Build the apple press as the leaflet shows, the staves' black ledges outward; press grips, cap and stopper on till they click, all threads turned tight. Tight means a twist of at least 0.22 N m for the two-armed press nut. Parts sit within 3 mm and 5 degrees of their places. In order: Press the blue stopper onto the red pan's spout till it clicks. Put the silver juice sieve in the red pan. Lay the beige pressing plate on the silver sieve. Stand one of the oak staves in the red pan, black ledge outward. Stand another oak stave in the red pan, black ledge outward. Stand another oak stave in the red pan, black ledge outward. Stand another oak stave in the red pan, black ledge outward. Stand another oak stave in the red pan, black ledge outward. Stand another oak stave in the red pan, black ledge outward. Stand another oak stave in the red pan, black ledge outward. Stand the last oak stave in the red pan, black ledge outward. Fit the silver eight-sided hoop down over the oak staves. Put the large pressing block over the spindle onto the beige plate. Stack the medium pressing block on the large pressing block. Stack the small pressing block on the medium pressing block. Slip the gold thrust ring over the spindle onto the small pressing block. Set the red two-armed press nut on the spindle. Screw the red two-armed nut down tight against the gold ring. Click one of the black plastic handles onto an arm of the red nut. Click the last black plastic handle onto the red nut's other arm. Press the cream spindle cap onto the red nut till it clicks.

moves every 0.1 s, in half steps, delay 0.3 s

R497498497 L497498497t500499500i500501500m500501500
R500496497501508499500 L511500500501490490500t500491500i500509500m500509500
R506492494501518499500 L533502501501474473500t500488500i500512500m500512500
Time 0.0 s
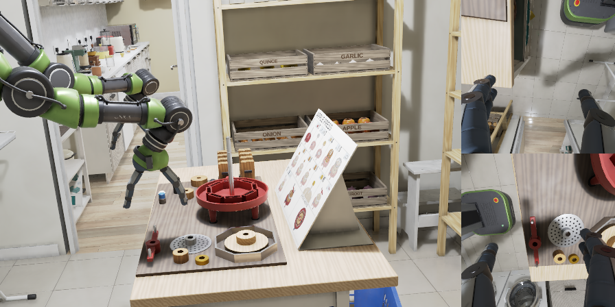C517 R440621558500600500600500506126t500425646i512574647m488574647e383539522 L401621701500600500400500494126t500575645i512426647m488426647e357549642

R511490491503530497500 L548504497504458459500t500489500i500511500m500511500
R515490490503538497500t500501500i500499500m500499500 L551506486505450452500t500489500i500511500m500511500
R517490486504548496500t500509500i500491500m500491500 L541504464508444452500t500489500i500511500m500511500
R515488482504554496500t500512500i500488500m500488500 L526500442508440458500t500489500i500511500m500511500
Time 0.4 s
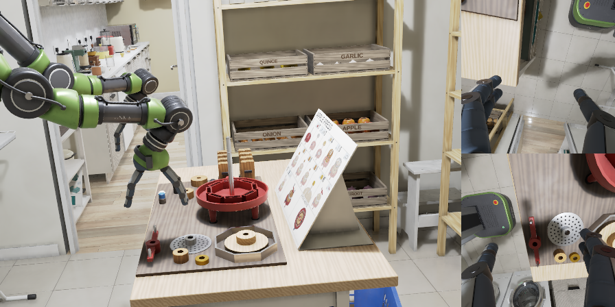C517 R442620557501600501600499493126t500425646i512574647m488574647e383540521 L407622701516599503404516478106t500562646i512439647m488439647e355549642

R511482472504560496500t500511499i500489499m500489499 L509496414507436465500t500497500i500502500m500502500
R503474463506564497500t500510499i500490499m500490499 L496492390503434472500t500485500i500511500m500511500
R493464453506564497500t500511500i500489500m500489500 L489486374498434479500t500497500i500502500m500502500
R483454446506564497500t500506500i500499500m500499500 L486480369494436486500t500485499i500513500m500513500
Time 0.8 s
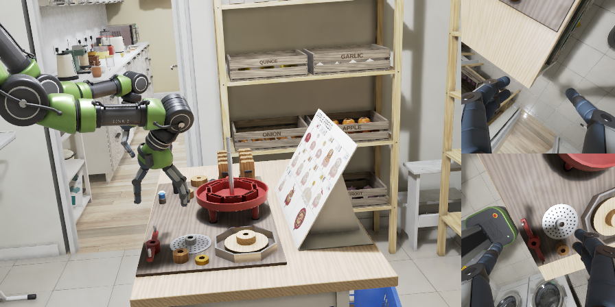C517 R445617554504600502592497461105t500438646i512560647m488560647e380544516 L413622690536592518425540447086t500552646i512449647m488449647e345558632

R476444439504564496500t500511501i500492501m500492501 L486474369490438490500t500504500i500498500m500498500
R470438434504566496500t500504500i500496500m500496500 L489468371489440494500t500505500
R467432428504570496500t500504500 L498460374486444497500
R467428422504574496500t500503500i500498500m500498500 L510452378484446499500
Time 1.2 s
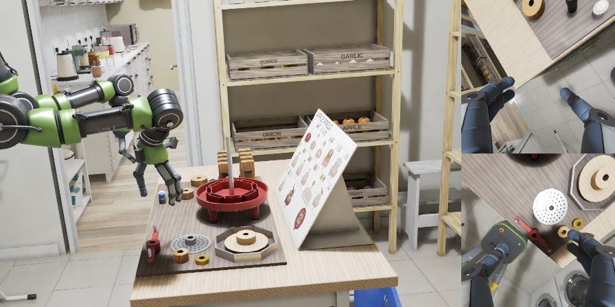C517 R442609545507600503569497428086t500449646i512552647m488552647e369554507 L411618668534589529455543422071t500544646i512456647m488456647e332566615

R468426421504578496500t500516499i500489500m500489500 L520444382480448500500
R468426421504580496500t500501500i500499500m500499500 L528438387479450502500
R468426421503582494500t500495500i500501500m500501500 L532432391477452503500
R470428422501584496500 L535428394475454503500
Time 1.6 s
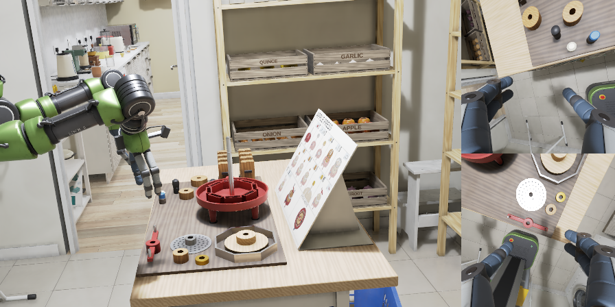C517 R438598533510599502536498407075t500455646i512547647m488547647e356562499 L412611649526591531481536409080t500549646i512452647m488452647e325567608

R471432427500580494500 L535424397473456502500
R476438434500572494500 L533424398475456500500
R481454453500552494500 L532422399475456497500
R490474473500528497500 L530422398473454496500
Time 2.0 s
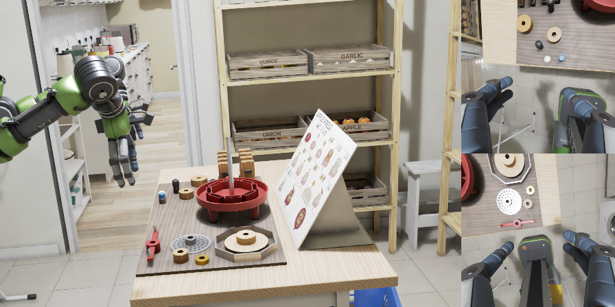C517 R433585519513599498486499401080t500451646i512548647m488548647e344565495 L417599630516596524508523403080t500549646i512452647m488452647e329567607

L528428404475456495500
L525434412477460494500
L517452435483472494500
L508472463
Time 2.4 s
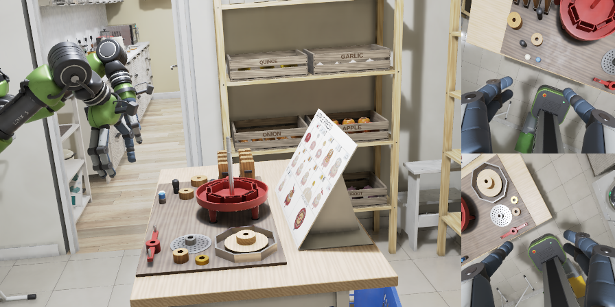C517 R431580513514599495463500407080t500451646i512548647m488548647e341566494 L423586611512598513535508407080t500549646i512452647m488452647e333566606

L501490487496494499500
hold
hold
hold
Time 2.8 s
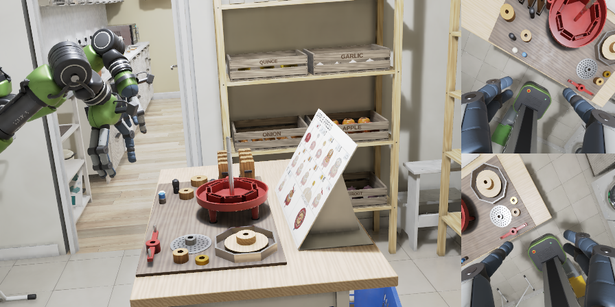C517 R431580513514599495464500407080t500451646i512548647m488548647e341566494 L426580603513599507547500412080t500549646i512452647m488452647e335566605

hold
hold
L497498500
R496498499
L494498500
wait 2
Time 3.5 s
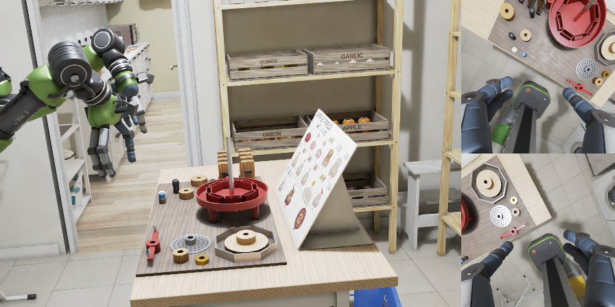C517 R431580513514599495464500407080t500451646i512548647m488548647e341566494 L426580603513599507547500412080t500549646i512452647m488452647e335566605

L497498500
R497498500
hold
B503502500
B511508501
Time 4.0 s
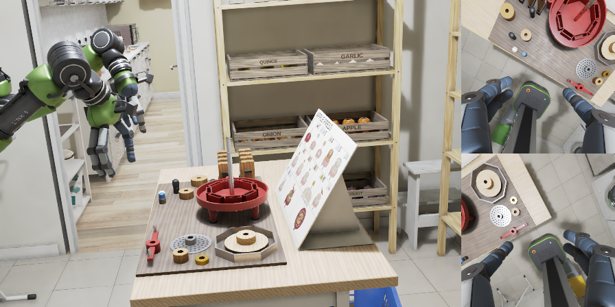C517 R430579513514599495464500407080t500451646i512548647m488548647e341566494 L425579603513599507547500412080t500549646i512452647m488452647e335566605

B523516502
B533523502
B541529503
B547533503
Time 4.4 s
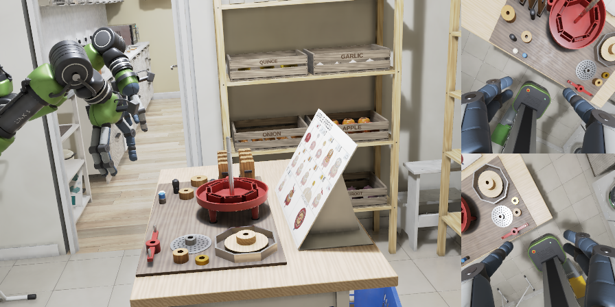C517 R435579517515599495464501407080t500451646i512548647m488548647e346566497 L430578607514599508547501412080t500549646i512452647m488452647e339566609

B550535504
B550535504
B547533503
B541529503
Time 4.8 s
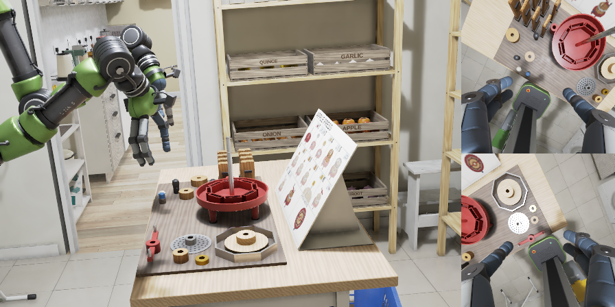C517 R455580534514599495465500406080t500451646i512548647m488548647e365566513 L449580624513599507548500412080t500549646i512452647m488452647e358566624

B534524503
B525518502
B514510501
hold
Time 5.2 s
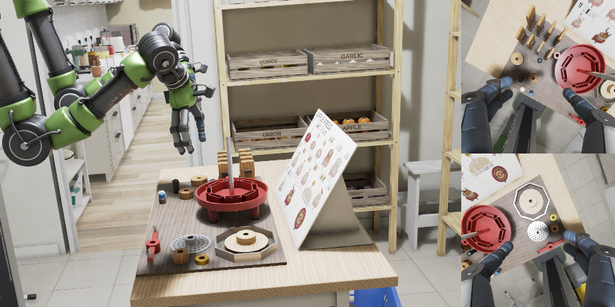C517 R474579551514599495466500406080t500451646i512548647m488548647e382566527 L467580641513599507549500413080t500549646i512452647m488452647e374566638

hold
hold
hold
hold
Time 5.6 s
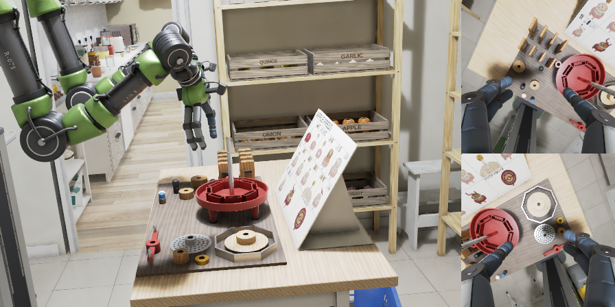C517 R475579552514599495466500406080t500451646i512548647m488548647e386566530 L468579642513599507549500413080t500549646i512452647m488452647e377566641

hold
hold
hold
hold
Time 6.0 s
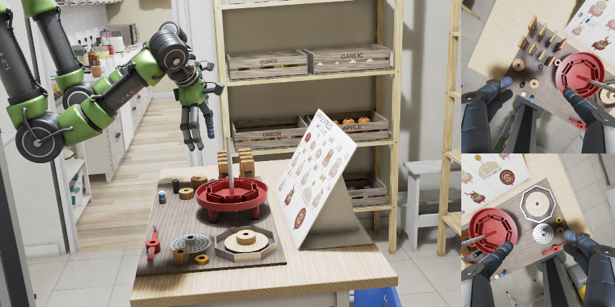C517 R475580552514599495466500406080t500451646i512548647m488548647e386566530 L468580642513599508549500413080t500549646i512452647m488452647e378566641

hold
hold
hold
hold
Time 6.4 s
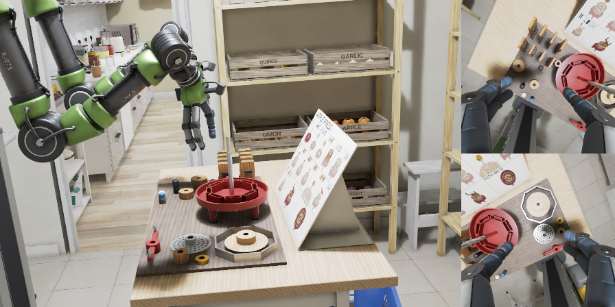C517 R475579552514599495466500406080t500451646i512548647m488548647e386566530 L468579642513599508549500413080t500549646i512452647m488452647e377566641

R499508501e503508500 L499508501e501508501
R497522500e500524500 L497522500e500524500
R496542499e500540500 L496540499e500540500
R496554499e497550500 L496554499e497550500
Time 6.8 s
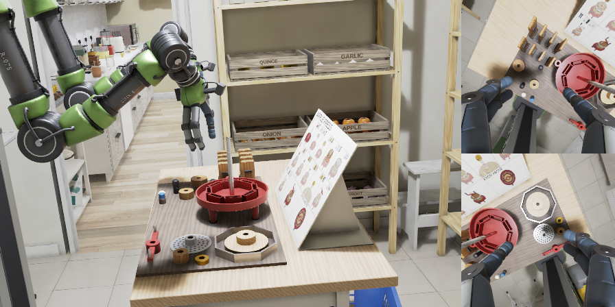C517 R476580552514599495466500406080t500451646i512548647m488548647e386566530 L468580642513599508549500413080t500549646i512452647m488452647e378566641

R497560500e497552500 L499560499e497552500
R499556499e500552500 L499558499e499552499
R499548499e503550500 L499548501e503550500
R497534500e508548500 L497534500e507548501
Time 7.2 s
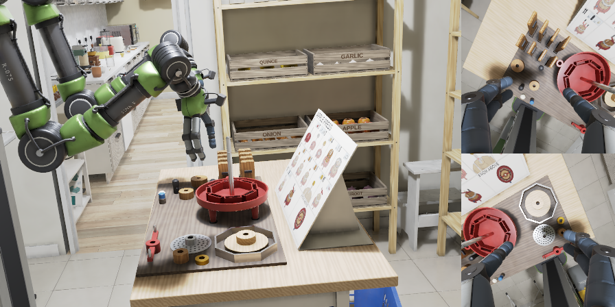C517 R475589552514599495466500406080t500451646i512548647m488548647e385574530 L468589642513599508549500413080t500549646i512452647m488452647e377574641

R497518500 L497516500
hold
hold
hold
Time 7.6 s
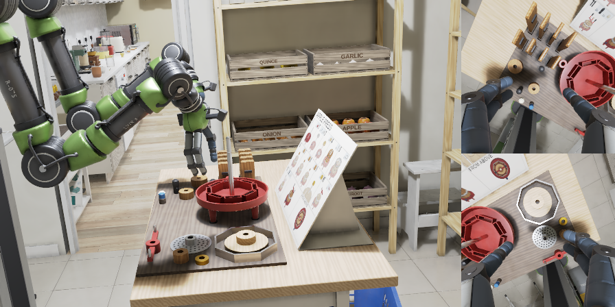C517 R475596552514599495466500406080t500451646i512548647m488548647e386583530 L468596642513599508549500413080t500549646i512452647m488452647e377582641

hold
hold
R487534499503498511500t500505500i500495500m500495500 L474524489500508503500t500495500i500505500m500505500
R475570497506498523500t500511500i500489500m500489500 L450550476499518507500t500489500i500511500m500511500
R462602496507496532500t500511500i500489500m500489500 L425574465497526509500i500511500m500511500
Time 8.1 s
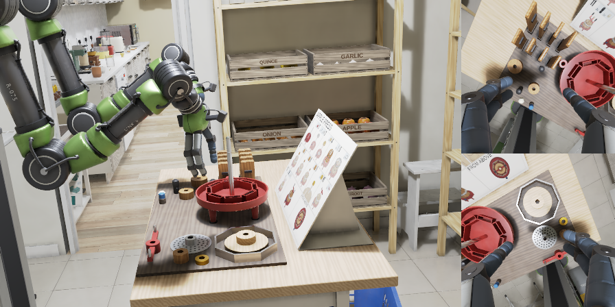C517 R475596552514599495466500406080t500451646i512548647m488548647e386583530 L468596642513599508549500413080t500549646i512452647m488452647e378583641

R456616496509496537500t500512500i500488500m500488500 L416582462499530510500t500489500i500511500m500511500
R456622496510494538500t500511500i500489500m500489500 L411586460499532510500t500488500i500512500m500512500
R456622496510494538500t500508498i500494499m500494499 L412588458500532511500t500488500i500512500m500512500
R459614496509494537500t500503500i500497500m500497500 L412588458500532511500t500496499i500504499m500504499
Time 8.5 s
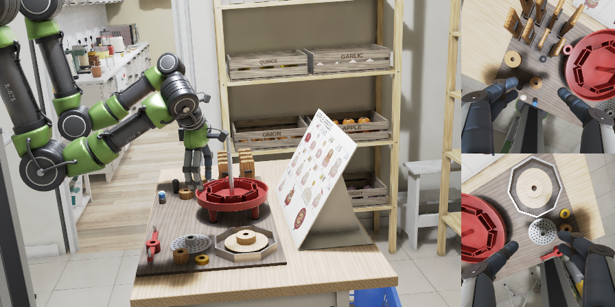C517 R470611552497600499468498405057t500463646i512537647m488537647e384583530 L457607637509599505537502407058t500538646i512463647m488463647e366584639

R466598497506496531500t500507499i500494499m500494499 L413586460500530511500t500485495i500512497m500512497
R476562499503498520500t500516496i500487497m500487497 L421580464499528510500t500495499i500503499m500503499
R487530499t500504499i500496499m500496499 L430568468500524508500t500486496i500511498m500511498
R494508500501500501500t500495501i500503501m500503501 L453544479500516506500t500504502i500499501m500499501
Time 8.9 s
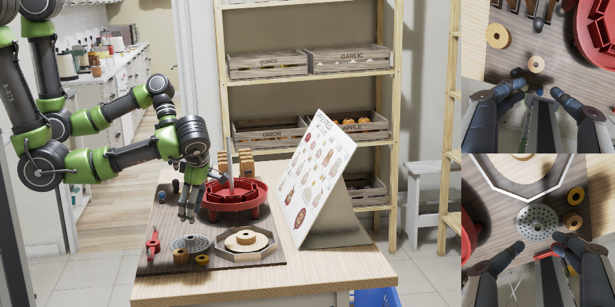C517 R462634551473596504472496404037t500473645i512528646m488527646e385583529 L440624629503600504516504401029t500522644i512476645m488476645e353584638

R497500500
hold
hold
hold
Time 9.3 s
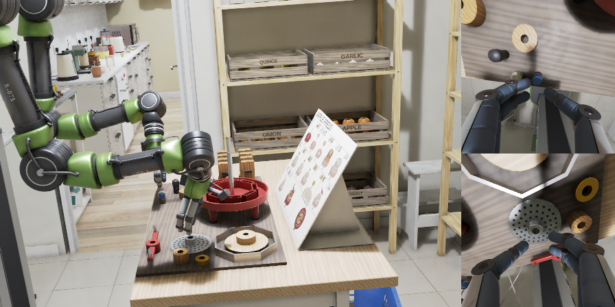C517 R461636551471596505472496404037t500472645i512527646m488527646e386583529 L433632625500600505506505400028t500523645i512478646m488478646e346584638

hold
hold
L501516501500502500500
L506532503
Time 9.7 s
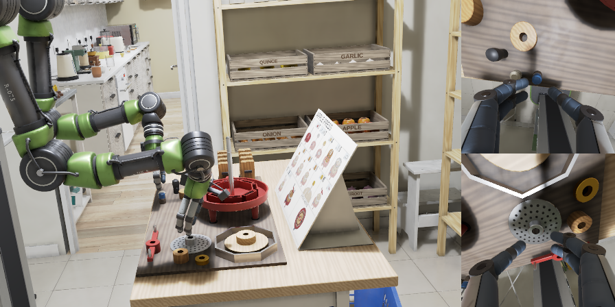C517 R461636551471596505472496404039t500472645i512528647m488528647e386583529 L433632625500600504506504400031t500524645i512477646m488477646e346584638

L506544503
L504544501t500496500i500503500m500503500
L500532500t500495500i500504500m500504500
L499516501i500504500m500504500
Lt500495500i500504500m500504500
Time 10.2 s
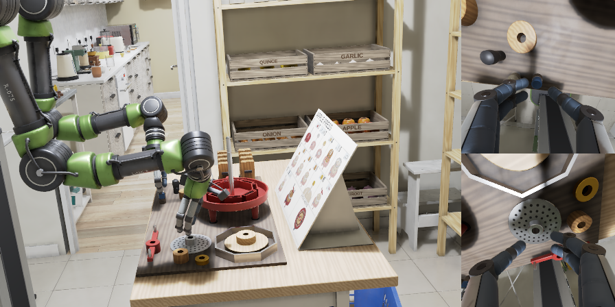C517 R461636551471596505472496404039t500472645i512528647m488528647e386583529 L434637626499600504506504400031t500524645i512477646m488477646e347584638

Lt500495500i500504500m500504500
Lt500495500i500504500m500504500
Lt500495500i500504500m500504500
Lt500495500i500504500m500504500
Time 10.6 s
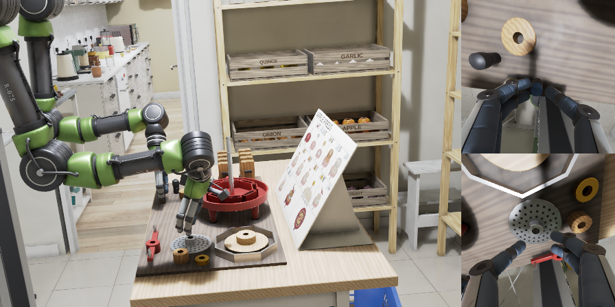C517 R461636551471596505472496404039t500472645i512528647m488528647e385583529 L434641626500600504506504400020t500518645i512482646m488482646e347584638

Lt500501500i500504500m500499500
Lt500501500i500502500m500499500
Lt500495498m500503499
Lt500491497i500503499m500506499
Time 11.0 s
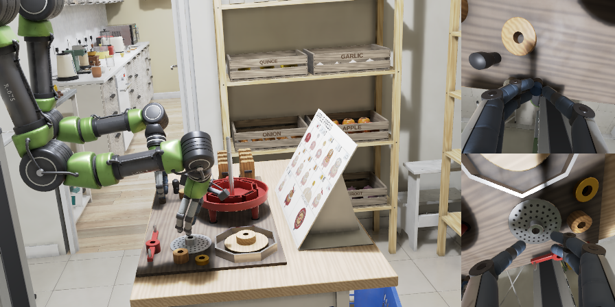C517 R461636551471596505472496404039t500472645i512528647m488528647e386583529 L434640626500600504506504400013t500514646i512485647m488484647e347584638

L499494499t500494498i500501499m500504499
L499470499t500495498i500503498m500505498
L503442500500498500500
L514428500499490499500
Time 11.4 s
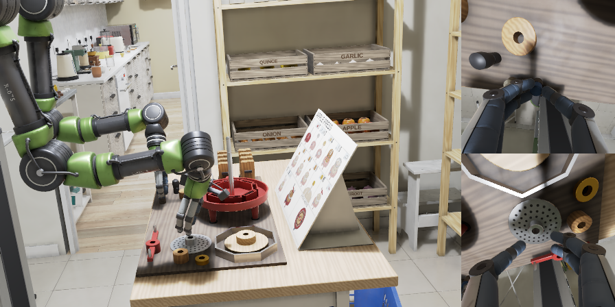C517 R461636551471596505472496404039t500472645i512528647m488528647e386583529 L434640626500600504506504400011t500513645i512486647m488484647e347584638

L531432500500478500500
L562446500500462500500m500506498
L591456499500446500500t500495498
L612468501500434500500
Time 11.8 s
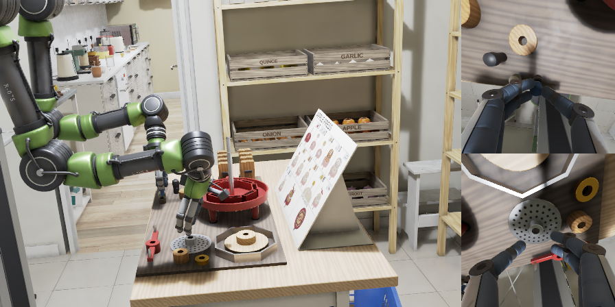C517 R461636551471596505472496404039t500472645i512528647m488528647e386583529 L436630626500600504511504401011t500513645i512486646m488484647e349584638

L622474499500426500500i500504499
L624478499501424499500t500494498m500507498
L624480502500424497500t500493498i500505499
L623482506500426497500
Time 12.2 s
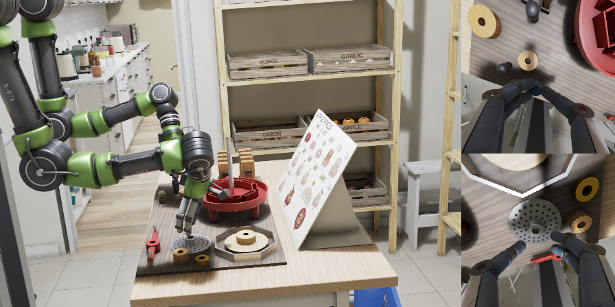C517 R461636551471596505472496404039t500472645i512528647m488528647e386583529 L454624626497600504546505412011t500513645i512486646m488484647e363584638

L619486513500428497500
L602494516501438499500
L582504516501450499500
L550506512500470497500
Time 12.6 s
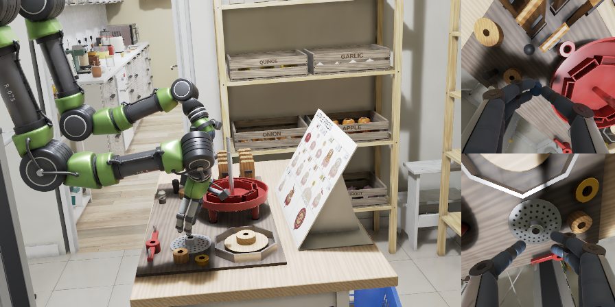C517 R461636551471596505472496404039t500472645i512528647m488528647e385583529 L474621626496600502578505437010t500512645i512486646m488484647e380582638

hold
hold
L497500500501500499500
L497500500
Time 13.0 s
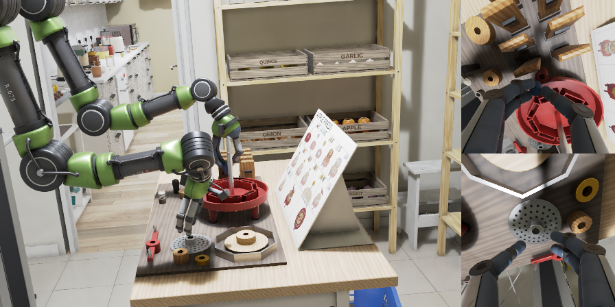C517 R461636551471596505472496404039t500472645i512528647m488528647e385583529 L488621628495600501592505461010t500512645i512486646m488484647e389580637

hold
hold
L500504500t500487494i500510496m500514495
L500512500t500477488i500518492m500521491
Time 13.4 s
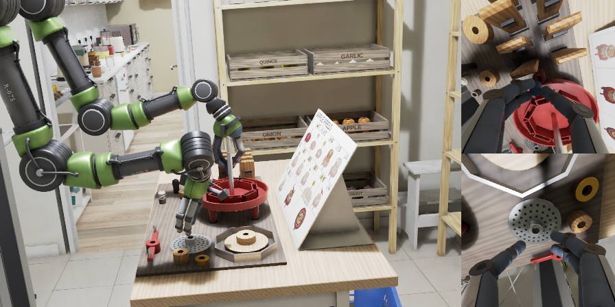C517 R461636551471596505472496404039t500472645i512528647m488528647e385583529 L488621629496600501592504461010t500512645i512486646m488484647e389580637

L499524501t500472484i500522489m500525488
L499532501t500474484m500526487
L499536501t500479488i500521489m500527486
L497544500t500479488i500521490m500526488
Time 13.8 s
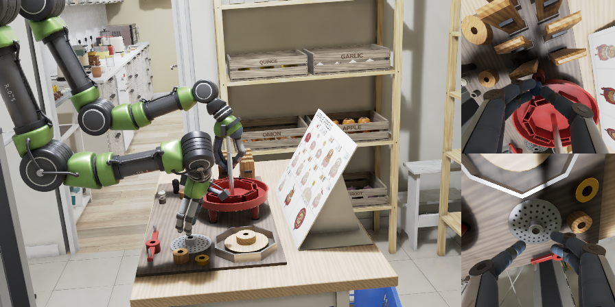C517 R461636551471596505472496404039t500472645i512528647m488528647e385583529 L488623629496600502592504461002t500507643i512490645m488486646e389580637

L497554500t500482490i500521490m500526489
L499562499t500486494i500519492m500524490
L501552499t500496499i500513494m500523490
L501522499t500501503i500508497m500509496
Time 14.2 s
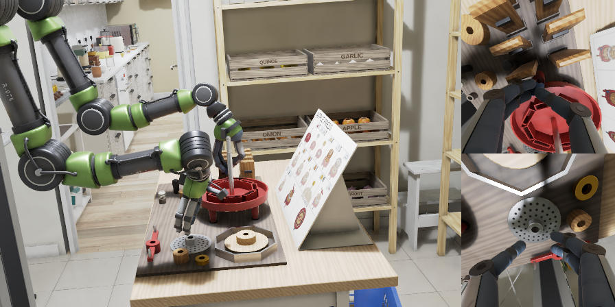C517 R460635551471596505472497404039t500472645i512528647m488528647e386583529 L488626629497600502592504461000t500497637i512490645m488480648e389579638

Lt500500502i500508497m500507499
Lt500499502i500509497
Lt500498501i500509496m500508498
Lt500517511i500493504m500491506
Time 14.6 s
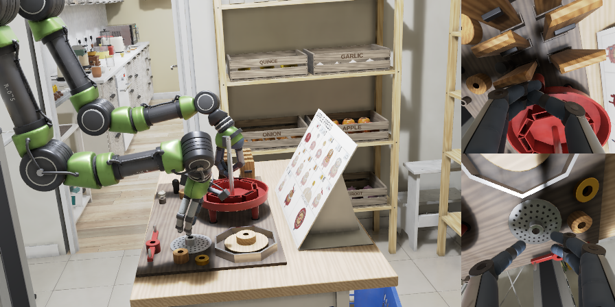C517 R461636551471596505472496404039t500472645i512528647m488528647e386583529 L489630629497600501592504461000t500492634i512496643m488497641e388580637

L500500500500500500500t500513511i500498504m500495506
Lm500496505
Lt500512507i500500502m500497504
Lt500510505i500501500m500498502
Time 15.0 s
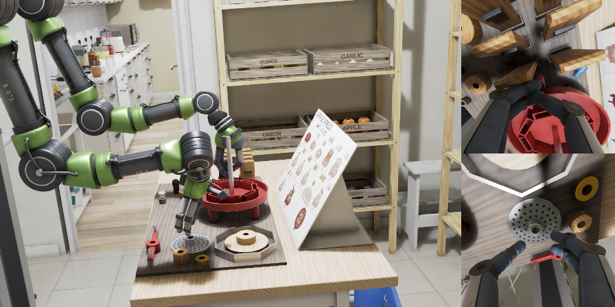C517 R461636551471596505472496404039t500472645i512528647m488528647e386583529 L489630629497600501592503461000t500494637i512496644m488496642e389580637

Lt500499499i500510495m500507497
Lt500492494i500515491m500511494
Lt500498498i500510495m500506497
Lt500505502i500504498m500501500
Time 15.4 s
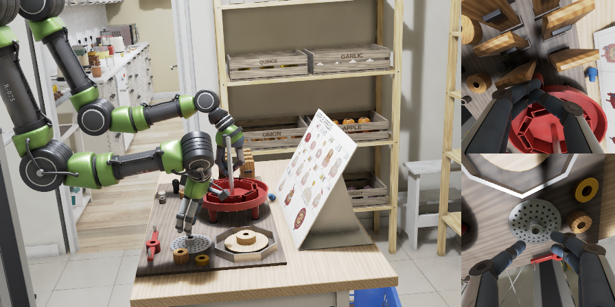C517 R461636551471596505472496404039t500472645i512528647m488528647e385583529 L489629629497600501592503461000t500494639i512496647m488496645e388580637

Lt500511505i500498501m500495503
hold
Lt500510505i500498501m500494503
Li500498501
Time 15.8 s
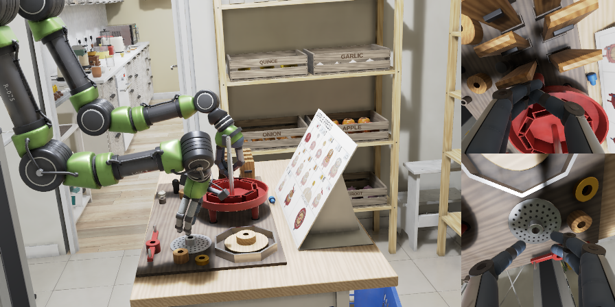C517 R461636551471596505472496404039t500472645i512528647m488528647e385583529 L489630629497600501592503461000t500495638i512498645m488497644e388580637

Li500497502
Lt500510505
Lm500494504
L499502501t500510504m500493503
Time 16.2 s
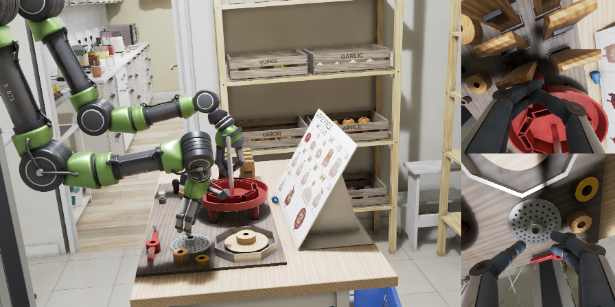C517 R461636551471596505472496404039t500472645i512528647m488528647e385583529 L489630629497600501592503461000t500496638i512498646m488497644e388580637

L499476501t500510504m500493503
L499448501t500510504m500493503
L501428499501504499500i500496502
L506430497501508499500t500508503i500495502
L520452491503522497500t500512503i500490502m500493501
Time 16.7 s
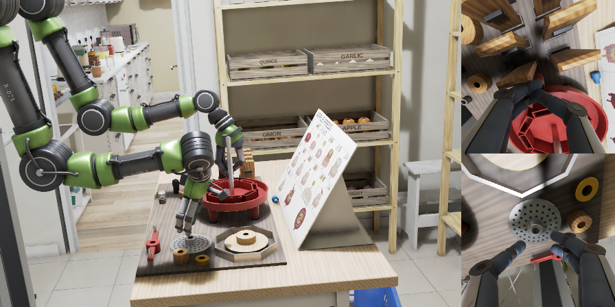C517 R461636551471596505472496404039t500472645i512528647m488528647e385583529 L489628629496600501592504461000t500498638i512498646m488495646e389580637

L538478484504536496500t500521503i500480501m500484501
L559510477506556494500t500526502i500476500m500478500
L578534473507572493500t500520501i500480499
L585546471507582490500t500510501
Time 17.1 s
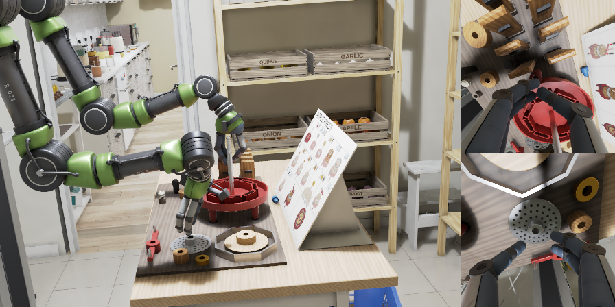C517 R461636551471596505472496404039t500472645i512528647m488528647e385583529 L491617628498600503589503454005t500511642i512491649m488488648e393578637

L586548473506586486500i500495499m500496499
L580544473503582486500m500499499
L573536474501576484500t500499500
L559528477500564489500
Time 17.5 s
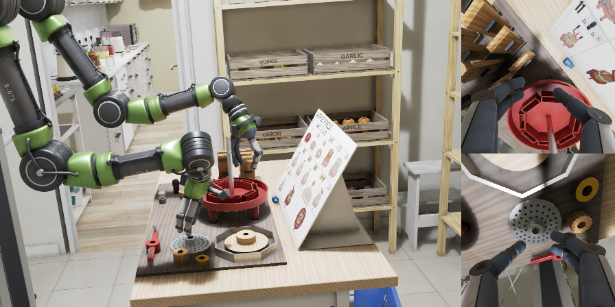C517 R461636551471596505472496404039t500472645i512528647m488528647e385583529 L507624623506600507555503417049t500534645i512468648m488468648e407571637

L544522481499550490500t500499500i500501499
L525514489499532493500m500501500
Lt500499501
hold
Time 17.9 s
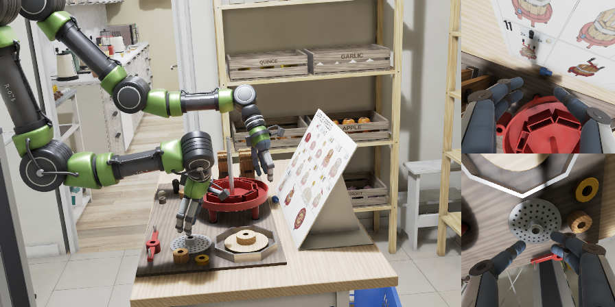C517 R461636551471596505472496404039t500472645i512528647m488528647e385583529 L519630618515599503517501402048t500533645i512468647m488468647e422560636

hold
hold
hold
L499504501
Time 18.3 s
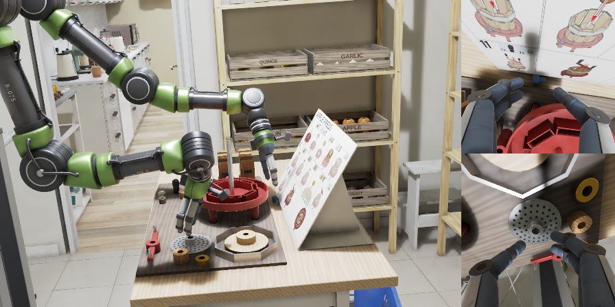C517 R461636551471596505472496404039t500472645i512528647m488528647e385583529 L521631618517599502511500401047t500532646i512469647m488469647e424558636

R497498500e504514501 L499512501e506510500
Re506528500 L497524500e506524500
R497498500e506538500 L497532500e504534499
Re507536501 L497532500e504534499
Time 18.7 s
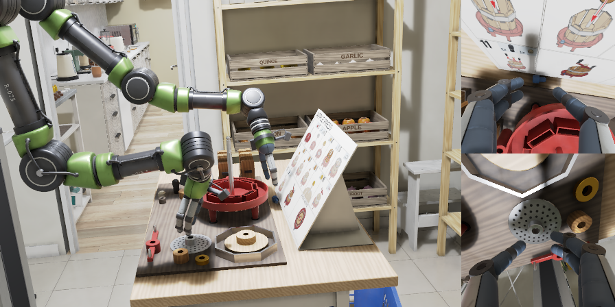C517 R461636551471596505472496404039t500472645i512528647m488528647e385583529 L521632618517599502511500401046t500532646i512469647m488469647e425558637

Re508532500 L497530500e506528500
R499500501 L497522500e504520499
Le506508500
L497502500
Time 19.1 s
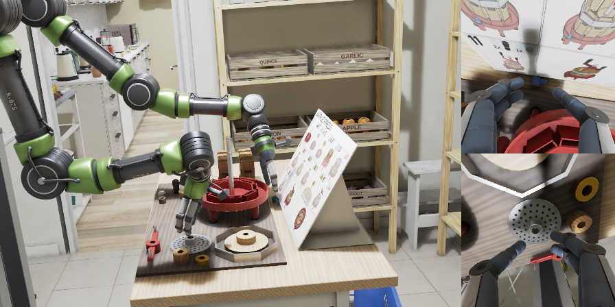C517 R461636551471596505472496404039t500472645i512528647m488528647e385590529 L521638618517599502511500401046t500532646i512469647m488469647e425564637

hold
hold
L500508497507496501500t500497500i500502500m500502500
L503516494511492500500t500492498i500506499m500506499
L503522491511492500500t500497499i500502499m500503499
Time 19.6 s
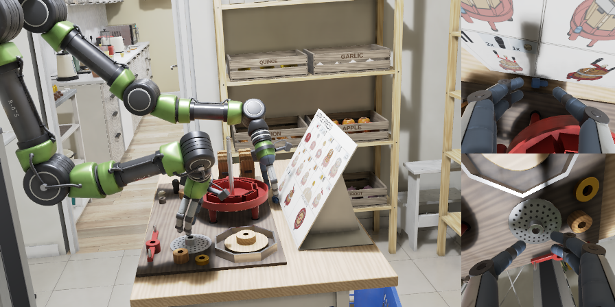C517 R461636551471596505472496404039t500472645i512528647m488528647e386591529 L521640618517599502511500401046t500532646i512469647m488469647e425566637

R499498499 L500524494508494500500t500501500i500500501m500501500
L499526499i500498501m500498501
L497526500
L497516500501500499500m500499500
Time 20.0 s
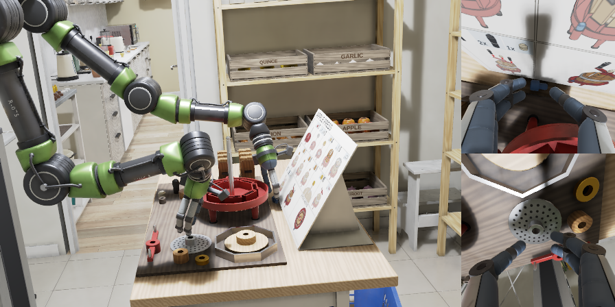C517 R461636551471596505472496404039t500472645i512528647m488528647e386591529 L522644617516598509515506401040t500529645i512471647m488472646e426564634

L497508500
hold
hold
hold
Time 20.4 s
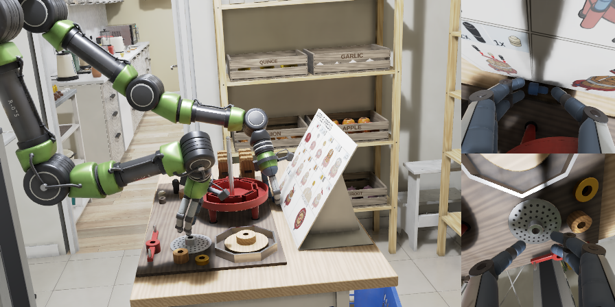C517 R461636551471596505472496404039t500472645i512528647m488528647e386591529 L522647617517598510515507401042t500530645i512471647m488471647e428562634

hold
Li500501500
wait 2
Lt500496500i500505500m500505500
hold
Lt500496500i500505500m500505500
Lt500496500i500505500m500505500
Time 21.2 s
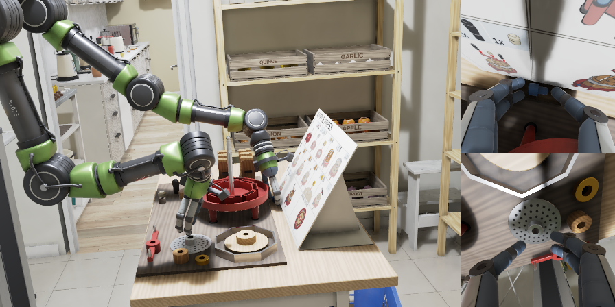C517 R461636551471596505472496404039t500472645i512528647m488528647e386591529 L522647617517598510515507401042t500530645i512471647m488471647e428562634

Lt500496500i500505500m500505500
Lt500496500i500506500m500505500
Lt500501500i500506500m500502500
Lt500501500i500506500m500500499
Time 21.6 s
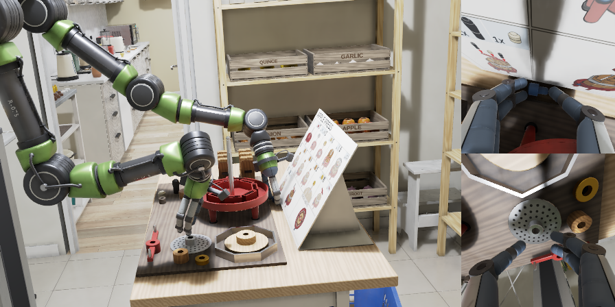C517 R461636551471596505472496404039t500472645i512528647m488528647e386591529 L522647617517598510515507401031t500524645i512476647m488477647e428562634

Lt500497499i500502499m500503499
Lt500492498i500503498m500505498
Lt500489497i500505498m500507498
Lt500493498i500504498m500505499
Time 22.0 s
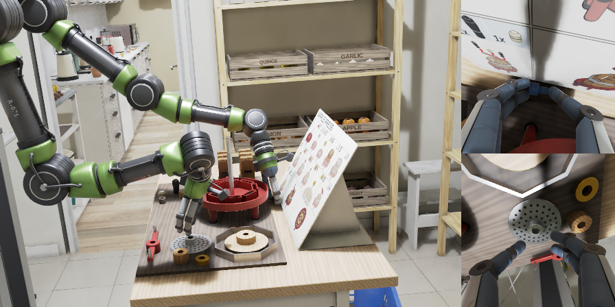C517 R461636551471596505472496404039t500472645i512528647m488528647e386591529 L522647617517598510515507401028t500525645i512480647m488479646e428562634

L496492501
L496482501t500495499
L494468500i500505499
L494456500
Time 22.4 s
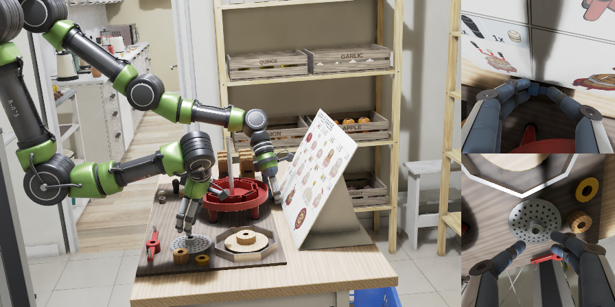C517 R461636551471596505472496404039t500472645i512528647m488528647e386591529 L522647617517598510515507401026t500522645i512479647m488479646e428562634

L496458499
L497474500
hold
L499496501
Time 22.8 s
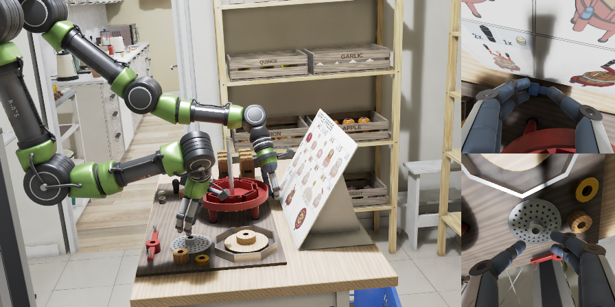C517 R461636551471596505472496404039t500472645i512528647m488528647e386591529 L522642617517598510515507401026t500523645i512479647m488480646e425566634

hold
hold
hold
hold
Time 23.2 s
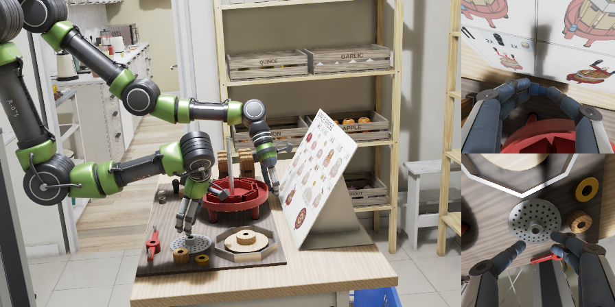C517 R461636551471596505472496404039t500472645i512528647m488528647e386591529 L522640617517598510515507401026t500523645i512479647m488480646e425566634

R503500508490478496500i500499500m500499500 L497468500
R510500515482456490500t500508498i500493498m500493498 L496438499
R517500525473436485500t500503500i500497500m500497500 L489410497500498500500
R519500527472428480500t500507499i500494499m500494499 L476398493499494501500
R517502528472424478500t500516495i500487497m500487497 L462392488499490504500t500493498m500506498
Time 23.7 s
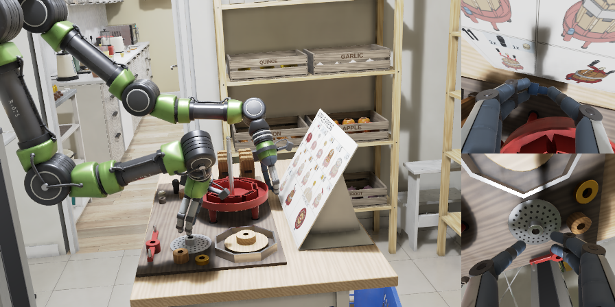C517 R462636552475597494488490401032t500475644i512524646m488524646e388591530 L522633617517598510515507401026t500523645i512479647m488480646e424567634

R517500525474422475500t500503500i500498500m500498500 L448390482499486504500t500492498i500506499m500507498
R516502524477422472500t500494502i500504501m500504501 L438392475500482506500
R516502521480422469500i500507502m500507502 L431394474500480506500i500506498
R514502517484422470500 L429396472500480506500
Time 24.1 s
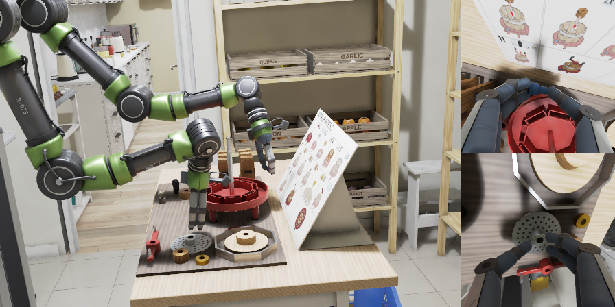C517 R466637556497595470531472409017t500484643i512518645m488518645e390590534 L515615614515598510521507403026t500522645i512479647m488480646e418572633

R513500510486420472500 L425400471499480507500
R510500504489418475500 L421406469499478507500
R510500499490418479500 L418412467497478506500
R508500494491416483500 L415430467497478506500
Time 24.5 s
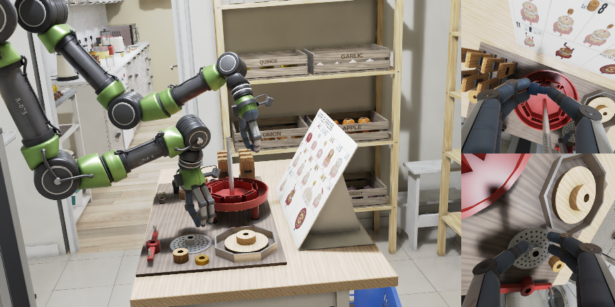C517 R469637559526591466559458432030t500476645i512523646m488523646e385591535 L504599610511599511532507405026t500522645i512479647m488480646e413576631

R506498491491416486500 L412456464499478507500
R506498489493414490500 L411494462499476507500
R504498487493414493500 L409530461497476509500
R504498487493414496500 L412562464496476507500t500494498i500505499
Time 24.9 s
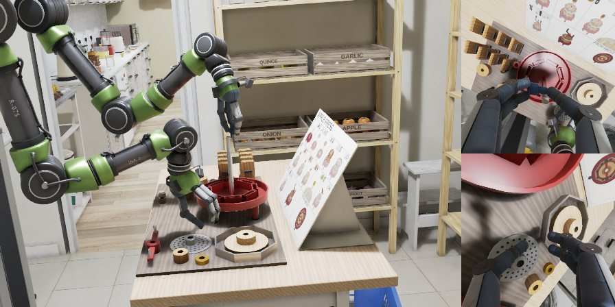C517 R472637558552584484581446476030t500476645i512523646m488523646e378592533 L487586603506599511545507411026t500522645i512479647m488480646e408579628

R501496487491414497500 L416580468497478506500t500495498i500504499m500506498
R500494486492414500500 L421592472497478506500
R496494484490416501500 L423596475497478506500t500495499
R493492484489416503500 L426600475497480506500
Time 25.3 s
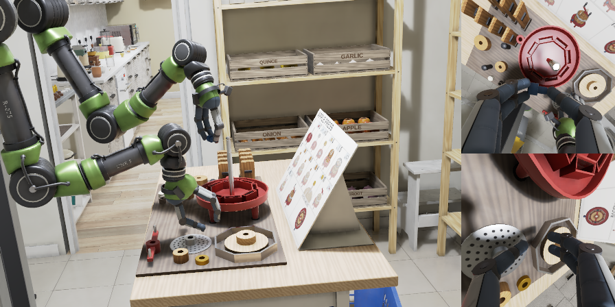C517 R473637557556582507581443516030t500476645i512523646m488523646e374593530 L474594598502600510556507418026t500522645i512479647m488480646e394585628

R490490487487414504500 L428600474497480506500
R489484489486414506500 L429602475497482503500
R487478490484416507500 L432604478497482503500
R486470492483416506500 L439608482497484503500
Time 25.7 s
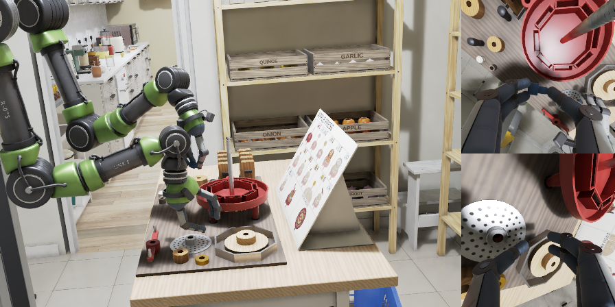C517 R472635554543585531558448563030t500476645i512523646m488523646e375593530 L459614592496600508567508426026t500523645i512479647m488480646e378591631

R483464494482416507500 L448608485497486503500
R483458497480416506500 L463600489499490501500
R483450500479416504500 L479584493
R482446504477416503500 L491562497
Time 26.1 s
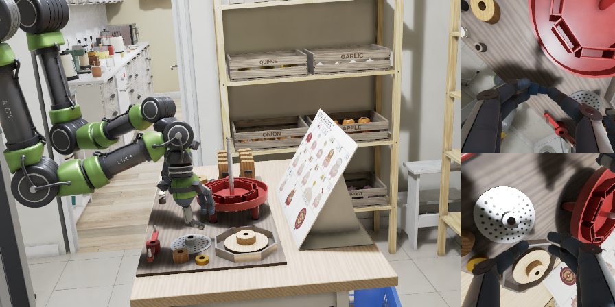C517 R470631553523589539525456586030t500476645i512523646m488523646e378593530 L450631589494600506573509432026t500523645i512479647m488480646e365593635

R480442506477418503500 L496540499
R479438507476418502500 L497522500
R477436509476418499500 L497512500
R477436509477418494500
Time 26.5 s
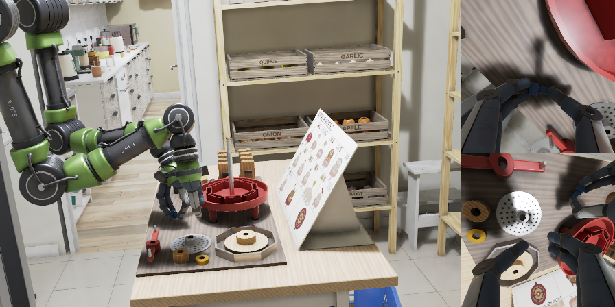C517 R466621553500595532473469591030t500476645i512523646m488523646e382592532 L448644588493600506575509434026t500523645i512479647m488480646e362593637

R477436509477418492500 Lt500496499i500503499m500504499
R477438509479416490500 Lt500498500i500501500m500501500
R476440510480418489500 Lt500501500i500499500m500499500
R477444509484424487500 Lt500502500i500498500m500498500
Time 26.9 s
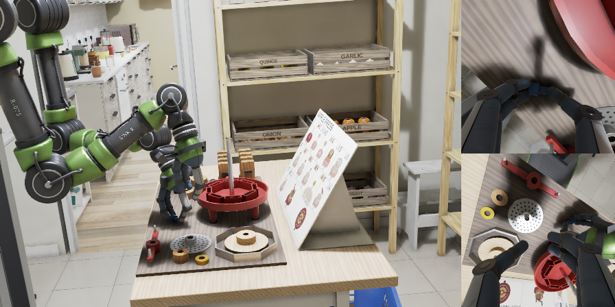C517 R462609554491598515431483570030t500476645i512523646m488523646e383592533 L448645588494600506575509434026t500523645i512479647m488480646e362593637

R480452506487434487500 L499500501t500503500i500496500m500497500
R486468503493456490500 Lt500504500i500495500m500496500
L499496501t500505500i500494500m500494500
L497478500t500503500m500495500
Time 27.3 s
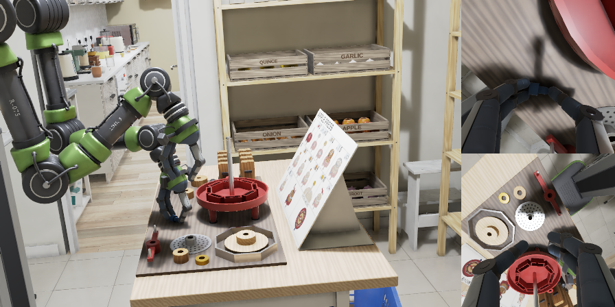C517 R459600556495600502406495534030t500476645i512523646m488523646e380592533 L448645588494600506575509434032t500526646i512476647m488477646e362593637

L497456500
L499440499499506499500
L499436499499512499500t500496500i500504500m500504500
L499448499500526497500t500497499i500503499m500502499
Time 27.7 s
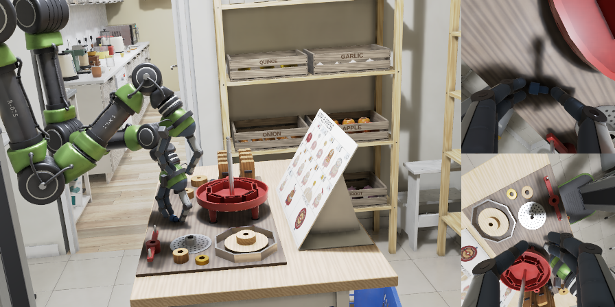C517 R458599556496600501404496528030t500476645i512523646m488523646e378592533 L447641588494600506575508434041t500529646i512472647m488472647e362593637

L497464500501542496500t500497500i500503500m500503500
L497484500503558494500t500497500i500502500
L499498499501568493500t500495499i500504500m500504500
L499508499499574493500t500499500i500501500m500501500
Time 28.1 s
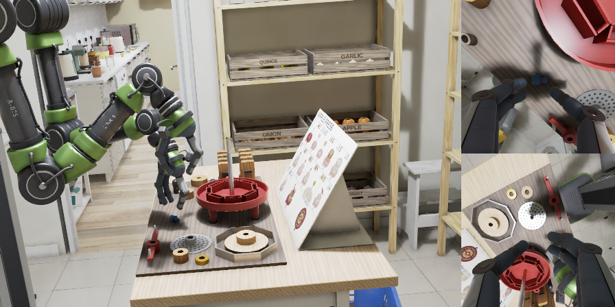C517 R458599556496600501404496529030t500476645i512523646m488523646e378592533 L447632588497600507561507421034t500526645i512475646m488475646e362593636

L499510499499578493500t500501500
L497510500497580492500
L499510501496578493500
L499512501496578493500
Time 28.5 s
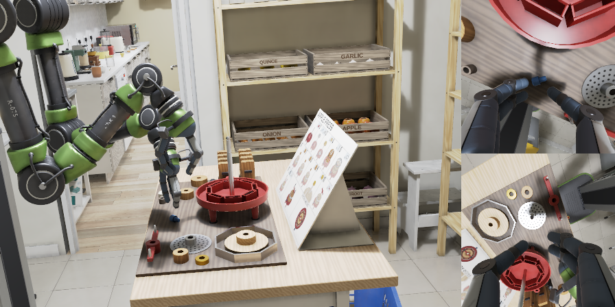C517 R458599556496600501404496529030t500476645i512523646m488523646e378592533 L447634588504600507527506404030t500524645i512476647m488477646e363593636

L500510500494578494500
L499510499494578494500
L500508500493578496500
L500508500493572496500
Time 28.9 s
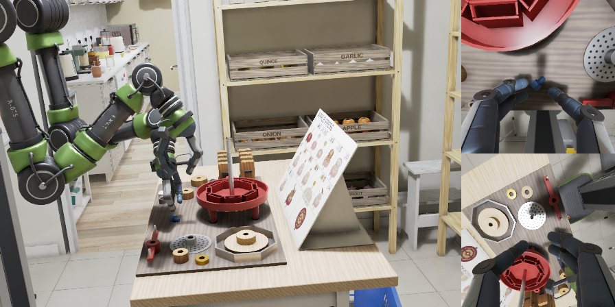C517 R458599556496600501404496529030t500476645i512523646m488523646e378592533 L448636588511599500473503404032t500525645i512476647m488476646e366593636

L500506500494562497500
L500504500496540499500
L497502500
hold
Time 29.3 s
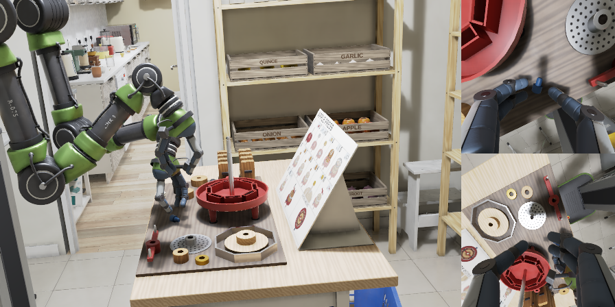C517 R458599556496600501404496529030t500476645i512523646m488523646e378592533 L448637588512599492439501421032t500525645i512476647m488476646e371592634

L497498500
hold
hold
hold
L499518499500502500500
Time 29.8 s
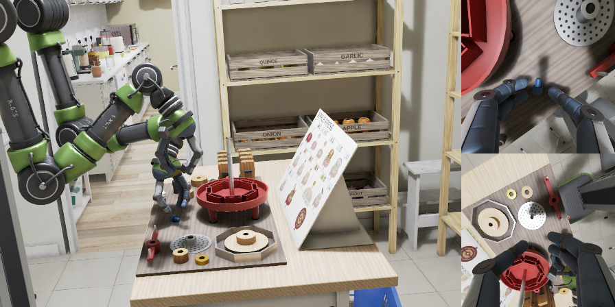C517 R458599556496600501404496529030t500476645i512523646m488523646e378592533 L448637588511599490432500426032t500525645i512476647m488476646e372592634

L499534499
L497546500
L497542500t500497500i500504500m500504500
L497530500t500496500i500505500
Lt500496500i500505500m500504500
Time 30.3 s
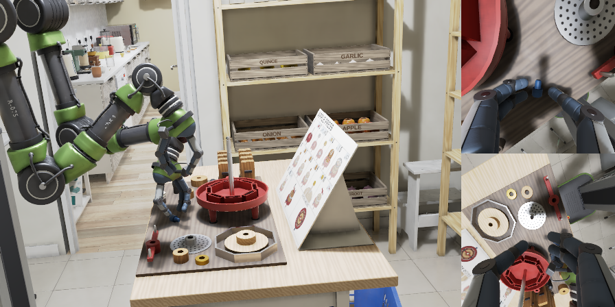C517 R458599556496600501404496529030t500476645i512523646m488523646e378592533 L448643588510599490432500427032t500525645i512476647m488476646e372592634

Lt500496500i500505500m500504500
Lt500496500i500505500m500504500
L497500500500502500500t500496500i500505500
Lt500496500i500505500m500505500
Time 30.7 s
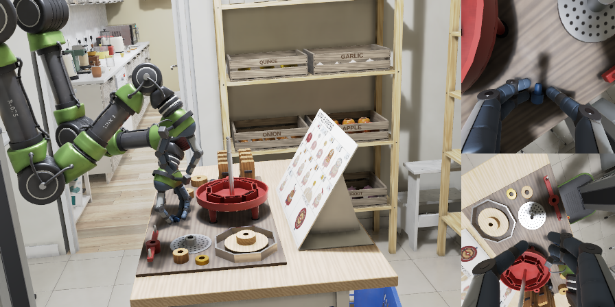C517 R458599556496600501404496529030t500476645i512523646m488523646e378592533 L448646588511599490432500427022t500520645i512482647m488480646e372592634

Lt500496500i500505500
Lt500496500i500505500m500505500
Lt500496500i500505500m500506500
Lt500498501i500505500
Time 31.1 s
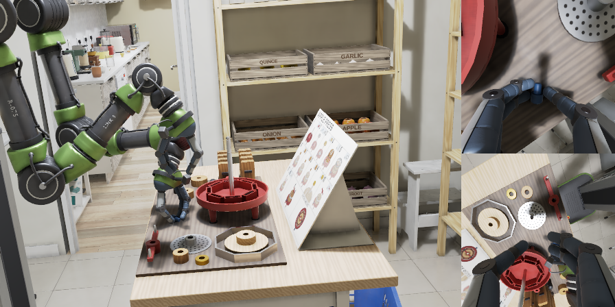C517 R458599556496600501404496529030t500476645i512523646m488523646e378592533 L448646588511599490431500428014t500515645i512488647m488481647e372592634

Lt500498499i500502499m500504499
Lt500492496i500506497m500508497
Lt500487493i500509495m500512495
L497498500t500486494i500511495m500513495
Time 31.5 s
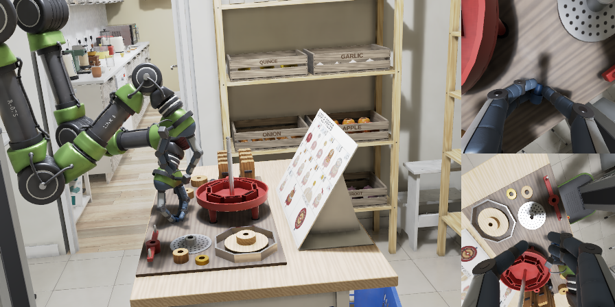C517 R458599556496600501404496529030t500476645i512523646m488523646e378592533 L448646588511599490431500428011t500514646i512490647m488481648e372592634

L497470500i500511495
L499442499500500497500t500488495
L503436494504502496500
L507454490508508494500
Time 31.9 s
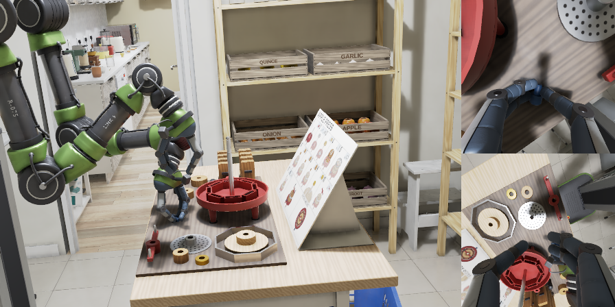C517 R458599556496600501404496529030t500476645i512523646m488523646e378592533 L448643588511599490431500428008t500512644i512491646m488482646e372592634

L513490484517518489500
L515518482524528484500
L514528483528536477500
L511524489531542472500
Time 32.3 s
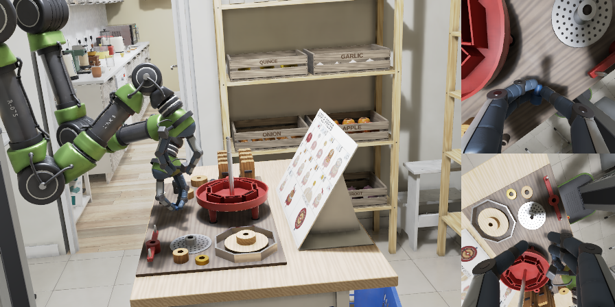C517 R458599556496600501404496529030t500476645i512523646m488523646e378592533 L450637586515599496426509433008t500512644i512491646m488483646e374592632

L508514500531546469500
L504506513528548469500
L500502523527550470500
L495500528528552472500
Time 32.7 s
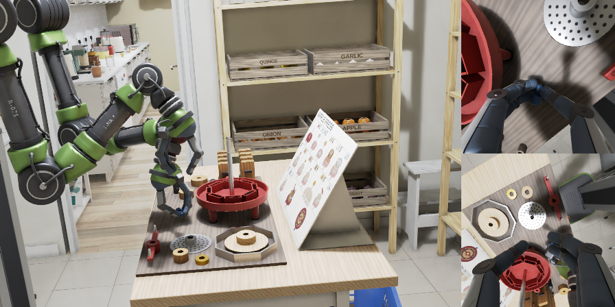C517 R458599556496600501404496529030t500476645i512523646m488523646e378592533 L452641585530595507417529453008t500512644i512491646m488483646e375591630

R499498501 L486500526531552474500
L480498517532552476500
L475498503534550480500
L473498490537548480500
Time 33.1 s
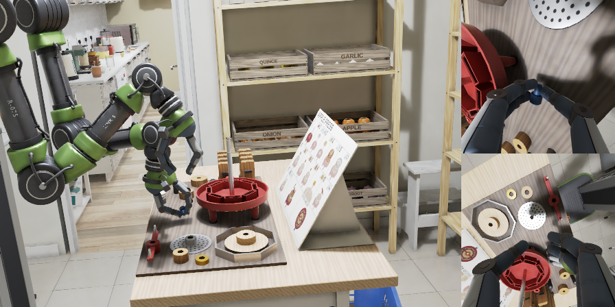C517 R458599556496600501404496529030t500476645i512523646m488523646e378592533 L453641589549587510414550487008t500512644i512491646m488483646e368592632

L480500475538548481500
L490502462542546483500
L504504450544544484500
L514504443545542486500
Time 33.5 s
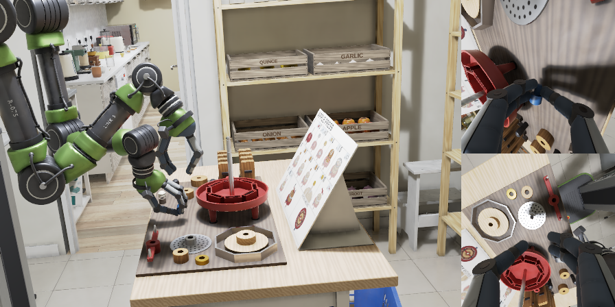C517 R458599556496600501404496529030t500476645i512523646m488523646e379592533 L449641588562578511423559525008t500512644i512491646m488483646e363593634

L529500442548540488500
L541494445551540488500
L551480454551538488500
L551466469551536488500
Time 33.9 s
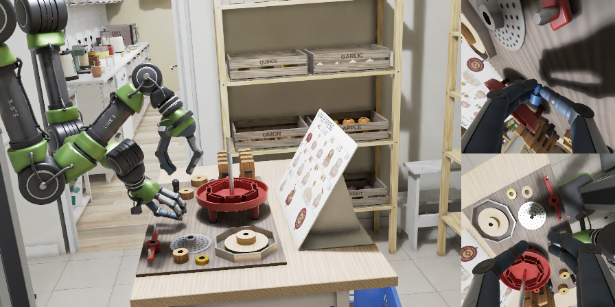C517 R458599556496600501404496529030t500476645i512523646m488523646e379592533 L451641579572568513439553559008t500512644i512491646m488483646e367592628

L544454493549532487500
L531448517548528486500
L507448544548524480500
R497500509 L483448562546524473500
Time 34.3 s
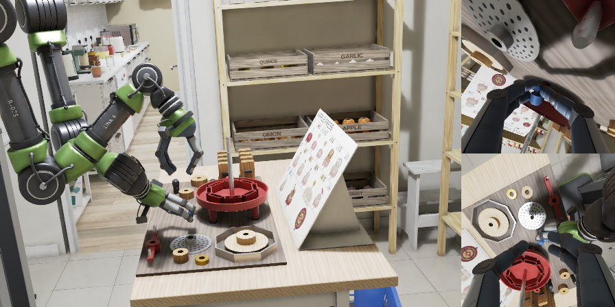C517 R458599555496600501404496529030t500476645i512523646m488523646e379592533 L461636572580558516459534585008t500512644i512491646m488483646e373590618

R495504537 L464452579545526466500
R491510572 L453452588539528460500
R488514603 L450458588529528456500
R488516620 L454464578521526459500
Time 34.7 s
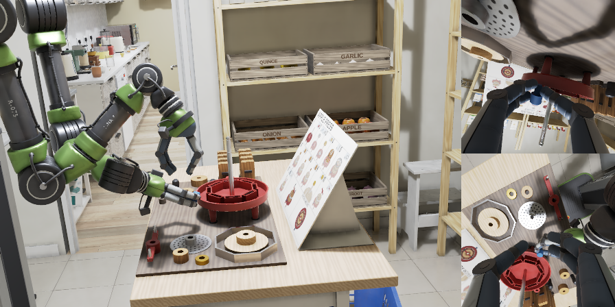C517 R458599557496600501404496529030t500476645i512523646m488523646e379592533 L460627582590541517476512596008t500512644i512491646m488483646e366592626

R488518626 L468476553511518472500
R490518625 L483488526
R489518613 L494496506501502493500
R489514596
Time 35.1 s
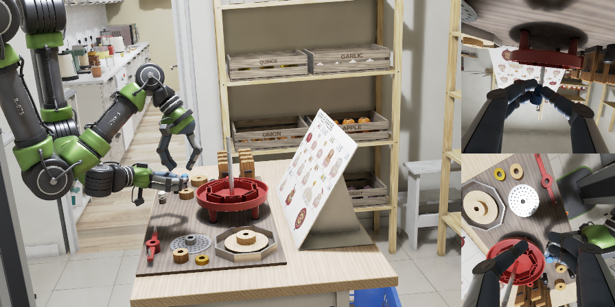C517 R456603580496600500404496529030t500476645i512523646m488523646e382591539 L453620596598517506494500600008t500512644i512491646m488483646e354593645

R492508562 L499498499
R493502530 Li500512495m500512496
hold
hold
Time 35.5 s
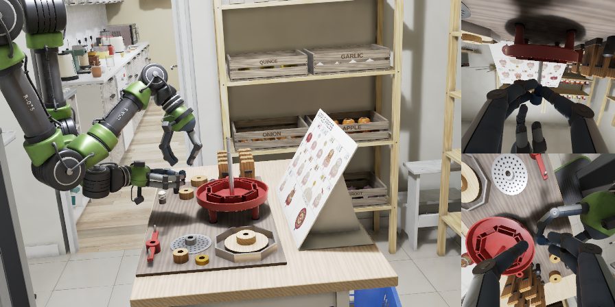C517 R455605595496600500404496529030t500476645i512523646m488523646e386590546 L453619596599515506494500600008t500512644i512491646m488483646e354593646

hold
hold
R499500499
hold
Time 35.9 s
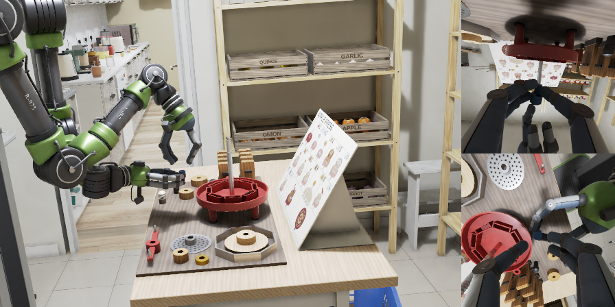C517 R455605596496600501404496529030t500476645i512523646m488523646e386589547 L453619596599515506494500600008t500512644i512491646m488483646e354593646

hold
R499500496503506500500 Lt500491496i500510495m500510496
R499502493506512500500 Lt500492497i500509496m500509497
R500504492507516501500 Lt500493497i500508496m500508497
R500506492507516501500 Lt500493498i500507497m500507498
R500518494 Lt500494498
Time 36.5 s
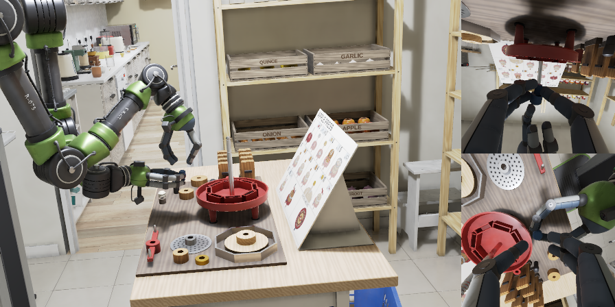C517 R455605595496600503405495532030t500476645i512523646m488523646e386590546 L453619596599515506494500600008t500512644i512491646m488483646e354593646

R500530500 Lm500506498
R499538504 Li500506498
R499538504
R497526503501500499500 Lt500494498
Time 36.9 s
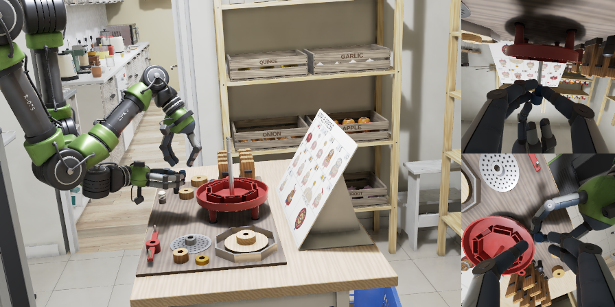C517 R456609595496600506408494538030t500476645i512523646m488523646e385590545 L453619596599515506494500600009t500513645i512491646m488483646e354593646

hold
hold
Rt500503500i500496500m500496500 Lm500505499
Rt500504500 Li500505498
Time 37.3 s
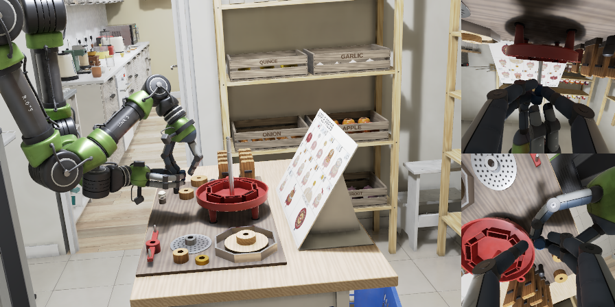C517 R456614595496600506408494538030t500476645i512523646m488523646e384590544 L453619596599515506494500600009t500513645i512491646m488483646e354593646

Rt500504500i500496500m500496500
Rt500504500i500496500m500495500
R499500499t500504500i500496500
Rt500504500i500496500m500495500
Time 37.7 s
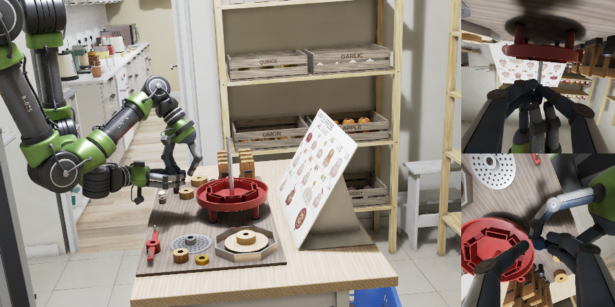C517 R455614595496600507408494538025t500479645i512520646m488520646e384590544 L453619596599515506494500600009t500513645i512491646m488483647e354593646

Rt500504500i500496500m500495500
Rt500504500i500496500m500495500
Rt500502500i500495500m500499500
Rt500501500i500499500m500499500
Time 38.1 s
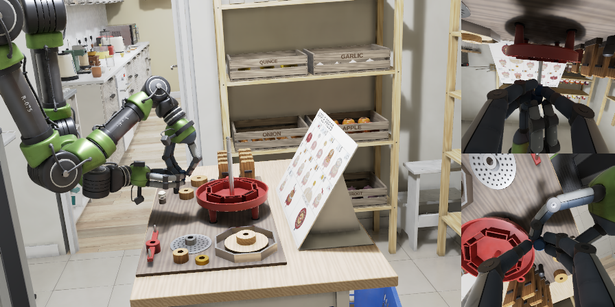C517 R456614595496600507408494538015t500483645i512516646m488516647e383590544 L453619596599515506494500600009t500513645i512491646m488483647e354593646

Rt500503499i500498499m500496499
Rt500507497i500496498m500493498
Rt500505498i500497498m500495498 Lt500495498i500504498m500504498
Rt500505498i500496499m500495498 Lt500498500i500501500m500501500
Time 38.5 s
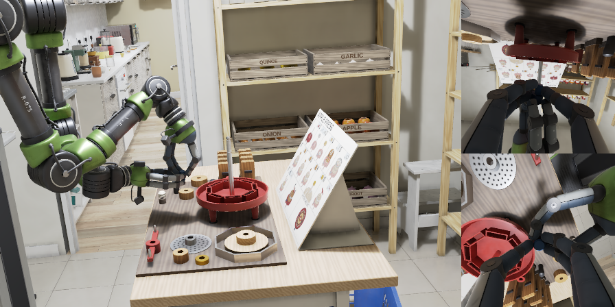C517 R456614595496600507408494538013t500484646i512514647m488515647e384590544 L453620596599515506494500600009t500513645i512491646m488483647e354593646

Lt500501500i500499500m500499500
Rt500505498i500496499 Lt500502500i500498500m500498500
Lt500504500i500497500m500497500
Rm500494498 Lt500505500i500496500m500496500
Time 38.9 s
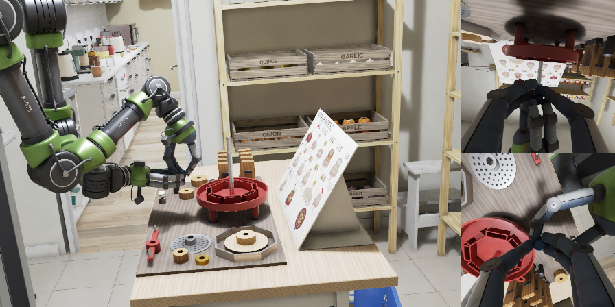C517 R456614595496600507408494538011t500485645i512513647m488514647e384590544 L453619596599515506494500600011t500514645i512490647m488482647e354593646

Lt500511500i500487500m500492500
Rt500506498 Lt500512500m500495500
Ri500495498 Lm500498500
Lt500502500
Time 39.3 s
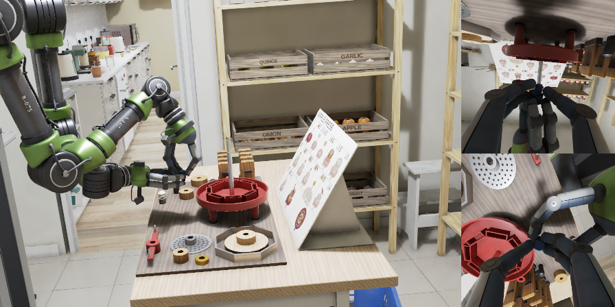C517 R456614595496600507408494538011t500485645i512513647m488514647e383590544 L453619596599515506494500600022t500520645i512485647m488477647e354593646

L494498500
L482498499t500498500
L466494497
L455492497
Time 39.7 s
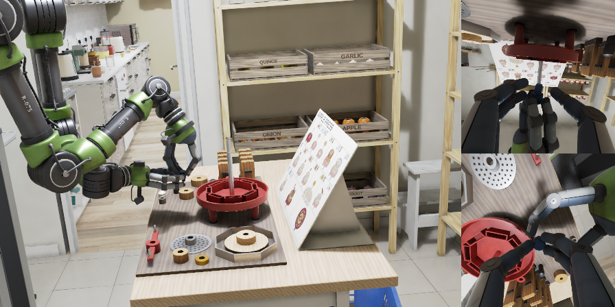C517 R456614595496600506408494538011t500485645i512513646m488514647e383590544 L453619596599515506494500600035t500527645i512476647m488475647e354593646

L452492498
L466496497
L483496497
hold
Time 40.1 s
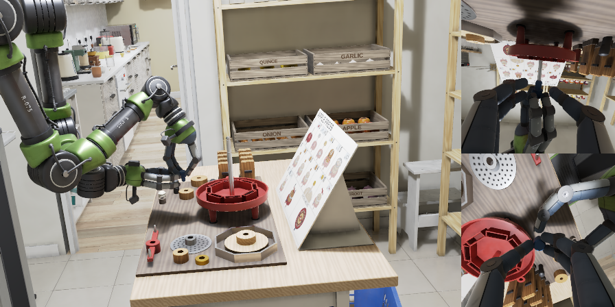C517 R456614595496600506408494538011t500485645i512513646m488514647e383590544 L447619596599515506494500600034t500526645i512476647m488475647e353592649

hold
hold
L480516500
L463530497499502501500t500496500i500504500m500505500
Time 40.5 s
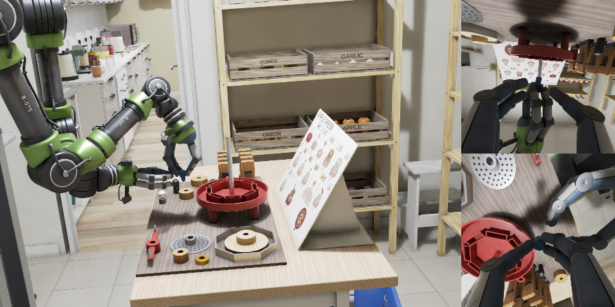C517 R456614595496600506408494538011t500485645i512513646m488514647e384590544 L444618595599515506494500600033t500526645i512476647m488475647e353592650

L450528493499506504500i500505500m500506500
L449510489499510510500t500495500i500505500m500506500
L449476489497516520500t500499500i500501500m500501500
L453446488496520527500t500496499i500503499m500504499
L462418493496520533500t500498500i500501500m500501500
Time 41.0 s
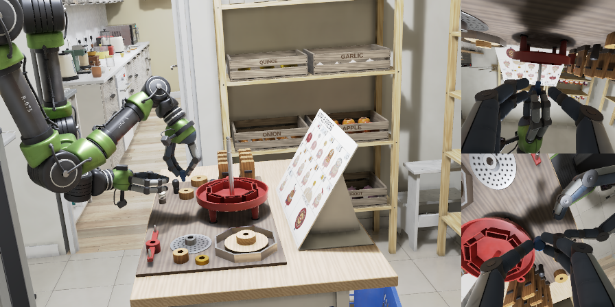C517 R456614595496600506408494538011t500485645i512513646m488514647e383590544 L438622595599516504496501600026t500523645i512479647m488480647e353592653

L475404500496516535500t500498499i500502499m500503499
L490404510496510538500t500495499i500504499m500505499
L504412521497504540500t500499500i500501500m500501500
L517426542499498541500t500497500i500502500m500502500
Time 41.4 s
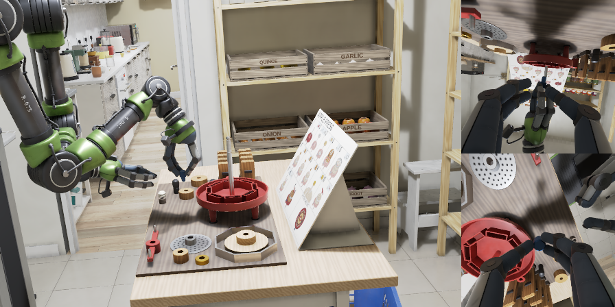C517 R456614595496600506408494538011t500485645i512513646m488514647e383590544 L430613593594533492507503600020t500519645i512482646m488482647e351590662

R499498499 L524440563500496540500t500502501i500498501m500497501
L532452582500494537500t500502501
L536462589499490533500
L540476585493484524500
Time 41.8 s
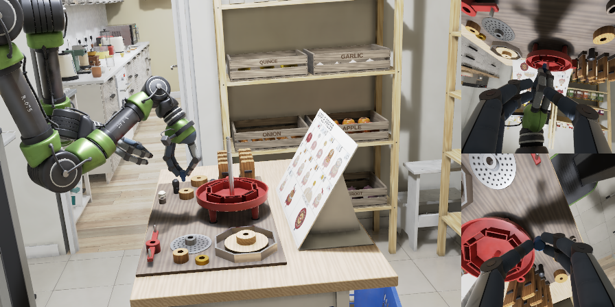C517 R456614595496600506408494538011t500485645i512513646m488514647e384590544 L432599598583556490508507599015t500517645i512484646m488485646e347590660

L544490575487478516500
L544500558479476507500
L544502544469478500500
L551492539463486495500
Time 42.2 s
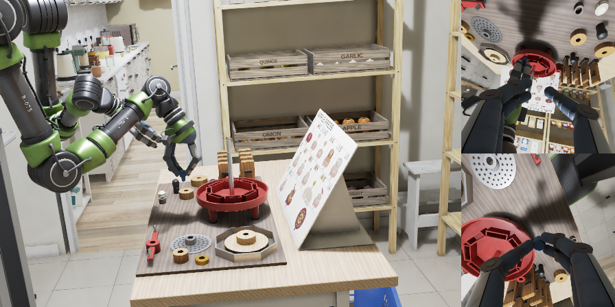C517 R456614595496600506408494538011t500485645i512513646m488514647e384590544 L438593613571570493500510599019t500519645i512482646m488482647e343591652

L561474541460490492500
L575450540462490493500
L588436539466484495500
L598440540470478496500
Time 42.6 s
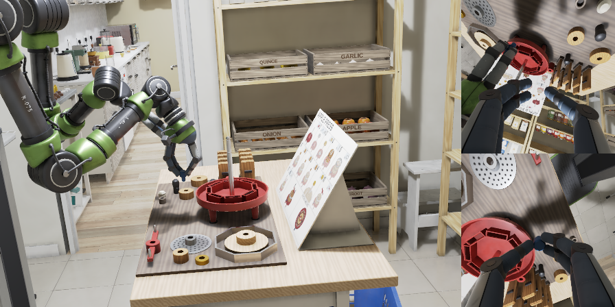C517 R456614595496600506408494538011t500485645i512513646m488514647e384590544 L449592623572568485489532594020t500519645i512482646m488482647e343592646

L605460545473470496500
L608488550475462497500
L609510557477456497500
L606530560479448499500
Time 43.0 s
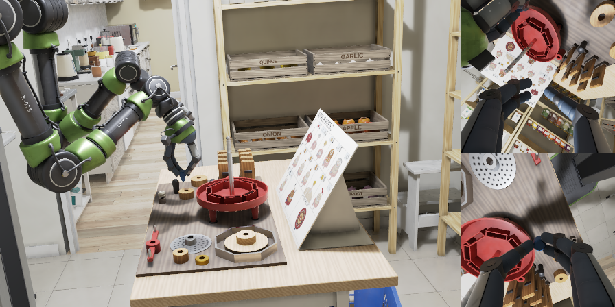C517 R456614595496600506408494538011t500485645i512513646m488514647e384590544 L464583629575563480481549585020t500519645i512482646m488482647e362593638

L605544559480442500500
L602560553482436502500
L599570545483430503500
L594576536484426504500
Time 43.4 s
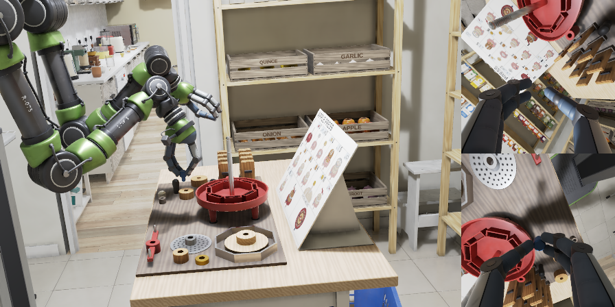C517 R456614595496600506408494538011t500485645i512513646m488514647e383590544 L484585639579560493460561569020t500519645i512482646m488482647e378591637

L585578528486426503500
L575576524486428503500
L565570522486428506500
L557560522484430507500
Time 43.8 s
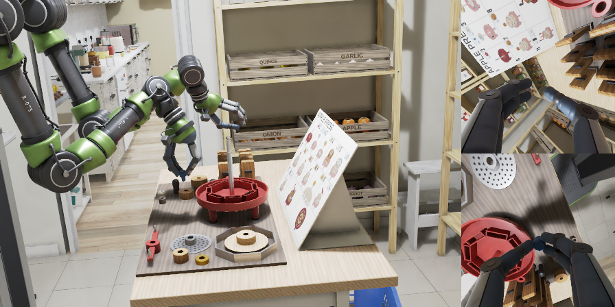C517 R456614595496600506408494538011t500485645i512513646m488514647e383590544 L504600649574563523433566535020t500519645i512482646m488482647e394586636

L550550521483430509500
L537538520479428510500
L527526518476426510500
L511514520472424512500
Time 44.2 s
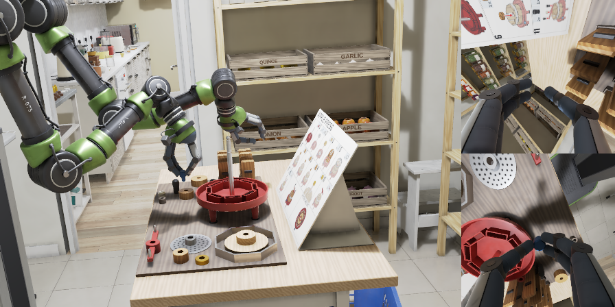C517 R456614595496600506408494538011t500485645i512513646m488514647e383591544 L515612654556569546424564496020t500519645i512482646m488482647e412577634

L499504521469422512500
L485496524468420510500
L476492524465420507500
L468488527463422503500
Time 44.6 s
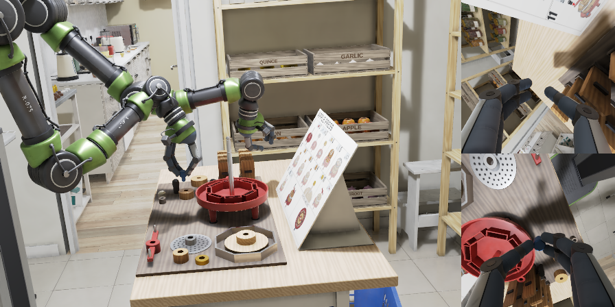C517 R456614595496600506408494538011t500485645i512513646m488514647e383591544 L518616657531578554429557458020t500519645i512482646m488482647e428563637

L462486530462422499500
L452484534462422493500
L444482537463424489500
L430480540466430486500
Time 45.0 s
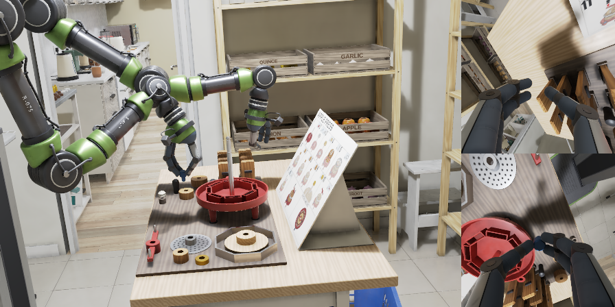C517 R456614595496600506408494538011t500485645i512513646m488514647e383591544 L512615662500591542463539415020t500519645i512482646m488482647e432557645

L421476540467436485500
L418474537473444485500
R501500501500498500500 L424472532477454486500
R523504522497488500500 L446480520486470492500
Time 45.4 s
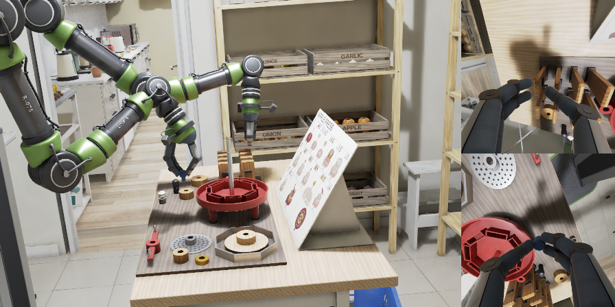C517 R456614595496600506408494538011t500485645i512513646m488514647e383591544 L501612668494598519507520402020t500519645i512482646m488482647e420568654

R544510546494474500500
R566516570492462500500
R577520581492456500500i500494498m500493498
R580520587492452500500
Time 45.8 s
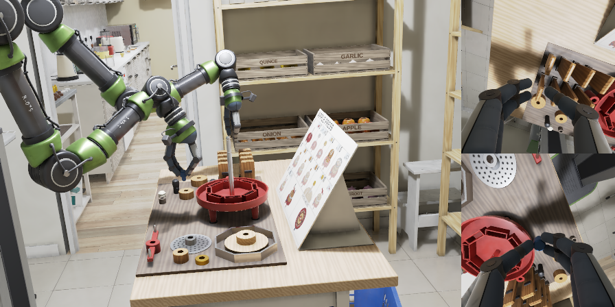C517 R458614598496600505406494534011t500485645i512513646m488514647e386589547 L491608673498600508529508404020t500519645i512482646m488482647e410576657

R578518589490452499500
R578514589491452497500
R577512584493452496500
R571512573496456496500 L497496497
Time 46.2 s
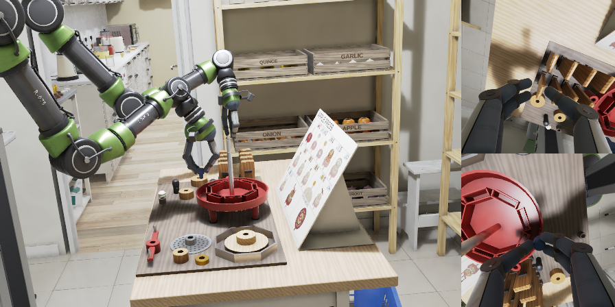C517 R471618612494600498401494508011t500485645i512513646m488514647e398583558 L492608673497600507529508405020t500519645i512482646m488482647e410576657

R560514559497464497500
R538510535500478497500
R518504515
hold
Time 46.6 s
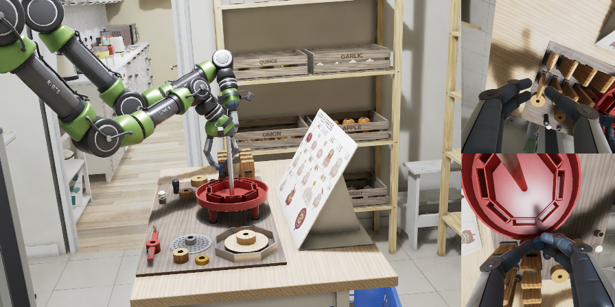C517 R485621627497600491402495481011t500485645i512512646m488514647e409573569 L491608673497600508529508405020t500519645i512482646m488482647e410576657

hold
hold
hold
hold
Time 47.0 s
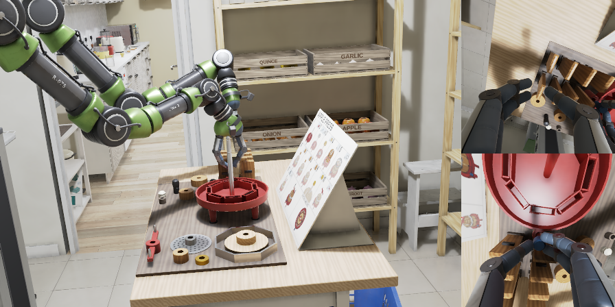C517 R489622630498600491403496474011t500485645i512512646m488514647e410571570 L491608673497600508529508405020t500519645i512482646m488482647e410576657

hold
R497498497
hold
L499498496
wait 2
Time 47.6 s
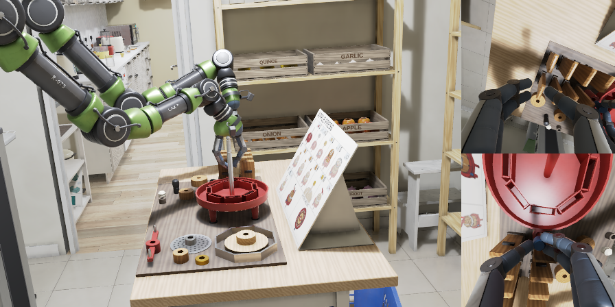C517 R489622630498600491403496474011t500485645i512512646m488514647e410572570 L491608673497600508529508405020t500519645i512482646m488482647e410576657

hold
R499502496504500501500
R497506494507500504500
R496512493507500504500
R496514496
R497516497
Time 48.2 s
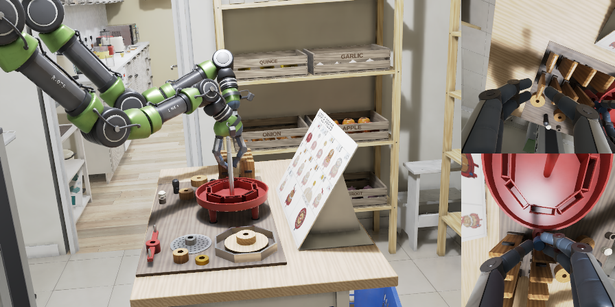C517 R489623630497600494404495474011t500485645i512512646m488514647e410572569 L492608673497600508529508405020t500519645i512482646m488482647e410576657

R499514499
hold
hold
R497500497
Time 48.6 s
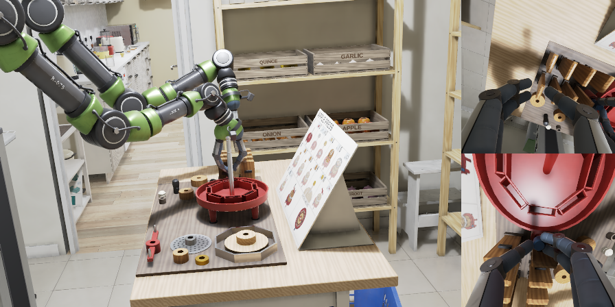C517 R489626630496600495404495474011t500485645i512512646m488514647e410573569 L492608673497600508529508405020t500519645i512482646m488482647e410576657

hold
hold
hold
hold
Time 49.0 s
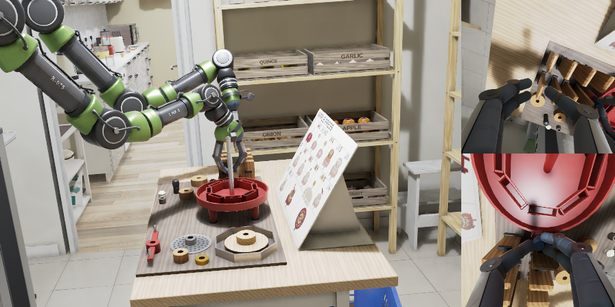C517 R489626629496600495404495474011t500485645i512512646m488514647e410573569 L492608673497600508529508405020t500519645i512482646m488482647e410576657

R497510497t500513495i500489495m500488495
R497520497t500523489i500481491m500480491
R497524497t500528485i500478489m500476488
R497522497t500528485
R497522497
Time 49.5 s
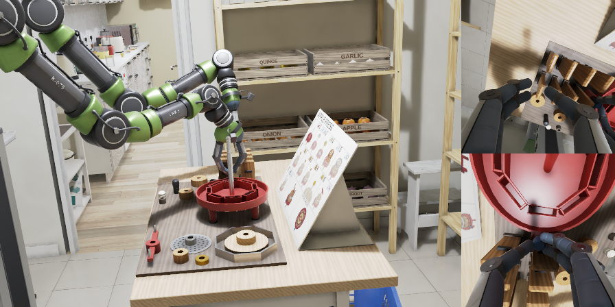C517 R489628629496600495404495474008t500486645i512511646m488513646e410573569 L492608673497600508529508405020t500519645i512482646m488482647e410576657

R497528497m500476488
R497528497
Rt500527484m500477489
hold
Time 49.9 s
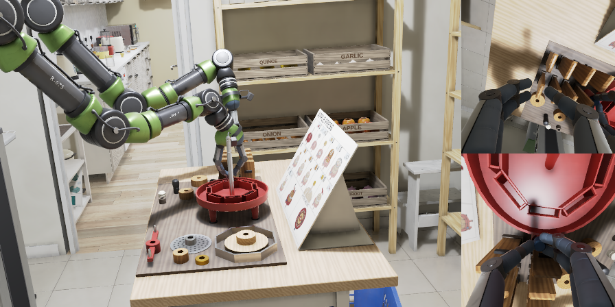C517 R489629629497600495404496474007t500487644i512511645m488512646e410572569 L491608672497600508529508405020t500519645i512482646m488482647e410576657

hold
hold
R494506497t500525487i500480492m500478490
R494492497t500523488i500481492m500479491
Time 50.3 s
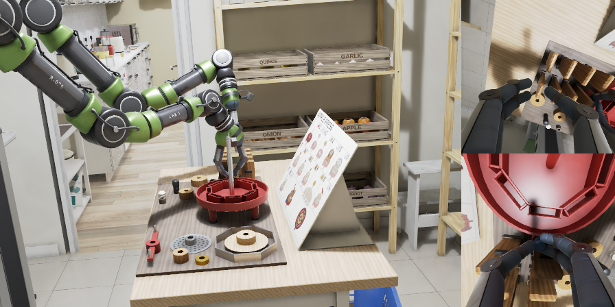C517 R489630630496600495404495474007t500488643i512512645m488513646e411572569 L491608672497600508529508405020t500519645i512482646m488482647e410576657

R494488497t500522489i500483493m500481492 L500498500
Rt500521490
Rt500520490i500484493m500482492
hold
Rt500520490i500485494m500483493
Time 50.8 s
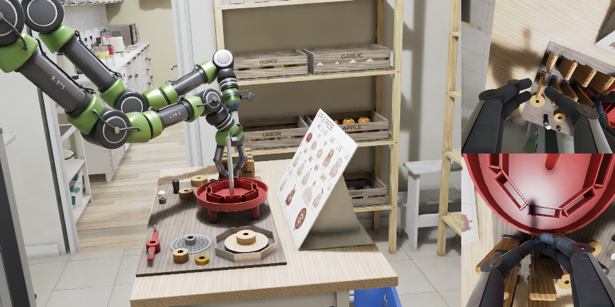C517 R489629629496600494404494474008t500487644i512512645m488513646e410573569 L492608673497600507529508405020t500519645i512482646m488482647e410576657

Rt500515493i500489496m500487495
R496494499t500505498i500496499m500496499
R496496499t500499500i500501500m500501500
Rt500498500i500502500m500502500
Rt500498500i500503500m500504500
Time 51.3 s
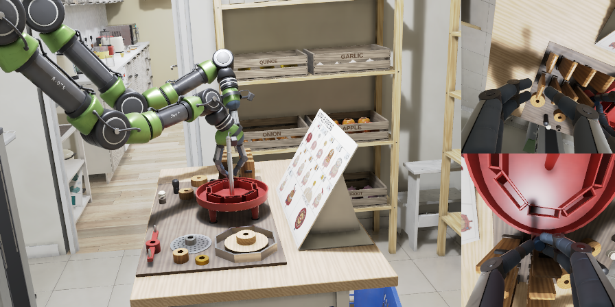C517 R489629629496600495404495474010t500485644i512512646m488513647e410573568 L492608673497600508529508405020t500519645i512482646m488482647e410576657

R499498499i500503499
R499494499
R496472496t500500499
R489446492t500497500i500504501m500504500 L497500492
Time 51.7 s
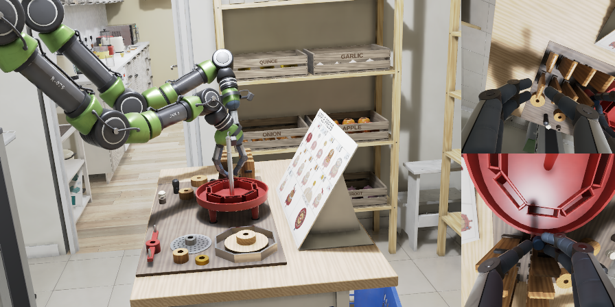C517 R488629630496600495404495474016t500482645i512515646m488517647e410573569 L492608673497600508529508405020t500519645i512482646m488482647e410576657

R472442480503506500500t500490501i500511501m500510500 L494506466501506499500
R452454466506510500500t500490501i500511501m500510500 L488514435501512499500
R433476442508516500500 L482520407501518499500
R423494419508520500500t500496500i500504500 L478522391500520497500
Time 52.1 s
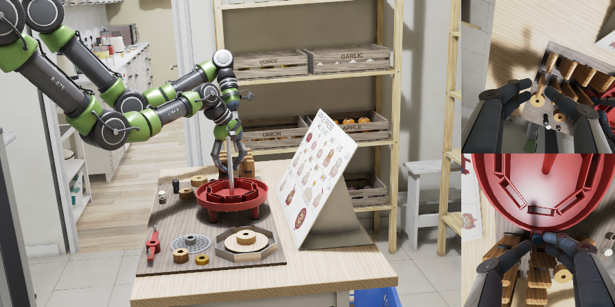C517 R486621628496600496403495476029t500477645i512522646m488523647e409574567 L491609670498600508527508404020t500519645i512482646m488482647e409576656

R423510396511524500500 L474522384500522500500
R431518382513524501500 L474520384500522500500
R444522372514524503500 L475516394499522501500
R454522370514524503500 L478514411499520501500
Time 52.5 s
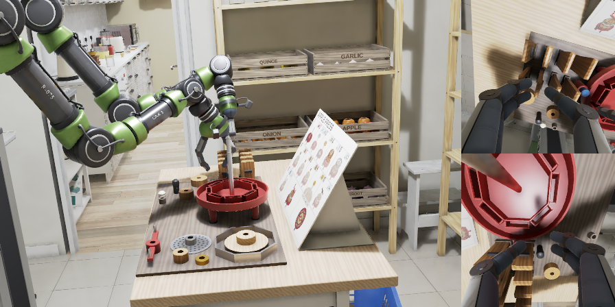C517 R475620616497600502401497486039t500471645i512527646m488528647e397584556 L488612654499600508517508402020t500519645i512482646m488482647e405580648

R462520367516524501500 L485508444
R471520364514524500500 L491504472
R476524364514524500500
R481530366514526500500
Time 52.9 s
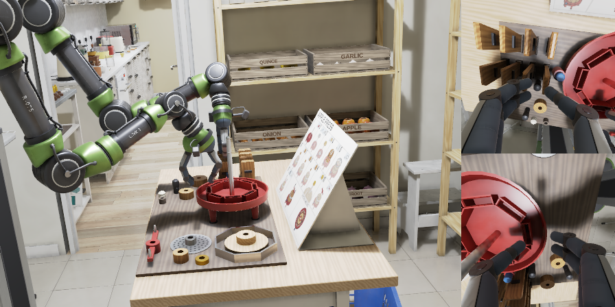C517 R466623594497599512400497500040t500471645i512528646m488528647e382591539 L485615638500600509505509400020t500519645i512482646m488482647e401583642

R485538367516526498500
R489544371516524498500
R491546381514522497500
R491542398511520497500
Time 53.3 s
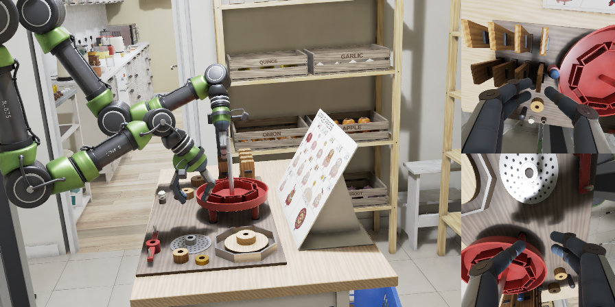C517 R462630567500597523402496517040t500471645i512528646m488528647e368593528 L484615637499600508505508400020t500519645i512482646m488482647e401583642

R492528434
R497514469503506497500
R499502493
hold
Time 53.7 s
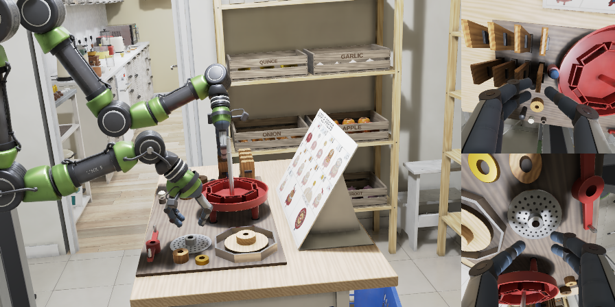C517 R461636551504595529404496527040t500471645i512528646m488528647e357593527 L484615637499600508505508400020t500519645i512482646m488482647e401583642

hold
hold
hold
R497534500
R497562500499500501500t500504500i500496500m500496500
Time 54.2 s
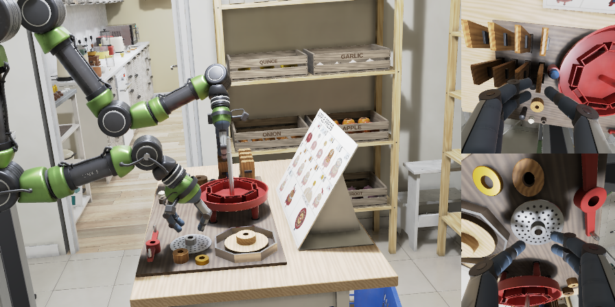C517 R461636551505595530404496527040t500471645i512528646m488528647e357593527 L484615637499600508505508400020t500519645i512482646m488482647e401583642

R496558499m500495500
R497530500t500504500i500495500m500495500
Rt500504500i500496500m500495500
Rt500504500i500496500m500495500
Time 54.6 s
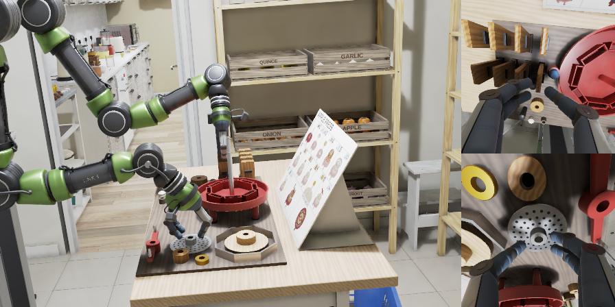C517 R461645551504596529404496527033t500474645i512524646m488524647e356593527 L484615637499600508505508400020t500519645i512482646m488482647e401583642

Rt500504500i500496500m500495500
R499502499t500504500i500496500m500495500
Rt500499500i500496500m500499500
Ri500496500
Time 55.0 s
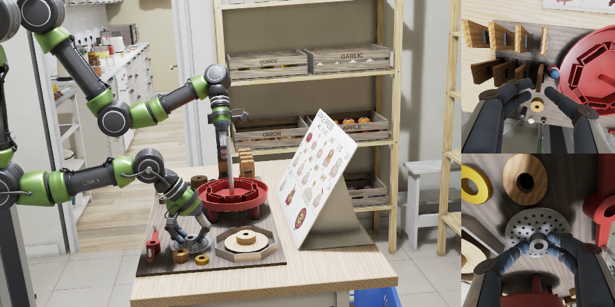C517 R461645551504596529404496527026t500478645i512522646m488520647e356592527 L484615637499600508505508400020t500519645i512482646m488482647e401583642

Ri500496500
Rt500503499i500499500m500497499
Rt500507498i500497499m500493498
Rt500511497i500494498m500491497
Rt500511497i500492498m500490497
R500494500
R499464504t500509497
R503426511501502499500t500507498i500495499m500491497
R510392527501504499500t500508497i500494498m500490497
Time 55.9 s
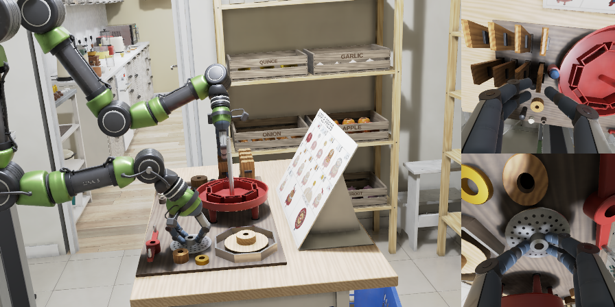C517 R461645551504596529404496527022t500480645i512519646m488519647e356593527 L484615637499600508505508400020t500519645i512482646m488482647e401583642

R519378541501506499500i500495498m500491497
R527376555500506500500t500509497i500494498
R533378561500508500500m500490497
R537382565503508500500
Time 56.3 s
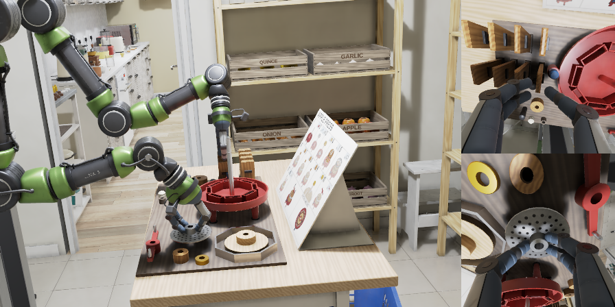C517 R463630555505595529404496529022t500480645i512519646m488519647e360593527 L484615637499600508505508400020t500519645i512482646m488482647e401583642

R539384566503508500500
R539386569503508500500
R540388570500510500500
R543392576500510500500
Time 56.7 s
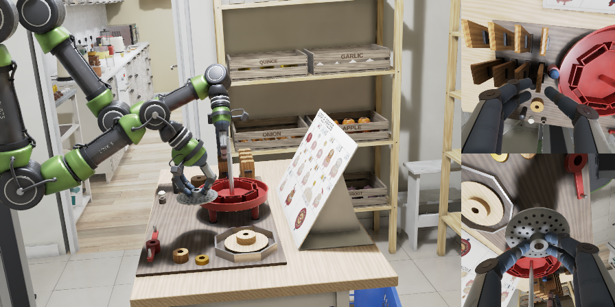C517 R470609566507595530406496534022t500480645i512519646m488519647e375593531 L485615637499600508505508400020t500519645i512482646m488482647e401583642

R546400582500510500500
R550420589500510500500
R552446593500510500500
R552474593500508500500
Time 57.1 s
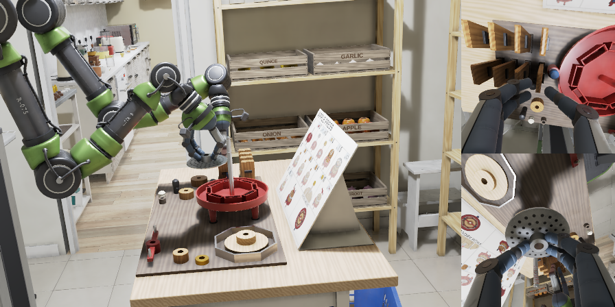C517 R477592577509595529408496539022t500480645i512519646m488519647e394588541 L484615637499600508505508400020t500519645i512482646m488482647e401583642

R547496586499508501500
R530502558
R514502528
hold
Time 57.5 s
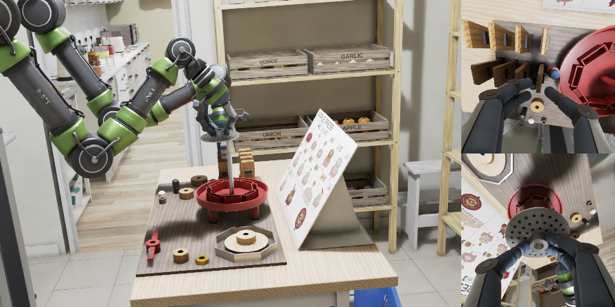C517 R486584594510595528410496544022t500480645i512519646m488519647e406581552 L485615637499600508505508400020t500519645i512482646m488482647e401583642

hold
hold
hold
hold
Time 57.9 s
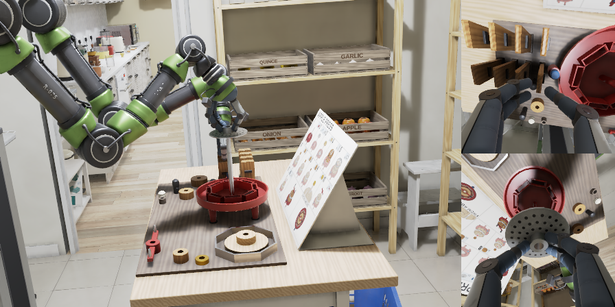C517 R490584599510596527411496546022t500480645i512519646m488519647e408580554 L484615637499600508505508400020t500519645i512482646m488482647e401583642

R497502497
R499506496500500503500
R499518496
R497528497
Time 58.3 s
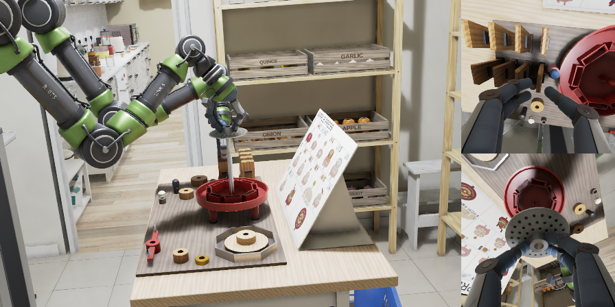C517 R490585599510596528411496546022t500480645i512519646m488519647e408580554 L484615637499600508505508400020t500519645i512482646m488482647e401583642

R497546497
R497560497
R497574497
R497584497
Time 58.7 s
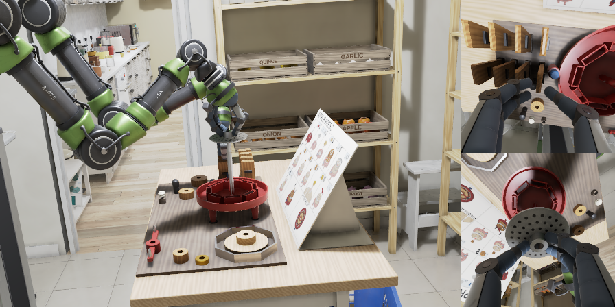C517 R490590599509596528411495546022t500480645i512519646m488519647e407581553 L484615637499600508505508400020t500519645i512482646m488482647e401583642

R499588499
R499590499
R497590497
R497592497
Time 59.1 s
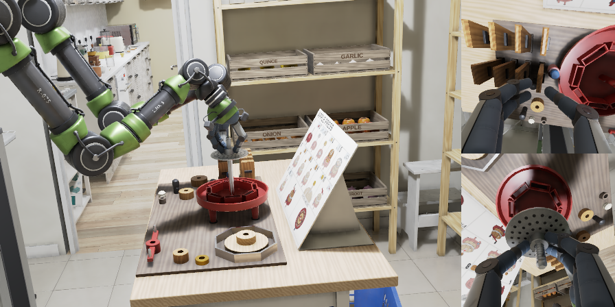C517 R490606599508596527411495546022t500480645i512519646m488519647e402584550 L484615637499600508505508400020t500519645i512482646m488482647e401583642

R497590497
R499584499
R497570497
R497554497
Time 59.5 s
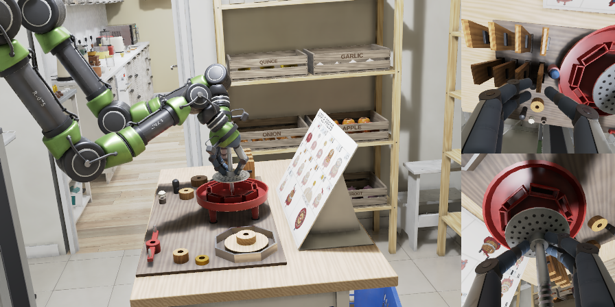C517 R490623599508596527411495546022t500480645i512519646m488519647e397586547 L484615637499600508505508400020t500519645i512482646m488482647e401583642

R499530499
R499512499
hold
hold
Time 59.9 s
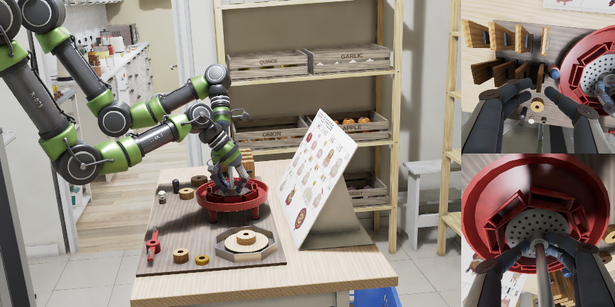C517 R490632599508596527411495546022t500480645i512519646m488519647e396587546 L484615637499600508505508400020t500519645i512482646m488482647e401583642

Rt500507498i500495498m500492497
R499498499t500502499i500498499m500497499
Rt500499500i500501500m500501500
Rt500498500i500502500m500502500
Rt500497500i500503500m500503500
R499492499
R497468497t500499500
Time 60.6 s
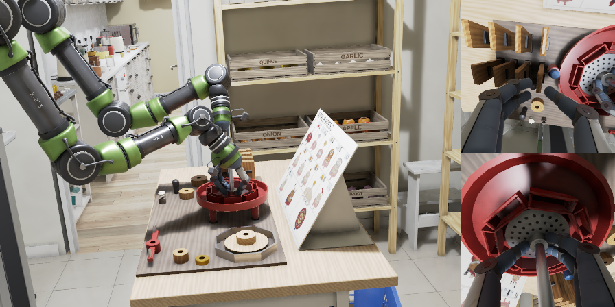C517 R490632599509596527411495546026t500478645i512521646m488521647e396587546 L484615637499600508505508400020t500519645i512482646m488482647e401583642

R496440496t500496501i500504501m500506500
R486432486t500488501i500513501m500513500
R477444469t500485501i500516501m500516500
R478468439500498500500t500488500i500512500
R487488414
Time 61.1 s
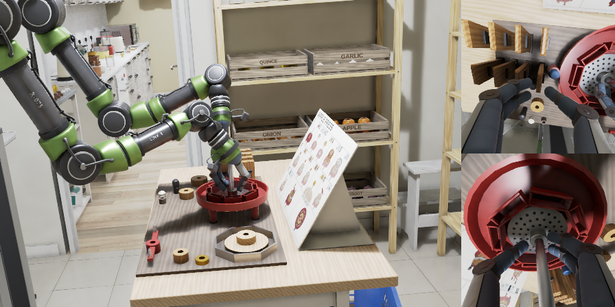C517 R489624598509596528411495546038t500472646i512527647m488528647e396587546 L484615637499600508505508400020t500519645i512482646m488482647e401583642

R502508390
R515522377
R525532370499498499500
R530536370
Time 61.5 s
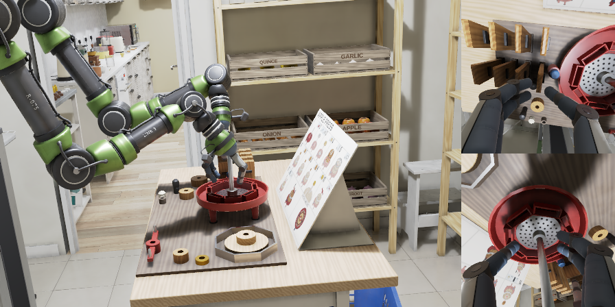C517 R487621585509596528411495545061t500460646i512538647m488539647e391589540 L484615637499600508505508400020t500519645i512482646m488482647e401583642

R530538370
R533538372
R530534381
R528530398
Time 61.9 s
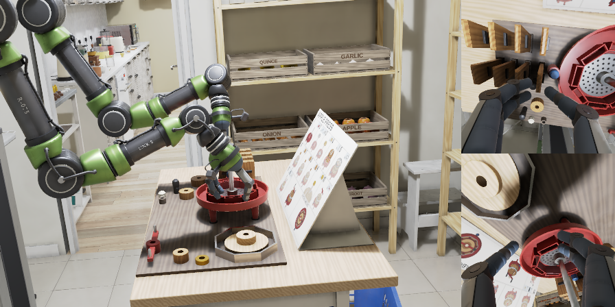C517 R491626565508596528410495544062t500460646i512539647m488539647e389590534 L484615637499600508505508400020t500519645i512482646m488482647e401583642

R515518433
R505508469
hold
hold
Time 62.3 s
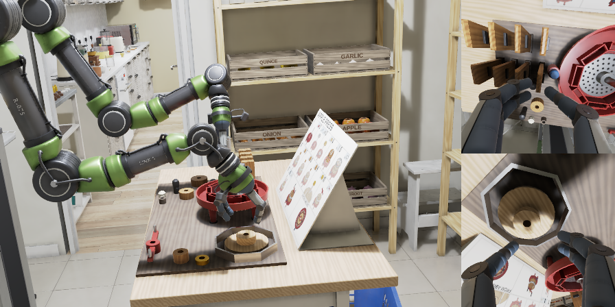C517 R497632545509596528410495544062t500460646i512539647m488539647e390590530 L484615637499600508505508400020t500519645i512482646m488482647e401583642

hold
hold
hold
R500534500501498499500
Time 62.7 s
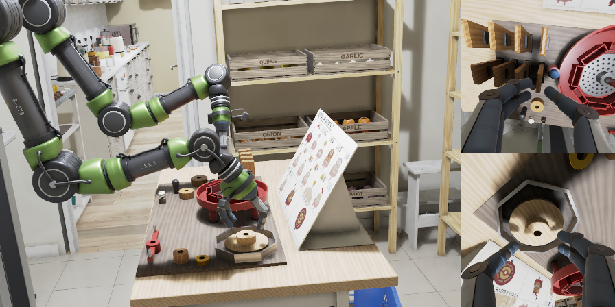C517 R497633543509596527410496544062t500460646i512539647m488539647e390590530 L484615637499600508505508400020t500519645i512482646m488482647e401583642

R500562500t500504500i500496500m500496500
R499558499t500505500i500495500m500495500
R499530499499500499500t500505500i500495500m500495500
Rt500505500i500495500m500495500
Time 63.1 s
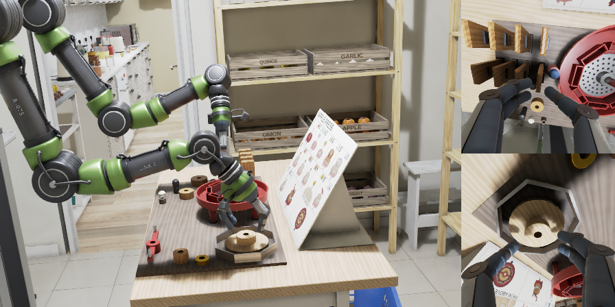C517 R497640543509596528410496543058t500462646i512537647m488538647e390590530 L484615637499600508505508400020t500519645i512482646m488482647e401583642

Rt500505500i500495500m500494500
Rt500505500m500494500
Rt500505500i500495500m500494500
Rt500501500i500495500m500499500
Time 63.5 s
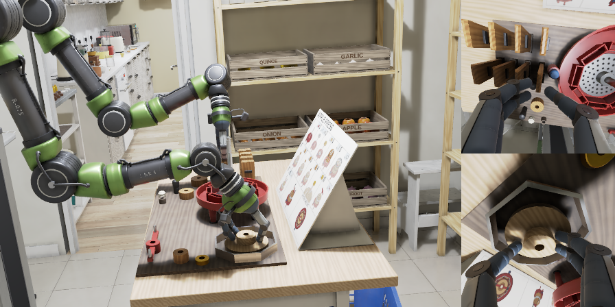C517 R497642543509596527410496543049t500467646i512534647m488532647e390590530 L484615637499600508505508400020t500519645i512482646m488482647e401583642

Ri500495500m500499499
Ri500495500
Ri500495500
Ri500495500m500499500
Ri500495500
Ri500495500
Ri500495500
hold
Ri500494500
hold
Rt500504499i500497499m500497499
Rt500508498i500494499m500494499
Rt500512497i500491498m500491498
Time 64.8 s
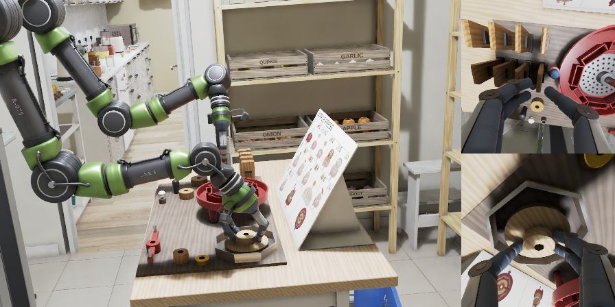C517 R497642542509596527410496543042t500471645i512530646m488530647e390590530 L484615637499600508505508400020t500519645i512482646m488482647e401583642

Rm500491498
R497494500i500490498m500490498
R497462506
R496424513
R495390528i500492498
R490378547
R489376562
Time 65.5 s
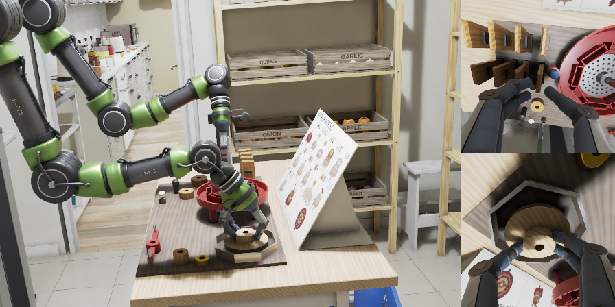C517 R497634544509596527410496544042t500471645i512529646m488530647e390590530 L485615637499600508505508400020t500519645i512482646m488482647e401583642

R486378571501500501500
R486382576
R486384579
R485386584501502501500
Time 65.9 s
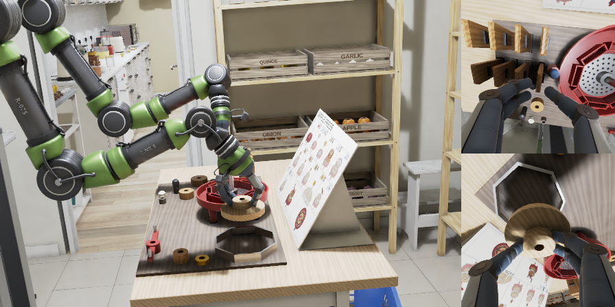C517 R496615553510596527410497544042t500471645i512529646m488530647e393589532 L484615637499600508505508400020t500519645i512482646m488482647e401583642

R484388585
R484392591
R484400596503500500500
R484422605501500501500
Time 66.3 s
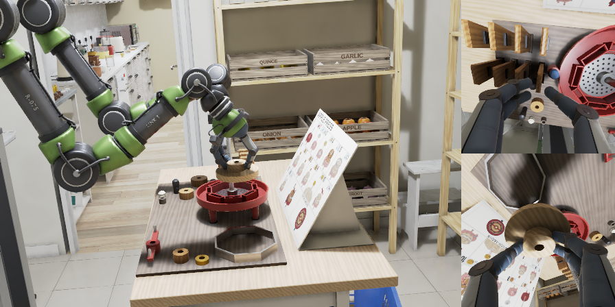C517 R493593569510596528411496545042t500471645i512529646m488530647e401586539 L485615637499600508505508400020t500519645i512482646m488482647e401583642

R482448609
R484478610499502501500
R485496601
R489504568
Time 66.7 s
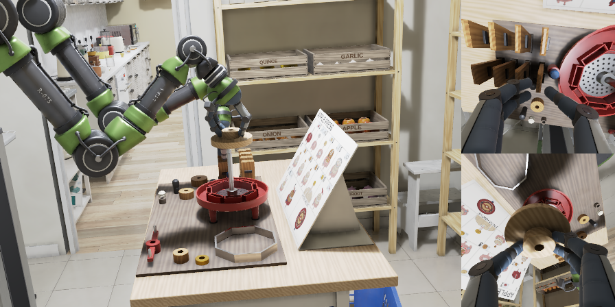C517 R491580588509596528411496545042t500471645i512529646m488530647e409581549 L484615637499600508505508400020t500519645i512482646m488482647e401583642

R493502533
hold
hold
hold
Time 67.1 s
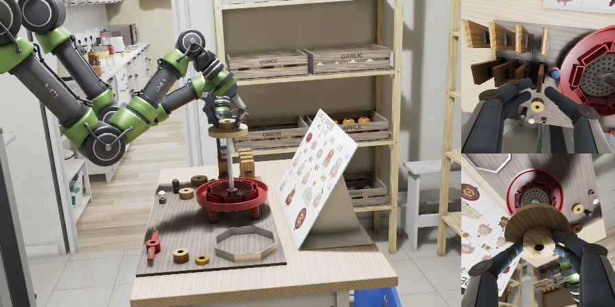C517 R489581599509596527411496546042t500471645i512529646m488530647e410579555 L484615637499600508505508400020t500519645i512482646m488482647e401583642

hold
R499498499499500499500
hold
hold
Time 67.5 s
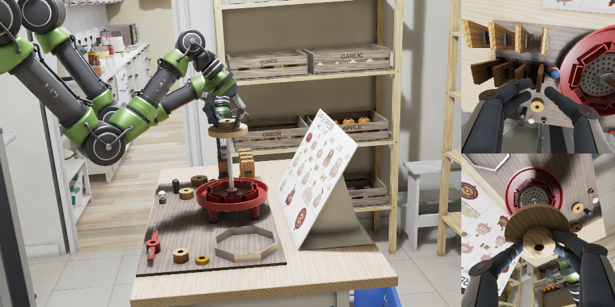C517 R490581599509596528411496546042t500471645i512529646m488530647e410579555 L484615637499600508505508400020t500519645i512482646m488482647e401583642

R496498499
hold
hold
R497502497
R497508497
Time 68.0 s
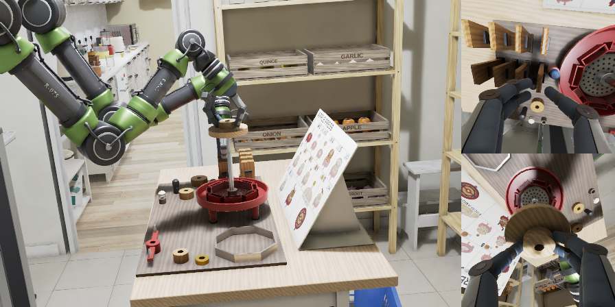C517 R489581599510596527411496546042t500471645i512529646m488530647e410579555 L484615637499600508505508400020t500519645i512482646m488482647e401583642

R497520497
R497532497
R497552497
R497568497
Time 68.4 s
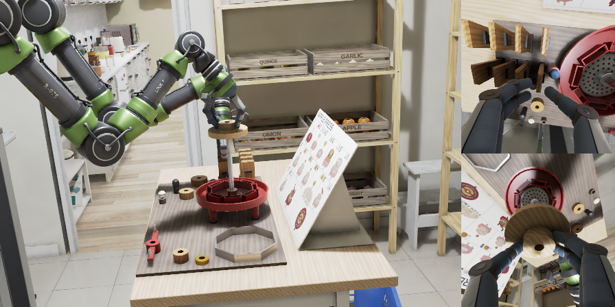C517 R489583599510596527411496546042t500471645i512529646m488530647e409579555 L484615637499600508505508400020t500519645i512482646m488482647e401583642

R497582497
R497592497
R497596497
R497598497
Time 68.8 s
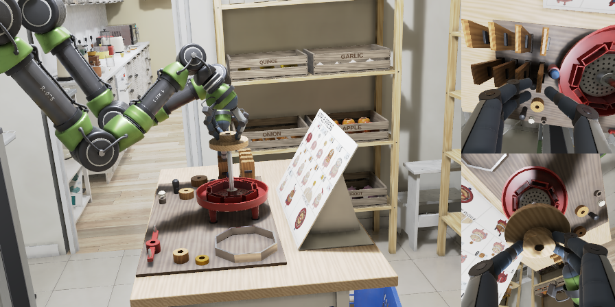C517 R489596599510596527411496546042t500471645i512529646m488530647e404582552 L484615637499600508505508400020t500519645i512482646m488482647e401583642

R497596497
R497592497
R497578497
R499560499
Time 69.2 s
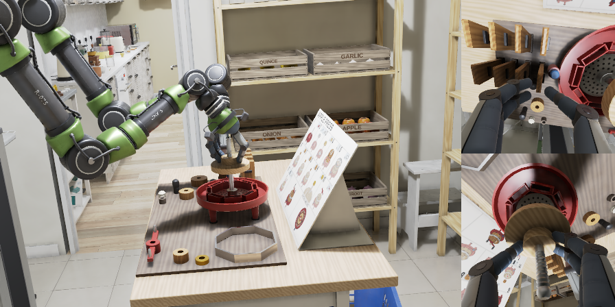C517 R490612599510596527411496546042t500471645i512529646m488530647e399585548 L484615637499600508505508400020t500519645i512482646m488482647e401583642

R497534497
hold
hold
hold
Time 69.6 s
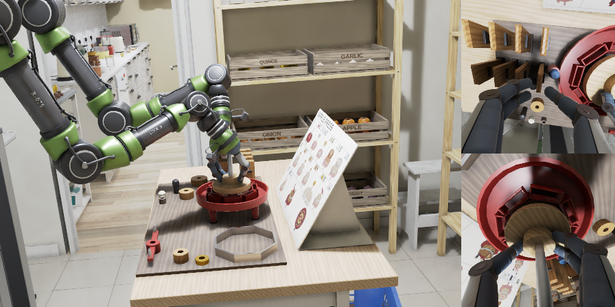C517 R489624599510596527411496546042t500471645i512529646m488530647e396587547 L484615637499600508505508400020t500519645i512482646m488482647e401583642

Rt500505499i500496500m500495499 L499532499
R499498499t500501500i500500501m500500501 L499560499500502500500t500496500i500504500m500505500
Rt500499500i500502500m500502500 L499558499t500495500i500505500m500506500
Rt500497500i500503500m500503500 L499530499t500495500i500505500m500506500
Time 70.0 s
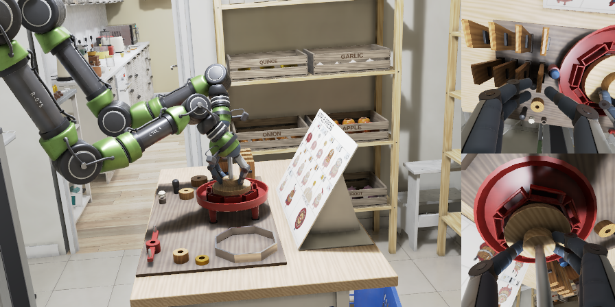C517 R489624599510596527411496546042t500470645i512529646m488530647e396587547 L485618637499600508505508400019t500519645i512482647m488482647e401583642

Rt500496500i500504500m500503500 Lt500495500i500505500m500506500
Ri500503500m500503500 Lt500495500i500505500m500506500
Ri500503500m500501500 Lt500500499i500505500m500501499
Lt500497498i500502499m500504498
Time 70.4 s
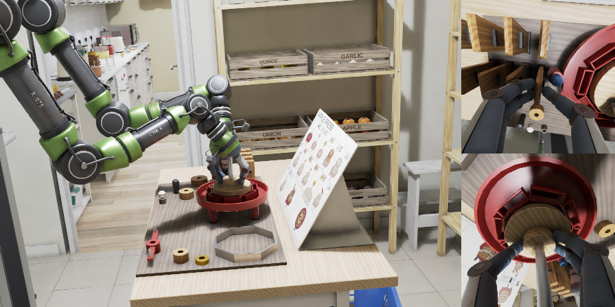C517 R489624599510596527411496546048t500468645i512532646m488533647e396587547 L485624637499600508504508400009t500513646i512487647m488488647e400584642

Ri500502500 Lt500491496i500505497m500507496
Lt500486494i500508496m500511496
Lt500485494i500510496m500512496
R497494500
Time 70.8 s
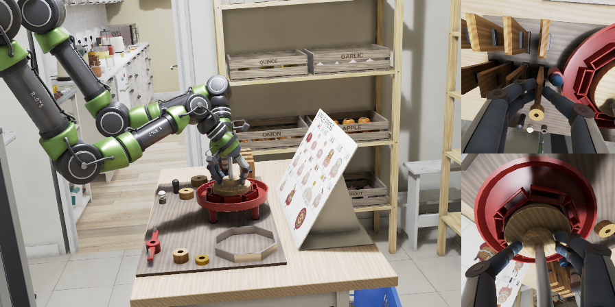C517 R489624599510596527411496546051t500466645i512534646m488534647e396587547 L485624637499600508504508400006t500512645i512489646m488490646e399584642

R496470499 Lt500487494m500512495
R494446497t500499500i500499500 Li500510496
R490438490500502500500
R483446483500504500500
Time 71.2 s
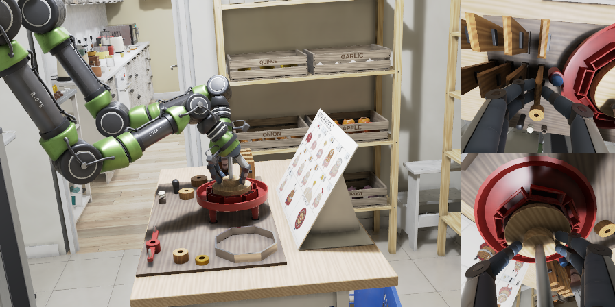C517 R489621599510596527411496546051t500466645i512535646m488534647e396587547 L485624637499600508504508400005t500511645i512489646m488490647e399584642

R474458472500512503500
R470468462500520503500t500504500i500496500m500495499
R484484451499536504500t500512500i500488500m500487499
R502502443499552507500t500512500m500488500
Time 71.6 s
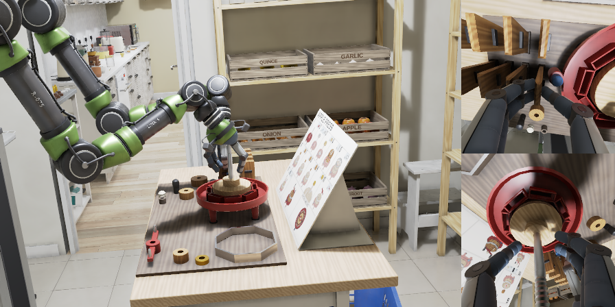C517 R486612596511596527413496550051t500465645i512534646m488534647e396587547 L485624637499600508504508400005t500511645i512489646m488490647e399584642

R525520438500570508500t500512500i500488500m500488500
R542530435501580510500t500502500i500499500m500499500
R555538439501586510500t500505499i500497499m500497499
R560540444501586510500t500503500i500497500m500497500 L499492499
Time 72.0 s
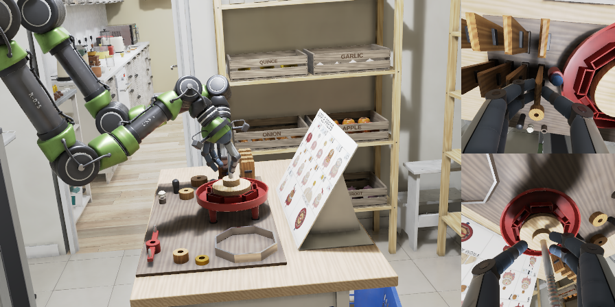C517 R487612587514596523430493571027t500478645i512523646m488522647e396587546 L484624637499600508504508400005t500511645i512489646m488490647e399584642

R565540451501586510500t500504500m500496500 L499466499500500497500
R565538454503586508500i500496501m500496501 L499436499501498496500
R566540456504588507500i500499500m500499500 L500412500503496489500
R565542457506588508500t500506498i500495499m500495499 L501402499504494484500
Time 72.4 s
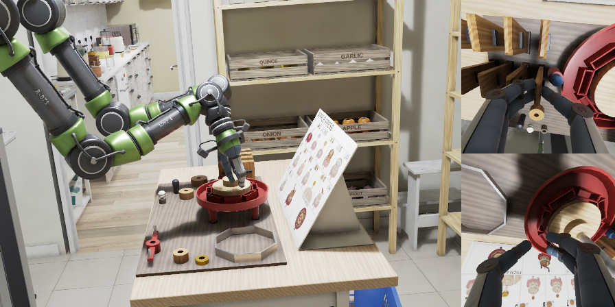C517 R499620576519597515482488598019t500482645i512519646m488518646e407582548 L485621637500600508504508400005t500511645i512489646m488490647e400584642

R561544459507586507500t500501500i500498500m500499500 L500406486504492482500
R553544460507584507500t500503499i500496499m500496499 L503416469506494483500
R542540460507584504500t500498501i500500501m500501500 L511434446
R531532460507586504500t500498501 L522448426503500494500
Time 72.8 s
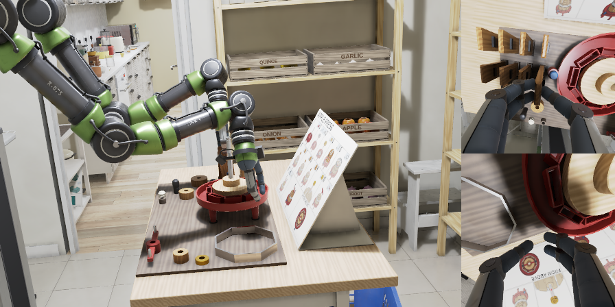C517 R509627570520598509529485594012t500486644i512516646m488515646e422572550 L485607636508599510508509401005t500511645i512489646m488490647e400583642

R520524460509586503500 L535462413500502500500
R512516459509588503500 L540472408500502503500
R504512459509588503500 L545478406499502504500
R498508456509588503500 L543482405499502504500
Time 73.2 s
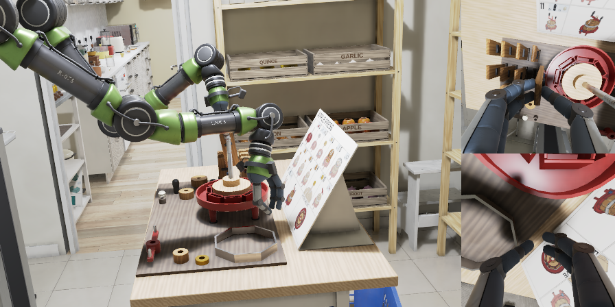C517 R517635562520598502577483561015t500484645i512516647m488515646e436560549 L490596623512599512509511401005t500511645i512489646m488490647e404581637

R494508458509586503500 L538484405497502506500
R490504459510586504500 L530488404499502507500
R487502459510586507500 L516494401499502507500
R481500456509586511500 L501502400499502507500
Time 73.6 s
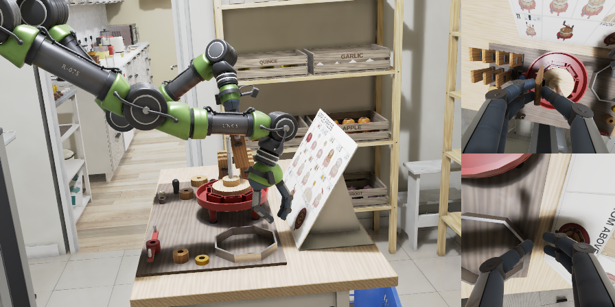C517 R517637554518598496598483512015t500484645i512516647m488516646e442555544 L498594606508599511508511401005t500511645i512489646m488490647e414575630

R477498455511586517500 L478516405496502507500
R473496451514584520500 L460528418496504507500
R471494446517584523500 L450542442496504507500
R467494442520582525500 L450548468497502506500t500488495i500511495
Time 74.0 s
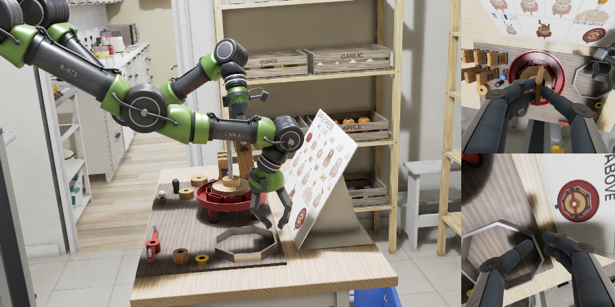C517 R514637547508600495591491459015t500484645i512516647m488516646e443555536 L498595589503599511506510401005t500511645i512489646m488490647e418571623

R464494439526580525500 L465536488499502504500
R460494438528580522500
R453492437533580518500
R447494437534578514500
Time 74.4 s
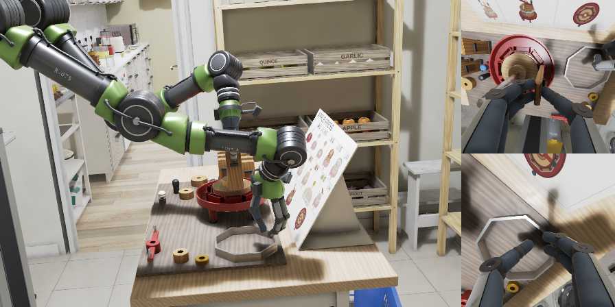C517 R509637537494599508560511420015t500484645i512516647m488516646e440558525 L490602583500600509504509401005t500511645i512489646m488490647e412574621

R443498441533572510500
R446500449528562505500
R463500469520540503500
R482498487510520501500
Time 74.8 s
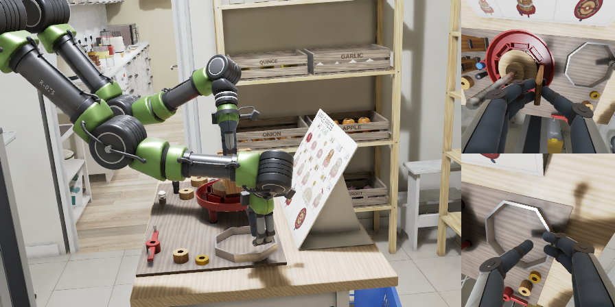C517 R500636526494595531516532407015t500484645i512516647m488516646e426572515 L490603582500600509503509400005t500511645i512489646m488490647e412575621

hold
hold
hold
R497498500
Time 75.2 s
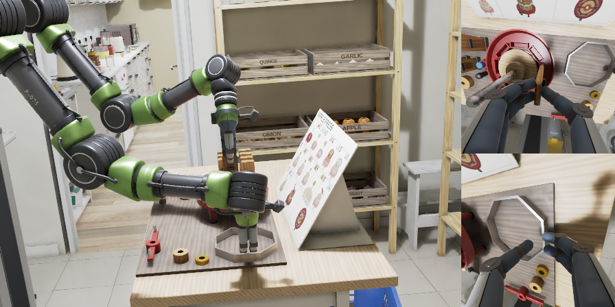C517 R497636523498593538504538408015t500484645i512516647m488516646e417577512 L490602583500600509503509400005t500511645i512489646m488490647e412575621

hold
hold
hold
hold
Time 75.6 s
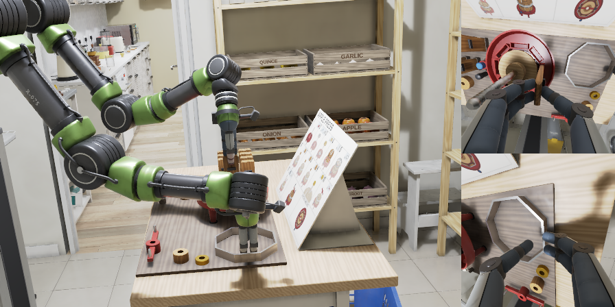C517 R497636523498593538504538407015t500484645i512516647m488516646e417577512 L490603583500600509503509400005t500511645i512489646m488490647e412575621

hold
hold
R497498503 L497498503
R499498504 L496498504
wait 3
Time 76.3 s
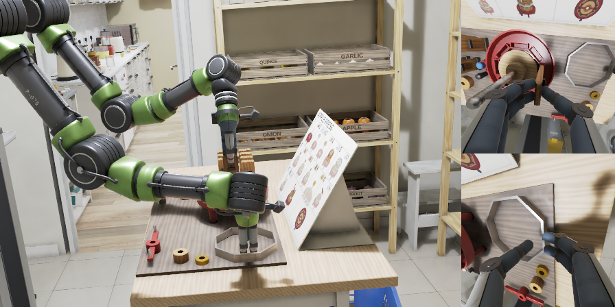C517 R497636523498593538504538407015t500484645i512516647m488516646e417577512 L490603583500600509503509400005t500511645i512489646m488490647e412575621

L496504504
L493510504
L493520504
L496524504
L497520503
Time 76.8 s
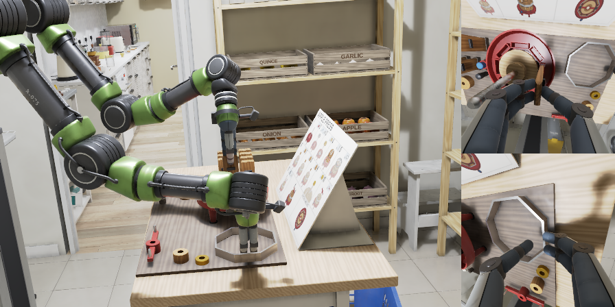C517 R497636523498593538504538407015t500484645i512516647m488516646e417577512 L490603583500600509503509400005t500511645i512489646m488490647e411575621

hold
hold
hold
L499508501
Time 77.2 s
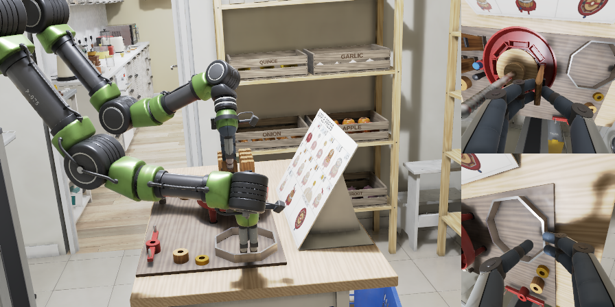C517 R497636523498593538504538407015t500484645i512516647m488516646e417577512 L489607583500600509503509401005t500511645i512489646m488490647e410576621

L499518501
L500522503
L499520504t500491497i500508497m500509496
L499512504t500497499i500503499m500503499
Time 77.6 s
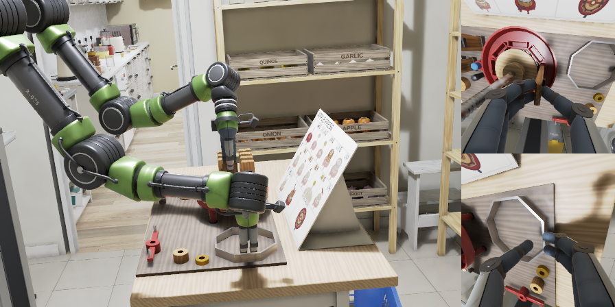C517 R497636523498593538504538407015t500484645i512516647m488516646e417577512 L490609583500600509504509400005t500511645i512489646m488490647e410576622

L497506503t500501500i500499500m500499500
Lt500502500i500498500m500498500
Lt500503500i500497500m500497500
Lt500504500i500496500m500496500
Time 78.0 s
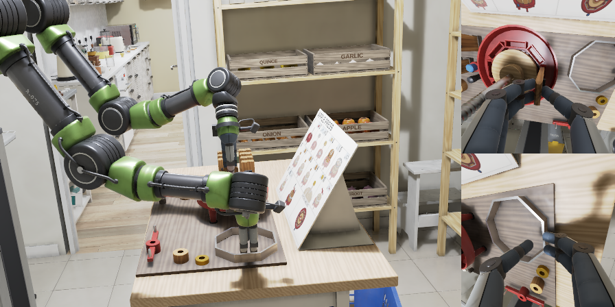C517 R497636523498593538504538407015t500484645i512516647m488516646e417577512 L490611584500600509503509400008t500513645i512488646m488489647e409576622

L499494501
L499468499m500496500
L501440499t500502500i500498500m500497499
L511426500i500498500
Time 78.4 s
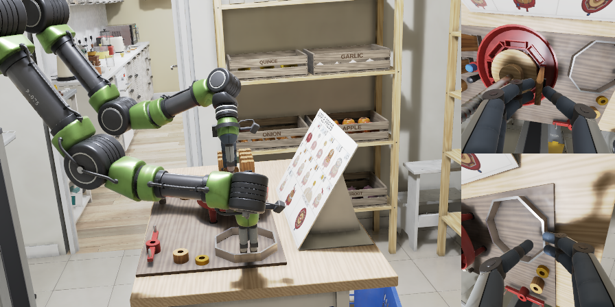C517 R497636523498593538504538407015t500484645i512516647m488516646e417577512 L490611584500600509503509401015t500517645i512485646m488485647e409577622

L524432504501502501500
L537450520t500501500m500499500
L546470539
L544494569
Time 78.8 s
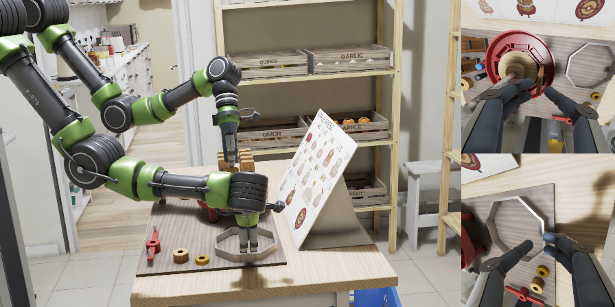C517 R497636523498593538504538407015t500484645i512516647m488516646e417577512 L492601583500600509503509401019t500518645i512483646m488483646e414573621

L536514592
L525528612
L514538620
L505544623499498499500
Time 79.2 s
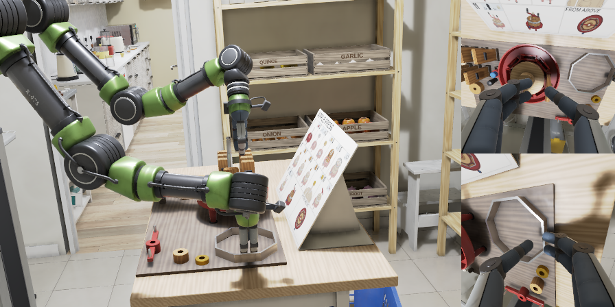C517 R497636523498593538504538407015t500484645i512516647m488516646e417577512 L501599595499600510503510401020t500519645i512482647m488482646e420569624

L502546623
L501546622
L499546620499500499500
L499542612
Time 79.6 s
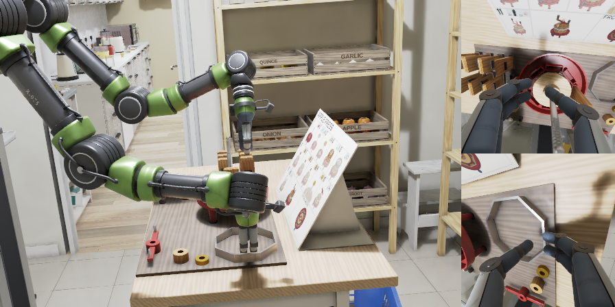C517 R497636524498593538504538407015t500484645i512516647m488516646e417577512 L502606614500600509503509400020t500519645i512482647m488482646e418572634

L498538596
L498524562500500500500
L497512531
hold
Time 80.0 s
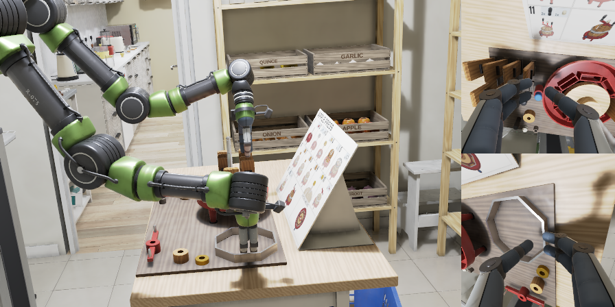C517 R497636524498593538504538407015t500484645i512516647m488516646e417577512 L503615636500600508503508400020t500519645i512482647m488482646e417573642

hold
R497498500
hold
hold
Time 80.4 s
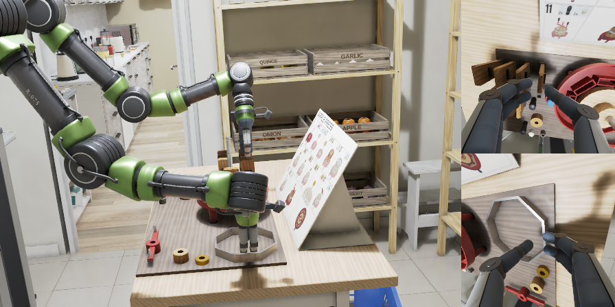C517 R497636524498593538504538407015t500484645i512516647m488516646e417577512 L503616638500600508503508400020t500519645i512482647m488482646e417573644

L499532499
L499560496t500496500i500504500m500504500
L497556497t500495500i500505500
L499528499i500505500m500504500
Lt500495500i500505500m500504500
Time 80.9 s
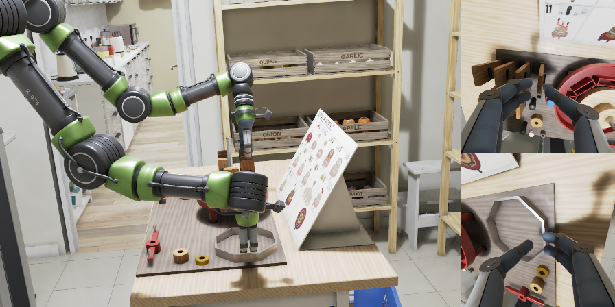C517 R497636524498593538504538407015t500484645i512516647m488516646e417577512 L503618638500600508504508400020t500519645i512482647m488482646e416573643

Lt500495500i500505500m500504500
L496498501t500495500i500505500m500505500
Lt500501500i500500499m500502500
Lt500495498i500505498m500503499
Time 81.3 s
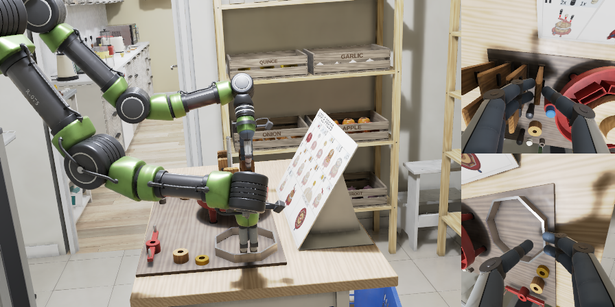C517 R497636524498593538504538407015t500484645i512516647m488516646e417577512 L503624637500600508504508400008t500513646i512488647m488488647e416573643

Lt500489495i500508497m500507497
Lt500485493i500511496m500510496
L497494500i500511495m500510495
L499466499i500512495
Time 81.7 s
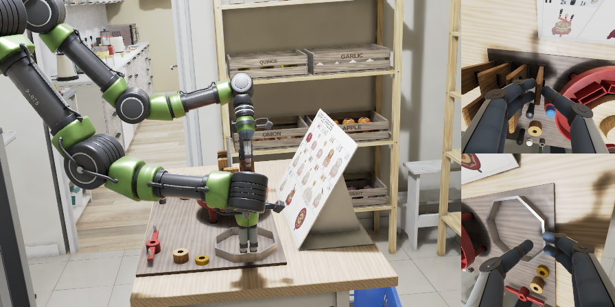C517 R497636524498593538504538407015t500484645i512516647m488516646e417577512 L503624637500600508503508400006t500512646i512489647m488489647e416574643

L501440496500504500500
L507432487501514499500m500510496
L515446476501528499500
L528472457504548496500
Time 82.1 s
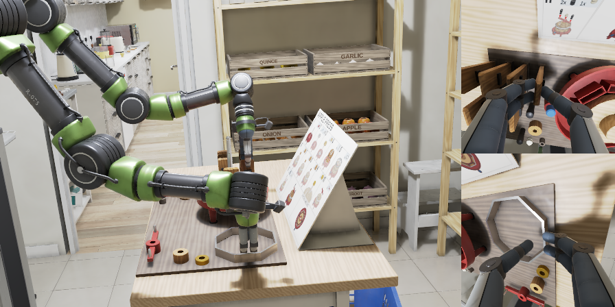C517 R497636524498593538504538407015t500484645i512516647m488516646e417577512 L503620637500600508503508400005t500511645i512489647m488489646e416573643

L539494440504566493500
L545512429506578491500
L545520426504584490500
L540520425503586489500
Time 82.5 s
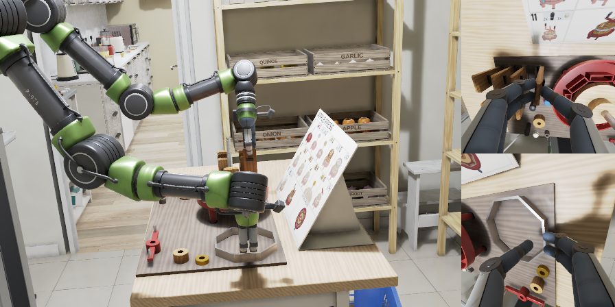C517 R497636524498593538504538407015t500484645i512516647m488516646e417577512 L508613631505599510478511403005t500511645i512489647m488489646e423568640

L533520426500588489500
L525516429498588487500
L517512432497588489500
L509508436496588487500
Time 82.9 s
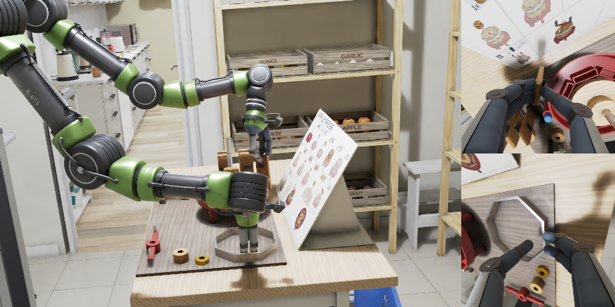C517 R497636523498593538504538407015t500484645i512516647m488516646e417577512 L515617619514599508438515423005t500511645i512489647m488489646e432557633

L504504439496586487500
L498502448494586486500
L495498456491586486500
L497490472490586487500
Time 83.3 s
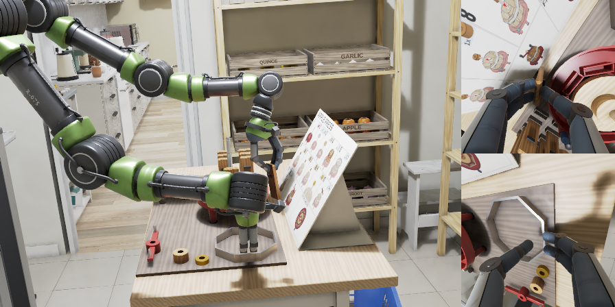C517 R497636523498593538504538407015t500484645i512516647m488516646e417577512 L519620606522597496408520465005t500511645i512489647m488489646e438549626

L500480489490586487500
L507466510491586486500
L510454527491586486500
L512438540493586490500
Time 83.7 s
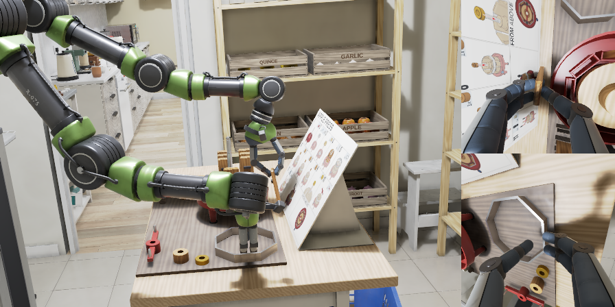C517 R497636523498593538504538407015t500484645i512516647m488516646e417577512 L520619598523594476406528521005t500511645i512489647m488489646e439545623

L505434547494584494500
L495444551499582499500
L486462554506578500500
L479476552514578500500
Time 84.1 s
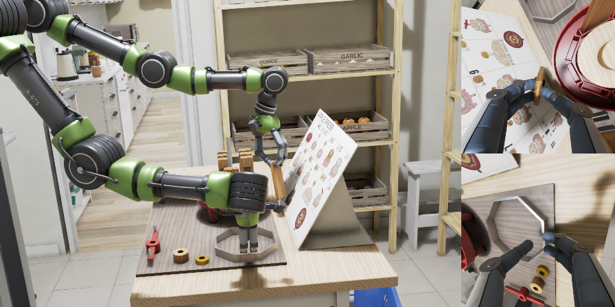C517 R497636523498593538504538407015t500484645i512516647m488516646e417577512 L522611602515592463427535559005t500511645i512489647m488489646e442542626

L473482547520578497500
L461484534523576494500
L451486522521574493500
L445488507521576490500
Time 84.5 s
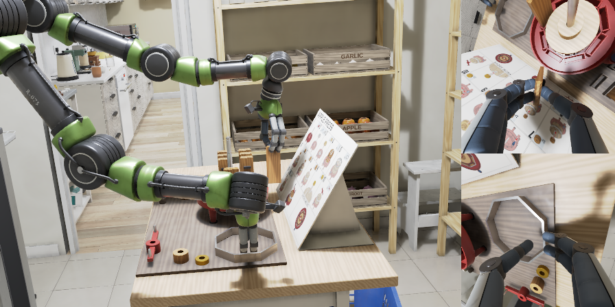C517 R497636523498593538504538407015t500484645i512516647m488516646e417577512 L520604613495594466469531590005t500511645i512489647m488489646e442542627

L443490498518580487500
L442492488515584484500
L443496486511584483500
L448500488508578483500
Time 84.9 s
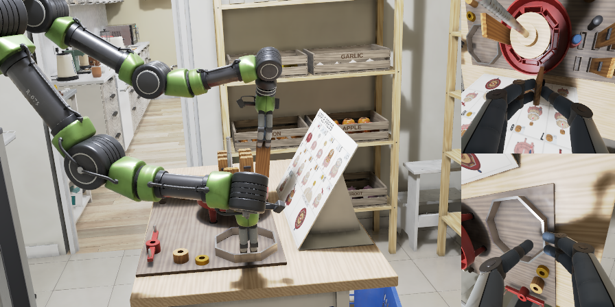C517 R497636523498593538504538407015t500484645i512516647m488516646e417577512 L511602615488598482516520597005t500511645i512489647m488489646e430558624

L455504489506566486500
L470504493503544491500
hold
hold
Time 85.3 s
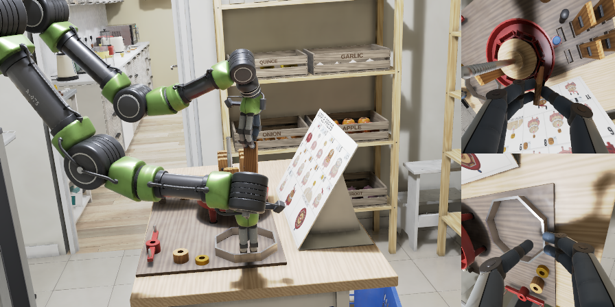C517 R497636523498593538504538407015t500484645i512516647m488516646e417577512 L502602613493599493560510579005t500511645i512489647m488489646e416572623

hold
hold
hold
L497496503499500499500
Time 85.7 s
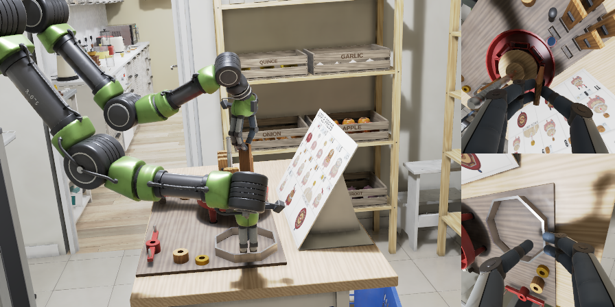C517 R497636523498593538504538407015t500484645i512516647m488516646e417577512 L501603612493600494568509573005t500511645i512489647m488489646e413574624

hold
L497498503
hold
hold
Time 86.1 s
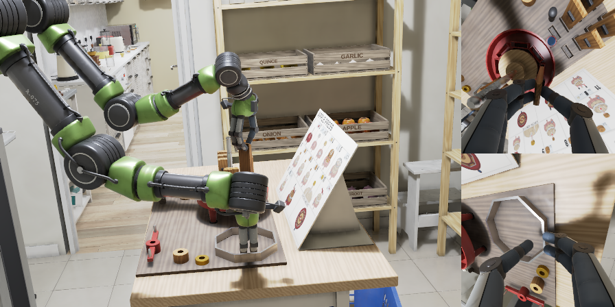C517 R497636523498593538504538407015t500484645i512516647m488516646e417577512 L501602612494600494568509573005t500511645i512489647m488489646e413574624

L496502501500498500500
L496508501
L496518501
L496526501
L496522501
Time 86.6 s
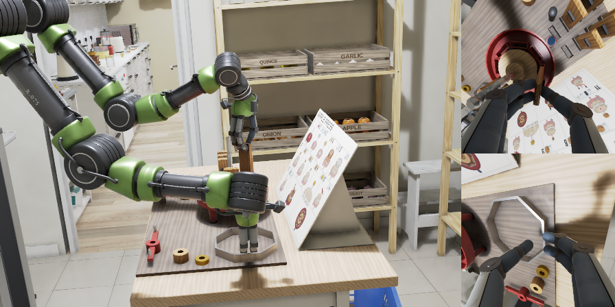C517 R497636523498593538504538407015t500484645i512516647m488516646e417577512 L501603612494600494567509574005t500511645i512489647m488489646e413574624

hold
hold
hold
L499508501
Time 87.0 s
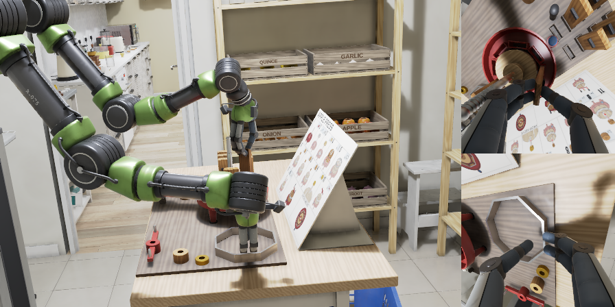C517 R497636523498593538504538407015t500484645i512516647m488516646e417577512 L501607612494600494567509574005t500511645i512489647m488489646e412575624

L499518501
L497522503t500488495m500511495
L497518503t500491497i500509497m500509497
L499512504t500497499i500503499m500503499
L499508501t500501500i500499500m500499500
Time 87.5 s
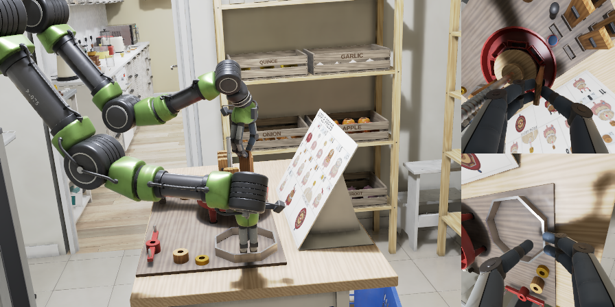C517 R497636523498593538504538407015t500484645i512516647m488516646e417577512 L501610612494600494567509574005t500511645i512489647m488489646e411576624

Lt500502500i500498500m500498500
Lt500503500i500497500m500497500
Lt500504500i500496500m500496500
L497494503m500497500
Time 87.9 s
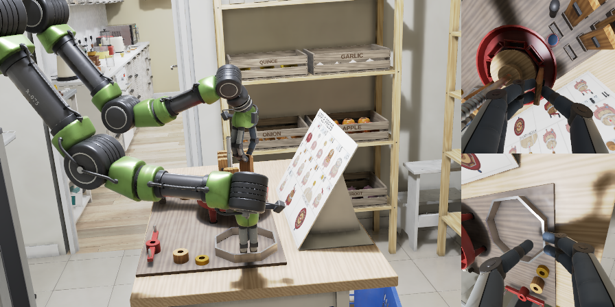C517 R497636523498593538504538407015t500484645i512516647m488516646e417577512 L501611612494600494567509574009t500513645i512488647m488487646e411576624

L499468504i500497500
L499442507500498500500t500502500i500497500m500498500
L497436514501492499500t500502500
L490450527503484497500
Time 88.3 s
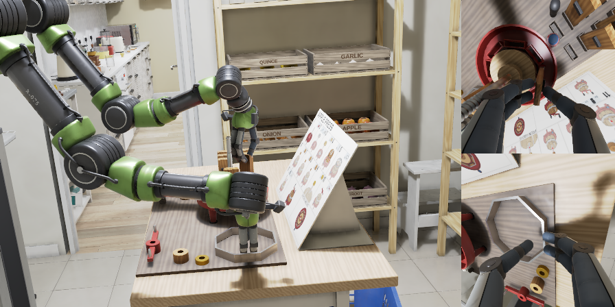C517 R497636523498593538504538407015t500484645i512516647m488516646e417577512 L501610612494600494567509574016t500517645i512484647m488484646e411576624

L481480548506472497500m500499500
L469504568508460494500
L457528587511448494500
L448540595514440494500
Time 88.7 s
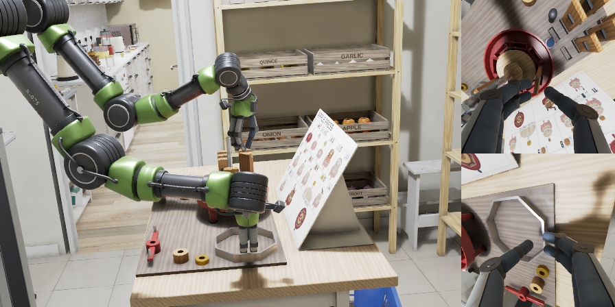C517 R497636523498593538504538407015t500484645i512516647m488516646e417577512 L500601616496600495561507579019t500519645i512482647m488483646e412575625

L444548599517436494500
L444550599518434496500
L448548592517440497500
L455540580514448500500
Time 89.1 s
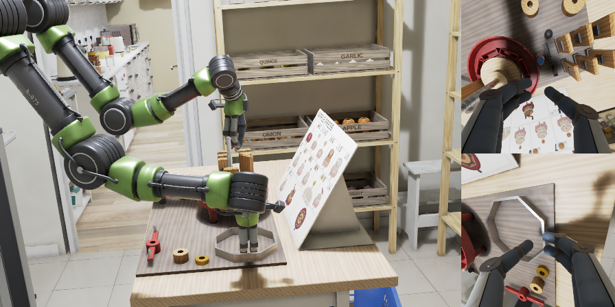C517 R497636523498593538504538407015t500484645i512516647m488516646e417577512 L493606630500600500535500594020t500519645i512482647m488482647e406580630

L471526553508466500500
hold
hold
hold
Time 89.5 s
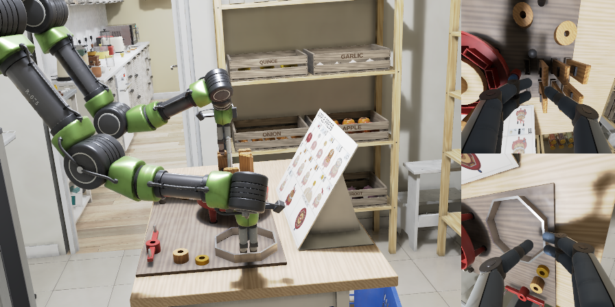C517 R497636524498593538504538407015t500484645i512516647m488516646e417577512 L484615647500599510498490599020t500519645i512482647m488482647e401583633

hold
hold
hold
L497532500
L496560499500502500500t500496500i500505500m500504500
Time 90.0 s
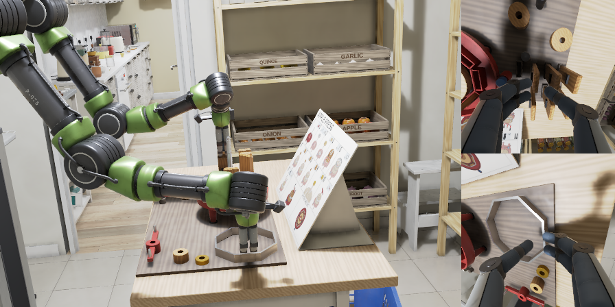C517 R497636523498593538504538407015t500484645i512516647m488516646e417577512 L484615648499599511496489599020t500519645i512482647m488482647e401583634

L496558499t500495500i500506500m500505500
L497530500t500495500i500506500m500505500
Lt500495500i500506500m500505500
Lt500495500i500506500m500505500
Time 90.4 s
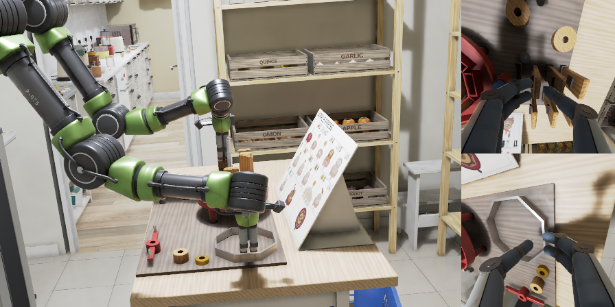C517 R497636524498593538504538407015t500484645i512516647m488516646e417577512 L484623647499599511497489599014t500516646i512485647m488485647e400584634

Lt500500499i500501499m500505500
Lt500496498i500504498m500502499
Lt500491496i500508497m500505497
Lt500485494i500511496m500508496
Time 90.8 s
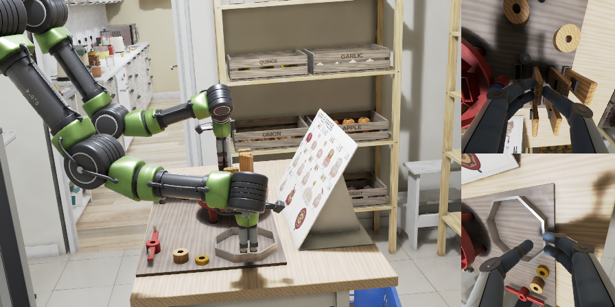C517 R497636523498593538504538407015t500484645i512516647m488516646e417577512 L484624647499599511497489599008t500513646i512489648m488489647e399584634

Li500512495m500510495
L499494501t500486494m500510496
L497468500
L499438499501502499500
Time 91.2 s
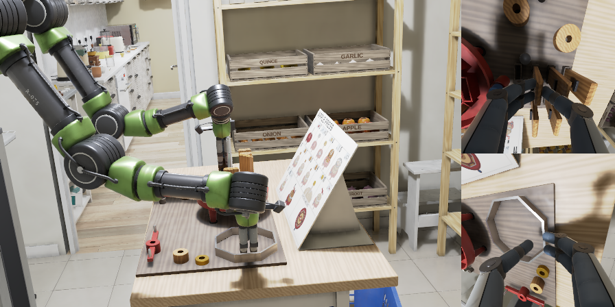C517 R497636523498593538504538407015t500484645i512516647m488516646e417577512 L484624647499599511497489599005t500512645i512489647m488489646e399584634

L498414484501510499500
L498406467501522496500
L495408442500534494500
L491416418499542496500
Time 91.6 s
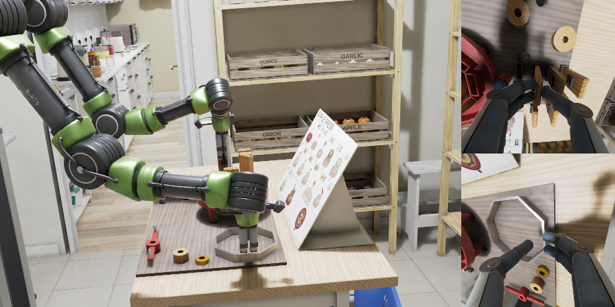C517 R497636524498593538504538407015t500484645i512516647m488516646e417577512 L484616646500599511499489599005t500511645i512490647m488489646e400583633

L485430398497544497500
L482444387496544499500
L478460380496544499500
L477470379496542501500
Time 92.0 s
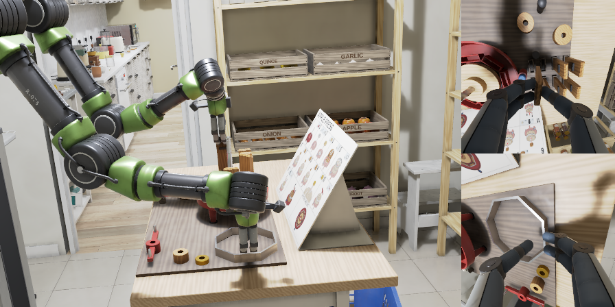C517 R497636523498593538504538407015t500484645i512516647m488516646e417577512 L483599631506599510524489596005t500511645i512490647m488489646e399583629

L474478379494540503500
L474486379496538504500
L478504383494536506500
L485522393496532507500
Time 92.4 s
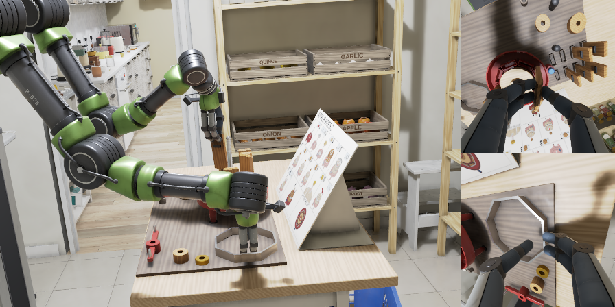C517 R497636523498593538504538407015t500484645i512516647m488516646e417577512 L479595612507600506546491589005t500511645i512490647m488489646e398583622

L495542417497528509500
L505550441499522507500
L507538467499514504500
hold
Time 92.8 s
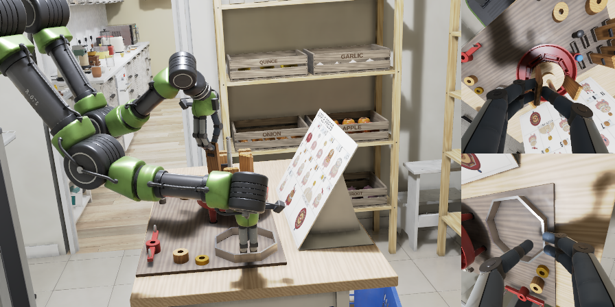C517 R497636523498593538504538407015t500484645i512516647m488516646e417577512 L477598592504600503563495577005t500511645i512490647m488489646e397582616

hold
hold
hold
hold
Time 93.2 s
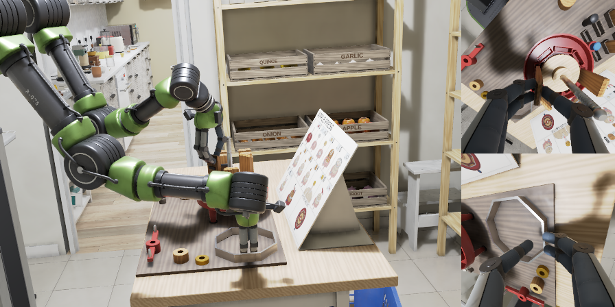C517 R497636523498593538504538407015t500484645i512516647m488516646e417577512 L478603587502600503568496573005t500511645i512490647m488489646e397582615

hold
L497502503
L497506503
L496516501
L496524501
L497520503
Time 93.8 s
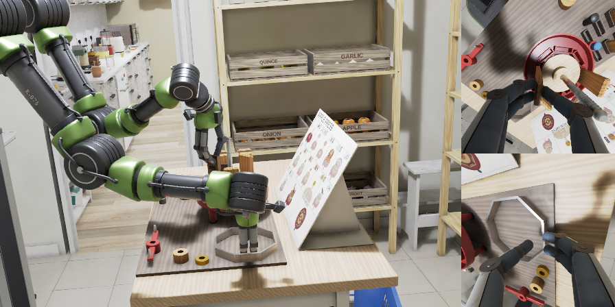C517 R497636523498593538504538407015t500484645i512516647m488516646e417577512 L478604588502600503568496574005t500511645i512490647m488489646e397582615

L497510503
L497502503
hold
hold
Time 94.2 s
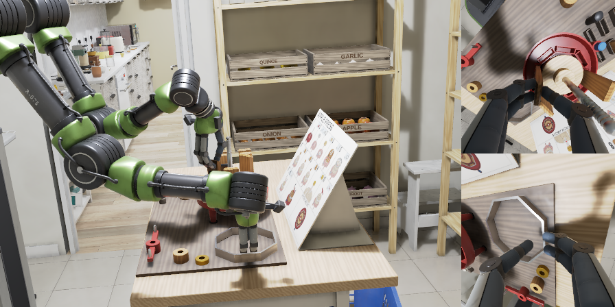C517 R497636523498593538504538407015t500484645i512516647m488516646e417577512 L478607588502600503568496574005t500511645i512490647m488489646e396582615

L497508503
L497518503
L499522501
L500518503t500491496i500509496m500508496
L500512503t500497499i500503499m500503499
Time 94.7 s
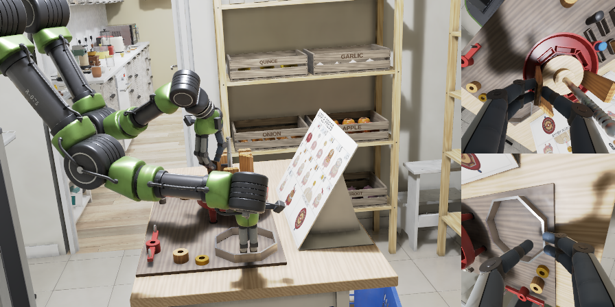C517 R497636523498593538504538407015t500484645i512516647m488516646e417577512 L478608588502600503568497574005t500511645i512490647m488489646e395583616

L497508503t500501500i500499500m500499500
Lt500502500i500498500m500498500
Lt500503500i500497500m500497500
Lt500504500i500496500m500496500
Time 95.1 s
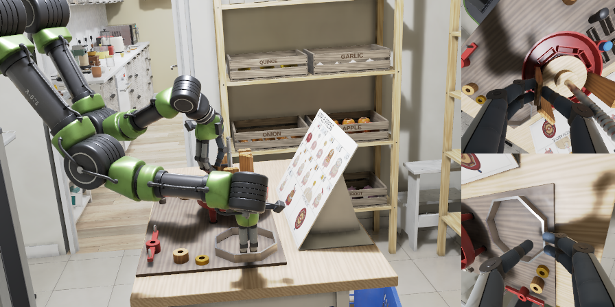C517 R497636523498593538504538407015t500484645i512516647m488516646e417577512 L478611588502600503568497574006t500512645i512489647m488488647e394583616

L499494501t500504500i500495500
L499474501i500497499
L497452503
L492444506500496500500m500499500
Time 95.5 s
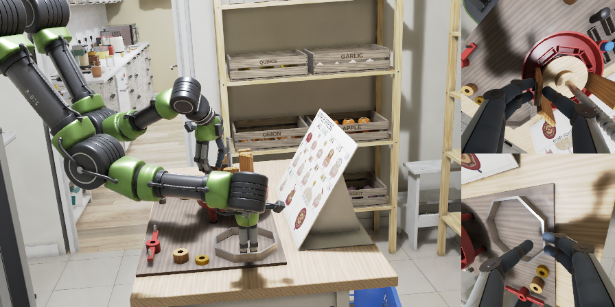C517 R497636523498593538504538407015t500484645i512516647m488516646e417577512 L478611588502600503568496573016t500517645i512484647m488484647e394583616

L486448511501494499500t500501500i500499500m500498500
L486460526501488499500
L492474545501482499500t500501500
L506494573501474499500
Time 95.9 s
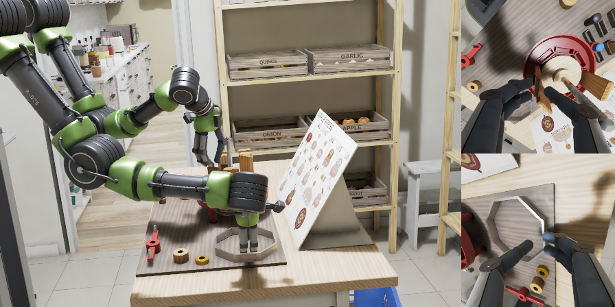C517 R497636523498593538504538407015t500484645i512516647m488516646e417577512 L477603588503600503566496575018t500518645i512483646m488483647e396582615

L520510596501468499500
L532522610503464497500
L538526613504462499500
L542530611504462499500
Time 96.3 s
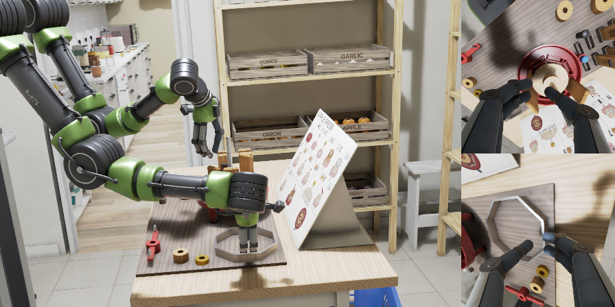C517 R497636523498593538504538407015t500484645i512516647m488516646e417577512 L479601602503600504553495585020t500519645i512483646m488482647e397583618

L547530609504462499500
L550532609504462499500
L554532607504460499500
L556532606504460499500
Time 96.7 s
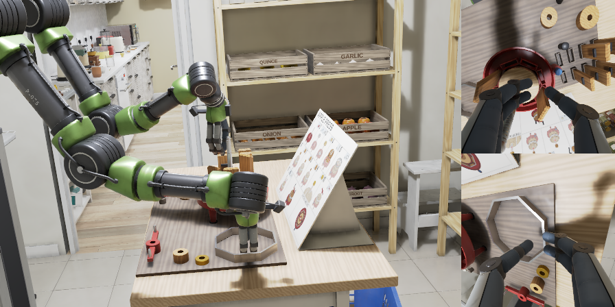C517 R497636523498593538504538407015t500484645i512516647m488516646e417577512 L487607621502600507532493595020t500519645i512483646m488482647e401582624

L556530603504460499500
L552528596504464499500
L544524583504470499500
L529514554503480497500
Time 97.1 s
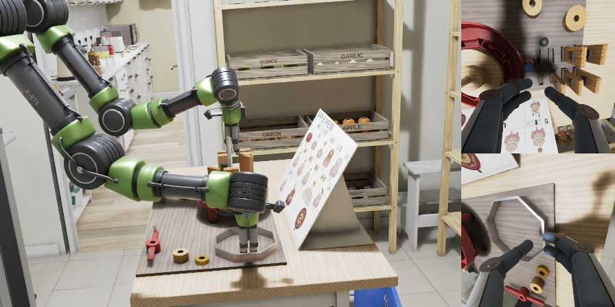C517 R497636523498593538504538407015t500484645i512516647m488516646e417577512 L496612637500600509510491599020t500519645i512483646m488482647e410577629

L511506525501490499500
hold
hold
hold
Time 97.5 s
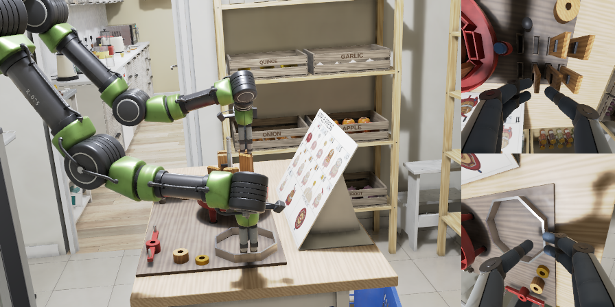C517 R497636524498593538504538407015t500484645i512516647m488516646e417577512 L502616648499599511496489599020t500519645i512483646m488482647e417572633

hold
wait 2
L497532500
L497558500t500496500i500503500m500504500
L494556500i500504500m500505500
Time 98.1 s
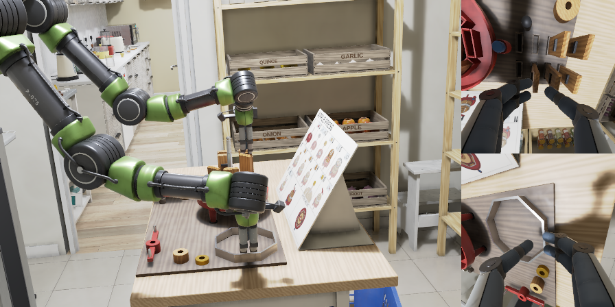C517 R497636523498593538504538407015t500484645i512516647m488516646e417577512 L502616648499599511496489599020t500519645i512483646m488482647e417572633

Lt500496500i500504500m500505500
L497508500t500496500i500504500m500505500
Lt500496500i500504500m500505500
Lt500496500i500504500m500505500
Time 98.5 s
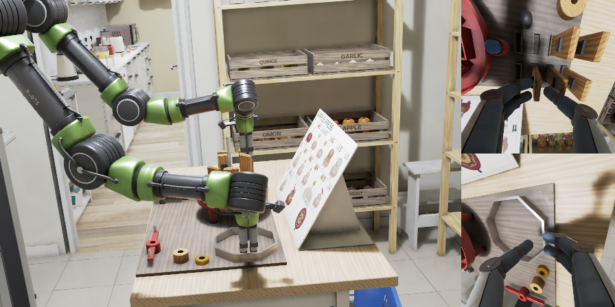C517 R497636523498593538504538407015t500484645i512516647m488516646e417577512 L502623648499599511496489599014t500516645i512485646m488485647e417573633

Lt500501500i500505500m500500499
Lt500495498i500503499m500504498
Lt500489495i500506497m500508496
Lt500485493i500508496m500511496
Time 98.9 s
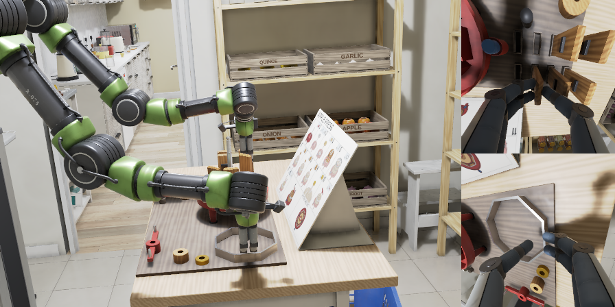C517 R497636523498593538504538407015t500484645i512516647m488516646e417577512 L502624648499599511496489599008t500514646i512489647m488489647e417573633

L497494503500502500500i500509496
L496466501m500511496
L494434500500504500500t500488495i500510496
L487414487499512499500
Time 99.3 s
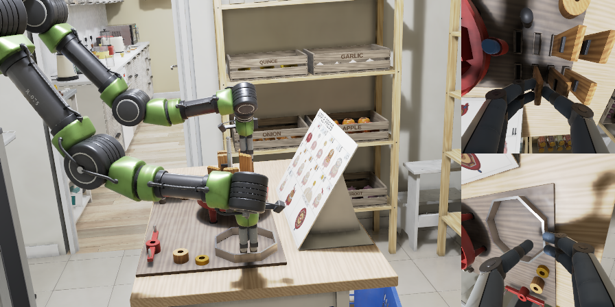C517 R497636523498593538504538407015t500484645i512516647m488516646e417577512 L502624648499599511496489599005t500512645i512489646m488489646e417573633

L477412475497526500500
L459420454497546503500
L444428437497564503500
L433442423496576504500
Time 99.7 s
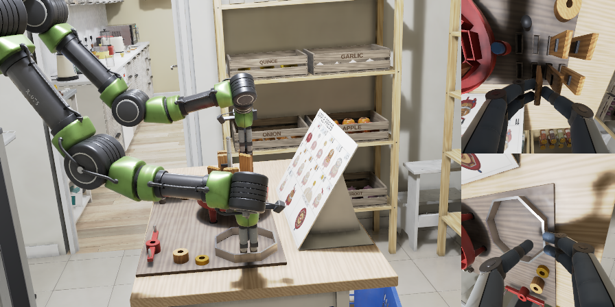C517 R497636524498593538504538407015t500484645i512516647m488516646e417577512 L501613647500599510501490599005t500511644i512489646m488489647e415574632

L426458416496582504500
L422480414496584504500
L416498414496586504500
L415506416496586504500
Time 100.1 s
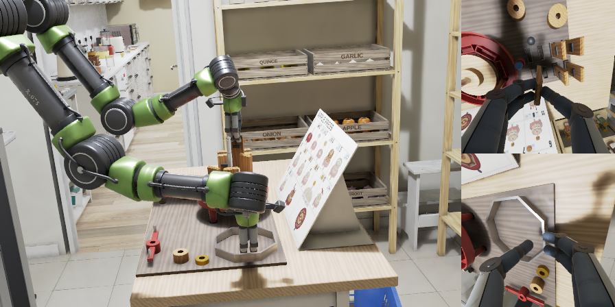C517 R497636523498593538504538407015t500484645i512516647m488516646e417577512 L490601633502600507545492589005t500511644i512489646m488489647e403581629

L419506417496586504500
L434504413496584504500
L454502410496580504500
L484506414496572501500
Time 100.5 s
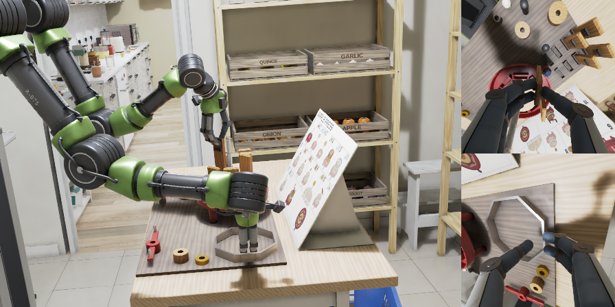C517 R497636523498593538504538407015t500484645i512516647m488516646e417577512 L477601619503600505580495560005t500511644i512489646m488489647e387588629

L508510426496560499500
L514510452496538499500
hold
hold
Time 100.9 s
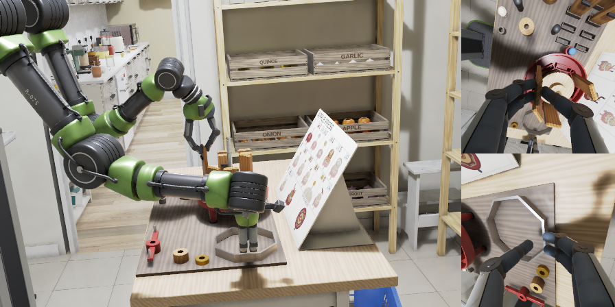C517 R497636523498593538504538407015t500484645i512516647m488516646e418577512 L471602602503600502599497512005t500511644i512489646m488489647e383589628

hold
L497498503499500499500
hold
hold
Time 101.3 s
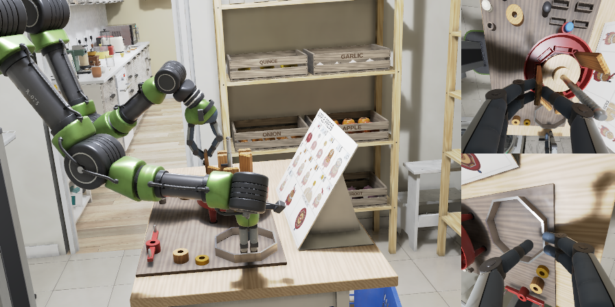C517 R497636523498593538504538407015t500484645i512516647m488516646e417577512 L472603599503600500600497504005t500511644i512489646m488489647e383589628

L496502501
L493508501
L493518501500502500500
L496524501
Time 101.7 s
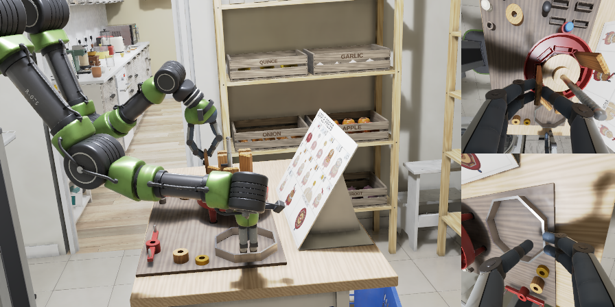C517 R497636523498593538504538407015t500484645i512516647m488516646e417577512 L472603599504600500600496504005t500511644i512489646m488489647e383589628

L496520501
hold
hold
hold
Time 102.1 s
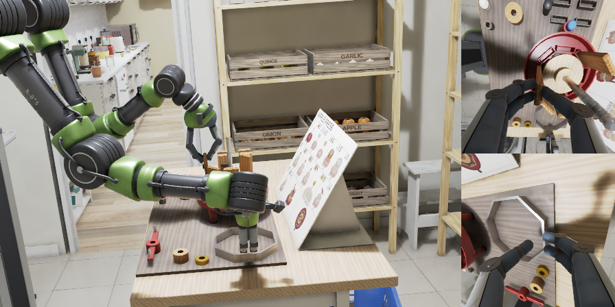C517 R497636523498593538504538407015t500484645i512516647m488516646e417577512 L472607599503600500600497503005t500511644i512489646m488489647e381590629

Li500511495
L499502501
L500510503
L500520503
L503520503
L501518501t500492497i500508497m500509497
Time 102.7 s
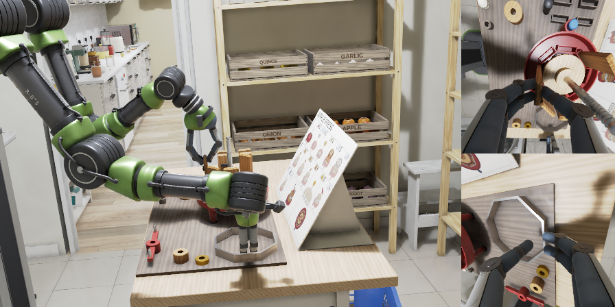C517 R497636523498593538504538407015t500484645i512516647m488516646e417577512 L472607599503600500600497503005t500511644i512489646m488489647e380590629

L501512501t500497499i500503499m500503499
Lt500501500i500499500m500499500
L499502501t500502500i500498500m500498500
Lt500503500i500497500m500497500
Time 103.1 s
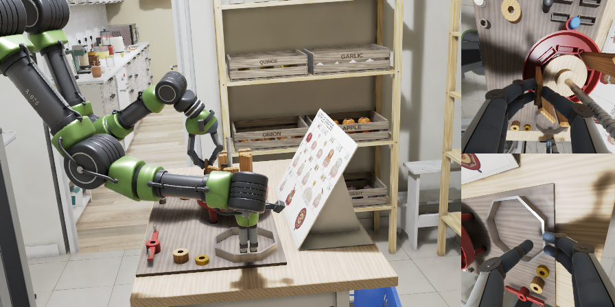C517 R497636523498593538504538407015t500484645i512516647m488516646e417577512 L472611599503600500600497503006t500512645i512489646m488489647e380590629

Lt500503500i500496500m500496500
L499496501m500496500
L497474503t500502500
L497452503500498500500
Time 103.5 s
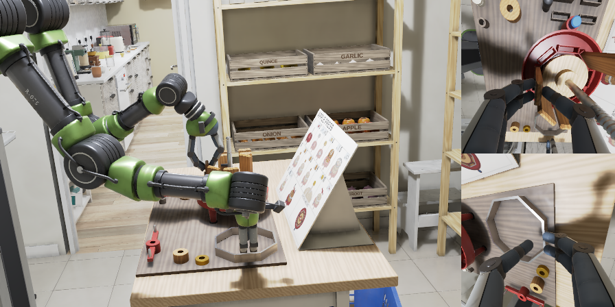C517 R497636523498593538504538407015t500484645i512516647m488516646e417577512 L473611599503600500600497503012t500515645i512486647m488486647e379590630

L494442506500496500500i500499500
L492446514500490500500t500502501i500498500m500499500
L493458530501480499500
L497472545500466497500t500502500
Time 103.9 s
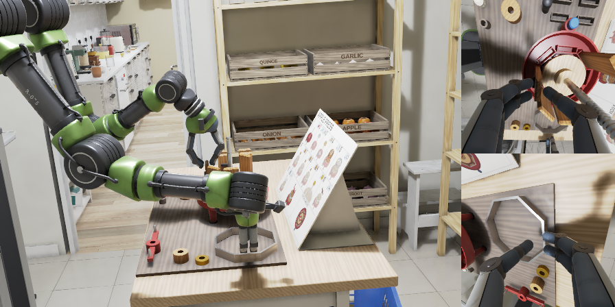C517 R497636523498593538504538407015t500484645i512516647m488516646e417577512 L473606599504600500600496504016t500517645i512484647m488483647e382590629

L506494568500450497500
L513512586500436497500
L518526599503426497500
L519532603503422497500
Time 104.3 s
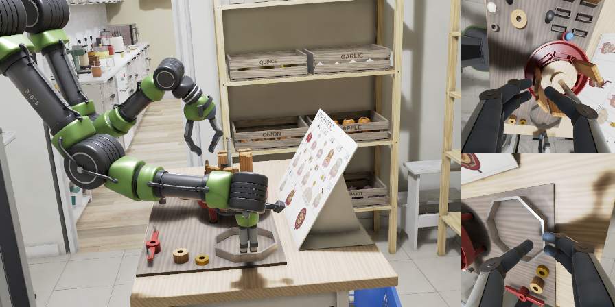C517 R497636523498593538504538407015t500484645i512516647m488516646e417577512 L472600606505600501597495522020t500519645i512482647m488483647e383589629

L521532605503420497500
L521532605503420497500
L521532605506420497500
L521532605506420497500
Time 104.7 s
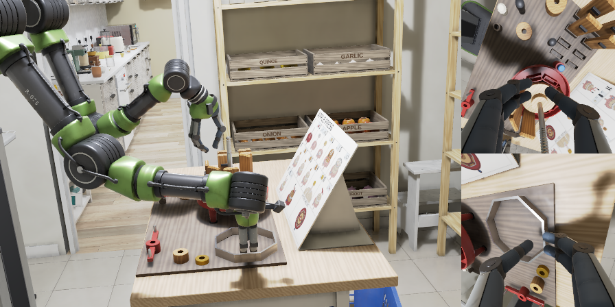C517 R497636523498593538504538407015t500484645i512516647m488516646e417577512 L476604622505600503581494559020t500519645i512482647m488483647e385589631

L522530606506420500500
L521530605506422500500
L519526597506428500500
L515522582504438499500
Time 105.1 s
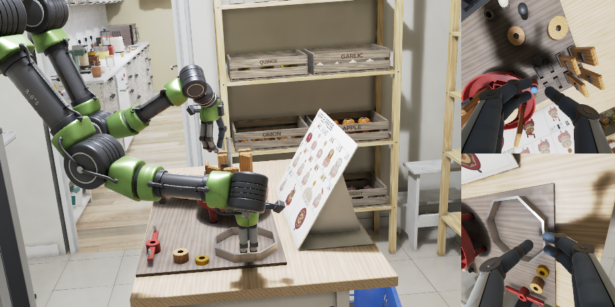C517 R497636523498593538504538407015t500484645i512516647m488516646e417577512 L480610640504600507543492590020t500519645i512482647m488483647e391587634

L509512554503458500500
hold
L499500507
hold
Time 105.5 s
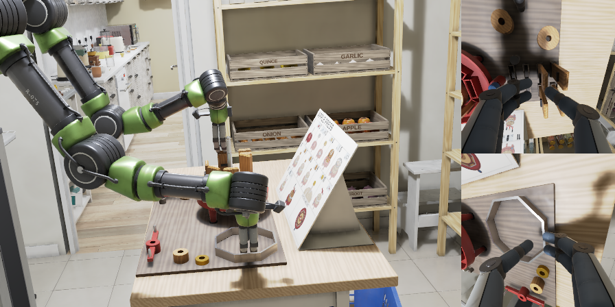C517 R497636524498593538504538407015t500484645i512516647m488516646e417577512 L484615658500599511499489599020t500519645i512482647m488483647e400584637

hold
hold
hold
hold
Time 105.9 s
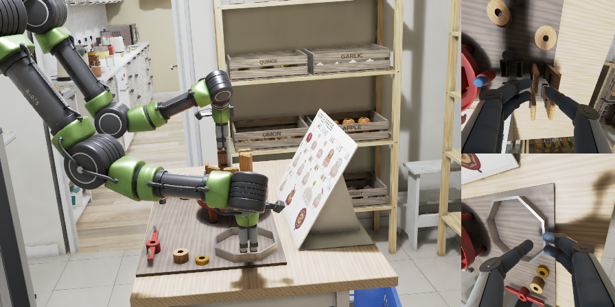C517 R497636523498593538504538407015t500484645i512516647m488516646e417577512 L484615658499599511497489599020t500519645i512482647m488483647e401583637

L497532500
L496560499500500497500t500496500i500504500m500505500
L496558499i500505500m500506500
Lt500496500i500505500m500506500
L497508500t500496500i500505500m500506499
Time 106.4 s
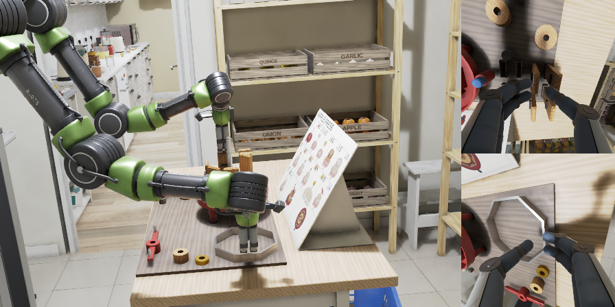C517 R497636524498593538504538407015t500484645i512516647m488516646e417577512 L484620658499599511497489599018t500518645i512483647m488483647e400584637

Lt500496500i500505500m500506499
Lt500501500i500505500m500501500
Lt500499500i500501500m500501500
Lt500493497i500504498m500505498
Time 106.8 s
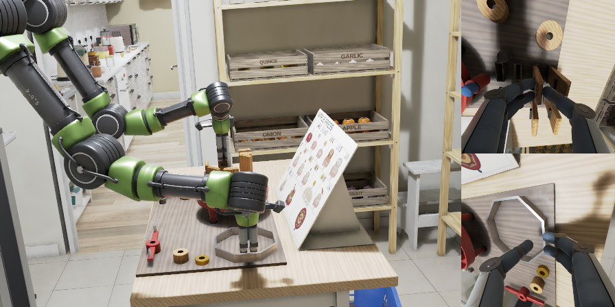C517 R497636524498593538504538407015t500484645i512516647m488516646e417577512 L483624658500599511497489599008t500514646i512489647m488490647e398584637

Lt500487495i500507496m500508496
Lt500485493i500510495m500511495
L499494501t500487494
L499466501
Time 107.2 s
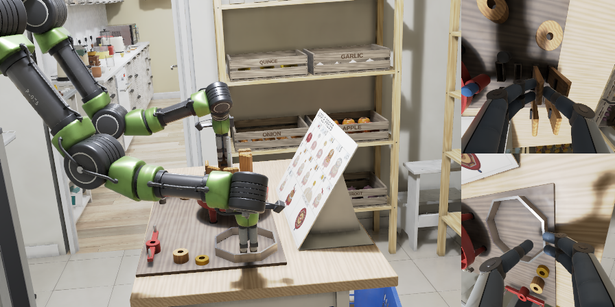C517 R497636524498593538504538407015t500484645i512516647m488516646e417577512 L483624658500599511497489599006t500513645i512490646m488490646e398584637

L497438503499498499500
L496434504491494494500m500511495
L494450506483486492500
L493482507469474483500
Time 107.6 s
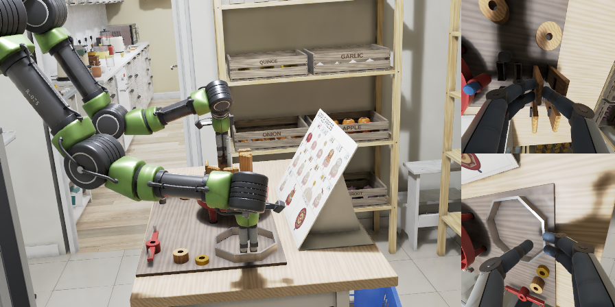C517 R497636524498593538504538407015t500484645i512516647m488516646e417577512 L484618658501599510496490599005t500512644i512490646m488490646e399584637

L492508509457462475500
L486520509450454468500
L484520504449448464500
L479516493450442462500
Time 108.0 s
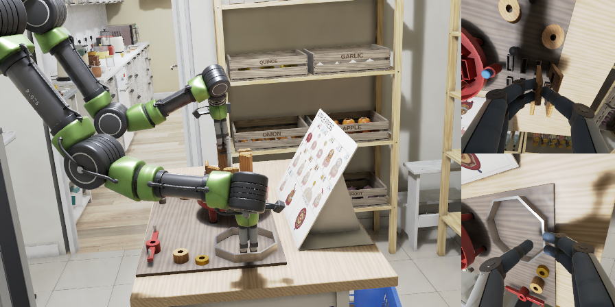C517 R497636523498593538504538407015t500484645i512516647m488516646e417577512 L483615659509599495483506598005t500512644i512490646m488490646e398584640

L476516482454436464500
L472516469460432469500
L467514462463428475500
L462510456464424479500
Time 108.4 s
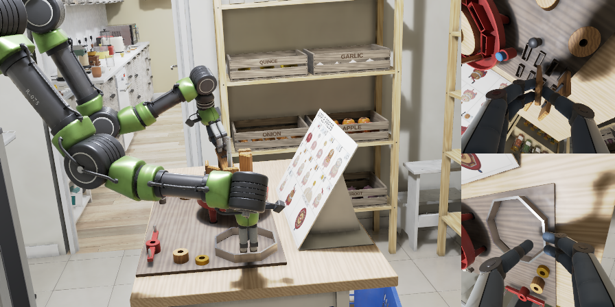C517 R497636524498593538504538407015t500484645i512516647m488516646e417577512 L481618657537589474457541580005t500512644i512490646m488490646e387589643

L459506454466422483500
L456500454469420486500
L453496454470420490500
L452490455470420493500
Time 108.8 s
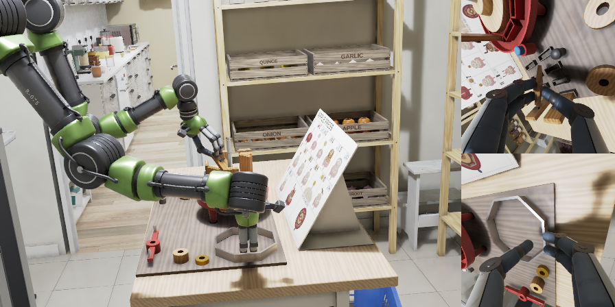C517 R497636524498593538504538407015t500484645i512516647m488516646e417577512 L475620649562576481433564538005t500512644i512490646m488490646e372592641

L450486454470420496500t500489496i500511496m500512495
L454478449470420499500
L460472441470422499500
L473466431470426502500
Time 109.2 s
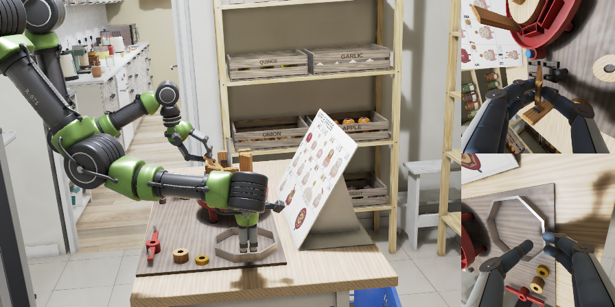C517 R497636524498593538504538407015t500484645i512516647m488516646e418577512 L467618641570571501429570491005t500512644i512490646m488490646e359593638

L485462424469428503500
L511460421468430507500
L533462423466430512500
L556460435463428514500
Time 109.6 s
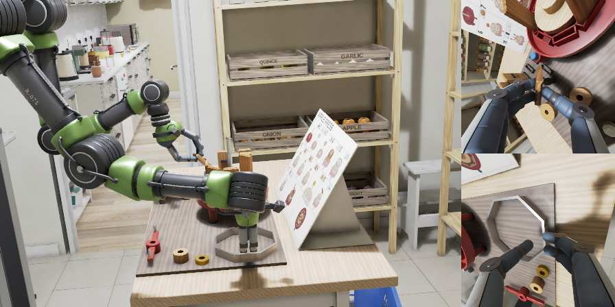C517 R497636524498593538504538407015t500484645i512516647m488516646e418577512 L462613630566573518440565453005t500512644i512490647m488491646e357593639

L573460449461428520500
L579466468458430529500
L581472487455436534500
L572474504454442541500
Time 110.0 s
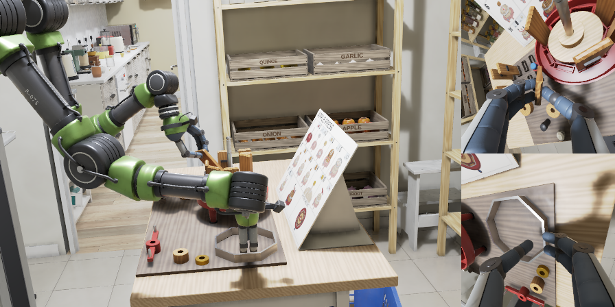C517 R497636523498593538504538407015t500484645i512516647m488516646e418577512 L472606617545585527468544416005t500512644i512490647m488491646e375592635

L564476512452450543500
L550486512454460541500
L538498507458468537500
L523502503472480526500
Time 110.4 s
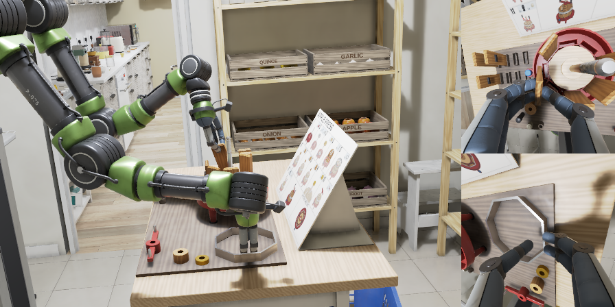C517 R497636523498593538504538407015t500484645i512516647m488516646e417577512 L484603616518597515490516402005t500512644i512490647m488490646e398584634

hold
hold
hold
hold
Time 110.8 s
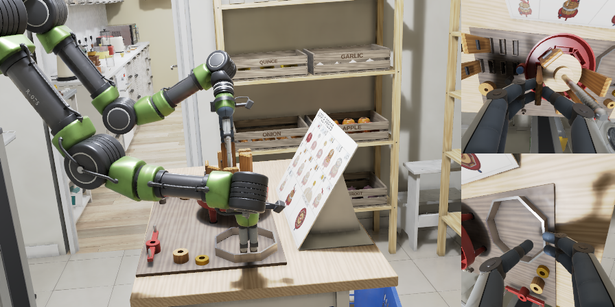C517 R497636524498593538504538407015t500484645i512516647m488516646e417577512 L489603617499600497504497400005t500512644i512490647m488490646e408579638

hold
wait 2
L497500506500502500500
L497502511500504500500
L497504511
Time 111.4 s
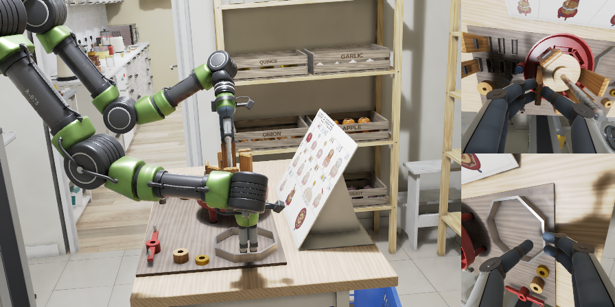C517 R497636524498593538504538407015t500484645i512516647m488516646e417577512 L489603617500600497504497400005t500512644i512490647m488490646e408579638

L497506506
L499516501
L497524500
L497520500
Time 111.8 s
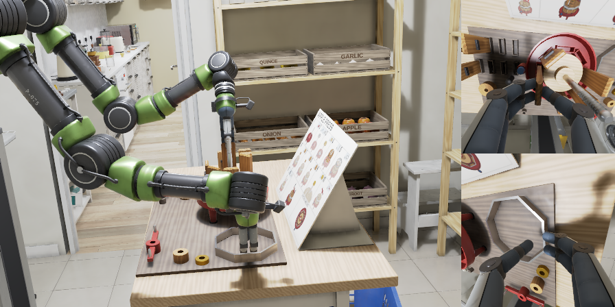C517 R497636524498593538504538407015t500484645i512516647m488516646e417577512 L489604618499600497502497400005t500512644i512490647m488490646e408579638

hold
L499502501
hold
hold
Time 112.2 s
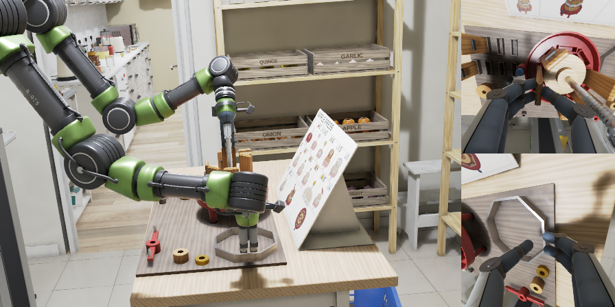C517 R497636523498593538504538407015t500484645i512516647m488516646e417577512 L489607618499600497502497400005t500512644i512490647m488490646e407580638

L497508500
L497518497t500490496i500511494
L496522496
L496518496t500492497i500509496m500509496
L497512497t500497499i500503499m500503499
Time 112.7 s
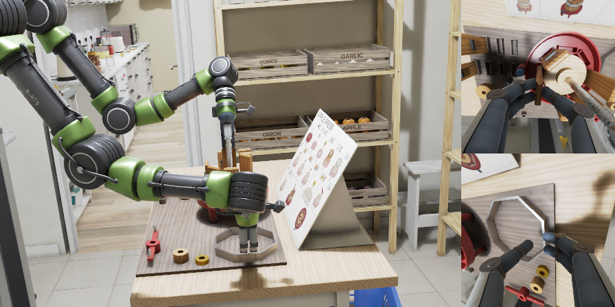C517 R497636524498593538504538407015t500484645i512516647m488516646e417577512 L489608618499600497502497400005t500512644i512490647m488490646e406580638

L497508500t500501500i500499501m500499500
Lt500502500i500498500m500498500
Lt500503500i500497500m500497500
Lt500503500i500496500m500496500
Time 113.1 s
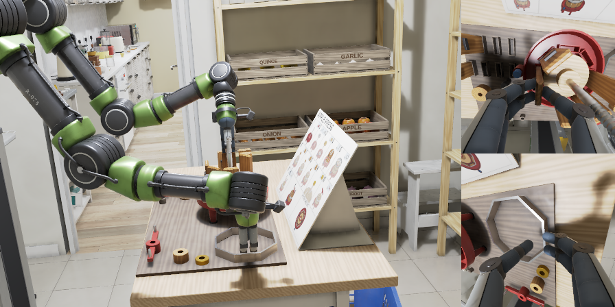C517 R497636523498593538504538407015t500484645i512516647m488516646e417577512 L489611617499600497502497400006t500513645i512489646m488490647e405581638

L499494501i500496500m500496500
L499472501t500501500i500496500m500496500
L499450504i500498500
L503444514t500501501
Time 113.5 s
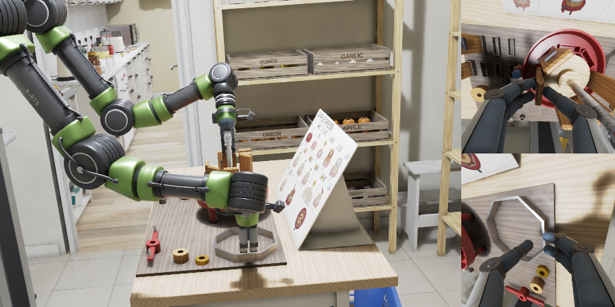C517 R497636524498593538504538407015t500484645i512516647m488516646e417577512 L489612617499600497502497400013t500516645i512486647m488486647e405581638

L509456531501498499500t500502501i500499500m500498500
L520484559504498499500
L529508585507498499500t500501500i500499500
L533526606508498500500i500499500
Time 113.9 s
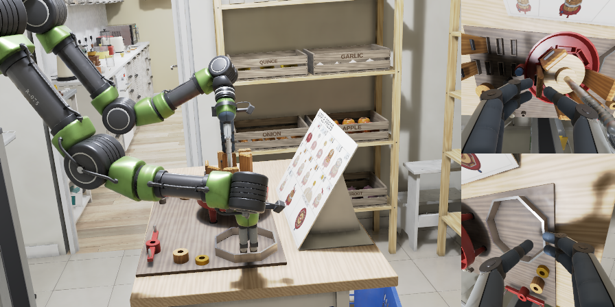C517 R497636523498593538504538407015t500484645i512516647m488516646e417577512 L489603619500600497503497400018t500518646i512483647m488483647e408579639

L533536614508498500500
L532540619508498500500
L531542617510498501500
L528540609510500501500
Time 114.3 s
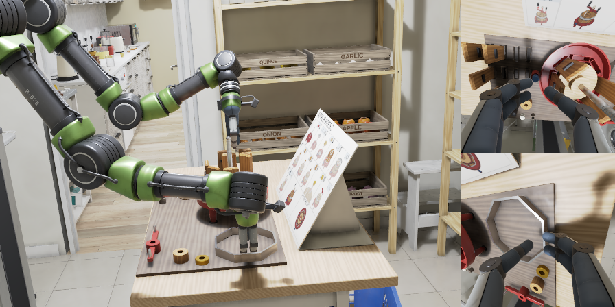C517 R497636524498593538504538407015t500484645i512516647m488516646e417577512 L495607636500600501504501400020t500519646i512482647m488482647e412576644

L523534593508500500500
L513522561
L504508530504500499500
hold
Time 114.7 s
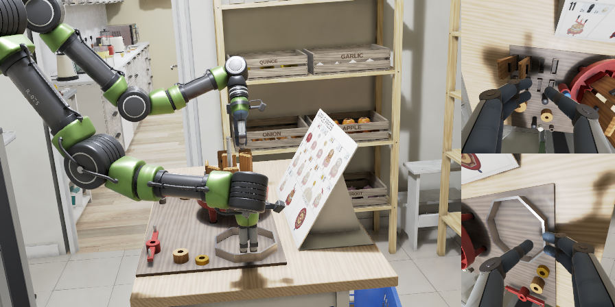C517 R497636524498593538504538407015t500484645i512516647m488516646e417577512 L500613653499600506504506400020t500519646i512482647m488482647e417572651

L497498500
hold
hold
hold
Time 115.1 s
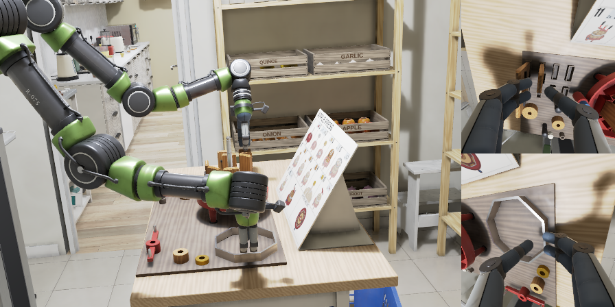C517 R497636524498593538504538407015t500484645i512516647m488516646e417577512 L502615659499600508504508400020t500519646i512482647m488482647e418571653

hold
L497498500
hold
L497498497
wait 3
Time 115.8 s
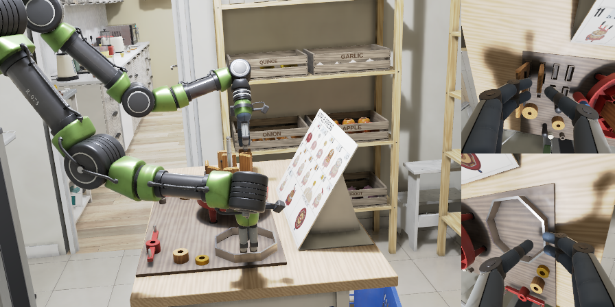C517 R497636524498593538504538407015t500484645i512516647m488516646e417577512 L502616659499600508504508400020t500519646i512482647m488482647e418571652

L499532501
L499560501t500496500i500504500m500505500
L496556501499500499500t500495500i500505500
L497528500t500495500i500505500m500505500
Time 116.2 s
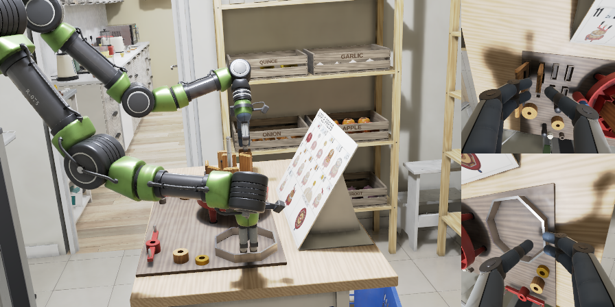C517 R497636524498593538504538407015t500484645i512516647m488516646e417577512 L502617659499600508504508400020t500519646i512482647m488482647e418571652

Lt500495500i500505500m500506500
L497500500t500495500i500505500m500506500
Lt500499500i500505500m500506500
Lt500497499i500502499m500503499
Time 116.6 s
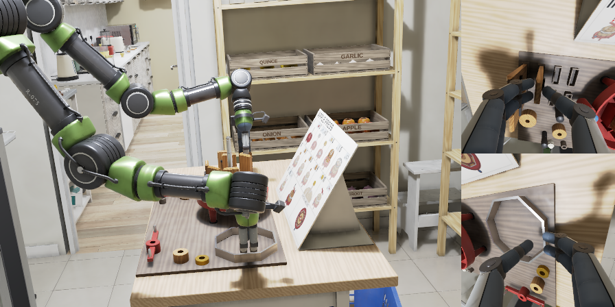C517 R497636524498593538504538407015t500484645i512516647m488516646e417577512 L502624659500600508504508400009t500513646i512487647m488487647e417572652

Lt500491496i500506497m500506497
Lt500485493i500509496m500509495
Lt500485493i500510496m500511495
L497492500i500511495
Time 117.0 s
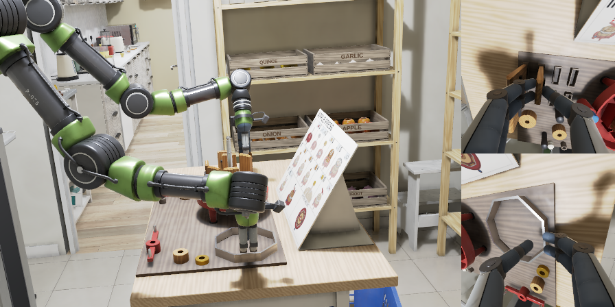C517 R497636524498593538504538407015t500484645i512516647m488516646e417577512 L502624659500600508504508400006t500513646i512489647m488490647e417572652

L499466499500502500500
L501440496
L508432486500510497500
L515446470499520493500
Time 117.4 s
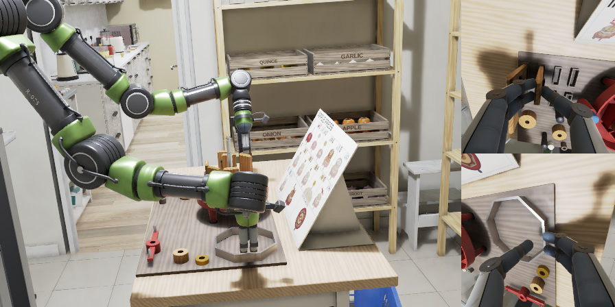C517 R497636524498593538504538407015t500484645i512516647m488516646e417577512 L502623659500600508504508400005t500511645i512490646m488490647e417572652

L528474443497538489500
L542496421493556484500
L550516401490570482500
L552526391487578482500
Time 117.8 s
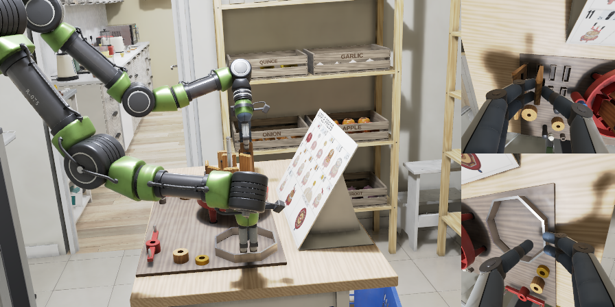C517 R497636524498593538504538407015t500484645i512516647m488516646e417577512 L505613654504600507493507400005t500511645i512490646m488490647e419570651

L546528391484582482500
L539524395483584483500
L529516408481584482500
L519508421483582477500
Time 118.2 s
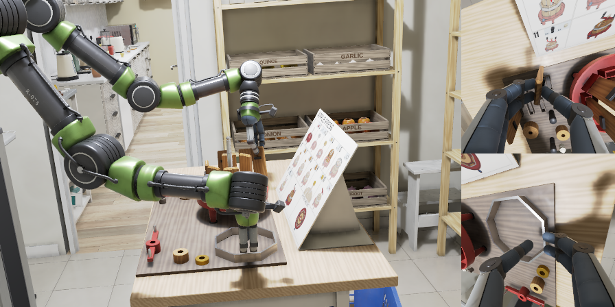C517 R497636524498593538504538407015t500484645i512516647m488516646e417577512 L514617635516599495450504413005t500511645i512490646m488490647e428562645

L511502438483580472500
L504500453483578466500
L498498465486578463500
L496496470488578463500
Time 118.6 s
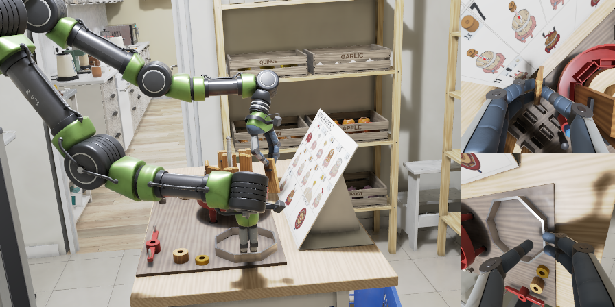C517 R497636523498593538504538407015t500484645i512516647m488516646e417577512 L519620621520596478418504443005t500511645i512490646m488490647e437551641

L493494473494580466500
L494488477501580467500
L500476486511580469500
L507464496517580472500
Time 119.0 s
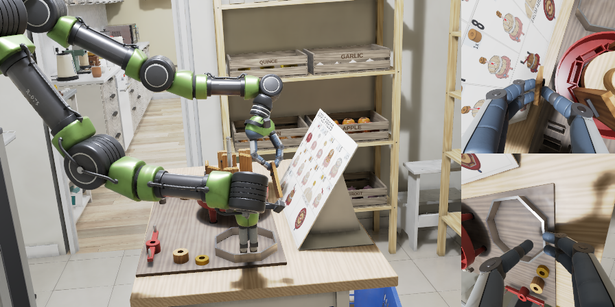C517 R497636524498593538504538407015t500484645i512516647m488516646e417577512 L520620614525588459403521486005t500511645i512490646m488490647e438549639

L513446504520582474500
L511436511518582479500
L504438513518584484500
L493448513517584489500
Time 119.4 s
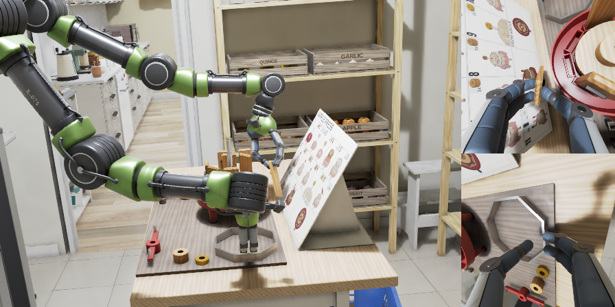C517 R497636523498593538504538407015t500484645i512516647m488516646e417577512 L522615612517587454417538541005t500511645i512490646m488490647e441545635

L485464510518584493500
L479478507518584496500
L479484504520586494500
L480488500518586493500
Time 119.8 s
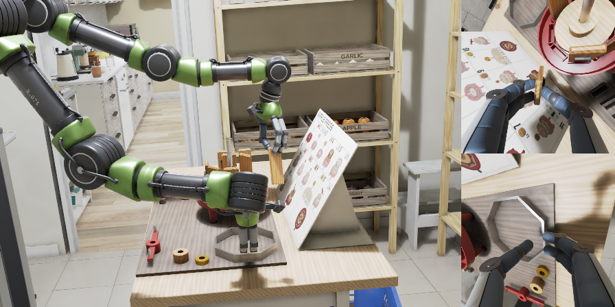C517 R497636523498593538504538407015t500484645i512516647m488516646e417577512 L522606614504590457447538576005t500511645i512490646m488490647e443540631

L482492499517586491500
L483492494514584489500
L483494489513584487500
L481496482510586487500
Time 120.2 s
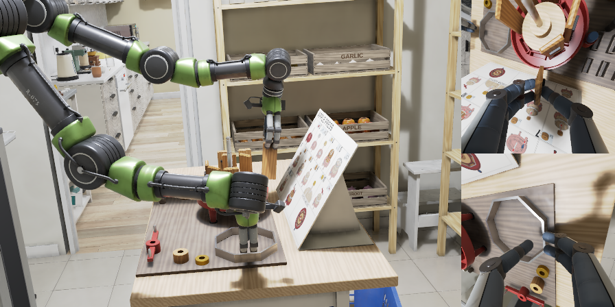C517 R497636523498593538504538407015t500484645i512516647m488516646e417577512 L519604614486595472501528596005t500511645i512490646m488490647e440545626

L483496475508586486500
L483496469506586486500
L483494463504586484500
L480492461501586484500
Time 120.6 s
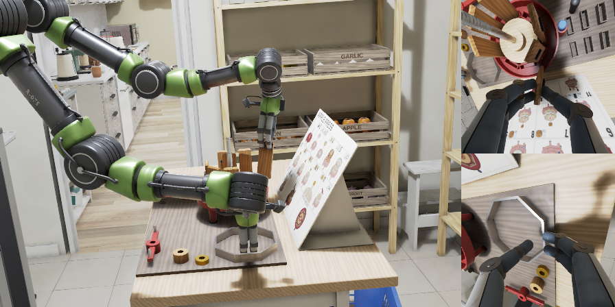C517 R497636523498593538504538407015t500484645i512516647m488516646e417577512 L516603612483598487551520583005t500511645i512490646m488490647e432555622

L470492462497586486500
L460494466497584489500
L456498473497576492500
L459502479499566493500
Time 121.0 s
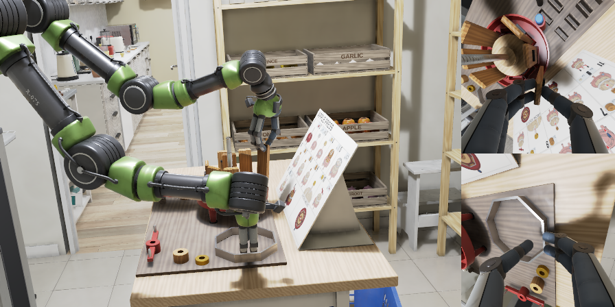C517 R497636523498593538504538407015t500484645i512516647m488516646e417577512 L513602605487599496588513546005t500511645i512490646m488490647e423565621

L472504489499544496500
hold
L494500500
hold
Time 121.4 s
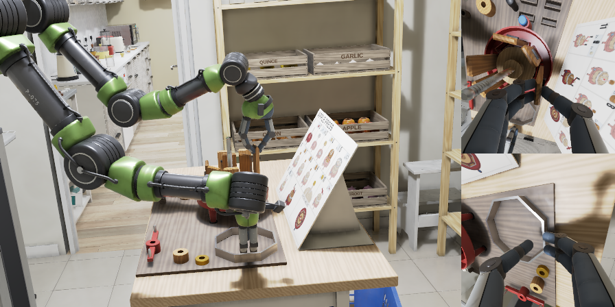C517 R497636523498593538504538407015t500484645i512516647m488516646e417577512 L507602601491600500599509509005t500511645i512490646m488490647e415573622

hold
Lm500512495
hold
hold
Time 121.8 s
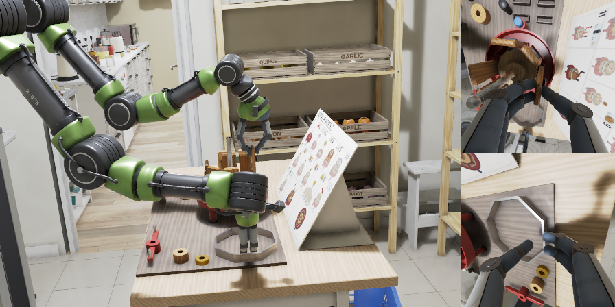C517 R497636523498593538504538407015t500484645i512516647m488516646e417577512 L506603600491600500600509504005t500511645i512490646m488490647e414573622

hold
hold
L497500503
hold
hold
L497498503
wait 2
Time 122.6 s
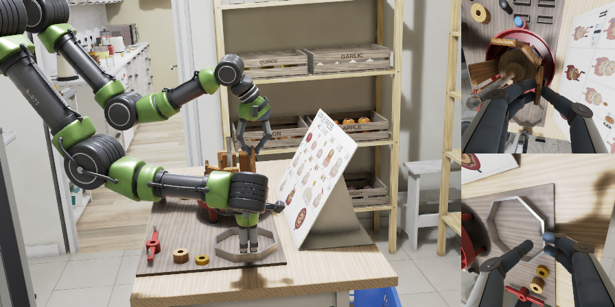C517 R497636523498593538504538407015t500484645i512516647m488516646e417577512 L506603600491600500600509504005t500511645i512490646m488490647e414573622

L497500503
L497504503
L497516503
L497524503
L499520501
L499510501
hold
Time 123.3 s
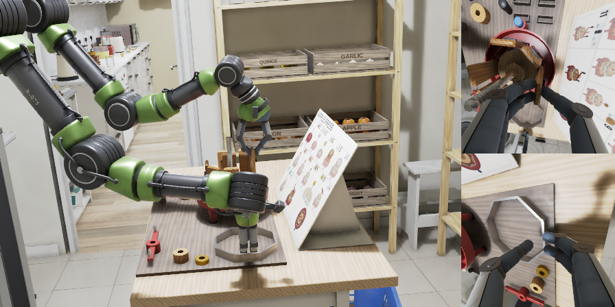C517 R497636523498593538504538407015t500484645i512516647m488516646e417577512 L506605601491600500600509504005t500511645i512490646m488490647e414574623

hold
hold
L497508503
L497518503
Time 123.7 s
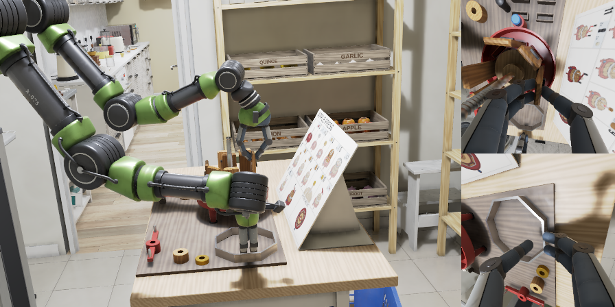C517 R497636523498593538504538407015t500484645i512516647m488516646e417577512 L506607600491600500600509504005t500511645i512490646m488490647e413574623

L496522504
L497518503t500490496i500508497m500509496
L497512503t500497499i500503499m500503499
L497508503t500501500i500499500m500499500
Lt500502500i500498500m500498500
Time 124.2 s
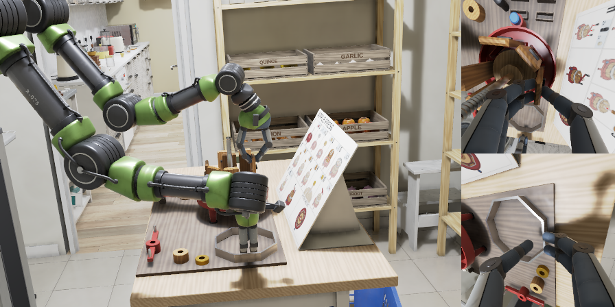C517 R497636523498593538504538407015t500484645i512516647m488516646e417577512 L506610601491600500600509504005t500511645i512490646m488490647e412575623

Lt500503500i500497500m500497500
Lt500504500i500496500m500496500
L497494503t500504500i500496500m500495500
L499468501m500497500
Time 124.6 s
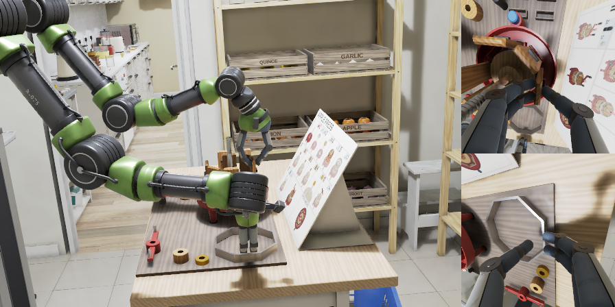C517 R497636523498593538504538407015t500484645i512516647m488516646e417577512 L506611601491600500600509504010t500514645i512487647m488487647e412575623

L500440503500498500500t500502500i500497500m500497500
L503432511500492500500
L502442524499484499500t500501500
L495464548500470497500
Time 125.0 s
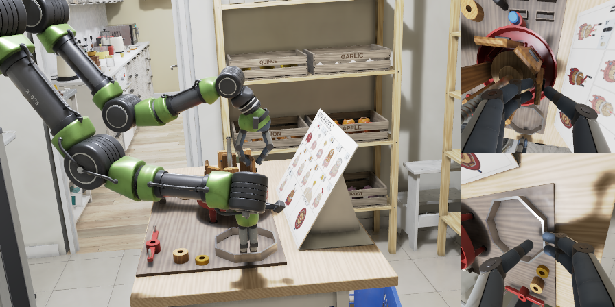C517 R497636523498593538504538407015t500484645i512516647m488516646e417577512 L506608601491600500600509504017t500518645i512484647m488483647e413574623

L484486571501458496500
L471508592503444494500
L463522606503436491500
L456530613504428493500
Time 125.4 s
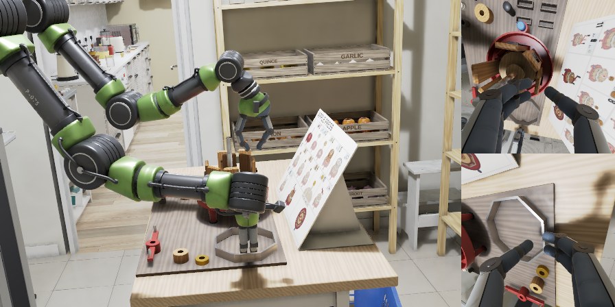C517 R497636523498593538504538407015t500484645i512516647m488516646e417577512 L506600608493600499598507520020t500519646i512482647m488482647e414574625

L454530615506426491500
L453530613507426493500
L453530613507424493500
L454530615508424494500
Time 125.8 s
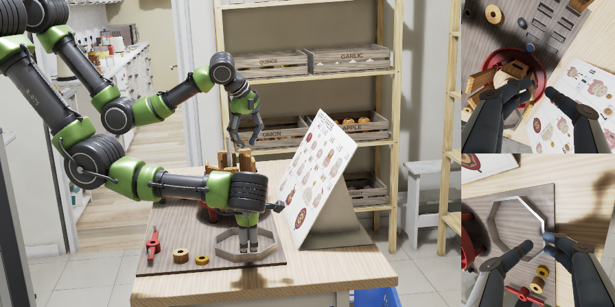C517 R497636524498593538504538407015t500484645i512516647m488516646e417577512 L499604627498600498581502558020t500519646i512482647m488482647e406580631

L454530615510422496500
L453530613511422497500
L454528612511422497500
L457526604511428500500
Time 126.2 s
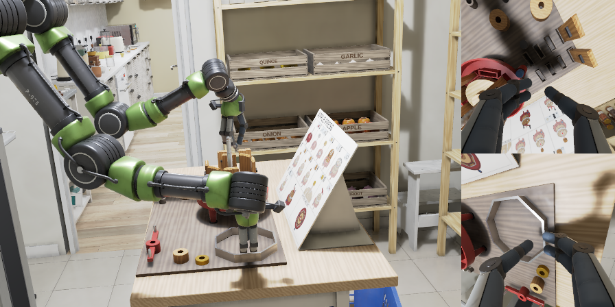C517 R497636523498593538504538407015t500484645i512516647m488516646e417577512 L492610647502600503546496588020t500519646i512482647m488482647e400583635

L464522588510438501500
L475514557507460501500
L487506527
hold
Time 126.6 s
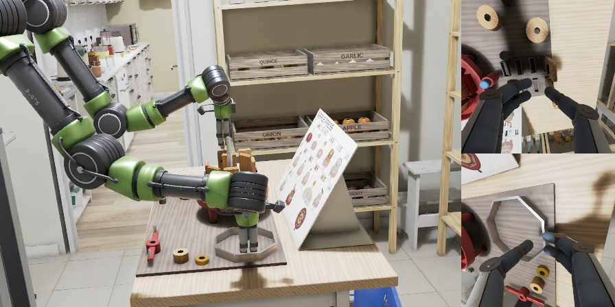C517 R497636524498593538504538407015t500484645i512516647m488516646e417577512 L485614664501600509508491599020t500519646i512482647m488482647e400584640

L497498500500500500500
hold
hold
L499500501
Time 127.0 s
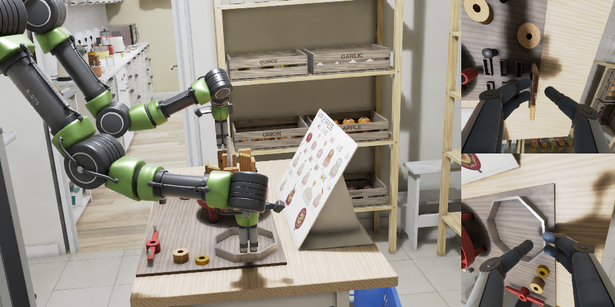C517 R497636524498593538504538407015t500484645i512516647m488516646e417577512 L483615669500599511495489599020t500519646i512482647m488482647e400583641

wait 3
L497532500
L496560499t500496500i500505500m500505500
L496558499t500495500m500506500
Lt500495500i500506500m500506500
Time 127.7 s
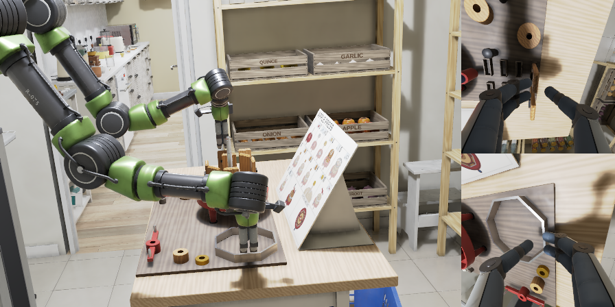C517 R497636524498593538504538407015t500484645i512516647m488516646e417577512 L483618669499599511496489599020t500519646i512482647m488482647e400583641

Lt500495500i500506500m500506500
L497500500t500495500i500506500m500506500
Lt500499500i500503500m500502500
Lt500495498i500504498m500505498
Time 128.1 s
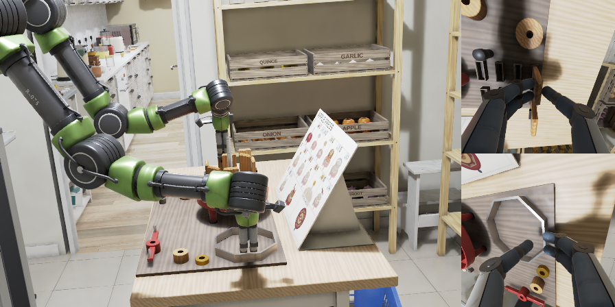C517 R497636524498593538504538407015t500484645i512516647m488516646e417577512 L483624669499599511496489599009t500514646i512488647m488488647e398584641

Lt500489495i500508496m500509496
L499496501t500485493i500510495m500511495
L499468501
L499438501496498499500i500511496m500512495
L497430503490490496500t500486494
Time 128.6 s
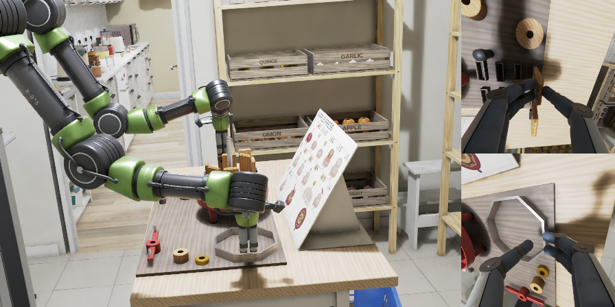C517 R497636524498593538504538407015t500484645i512516647m488516646e417577512 L483624669500599511496489599006t500512645i512490647m488490647e398584641

L494446503482482490500
L493476504470468482500
L492502506459456473500
L487518502452448466500
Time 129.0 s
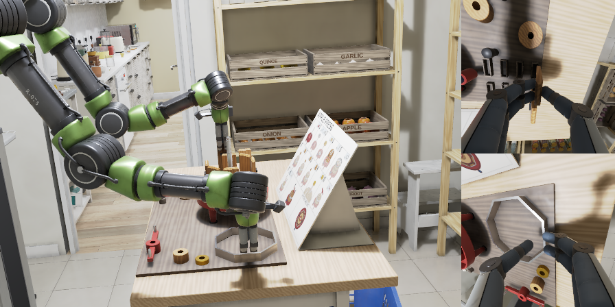C517 R497636523498593538504538407015t500484645i512516647m488516646e417577512 L483614669502600506490494599005t500511645i512489647m488490647e400583642

L483524497452444461500
L474524486454438461500
L466522472459434462500
L457518458463430466500
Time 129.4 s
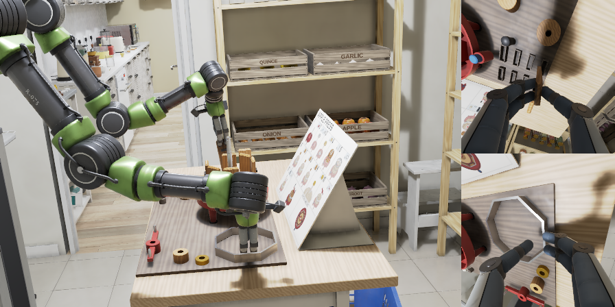C517 R497636524498593538504538407015t500484645i512516647m488516646e417577512 L482615669519597486468520592005t500511645i512489647m488490647e395586646

L453514448466426469500i500512495
L450510440469424475500
L447506434470422479500
L450502431472420483500
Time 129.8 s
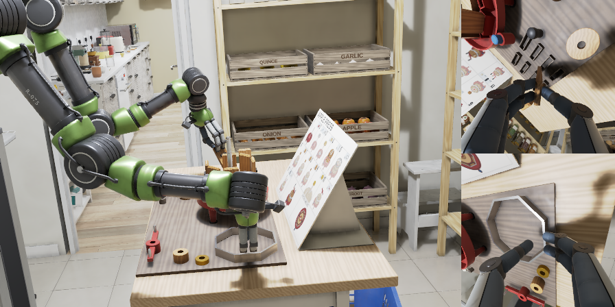C517 R497636524498593538504538407015t500484645i512516647m488516646e417577512 L477619663548585477443550565005t500511645i512489647m488490647e378591643

L453500431473420487500
L463498432473420493500
L471494435473422496500
L483488438475422497500
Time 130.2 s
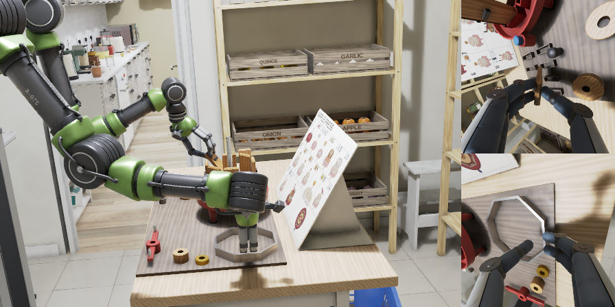C517 R497636524498593538504538407015t500484645i512516647m488516646e418577512 L468620650568573494428568517005t500511645i512489647m488490647e361593639

L491480438476422499500
L500472441476420499500
L505468443475420500500
L508470443473418502500
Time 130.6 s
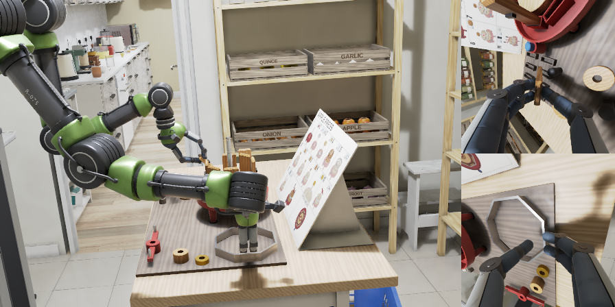C517 R497636524498593538504538407015t500484645i512516647m488516646e418577512 L465619640568572514431569477005t500511645i512489647m488490647e357593638

L510476445472418506500
L512476448469418512500
L518474450466420514500
L527466456465422516500
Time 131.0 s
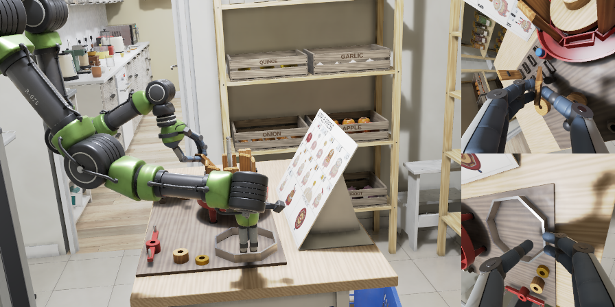C517 R497636524498593538504538407015t500484645i512516647m488516646e418577512 L466614630555576534453562438005t500511645i512489647m488490647e366593637

L534460460463424517500
L534458466461424517500
L528462469459424516500
L522470472458424512500t500488495i500513494
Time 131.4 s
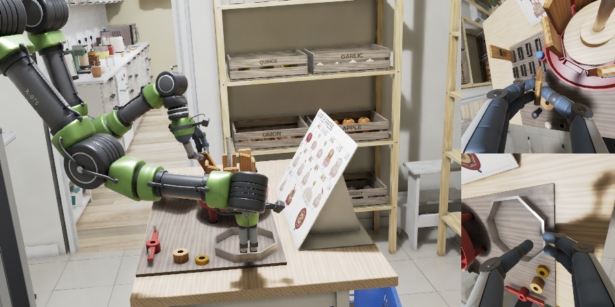C517 R497636523498593538504538407015t500484645i512516647m488516646e418577512 L469609621530587538486544411005t500511645i512489647m488490647e381590633

L518478476459424507500
L514484480460424503500
L511488486462426499500
L510496490466434495500
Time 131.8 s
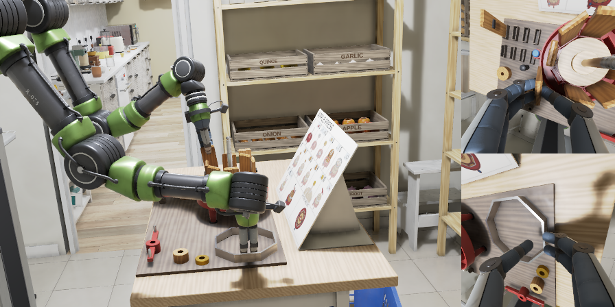C517 R497636523498593538504538407015t500484645i512516647m488516646e417577512 L474603615504598521532519407005t500511645i512490647m488490647e392587633

L507502493473444493500
L503504497483464494500
hold
hold
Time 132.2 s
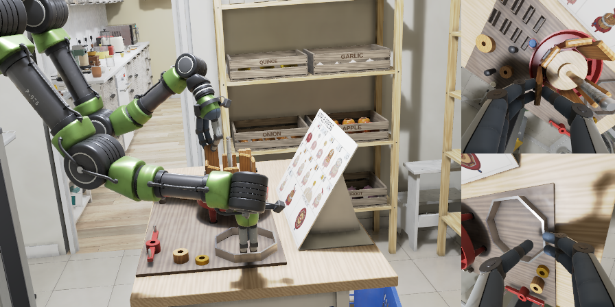C517 R497636523498593538504538407015t500484645i512516647m488516646e417577512 L477602612501600501568500426005t500511645i512490647m488490647e389588634

hold
hold
hold
hold
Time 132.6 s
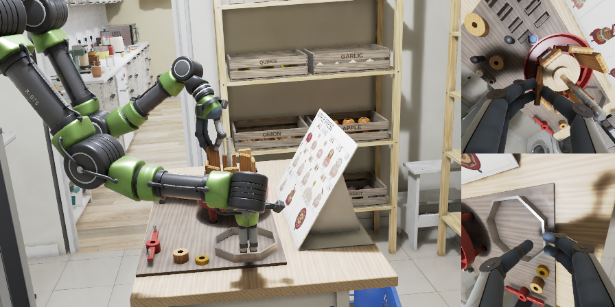C517 R497636523498593538504538407015t500484645i512516647m488516646e417577512 L477602611502600497573497432005t500511645i512490647m488490647e387589635

L493502507
L490504510
L492506509
L494506506
L497516503
L497524503
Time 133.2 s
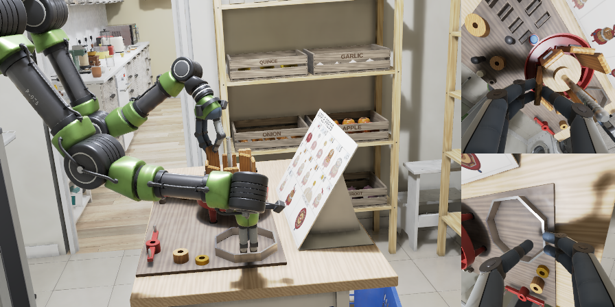C517 R497636523498593538504538407015t500484645i512516647m488516646e417577512 L476603612502600498573497432005t500511645i512490647m488490647e386589635

L499522501
hold
hold
hold
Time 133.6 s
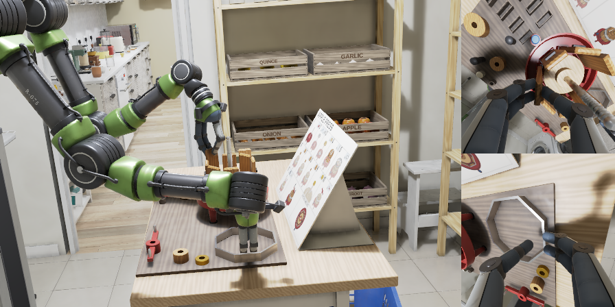C517 R497636523498593538504538407015t500484645i512516647m488516646e417577512 L476606613502600497573497432005t500511645i512490647m488490647e384589635

L499508499
L500518497m500513494
L501522496
L501518496t500491497i500510496m500510496
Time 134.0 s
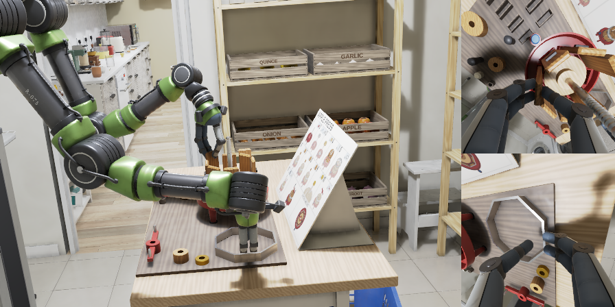C517 R497636523498593538504538407015t500484645i512516647m488516646e417577512 L476608613502600497573497432005t500511645i512490647m488490647e384590635

L500512497t500497499i500503499m500503499
L499506499t500501500i500499500m500499500
Lt500502500i500498500m500498500
Lt500503500i500497500m500497500
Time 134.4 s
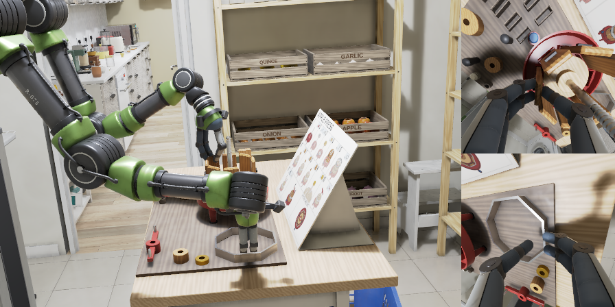C517 R497636523498593538504538407015t500484645i512516647m488516646e417577512 L477611612502600498573497432006t500512645i512490647m488490647e383590635

Lt500504500i500496500m500496500
L499496501t500504500i500495500m500495500
L499474501t500502500
L499452504m500498499
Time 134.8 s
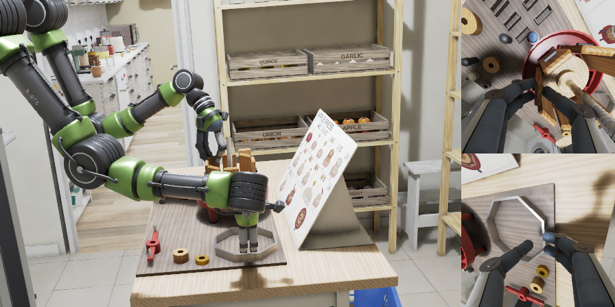C517 R497636523498593538504538407015t500484645i512516647m488516646e417577512 L477612612502600498573497432014t500516645i512486647m488486647e383590635

L499440513500502500500
L503446525501508501500t500501500m500499500
L513464549501518501500m500499500
L526484573503526503500
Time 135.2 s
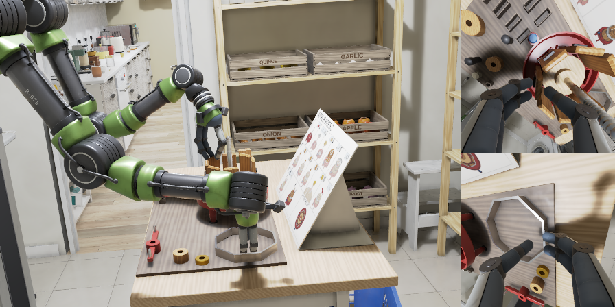C517 R497636523498593538504538407015t500484645i512516647m488516646e417577512 L477605612502600497573496431018t500518645i512483647m488483647e386589635

L536504595504534504500t500501500
L543518607504540504500
L546528613506544503500
L546532613506544503500
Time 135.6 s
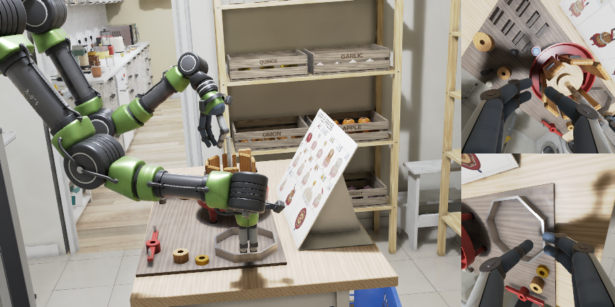C517 R497636523498593538504538407015t500484645i512516647m488516646e417577512 L482602625500600499560499420020t500519646i512483647m488482647e393587638

L546534613507544501500
L546534613507544501500
L546534613506544500500
L546532610506544500500
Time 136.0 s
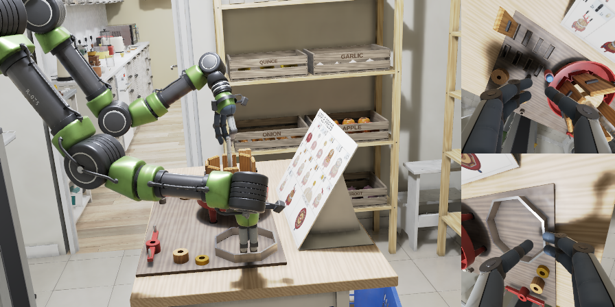C517 R497636524498593538504538407015t500484645i512516647m488516646e417577512 L491608646499600503536503407020t500519646i512483647m488482647e403582645

L543530602506540500500
L535524587506534500500
L520516556506522500500
L509506525
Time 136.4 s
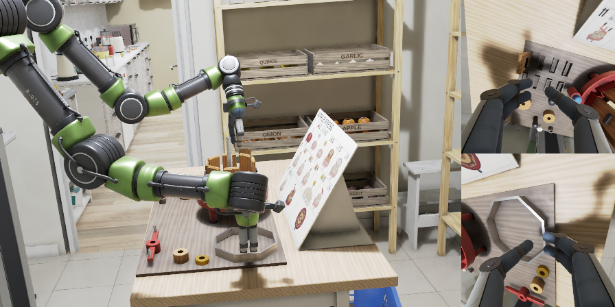C517 R497636524498593538504538407015t500484645i512516647m488516646e417577512 L499614665499600506511506401020t500519646i512483647m488482647e414573654

hold
L497498500500500500500
hold
L497498500
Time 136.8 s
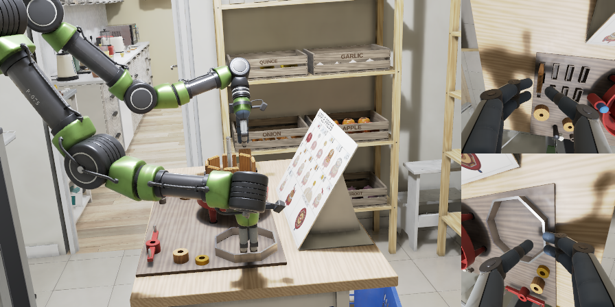C517 R497636524498593538504538407015t500484645i512516647m488516646e417577512 L501616670500600508504508400020t500519646i512483647m488482647e418569657

hold
hold
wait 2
L499498499
hold
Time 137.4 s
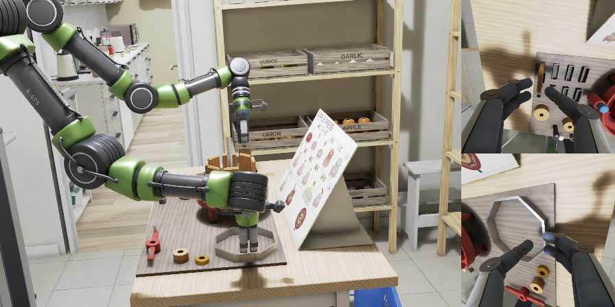C517 R497636524498593538504538407015t500484645i512516647m488516646e417577512 L501615670499600508504508400020t500519646i512483647m488482647e419569657

L499498499
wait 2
L496532499
L496560499t500496500i500505500m500504500
L496558499t500495500i500506500m500505500
L497530500t500495500i500506500m500505500
L499508501500500497500t500495500i500506499m500505500
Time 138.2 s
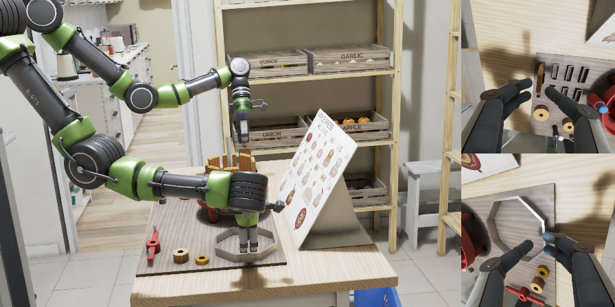C517 R497636524498593538504538407015t500484645i512516647m488516646e417577512 L501618670499600508504508400020t500519646i512483647m488482647e418569657

Lt500495500i500506499m500505500
Lt500499500i500501500m500505500
Lt500497499i500503499m500502499
L497498500t500491496i500507497m500505497
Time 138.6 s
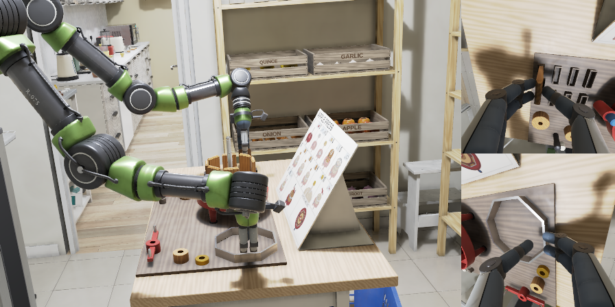C517 R497636524498593538504538407015t500484645i512516647m488516646e417577512 L501624670500600508504508400008t500513646i512489647m488488647e418570657

Lt500486493i500511495m500509495
Lt500485493i500512495m500510495
L497492500t500487494
L499466499
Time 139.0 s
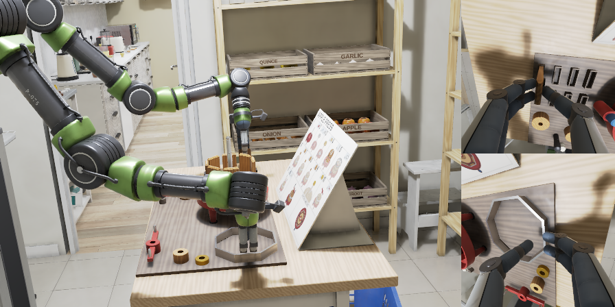C517 R497636524498593538504538407015t500484645i512516647m488516646e417577512 L501624670500600508504508400005t500512645i512490647m488489646e417570657

L499436493
L505414475500494500500
L508410452500488500500
L514414426500482500500
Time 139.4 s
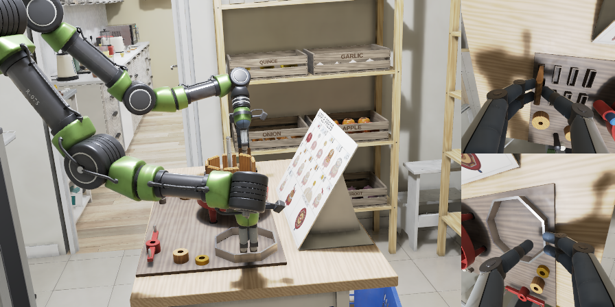C517 R497636524498593538504538407015t500484645i512516647m488516646e417577512 L501620669500600508504508400005t500512645i512490647m488489646e418570657

L516420407500476500500
L518426391497474500500
L518430385497472500500
L516432384497474500500
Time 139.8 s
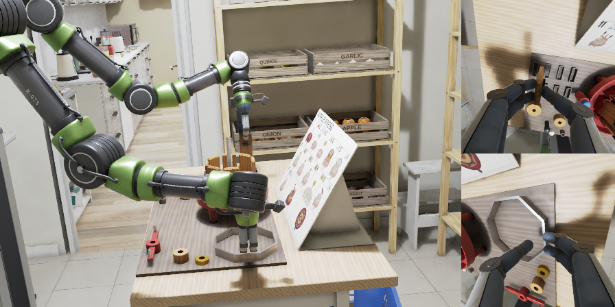C517 R497636524498593538504538407015t500484645i512516647m488516646e417577512 L503606660500600508512508401005t500512645i512490647m488489646e420569652

L516434384497472500500
L516436384499472499500
L516438381499472499500
L515444380497472500500
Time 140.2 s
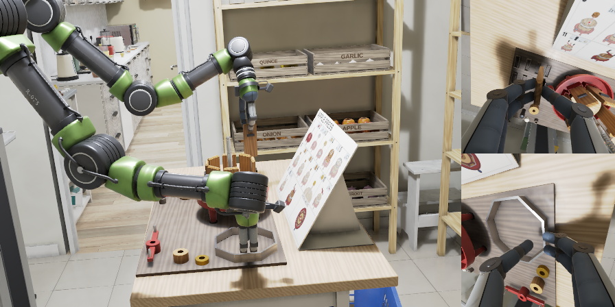C517 R497636524498593538504538407015t500484645i512516647m488516646e417577512 L507592637498600507530507405005t500512645i512490647m488489646e423568644

L512450377497474500500
L508464375497472500500
L502482376499472499500
L494510387499474499500
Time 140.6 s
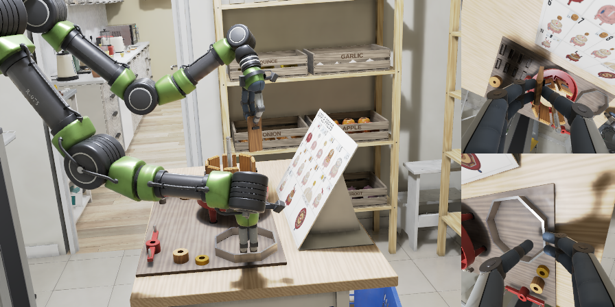C517 R497636524498593538504538407015t500484645i512516647m488516646e417577512 L510583619497600506544506411005t500512645i512490647m488489646e426564634

L485536404500476500500
L473568425501474501500
L461590445501474501500
L455598469504476501500
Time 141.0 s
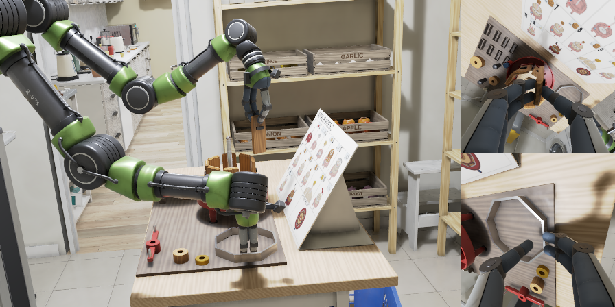C517 R497636523498593538504538407015t500484645i512516647m488516646e417577512 L510583595496600505560506420005t500512645i512490647m488489646e425564624

L456588490504480501500
L469558503
hold
L494506503500498500500i500513494m500510496
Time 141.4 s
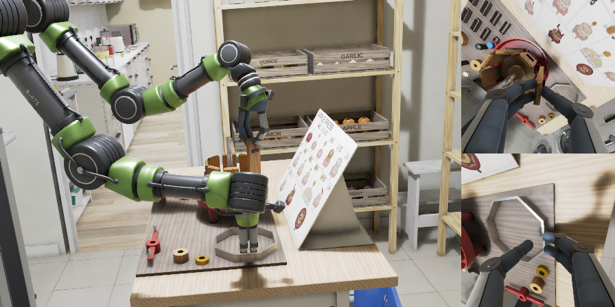C517 R497636523498593538504538407015t500484645i512516647m488516646e417577512 L503599588494600506571509430005t500512645i512490647m488489646e416571621

hold
hold
hold
hold
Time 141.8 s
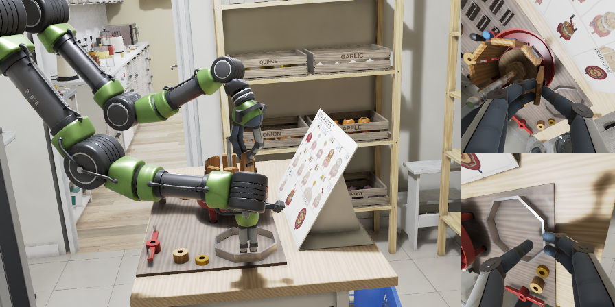C517 R497636523498593538504538407015t500484645i512516647m488516646e417577512 L502603588493600506573509432005t500512645i512490647m488489646e414573621

hold
hold
L497498506
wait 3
L497500503500498500500
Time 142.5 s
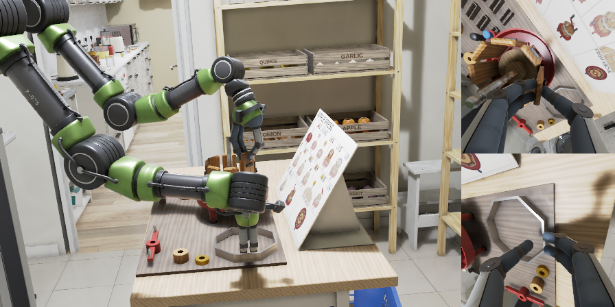C517 R497636523498593538504538407015t500484645i512516647m488516646e417577512 L502603588493600506573509432005t500512645i512490647m488489646e414573621

L497506503
L497516503
L497524503
L497520503
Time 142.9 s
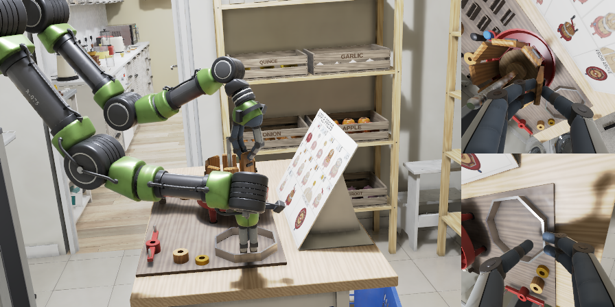C517 R497636523498593538504538407015t500484645i512516647m488516646e417577512 L502603589493600506573510433005t500512645i512490647m488489646e414573621

hold
hold
hold
L497510503t500485493i500515493m500513495
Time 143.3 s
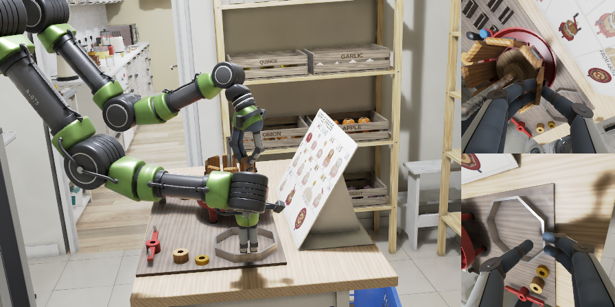C517 R497636523498593538504538407015t500484645i512516647m488516646e417577512 L502607589493600506573510433005t500512645i512490647m488489646e413574622

L497520503t500476487i500522489m500520491
L497522503t500473484i500525487m500523489
R497502503 L497518503t500479489i500519491m500517492
R497530500 L496512501t500493497i500507497m500506498
R497558500499500499500t500504500i500495499m500497500 Lt500501500i500499500m500499500
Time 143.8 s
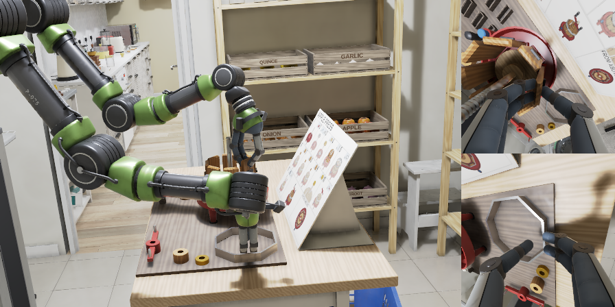C517 R497636523498593538504538407015t500484645i512516647m488516646e417577512 L502609589493600506573510433004t500511644i512491646m488490646e412575622

R496552499t500505500i500494499m500496500 L499502501t500502500i500498500m500497500
R496528501t500505500i500494500m500496500 L499500501t500503500i500497500m500496500
Rt500505500i500495500m500496500 Lt500504500i500496500m500496500
Rt500500499i500495500m500496500
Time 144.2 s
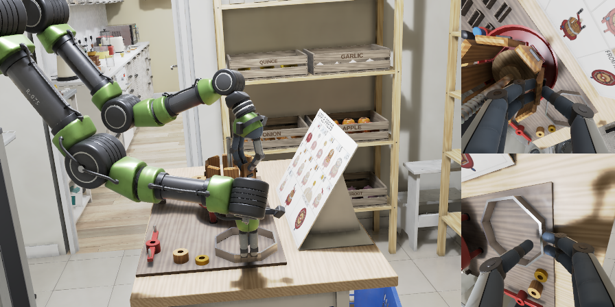C517 R497643523498593538504538407011t500485646i512514647m488514646e419576512 L501611589493600506573510433007t500513645i512489647m488488647e412575622

Rt500499500i500499500m500496501 Li500496500m500498500
Rm500496500
Rm500498500 Lm500499500
Rt500512495i500490496m500492496
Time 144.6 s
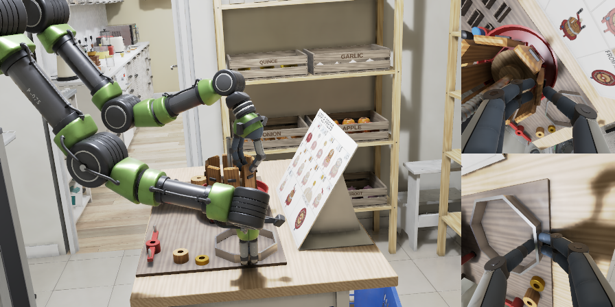C517 R497645523498593537504537407005t500487646i512509647m488509647e419576512 L501611589493600506573510433016t500517645i512484647m488484647e412575622

Rt500523488i500481491m500484491 L497498503t500501501
R497492503t500529482i500475487m500477487 L497494503
R497460506 L497468503
R496424510501500499500 L500440503499500499500t500504500i500496500m500496500
R493394524504502499500 L504420507497504497500
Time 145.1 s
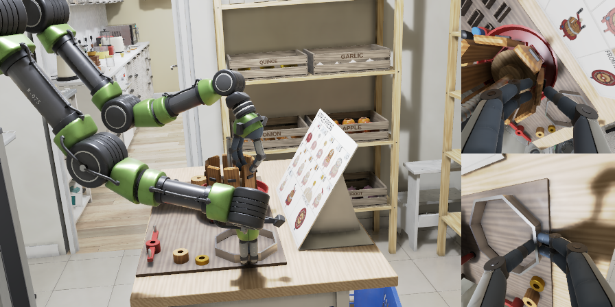C517 R497645523498593537504537407000t500490645i512507646m488507646e419576512 L502611589493600506573510433018t500518646i512483647m488483647e412575622

R490376538 L509418517494508494500m500496500
R489374551506502500500 L506428540490516490500
R488376558507500501500 L499446566487522487500
R486380565507500501500 L482466595482528485500
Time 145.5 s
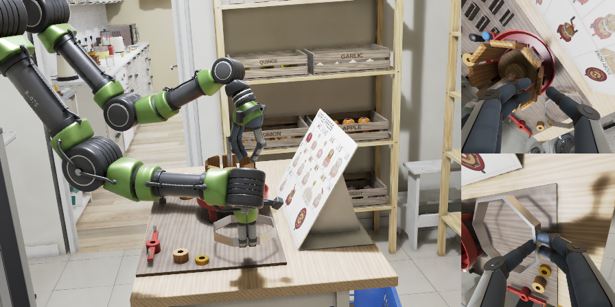C517 R496627528500593537503537407000t500489645i512507646m488507646e414579514 L503598590495600504572506430025t500522646i512479647m488480647e415573622

R485382569508500500500 L468480615477534483500
R484386574 L456492628473536482500
R479390578507500501500 L449498632473536482500
R481396585 L447504630472536483500
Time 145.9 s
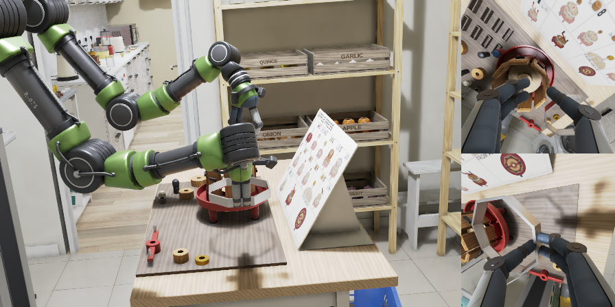C517 R495608537499592540503540408000t500490645i512507646m488507646e412581518 L501592604504600495560494420026t500522646i512479647m488479647e411577631

R481404591506498500500 L447504628472536486500
R484418602 L451506618472534489500
R487432610503498500500 L458504602477528492500
R489454616500500500500 L471504567484518496500
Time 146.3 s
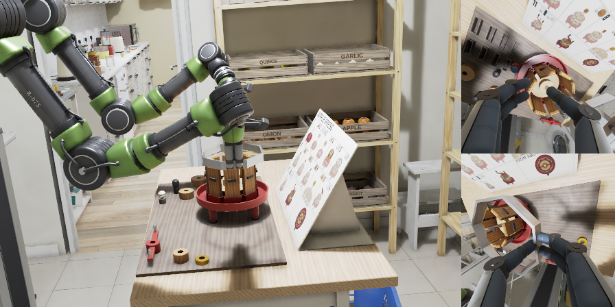C517 R492588554499591542503542409000t500490645i512507646m488507646e414581523 L492593629512596474537471412026t500522646i512479647m488479647e403582645

R491478612500500500500 L485500533493510499500
R492506591500500500500
R493528561
R496554530
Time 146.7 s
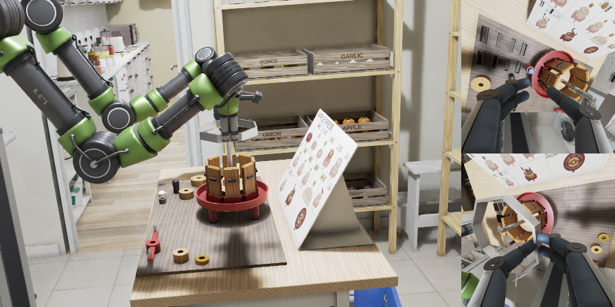C517 R490582575499592540503540409000t500490645i512507646m488507646e416580530 L487593640511592464526462411026t500522646i512479647m488479647e400582652

R497570511
R497578503
R497574500
R496550499
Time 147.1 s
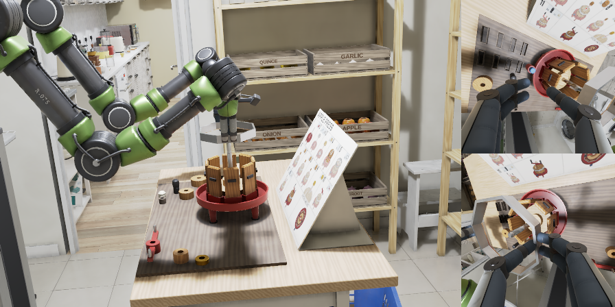C517 R490590580499592540503540408000t500489645i512507646m488507646e413581533 L487593640511593464526462411026t500522646i512479647m488479647e401582652

R497522497
R497504497
Ri500476487m500479489
hold
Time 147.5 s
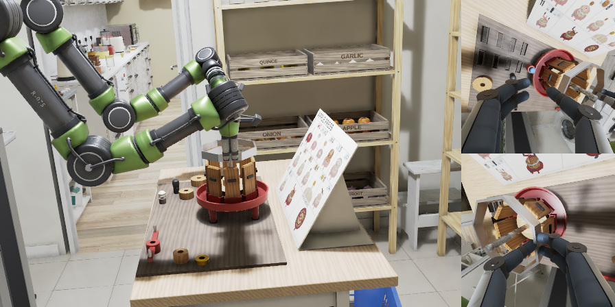C517 R490600581499592540504540408000t500490645i512507646m488507646e409583533 L487593640511593464526462411026t500522646i512479647m488479647e401582652

hold
R499496499503500500500
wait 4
L497498497
R496494499 L499500496
hold
R497496497 L497500497
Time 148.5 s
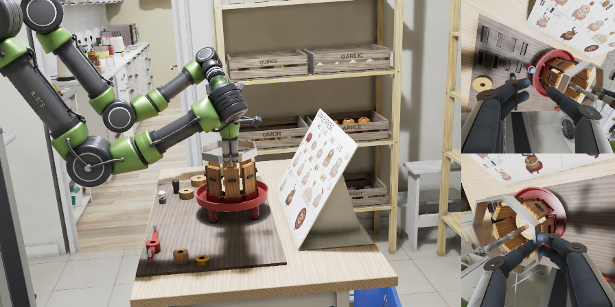C517 R490600580499591540503540409000t500490645i512507646m488507646e409583533 L487593640511593464526462411026t500522646i512479647m488479647e401582652

R497496497503500500500
hold
hold
R499506499 L500488460500512500500
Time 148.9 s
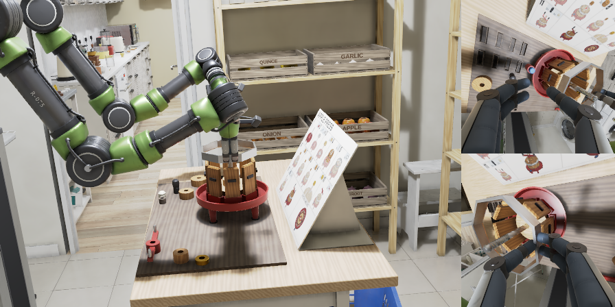C517 R490600580499591541503541409000t500490645i512507646m488507646e409583533 L487593639511593464526462411026t500522646i512479647m488479647e401582652

R500514497500502500500 L502482424500524500500
R499520496 L505482398500534500500
R499522496 L506492397500534500500
R497522497501500499500 L504514419500526500500
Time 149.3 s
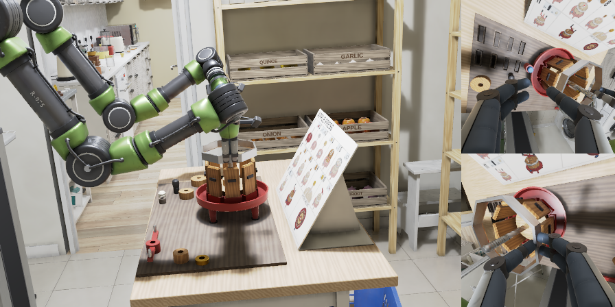C517 R490602580499592540503540408000t500490645i512507646m488507646e409583533 L488592632508593463518462409026t500522646i512479647m488479647e402581650

R496520499 L501532448499518499500
L497548475
R496504501 L496554490
L496554499500500500500
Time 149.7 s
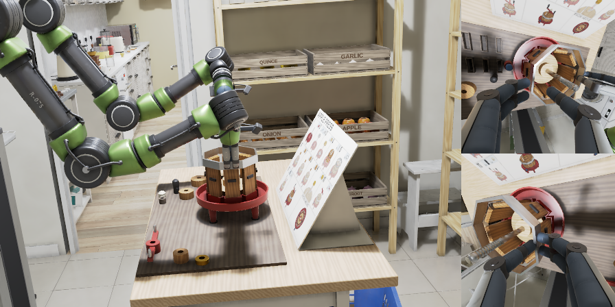C517 R490606580499592540503540408000t500490645i512507646m488507646e408584533 L489594619502593463505463407026t500522646i512479647m488479647e407580645

L497550500
R499496499 L497536500
hold
hold
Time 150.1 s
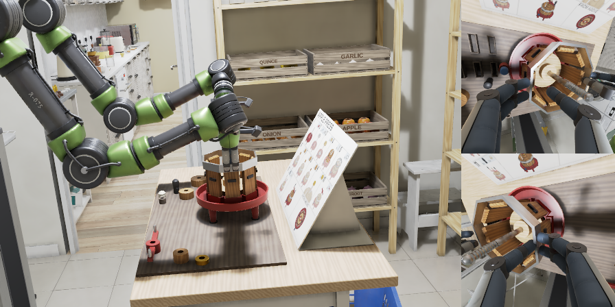C517 R490607580500592540503540408000t500490645i512507646m488507646e407584533 L489603618501593462503462407026t500522646i512479647m488479647e404581644

L497498500
hold
hold
Ri500476486m500480490
hold
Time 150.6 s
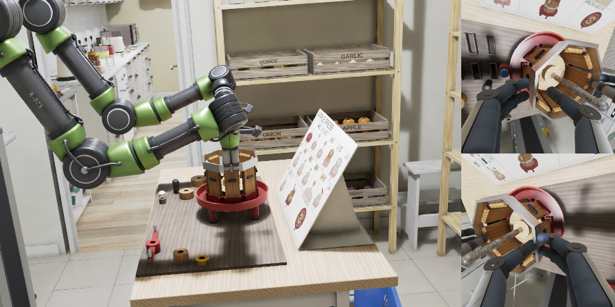C517 R490607580500592540503540408000t500490645i512507646m488507646e407584533 L489606618501593462504462407026t500522646i512479647m488479647e404581644

hold
R497496500 L499498493
R497496503 L498498487
R496496507 L498498482
R496496510 L498498482
R497496517
R496498521t500521488i500481490m500484493 L497498489i500505499m500505499
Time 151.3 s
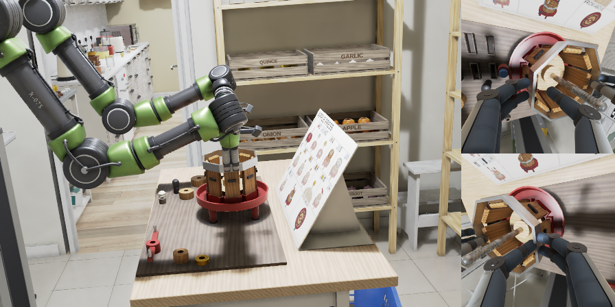C517 R490607580500592540503540408000t500490645i512507646m488507646e407584533 L489606616501593463504463407028t500522646i512477647m488477647e404581644

R496498521t500507497i500493497m500494498 Li500509498m500509498
R496498516503500500500t500499500i500499500m500499500 Li500512497m500513498
Rt500496500i500500499m500500499 Li500515497m500515497
Rt500494501i500499499m500499499 Li500516497m500517497
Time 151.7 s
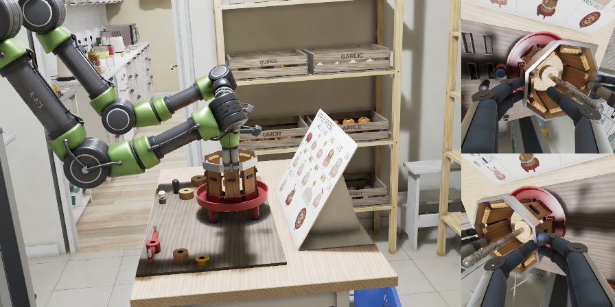C517 R490607582500592539503539408001t500491644i512509646m488509646e407584533 L489606615501593463504463407035t500522646i512470648m488470648e404581643

Rt500494501i500497498m500497498 L497498494i500517496m500517496
R496498507i500497497m500496497 Li500517496m500517496
Li500516495m500516495
Ri500492496m500491496 L499498493i500515496m500515496
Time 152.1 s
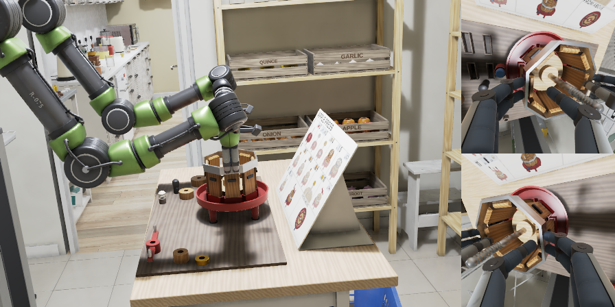C517 R490607583500592539503539408017t500486645i512520649m488520649e407584534 L489606615501593463504463407031t500522646i512474648m488474648e404582643

R496504507t500499500i500489496m500488496 L499504493i500513496m500513496
R496512507i500487496m500486496 L499512493
R496520507i500486496m500485496 L499520493
R496524507i500485495m500484495 L499524493
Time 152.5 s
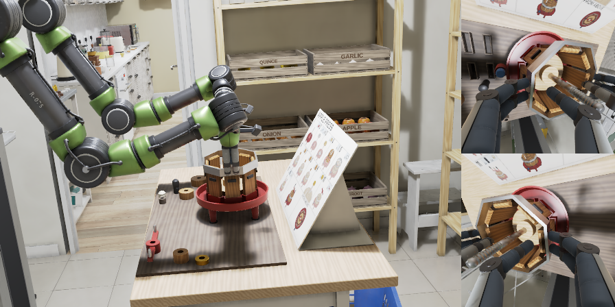C517 R490607583500592540503539408022t500484645i512524648m488524648e407584534 L489606616501593463504463407026t500522646i512479646m488479646e404582643

R496524507i500484495m500483494 L497524492
R496520507i500483495m500482494 L497520492
R496514507i500483495m500482495 L497514492
R496510507t500493500i500492497m500491497 Lt500504500i500508497m500508497
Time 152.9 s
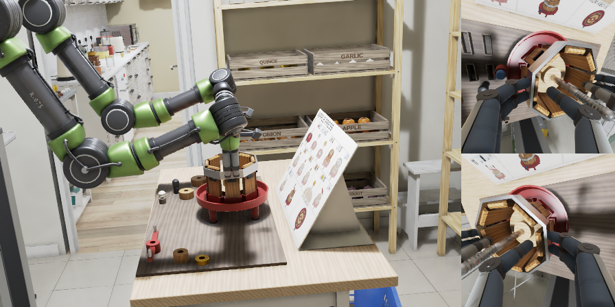C517 R490611583500592539503539408021t500484645i512522647m488522647e406584533 L489610616501593463504463407026t500522646i512479646m488479646e403582643

R496506504t500489500i500499498m500498498 L497500494t500510500i500501498m500500498
R497504500i500501499m500500499 L497498500i500499498m500498498
R497502494i500503499m500502500 L497498506i500498499m500498499
R497500492i500504500m500503501 L497496509i500497500m500497500
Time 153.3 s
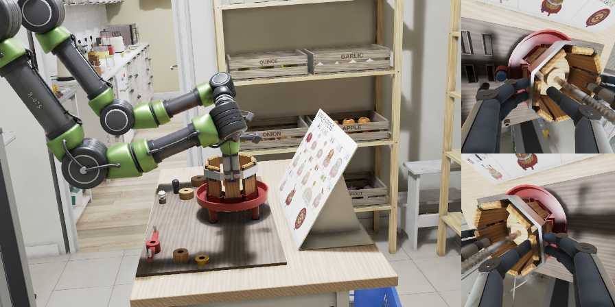C517 R490612582500592540503540408022t500478645i512517645m488517644e406584533 L489612616501593463504463407031t500526646i512478646m488478646e403582643

R496498493i500506501m500505501 Li500495501m500495501
Ri500506502m500507502 Li500494502m500494502
Ri500505502m500506502 Lm500495502
Li500497501m500497501
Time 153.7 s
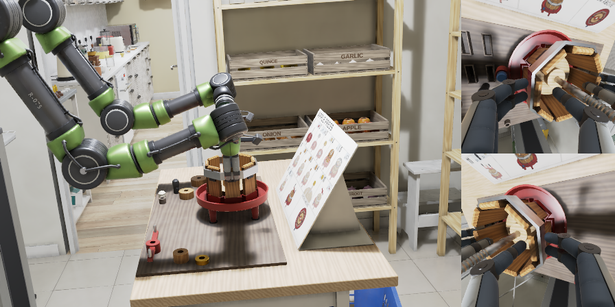C517 R490613581500592540503540408030t500473645i512521644m488520645e406585533 L489611617501593462504462407041t500532646i512474645m488474645e403582644

Ri500502501 Li500498500
Rm500501500 Lm500499500
hold
hold
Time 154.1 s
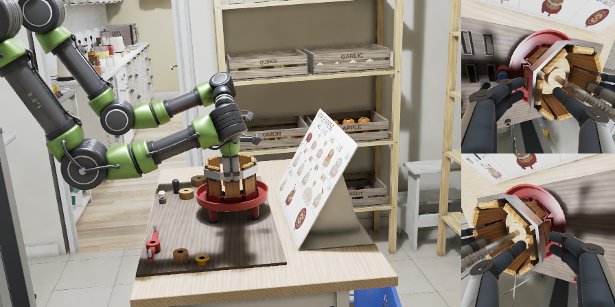C517 R490613581500592540503540408036t500473645i512526647m488526646e406585533 L489611617501593462504462407046t500532646i512469647m488469647e403582644

hold
R497464500 L497464500
R499432499 L497434500
R503418494499496499500 L494422506501498501500
R510432487494490497500t500496500i500505500m500505500 L489438514503494503500t500504500i500496500m500496500
R525466474489480494500t500494500i500506500m500506500 L478472531507486507500t500511500i500489500m500489500
R541500462484470490500 L468506550511478511500
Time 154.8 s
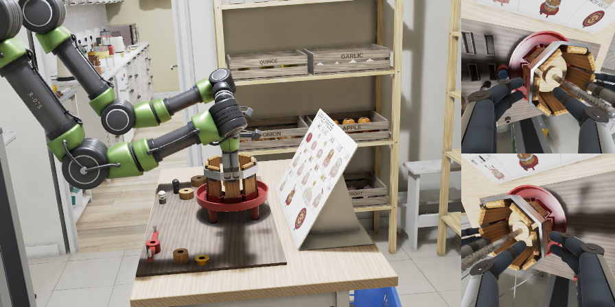C517 R490604581500592540503540408036t500472645i512526647m488526646e408584533 L488603617502593463504463407046t500532646i512469647m488469647e404581644

R556538452480458486500m500503500 L455540568516470515500
R566564447477450483500 L448562581517464517500
R568584454477448480500 L444574588517462520500
R562592466477446480500 L444578591519462521500
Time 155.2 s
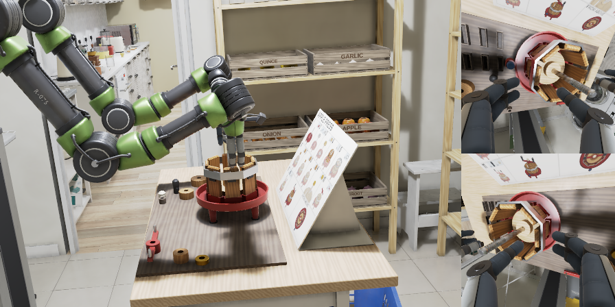C517 R495601576499594534517533407047t500467645i512531647m488531647e418578533 L485601624501595467514468406064t500541646i512460647m488460647e400583646

R551592477479442479500 L444580591517462523500
R539588486480438478500 L444582591516462524500
R525580491480430478500 L444582591513462524500
R514570497483424477500 L445578589513464524500
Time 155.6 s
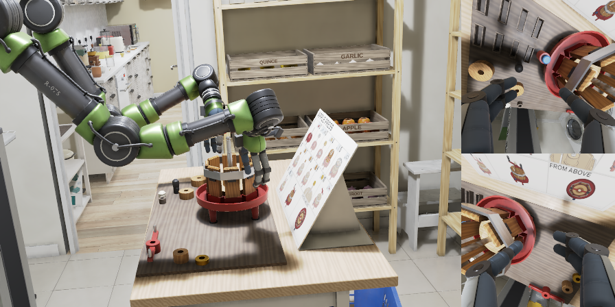C517 R509618568501598519553515417048t500467645i512532647m488532647e431568534 L474616641494597478542482411067t500543646i512458647m488459647e389587647

R508554491483418477500 L448572584510468524500
R508542480486416477500 L457562572507472521500
R510528470487416479500 L471542547506482514500
R511520463490416482500
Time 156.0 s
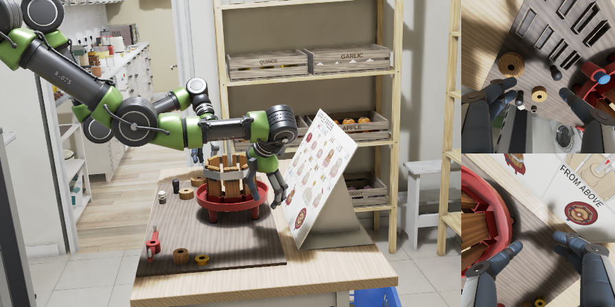C517 R513631566507599511582500442048t500467645i512532647m488532647e439559539 L466628656485597482560494420067t500543646i512458647m488459647e383589649

R511510457493416484500
R508504452493414487500
R504500450494414489500
R498498451494414492500
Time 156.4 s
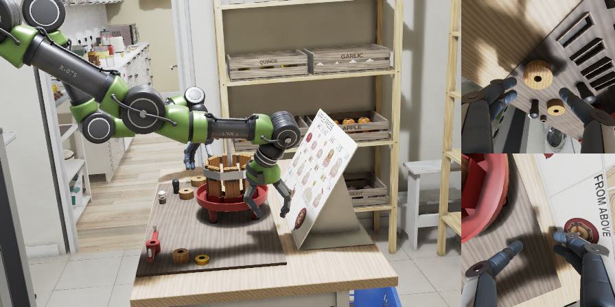C517 R516637560515598510599485497048t500467645i512532647m488532647e442555541 L461636664479596483568502427067t500543646i512458647m488459647e382589650

R488498449494414494500
R477498449491414494500
R461500451491420494500
R445500454493424496500
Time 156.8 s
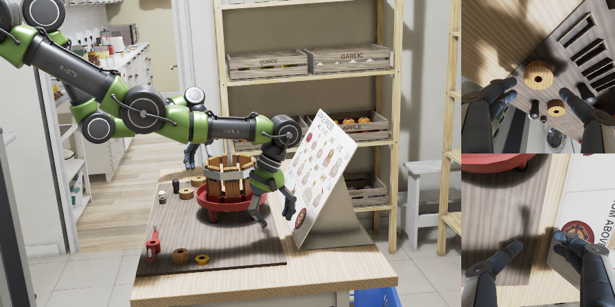C517 R517637553515598515589480542048t500467645i512532647m488532647e440558539 L461635664479596483568502427067t500543646i512458647m488459647e382589650

R428500457491432497500
R412498461493438499500
R395498464492442500500
R382496468490444501500
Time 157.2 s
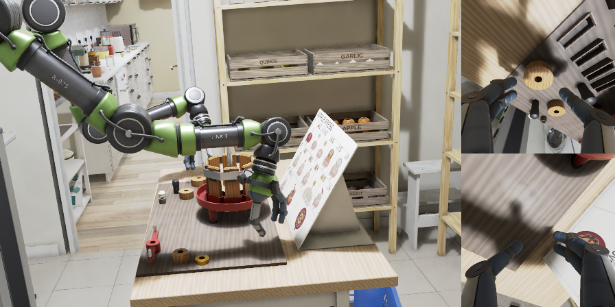C517 R508637543509598516553481583048t500467645i512532647m488532647e426572537 L461635664479596483568502427067t500543646i512458647m488459647e382589650

R373496473490444501500
R367496473489444503500
R365496471489446503500
R367496473489448503500
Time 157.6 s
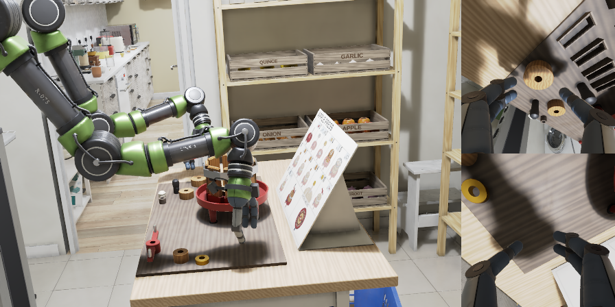C517 R489636537504599513521486597048t500467645i512532647m488532647e405585534 L461635664479596483568502427067t500543646i512458647m488459647e382589650

R375498475490450501500
R391498480490456501500
R429498486494472500500
hold
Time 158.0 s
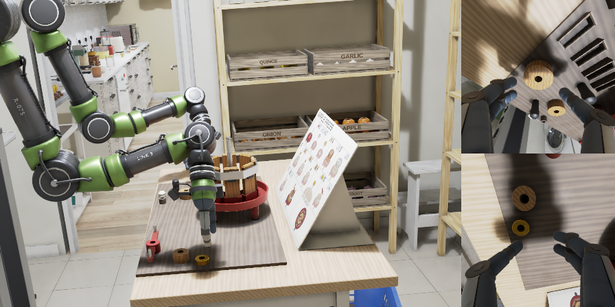C517 R468636533500600508493492599048t500467645i512532647m488532647e380592531 L461635664479596483568502427067t500543646i512458647m488459647e383589650

R491500497
hold
hold
hold
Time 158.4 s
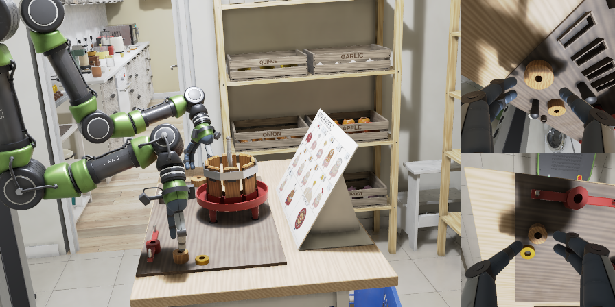C517 R456635531499600504477496597048t500467645i512532647m488532647e369593529 L461635664479596483568502427067t500543646i512458647m488459647e383589650

hold
L497532500
L500560503t500496500i500504500m500504500
L500558503t500495500i500505500m500505500
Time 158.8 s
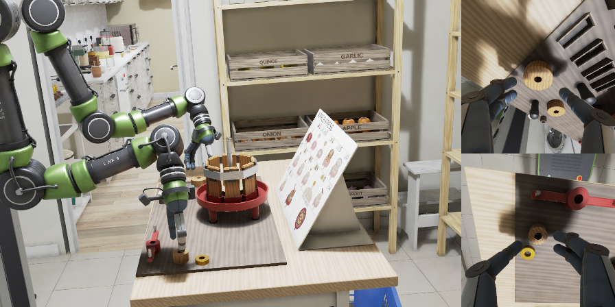C517 R457636531499600504477496597048t500467645i512532647m488532647e369593529 L461635664479596483568502427067t500543646i512458647m488459647e383589650

Lt500495500i500505500m500505500
Lt500495500i500505500m500505500
Lt500495500i500505500m500505500
Lt500495500i500505500m500505500
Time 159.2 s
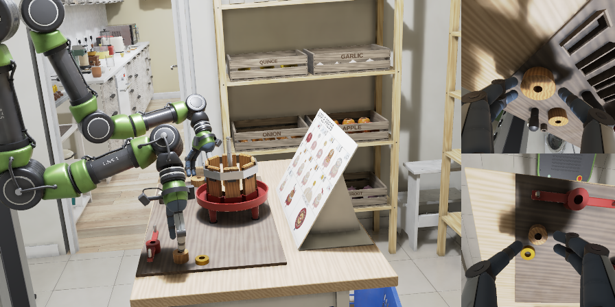C517 R457636531499600504477496597048t500467645i512532647m488532647e370593529 L462644664479596483568502427060t500539646i512462647m488462647e383589650

Lt500498500i500505500m500505500
Lt500500499i500505500m500500499
Lt500495499i500502499m500503499
Lt500490498i500504499m500506499
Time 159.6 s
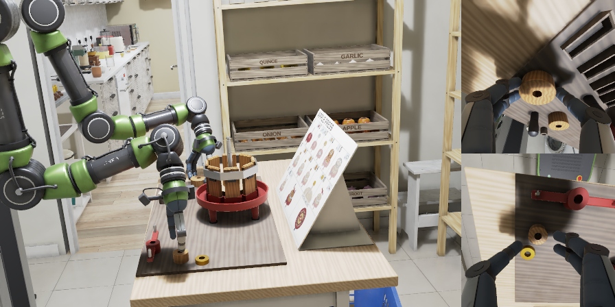C517 R456636531499600504477496597048t500467645i512532647m488532647e369593529 L461644664479596483568502427051t500535646i512467647m488466647e383589650

L499494499t500486498i500507499m500509499
L500466494t500488498i500508499
L504432487i500509499m500510499
L513406467500498500500i500509498m500511498
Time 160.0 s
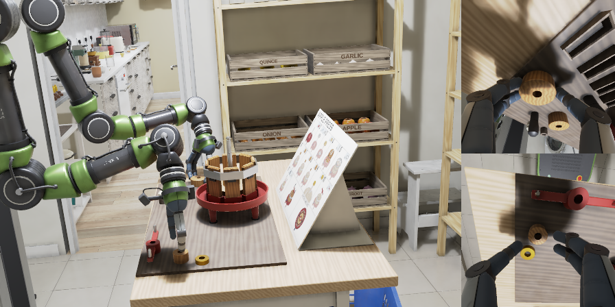C517 R457636531499600504477496597048t500467645i512532647m488532647e369593529 L462644664479596483568502427049t500533645i512467647m488466647e383589650

L519396446500496500500
L525396429499494501500
L531400421499494501500
L533404415497494500500
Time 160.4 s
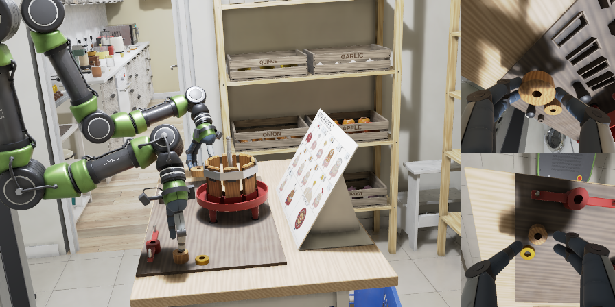C517 R457636531499600504477496597048t500467645i512532647m488532647e369593529 L464628658480597483569502428049t500533645i512468647m488466647e384589649

L536408412499494499500
L536410409499494499500
L536410409500494500500
L535410408499494501500
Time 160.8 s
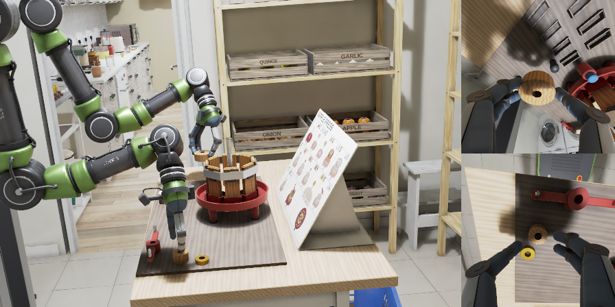C517 R457636531499600504477496597048t500467645i512532647m488532647e370593529 L470613645480596482572502430049t500533645i512468646m488466647e389588646

L536410406499494501500
L536414406499494499500
L538418405499492499500
L540430402499492499500
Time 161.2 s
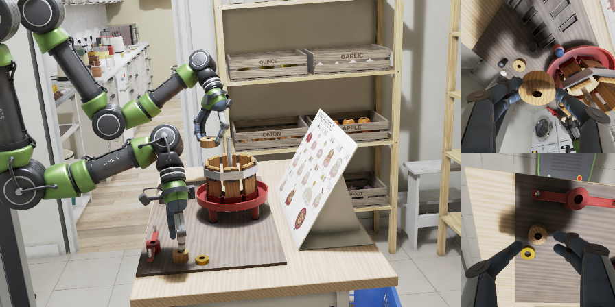C517 R457636531499600504477496597048t500467645i512532647m488532647e369593529 L477595626481596481574502433049t500533645i512468646m488466647e398584643

L545442401500492500500
L543466405500494500500
L540488416500494500500
L526500445
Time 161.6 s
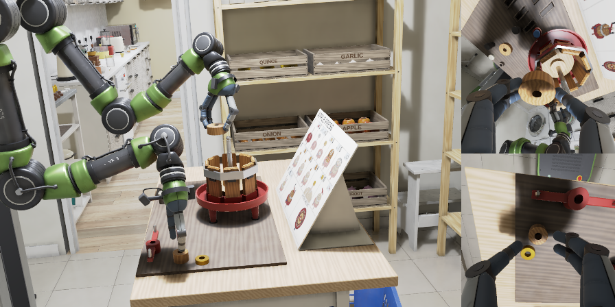C517 R457636530499600504477496597048t500467645i512532647m488532647e369593529 L484585611482596480577502436049t500533645i512468646m488466647e409579636

hold
L500498494
hold
hold
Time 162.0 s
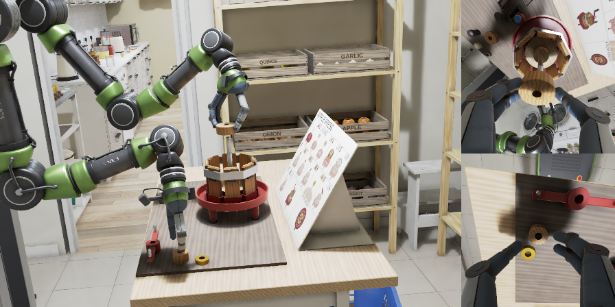C517 R457636530499600504477496597048t500467645i512532647m488532647e369593529 L490583600482596480579502438049t500533645i512468646m488466647e413575631

hold
hold
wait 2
L499498501
hold
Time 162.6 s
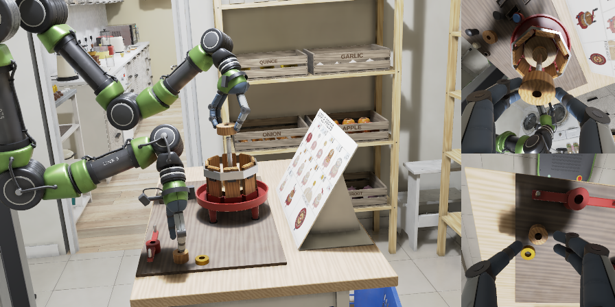C517 R457636530499600504477496597048t500467645i512532647m488532647e369593529 L490583600482596480579502438049t500533645i512468646m488466647e413575631

L499498501
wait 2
L499504504
L499510504501500499500
L499522504
L499532501
L499552501
L497568500
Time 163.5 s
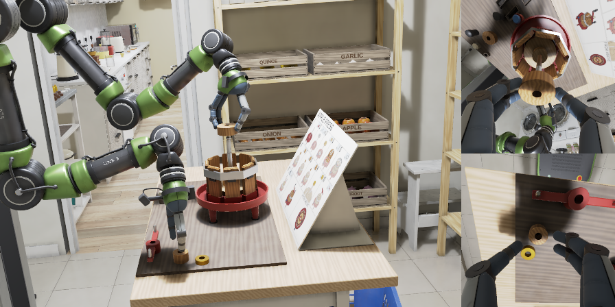C517 R457636530499600504477496597048t500467645i512532647m488532647e369593529 L490585600483597480579502438049t500533645i512468646m488466647e412576631

L496584501
L496592501
L496594501
L497592500
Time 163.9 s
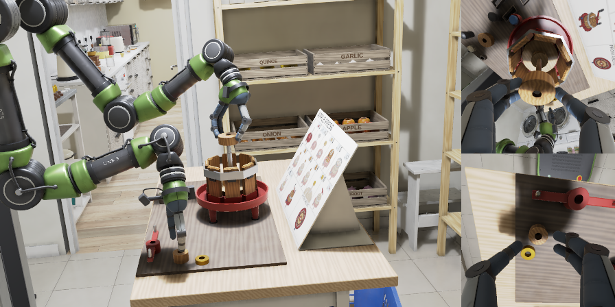C517 R457636530499600504477496597048t500467645i512532647m488532647e369593529 L490596601482597481579502438049t500533645i512468646m488466647e408579632

L497578500
L497560500
L499534501
hold
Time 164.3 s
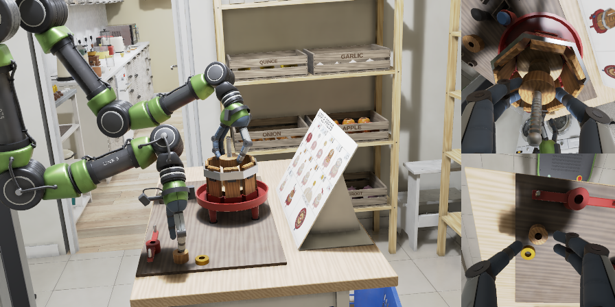C517 R457636530499600504477496597048t500467645i512532647m488532647e369593529 L490613601482596481579502438049t500533645i512468646m488467647e403582633

hold
L497500500
hold
hold
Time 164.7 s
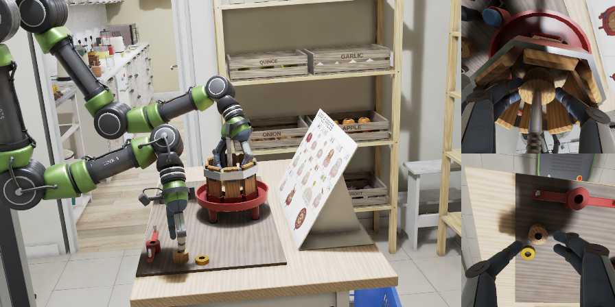C517 R457636530499600504477496597048t500467645i512532647m488532647e369593529 L490617601483597481579502438049t500533645i512468646m488467647e402582633

hold
L497498500t500494499i500504499m500505499
Lt500499500i500500501m500500501
Lt500501500i500499500m500499500
Lt500503500i500497500m500497500
L497498500t500503500i500497500m500497500
L497492500
L497466500t500502500i500498500m500499500
L497438503
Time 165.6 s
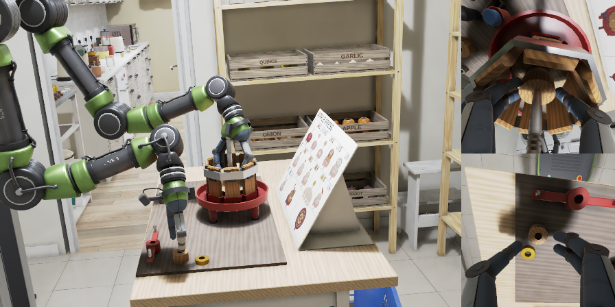C517 R457636530499600504477496597048t500467645i512532647m488532647e369593529 L490617601482597481579502438055t500536645i512465647m488464647e402582633

L500426514501504499500
L500430528501510499500
L495444548503516497500
L483460565503524497500
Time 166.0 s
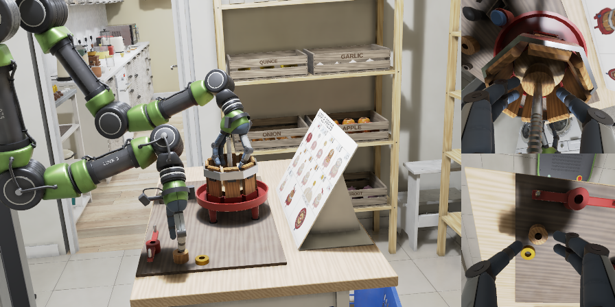C517 R457636530499600504477496597048t500467645i512532647m488532647e369593529 L490607602483597481578502437058t500538645i512463647m488463647e404581633

L460476575504532496500
L437488578504540493500
L417502573504544493500
L409518567504544493500
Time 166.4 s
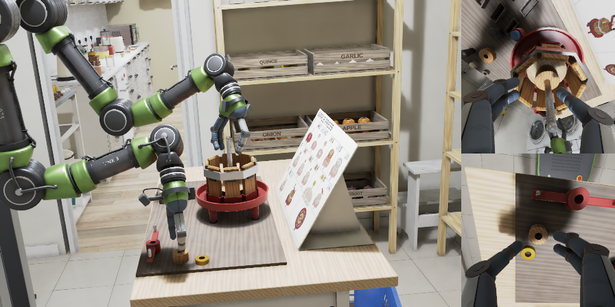C517 R457636530499600504477495597048t500467645i512532647m488532647e369593529 L488601611483597485570501428058t500538645i512463647m488463647e405581636

L411542556506544494500
L421564546506542494500
L428584539506542497500
L434596533506540497500
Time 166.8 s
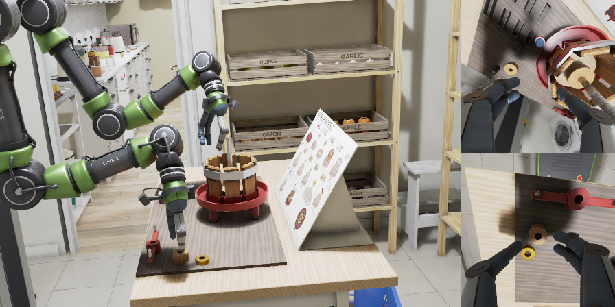C517 R456636531499600504477496597048t500467645i512532647m488532647e369593529 L471605625485599493545500411058t500538645i512463647m488463647e395586640

L435602532504540496500
L437602530506538494500
L442594527503534494500
L449580523504530496500
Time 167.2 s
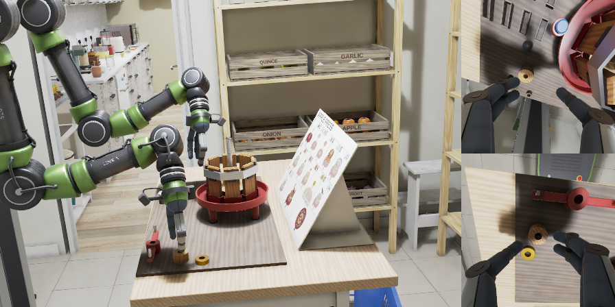C517 R457636530499600504477496597048t500467645i512532647m488532647e369593529 L460622631487599499522502402058t500538645i512463647m488463647e382590641

L466552514503520497500
L483526506
L496506501
hold
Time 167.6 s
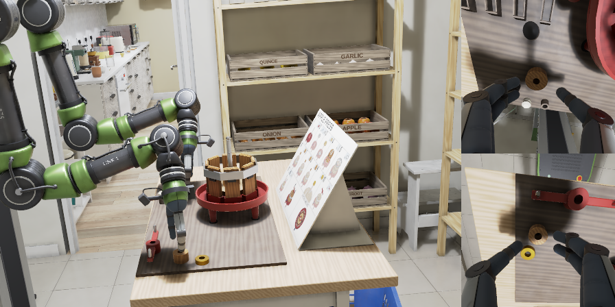C517 R456636531499600504477496597048t500467645i512532647m488532647e370593529 L452635635490599503506504400058t500538645i512463647m488463647e372592640

hold
hold
hold
L499532499
L500562500t500496500i500504500m500504500
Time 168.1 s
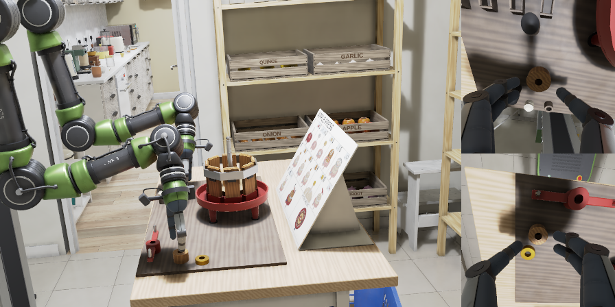C517 R457636531499600504477496597048t500467645i512532647m488532647e370593529 L452636635490599504505504400058t500538645i512463647m488463647e372592640

L500558500t500495500i500505500m500505500
L500530500t500495500i500505500m500505500
Lt500495500i500505500m500505500
Lt500495500i500505500m500506500
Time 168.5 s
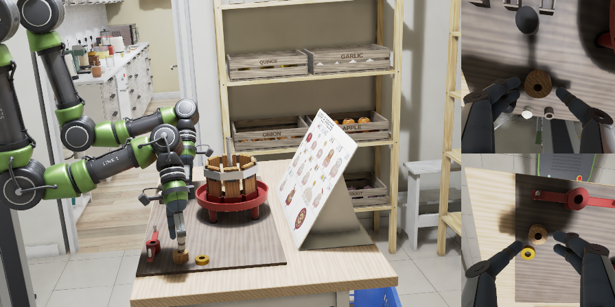C517 R457636531499600504477496597048t500467645i512532647m488532647e370593529 L452644635489599503505504400051t500534646i512466647m488466647e372592640

Lt500495500i500505500m500506500
Lt500495500i500505500m500506500
Lt500501500i500502500m500501500
Lt500495499i500503499m500504499
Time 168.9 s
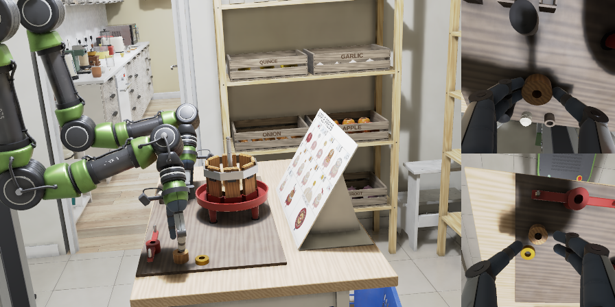C517 R457636530499600504477496597048t500467645i512532647m488532647e370593529 L452644635490599504505504400042t500530646i512471647m488471647e372592640

Lt500490497i500507498m500508498
L499494499t500486496i500509497m500510497
L501464496500498500500t500489497i500507498m500509497
L507430490500496500500t500492498i500506499m500507498
L520402477500492500500m500508498
L532390464500486500500t500490498i500507499m500509498
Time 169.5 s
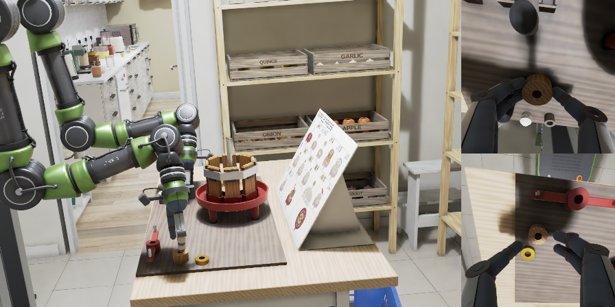C517 R457636531499600504477496597048t500467645i512532647m488532647e370593529 L453643635490599503506504400040t500529645i512473646m488472647e372592640

L545388452500482500500t500489497i500508498m500510498
L549392445500480500500t500488497i500509498
L552394442499478501500
L552394442499476501500
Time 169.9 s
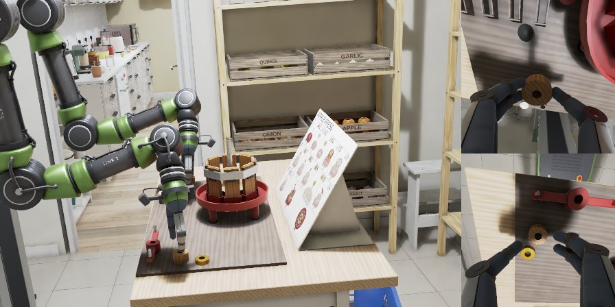C517 R457636531499600504477496597048t500467645i512532647m488532647e370593529 L458625630490599503513504401040t500529645i512472647m488471647e378591640

L552394442500476500500
L552394442499476499500
L553394440499476499500
L556398440499476499500
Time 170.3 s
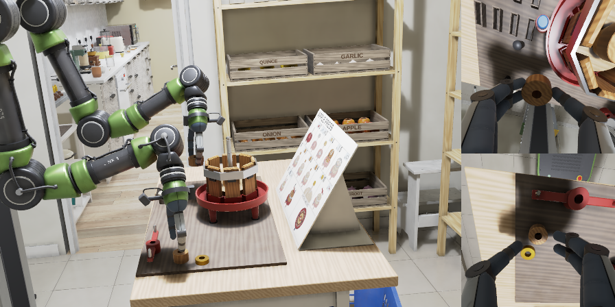C517 R457636530499600504477496597048t500467645i512532647m488532647e370593529 L467606619489599501527504404039t500528645i512473646m488471647e391587637

L559410440500474500500
L562428443500476500500
L566458447500476500500
L565484454499480499500
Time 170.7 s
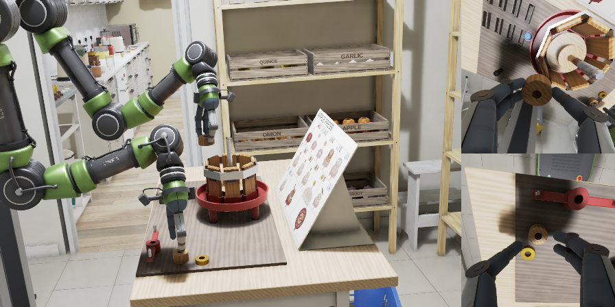C517 R457636530499600504477496597048t500467645i512532647m488532647e369593529 L478589608489599500541504409039t500528645i512473646m488471647e405580633

L545498471500486497500
hold
hold
hold
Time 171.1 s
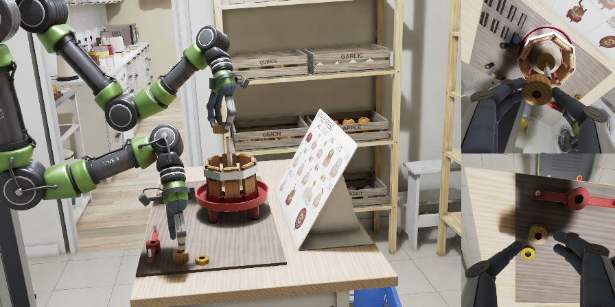C517 R457636530499600504477496597048t500467645i512532647m488532647e369593529 L488584601489599498551504414039t500528645i512473646m488471647e414574629

hold
hold
hold
L499504501
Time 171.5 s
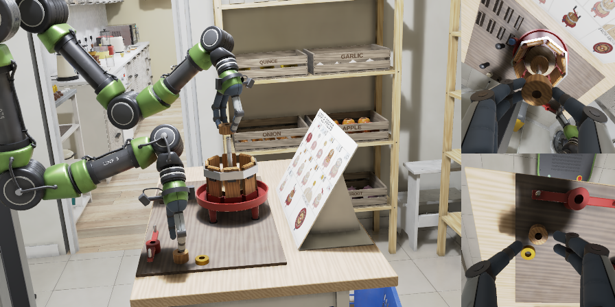C517 R457636530499600504477496597048t500467645i512532647m488532647e369593529 L490584600490599498553504415039t500528645i512473646m488471647e414574628

L499512501
L499520501
L499528501
L497540503
L496552501
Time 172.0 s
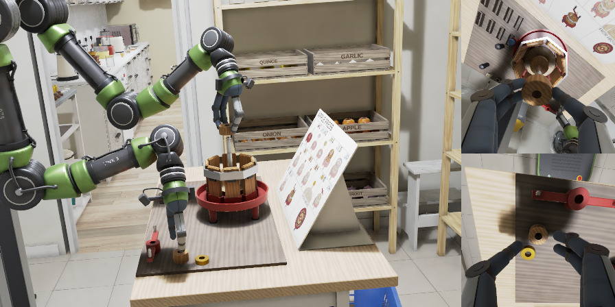C517 R457636530499600504477496597048t500467645i512532647m488532647e369593529 L490586600490599498553504415039t500528645i512473646m488471647e414575629

L497566500
L497576500
L497580500
L497576500
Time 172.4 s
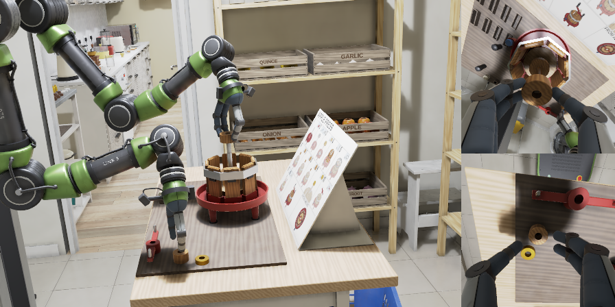C517 R457636530499600504477496597048t500467645i512532647m488532647e369593529 L490593600490599498553504415039t500528645i512473646m488471647e410577629

L497564500
L499548501
L499530501
L499512501
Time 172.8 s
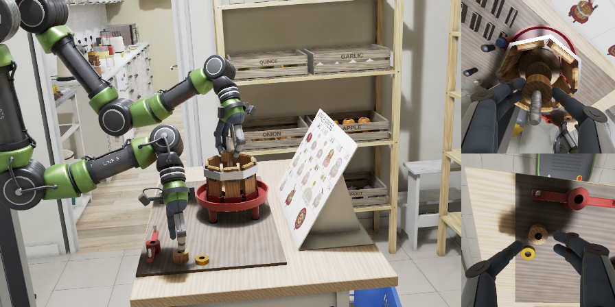C517 R457636530499600504477496597048t500467645i512532647m488532647e369593529 L490608600490599498553504415039t500528645i512473646m488471647e406580630

hold
hold
R497516500499498499500 Lt500494499i500505499m500505499
R496534501 L497498500t500499500i500501500m500501500
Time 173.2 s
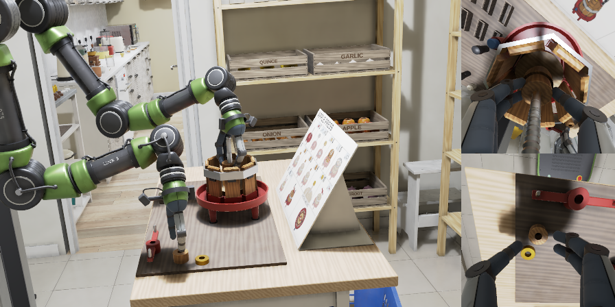C517 R457636530499600504477496597048t500467645i512532647m488532647e369593529 L490612600490599498553504415039t500528645i512473646m488471647e405581630

R496546501 Lt500502500i500498500m500498500
R496546501 Lt500503500i500497500m500497500
R497532500 Lt500503500i500496500m500496500
Lt500503500i500496500
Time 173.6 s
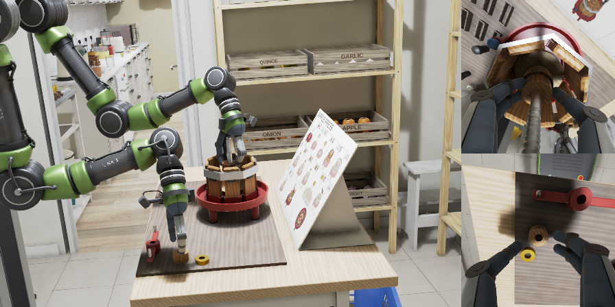C517 R456639530499600504476496597048t500467645i512532647m488532647e368593529 L490612600490599498553504415041t500529645i512472647m488471647e405581630

hold
Rt500504500i500496500m500496500 Lt500502500i500498500
Ri500495500m500495500
Rt500504500i500495500m500495500
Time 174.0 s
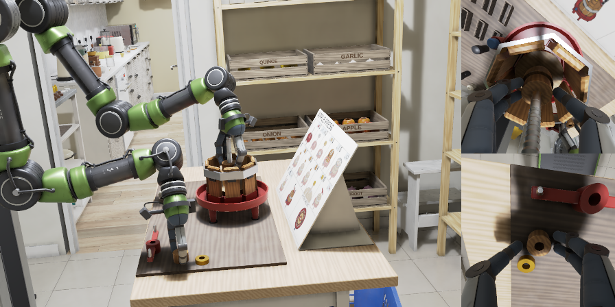C517 R456645530499600504476496597048t500467645i512532647m488532647e368593528 L490612600490599498553504415049t500533645i512468647m488467647e405581630

Rt500504500i500495500m500495500
Rt500504500i500495500m500495500
Rt500504500i500495500m500495500
Rt500504500i500495500m500495500
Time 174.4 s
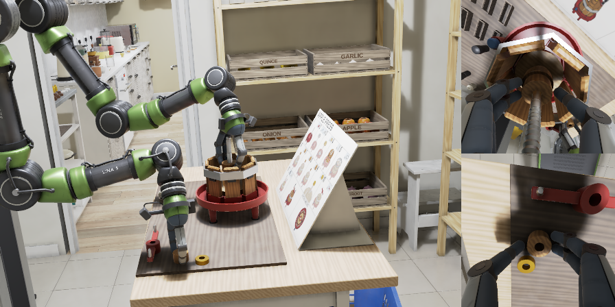C517 R456645530499600504476496597038t500471645i512526647m488527647e368593528 L490612600490599498553504415051t500534645i512467647m488467647e405581630

Rt500501500i500495500m500495500
Rt500502499i500498499m500498499
Rt500506498i500496498m500496498
Rt500512497i500493498m500493498
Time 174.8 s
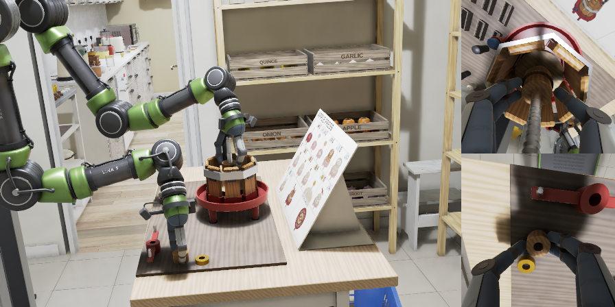C517 R456645530499600504476496597031t500474645i512522647m488522647e368593528 L490612600490599498553504415051t500534645i512467647m488467647e405581630

Rt500512497i500492498m500492498
R499494501i500491498m500491498 L499494501
R500464506i500490497m500490497 L497468500
R504430513500496500500 L494440500t500496500i500504500m500504500
R514406534500486500500 L483432494i500505500m500505500
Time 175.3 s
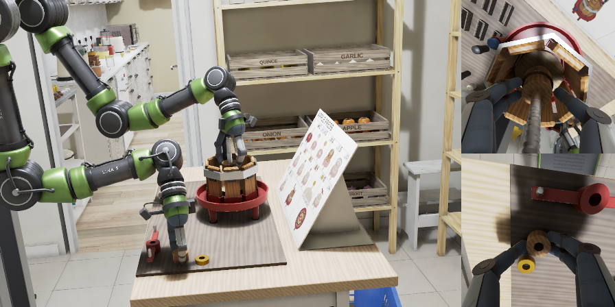C517 R456644530499600504476496597029t500476645i512522647m488522646e368593528 L490612600490599498553504415051t500534645i512467647m488467647e405581630

R526398556500476500500 L467442493500498500500t500495500i500505500m500505500
R537400579500466500500 L445462502501496499500t500496500i500505500m500505500
R542406592500462500500 L429478517t500496500i500505500m500505500
R545412597500458500500 L415496543501494499500t500498500i500502500m500502500
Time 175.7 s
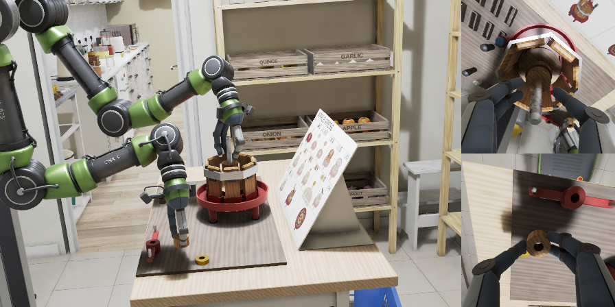C517 R460628537499600503467496594028t500476645i512521646m488522646e372593530 L487601599490600498553504416042t500530645i512471647m488471647e406580630

R546414602500458500500 L409512567503492497500t500494499i500504499m500505499
R547414603500458500500 L407528583503490497500t500499500i500501500m500502500
R546414602500458500500 L413540588503490497500t500495499i500505499m500505499
R546416602503458500500 L420552590503490497500t500501501i500500501m500499501
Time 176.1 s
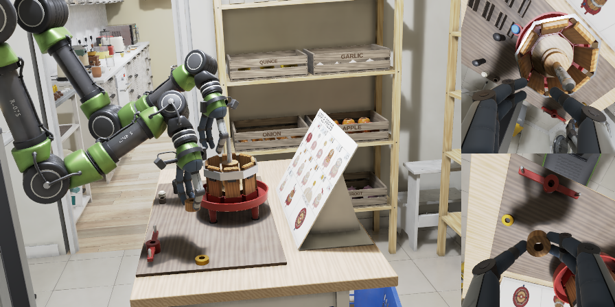C517 R467615552498600503447497585028t500476645i512521646m488522646e384591535 L474600605492600499556503417034t500526645i512475646m488475647e394586633

R547416600503456500500 L428560590503490497500
R547416600501456499500 L433568588503490497500
R547416600501456499500 L436572588504490499500i500499500m500499500
R547422603500456500500 L437574587506492497500
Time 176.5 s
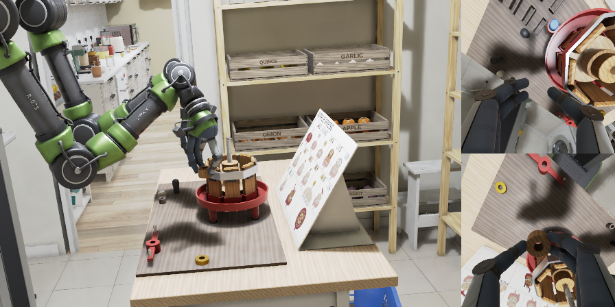C517 R477598572497600502425496566028t500476645i512521646m488522646e398586545 L459610623495600500562503422032t500525646i512476647m488476647e375592638

R547432603500456500500 L440574587506492497500
R542458597500460500500 L444570580504492496500
R535480585501464499500 L451560567503492497500
R522496552503476500500 L468538541
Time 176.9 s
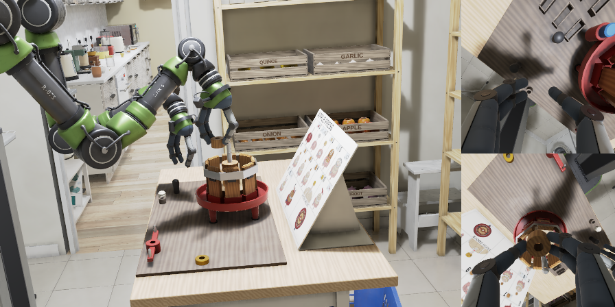C517 R485586589496600501411496546028t500476645i512521646m488522646e411578557 L449622637496600501566503425033t500525646i512476647m488476647e359593638

R510500524 L485518518
hold
R499500496501500499500
R497498497 L497498497
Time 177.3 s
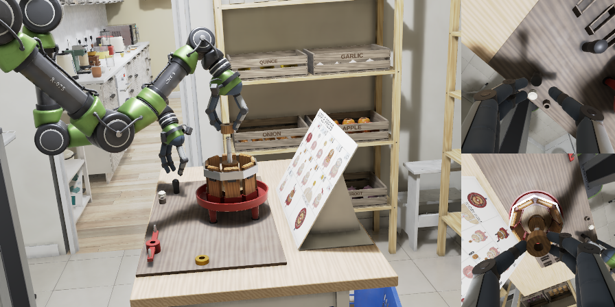C517 R490584600496600501405496530028t500476645i512521646m488522646e415573562 L443630647498600502568503427033t500525646i512476647m488476647e351593636

hold
hold
hold
hold
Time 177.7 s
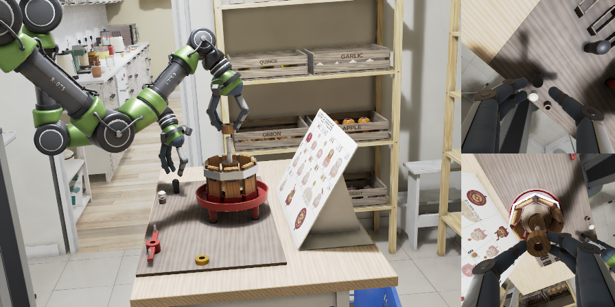C517 R490584600496600501405496530028t500476645i512521646m488522646e415573562 L443630646497600502568503427033t500525646i512476647m488476647e351593636

R499500496 L500498497
hold
R499500496
hold
hold
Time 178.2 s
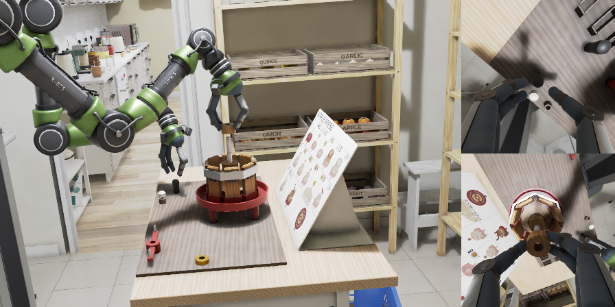C517 R490584600496600501405496530028t500476645i512521646m488522646e415573562 L443630646497600502568504427033t500525646i512476647m488476647e351593636

R497504497
R497510494499500501500
R497520494
R497530494
R497544497
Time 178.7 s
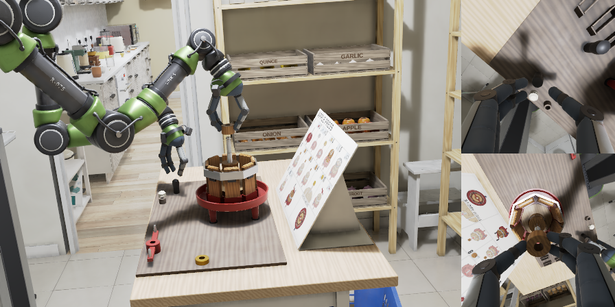C517 R490585600496600501405496530028t500476645i512521646m488522646e415573562 L443630646497600502568504427033t500525646i512476647m488476647e351593636

R496556499
R499570499
R497576497
R499568499
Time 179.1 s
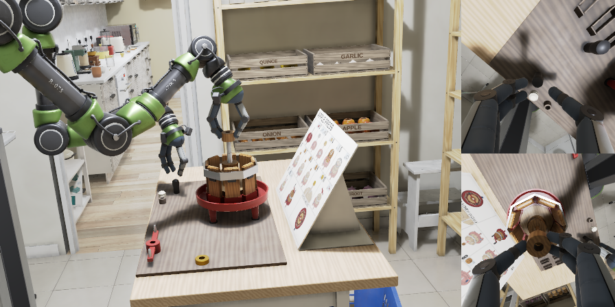C517 R490592600496600500405496530028t500476645i512521646m488522646e412575560 L443630646497600502568503427033t500525646i512476647m488476647e351593636

R497552497
R499530499
hold
hold
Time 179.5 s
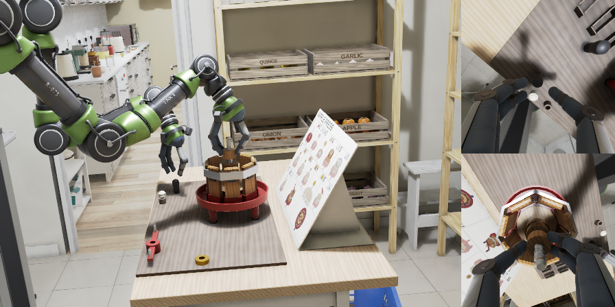C517 R490604600495600500405496530028t500476645i512521646m488522646e409578558 L443630646497600502568504427033t500525646i512476647m488476647e351593636

R497500497
hold
Rt500508498i500493498m500493498
Rt500503499i500498499m500498499
R497498497t500499500i500501500m500501500
Rt500498500i500502500m500502500
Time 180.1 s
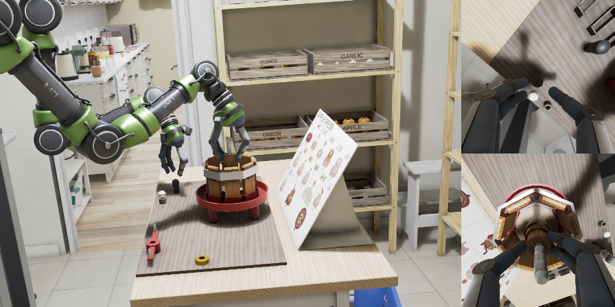C517 R489606600496600500405496530032t500474645i512523646m488523646e409578558 L443630646497600502568504427033t500525646i512476647m488476647e351593636

Rt500497500i500503500m500503500
R499498499t500496500i500504500m500504500
R499492499t500497500
R499468499t500499500i500503500m500503500
R497442497t500498500i500504500m500503500
R494436489
R490452476
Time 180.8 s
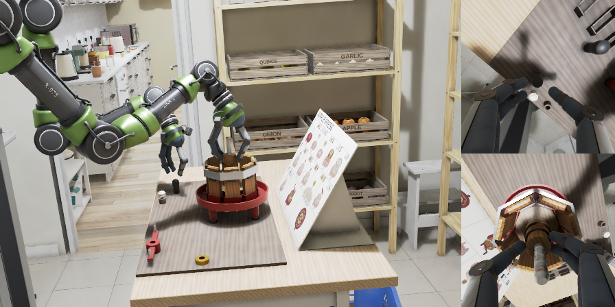C517 R489604599496600500405496530039t500471645i512527647m488527646e409578558 L443630646497600502568504427033t500525646i512476647m488476647e351593636

R483480452499500499500m500501500
R477508429
R472534408
R470550397
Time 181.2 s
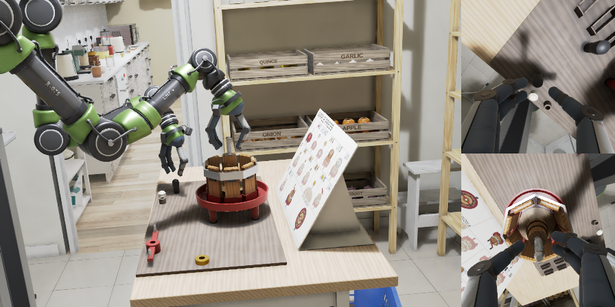C517 R489596597496600501405496530043t500469645i512530647m488529646e410578557 L443630646497600502568503427033t500525646i512476647m488476647e351593636

R468560393501498499500
R470564394500498497500
R471566396
R471566396
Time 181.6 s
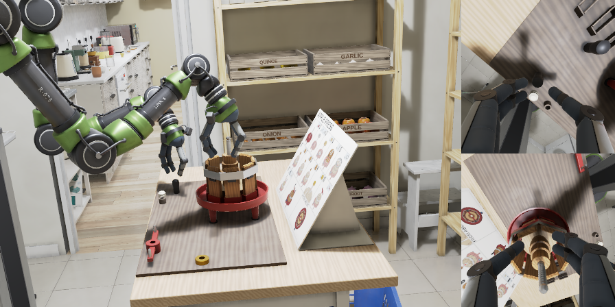C517 R483603579497600500405497530044t500469645i512530647m488530646e400585547 L443630646497600502568503427033t500525646i512476647m488476647e351593636

R470566397499500499500
R471566396
R472566397500498497500
R472568397
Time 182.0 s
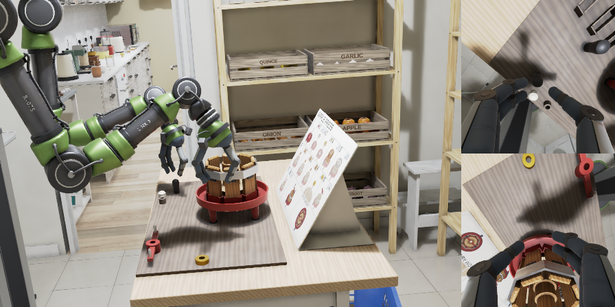C517 R479614563498600500404498529044t500469645i512530647m488530646e388591536 L443630646497600502568503427033t500525646i512476647m488476647e351593636

R470568397
R471566398500500497500
R474560407499500496500
R478552420
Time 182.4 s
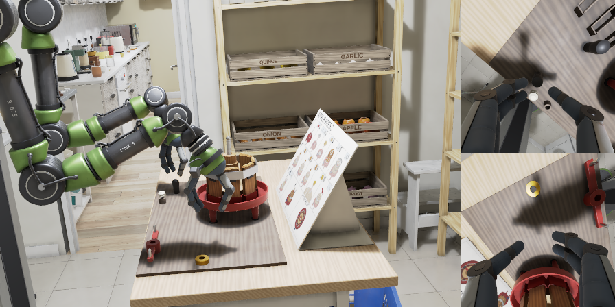C517 R474627542499600501404498529044t500469645i512530647m488530646e376593530 L443630646497600502568504427033t500525646i512476647m488476647e351593637

R484534448
R491516475
hold
hold
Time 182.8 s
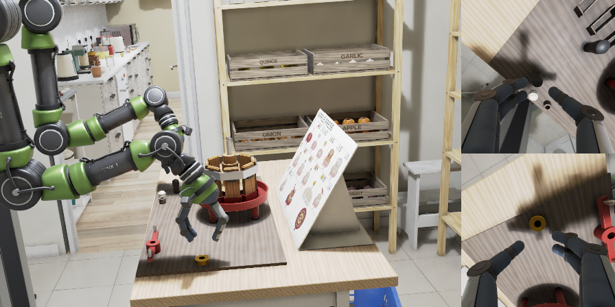C517 R470637528500600500404500529044t500469645i512530647m488530646e368593528 L443630646497600502568504427033t500525646i512476647m488476647e351593637

hold
hold
hold
hold
hold
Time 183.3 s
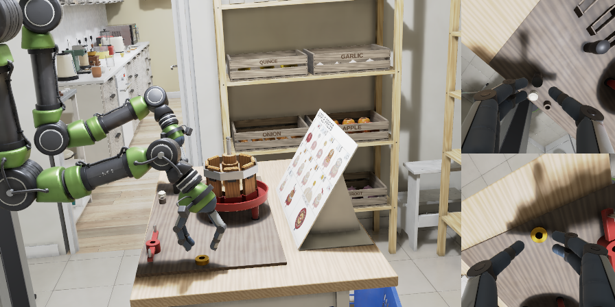C517 R470638527500600500404500529044t500469645i512530647m488530646e367593528 L443630646497600502568504427033t500525646i512476647m488476647e351593637

R499498501
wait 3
R499532499
R499560499t500503501i500496500m500496500
R497558500t500504501i500495500m500495500
R497530500500500500500t500504500i500495500
Rt500505500i500495500m500495500
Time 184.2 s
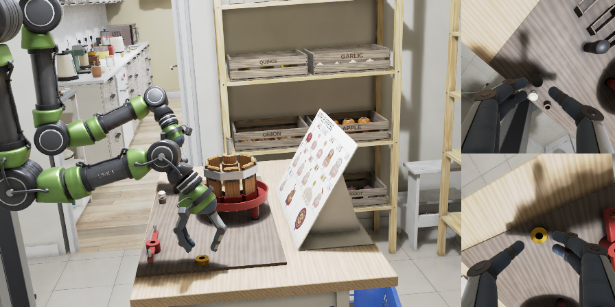C517 R470642527500600500404500529042t500470645i512529647m488529646e367593528 L443630646497600502568504427033t500525646i512476647m488476647e351593637

Rt500505500i500495500m500495500
Rt500505500i500495500m500495500
Rt500505500i500495500m500495500
Rt500502500i500499500m500499500
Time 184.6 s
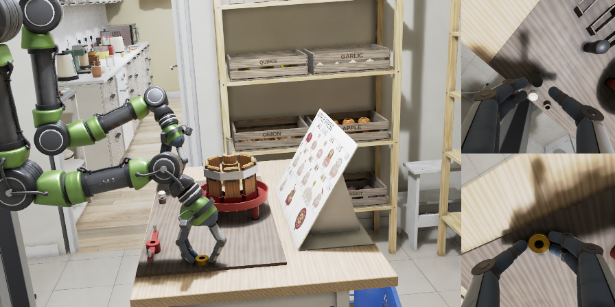C517 R470646527500600500404500529030t500476646i512523647m488523646e367593528 L443630646497600502568504427033t500525646i512476647m488476647e351593637

Rt500505498i500496499m500497499
Rt500509497i500493498m500494498
R500494500t500511496i500491497m500492497
R500464506
R503432514t500511496i500491497m500491497
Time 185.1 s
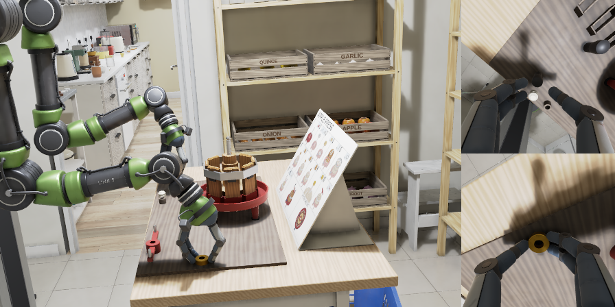C517 R470646527500600500404500529026t500478645i512521647m488521647e366593528 L443630646497600502568504427033t500525646i512476647m488476647e351593637

R509406537
R515396559
R519398580
R523402590
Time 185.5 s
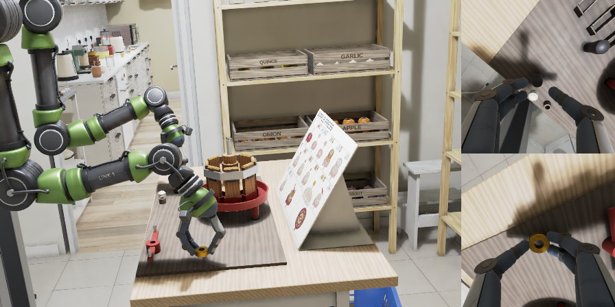C517 R471637529500600500404500529026t500478645i512521647m488521646e368593528 L443630646497600502568504427033t500525646i512476647m488476647e351593637

R525408597
R526410602501502501500
R525414603
R526414604
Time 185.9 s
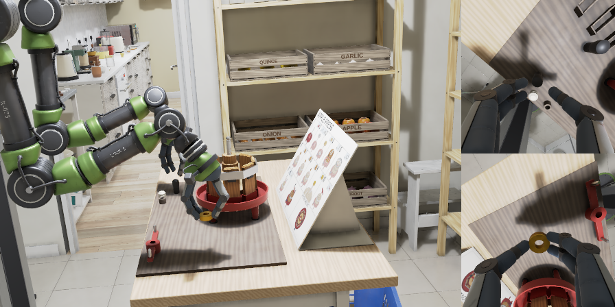C517 R475618547500600499404500529025t500479645i512521647m488521646e378592531 L443630646497600502568504427033t500525646i512476647m488476647e351593637

R526416604
R526416604
R525416606
R526420607
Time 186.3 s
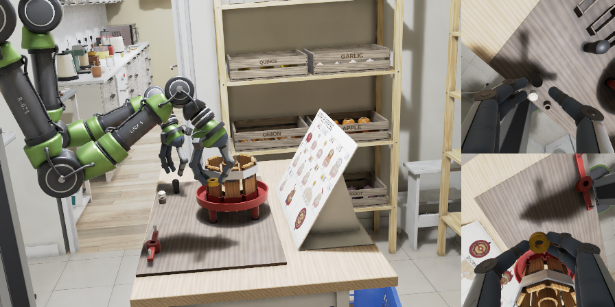C517 R480604563500600500404500529025t500479645i512521647m488521646e393589539 L443630646497600502568504427033t500525646i512476647m488476647e351593637

R528426612501502499500
R528436612
R525458606
R522480592
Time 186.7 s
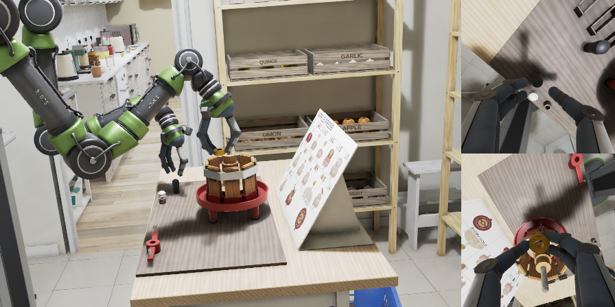C517 R485591582500600500405500530025t500479645i512521647m488521646e406582551 L443630646497600502568504427033t500525646i512476647m488476647e351593636

R515494559
hold
hold
hold
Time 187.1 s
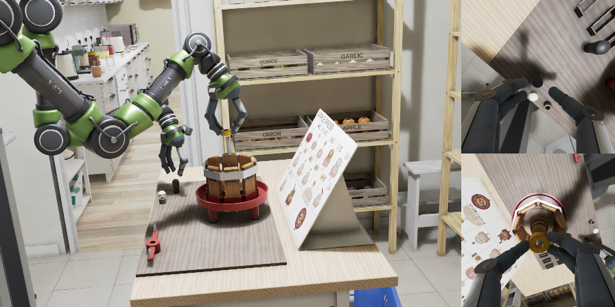C517 R490586599500600500405500530025t500479645i512521647m488521646e413575561 L443630647497600502568504427033t500525646i512476647m488476647e351593636

R497498497
hold
hold
R497504497
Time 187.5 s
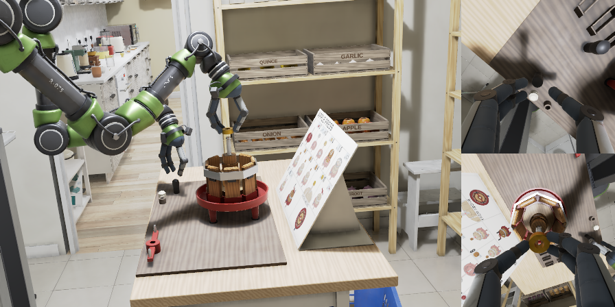C517 R490585600500600500405500530025t500479645i512521647m488521646e413574562 L443630646497600502568504427033t500525646i512476647m488476647e351593636

R499510496
R499520496
R497532497t500510498i500490497
R497548497
R497560497
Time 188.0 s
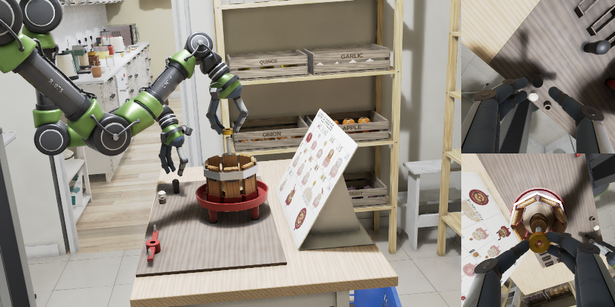C517 R490587600500600500405500530025t500479645i512521647m488521646e412575561 L443630646497600502568503427033t500525646i512476647m488476647e351593636

R499562499
R497554497
R497532497
R497514497
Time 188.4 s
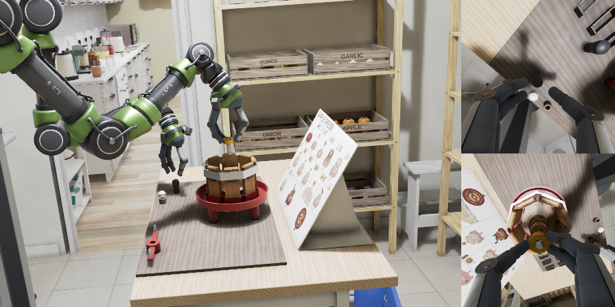C517 R490597600500600500405500530026t500478646i512521647m488521646e409578559 L443630646497600502568504427033t500525646i512476647m488476647e351593636

hold
hold
Rt500505498i500495498m500496499
R499498499t500501500i500500501m500500501
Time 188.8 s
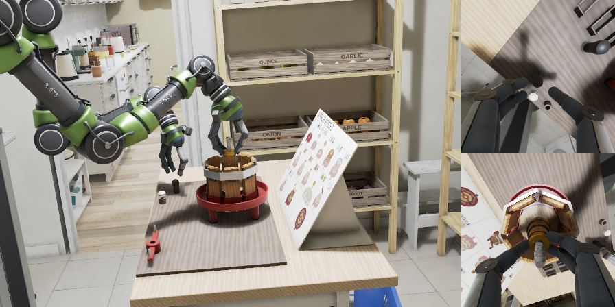C517 R490601600500600500405500530027t500477646i512522647m488521647e408579558 L443630646497600502568503427033t500525646i512476647m488476647e351593636

Rt500499500i500502500m500502500
Rt500497500i500503500m500503500
Rt500496500i500503500m500504500
R499494499t500496500i500504500m500504500
R499468499i500502500m500502500
R497440497t500497500i500503500m500503500
R491436489t500496500i500504500m500504500
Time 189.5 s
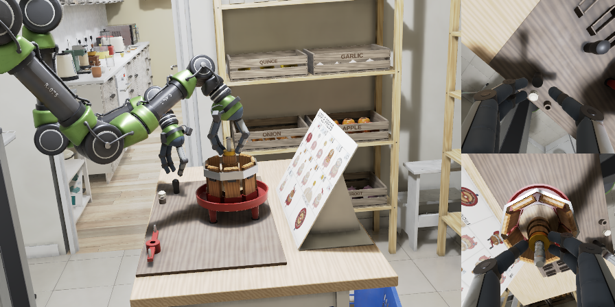C517 R490601600500600500405500530035t500474646i512525647m488525647e408578558 L443630646497600502568504427033t500525646i512476647m488476647e351593636

R483450477499498501500
R466480458497498503500
R452508441496496504500
R436536428496496504500
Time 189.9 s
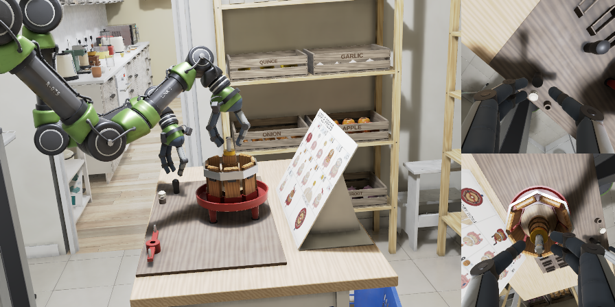C517 R489592598500600500405500530042t500470646i512529647m488529647e410577559 L443630646497600502568503427033t500525646i512476647m488476647e351593636

R427552423494494503500 L497498497
R423564421494494503500
R423568421494494503500
R425570423493494504500
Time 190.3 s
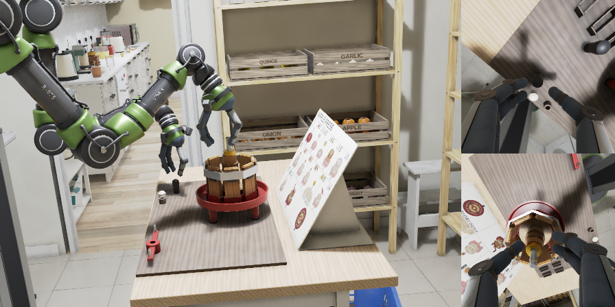C517 R479596587498600498404499528044t500469646i512530647m488530647e401584551 L443630646497600502568503427033t500525646i512476647m488476647e351593636

R426570424493494504500
R426570424493494504500
R425570423494494503500
R425572423494494503500
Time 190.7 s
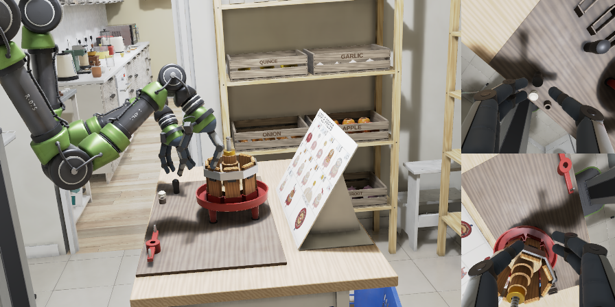C517 R467607575497600494403498524044t500469646i512530647m488530647e385591540 L443630646497600502568503427033t500525646i512476647m488476647e351593636

R423572424494494503500
R425572426494494503500
R426570427494494503500
R432566433494496503500
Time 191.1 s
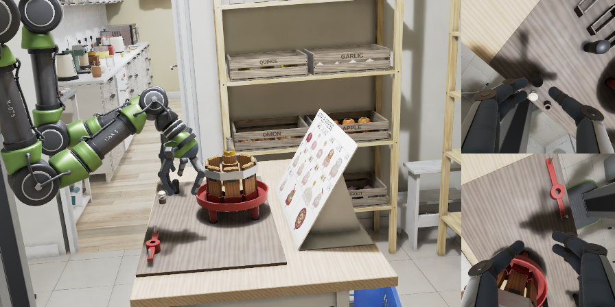C517 R453621560495599490402497520044t500469646i512530647m488530647e367593528 L443630646497600502568504427033t500525646i512476647m488476647e351593636

R440556441493496501500
R462536462
R479516482
R493504496500500500500
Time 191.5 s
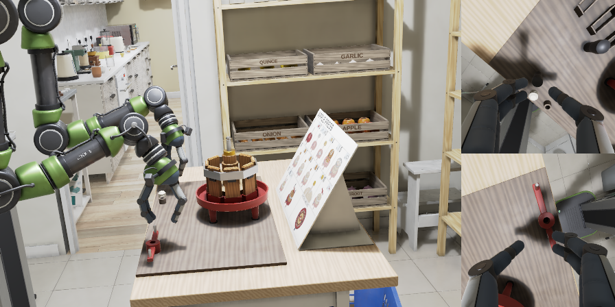C517 R442632549494599487402496518044t500469646i512530647m488530647e351591520 L443630646497600502568504427033t500525646i512476647m488476647e351593637

hold
hold
R499498499
hold
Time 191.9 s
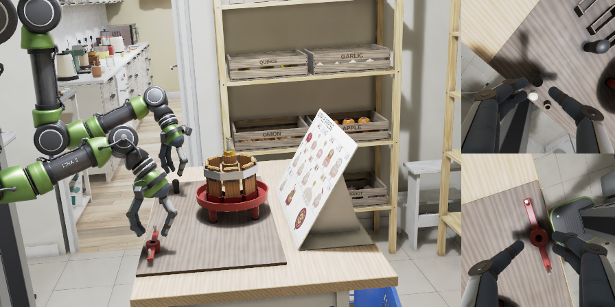C517 R438636546494599486402496517044t500469646i512530647m488530647e348591518 L443630646497600502568504427033t500525646i512476647m488476647e351593637

hold
hold
R499532499
R497562497t500505500i500495500m500495500
R496558496t500506500i500494500
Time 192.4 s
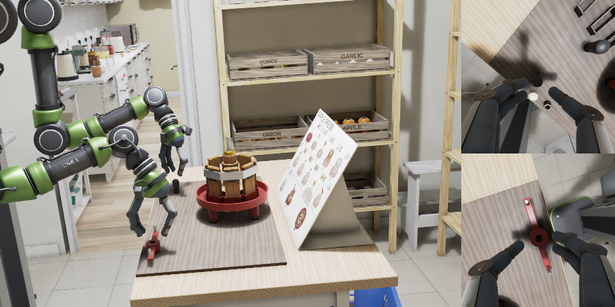C517 R438635546494599486402496517044t500469646i512530647m488530647e348591519 L443630646497600502568504427033t500525646i512476647m488476647e351593637

R496530499t500506500i500494500m500495500
R497508500t500506500i500494500m500495500
Rt500506500i500494500m500495500
Rt500503500i500499500m500495500
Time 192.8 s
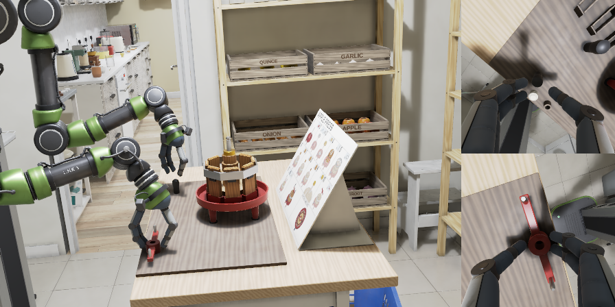C517 R438644545493599486402496517033t500475646i512524647m488525647e347590518 L443630646497600502568504427033t500525646i512476647m488476647e351593637

Rt500504498i500496498m500497499
Rt500510496i500492497m500493498
Rt500516494i500488496m500489496
Rt500516494i500488496m500489496
R499492501i500487496m500489496
R501464504
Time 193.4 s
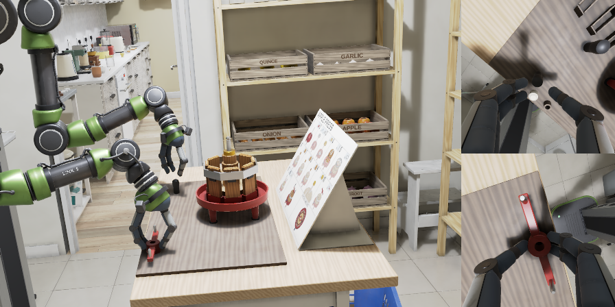C517 R438644545493599486402496517027t500478645i512522647m488522647e347590518 L443630646497600502568504427033t500525646i512476647m488476647e351593637

R509432511500498500500
R524406527500494500500
R541394546500490500500
R556396563500488500500
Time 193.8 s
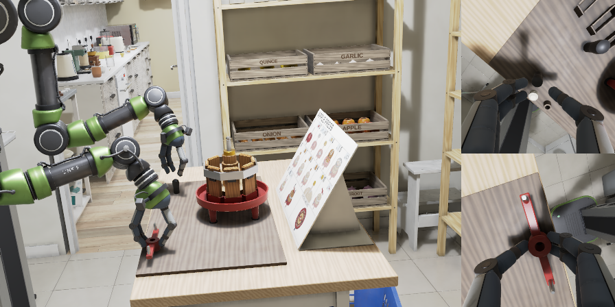C517 R439637546494599486401496516027t500478645i512522646m488522646e348591519 L443630646497600502568504427033t500525646i512476647m488476647e351593637

R563402573500486500500
R567408577500484500500
R568410579500484500500
R570412580500484500500
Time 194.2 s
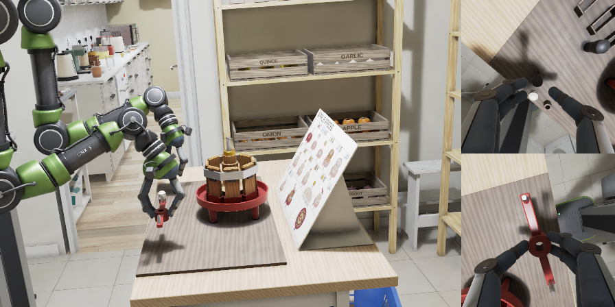C517 R447622556495599485401496510027t500478645i512522646m488522646e362593525 L443630646497600502568504427033t500525646i512476647m488476647e351593637

R570412580501484499500
R571412579501484499500
R571414579501484499500
R573416580501484501500
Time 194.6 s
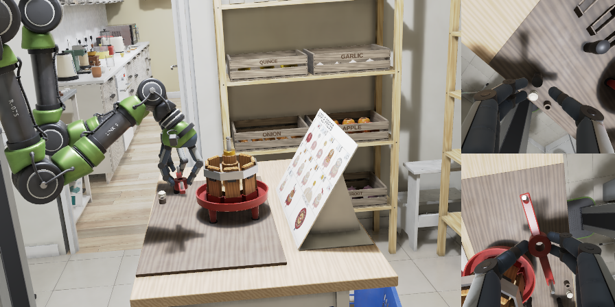C517 R460606570496599485400496500027t500478645i512522646m488522646e381592537 L443630646497600502568504427033t500525646i512476647m488476647e351593637

R573418580501484501500
R576422583501482499500
R577432581501482499500
R574454576501482499500
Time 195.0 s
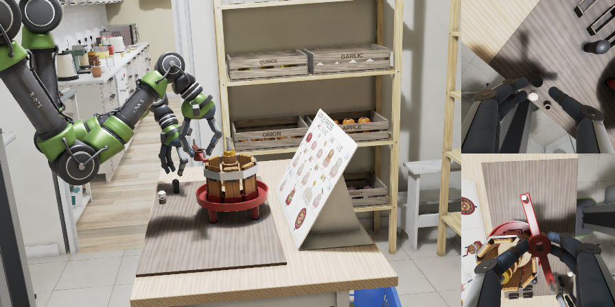C517 R475590586497599485401495489027t500478645i512522646m488522646e399585550 L443630646497600502568504427033t500525646i512476647m488476647e351593636

R564478563500484500500
R541494541
hold
hold
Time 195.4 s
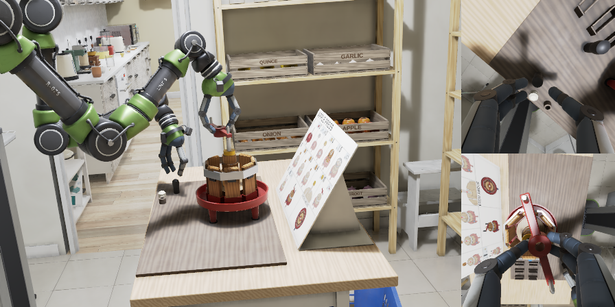C517 R487583598499599484402495479027t500478645i512522646m488522646e412575561 L443630646497600502568504427033t500525646i512476647m488476647e351593636

hold
hold
hold
hold
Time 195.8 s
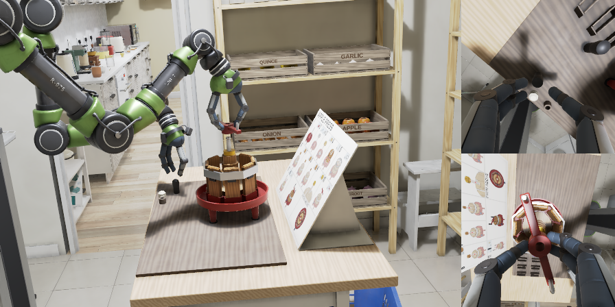C517 R490583600499599484403495478027t500478645i512522646m488522646e414574562 L443630646497600502568504427033t500525646i512476647m488476647e351593636

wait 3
R497496497
hold
hold
R497502497
R496508496
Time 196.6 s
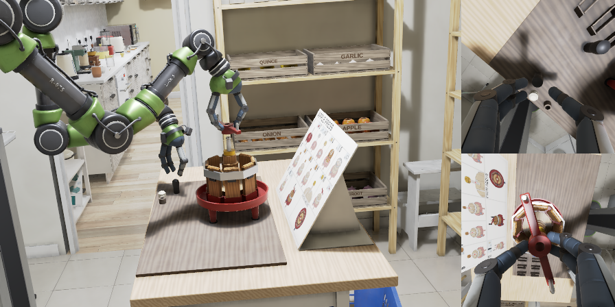C517 R490584600499599485403496478027t500478645i512522646m488522646e414574562 L443630646497600502568504427033t500525646i512476647m488476647e351593636

R496520496
R497530497
R497540497
R497544497501502499500
R497530497501514499500
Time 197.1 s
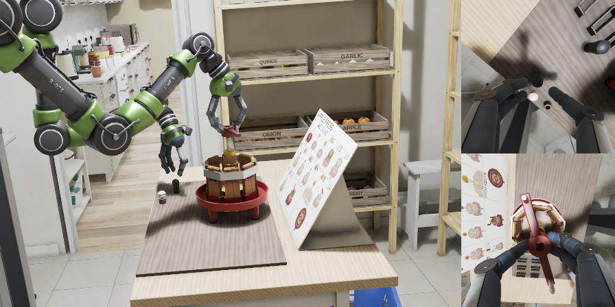C517 R490587600499599485403496478027t500478645i512522646m488522646e412575561 L443630646497600502568504427033t500525646i512476647m488476647e351593636

R499514499500530497500
R497504497500540500500
R499504499500544500500
R499504499500546500500
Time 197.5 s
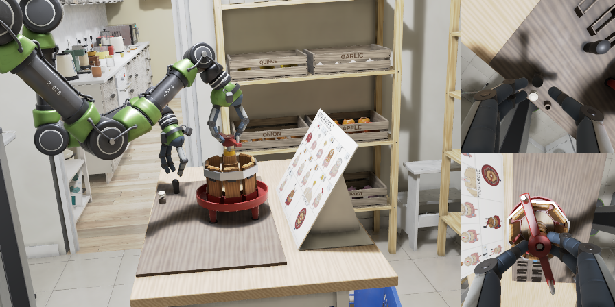C517 R490592600498599485401497488027t500478645i512522646m488522646e411576560 L443630646497600502568504427033t500525646i512476647m488476647e351593636

R499504499499546501500
R497502500499546501500
R497502500500546500500
R499502499500546500500t500514496m500488497
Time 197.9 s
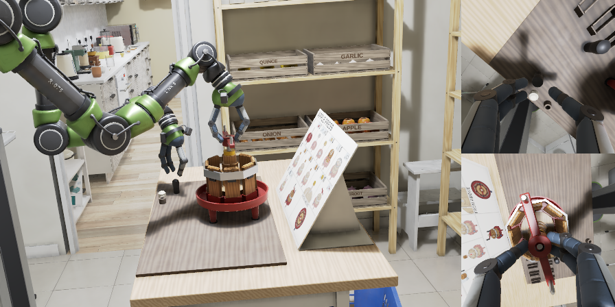C517 R490593600494599486401496516027t500478645i512522646m488522646e413574563 L443630646497600502568504427033t500525646i512476647m488476647e351593636

R499502499500544500500
R497502500499532499500
hold
hold
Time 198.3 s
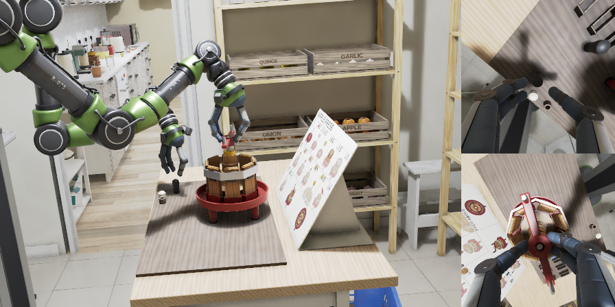C517 R490593600491599488408496539027t500478645i512522646m488522646e416571565 L443630646497600502568504427033t500525646i512476647m488476647e351593636

hold
R499504499t500511497i500491498m500491498
Rt500504499i500497499m500497499
Rt500499500i500501500m500501500
Rt500498500i500502500m500502500
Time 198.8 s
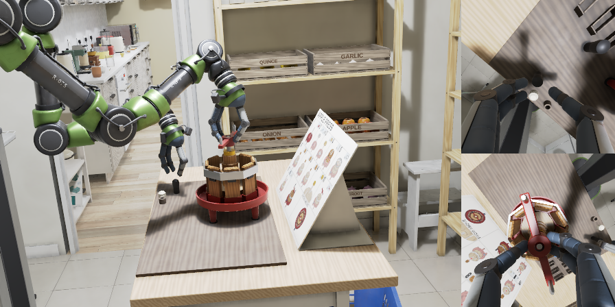C517 R490593600491599488411497545028t500477645i512523646m488523646e416570566 L443630646497600502568503427033t500525646i512476647m488476647e351593636

Rt500497500i500503500m500503500
Rt500496500i500504500m500504500
Rt500488500i500512500m500512500
Rt500481500i500519500m500519500
Rt500475500i500524500m500525500
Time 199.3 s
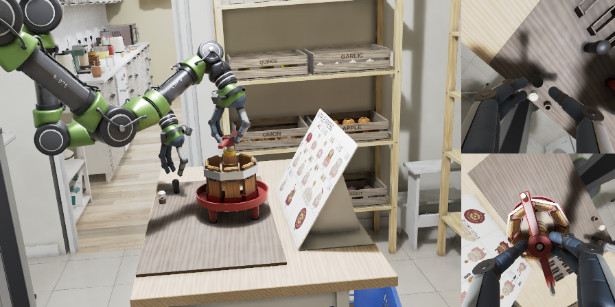C517 R490593600490599488411497545034t500474645i512526646m488525646e416570566 L443630646497600502568504427033t500525646i512476647m488476647e351593636

Rt500473500i500526500m500527500
Rt500473500i500522500m500527500
Rt500480500i500519500m500522500
Rt500488500i500513500m500514499
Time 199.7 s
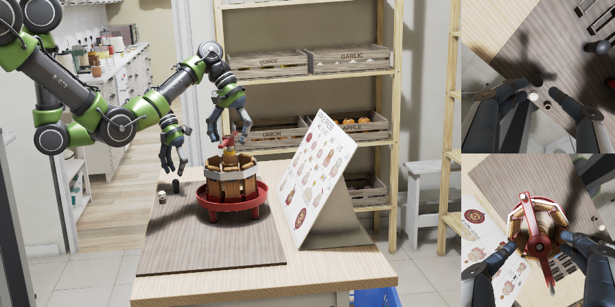C517 R490593600490599488411497545086t500448646i512551647m488551647e416570566 L443630646497600502568503427033t500525646i512476647m488476647e351593636

Rt500493499i500509499
hold
Rt500498500
R493498496501498501500
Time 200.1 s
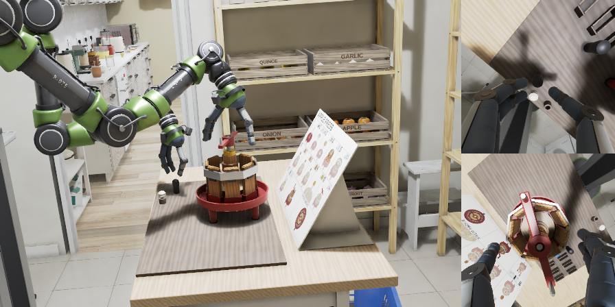C517 R490593600490599488411497545126t500426645i512573647m488574646e416570566 L443630646497600502568503427033t500525646i512476647m488476647e351593636

R479490482507488501500i500501500
R463484466511478503500
R453484456517472503500
R452488455518470504500
R452492458518468504500
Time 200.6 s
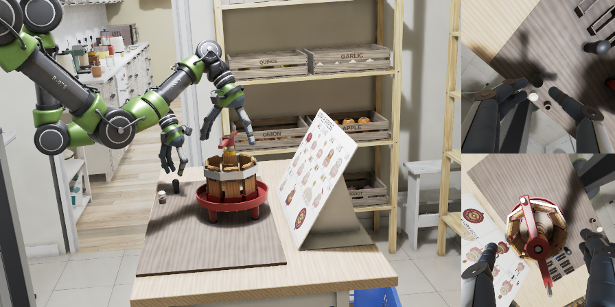C517 R486592597490599492408494538126t500425646i512574646m488574646e414573563 L443630647497600502568503427033t500525646i512476647m488476647e351593636

R449494464516470504500
R426496478511478503500
R404498495
R394500528
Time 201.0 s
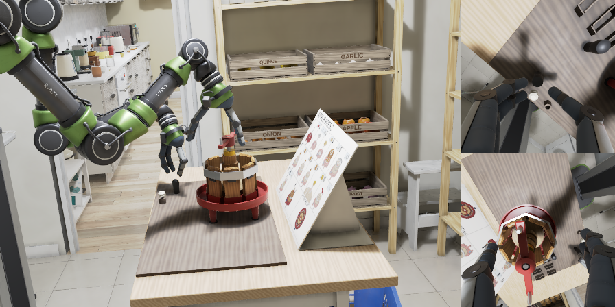C517 R479590591489599500403490521126t500425646i512574646m488574646e407580555 L443630646497600502568503427033t500525646i512476647m488476647e351593636

R404500560
R437500592
R477500609t500502500
R525502606
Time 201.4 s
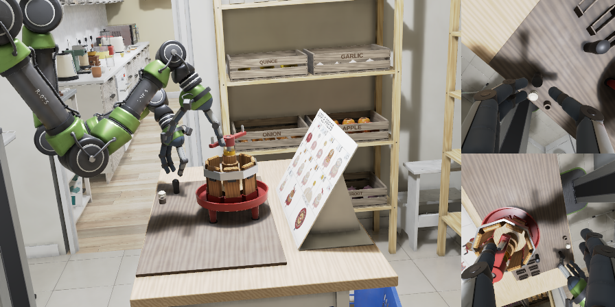C517 R462590594489599502402489516126t500423645i512574646m488574646e397585553 L443630646497600502568504427033t500525646i512476647m488476647e351593636

R563502590t500502500
R592500555
R608498516
R603498467t500498500
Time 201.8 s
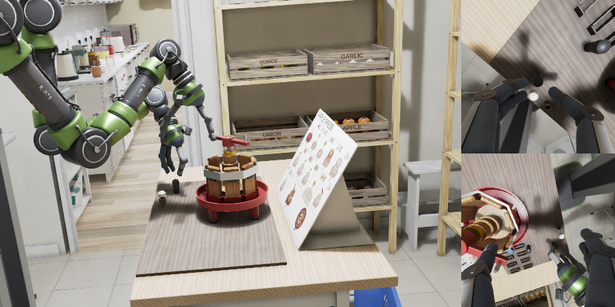C517 R464591612488599501402488516126t500426645i512574646m488574646e401580563 L443630646497600502568504427033t500525646i512476647m488476647e351593637

R587498429
R552500399
R513500387t500498499
R465500393
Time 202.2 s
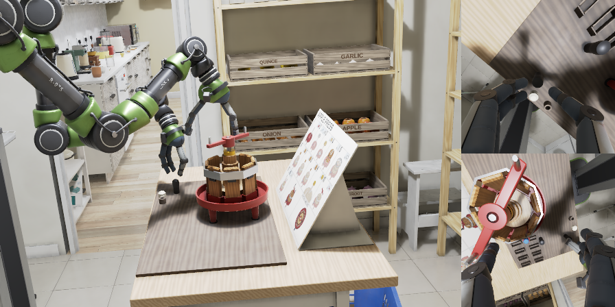C517 R482591611488599501402488516126t500426646i512574646m488574646e412574564 L443630647497600502568503427033t500525646i512476647m488476647e351593636

R427500411
R399500448
R387500487
R394500533t500501501
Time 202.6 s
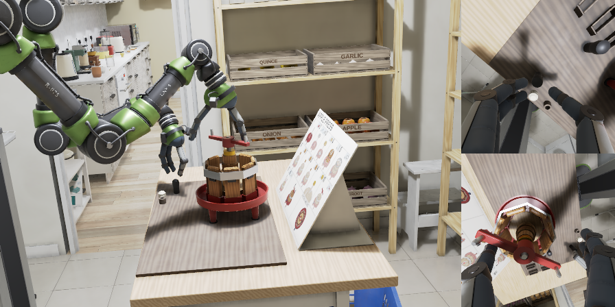C517 R477591591489599502402489516126t500423645i512574646m488574646e407580554 L443630646497600502568504427033t500525646i512476647m488476647e351593636

R413502571
R453502599t500502501
R489502610t500503501
R537500602
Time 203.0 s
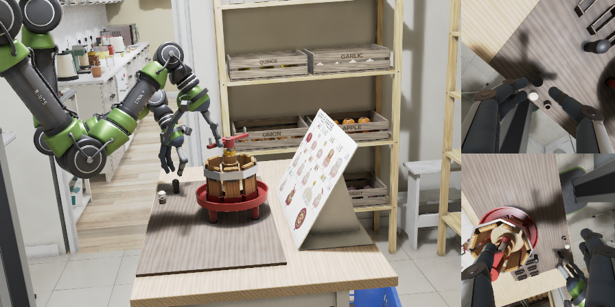C517 R461591595489599502402489516126t500423645i512574646m488574646e396585553 L443630646497600502568504427033t500525646i512476647m488476647e351593636

R571500582
R599498542
R609498501
R600498453
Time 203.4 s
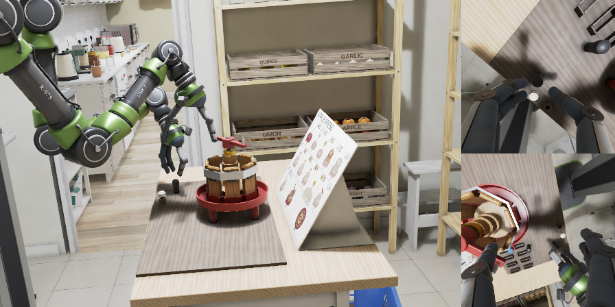C517 R467592615488599501402488516126t500426646i512574646m488574646e402579563 L443630646497600502568504427033t500525646i512476647m488476647e351593637

R577500419t500498499
R537500394
R498500385
R451500399
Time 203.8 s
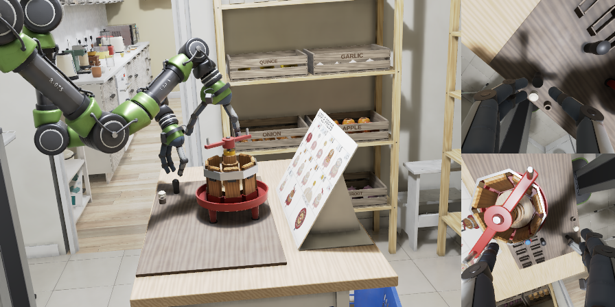C517 R484592607488599501402488516126t500426646i512574646m488574646e412574564 L443630646497600502568503427033t500525646i512476647m488476647e351593636

R417500421t500499500
R394500463
R387500501
R400500547
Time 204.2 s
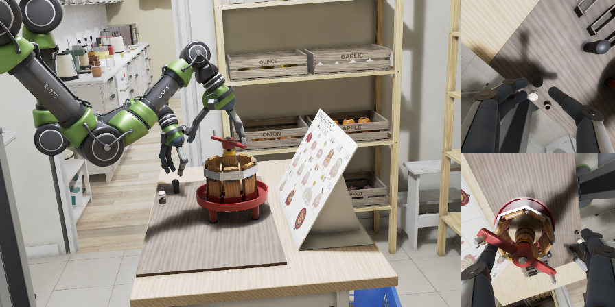C517 R478592592489599502402489516126t500424645i512574646m488574646e405581553 L443630646497600502568504427033t500525646i512476647m488476647e351593636

R423502581t500502501
R465502603
R506502610t500502501
R552500596t500502501
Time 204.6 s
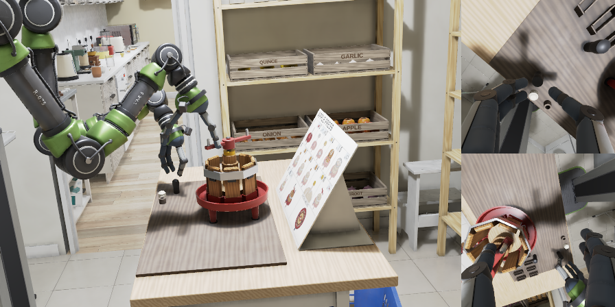C517 R460592597489599502402489516126t500423645i512574646m488574646e396585553 L443630646497600502568504427033t500525646i512476647m488476647e351593636

R581500572
R603498529
R609498487
R593498440t500499499
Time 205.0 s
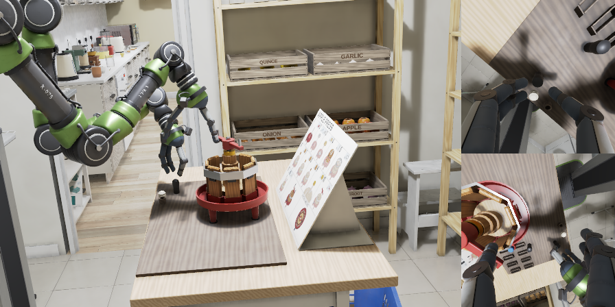C517 R466593614488599501402488516126t500426646i512574646m488574646e403579564 L443630646497600502568504427033t500525646i512476647m488476647e351593637

R567500406
R523500388t500498498
R484500386
R439500406t500498499
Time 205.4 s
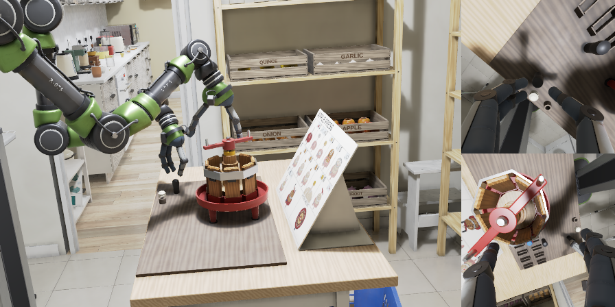C517 R483593608488599501402488516126t500427646i512574646m488574646e412575563 L443630646497600502568503427033t500525646i512476647m488476647e351593636

R409500433
R391500477t500499500
R388500516
R407500560t500501501
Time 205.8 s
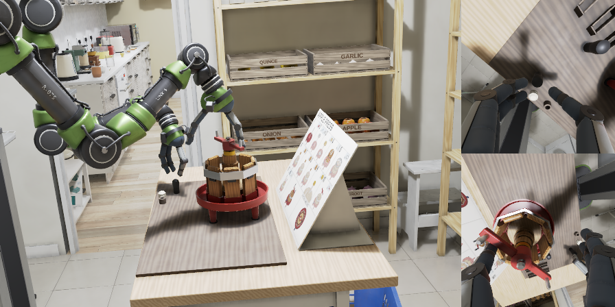C517 R474593590489599502402489516126t500423644i512574646m488574646e404582553 L443630646497600502568504427033t500525646i512476647m488476647e351593636

R436500591
R480500609t500502501
R519500609t500503501
R561500589t500502501
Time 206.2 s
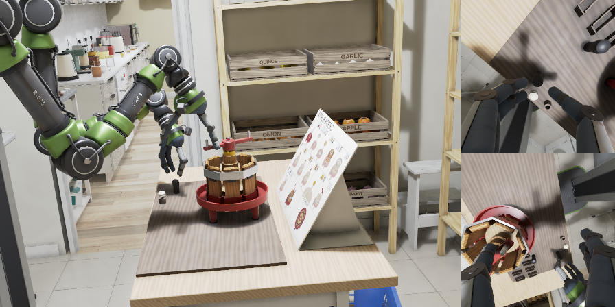C517 R460593598489599502402489516126t500423645i512574646m488574646e395585553 L443630646497600502568504427033t500525646i512476647m488476647e351593636

R591500559t500501501
R606500512
R606500470
R586500427
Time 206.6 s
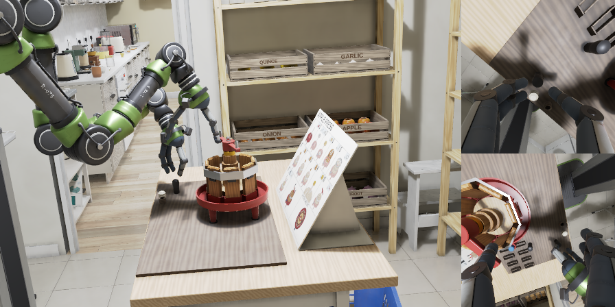C517 R470594616488599501402488516126t500426646i512574646m488574646e403578564 L443630647497600502568503427033t500525646i512476647m488476647e351593637

R557498402
R518500399t500498499
R490500414
R481498445
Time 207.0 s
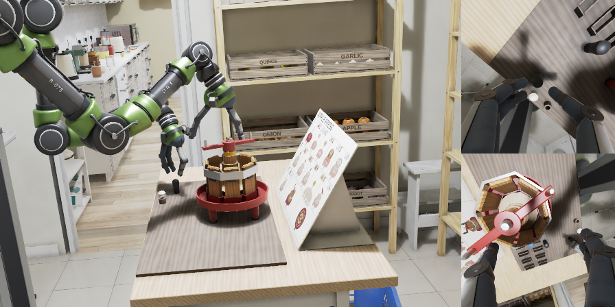C517 R485594604488599502402488516126t500426646i512574646m488574646e411575562 L443630646497600502568503427033t500525646i512476647m488476647e351593636

hold
hold
hold
hold
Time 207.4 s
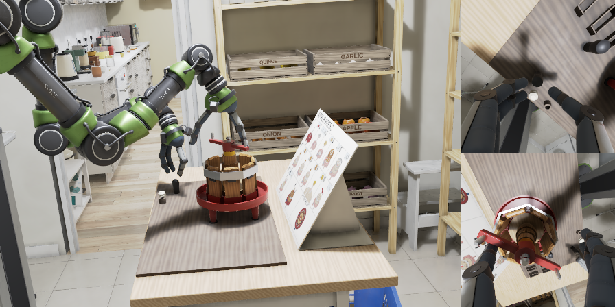C517 R482594595489599502402488516126t500424646i512574646m488574646e409579556 L443630646497600502568503427033t500525646i512476647m488476647e351593636

R484500485t500501500
R467500471
R457500466
R455498472
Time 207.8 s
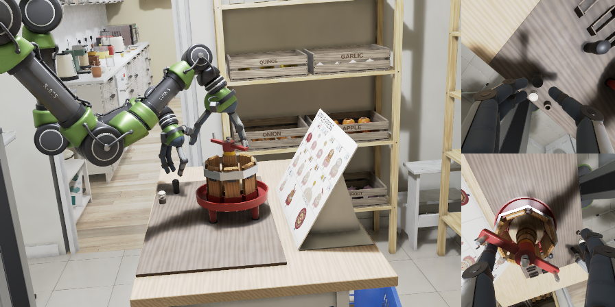C517 R482594595488599502402488516126t500424645i512574646m488574646e408579555 L443630646497600502568504427033t500525646i512476647m488476647e351593636

R459498482
R463498489
R467500493
R472500495t500504502
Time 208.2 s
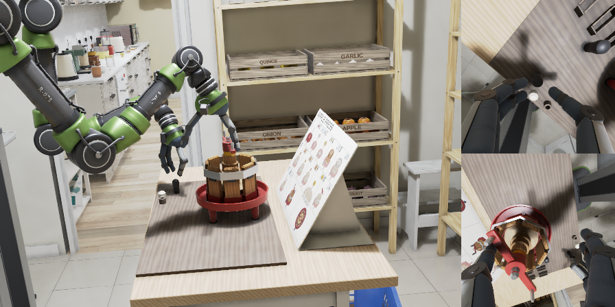C517 R475594590489599502402489516126t500423645i512574646m488574646e403583552 L443630646497600502568504427033t500525646i512476647m488476647e351593636

R479500496t500506503
Rt500508504
Rt500510504
Rt500512505
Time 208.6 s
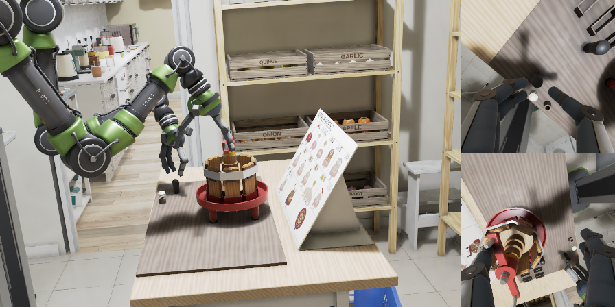C517 R471594589489599502402489515126t500418642i512574646m488574646e400584551 L444630646497600502568504427033t500525646i512476647m488476647e351593636

Rt500514506
Rt500514506
R487500499t500515506
R480500500t500515506
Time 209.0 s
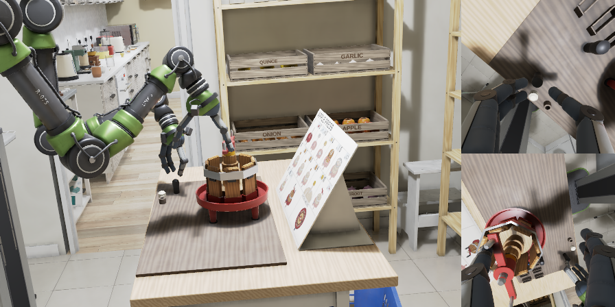C517 R471594589489599502402489515126t500420643i512574646m488574646e400585551 L444630646497600502568504427033t500525646i512476647m488476647e351593636

R480500500t500516506
Rt500517506
hold
Rt500518507
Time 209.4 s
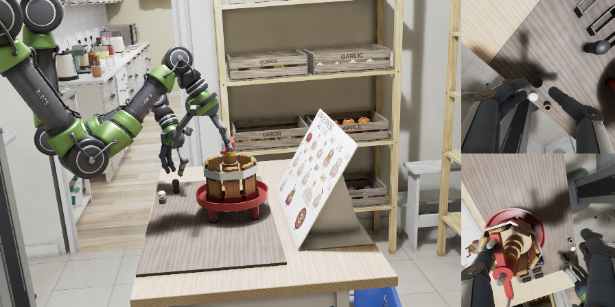C517 R470594589489599502402489516126t500420643i512574646m488574646e399585550 L444630646497600502568504427033t500525646i512476647m488476647e351593636

Rt500519507 L496498499
R490500499t500520507 L496504499
R504500499t500521507 L494532500501498499500
R518500498 L494558500503498500500
R516500498t500520507 L494552500
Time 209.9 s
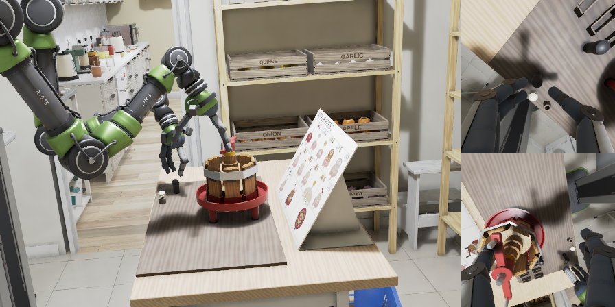C517 R470594589489599502402489516126t500421644i512574646m488574646e399585550 L444630646497600502568504427033t500525646i512476647m488476647e351593636

L497528500
R500502500t500511503
Rt500508502 Lt500495500i500505500m500505500
Rt500506502 Lm500506500
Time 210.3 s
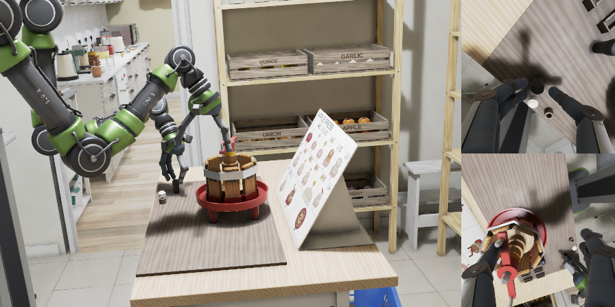C517 R473594589489599501402489516125t500432648i512574646m488574646e401584551 L443638646497600503569505428033t500525646i512476647m488476647e349593636

Rt500504501 Lt500494500i500505500m500506500
Rt500502501 Lt500494500i500506500m500506500
Rt500501500 Lt500494500i500506500m500506500
Rt500500501 Lt500494500i500506500m500506500
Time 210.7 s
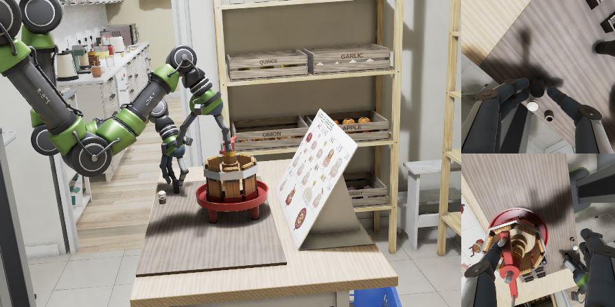C517 R473594589489599501402489516124t500433648i512574646m488574646e401584551 L443639647497600503569505428023t500521646i512480647m488481647e349593636

Rt500499500 Lt500499499i500501499m500502499
Rt500499500 Lt500495497i500504498m500504498
Rt500499499 Lt500491496i500507497m500507497
Rt500499499 Lt500488495i500509497m500509497
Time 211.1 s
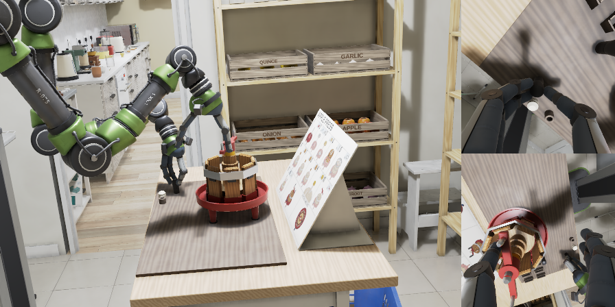C517 R473594589489599501402489516126t500430648i512574646m488574646e401584551 L443638647497600503569504428016t500517646i512484647m488485648e349593636

R499496499t500498499 L499492499t500489496
R499478499t500497499 L504464496
R499456499t500497499 L511428491
R500436497t500498499 L528400480
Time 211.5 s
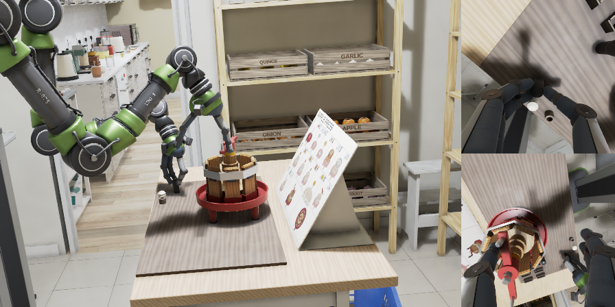C517 R473594589488599502402488516126t500428647i512574646m488574646e402584551 L443638647497600503569504428014t500516645i512484646m488485647e349593636

R503428491t500503499i500495500m500495500 L545390471
R511436474499502499500t500511499i500488500m500487500 L562390463500502500500
R519450455497506494500t500511500i500488500m500488500 L572394456
R529466425496508493500t500511500i500489500m500489500 L576396451
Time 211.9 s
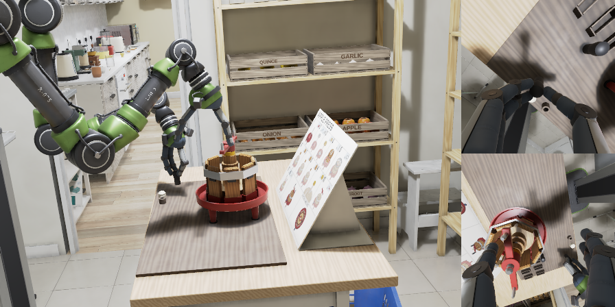C517 R473585589489599502402489516126t500426646i512573647m488573646e406581554 L447624644497600504569504428014t500515645i512485646m488485647e356593638

R535476402493512493500t500512500i500489500m500488500 L577398450
R536482387490514493500t500511500i500489500m500488500 L579400449
R537488382490514493500t500511500i500489500m500488500 L580402447
R536490381489514494500t500511500i500489500m500488500 L583402447
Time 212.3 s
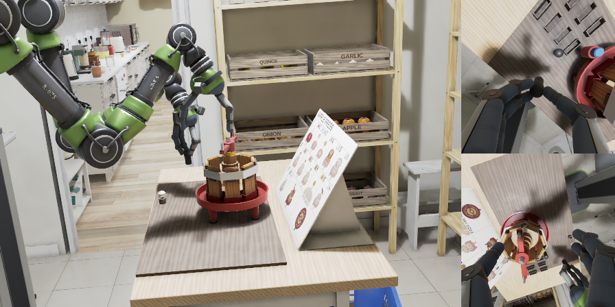C517 R477578580492600500402492520103t500439646i512559647m488559647e410580551 L459607637497600504568505427014t500515645i512485646m488485647e376592640

R535490382489516494500t500511500i500488500m500489500 L583406447499502499500
R530490392490514496500t500505500i500495500m500495500 L587412446
R526492408490512496500t500504500i500495500m500496500 L589422444
R515494439i500499500m500498500 L583448447
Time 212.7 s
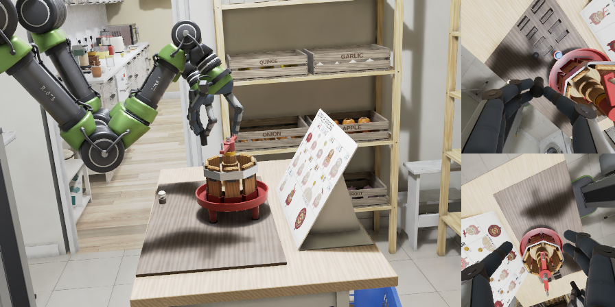C517 R485576557495600494405497530070t500455646i512543647m488542647e413580545 L476588627497600504568505427014t500515645i512485646m488485647e397585638

Rt500506499i500496499m500495499 L572472453
Rt500502500i500499500m500499500 L544490470
Rt500506500i500495500m500496500 L520496486
Rt500499500i500499500m500501500
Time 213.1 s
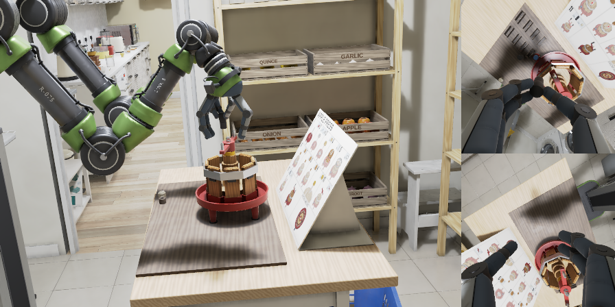C517 R489575544496599491406500535062t500460646i512539647m488538646e414580541 L491578617497600503568505426014t500515645i512485646m488485647e413575634

Rt500499500
Ri500501500m500502500
Ri500501500
hold
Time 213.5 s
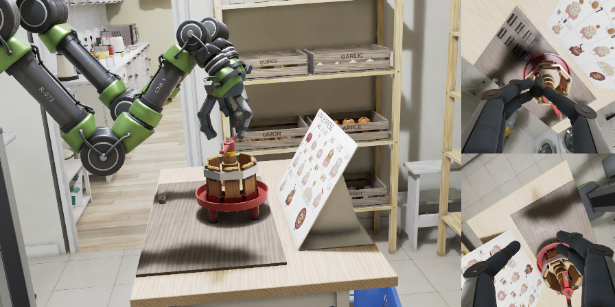C517 R489575544497599490406500535057t500462646i512537647m488536646e414580541 L494578616497600503568504426014t500515645i512485646m488485647e415574633

hold
hold
hold
R497498503 L496498501
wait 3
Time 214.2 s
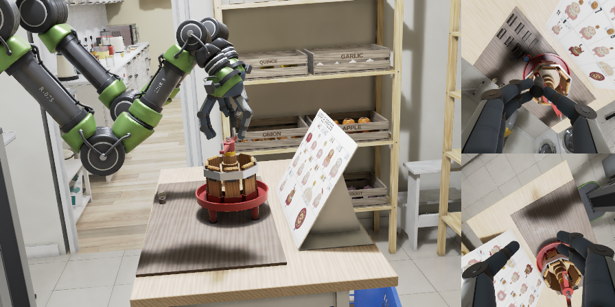C517 R489575544496599490406500535059t500461646i512538646m488538646e414580541 L494578616498600503568504426014t500515645i512485646m488485647e415574633

L497504503503500503500t500488495i500511496m500511495
L497510503t500478490i500518492m500519491
L497520503503500503500t500472485i500524489m500524488
L499530501
L497536500
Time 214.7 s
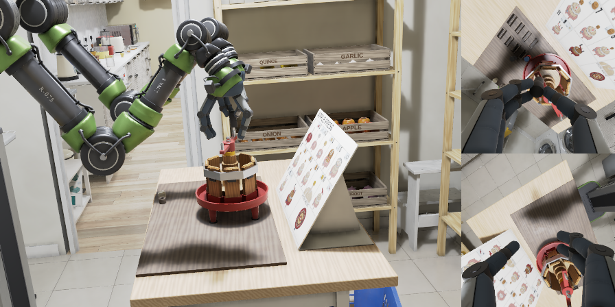C517 R489575545496599490406500535059t500461646i512538646m488538646e414580541 L494579616497600504568505427013t500515645i512485646m488486646e415574633

L497538500
L497534500
L499530501
hold
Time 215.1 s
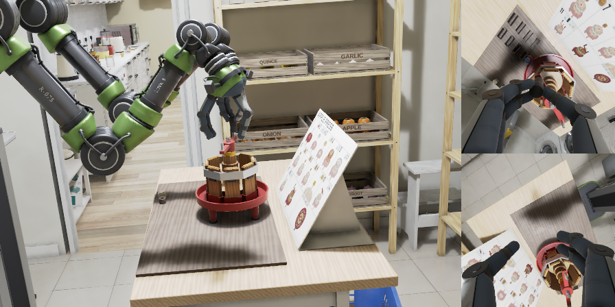C517 R489575545496599490406500535059t500461646i512538646m488538646e414580541 L494585616496600505568506427011t500514644i512486646m488486646e412576633

L497522503t500472484
hold
L497522503
hold
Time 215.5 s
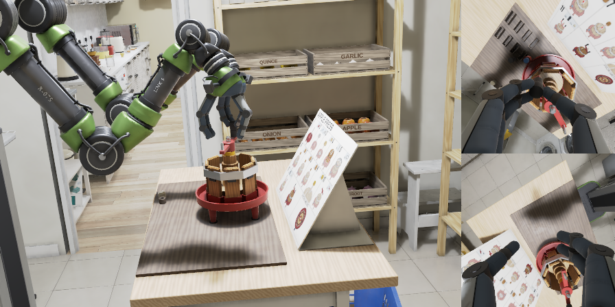C517 R488575544497599490406500535059t500461646i512538646m488538646e414580541 L494586616497600505568506427011t500514644i512486646m488486645e412576633

L497518503t500474486i500522491m500522491
L497506503t500476488i500520492m500520492
L497492503t500477489i500519493m500519493
L497490503t500478490i500518493m500518493
L497490503t500479490i500517493
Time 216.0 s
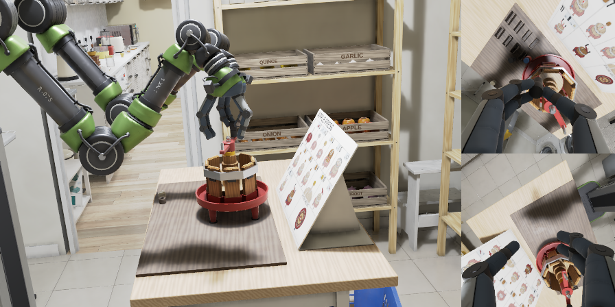C517 R489575544497599490406500535059t500461646i512538646m488538646e414580541 L494586616497600505568506427011t500514644i512486646m488486646e412576633

Lm500517493
Lt500479490i500516493
Lt500480490m500516493
Lt500484493i500512495m500512495
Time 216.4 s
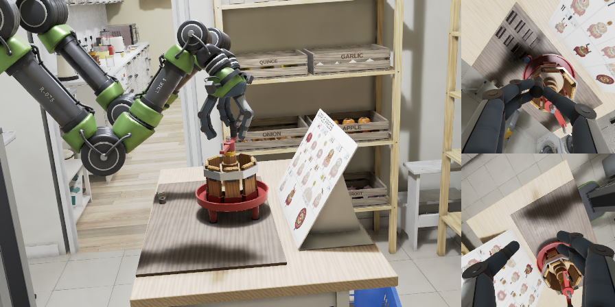C517 R489575544496599490406500535059t500461646i512538646m488538646e414580541 L494585616496600505567507427012t500515644i512486646m488486646e412576633

L499494501t500495498i500504499m500504499
L499496501t500501500i500499500m500499500
Lt500502500i500498500m500498500
Lt500503500i500497500m500497500
Li500497500m500497500
L497494500
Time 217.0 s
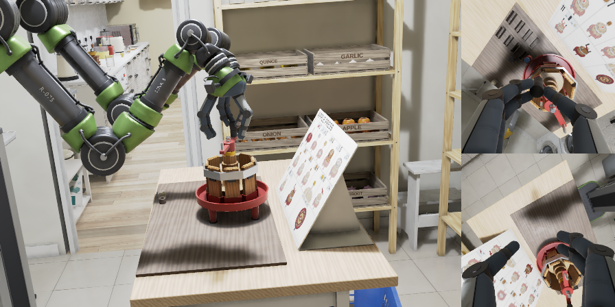C517 R489575545497599490406500535059t500461646i512538646m488538646e414580541 L494585616496600505568506427016t500517645i512484647m488484646e412576633

L496472501500502500500
L492448503t500503500i500496500m500496500
L479446507500504500500t500505500i500495500m500494500
L462462513500506500500t500505501
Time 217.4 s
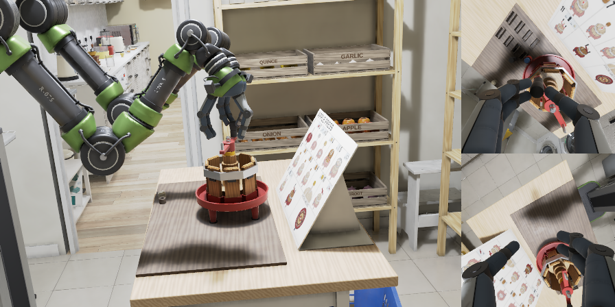C517 R489575545496599490406500535059t500461646i512538646m488538646e414580541 L494585616496600505568506427021t500519645i512481647m488482647e413576633

L444494523500510500500i500497500
L432524532499514499500t500502500
L432558540497518500500
L442586544497518500500t500501500
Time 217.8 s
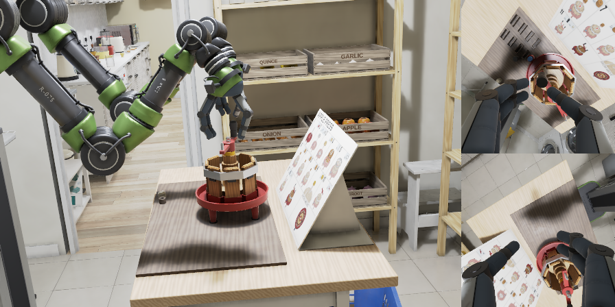C517 R489575544496599490406500535059t500461646i512538646m488538646e414580541 L489577618497600505565506424031t500524646i512476647m488476647e413576634

L456604547499518501500
L468614547500518500500
L478618545500518500500
L482620544500516500500
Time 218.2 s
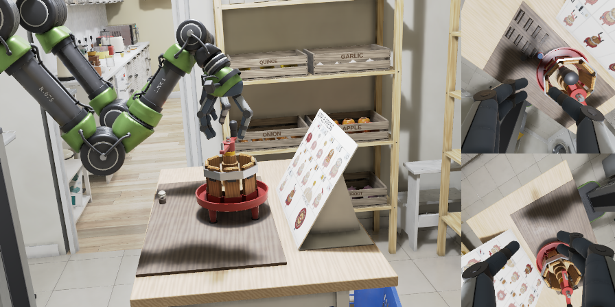C517 R489575545496599490406500535059t500461646i512538646m488538646e414580541 L479588625498600504557504418033t500525645i512476647m488476647e399584638

L485620544500516500500
L488620544500516500500
L490610541500514500500
L492594537501512499500
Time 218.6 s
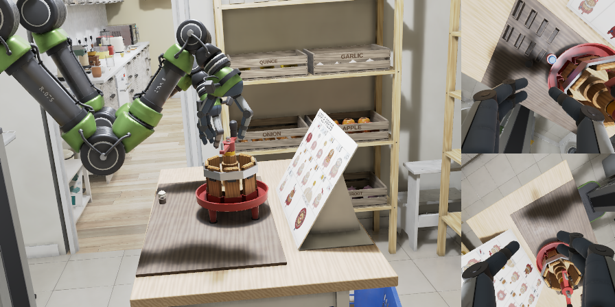C517 R489575545496599490406500535059t500461646i512538646m488538646e414580541 L476609633498600504548505413033t500526646i512476647m488476647e389588641

L494560523
L496528510
hold
L497500500
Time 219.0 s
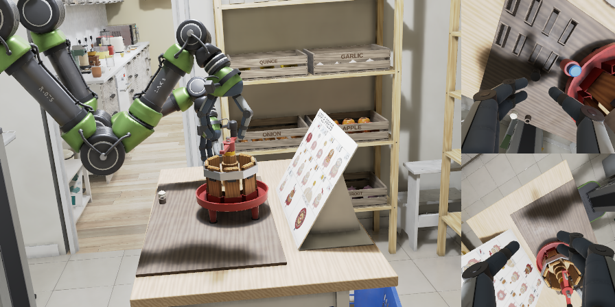C517 R489575545496599490406500535059t500461646i512538646m488538646e414580541 L474628640498600504541505409033t500526646i512476647m488476647e384590642

hold
hold
hold
hold
L499498499
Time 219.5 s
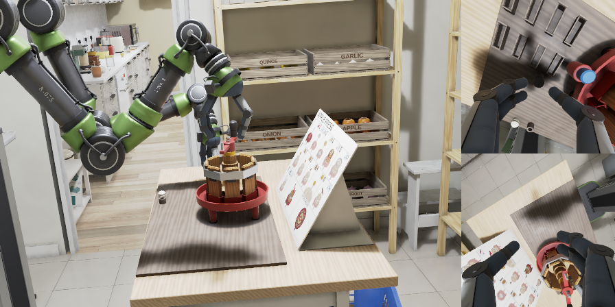C517 R489575545496599490406500535059t500461646i512538646m488538646e414580541 L474630641498600505540505409033t500526646i512476647m488476647e384590642

L500498497
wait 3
L499532499497502500500
L500560497t500496500i500504500m500504500
L499556499t500495500i500505500m500505500
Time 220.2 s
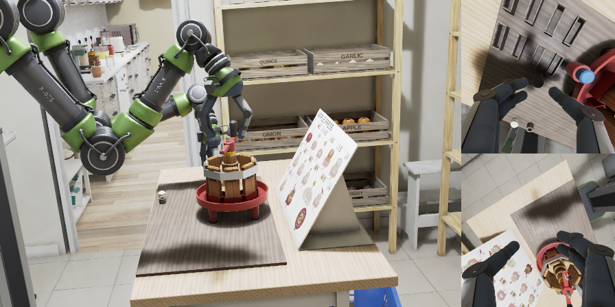C517 R489575545496599490406500535059t500461646i512538646m488538646e414580541 L474630641498600505540505409033t500526646i512476647m488476647e384590642

L499528499t500495500i500505500m500505500
Lt500495500i500505500m500505500
Lt500495500i500505500m500505500
Lt500495500i500505500m500505500
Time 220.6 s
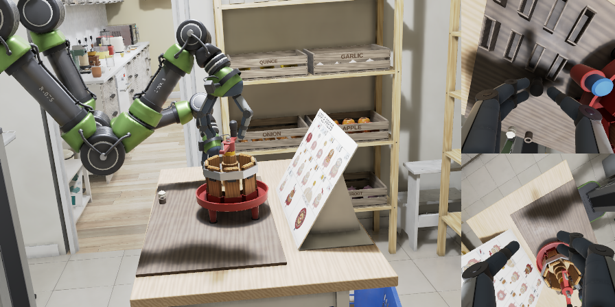C517 R489575545496599490406500535059t500461646i512538646m488538646e414580541 L475638641498600503539504408024t500521646i512480647m488480647e383590642

Lt500495500i500505500m500505500
Lt500500499i500505500m500500499
Lt500497499i500502499m500503499
Lt500493497i500504498m500506498
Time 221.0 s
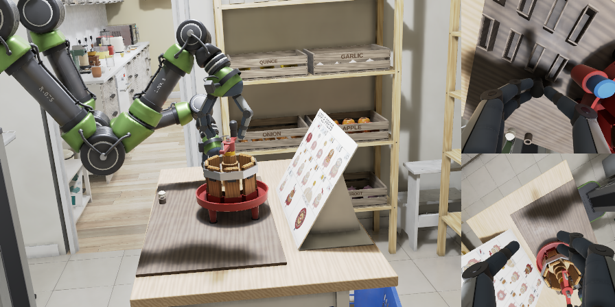C517 R489575545496599490406500535059t500461646i512538646m488538646e414580541 L474638640498600503539504408016t500517646i512485647m488484647e383590642

Lt500490497i500504498m500507498
Li500505498
L499492499t500492497
L499462496
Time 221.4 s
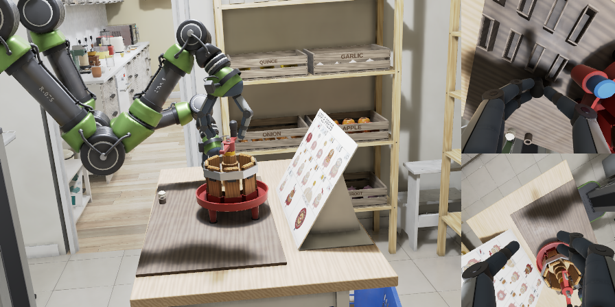C517 R489575545496599490406500535059t500461646i512538646m488538646e414580541 L475638640498600503539504408014t500516645i512486647m488484647e383590642

L499424490
L497394475
L497380458
L500380441i500507497m500508497
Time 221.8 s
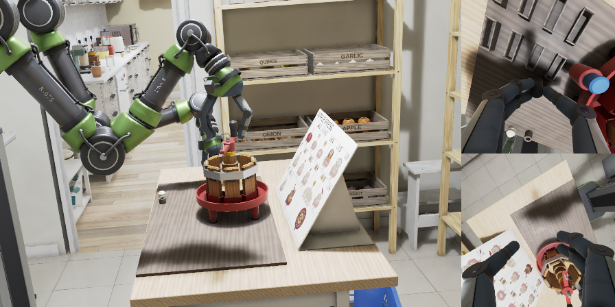C517 R489575545496599490406500535059t500461646i512538646m488538646e414580541 L475630639498600503539504408014t500515645i512485647m488484647e384590642

L501384428t500491497m500509497
L504388419t500490496i500508497m500510496
L505392415501502501500
L511396409
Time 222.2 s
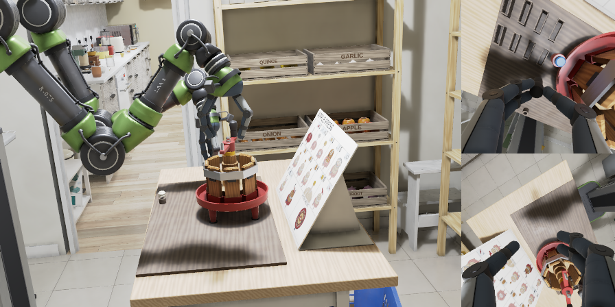C517 R489575545496599490406500535059t500461646i512538646m488538646e414580541 L475610629499600504539504408013t500515645i512486646m488484647e388588640

L515402405m500509497
L521408399
L522414395
L526424391
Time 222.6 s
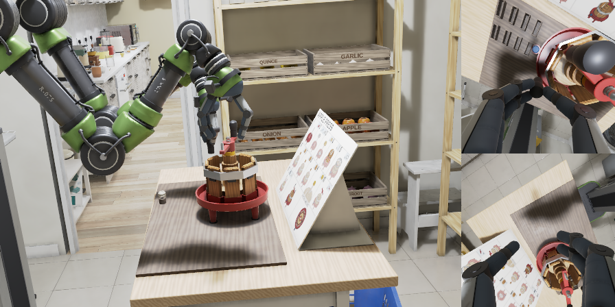C517 R489575545496599490406500535059t500461646i512538646m488538646e414580541 L477594615498600505538505408013t500515645i512486646m488484647e399584635

L529436385499502499500
L529460391
L526480402
L517494438
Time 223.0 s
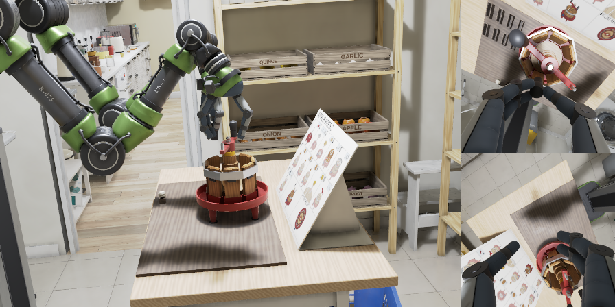C517 R489575545496599490406500535059t500461646i512538646m488538646e414580541 L482579593498600505538505408013t500515645i512486646m488484647e410577626

L507498470
hold
hold
hold
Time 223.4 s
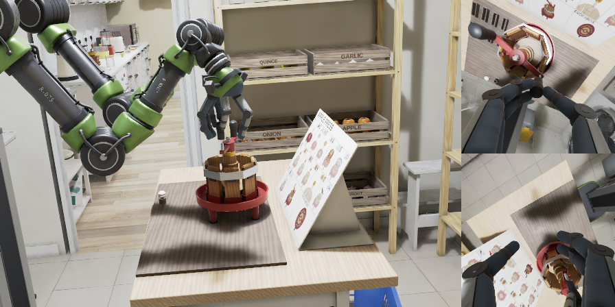C517 R489575544496599490406500535059t500461646i512538646m488538646e414580541 L485578582498600504538505407013t500515645i512486646m488484647e414573619

hold
hold
hold
hold
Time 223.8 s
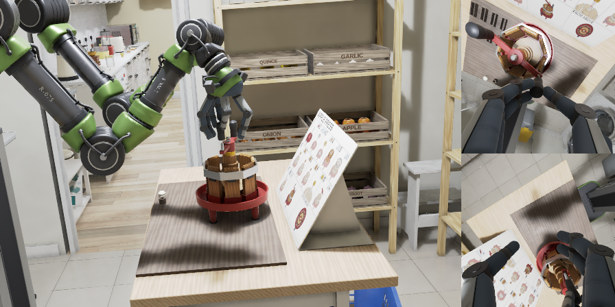C517 R489575544496599490406500535059t500461646i512538646m488538646e414580541 L485578583499600504538504407013t500515645i512486646m488484647e414573619

hold
L497500503
hold
hold
L496498501
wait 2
L499502501t500483493i500513495m500516494
L499508501499500501500t500474486i500521490m500523489
L499520501t500472484i500523489m500525488
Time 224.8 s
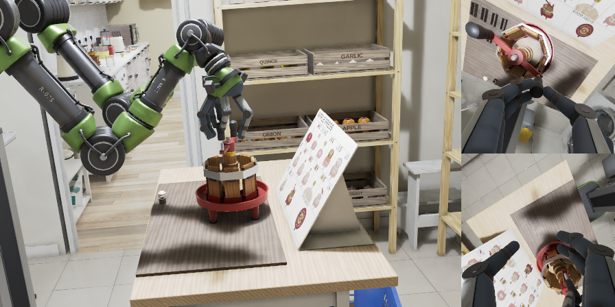C517 R489575544496599490406500535059t500461646i512538646m488538646e414580541 L485578583499600504538504407013t500515645i512486646m488484647e414573619

L499532501
L497538500t500473485m500526488
L497536500
L497532500t500478489i500518492m500522490
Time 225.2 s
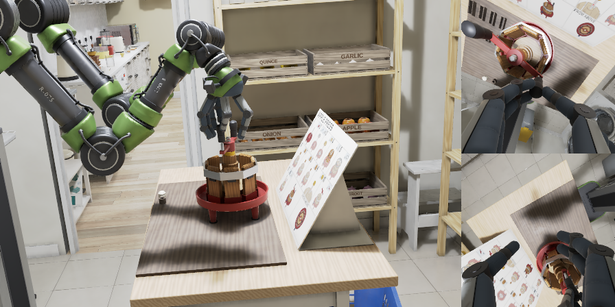C517 R489575544496599490406500535059t500461646i512538646m488538646e414580541 L485581583498600503538504407011t500514644i512487646m488484646e413574620

L497528500t500482492i500515494m500519492
L496526501t500480491i500517493m500520491
L496524501501500501500t500476488i500519492m500521491
Lt500474485i500521490m500523490
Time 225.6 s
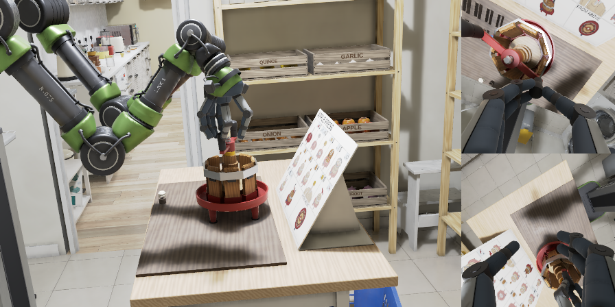C517 R488574545497599490406500535059t500461646i512538646m488538646e414580541 L486586583499600503538504407011t500514644i512487646m488484646e411575621

Lt500472485i500522490m500524490
Lt500473485
L496520501t500474486i500521491m500524490
L496506501t500476488i500519492m500522491
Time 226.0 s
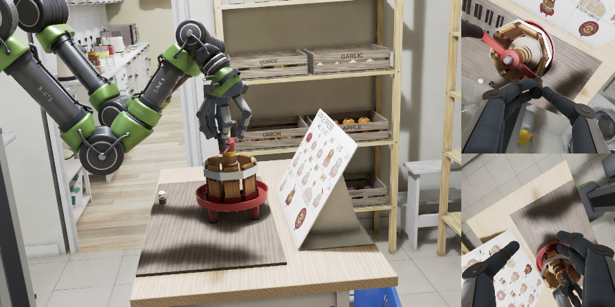C517 R489575544497599490406500535059t500461646i512538646m488538646e414580541 L486586583499600504538504407011t500513643i512487645m488484646e411575621

L496492501t500478489i500518492m500521492
L496488501t500479490i500517493m500519493
Lt500479490i500516493
Lt500484494i500512496m500515495
Lt500484493
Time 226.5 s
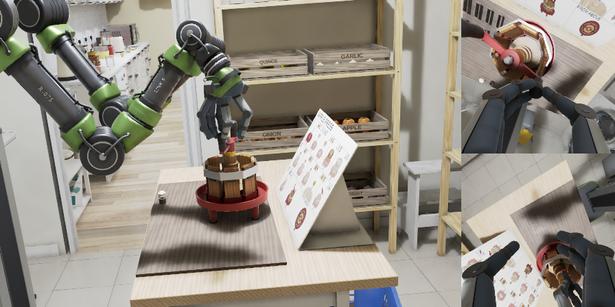C517 R489575544496599490406500535059t500461646i512538646m488538646e414580541 L486585583498600504538505407011t500514644i512487646m488484646e411575620

Lt500482492i500514495m500516494
Lt500485493i500511495m500512495
L496494501t500495498i500503499m500504499
L496496501t500501500i500499500m500499500
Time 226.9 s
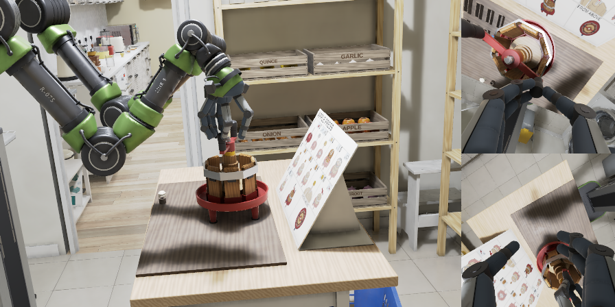C517 R489575544496599490406500535059t500461646i512538646m488538646e414580541 L486585583498600504538505407013t500515645i512487646m488484647e411575620

Lt500502500i500498500m500498500
Lt500503500i500497500m500497500
L497498500t500503500i500496500m500496500
L497496500
L496472501i500497500
L493448504t500503500i500495500m500497500
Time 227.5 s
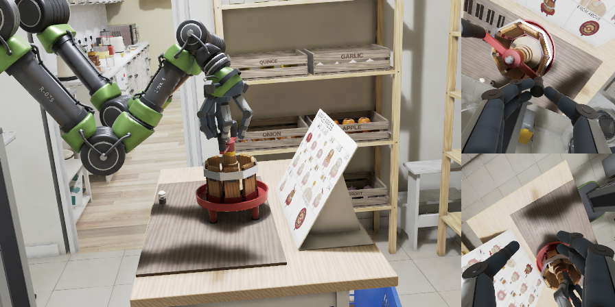C517 R489575544496599490406500535059t500461646i512538646m488538646e414580541 L485585583498600504538504407020t500519645i512483647m488481647e411575620

L480448517500498500500t500506500i500494500m500496500
L465468530499494501500i500495500
L442502550497490503500
R496502507 L425532564499488504500
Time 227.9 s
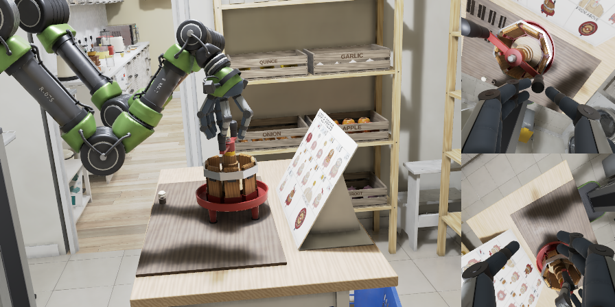C517 R489575544496599490406500535059t500461646i512538646m488538646e414580541 L485579583498600504538504407026t500521645i512479647m488478647e413574620

R495528531 L418560574499486504500
R492550554501502499500 L421576577499486504500
R493546550 L424586577497486506500
R495524528 L426590575497486506500
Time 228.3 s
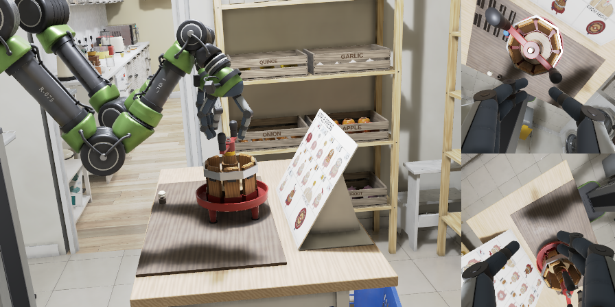C517 R489576546496599490406500535059t500461646i512538646m488538646e414580541 L473582594496600502544504410033t500526645i512475647m488476647e403581626

R497508509500500500500 L428592573499486504500
L430592571499486504500
L431592573499486504500
L430592574499486504500
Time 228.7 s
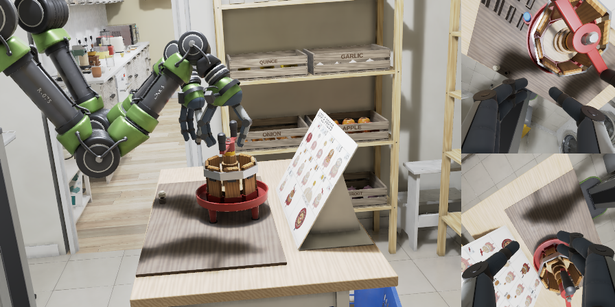C517 R488582552497600491407500536059t500461646i512538646m488538646e410582543 L462596606493600500551504414033t500526645i512475647m488475647e384590634

L431592575499486504500
L431592575499486504500
L431592575497486503500
L431590573499486501500
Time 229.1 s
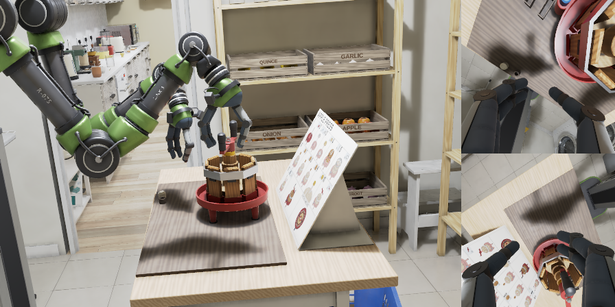C517 R488582552497599491407500535059t500461646i512538646m488538646e410582543 L448614621491600498559504419033t500526645i512475647m488475647e364593638

L437584567499486501500
L444572557500488503500
L463546537500492503500
L482522519
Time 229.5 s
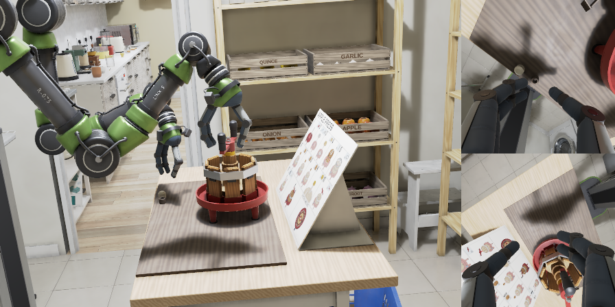C517 R488582552497599491406500535059t500461646i512538646m488538646e410582543 L437631634489599495566503425033t500526645i512475647m488475647e347592637

hold
hold
hold
hold
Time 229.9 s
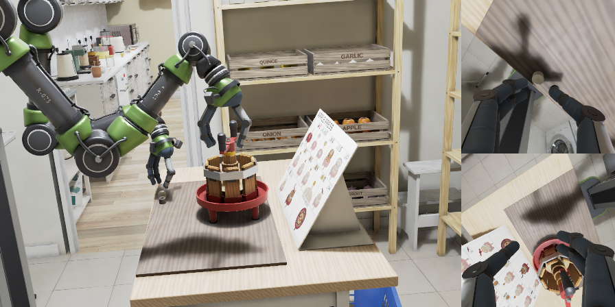C517 R488582552497599491406500535059t500461646i512538646m488538646e410582543 L432637639488599494568504427033t500526645i512475647m488475647e343592635

hold
L499532499
L500562497501500499500t500496500i500504500m500505499
L499558499i500505500m500506499
L499530499t500496500i500505500m500506500
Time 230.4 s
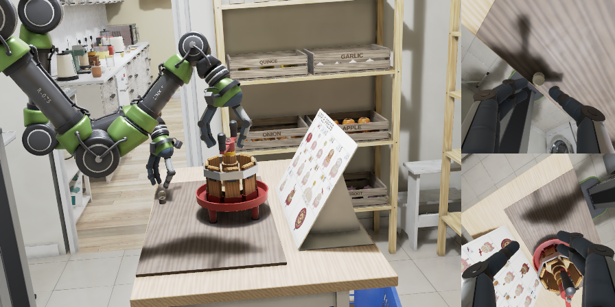C517 R488582552497599491406500535059t500461646i512538646m488538646e410582543 L432638639488599495568504427033t500526645i512475647m488475647e343592635

Lt500496500i500505500m500505500
Lt500496500i500505500m500505500
Lt500496500i500505500m500505500
Lt500496500i500505500m500505500
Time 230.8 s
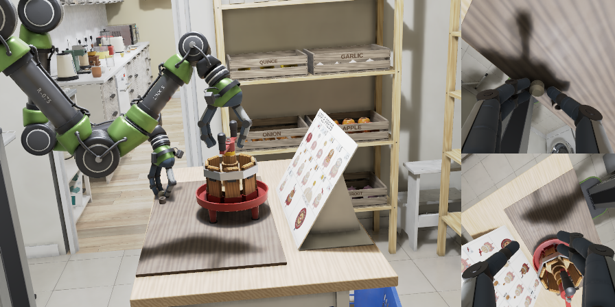C517 R488582552497599491406500535059t500461646i512538646m488538646e410582543 L432645638488599495568504427023t500521645i512481647m488482647e342592635

Lt500501500i500506500m500500499
Lt500497499i500502499m500503499
Lt500493498i500504498m500506498
Lt500489496i500505497m500507498
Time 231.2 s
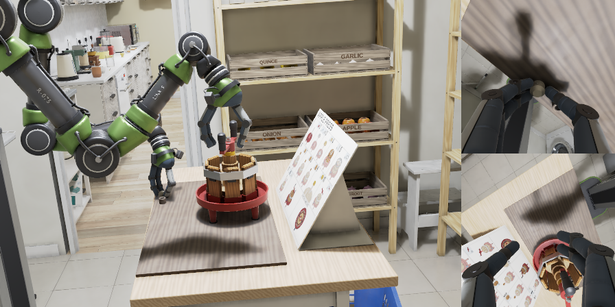C517 R488582552497599491406500535059t500461646i512538646m488538646e410582543 L432645638489599495568504427017t500519646i512485647m488485647e342592635

Lt500492497i500505498m500506498
L499494499i500506498
L503466497m500507498
L508434494
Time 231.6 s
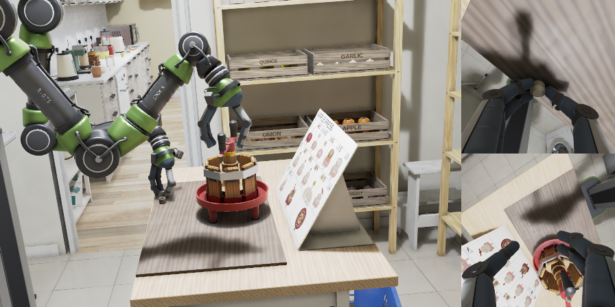C517 R488582552497599491406500535059t500461646i512538646m488538646e410582543 L432645638489599495568504427015t500517645i512485647m488485647e342592635

L525410483t500492498
L542400469i500507498
L559400457t500491497m500508497
L569402450i500508497
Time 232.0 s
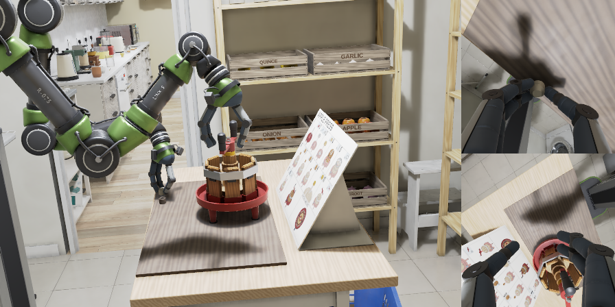C517 R488582552497599491406500535059t500461646i512538646m488538646e410582543 L433638638489599495568504427016t500518645i512485647m488485647e345592635

L575406447m500509497
L576410446
L579412446497502500500
L579414446t500490496
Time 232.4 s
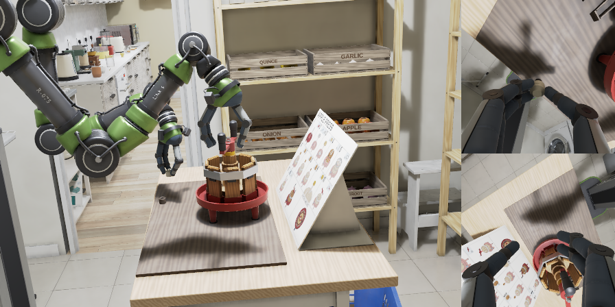C517 R488582552497599491406500535059t500461646i512538646m488538646e410582543 L444621631489599496568504427015t500517645i512485647m488485647e359593638

L580414444
L579414443
L582416443
L583420441
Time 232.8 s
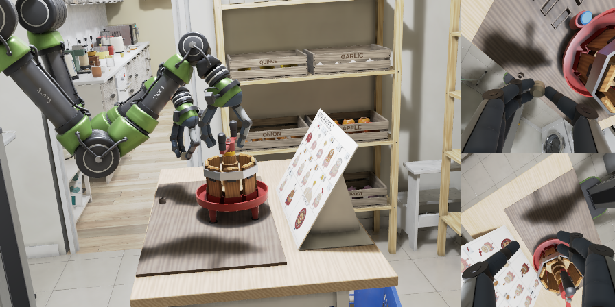C517 R488582552497599491406500535059t500461646i512538646m488538646e410582543 L460604620489599495567504426015t500517645i512486647m488485647e380591638

L587428440
L589436439500502500500
L583458441
L572478447
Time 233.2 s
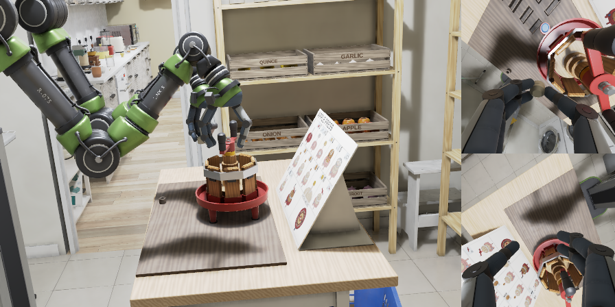C517 R488582552497599491406500535059t500461646i512538646m488538646e410582543 L476590609488599495567504426015t500517645i512486647m488485647e400583633

L546494467500500497500
L521498484
hold
hold
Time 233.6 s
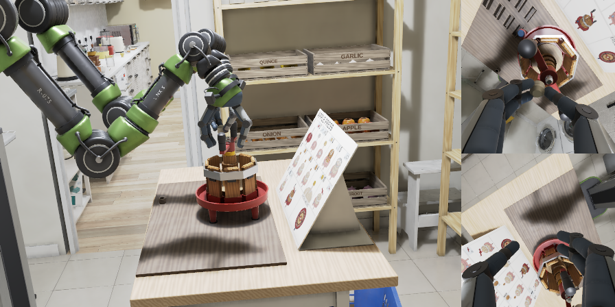C517 R488582552497599491406500535059t500461646i512538646m488538646e410582543 L488585601487599495567505426015t500517645i512486647m488485647e413575629

hold
L497498500
hold
hold
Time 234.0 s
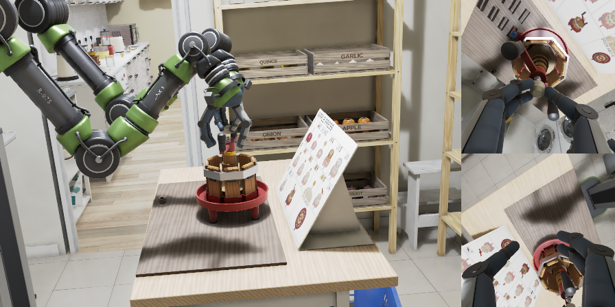C517 R488582552497599491406500535059t500461646i512538646m488538646e410582543 L490585600489599495567504426015t500517645i512486647m488485647e413575628

hold
L496504501t500487495i500510496m500512495
L497510503500500503500t500478490i500518493m500519492
L497518503t500472485i500523489m500525488
L499524501t500472485i500523489
L497526500
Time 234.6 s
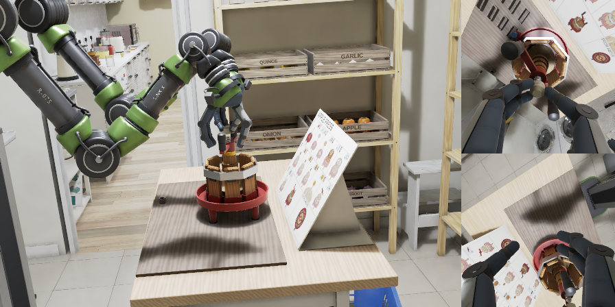C517 R488582552497599491406500535059t500461646i512538646m488538646e410582543 L490586600488599495567504426014t500516644i512486646m488486646e412576629

L497526500i500523489
L497524500
L497522500
hold
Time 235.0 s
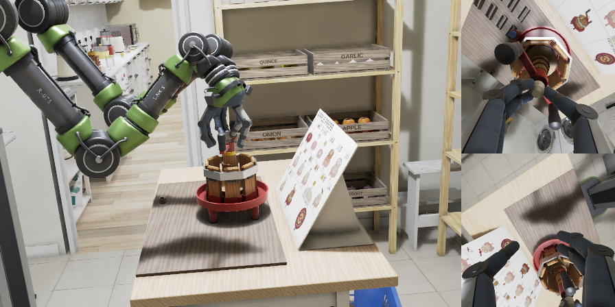C517 R488582552497599491406500535059t500461646i512538646m488538646e410582543 L490590600487599495567505426013t500515644i512486646m488486646e411577629

L497520500
hold
hold
hold
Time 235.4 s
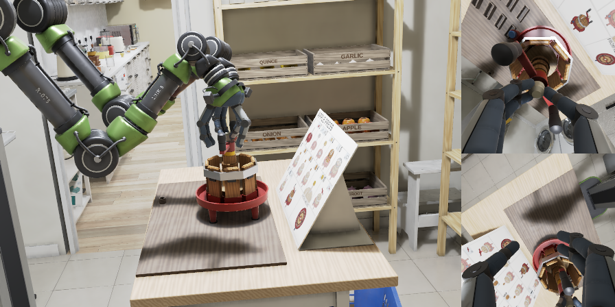C517 R488582552497600491406500535059t500461646i512538646m488538646e410582543 L490590600488599495567504426012t500515644i512486646m488486646e411577629

L497504500t500474487i500522490m500523490
L497490500t500476488i500520491m500521491
L497490500t500478489i500519492m500520491
L497490500t500479490i500518493m500519492
Lm500519492
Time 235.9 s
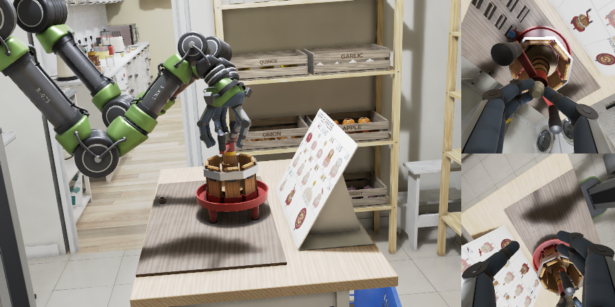C517 R488582552497600491406500535059t500461646i512538646m488538646e410582543 L490590600488599495567505426013t500515644i512486646m488486646e411577629

Lt500480491i500517493m500518492
hold
Lt500485494i500513495m500514495
L497494500t500495498i500504498m500505498
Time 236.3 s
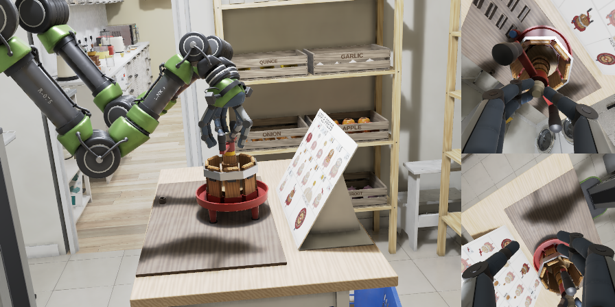C517 R488582552496599491406500535059t500461646i512538646m488538646e410582543 L490590600487599495567505426013t500516644i512486646m488485647e411577629

L497496500t500501500i500499500m500499500
Lt500502500i500498500m500498500
Lt500502500i500497500m500497500
Lt500502500i500497500m500497500
L499496501
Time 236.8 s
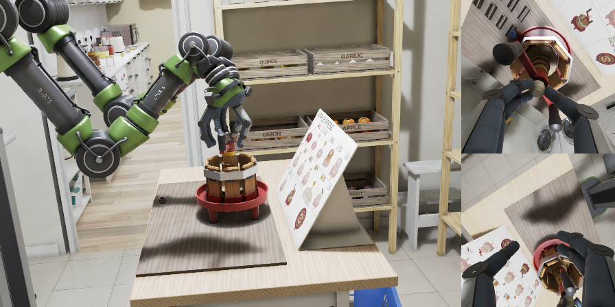C517 R488582552497599491406500535059t500461646i512538646m488538646e410582543 L490589600488599495567505426018t500519645i512484647m488483647e411577629

L497472503i500497500m500497500
L496446507501500499500t500503500i500495500m500496499
L492436523503500497500t500512501i500487500m500488500
L488442544503500494500t500518501i500483500m500483500
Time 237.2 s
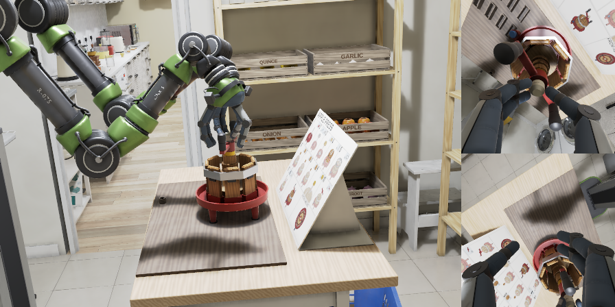C517 R488582552497599491406500535059t500461646i512538646m488538646e410582543 L490588600487599495567505426023t500520645i512481647m488480647e412576629

L481460574506500491500i500486500
L475476599507500487500
L471494618508500486500
L470504625508500486500
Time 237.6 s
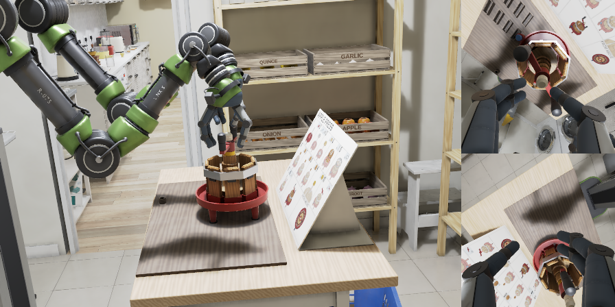C517 R488582552497600491406500535059t500461646i512538646m488538646e410582543 L488578607491600497567504426053t500536646i512466647m488466647e414575631

L471514626510500487500
L473520622510500487500
L475522610510500487500
L479522595508500489500
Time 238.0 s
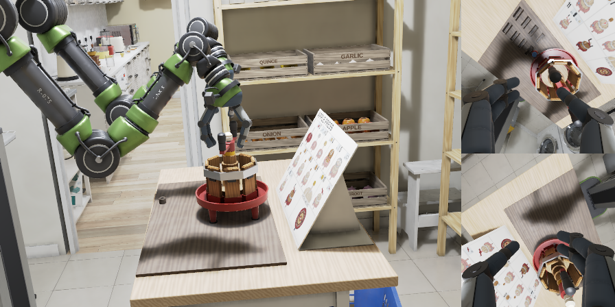C517 R488582552497600491406500535059t500461646i512538646m488538646e410582543 L484578628500600501567501426059t500539646i512462647m488463647e407579639

L485514561506500491500
hold
L496500507
hold
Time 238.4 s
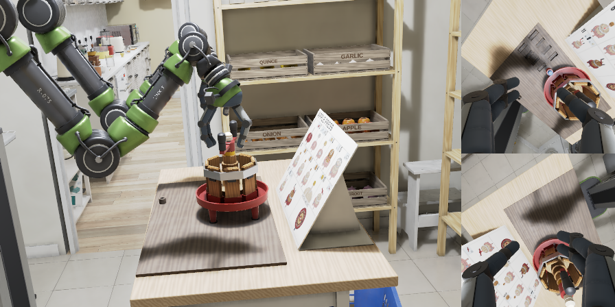C517 R488582552497599491406500535059t500461646i512538646m488538646e410582543 L481582646507600506567500426059t500539646i512462647m488463647e400583645

hold
hold
hold
hold
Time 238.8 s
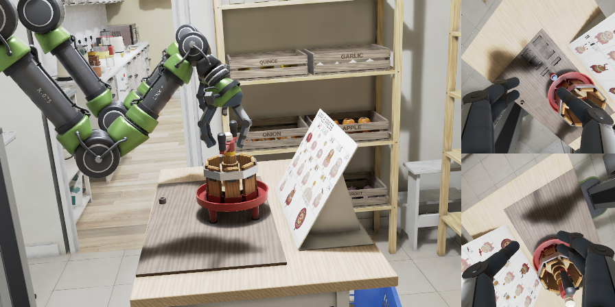C517 R488582552497599491406500535059t500461646i512538646m488538646e410582543 L480582647508599507567500426059t500539646i512462647m488463647e400583645

hold
L500498497
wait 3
L496498499
hold
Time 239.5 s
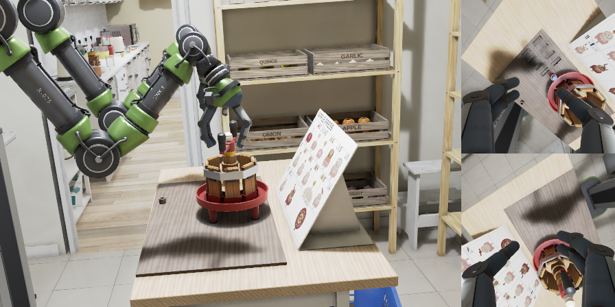C517 R488582552497599491406500535059t500461646i512538646m488538646e410582543 L481582647508599507567500426059t500539646i512462647m488463647e400583645

hold
hold
hold
hold
hold
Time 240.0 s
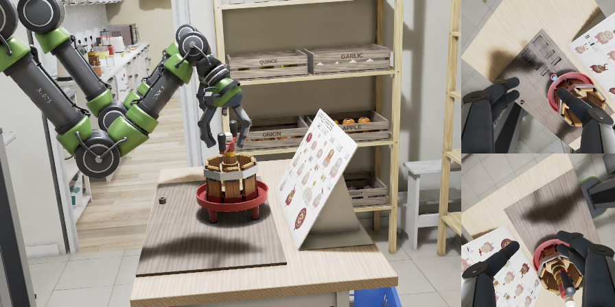C517 R488582552497599491406500535059t500461646i512538646m488538646e410582543 L480582647508599507567500426059t500539646i512462647m488463647e400583645

hold
hold
hold
hold
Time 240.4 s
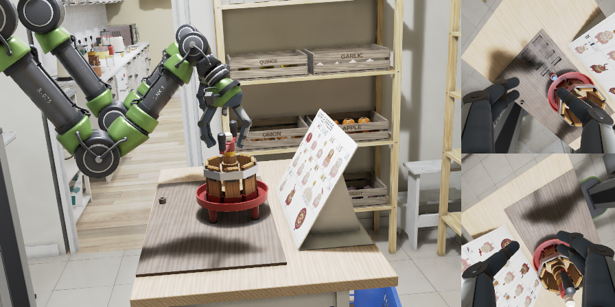C517 R488582552497599491406500535059t500461646i512538646m488538646e410582543 L480582647508599507567500426059t500539646i512462647m488463647e400583645

hold
hold
hold
hold
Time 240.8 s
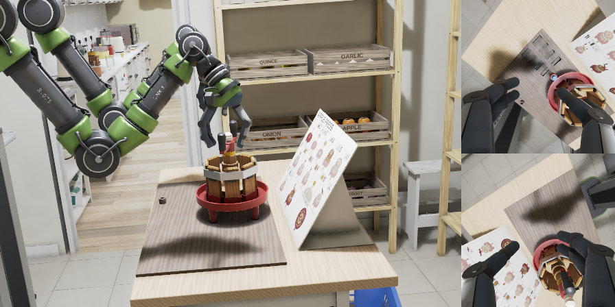C517 R488582552497599491406500535059t500461646i512538646m488538646e410582543 L480582647508599507567500426059t500539646i512462647m488463647e400583645

done
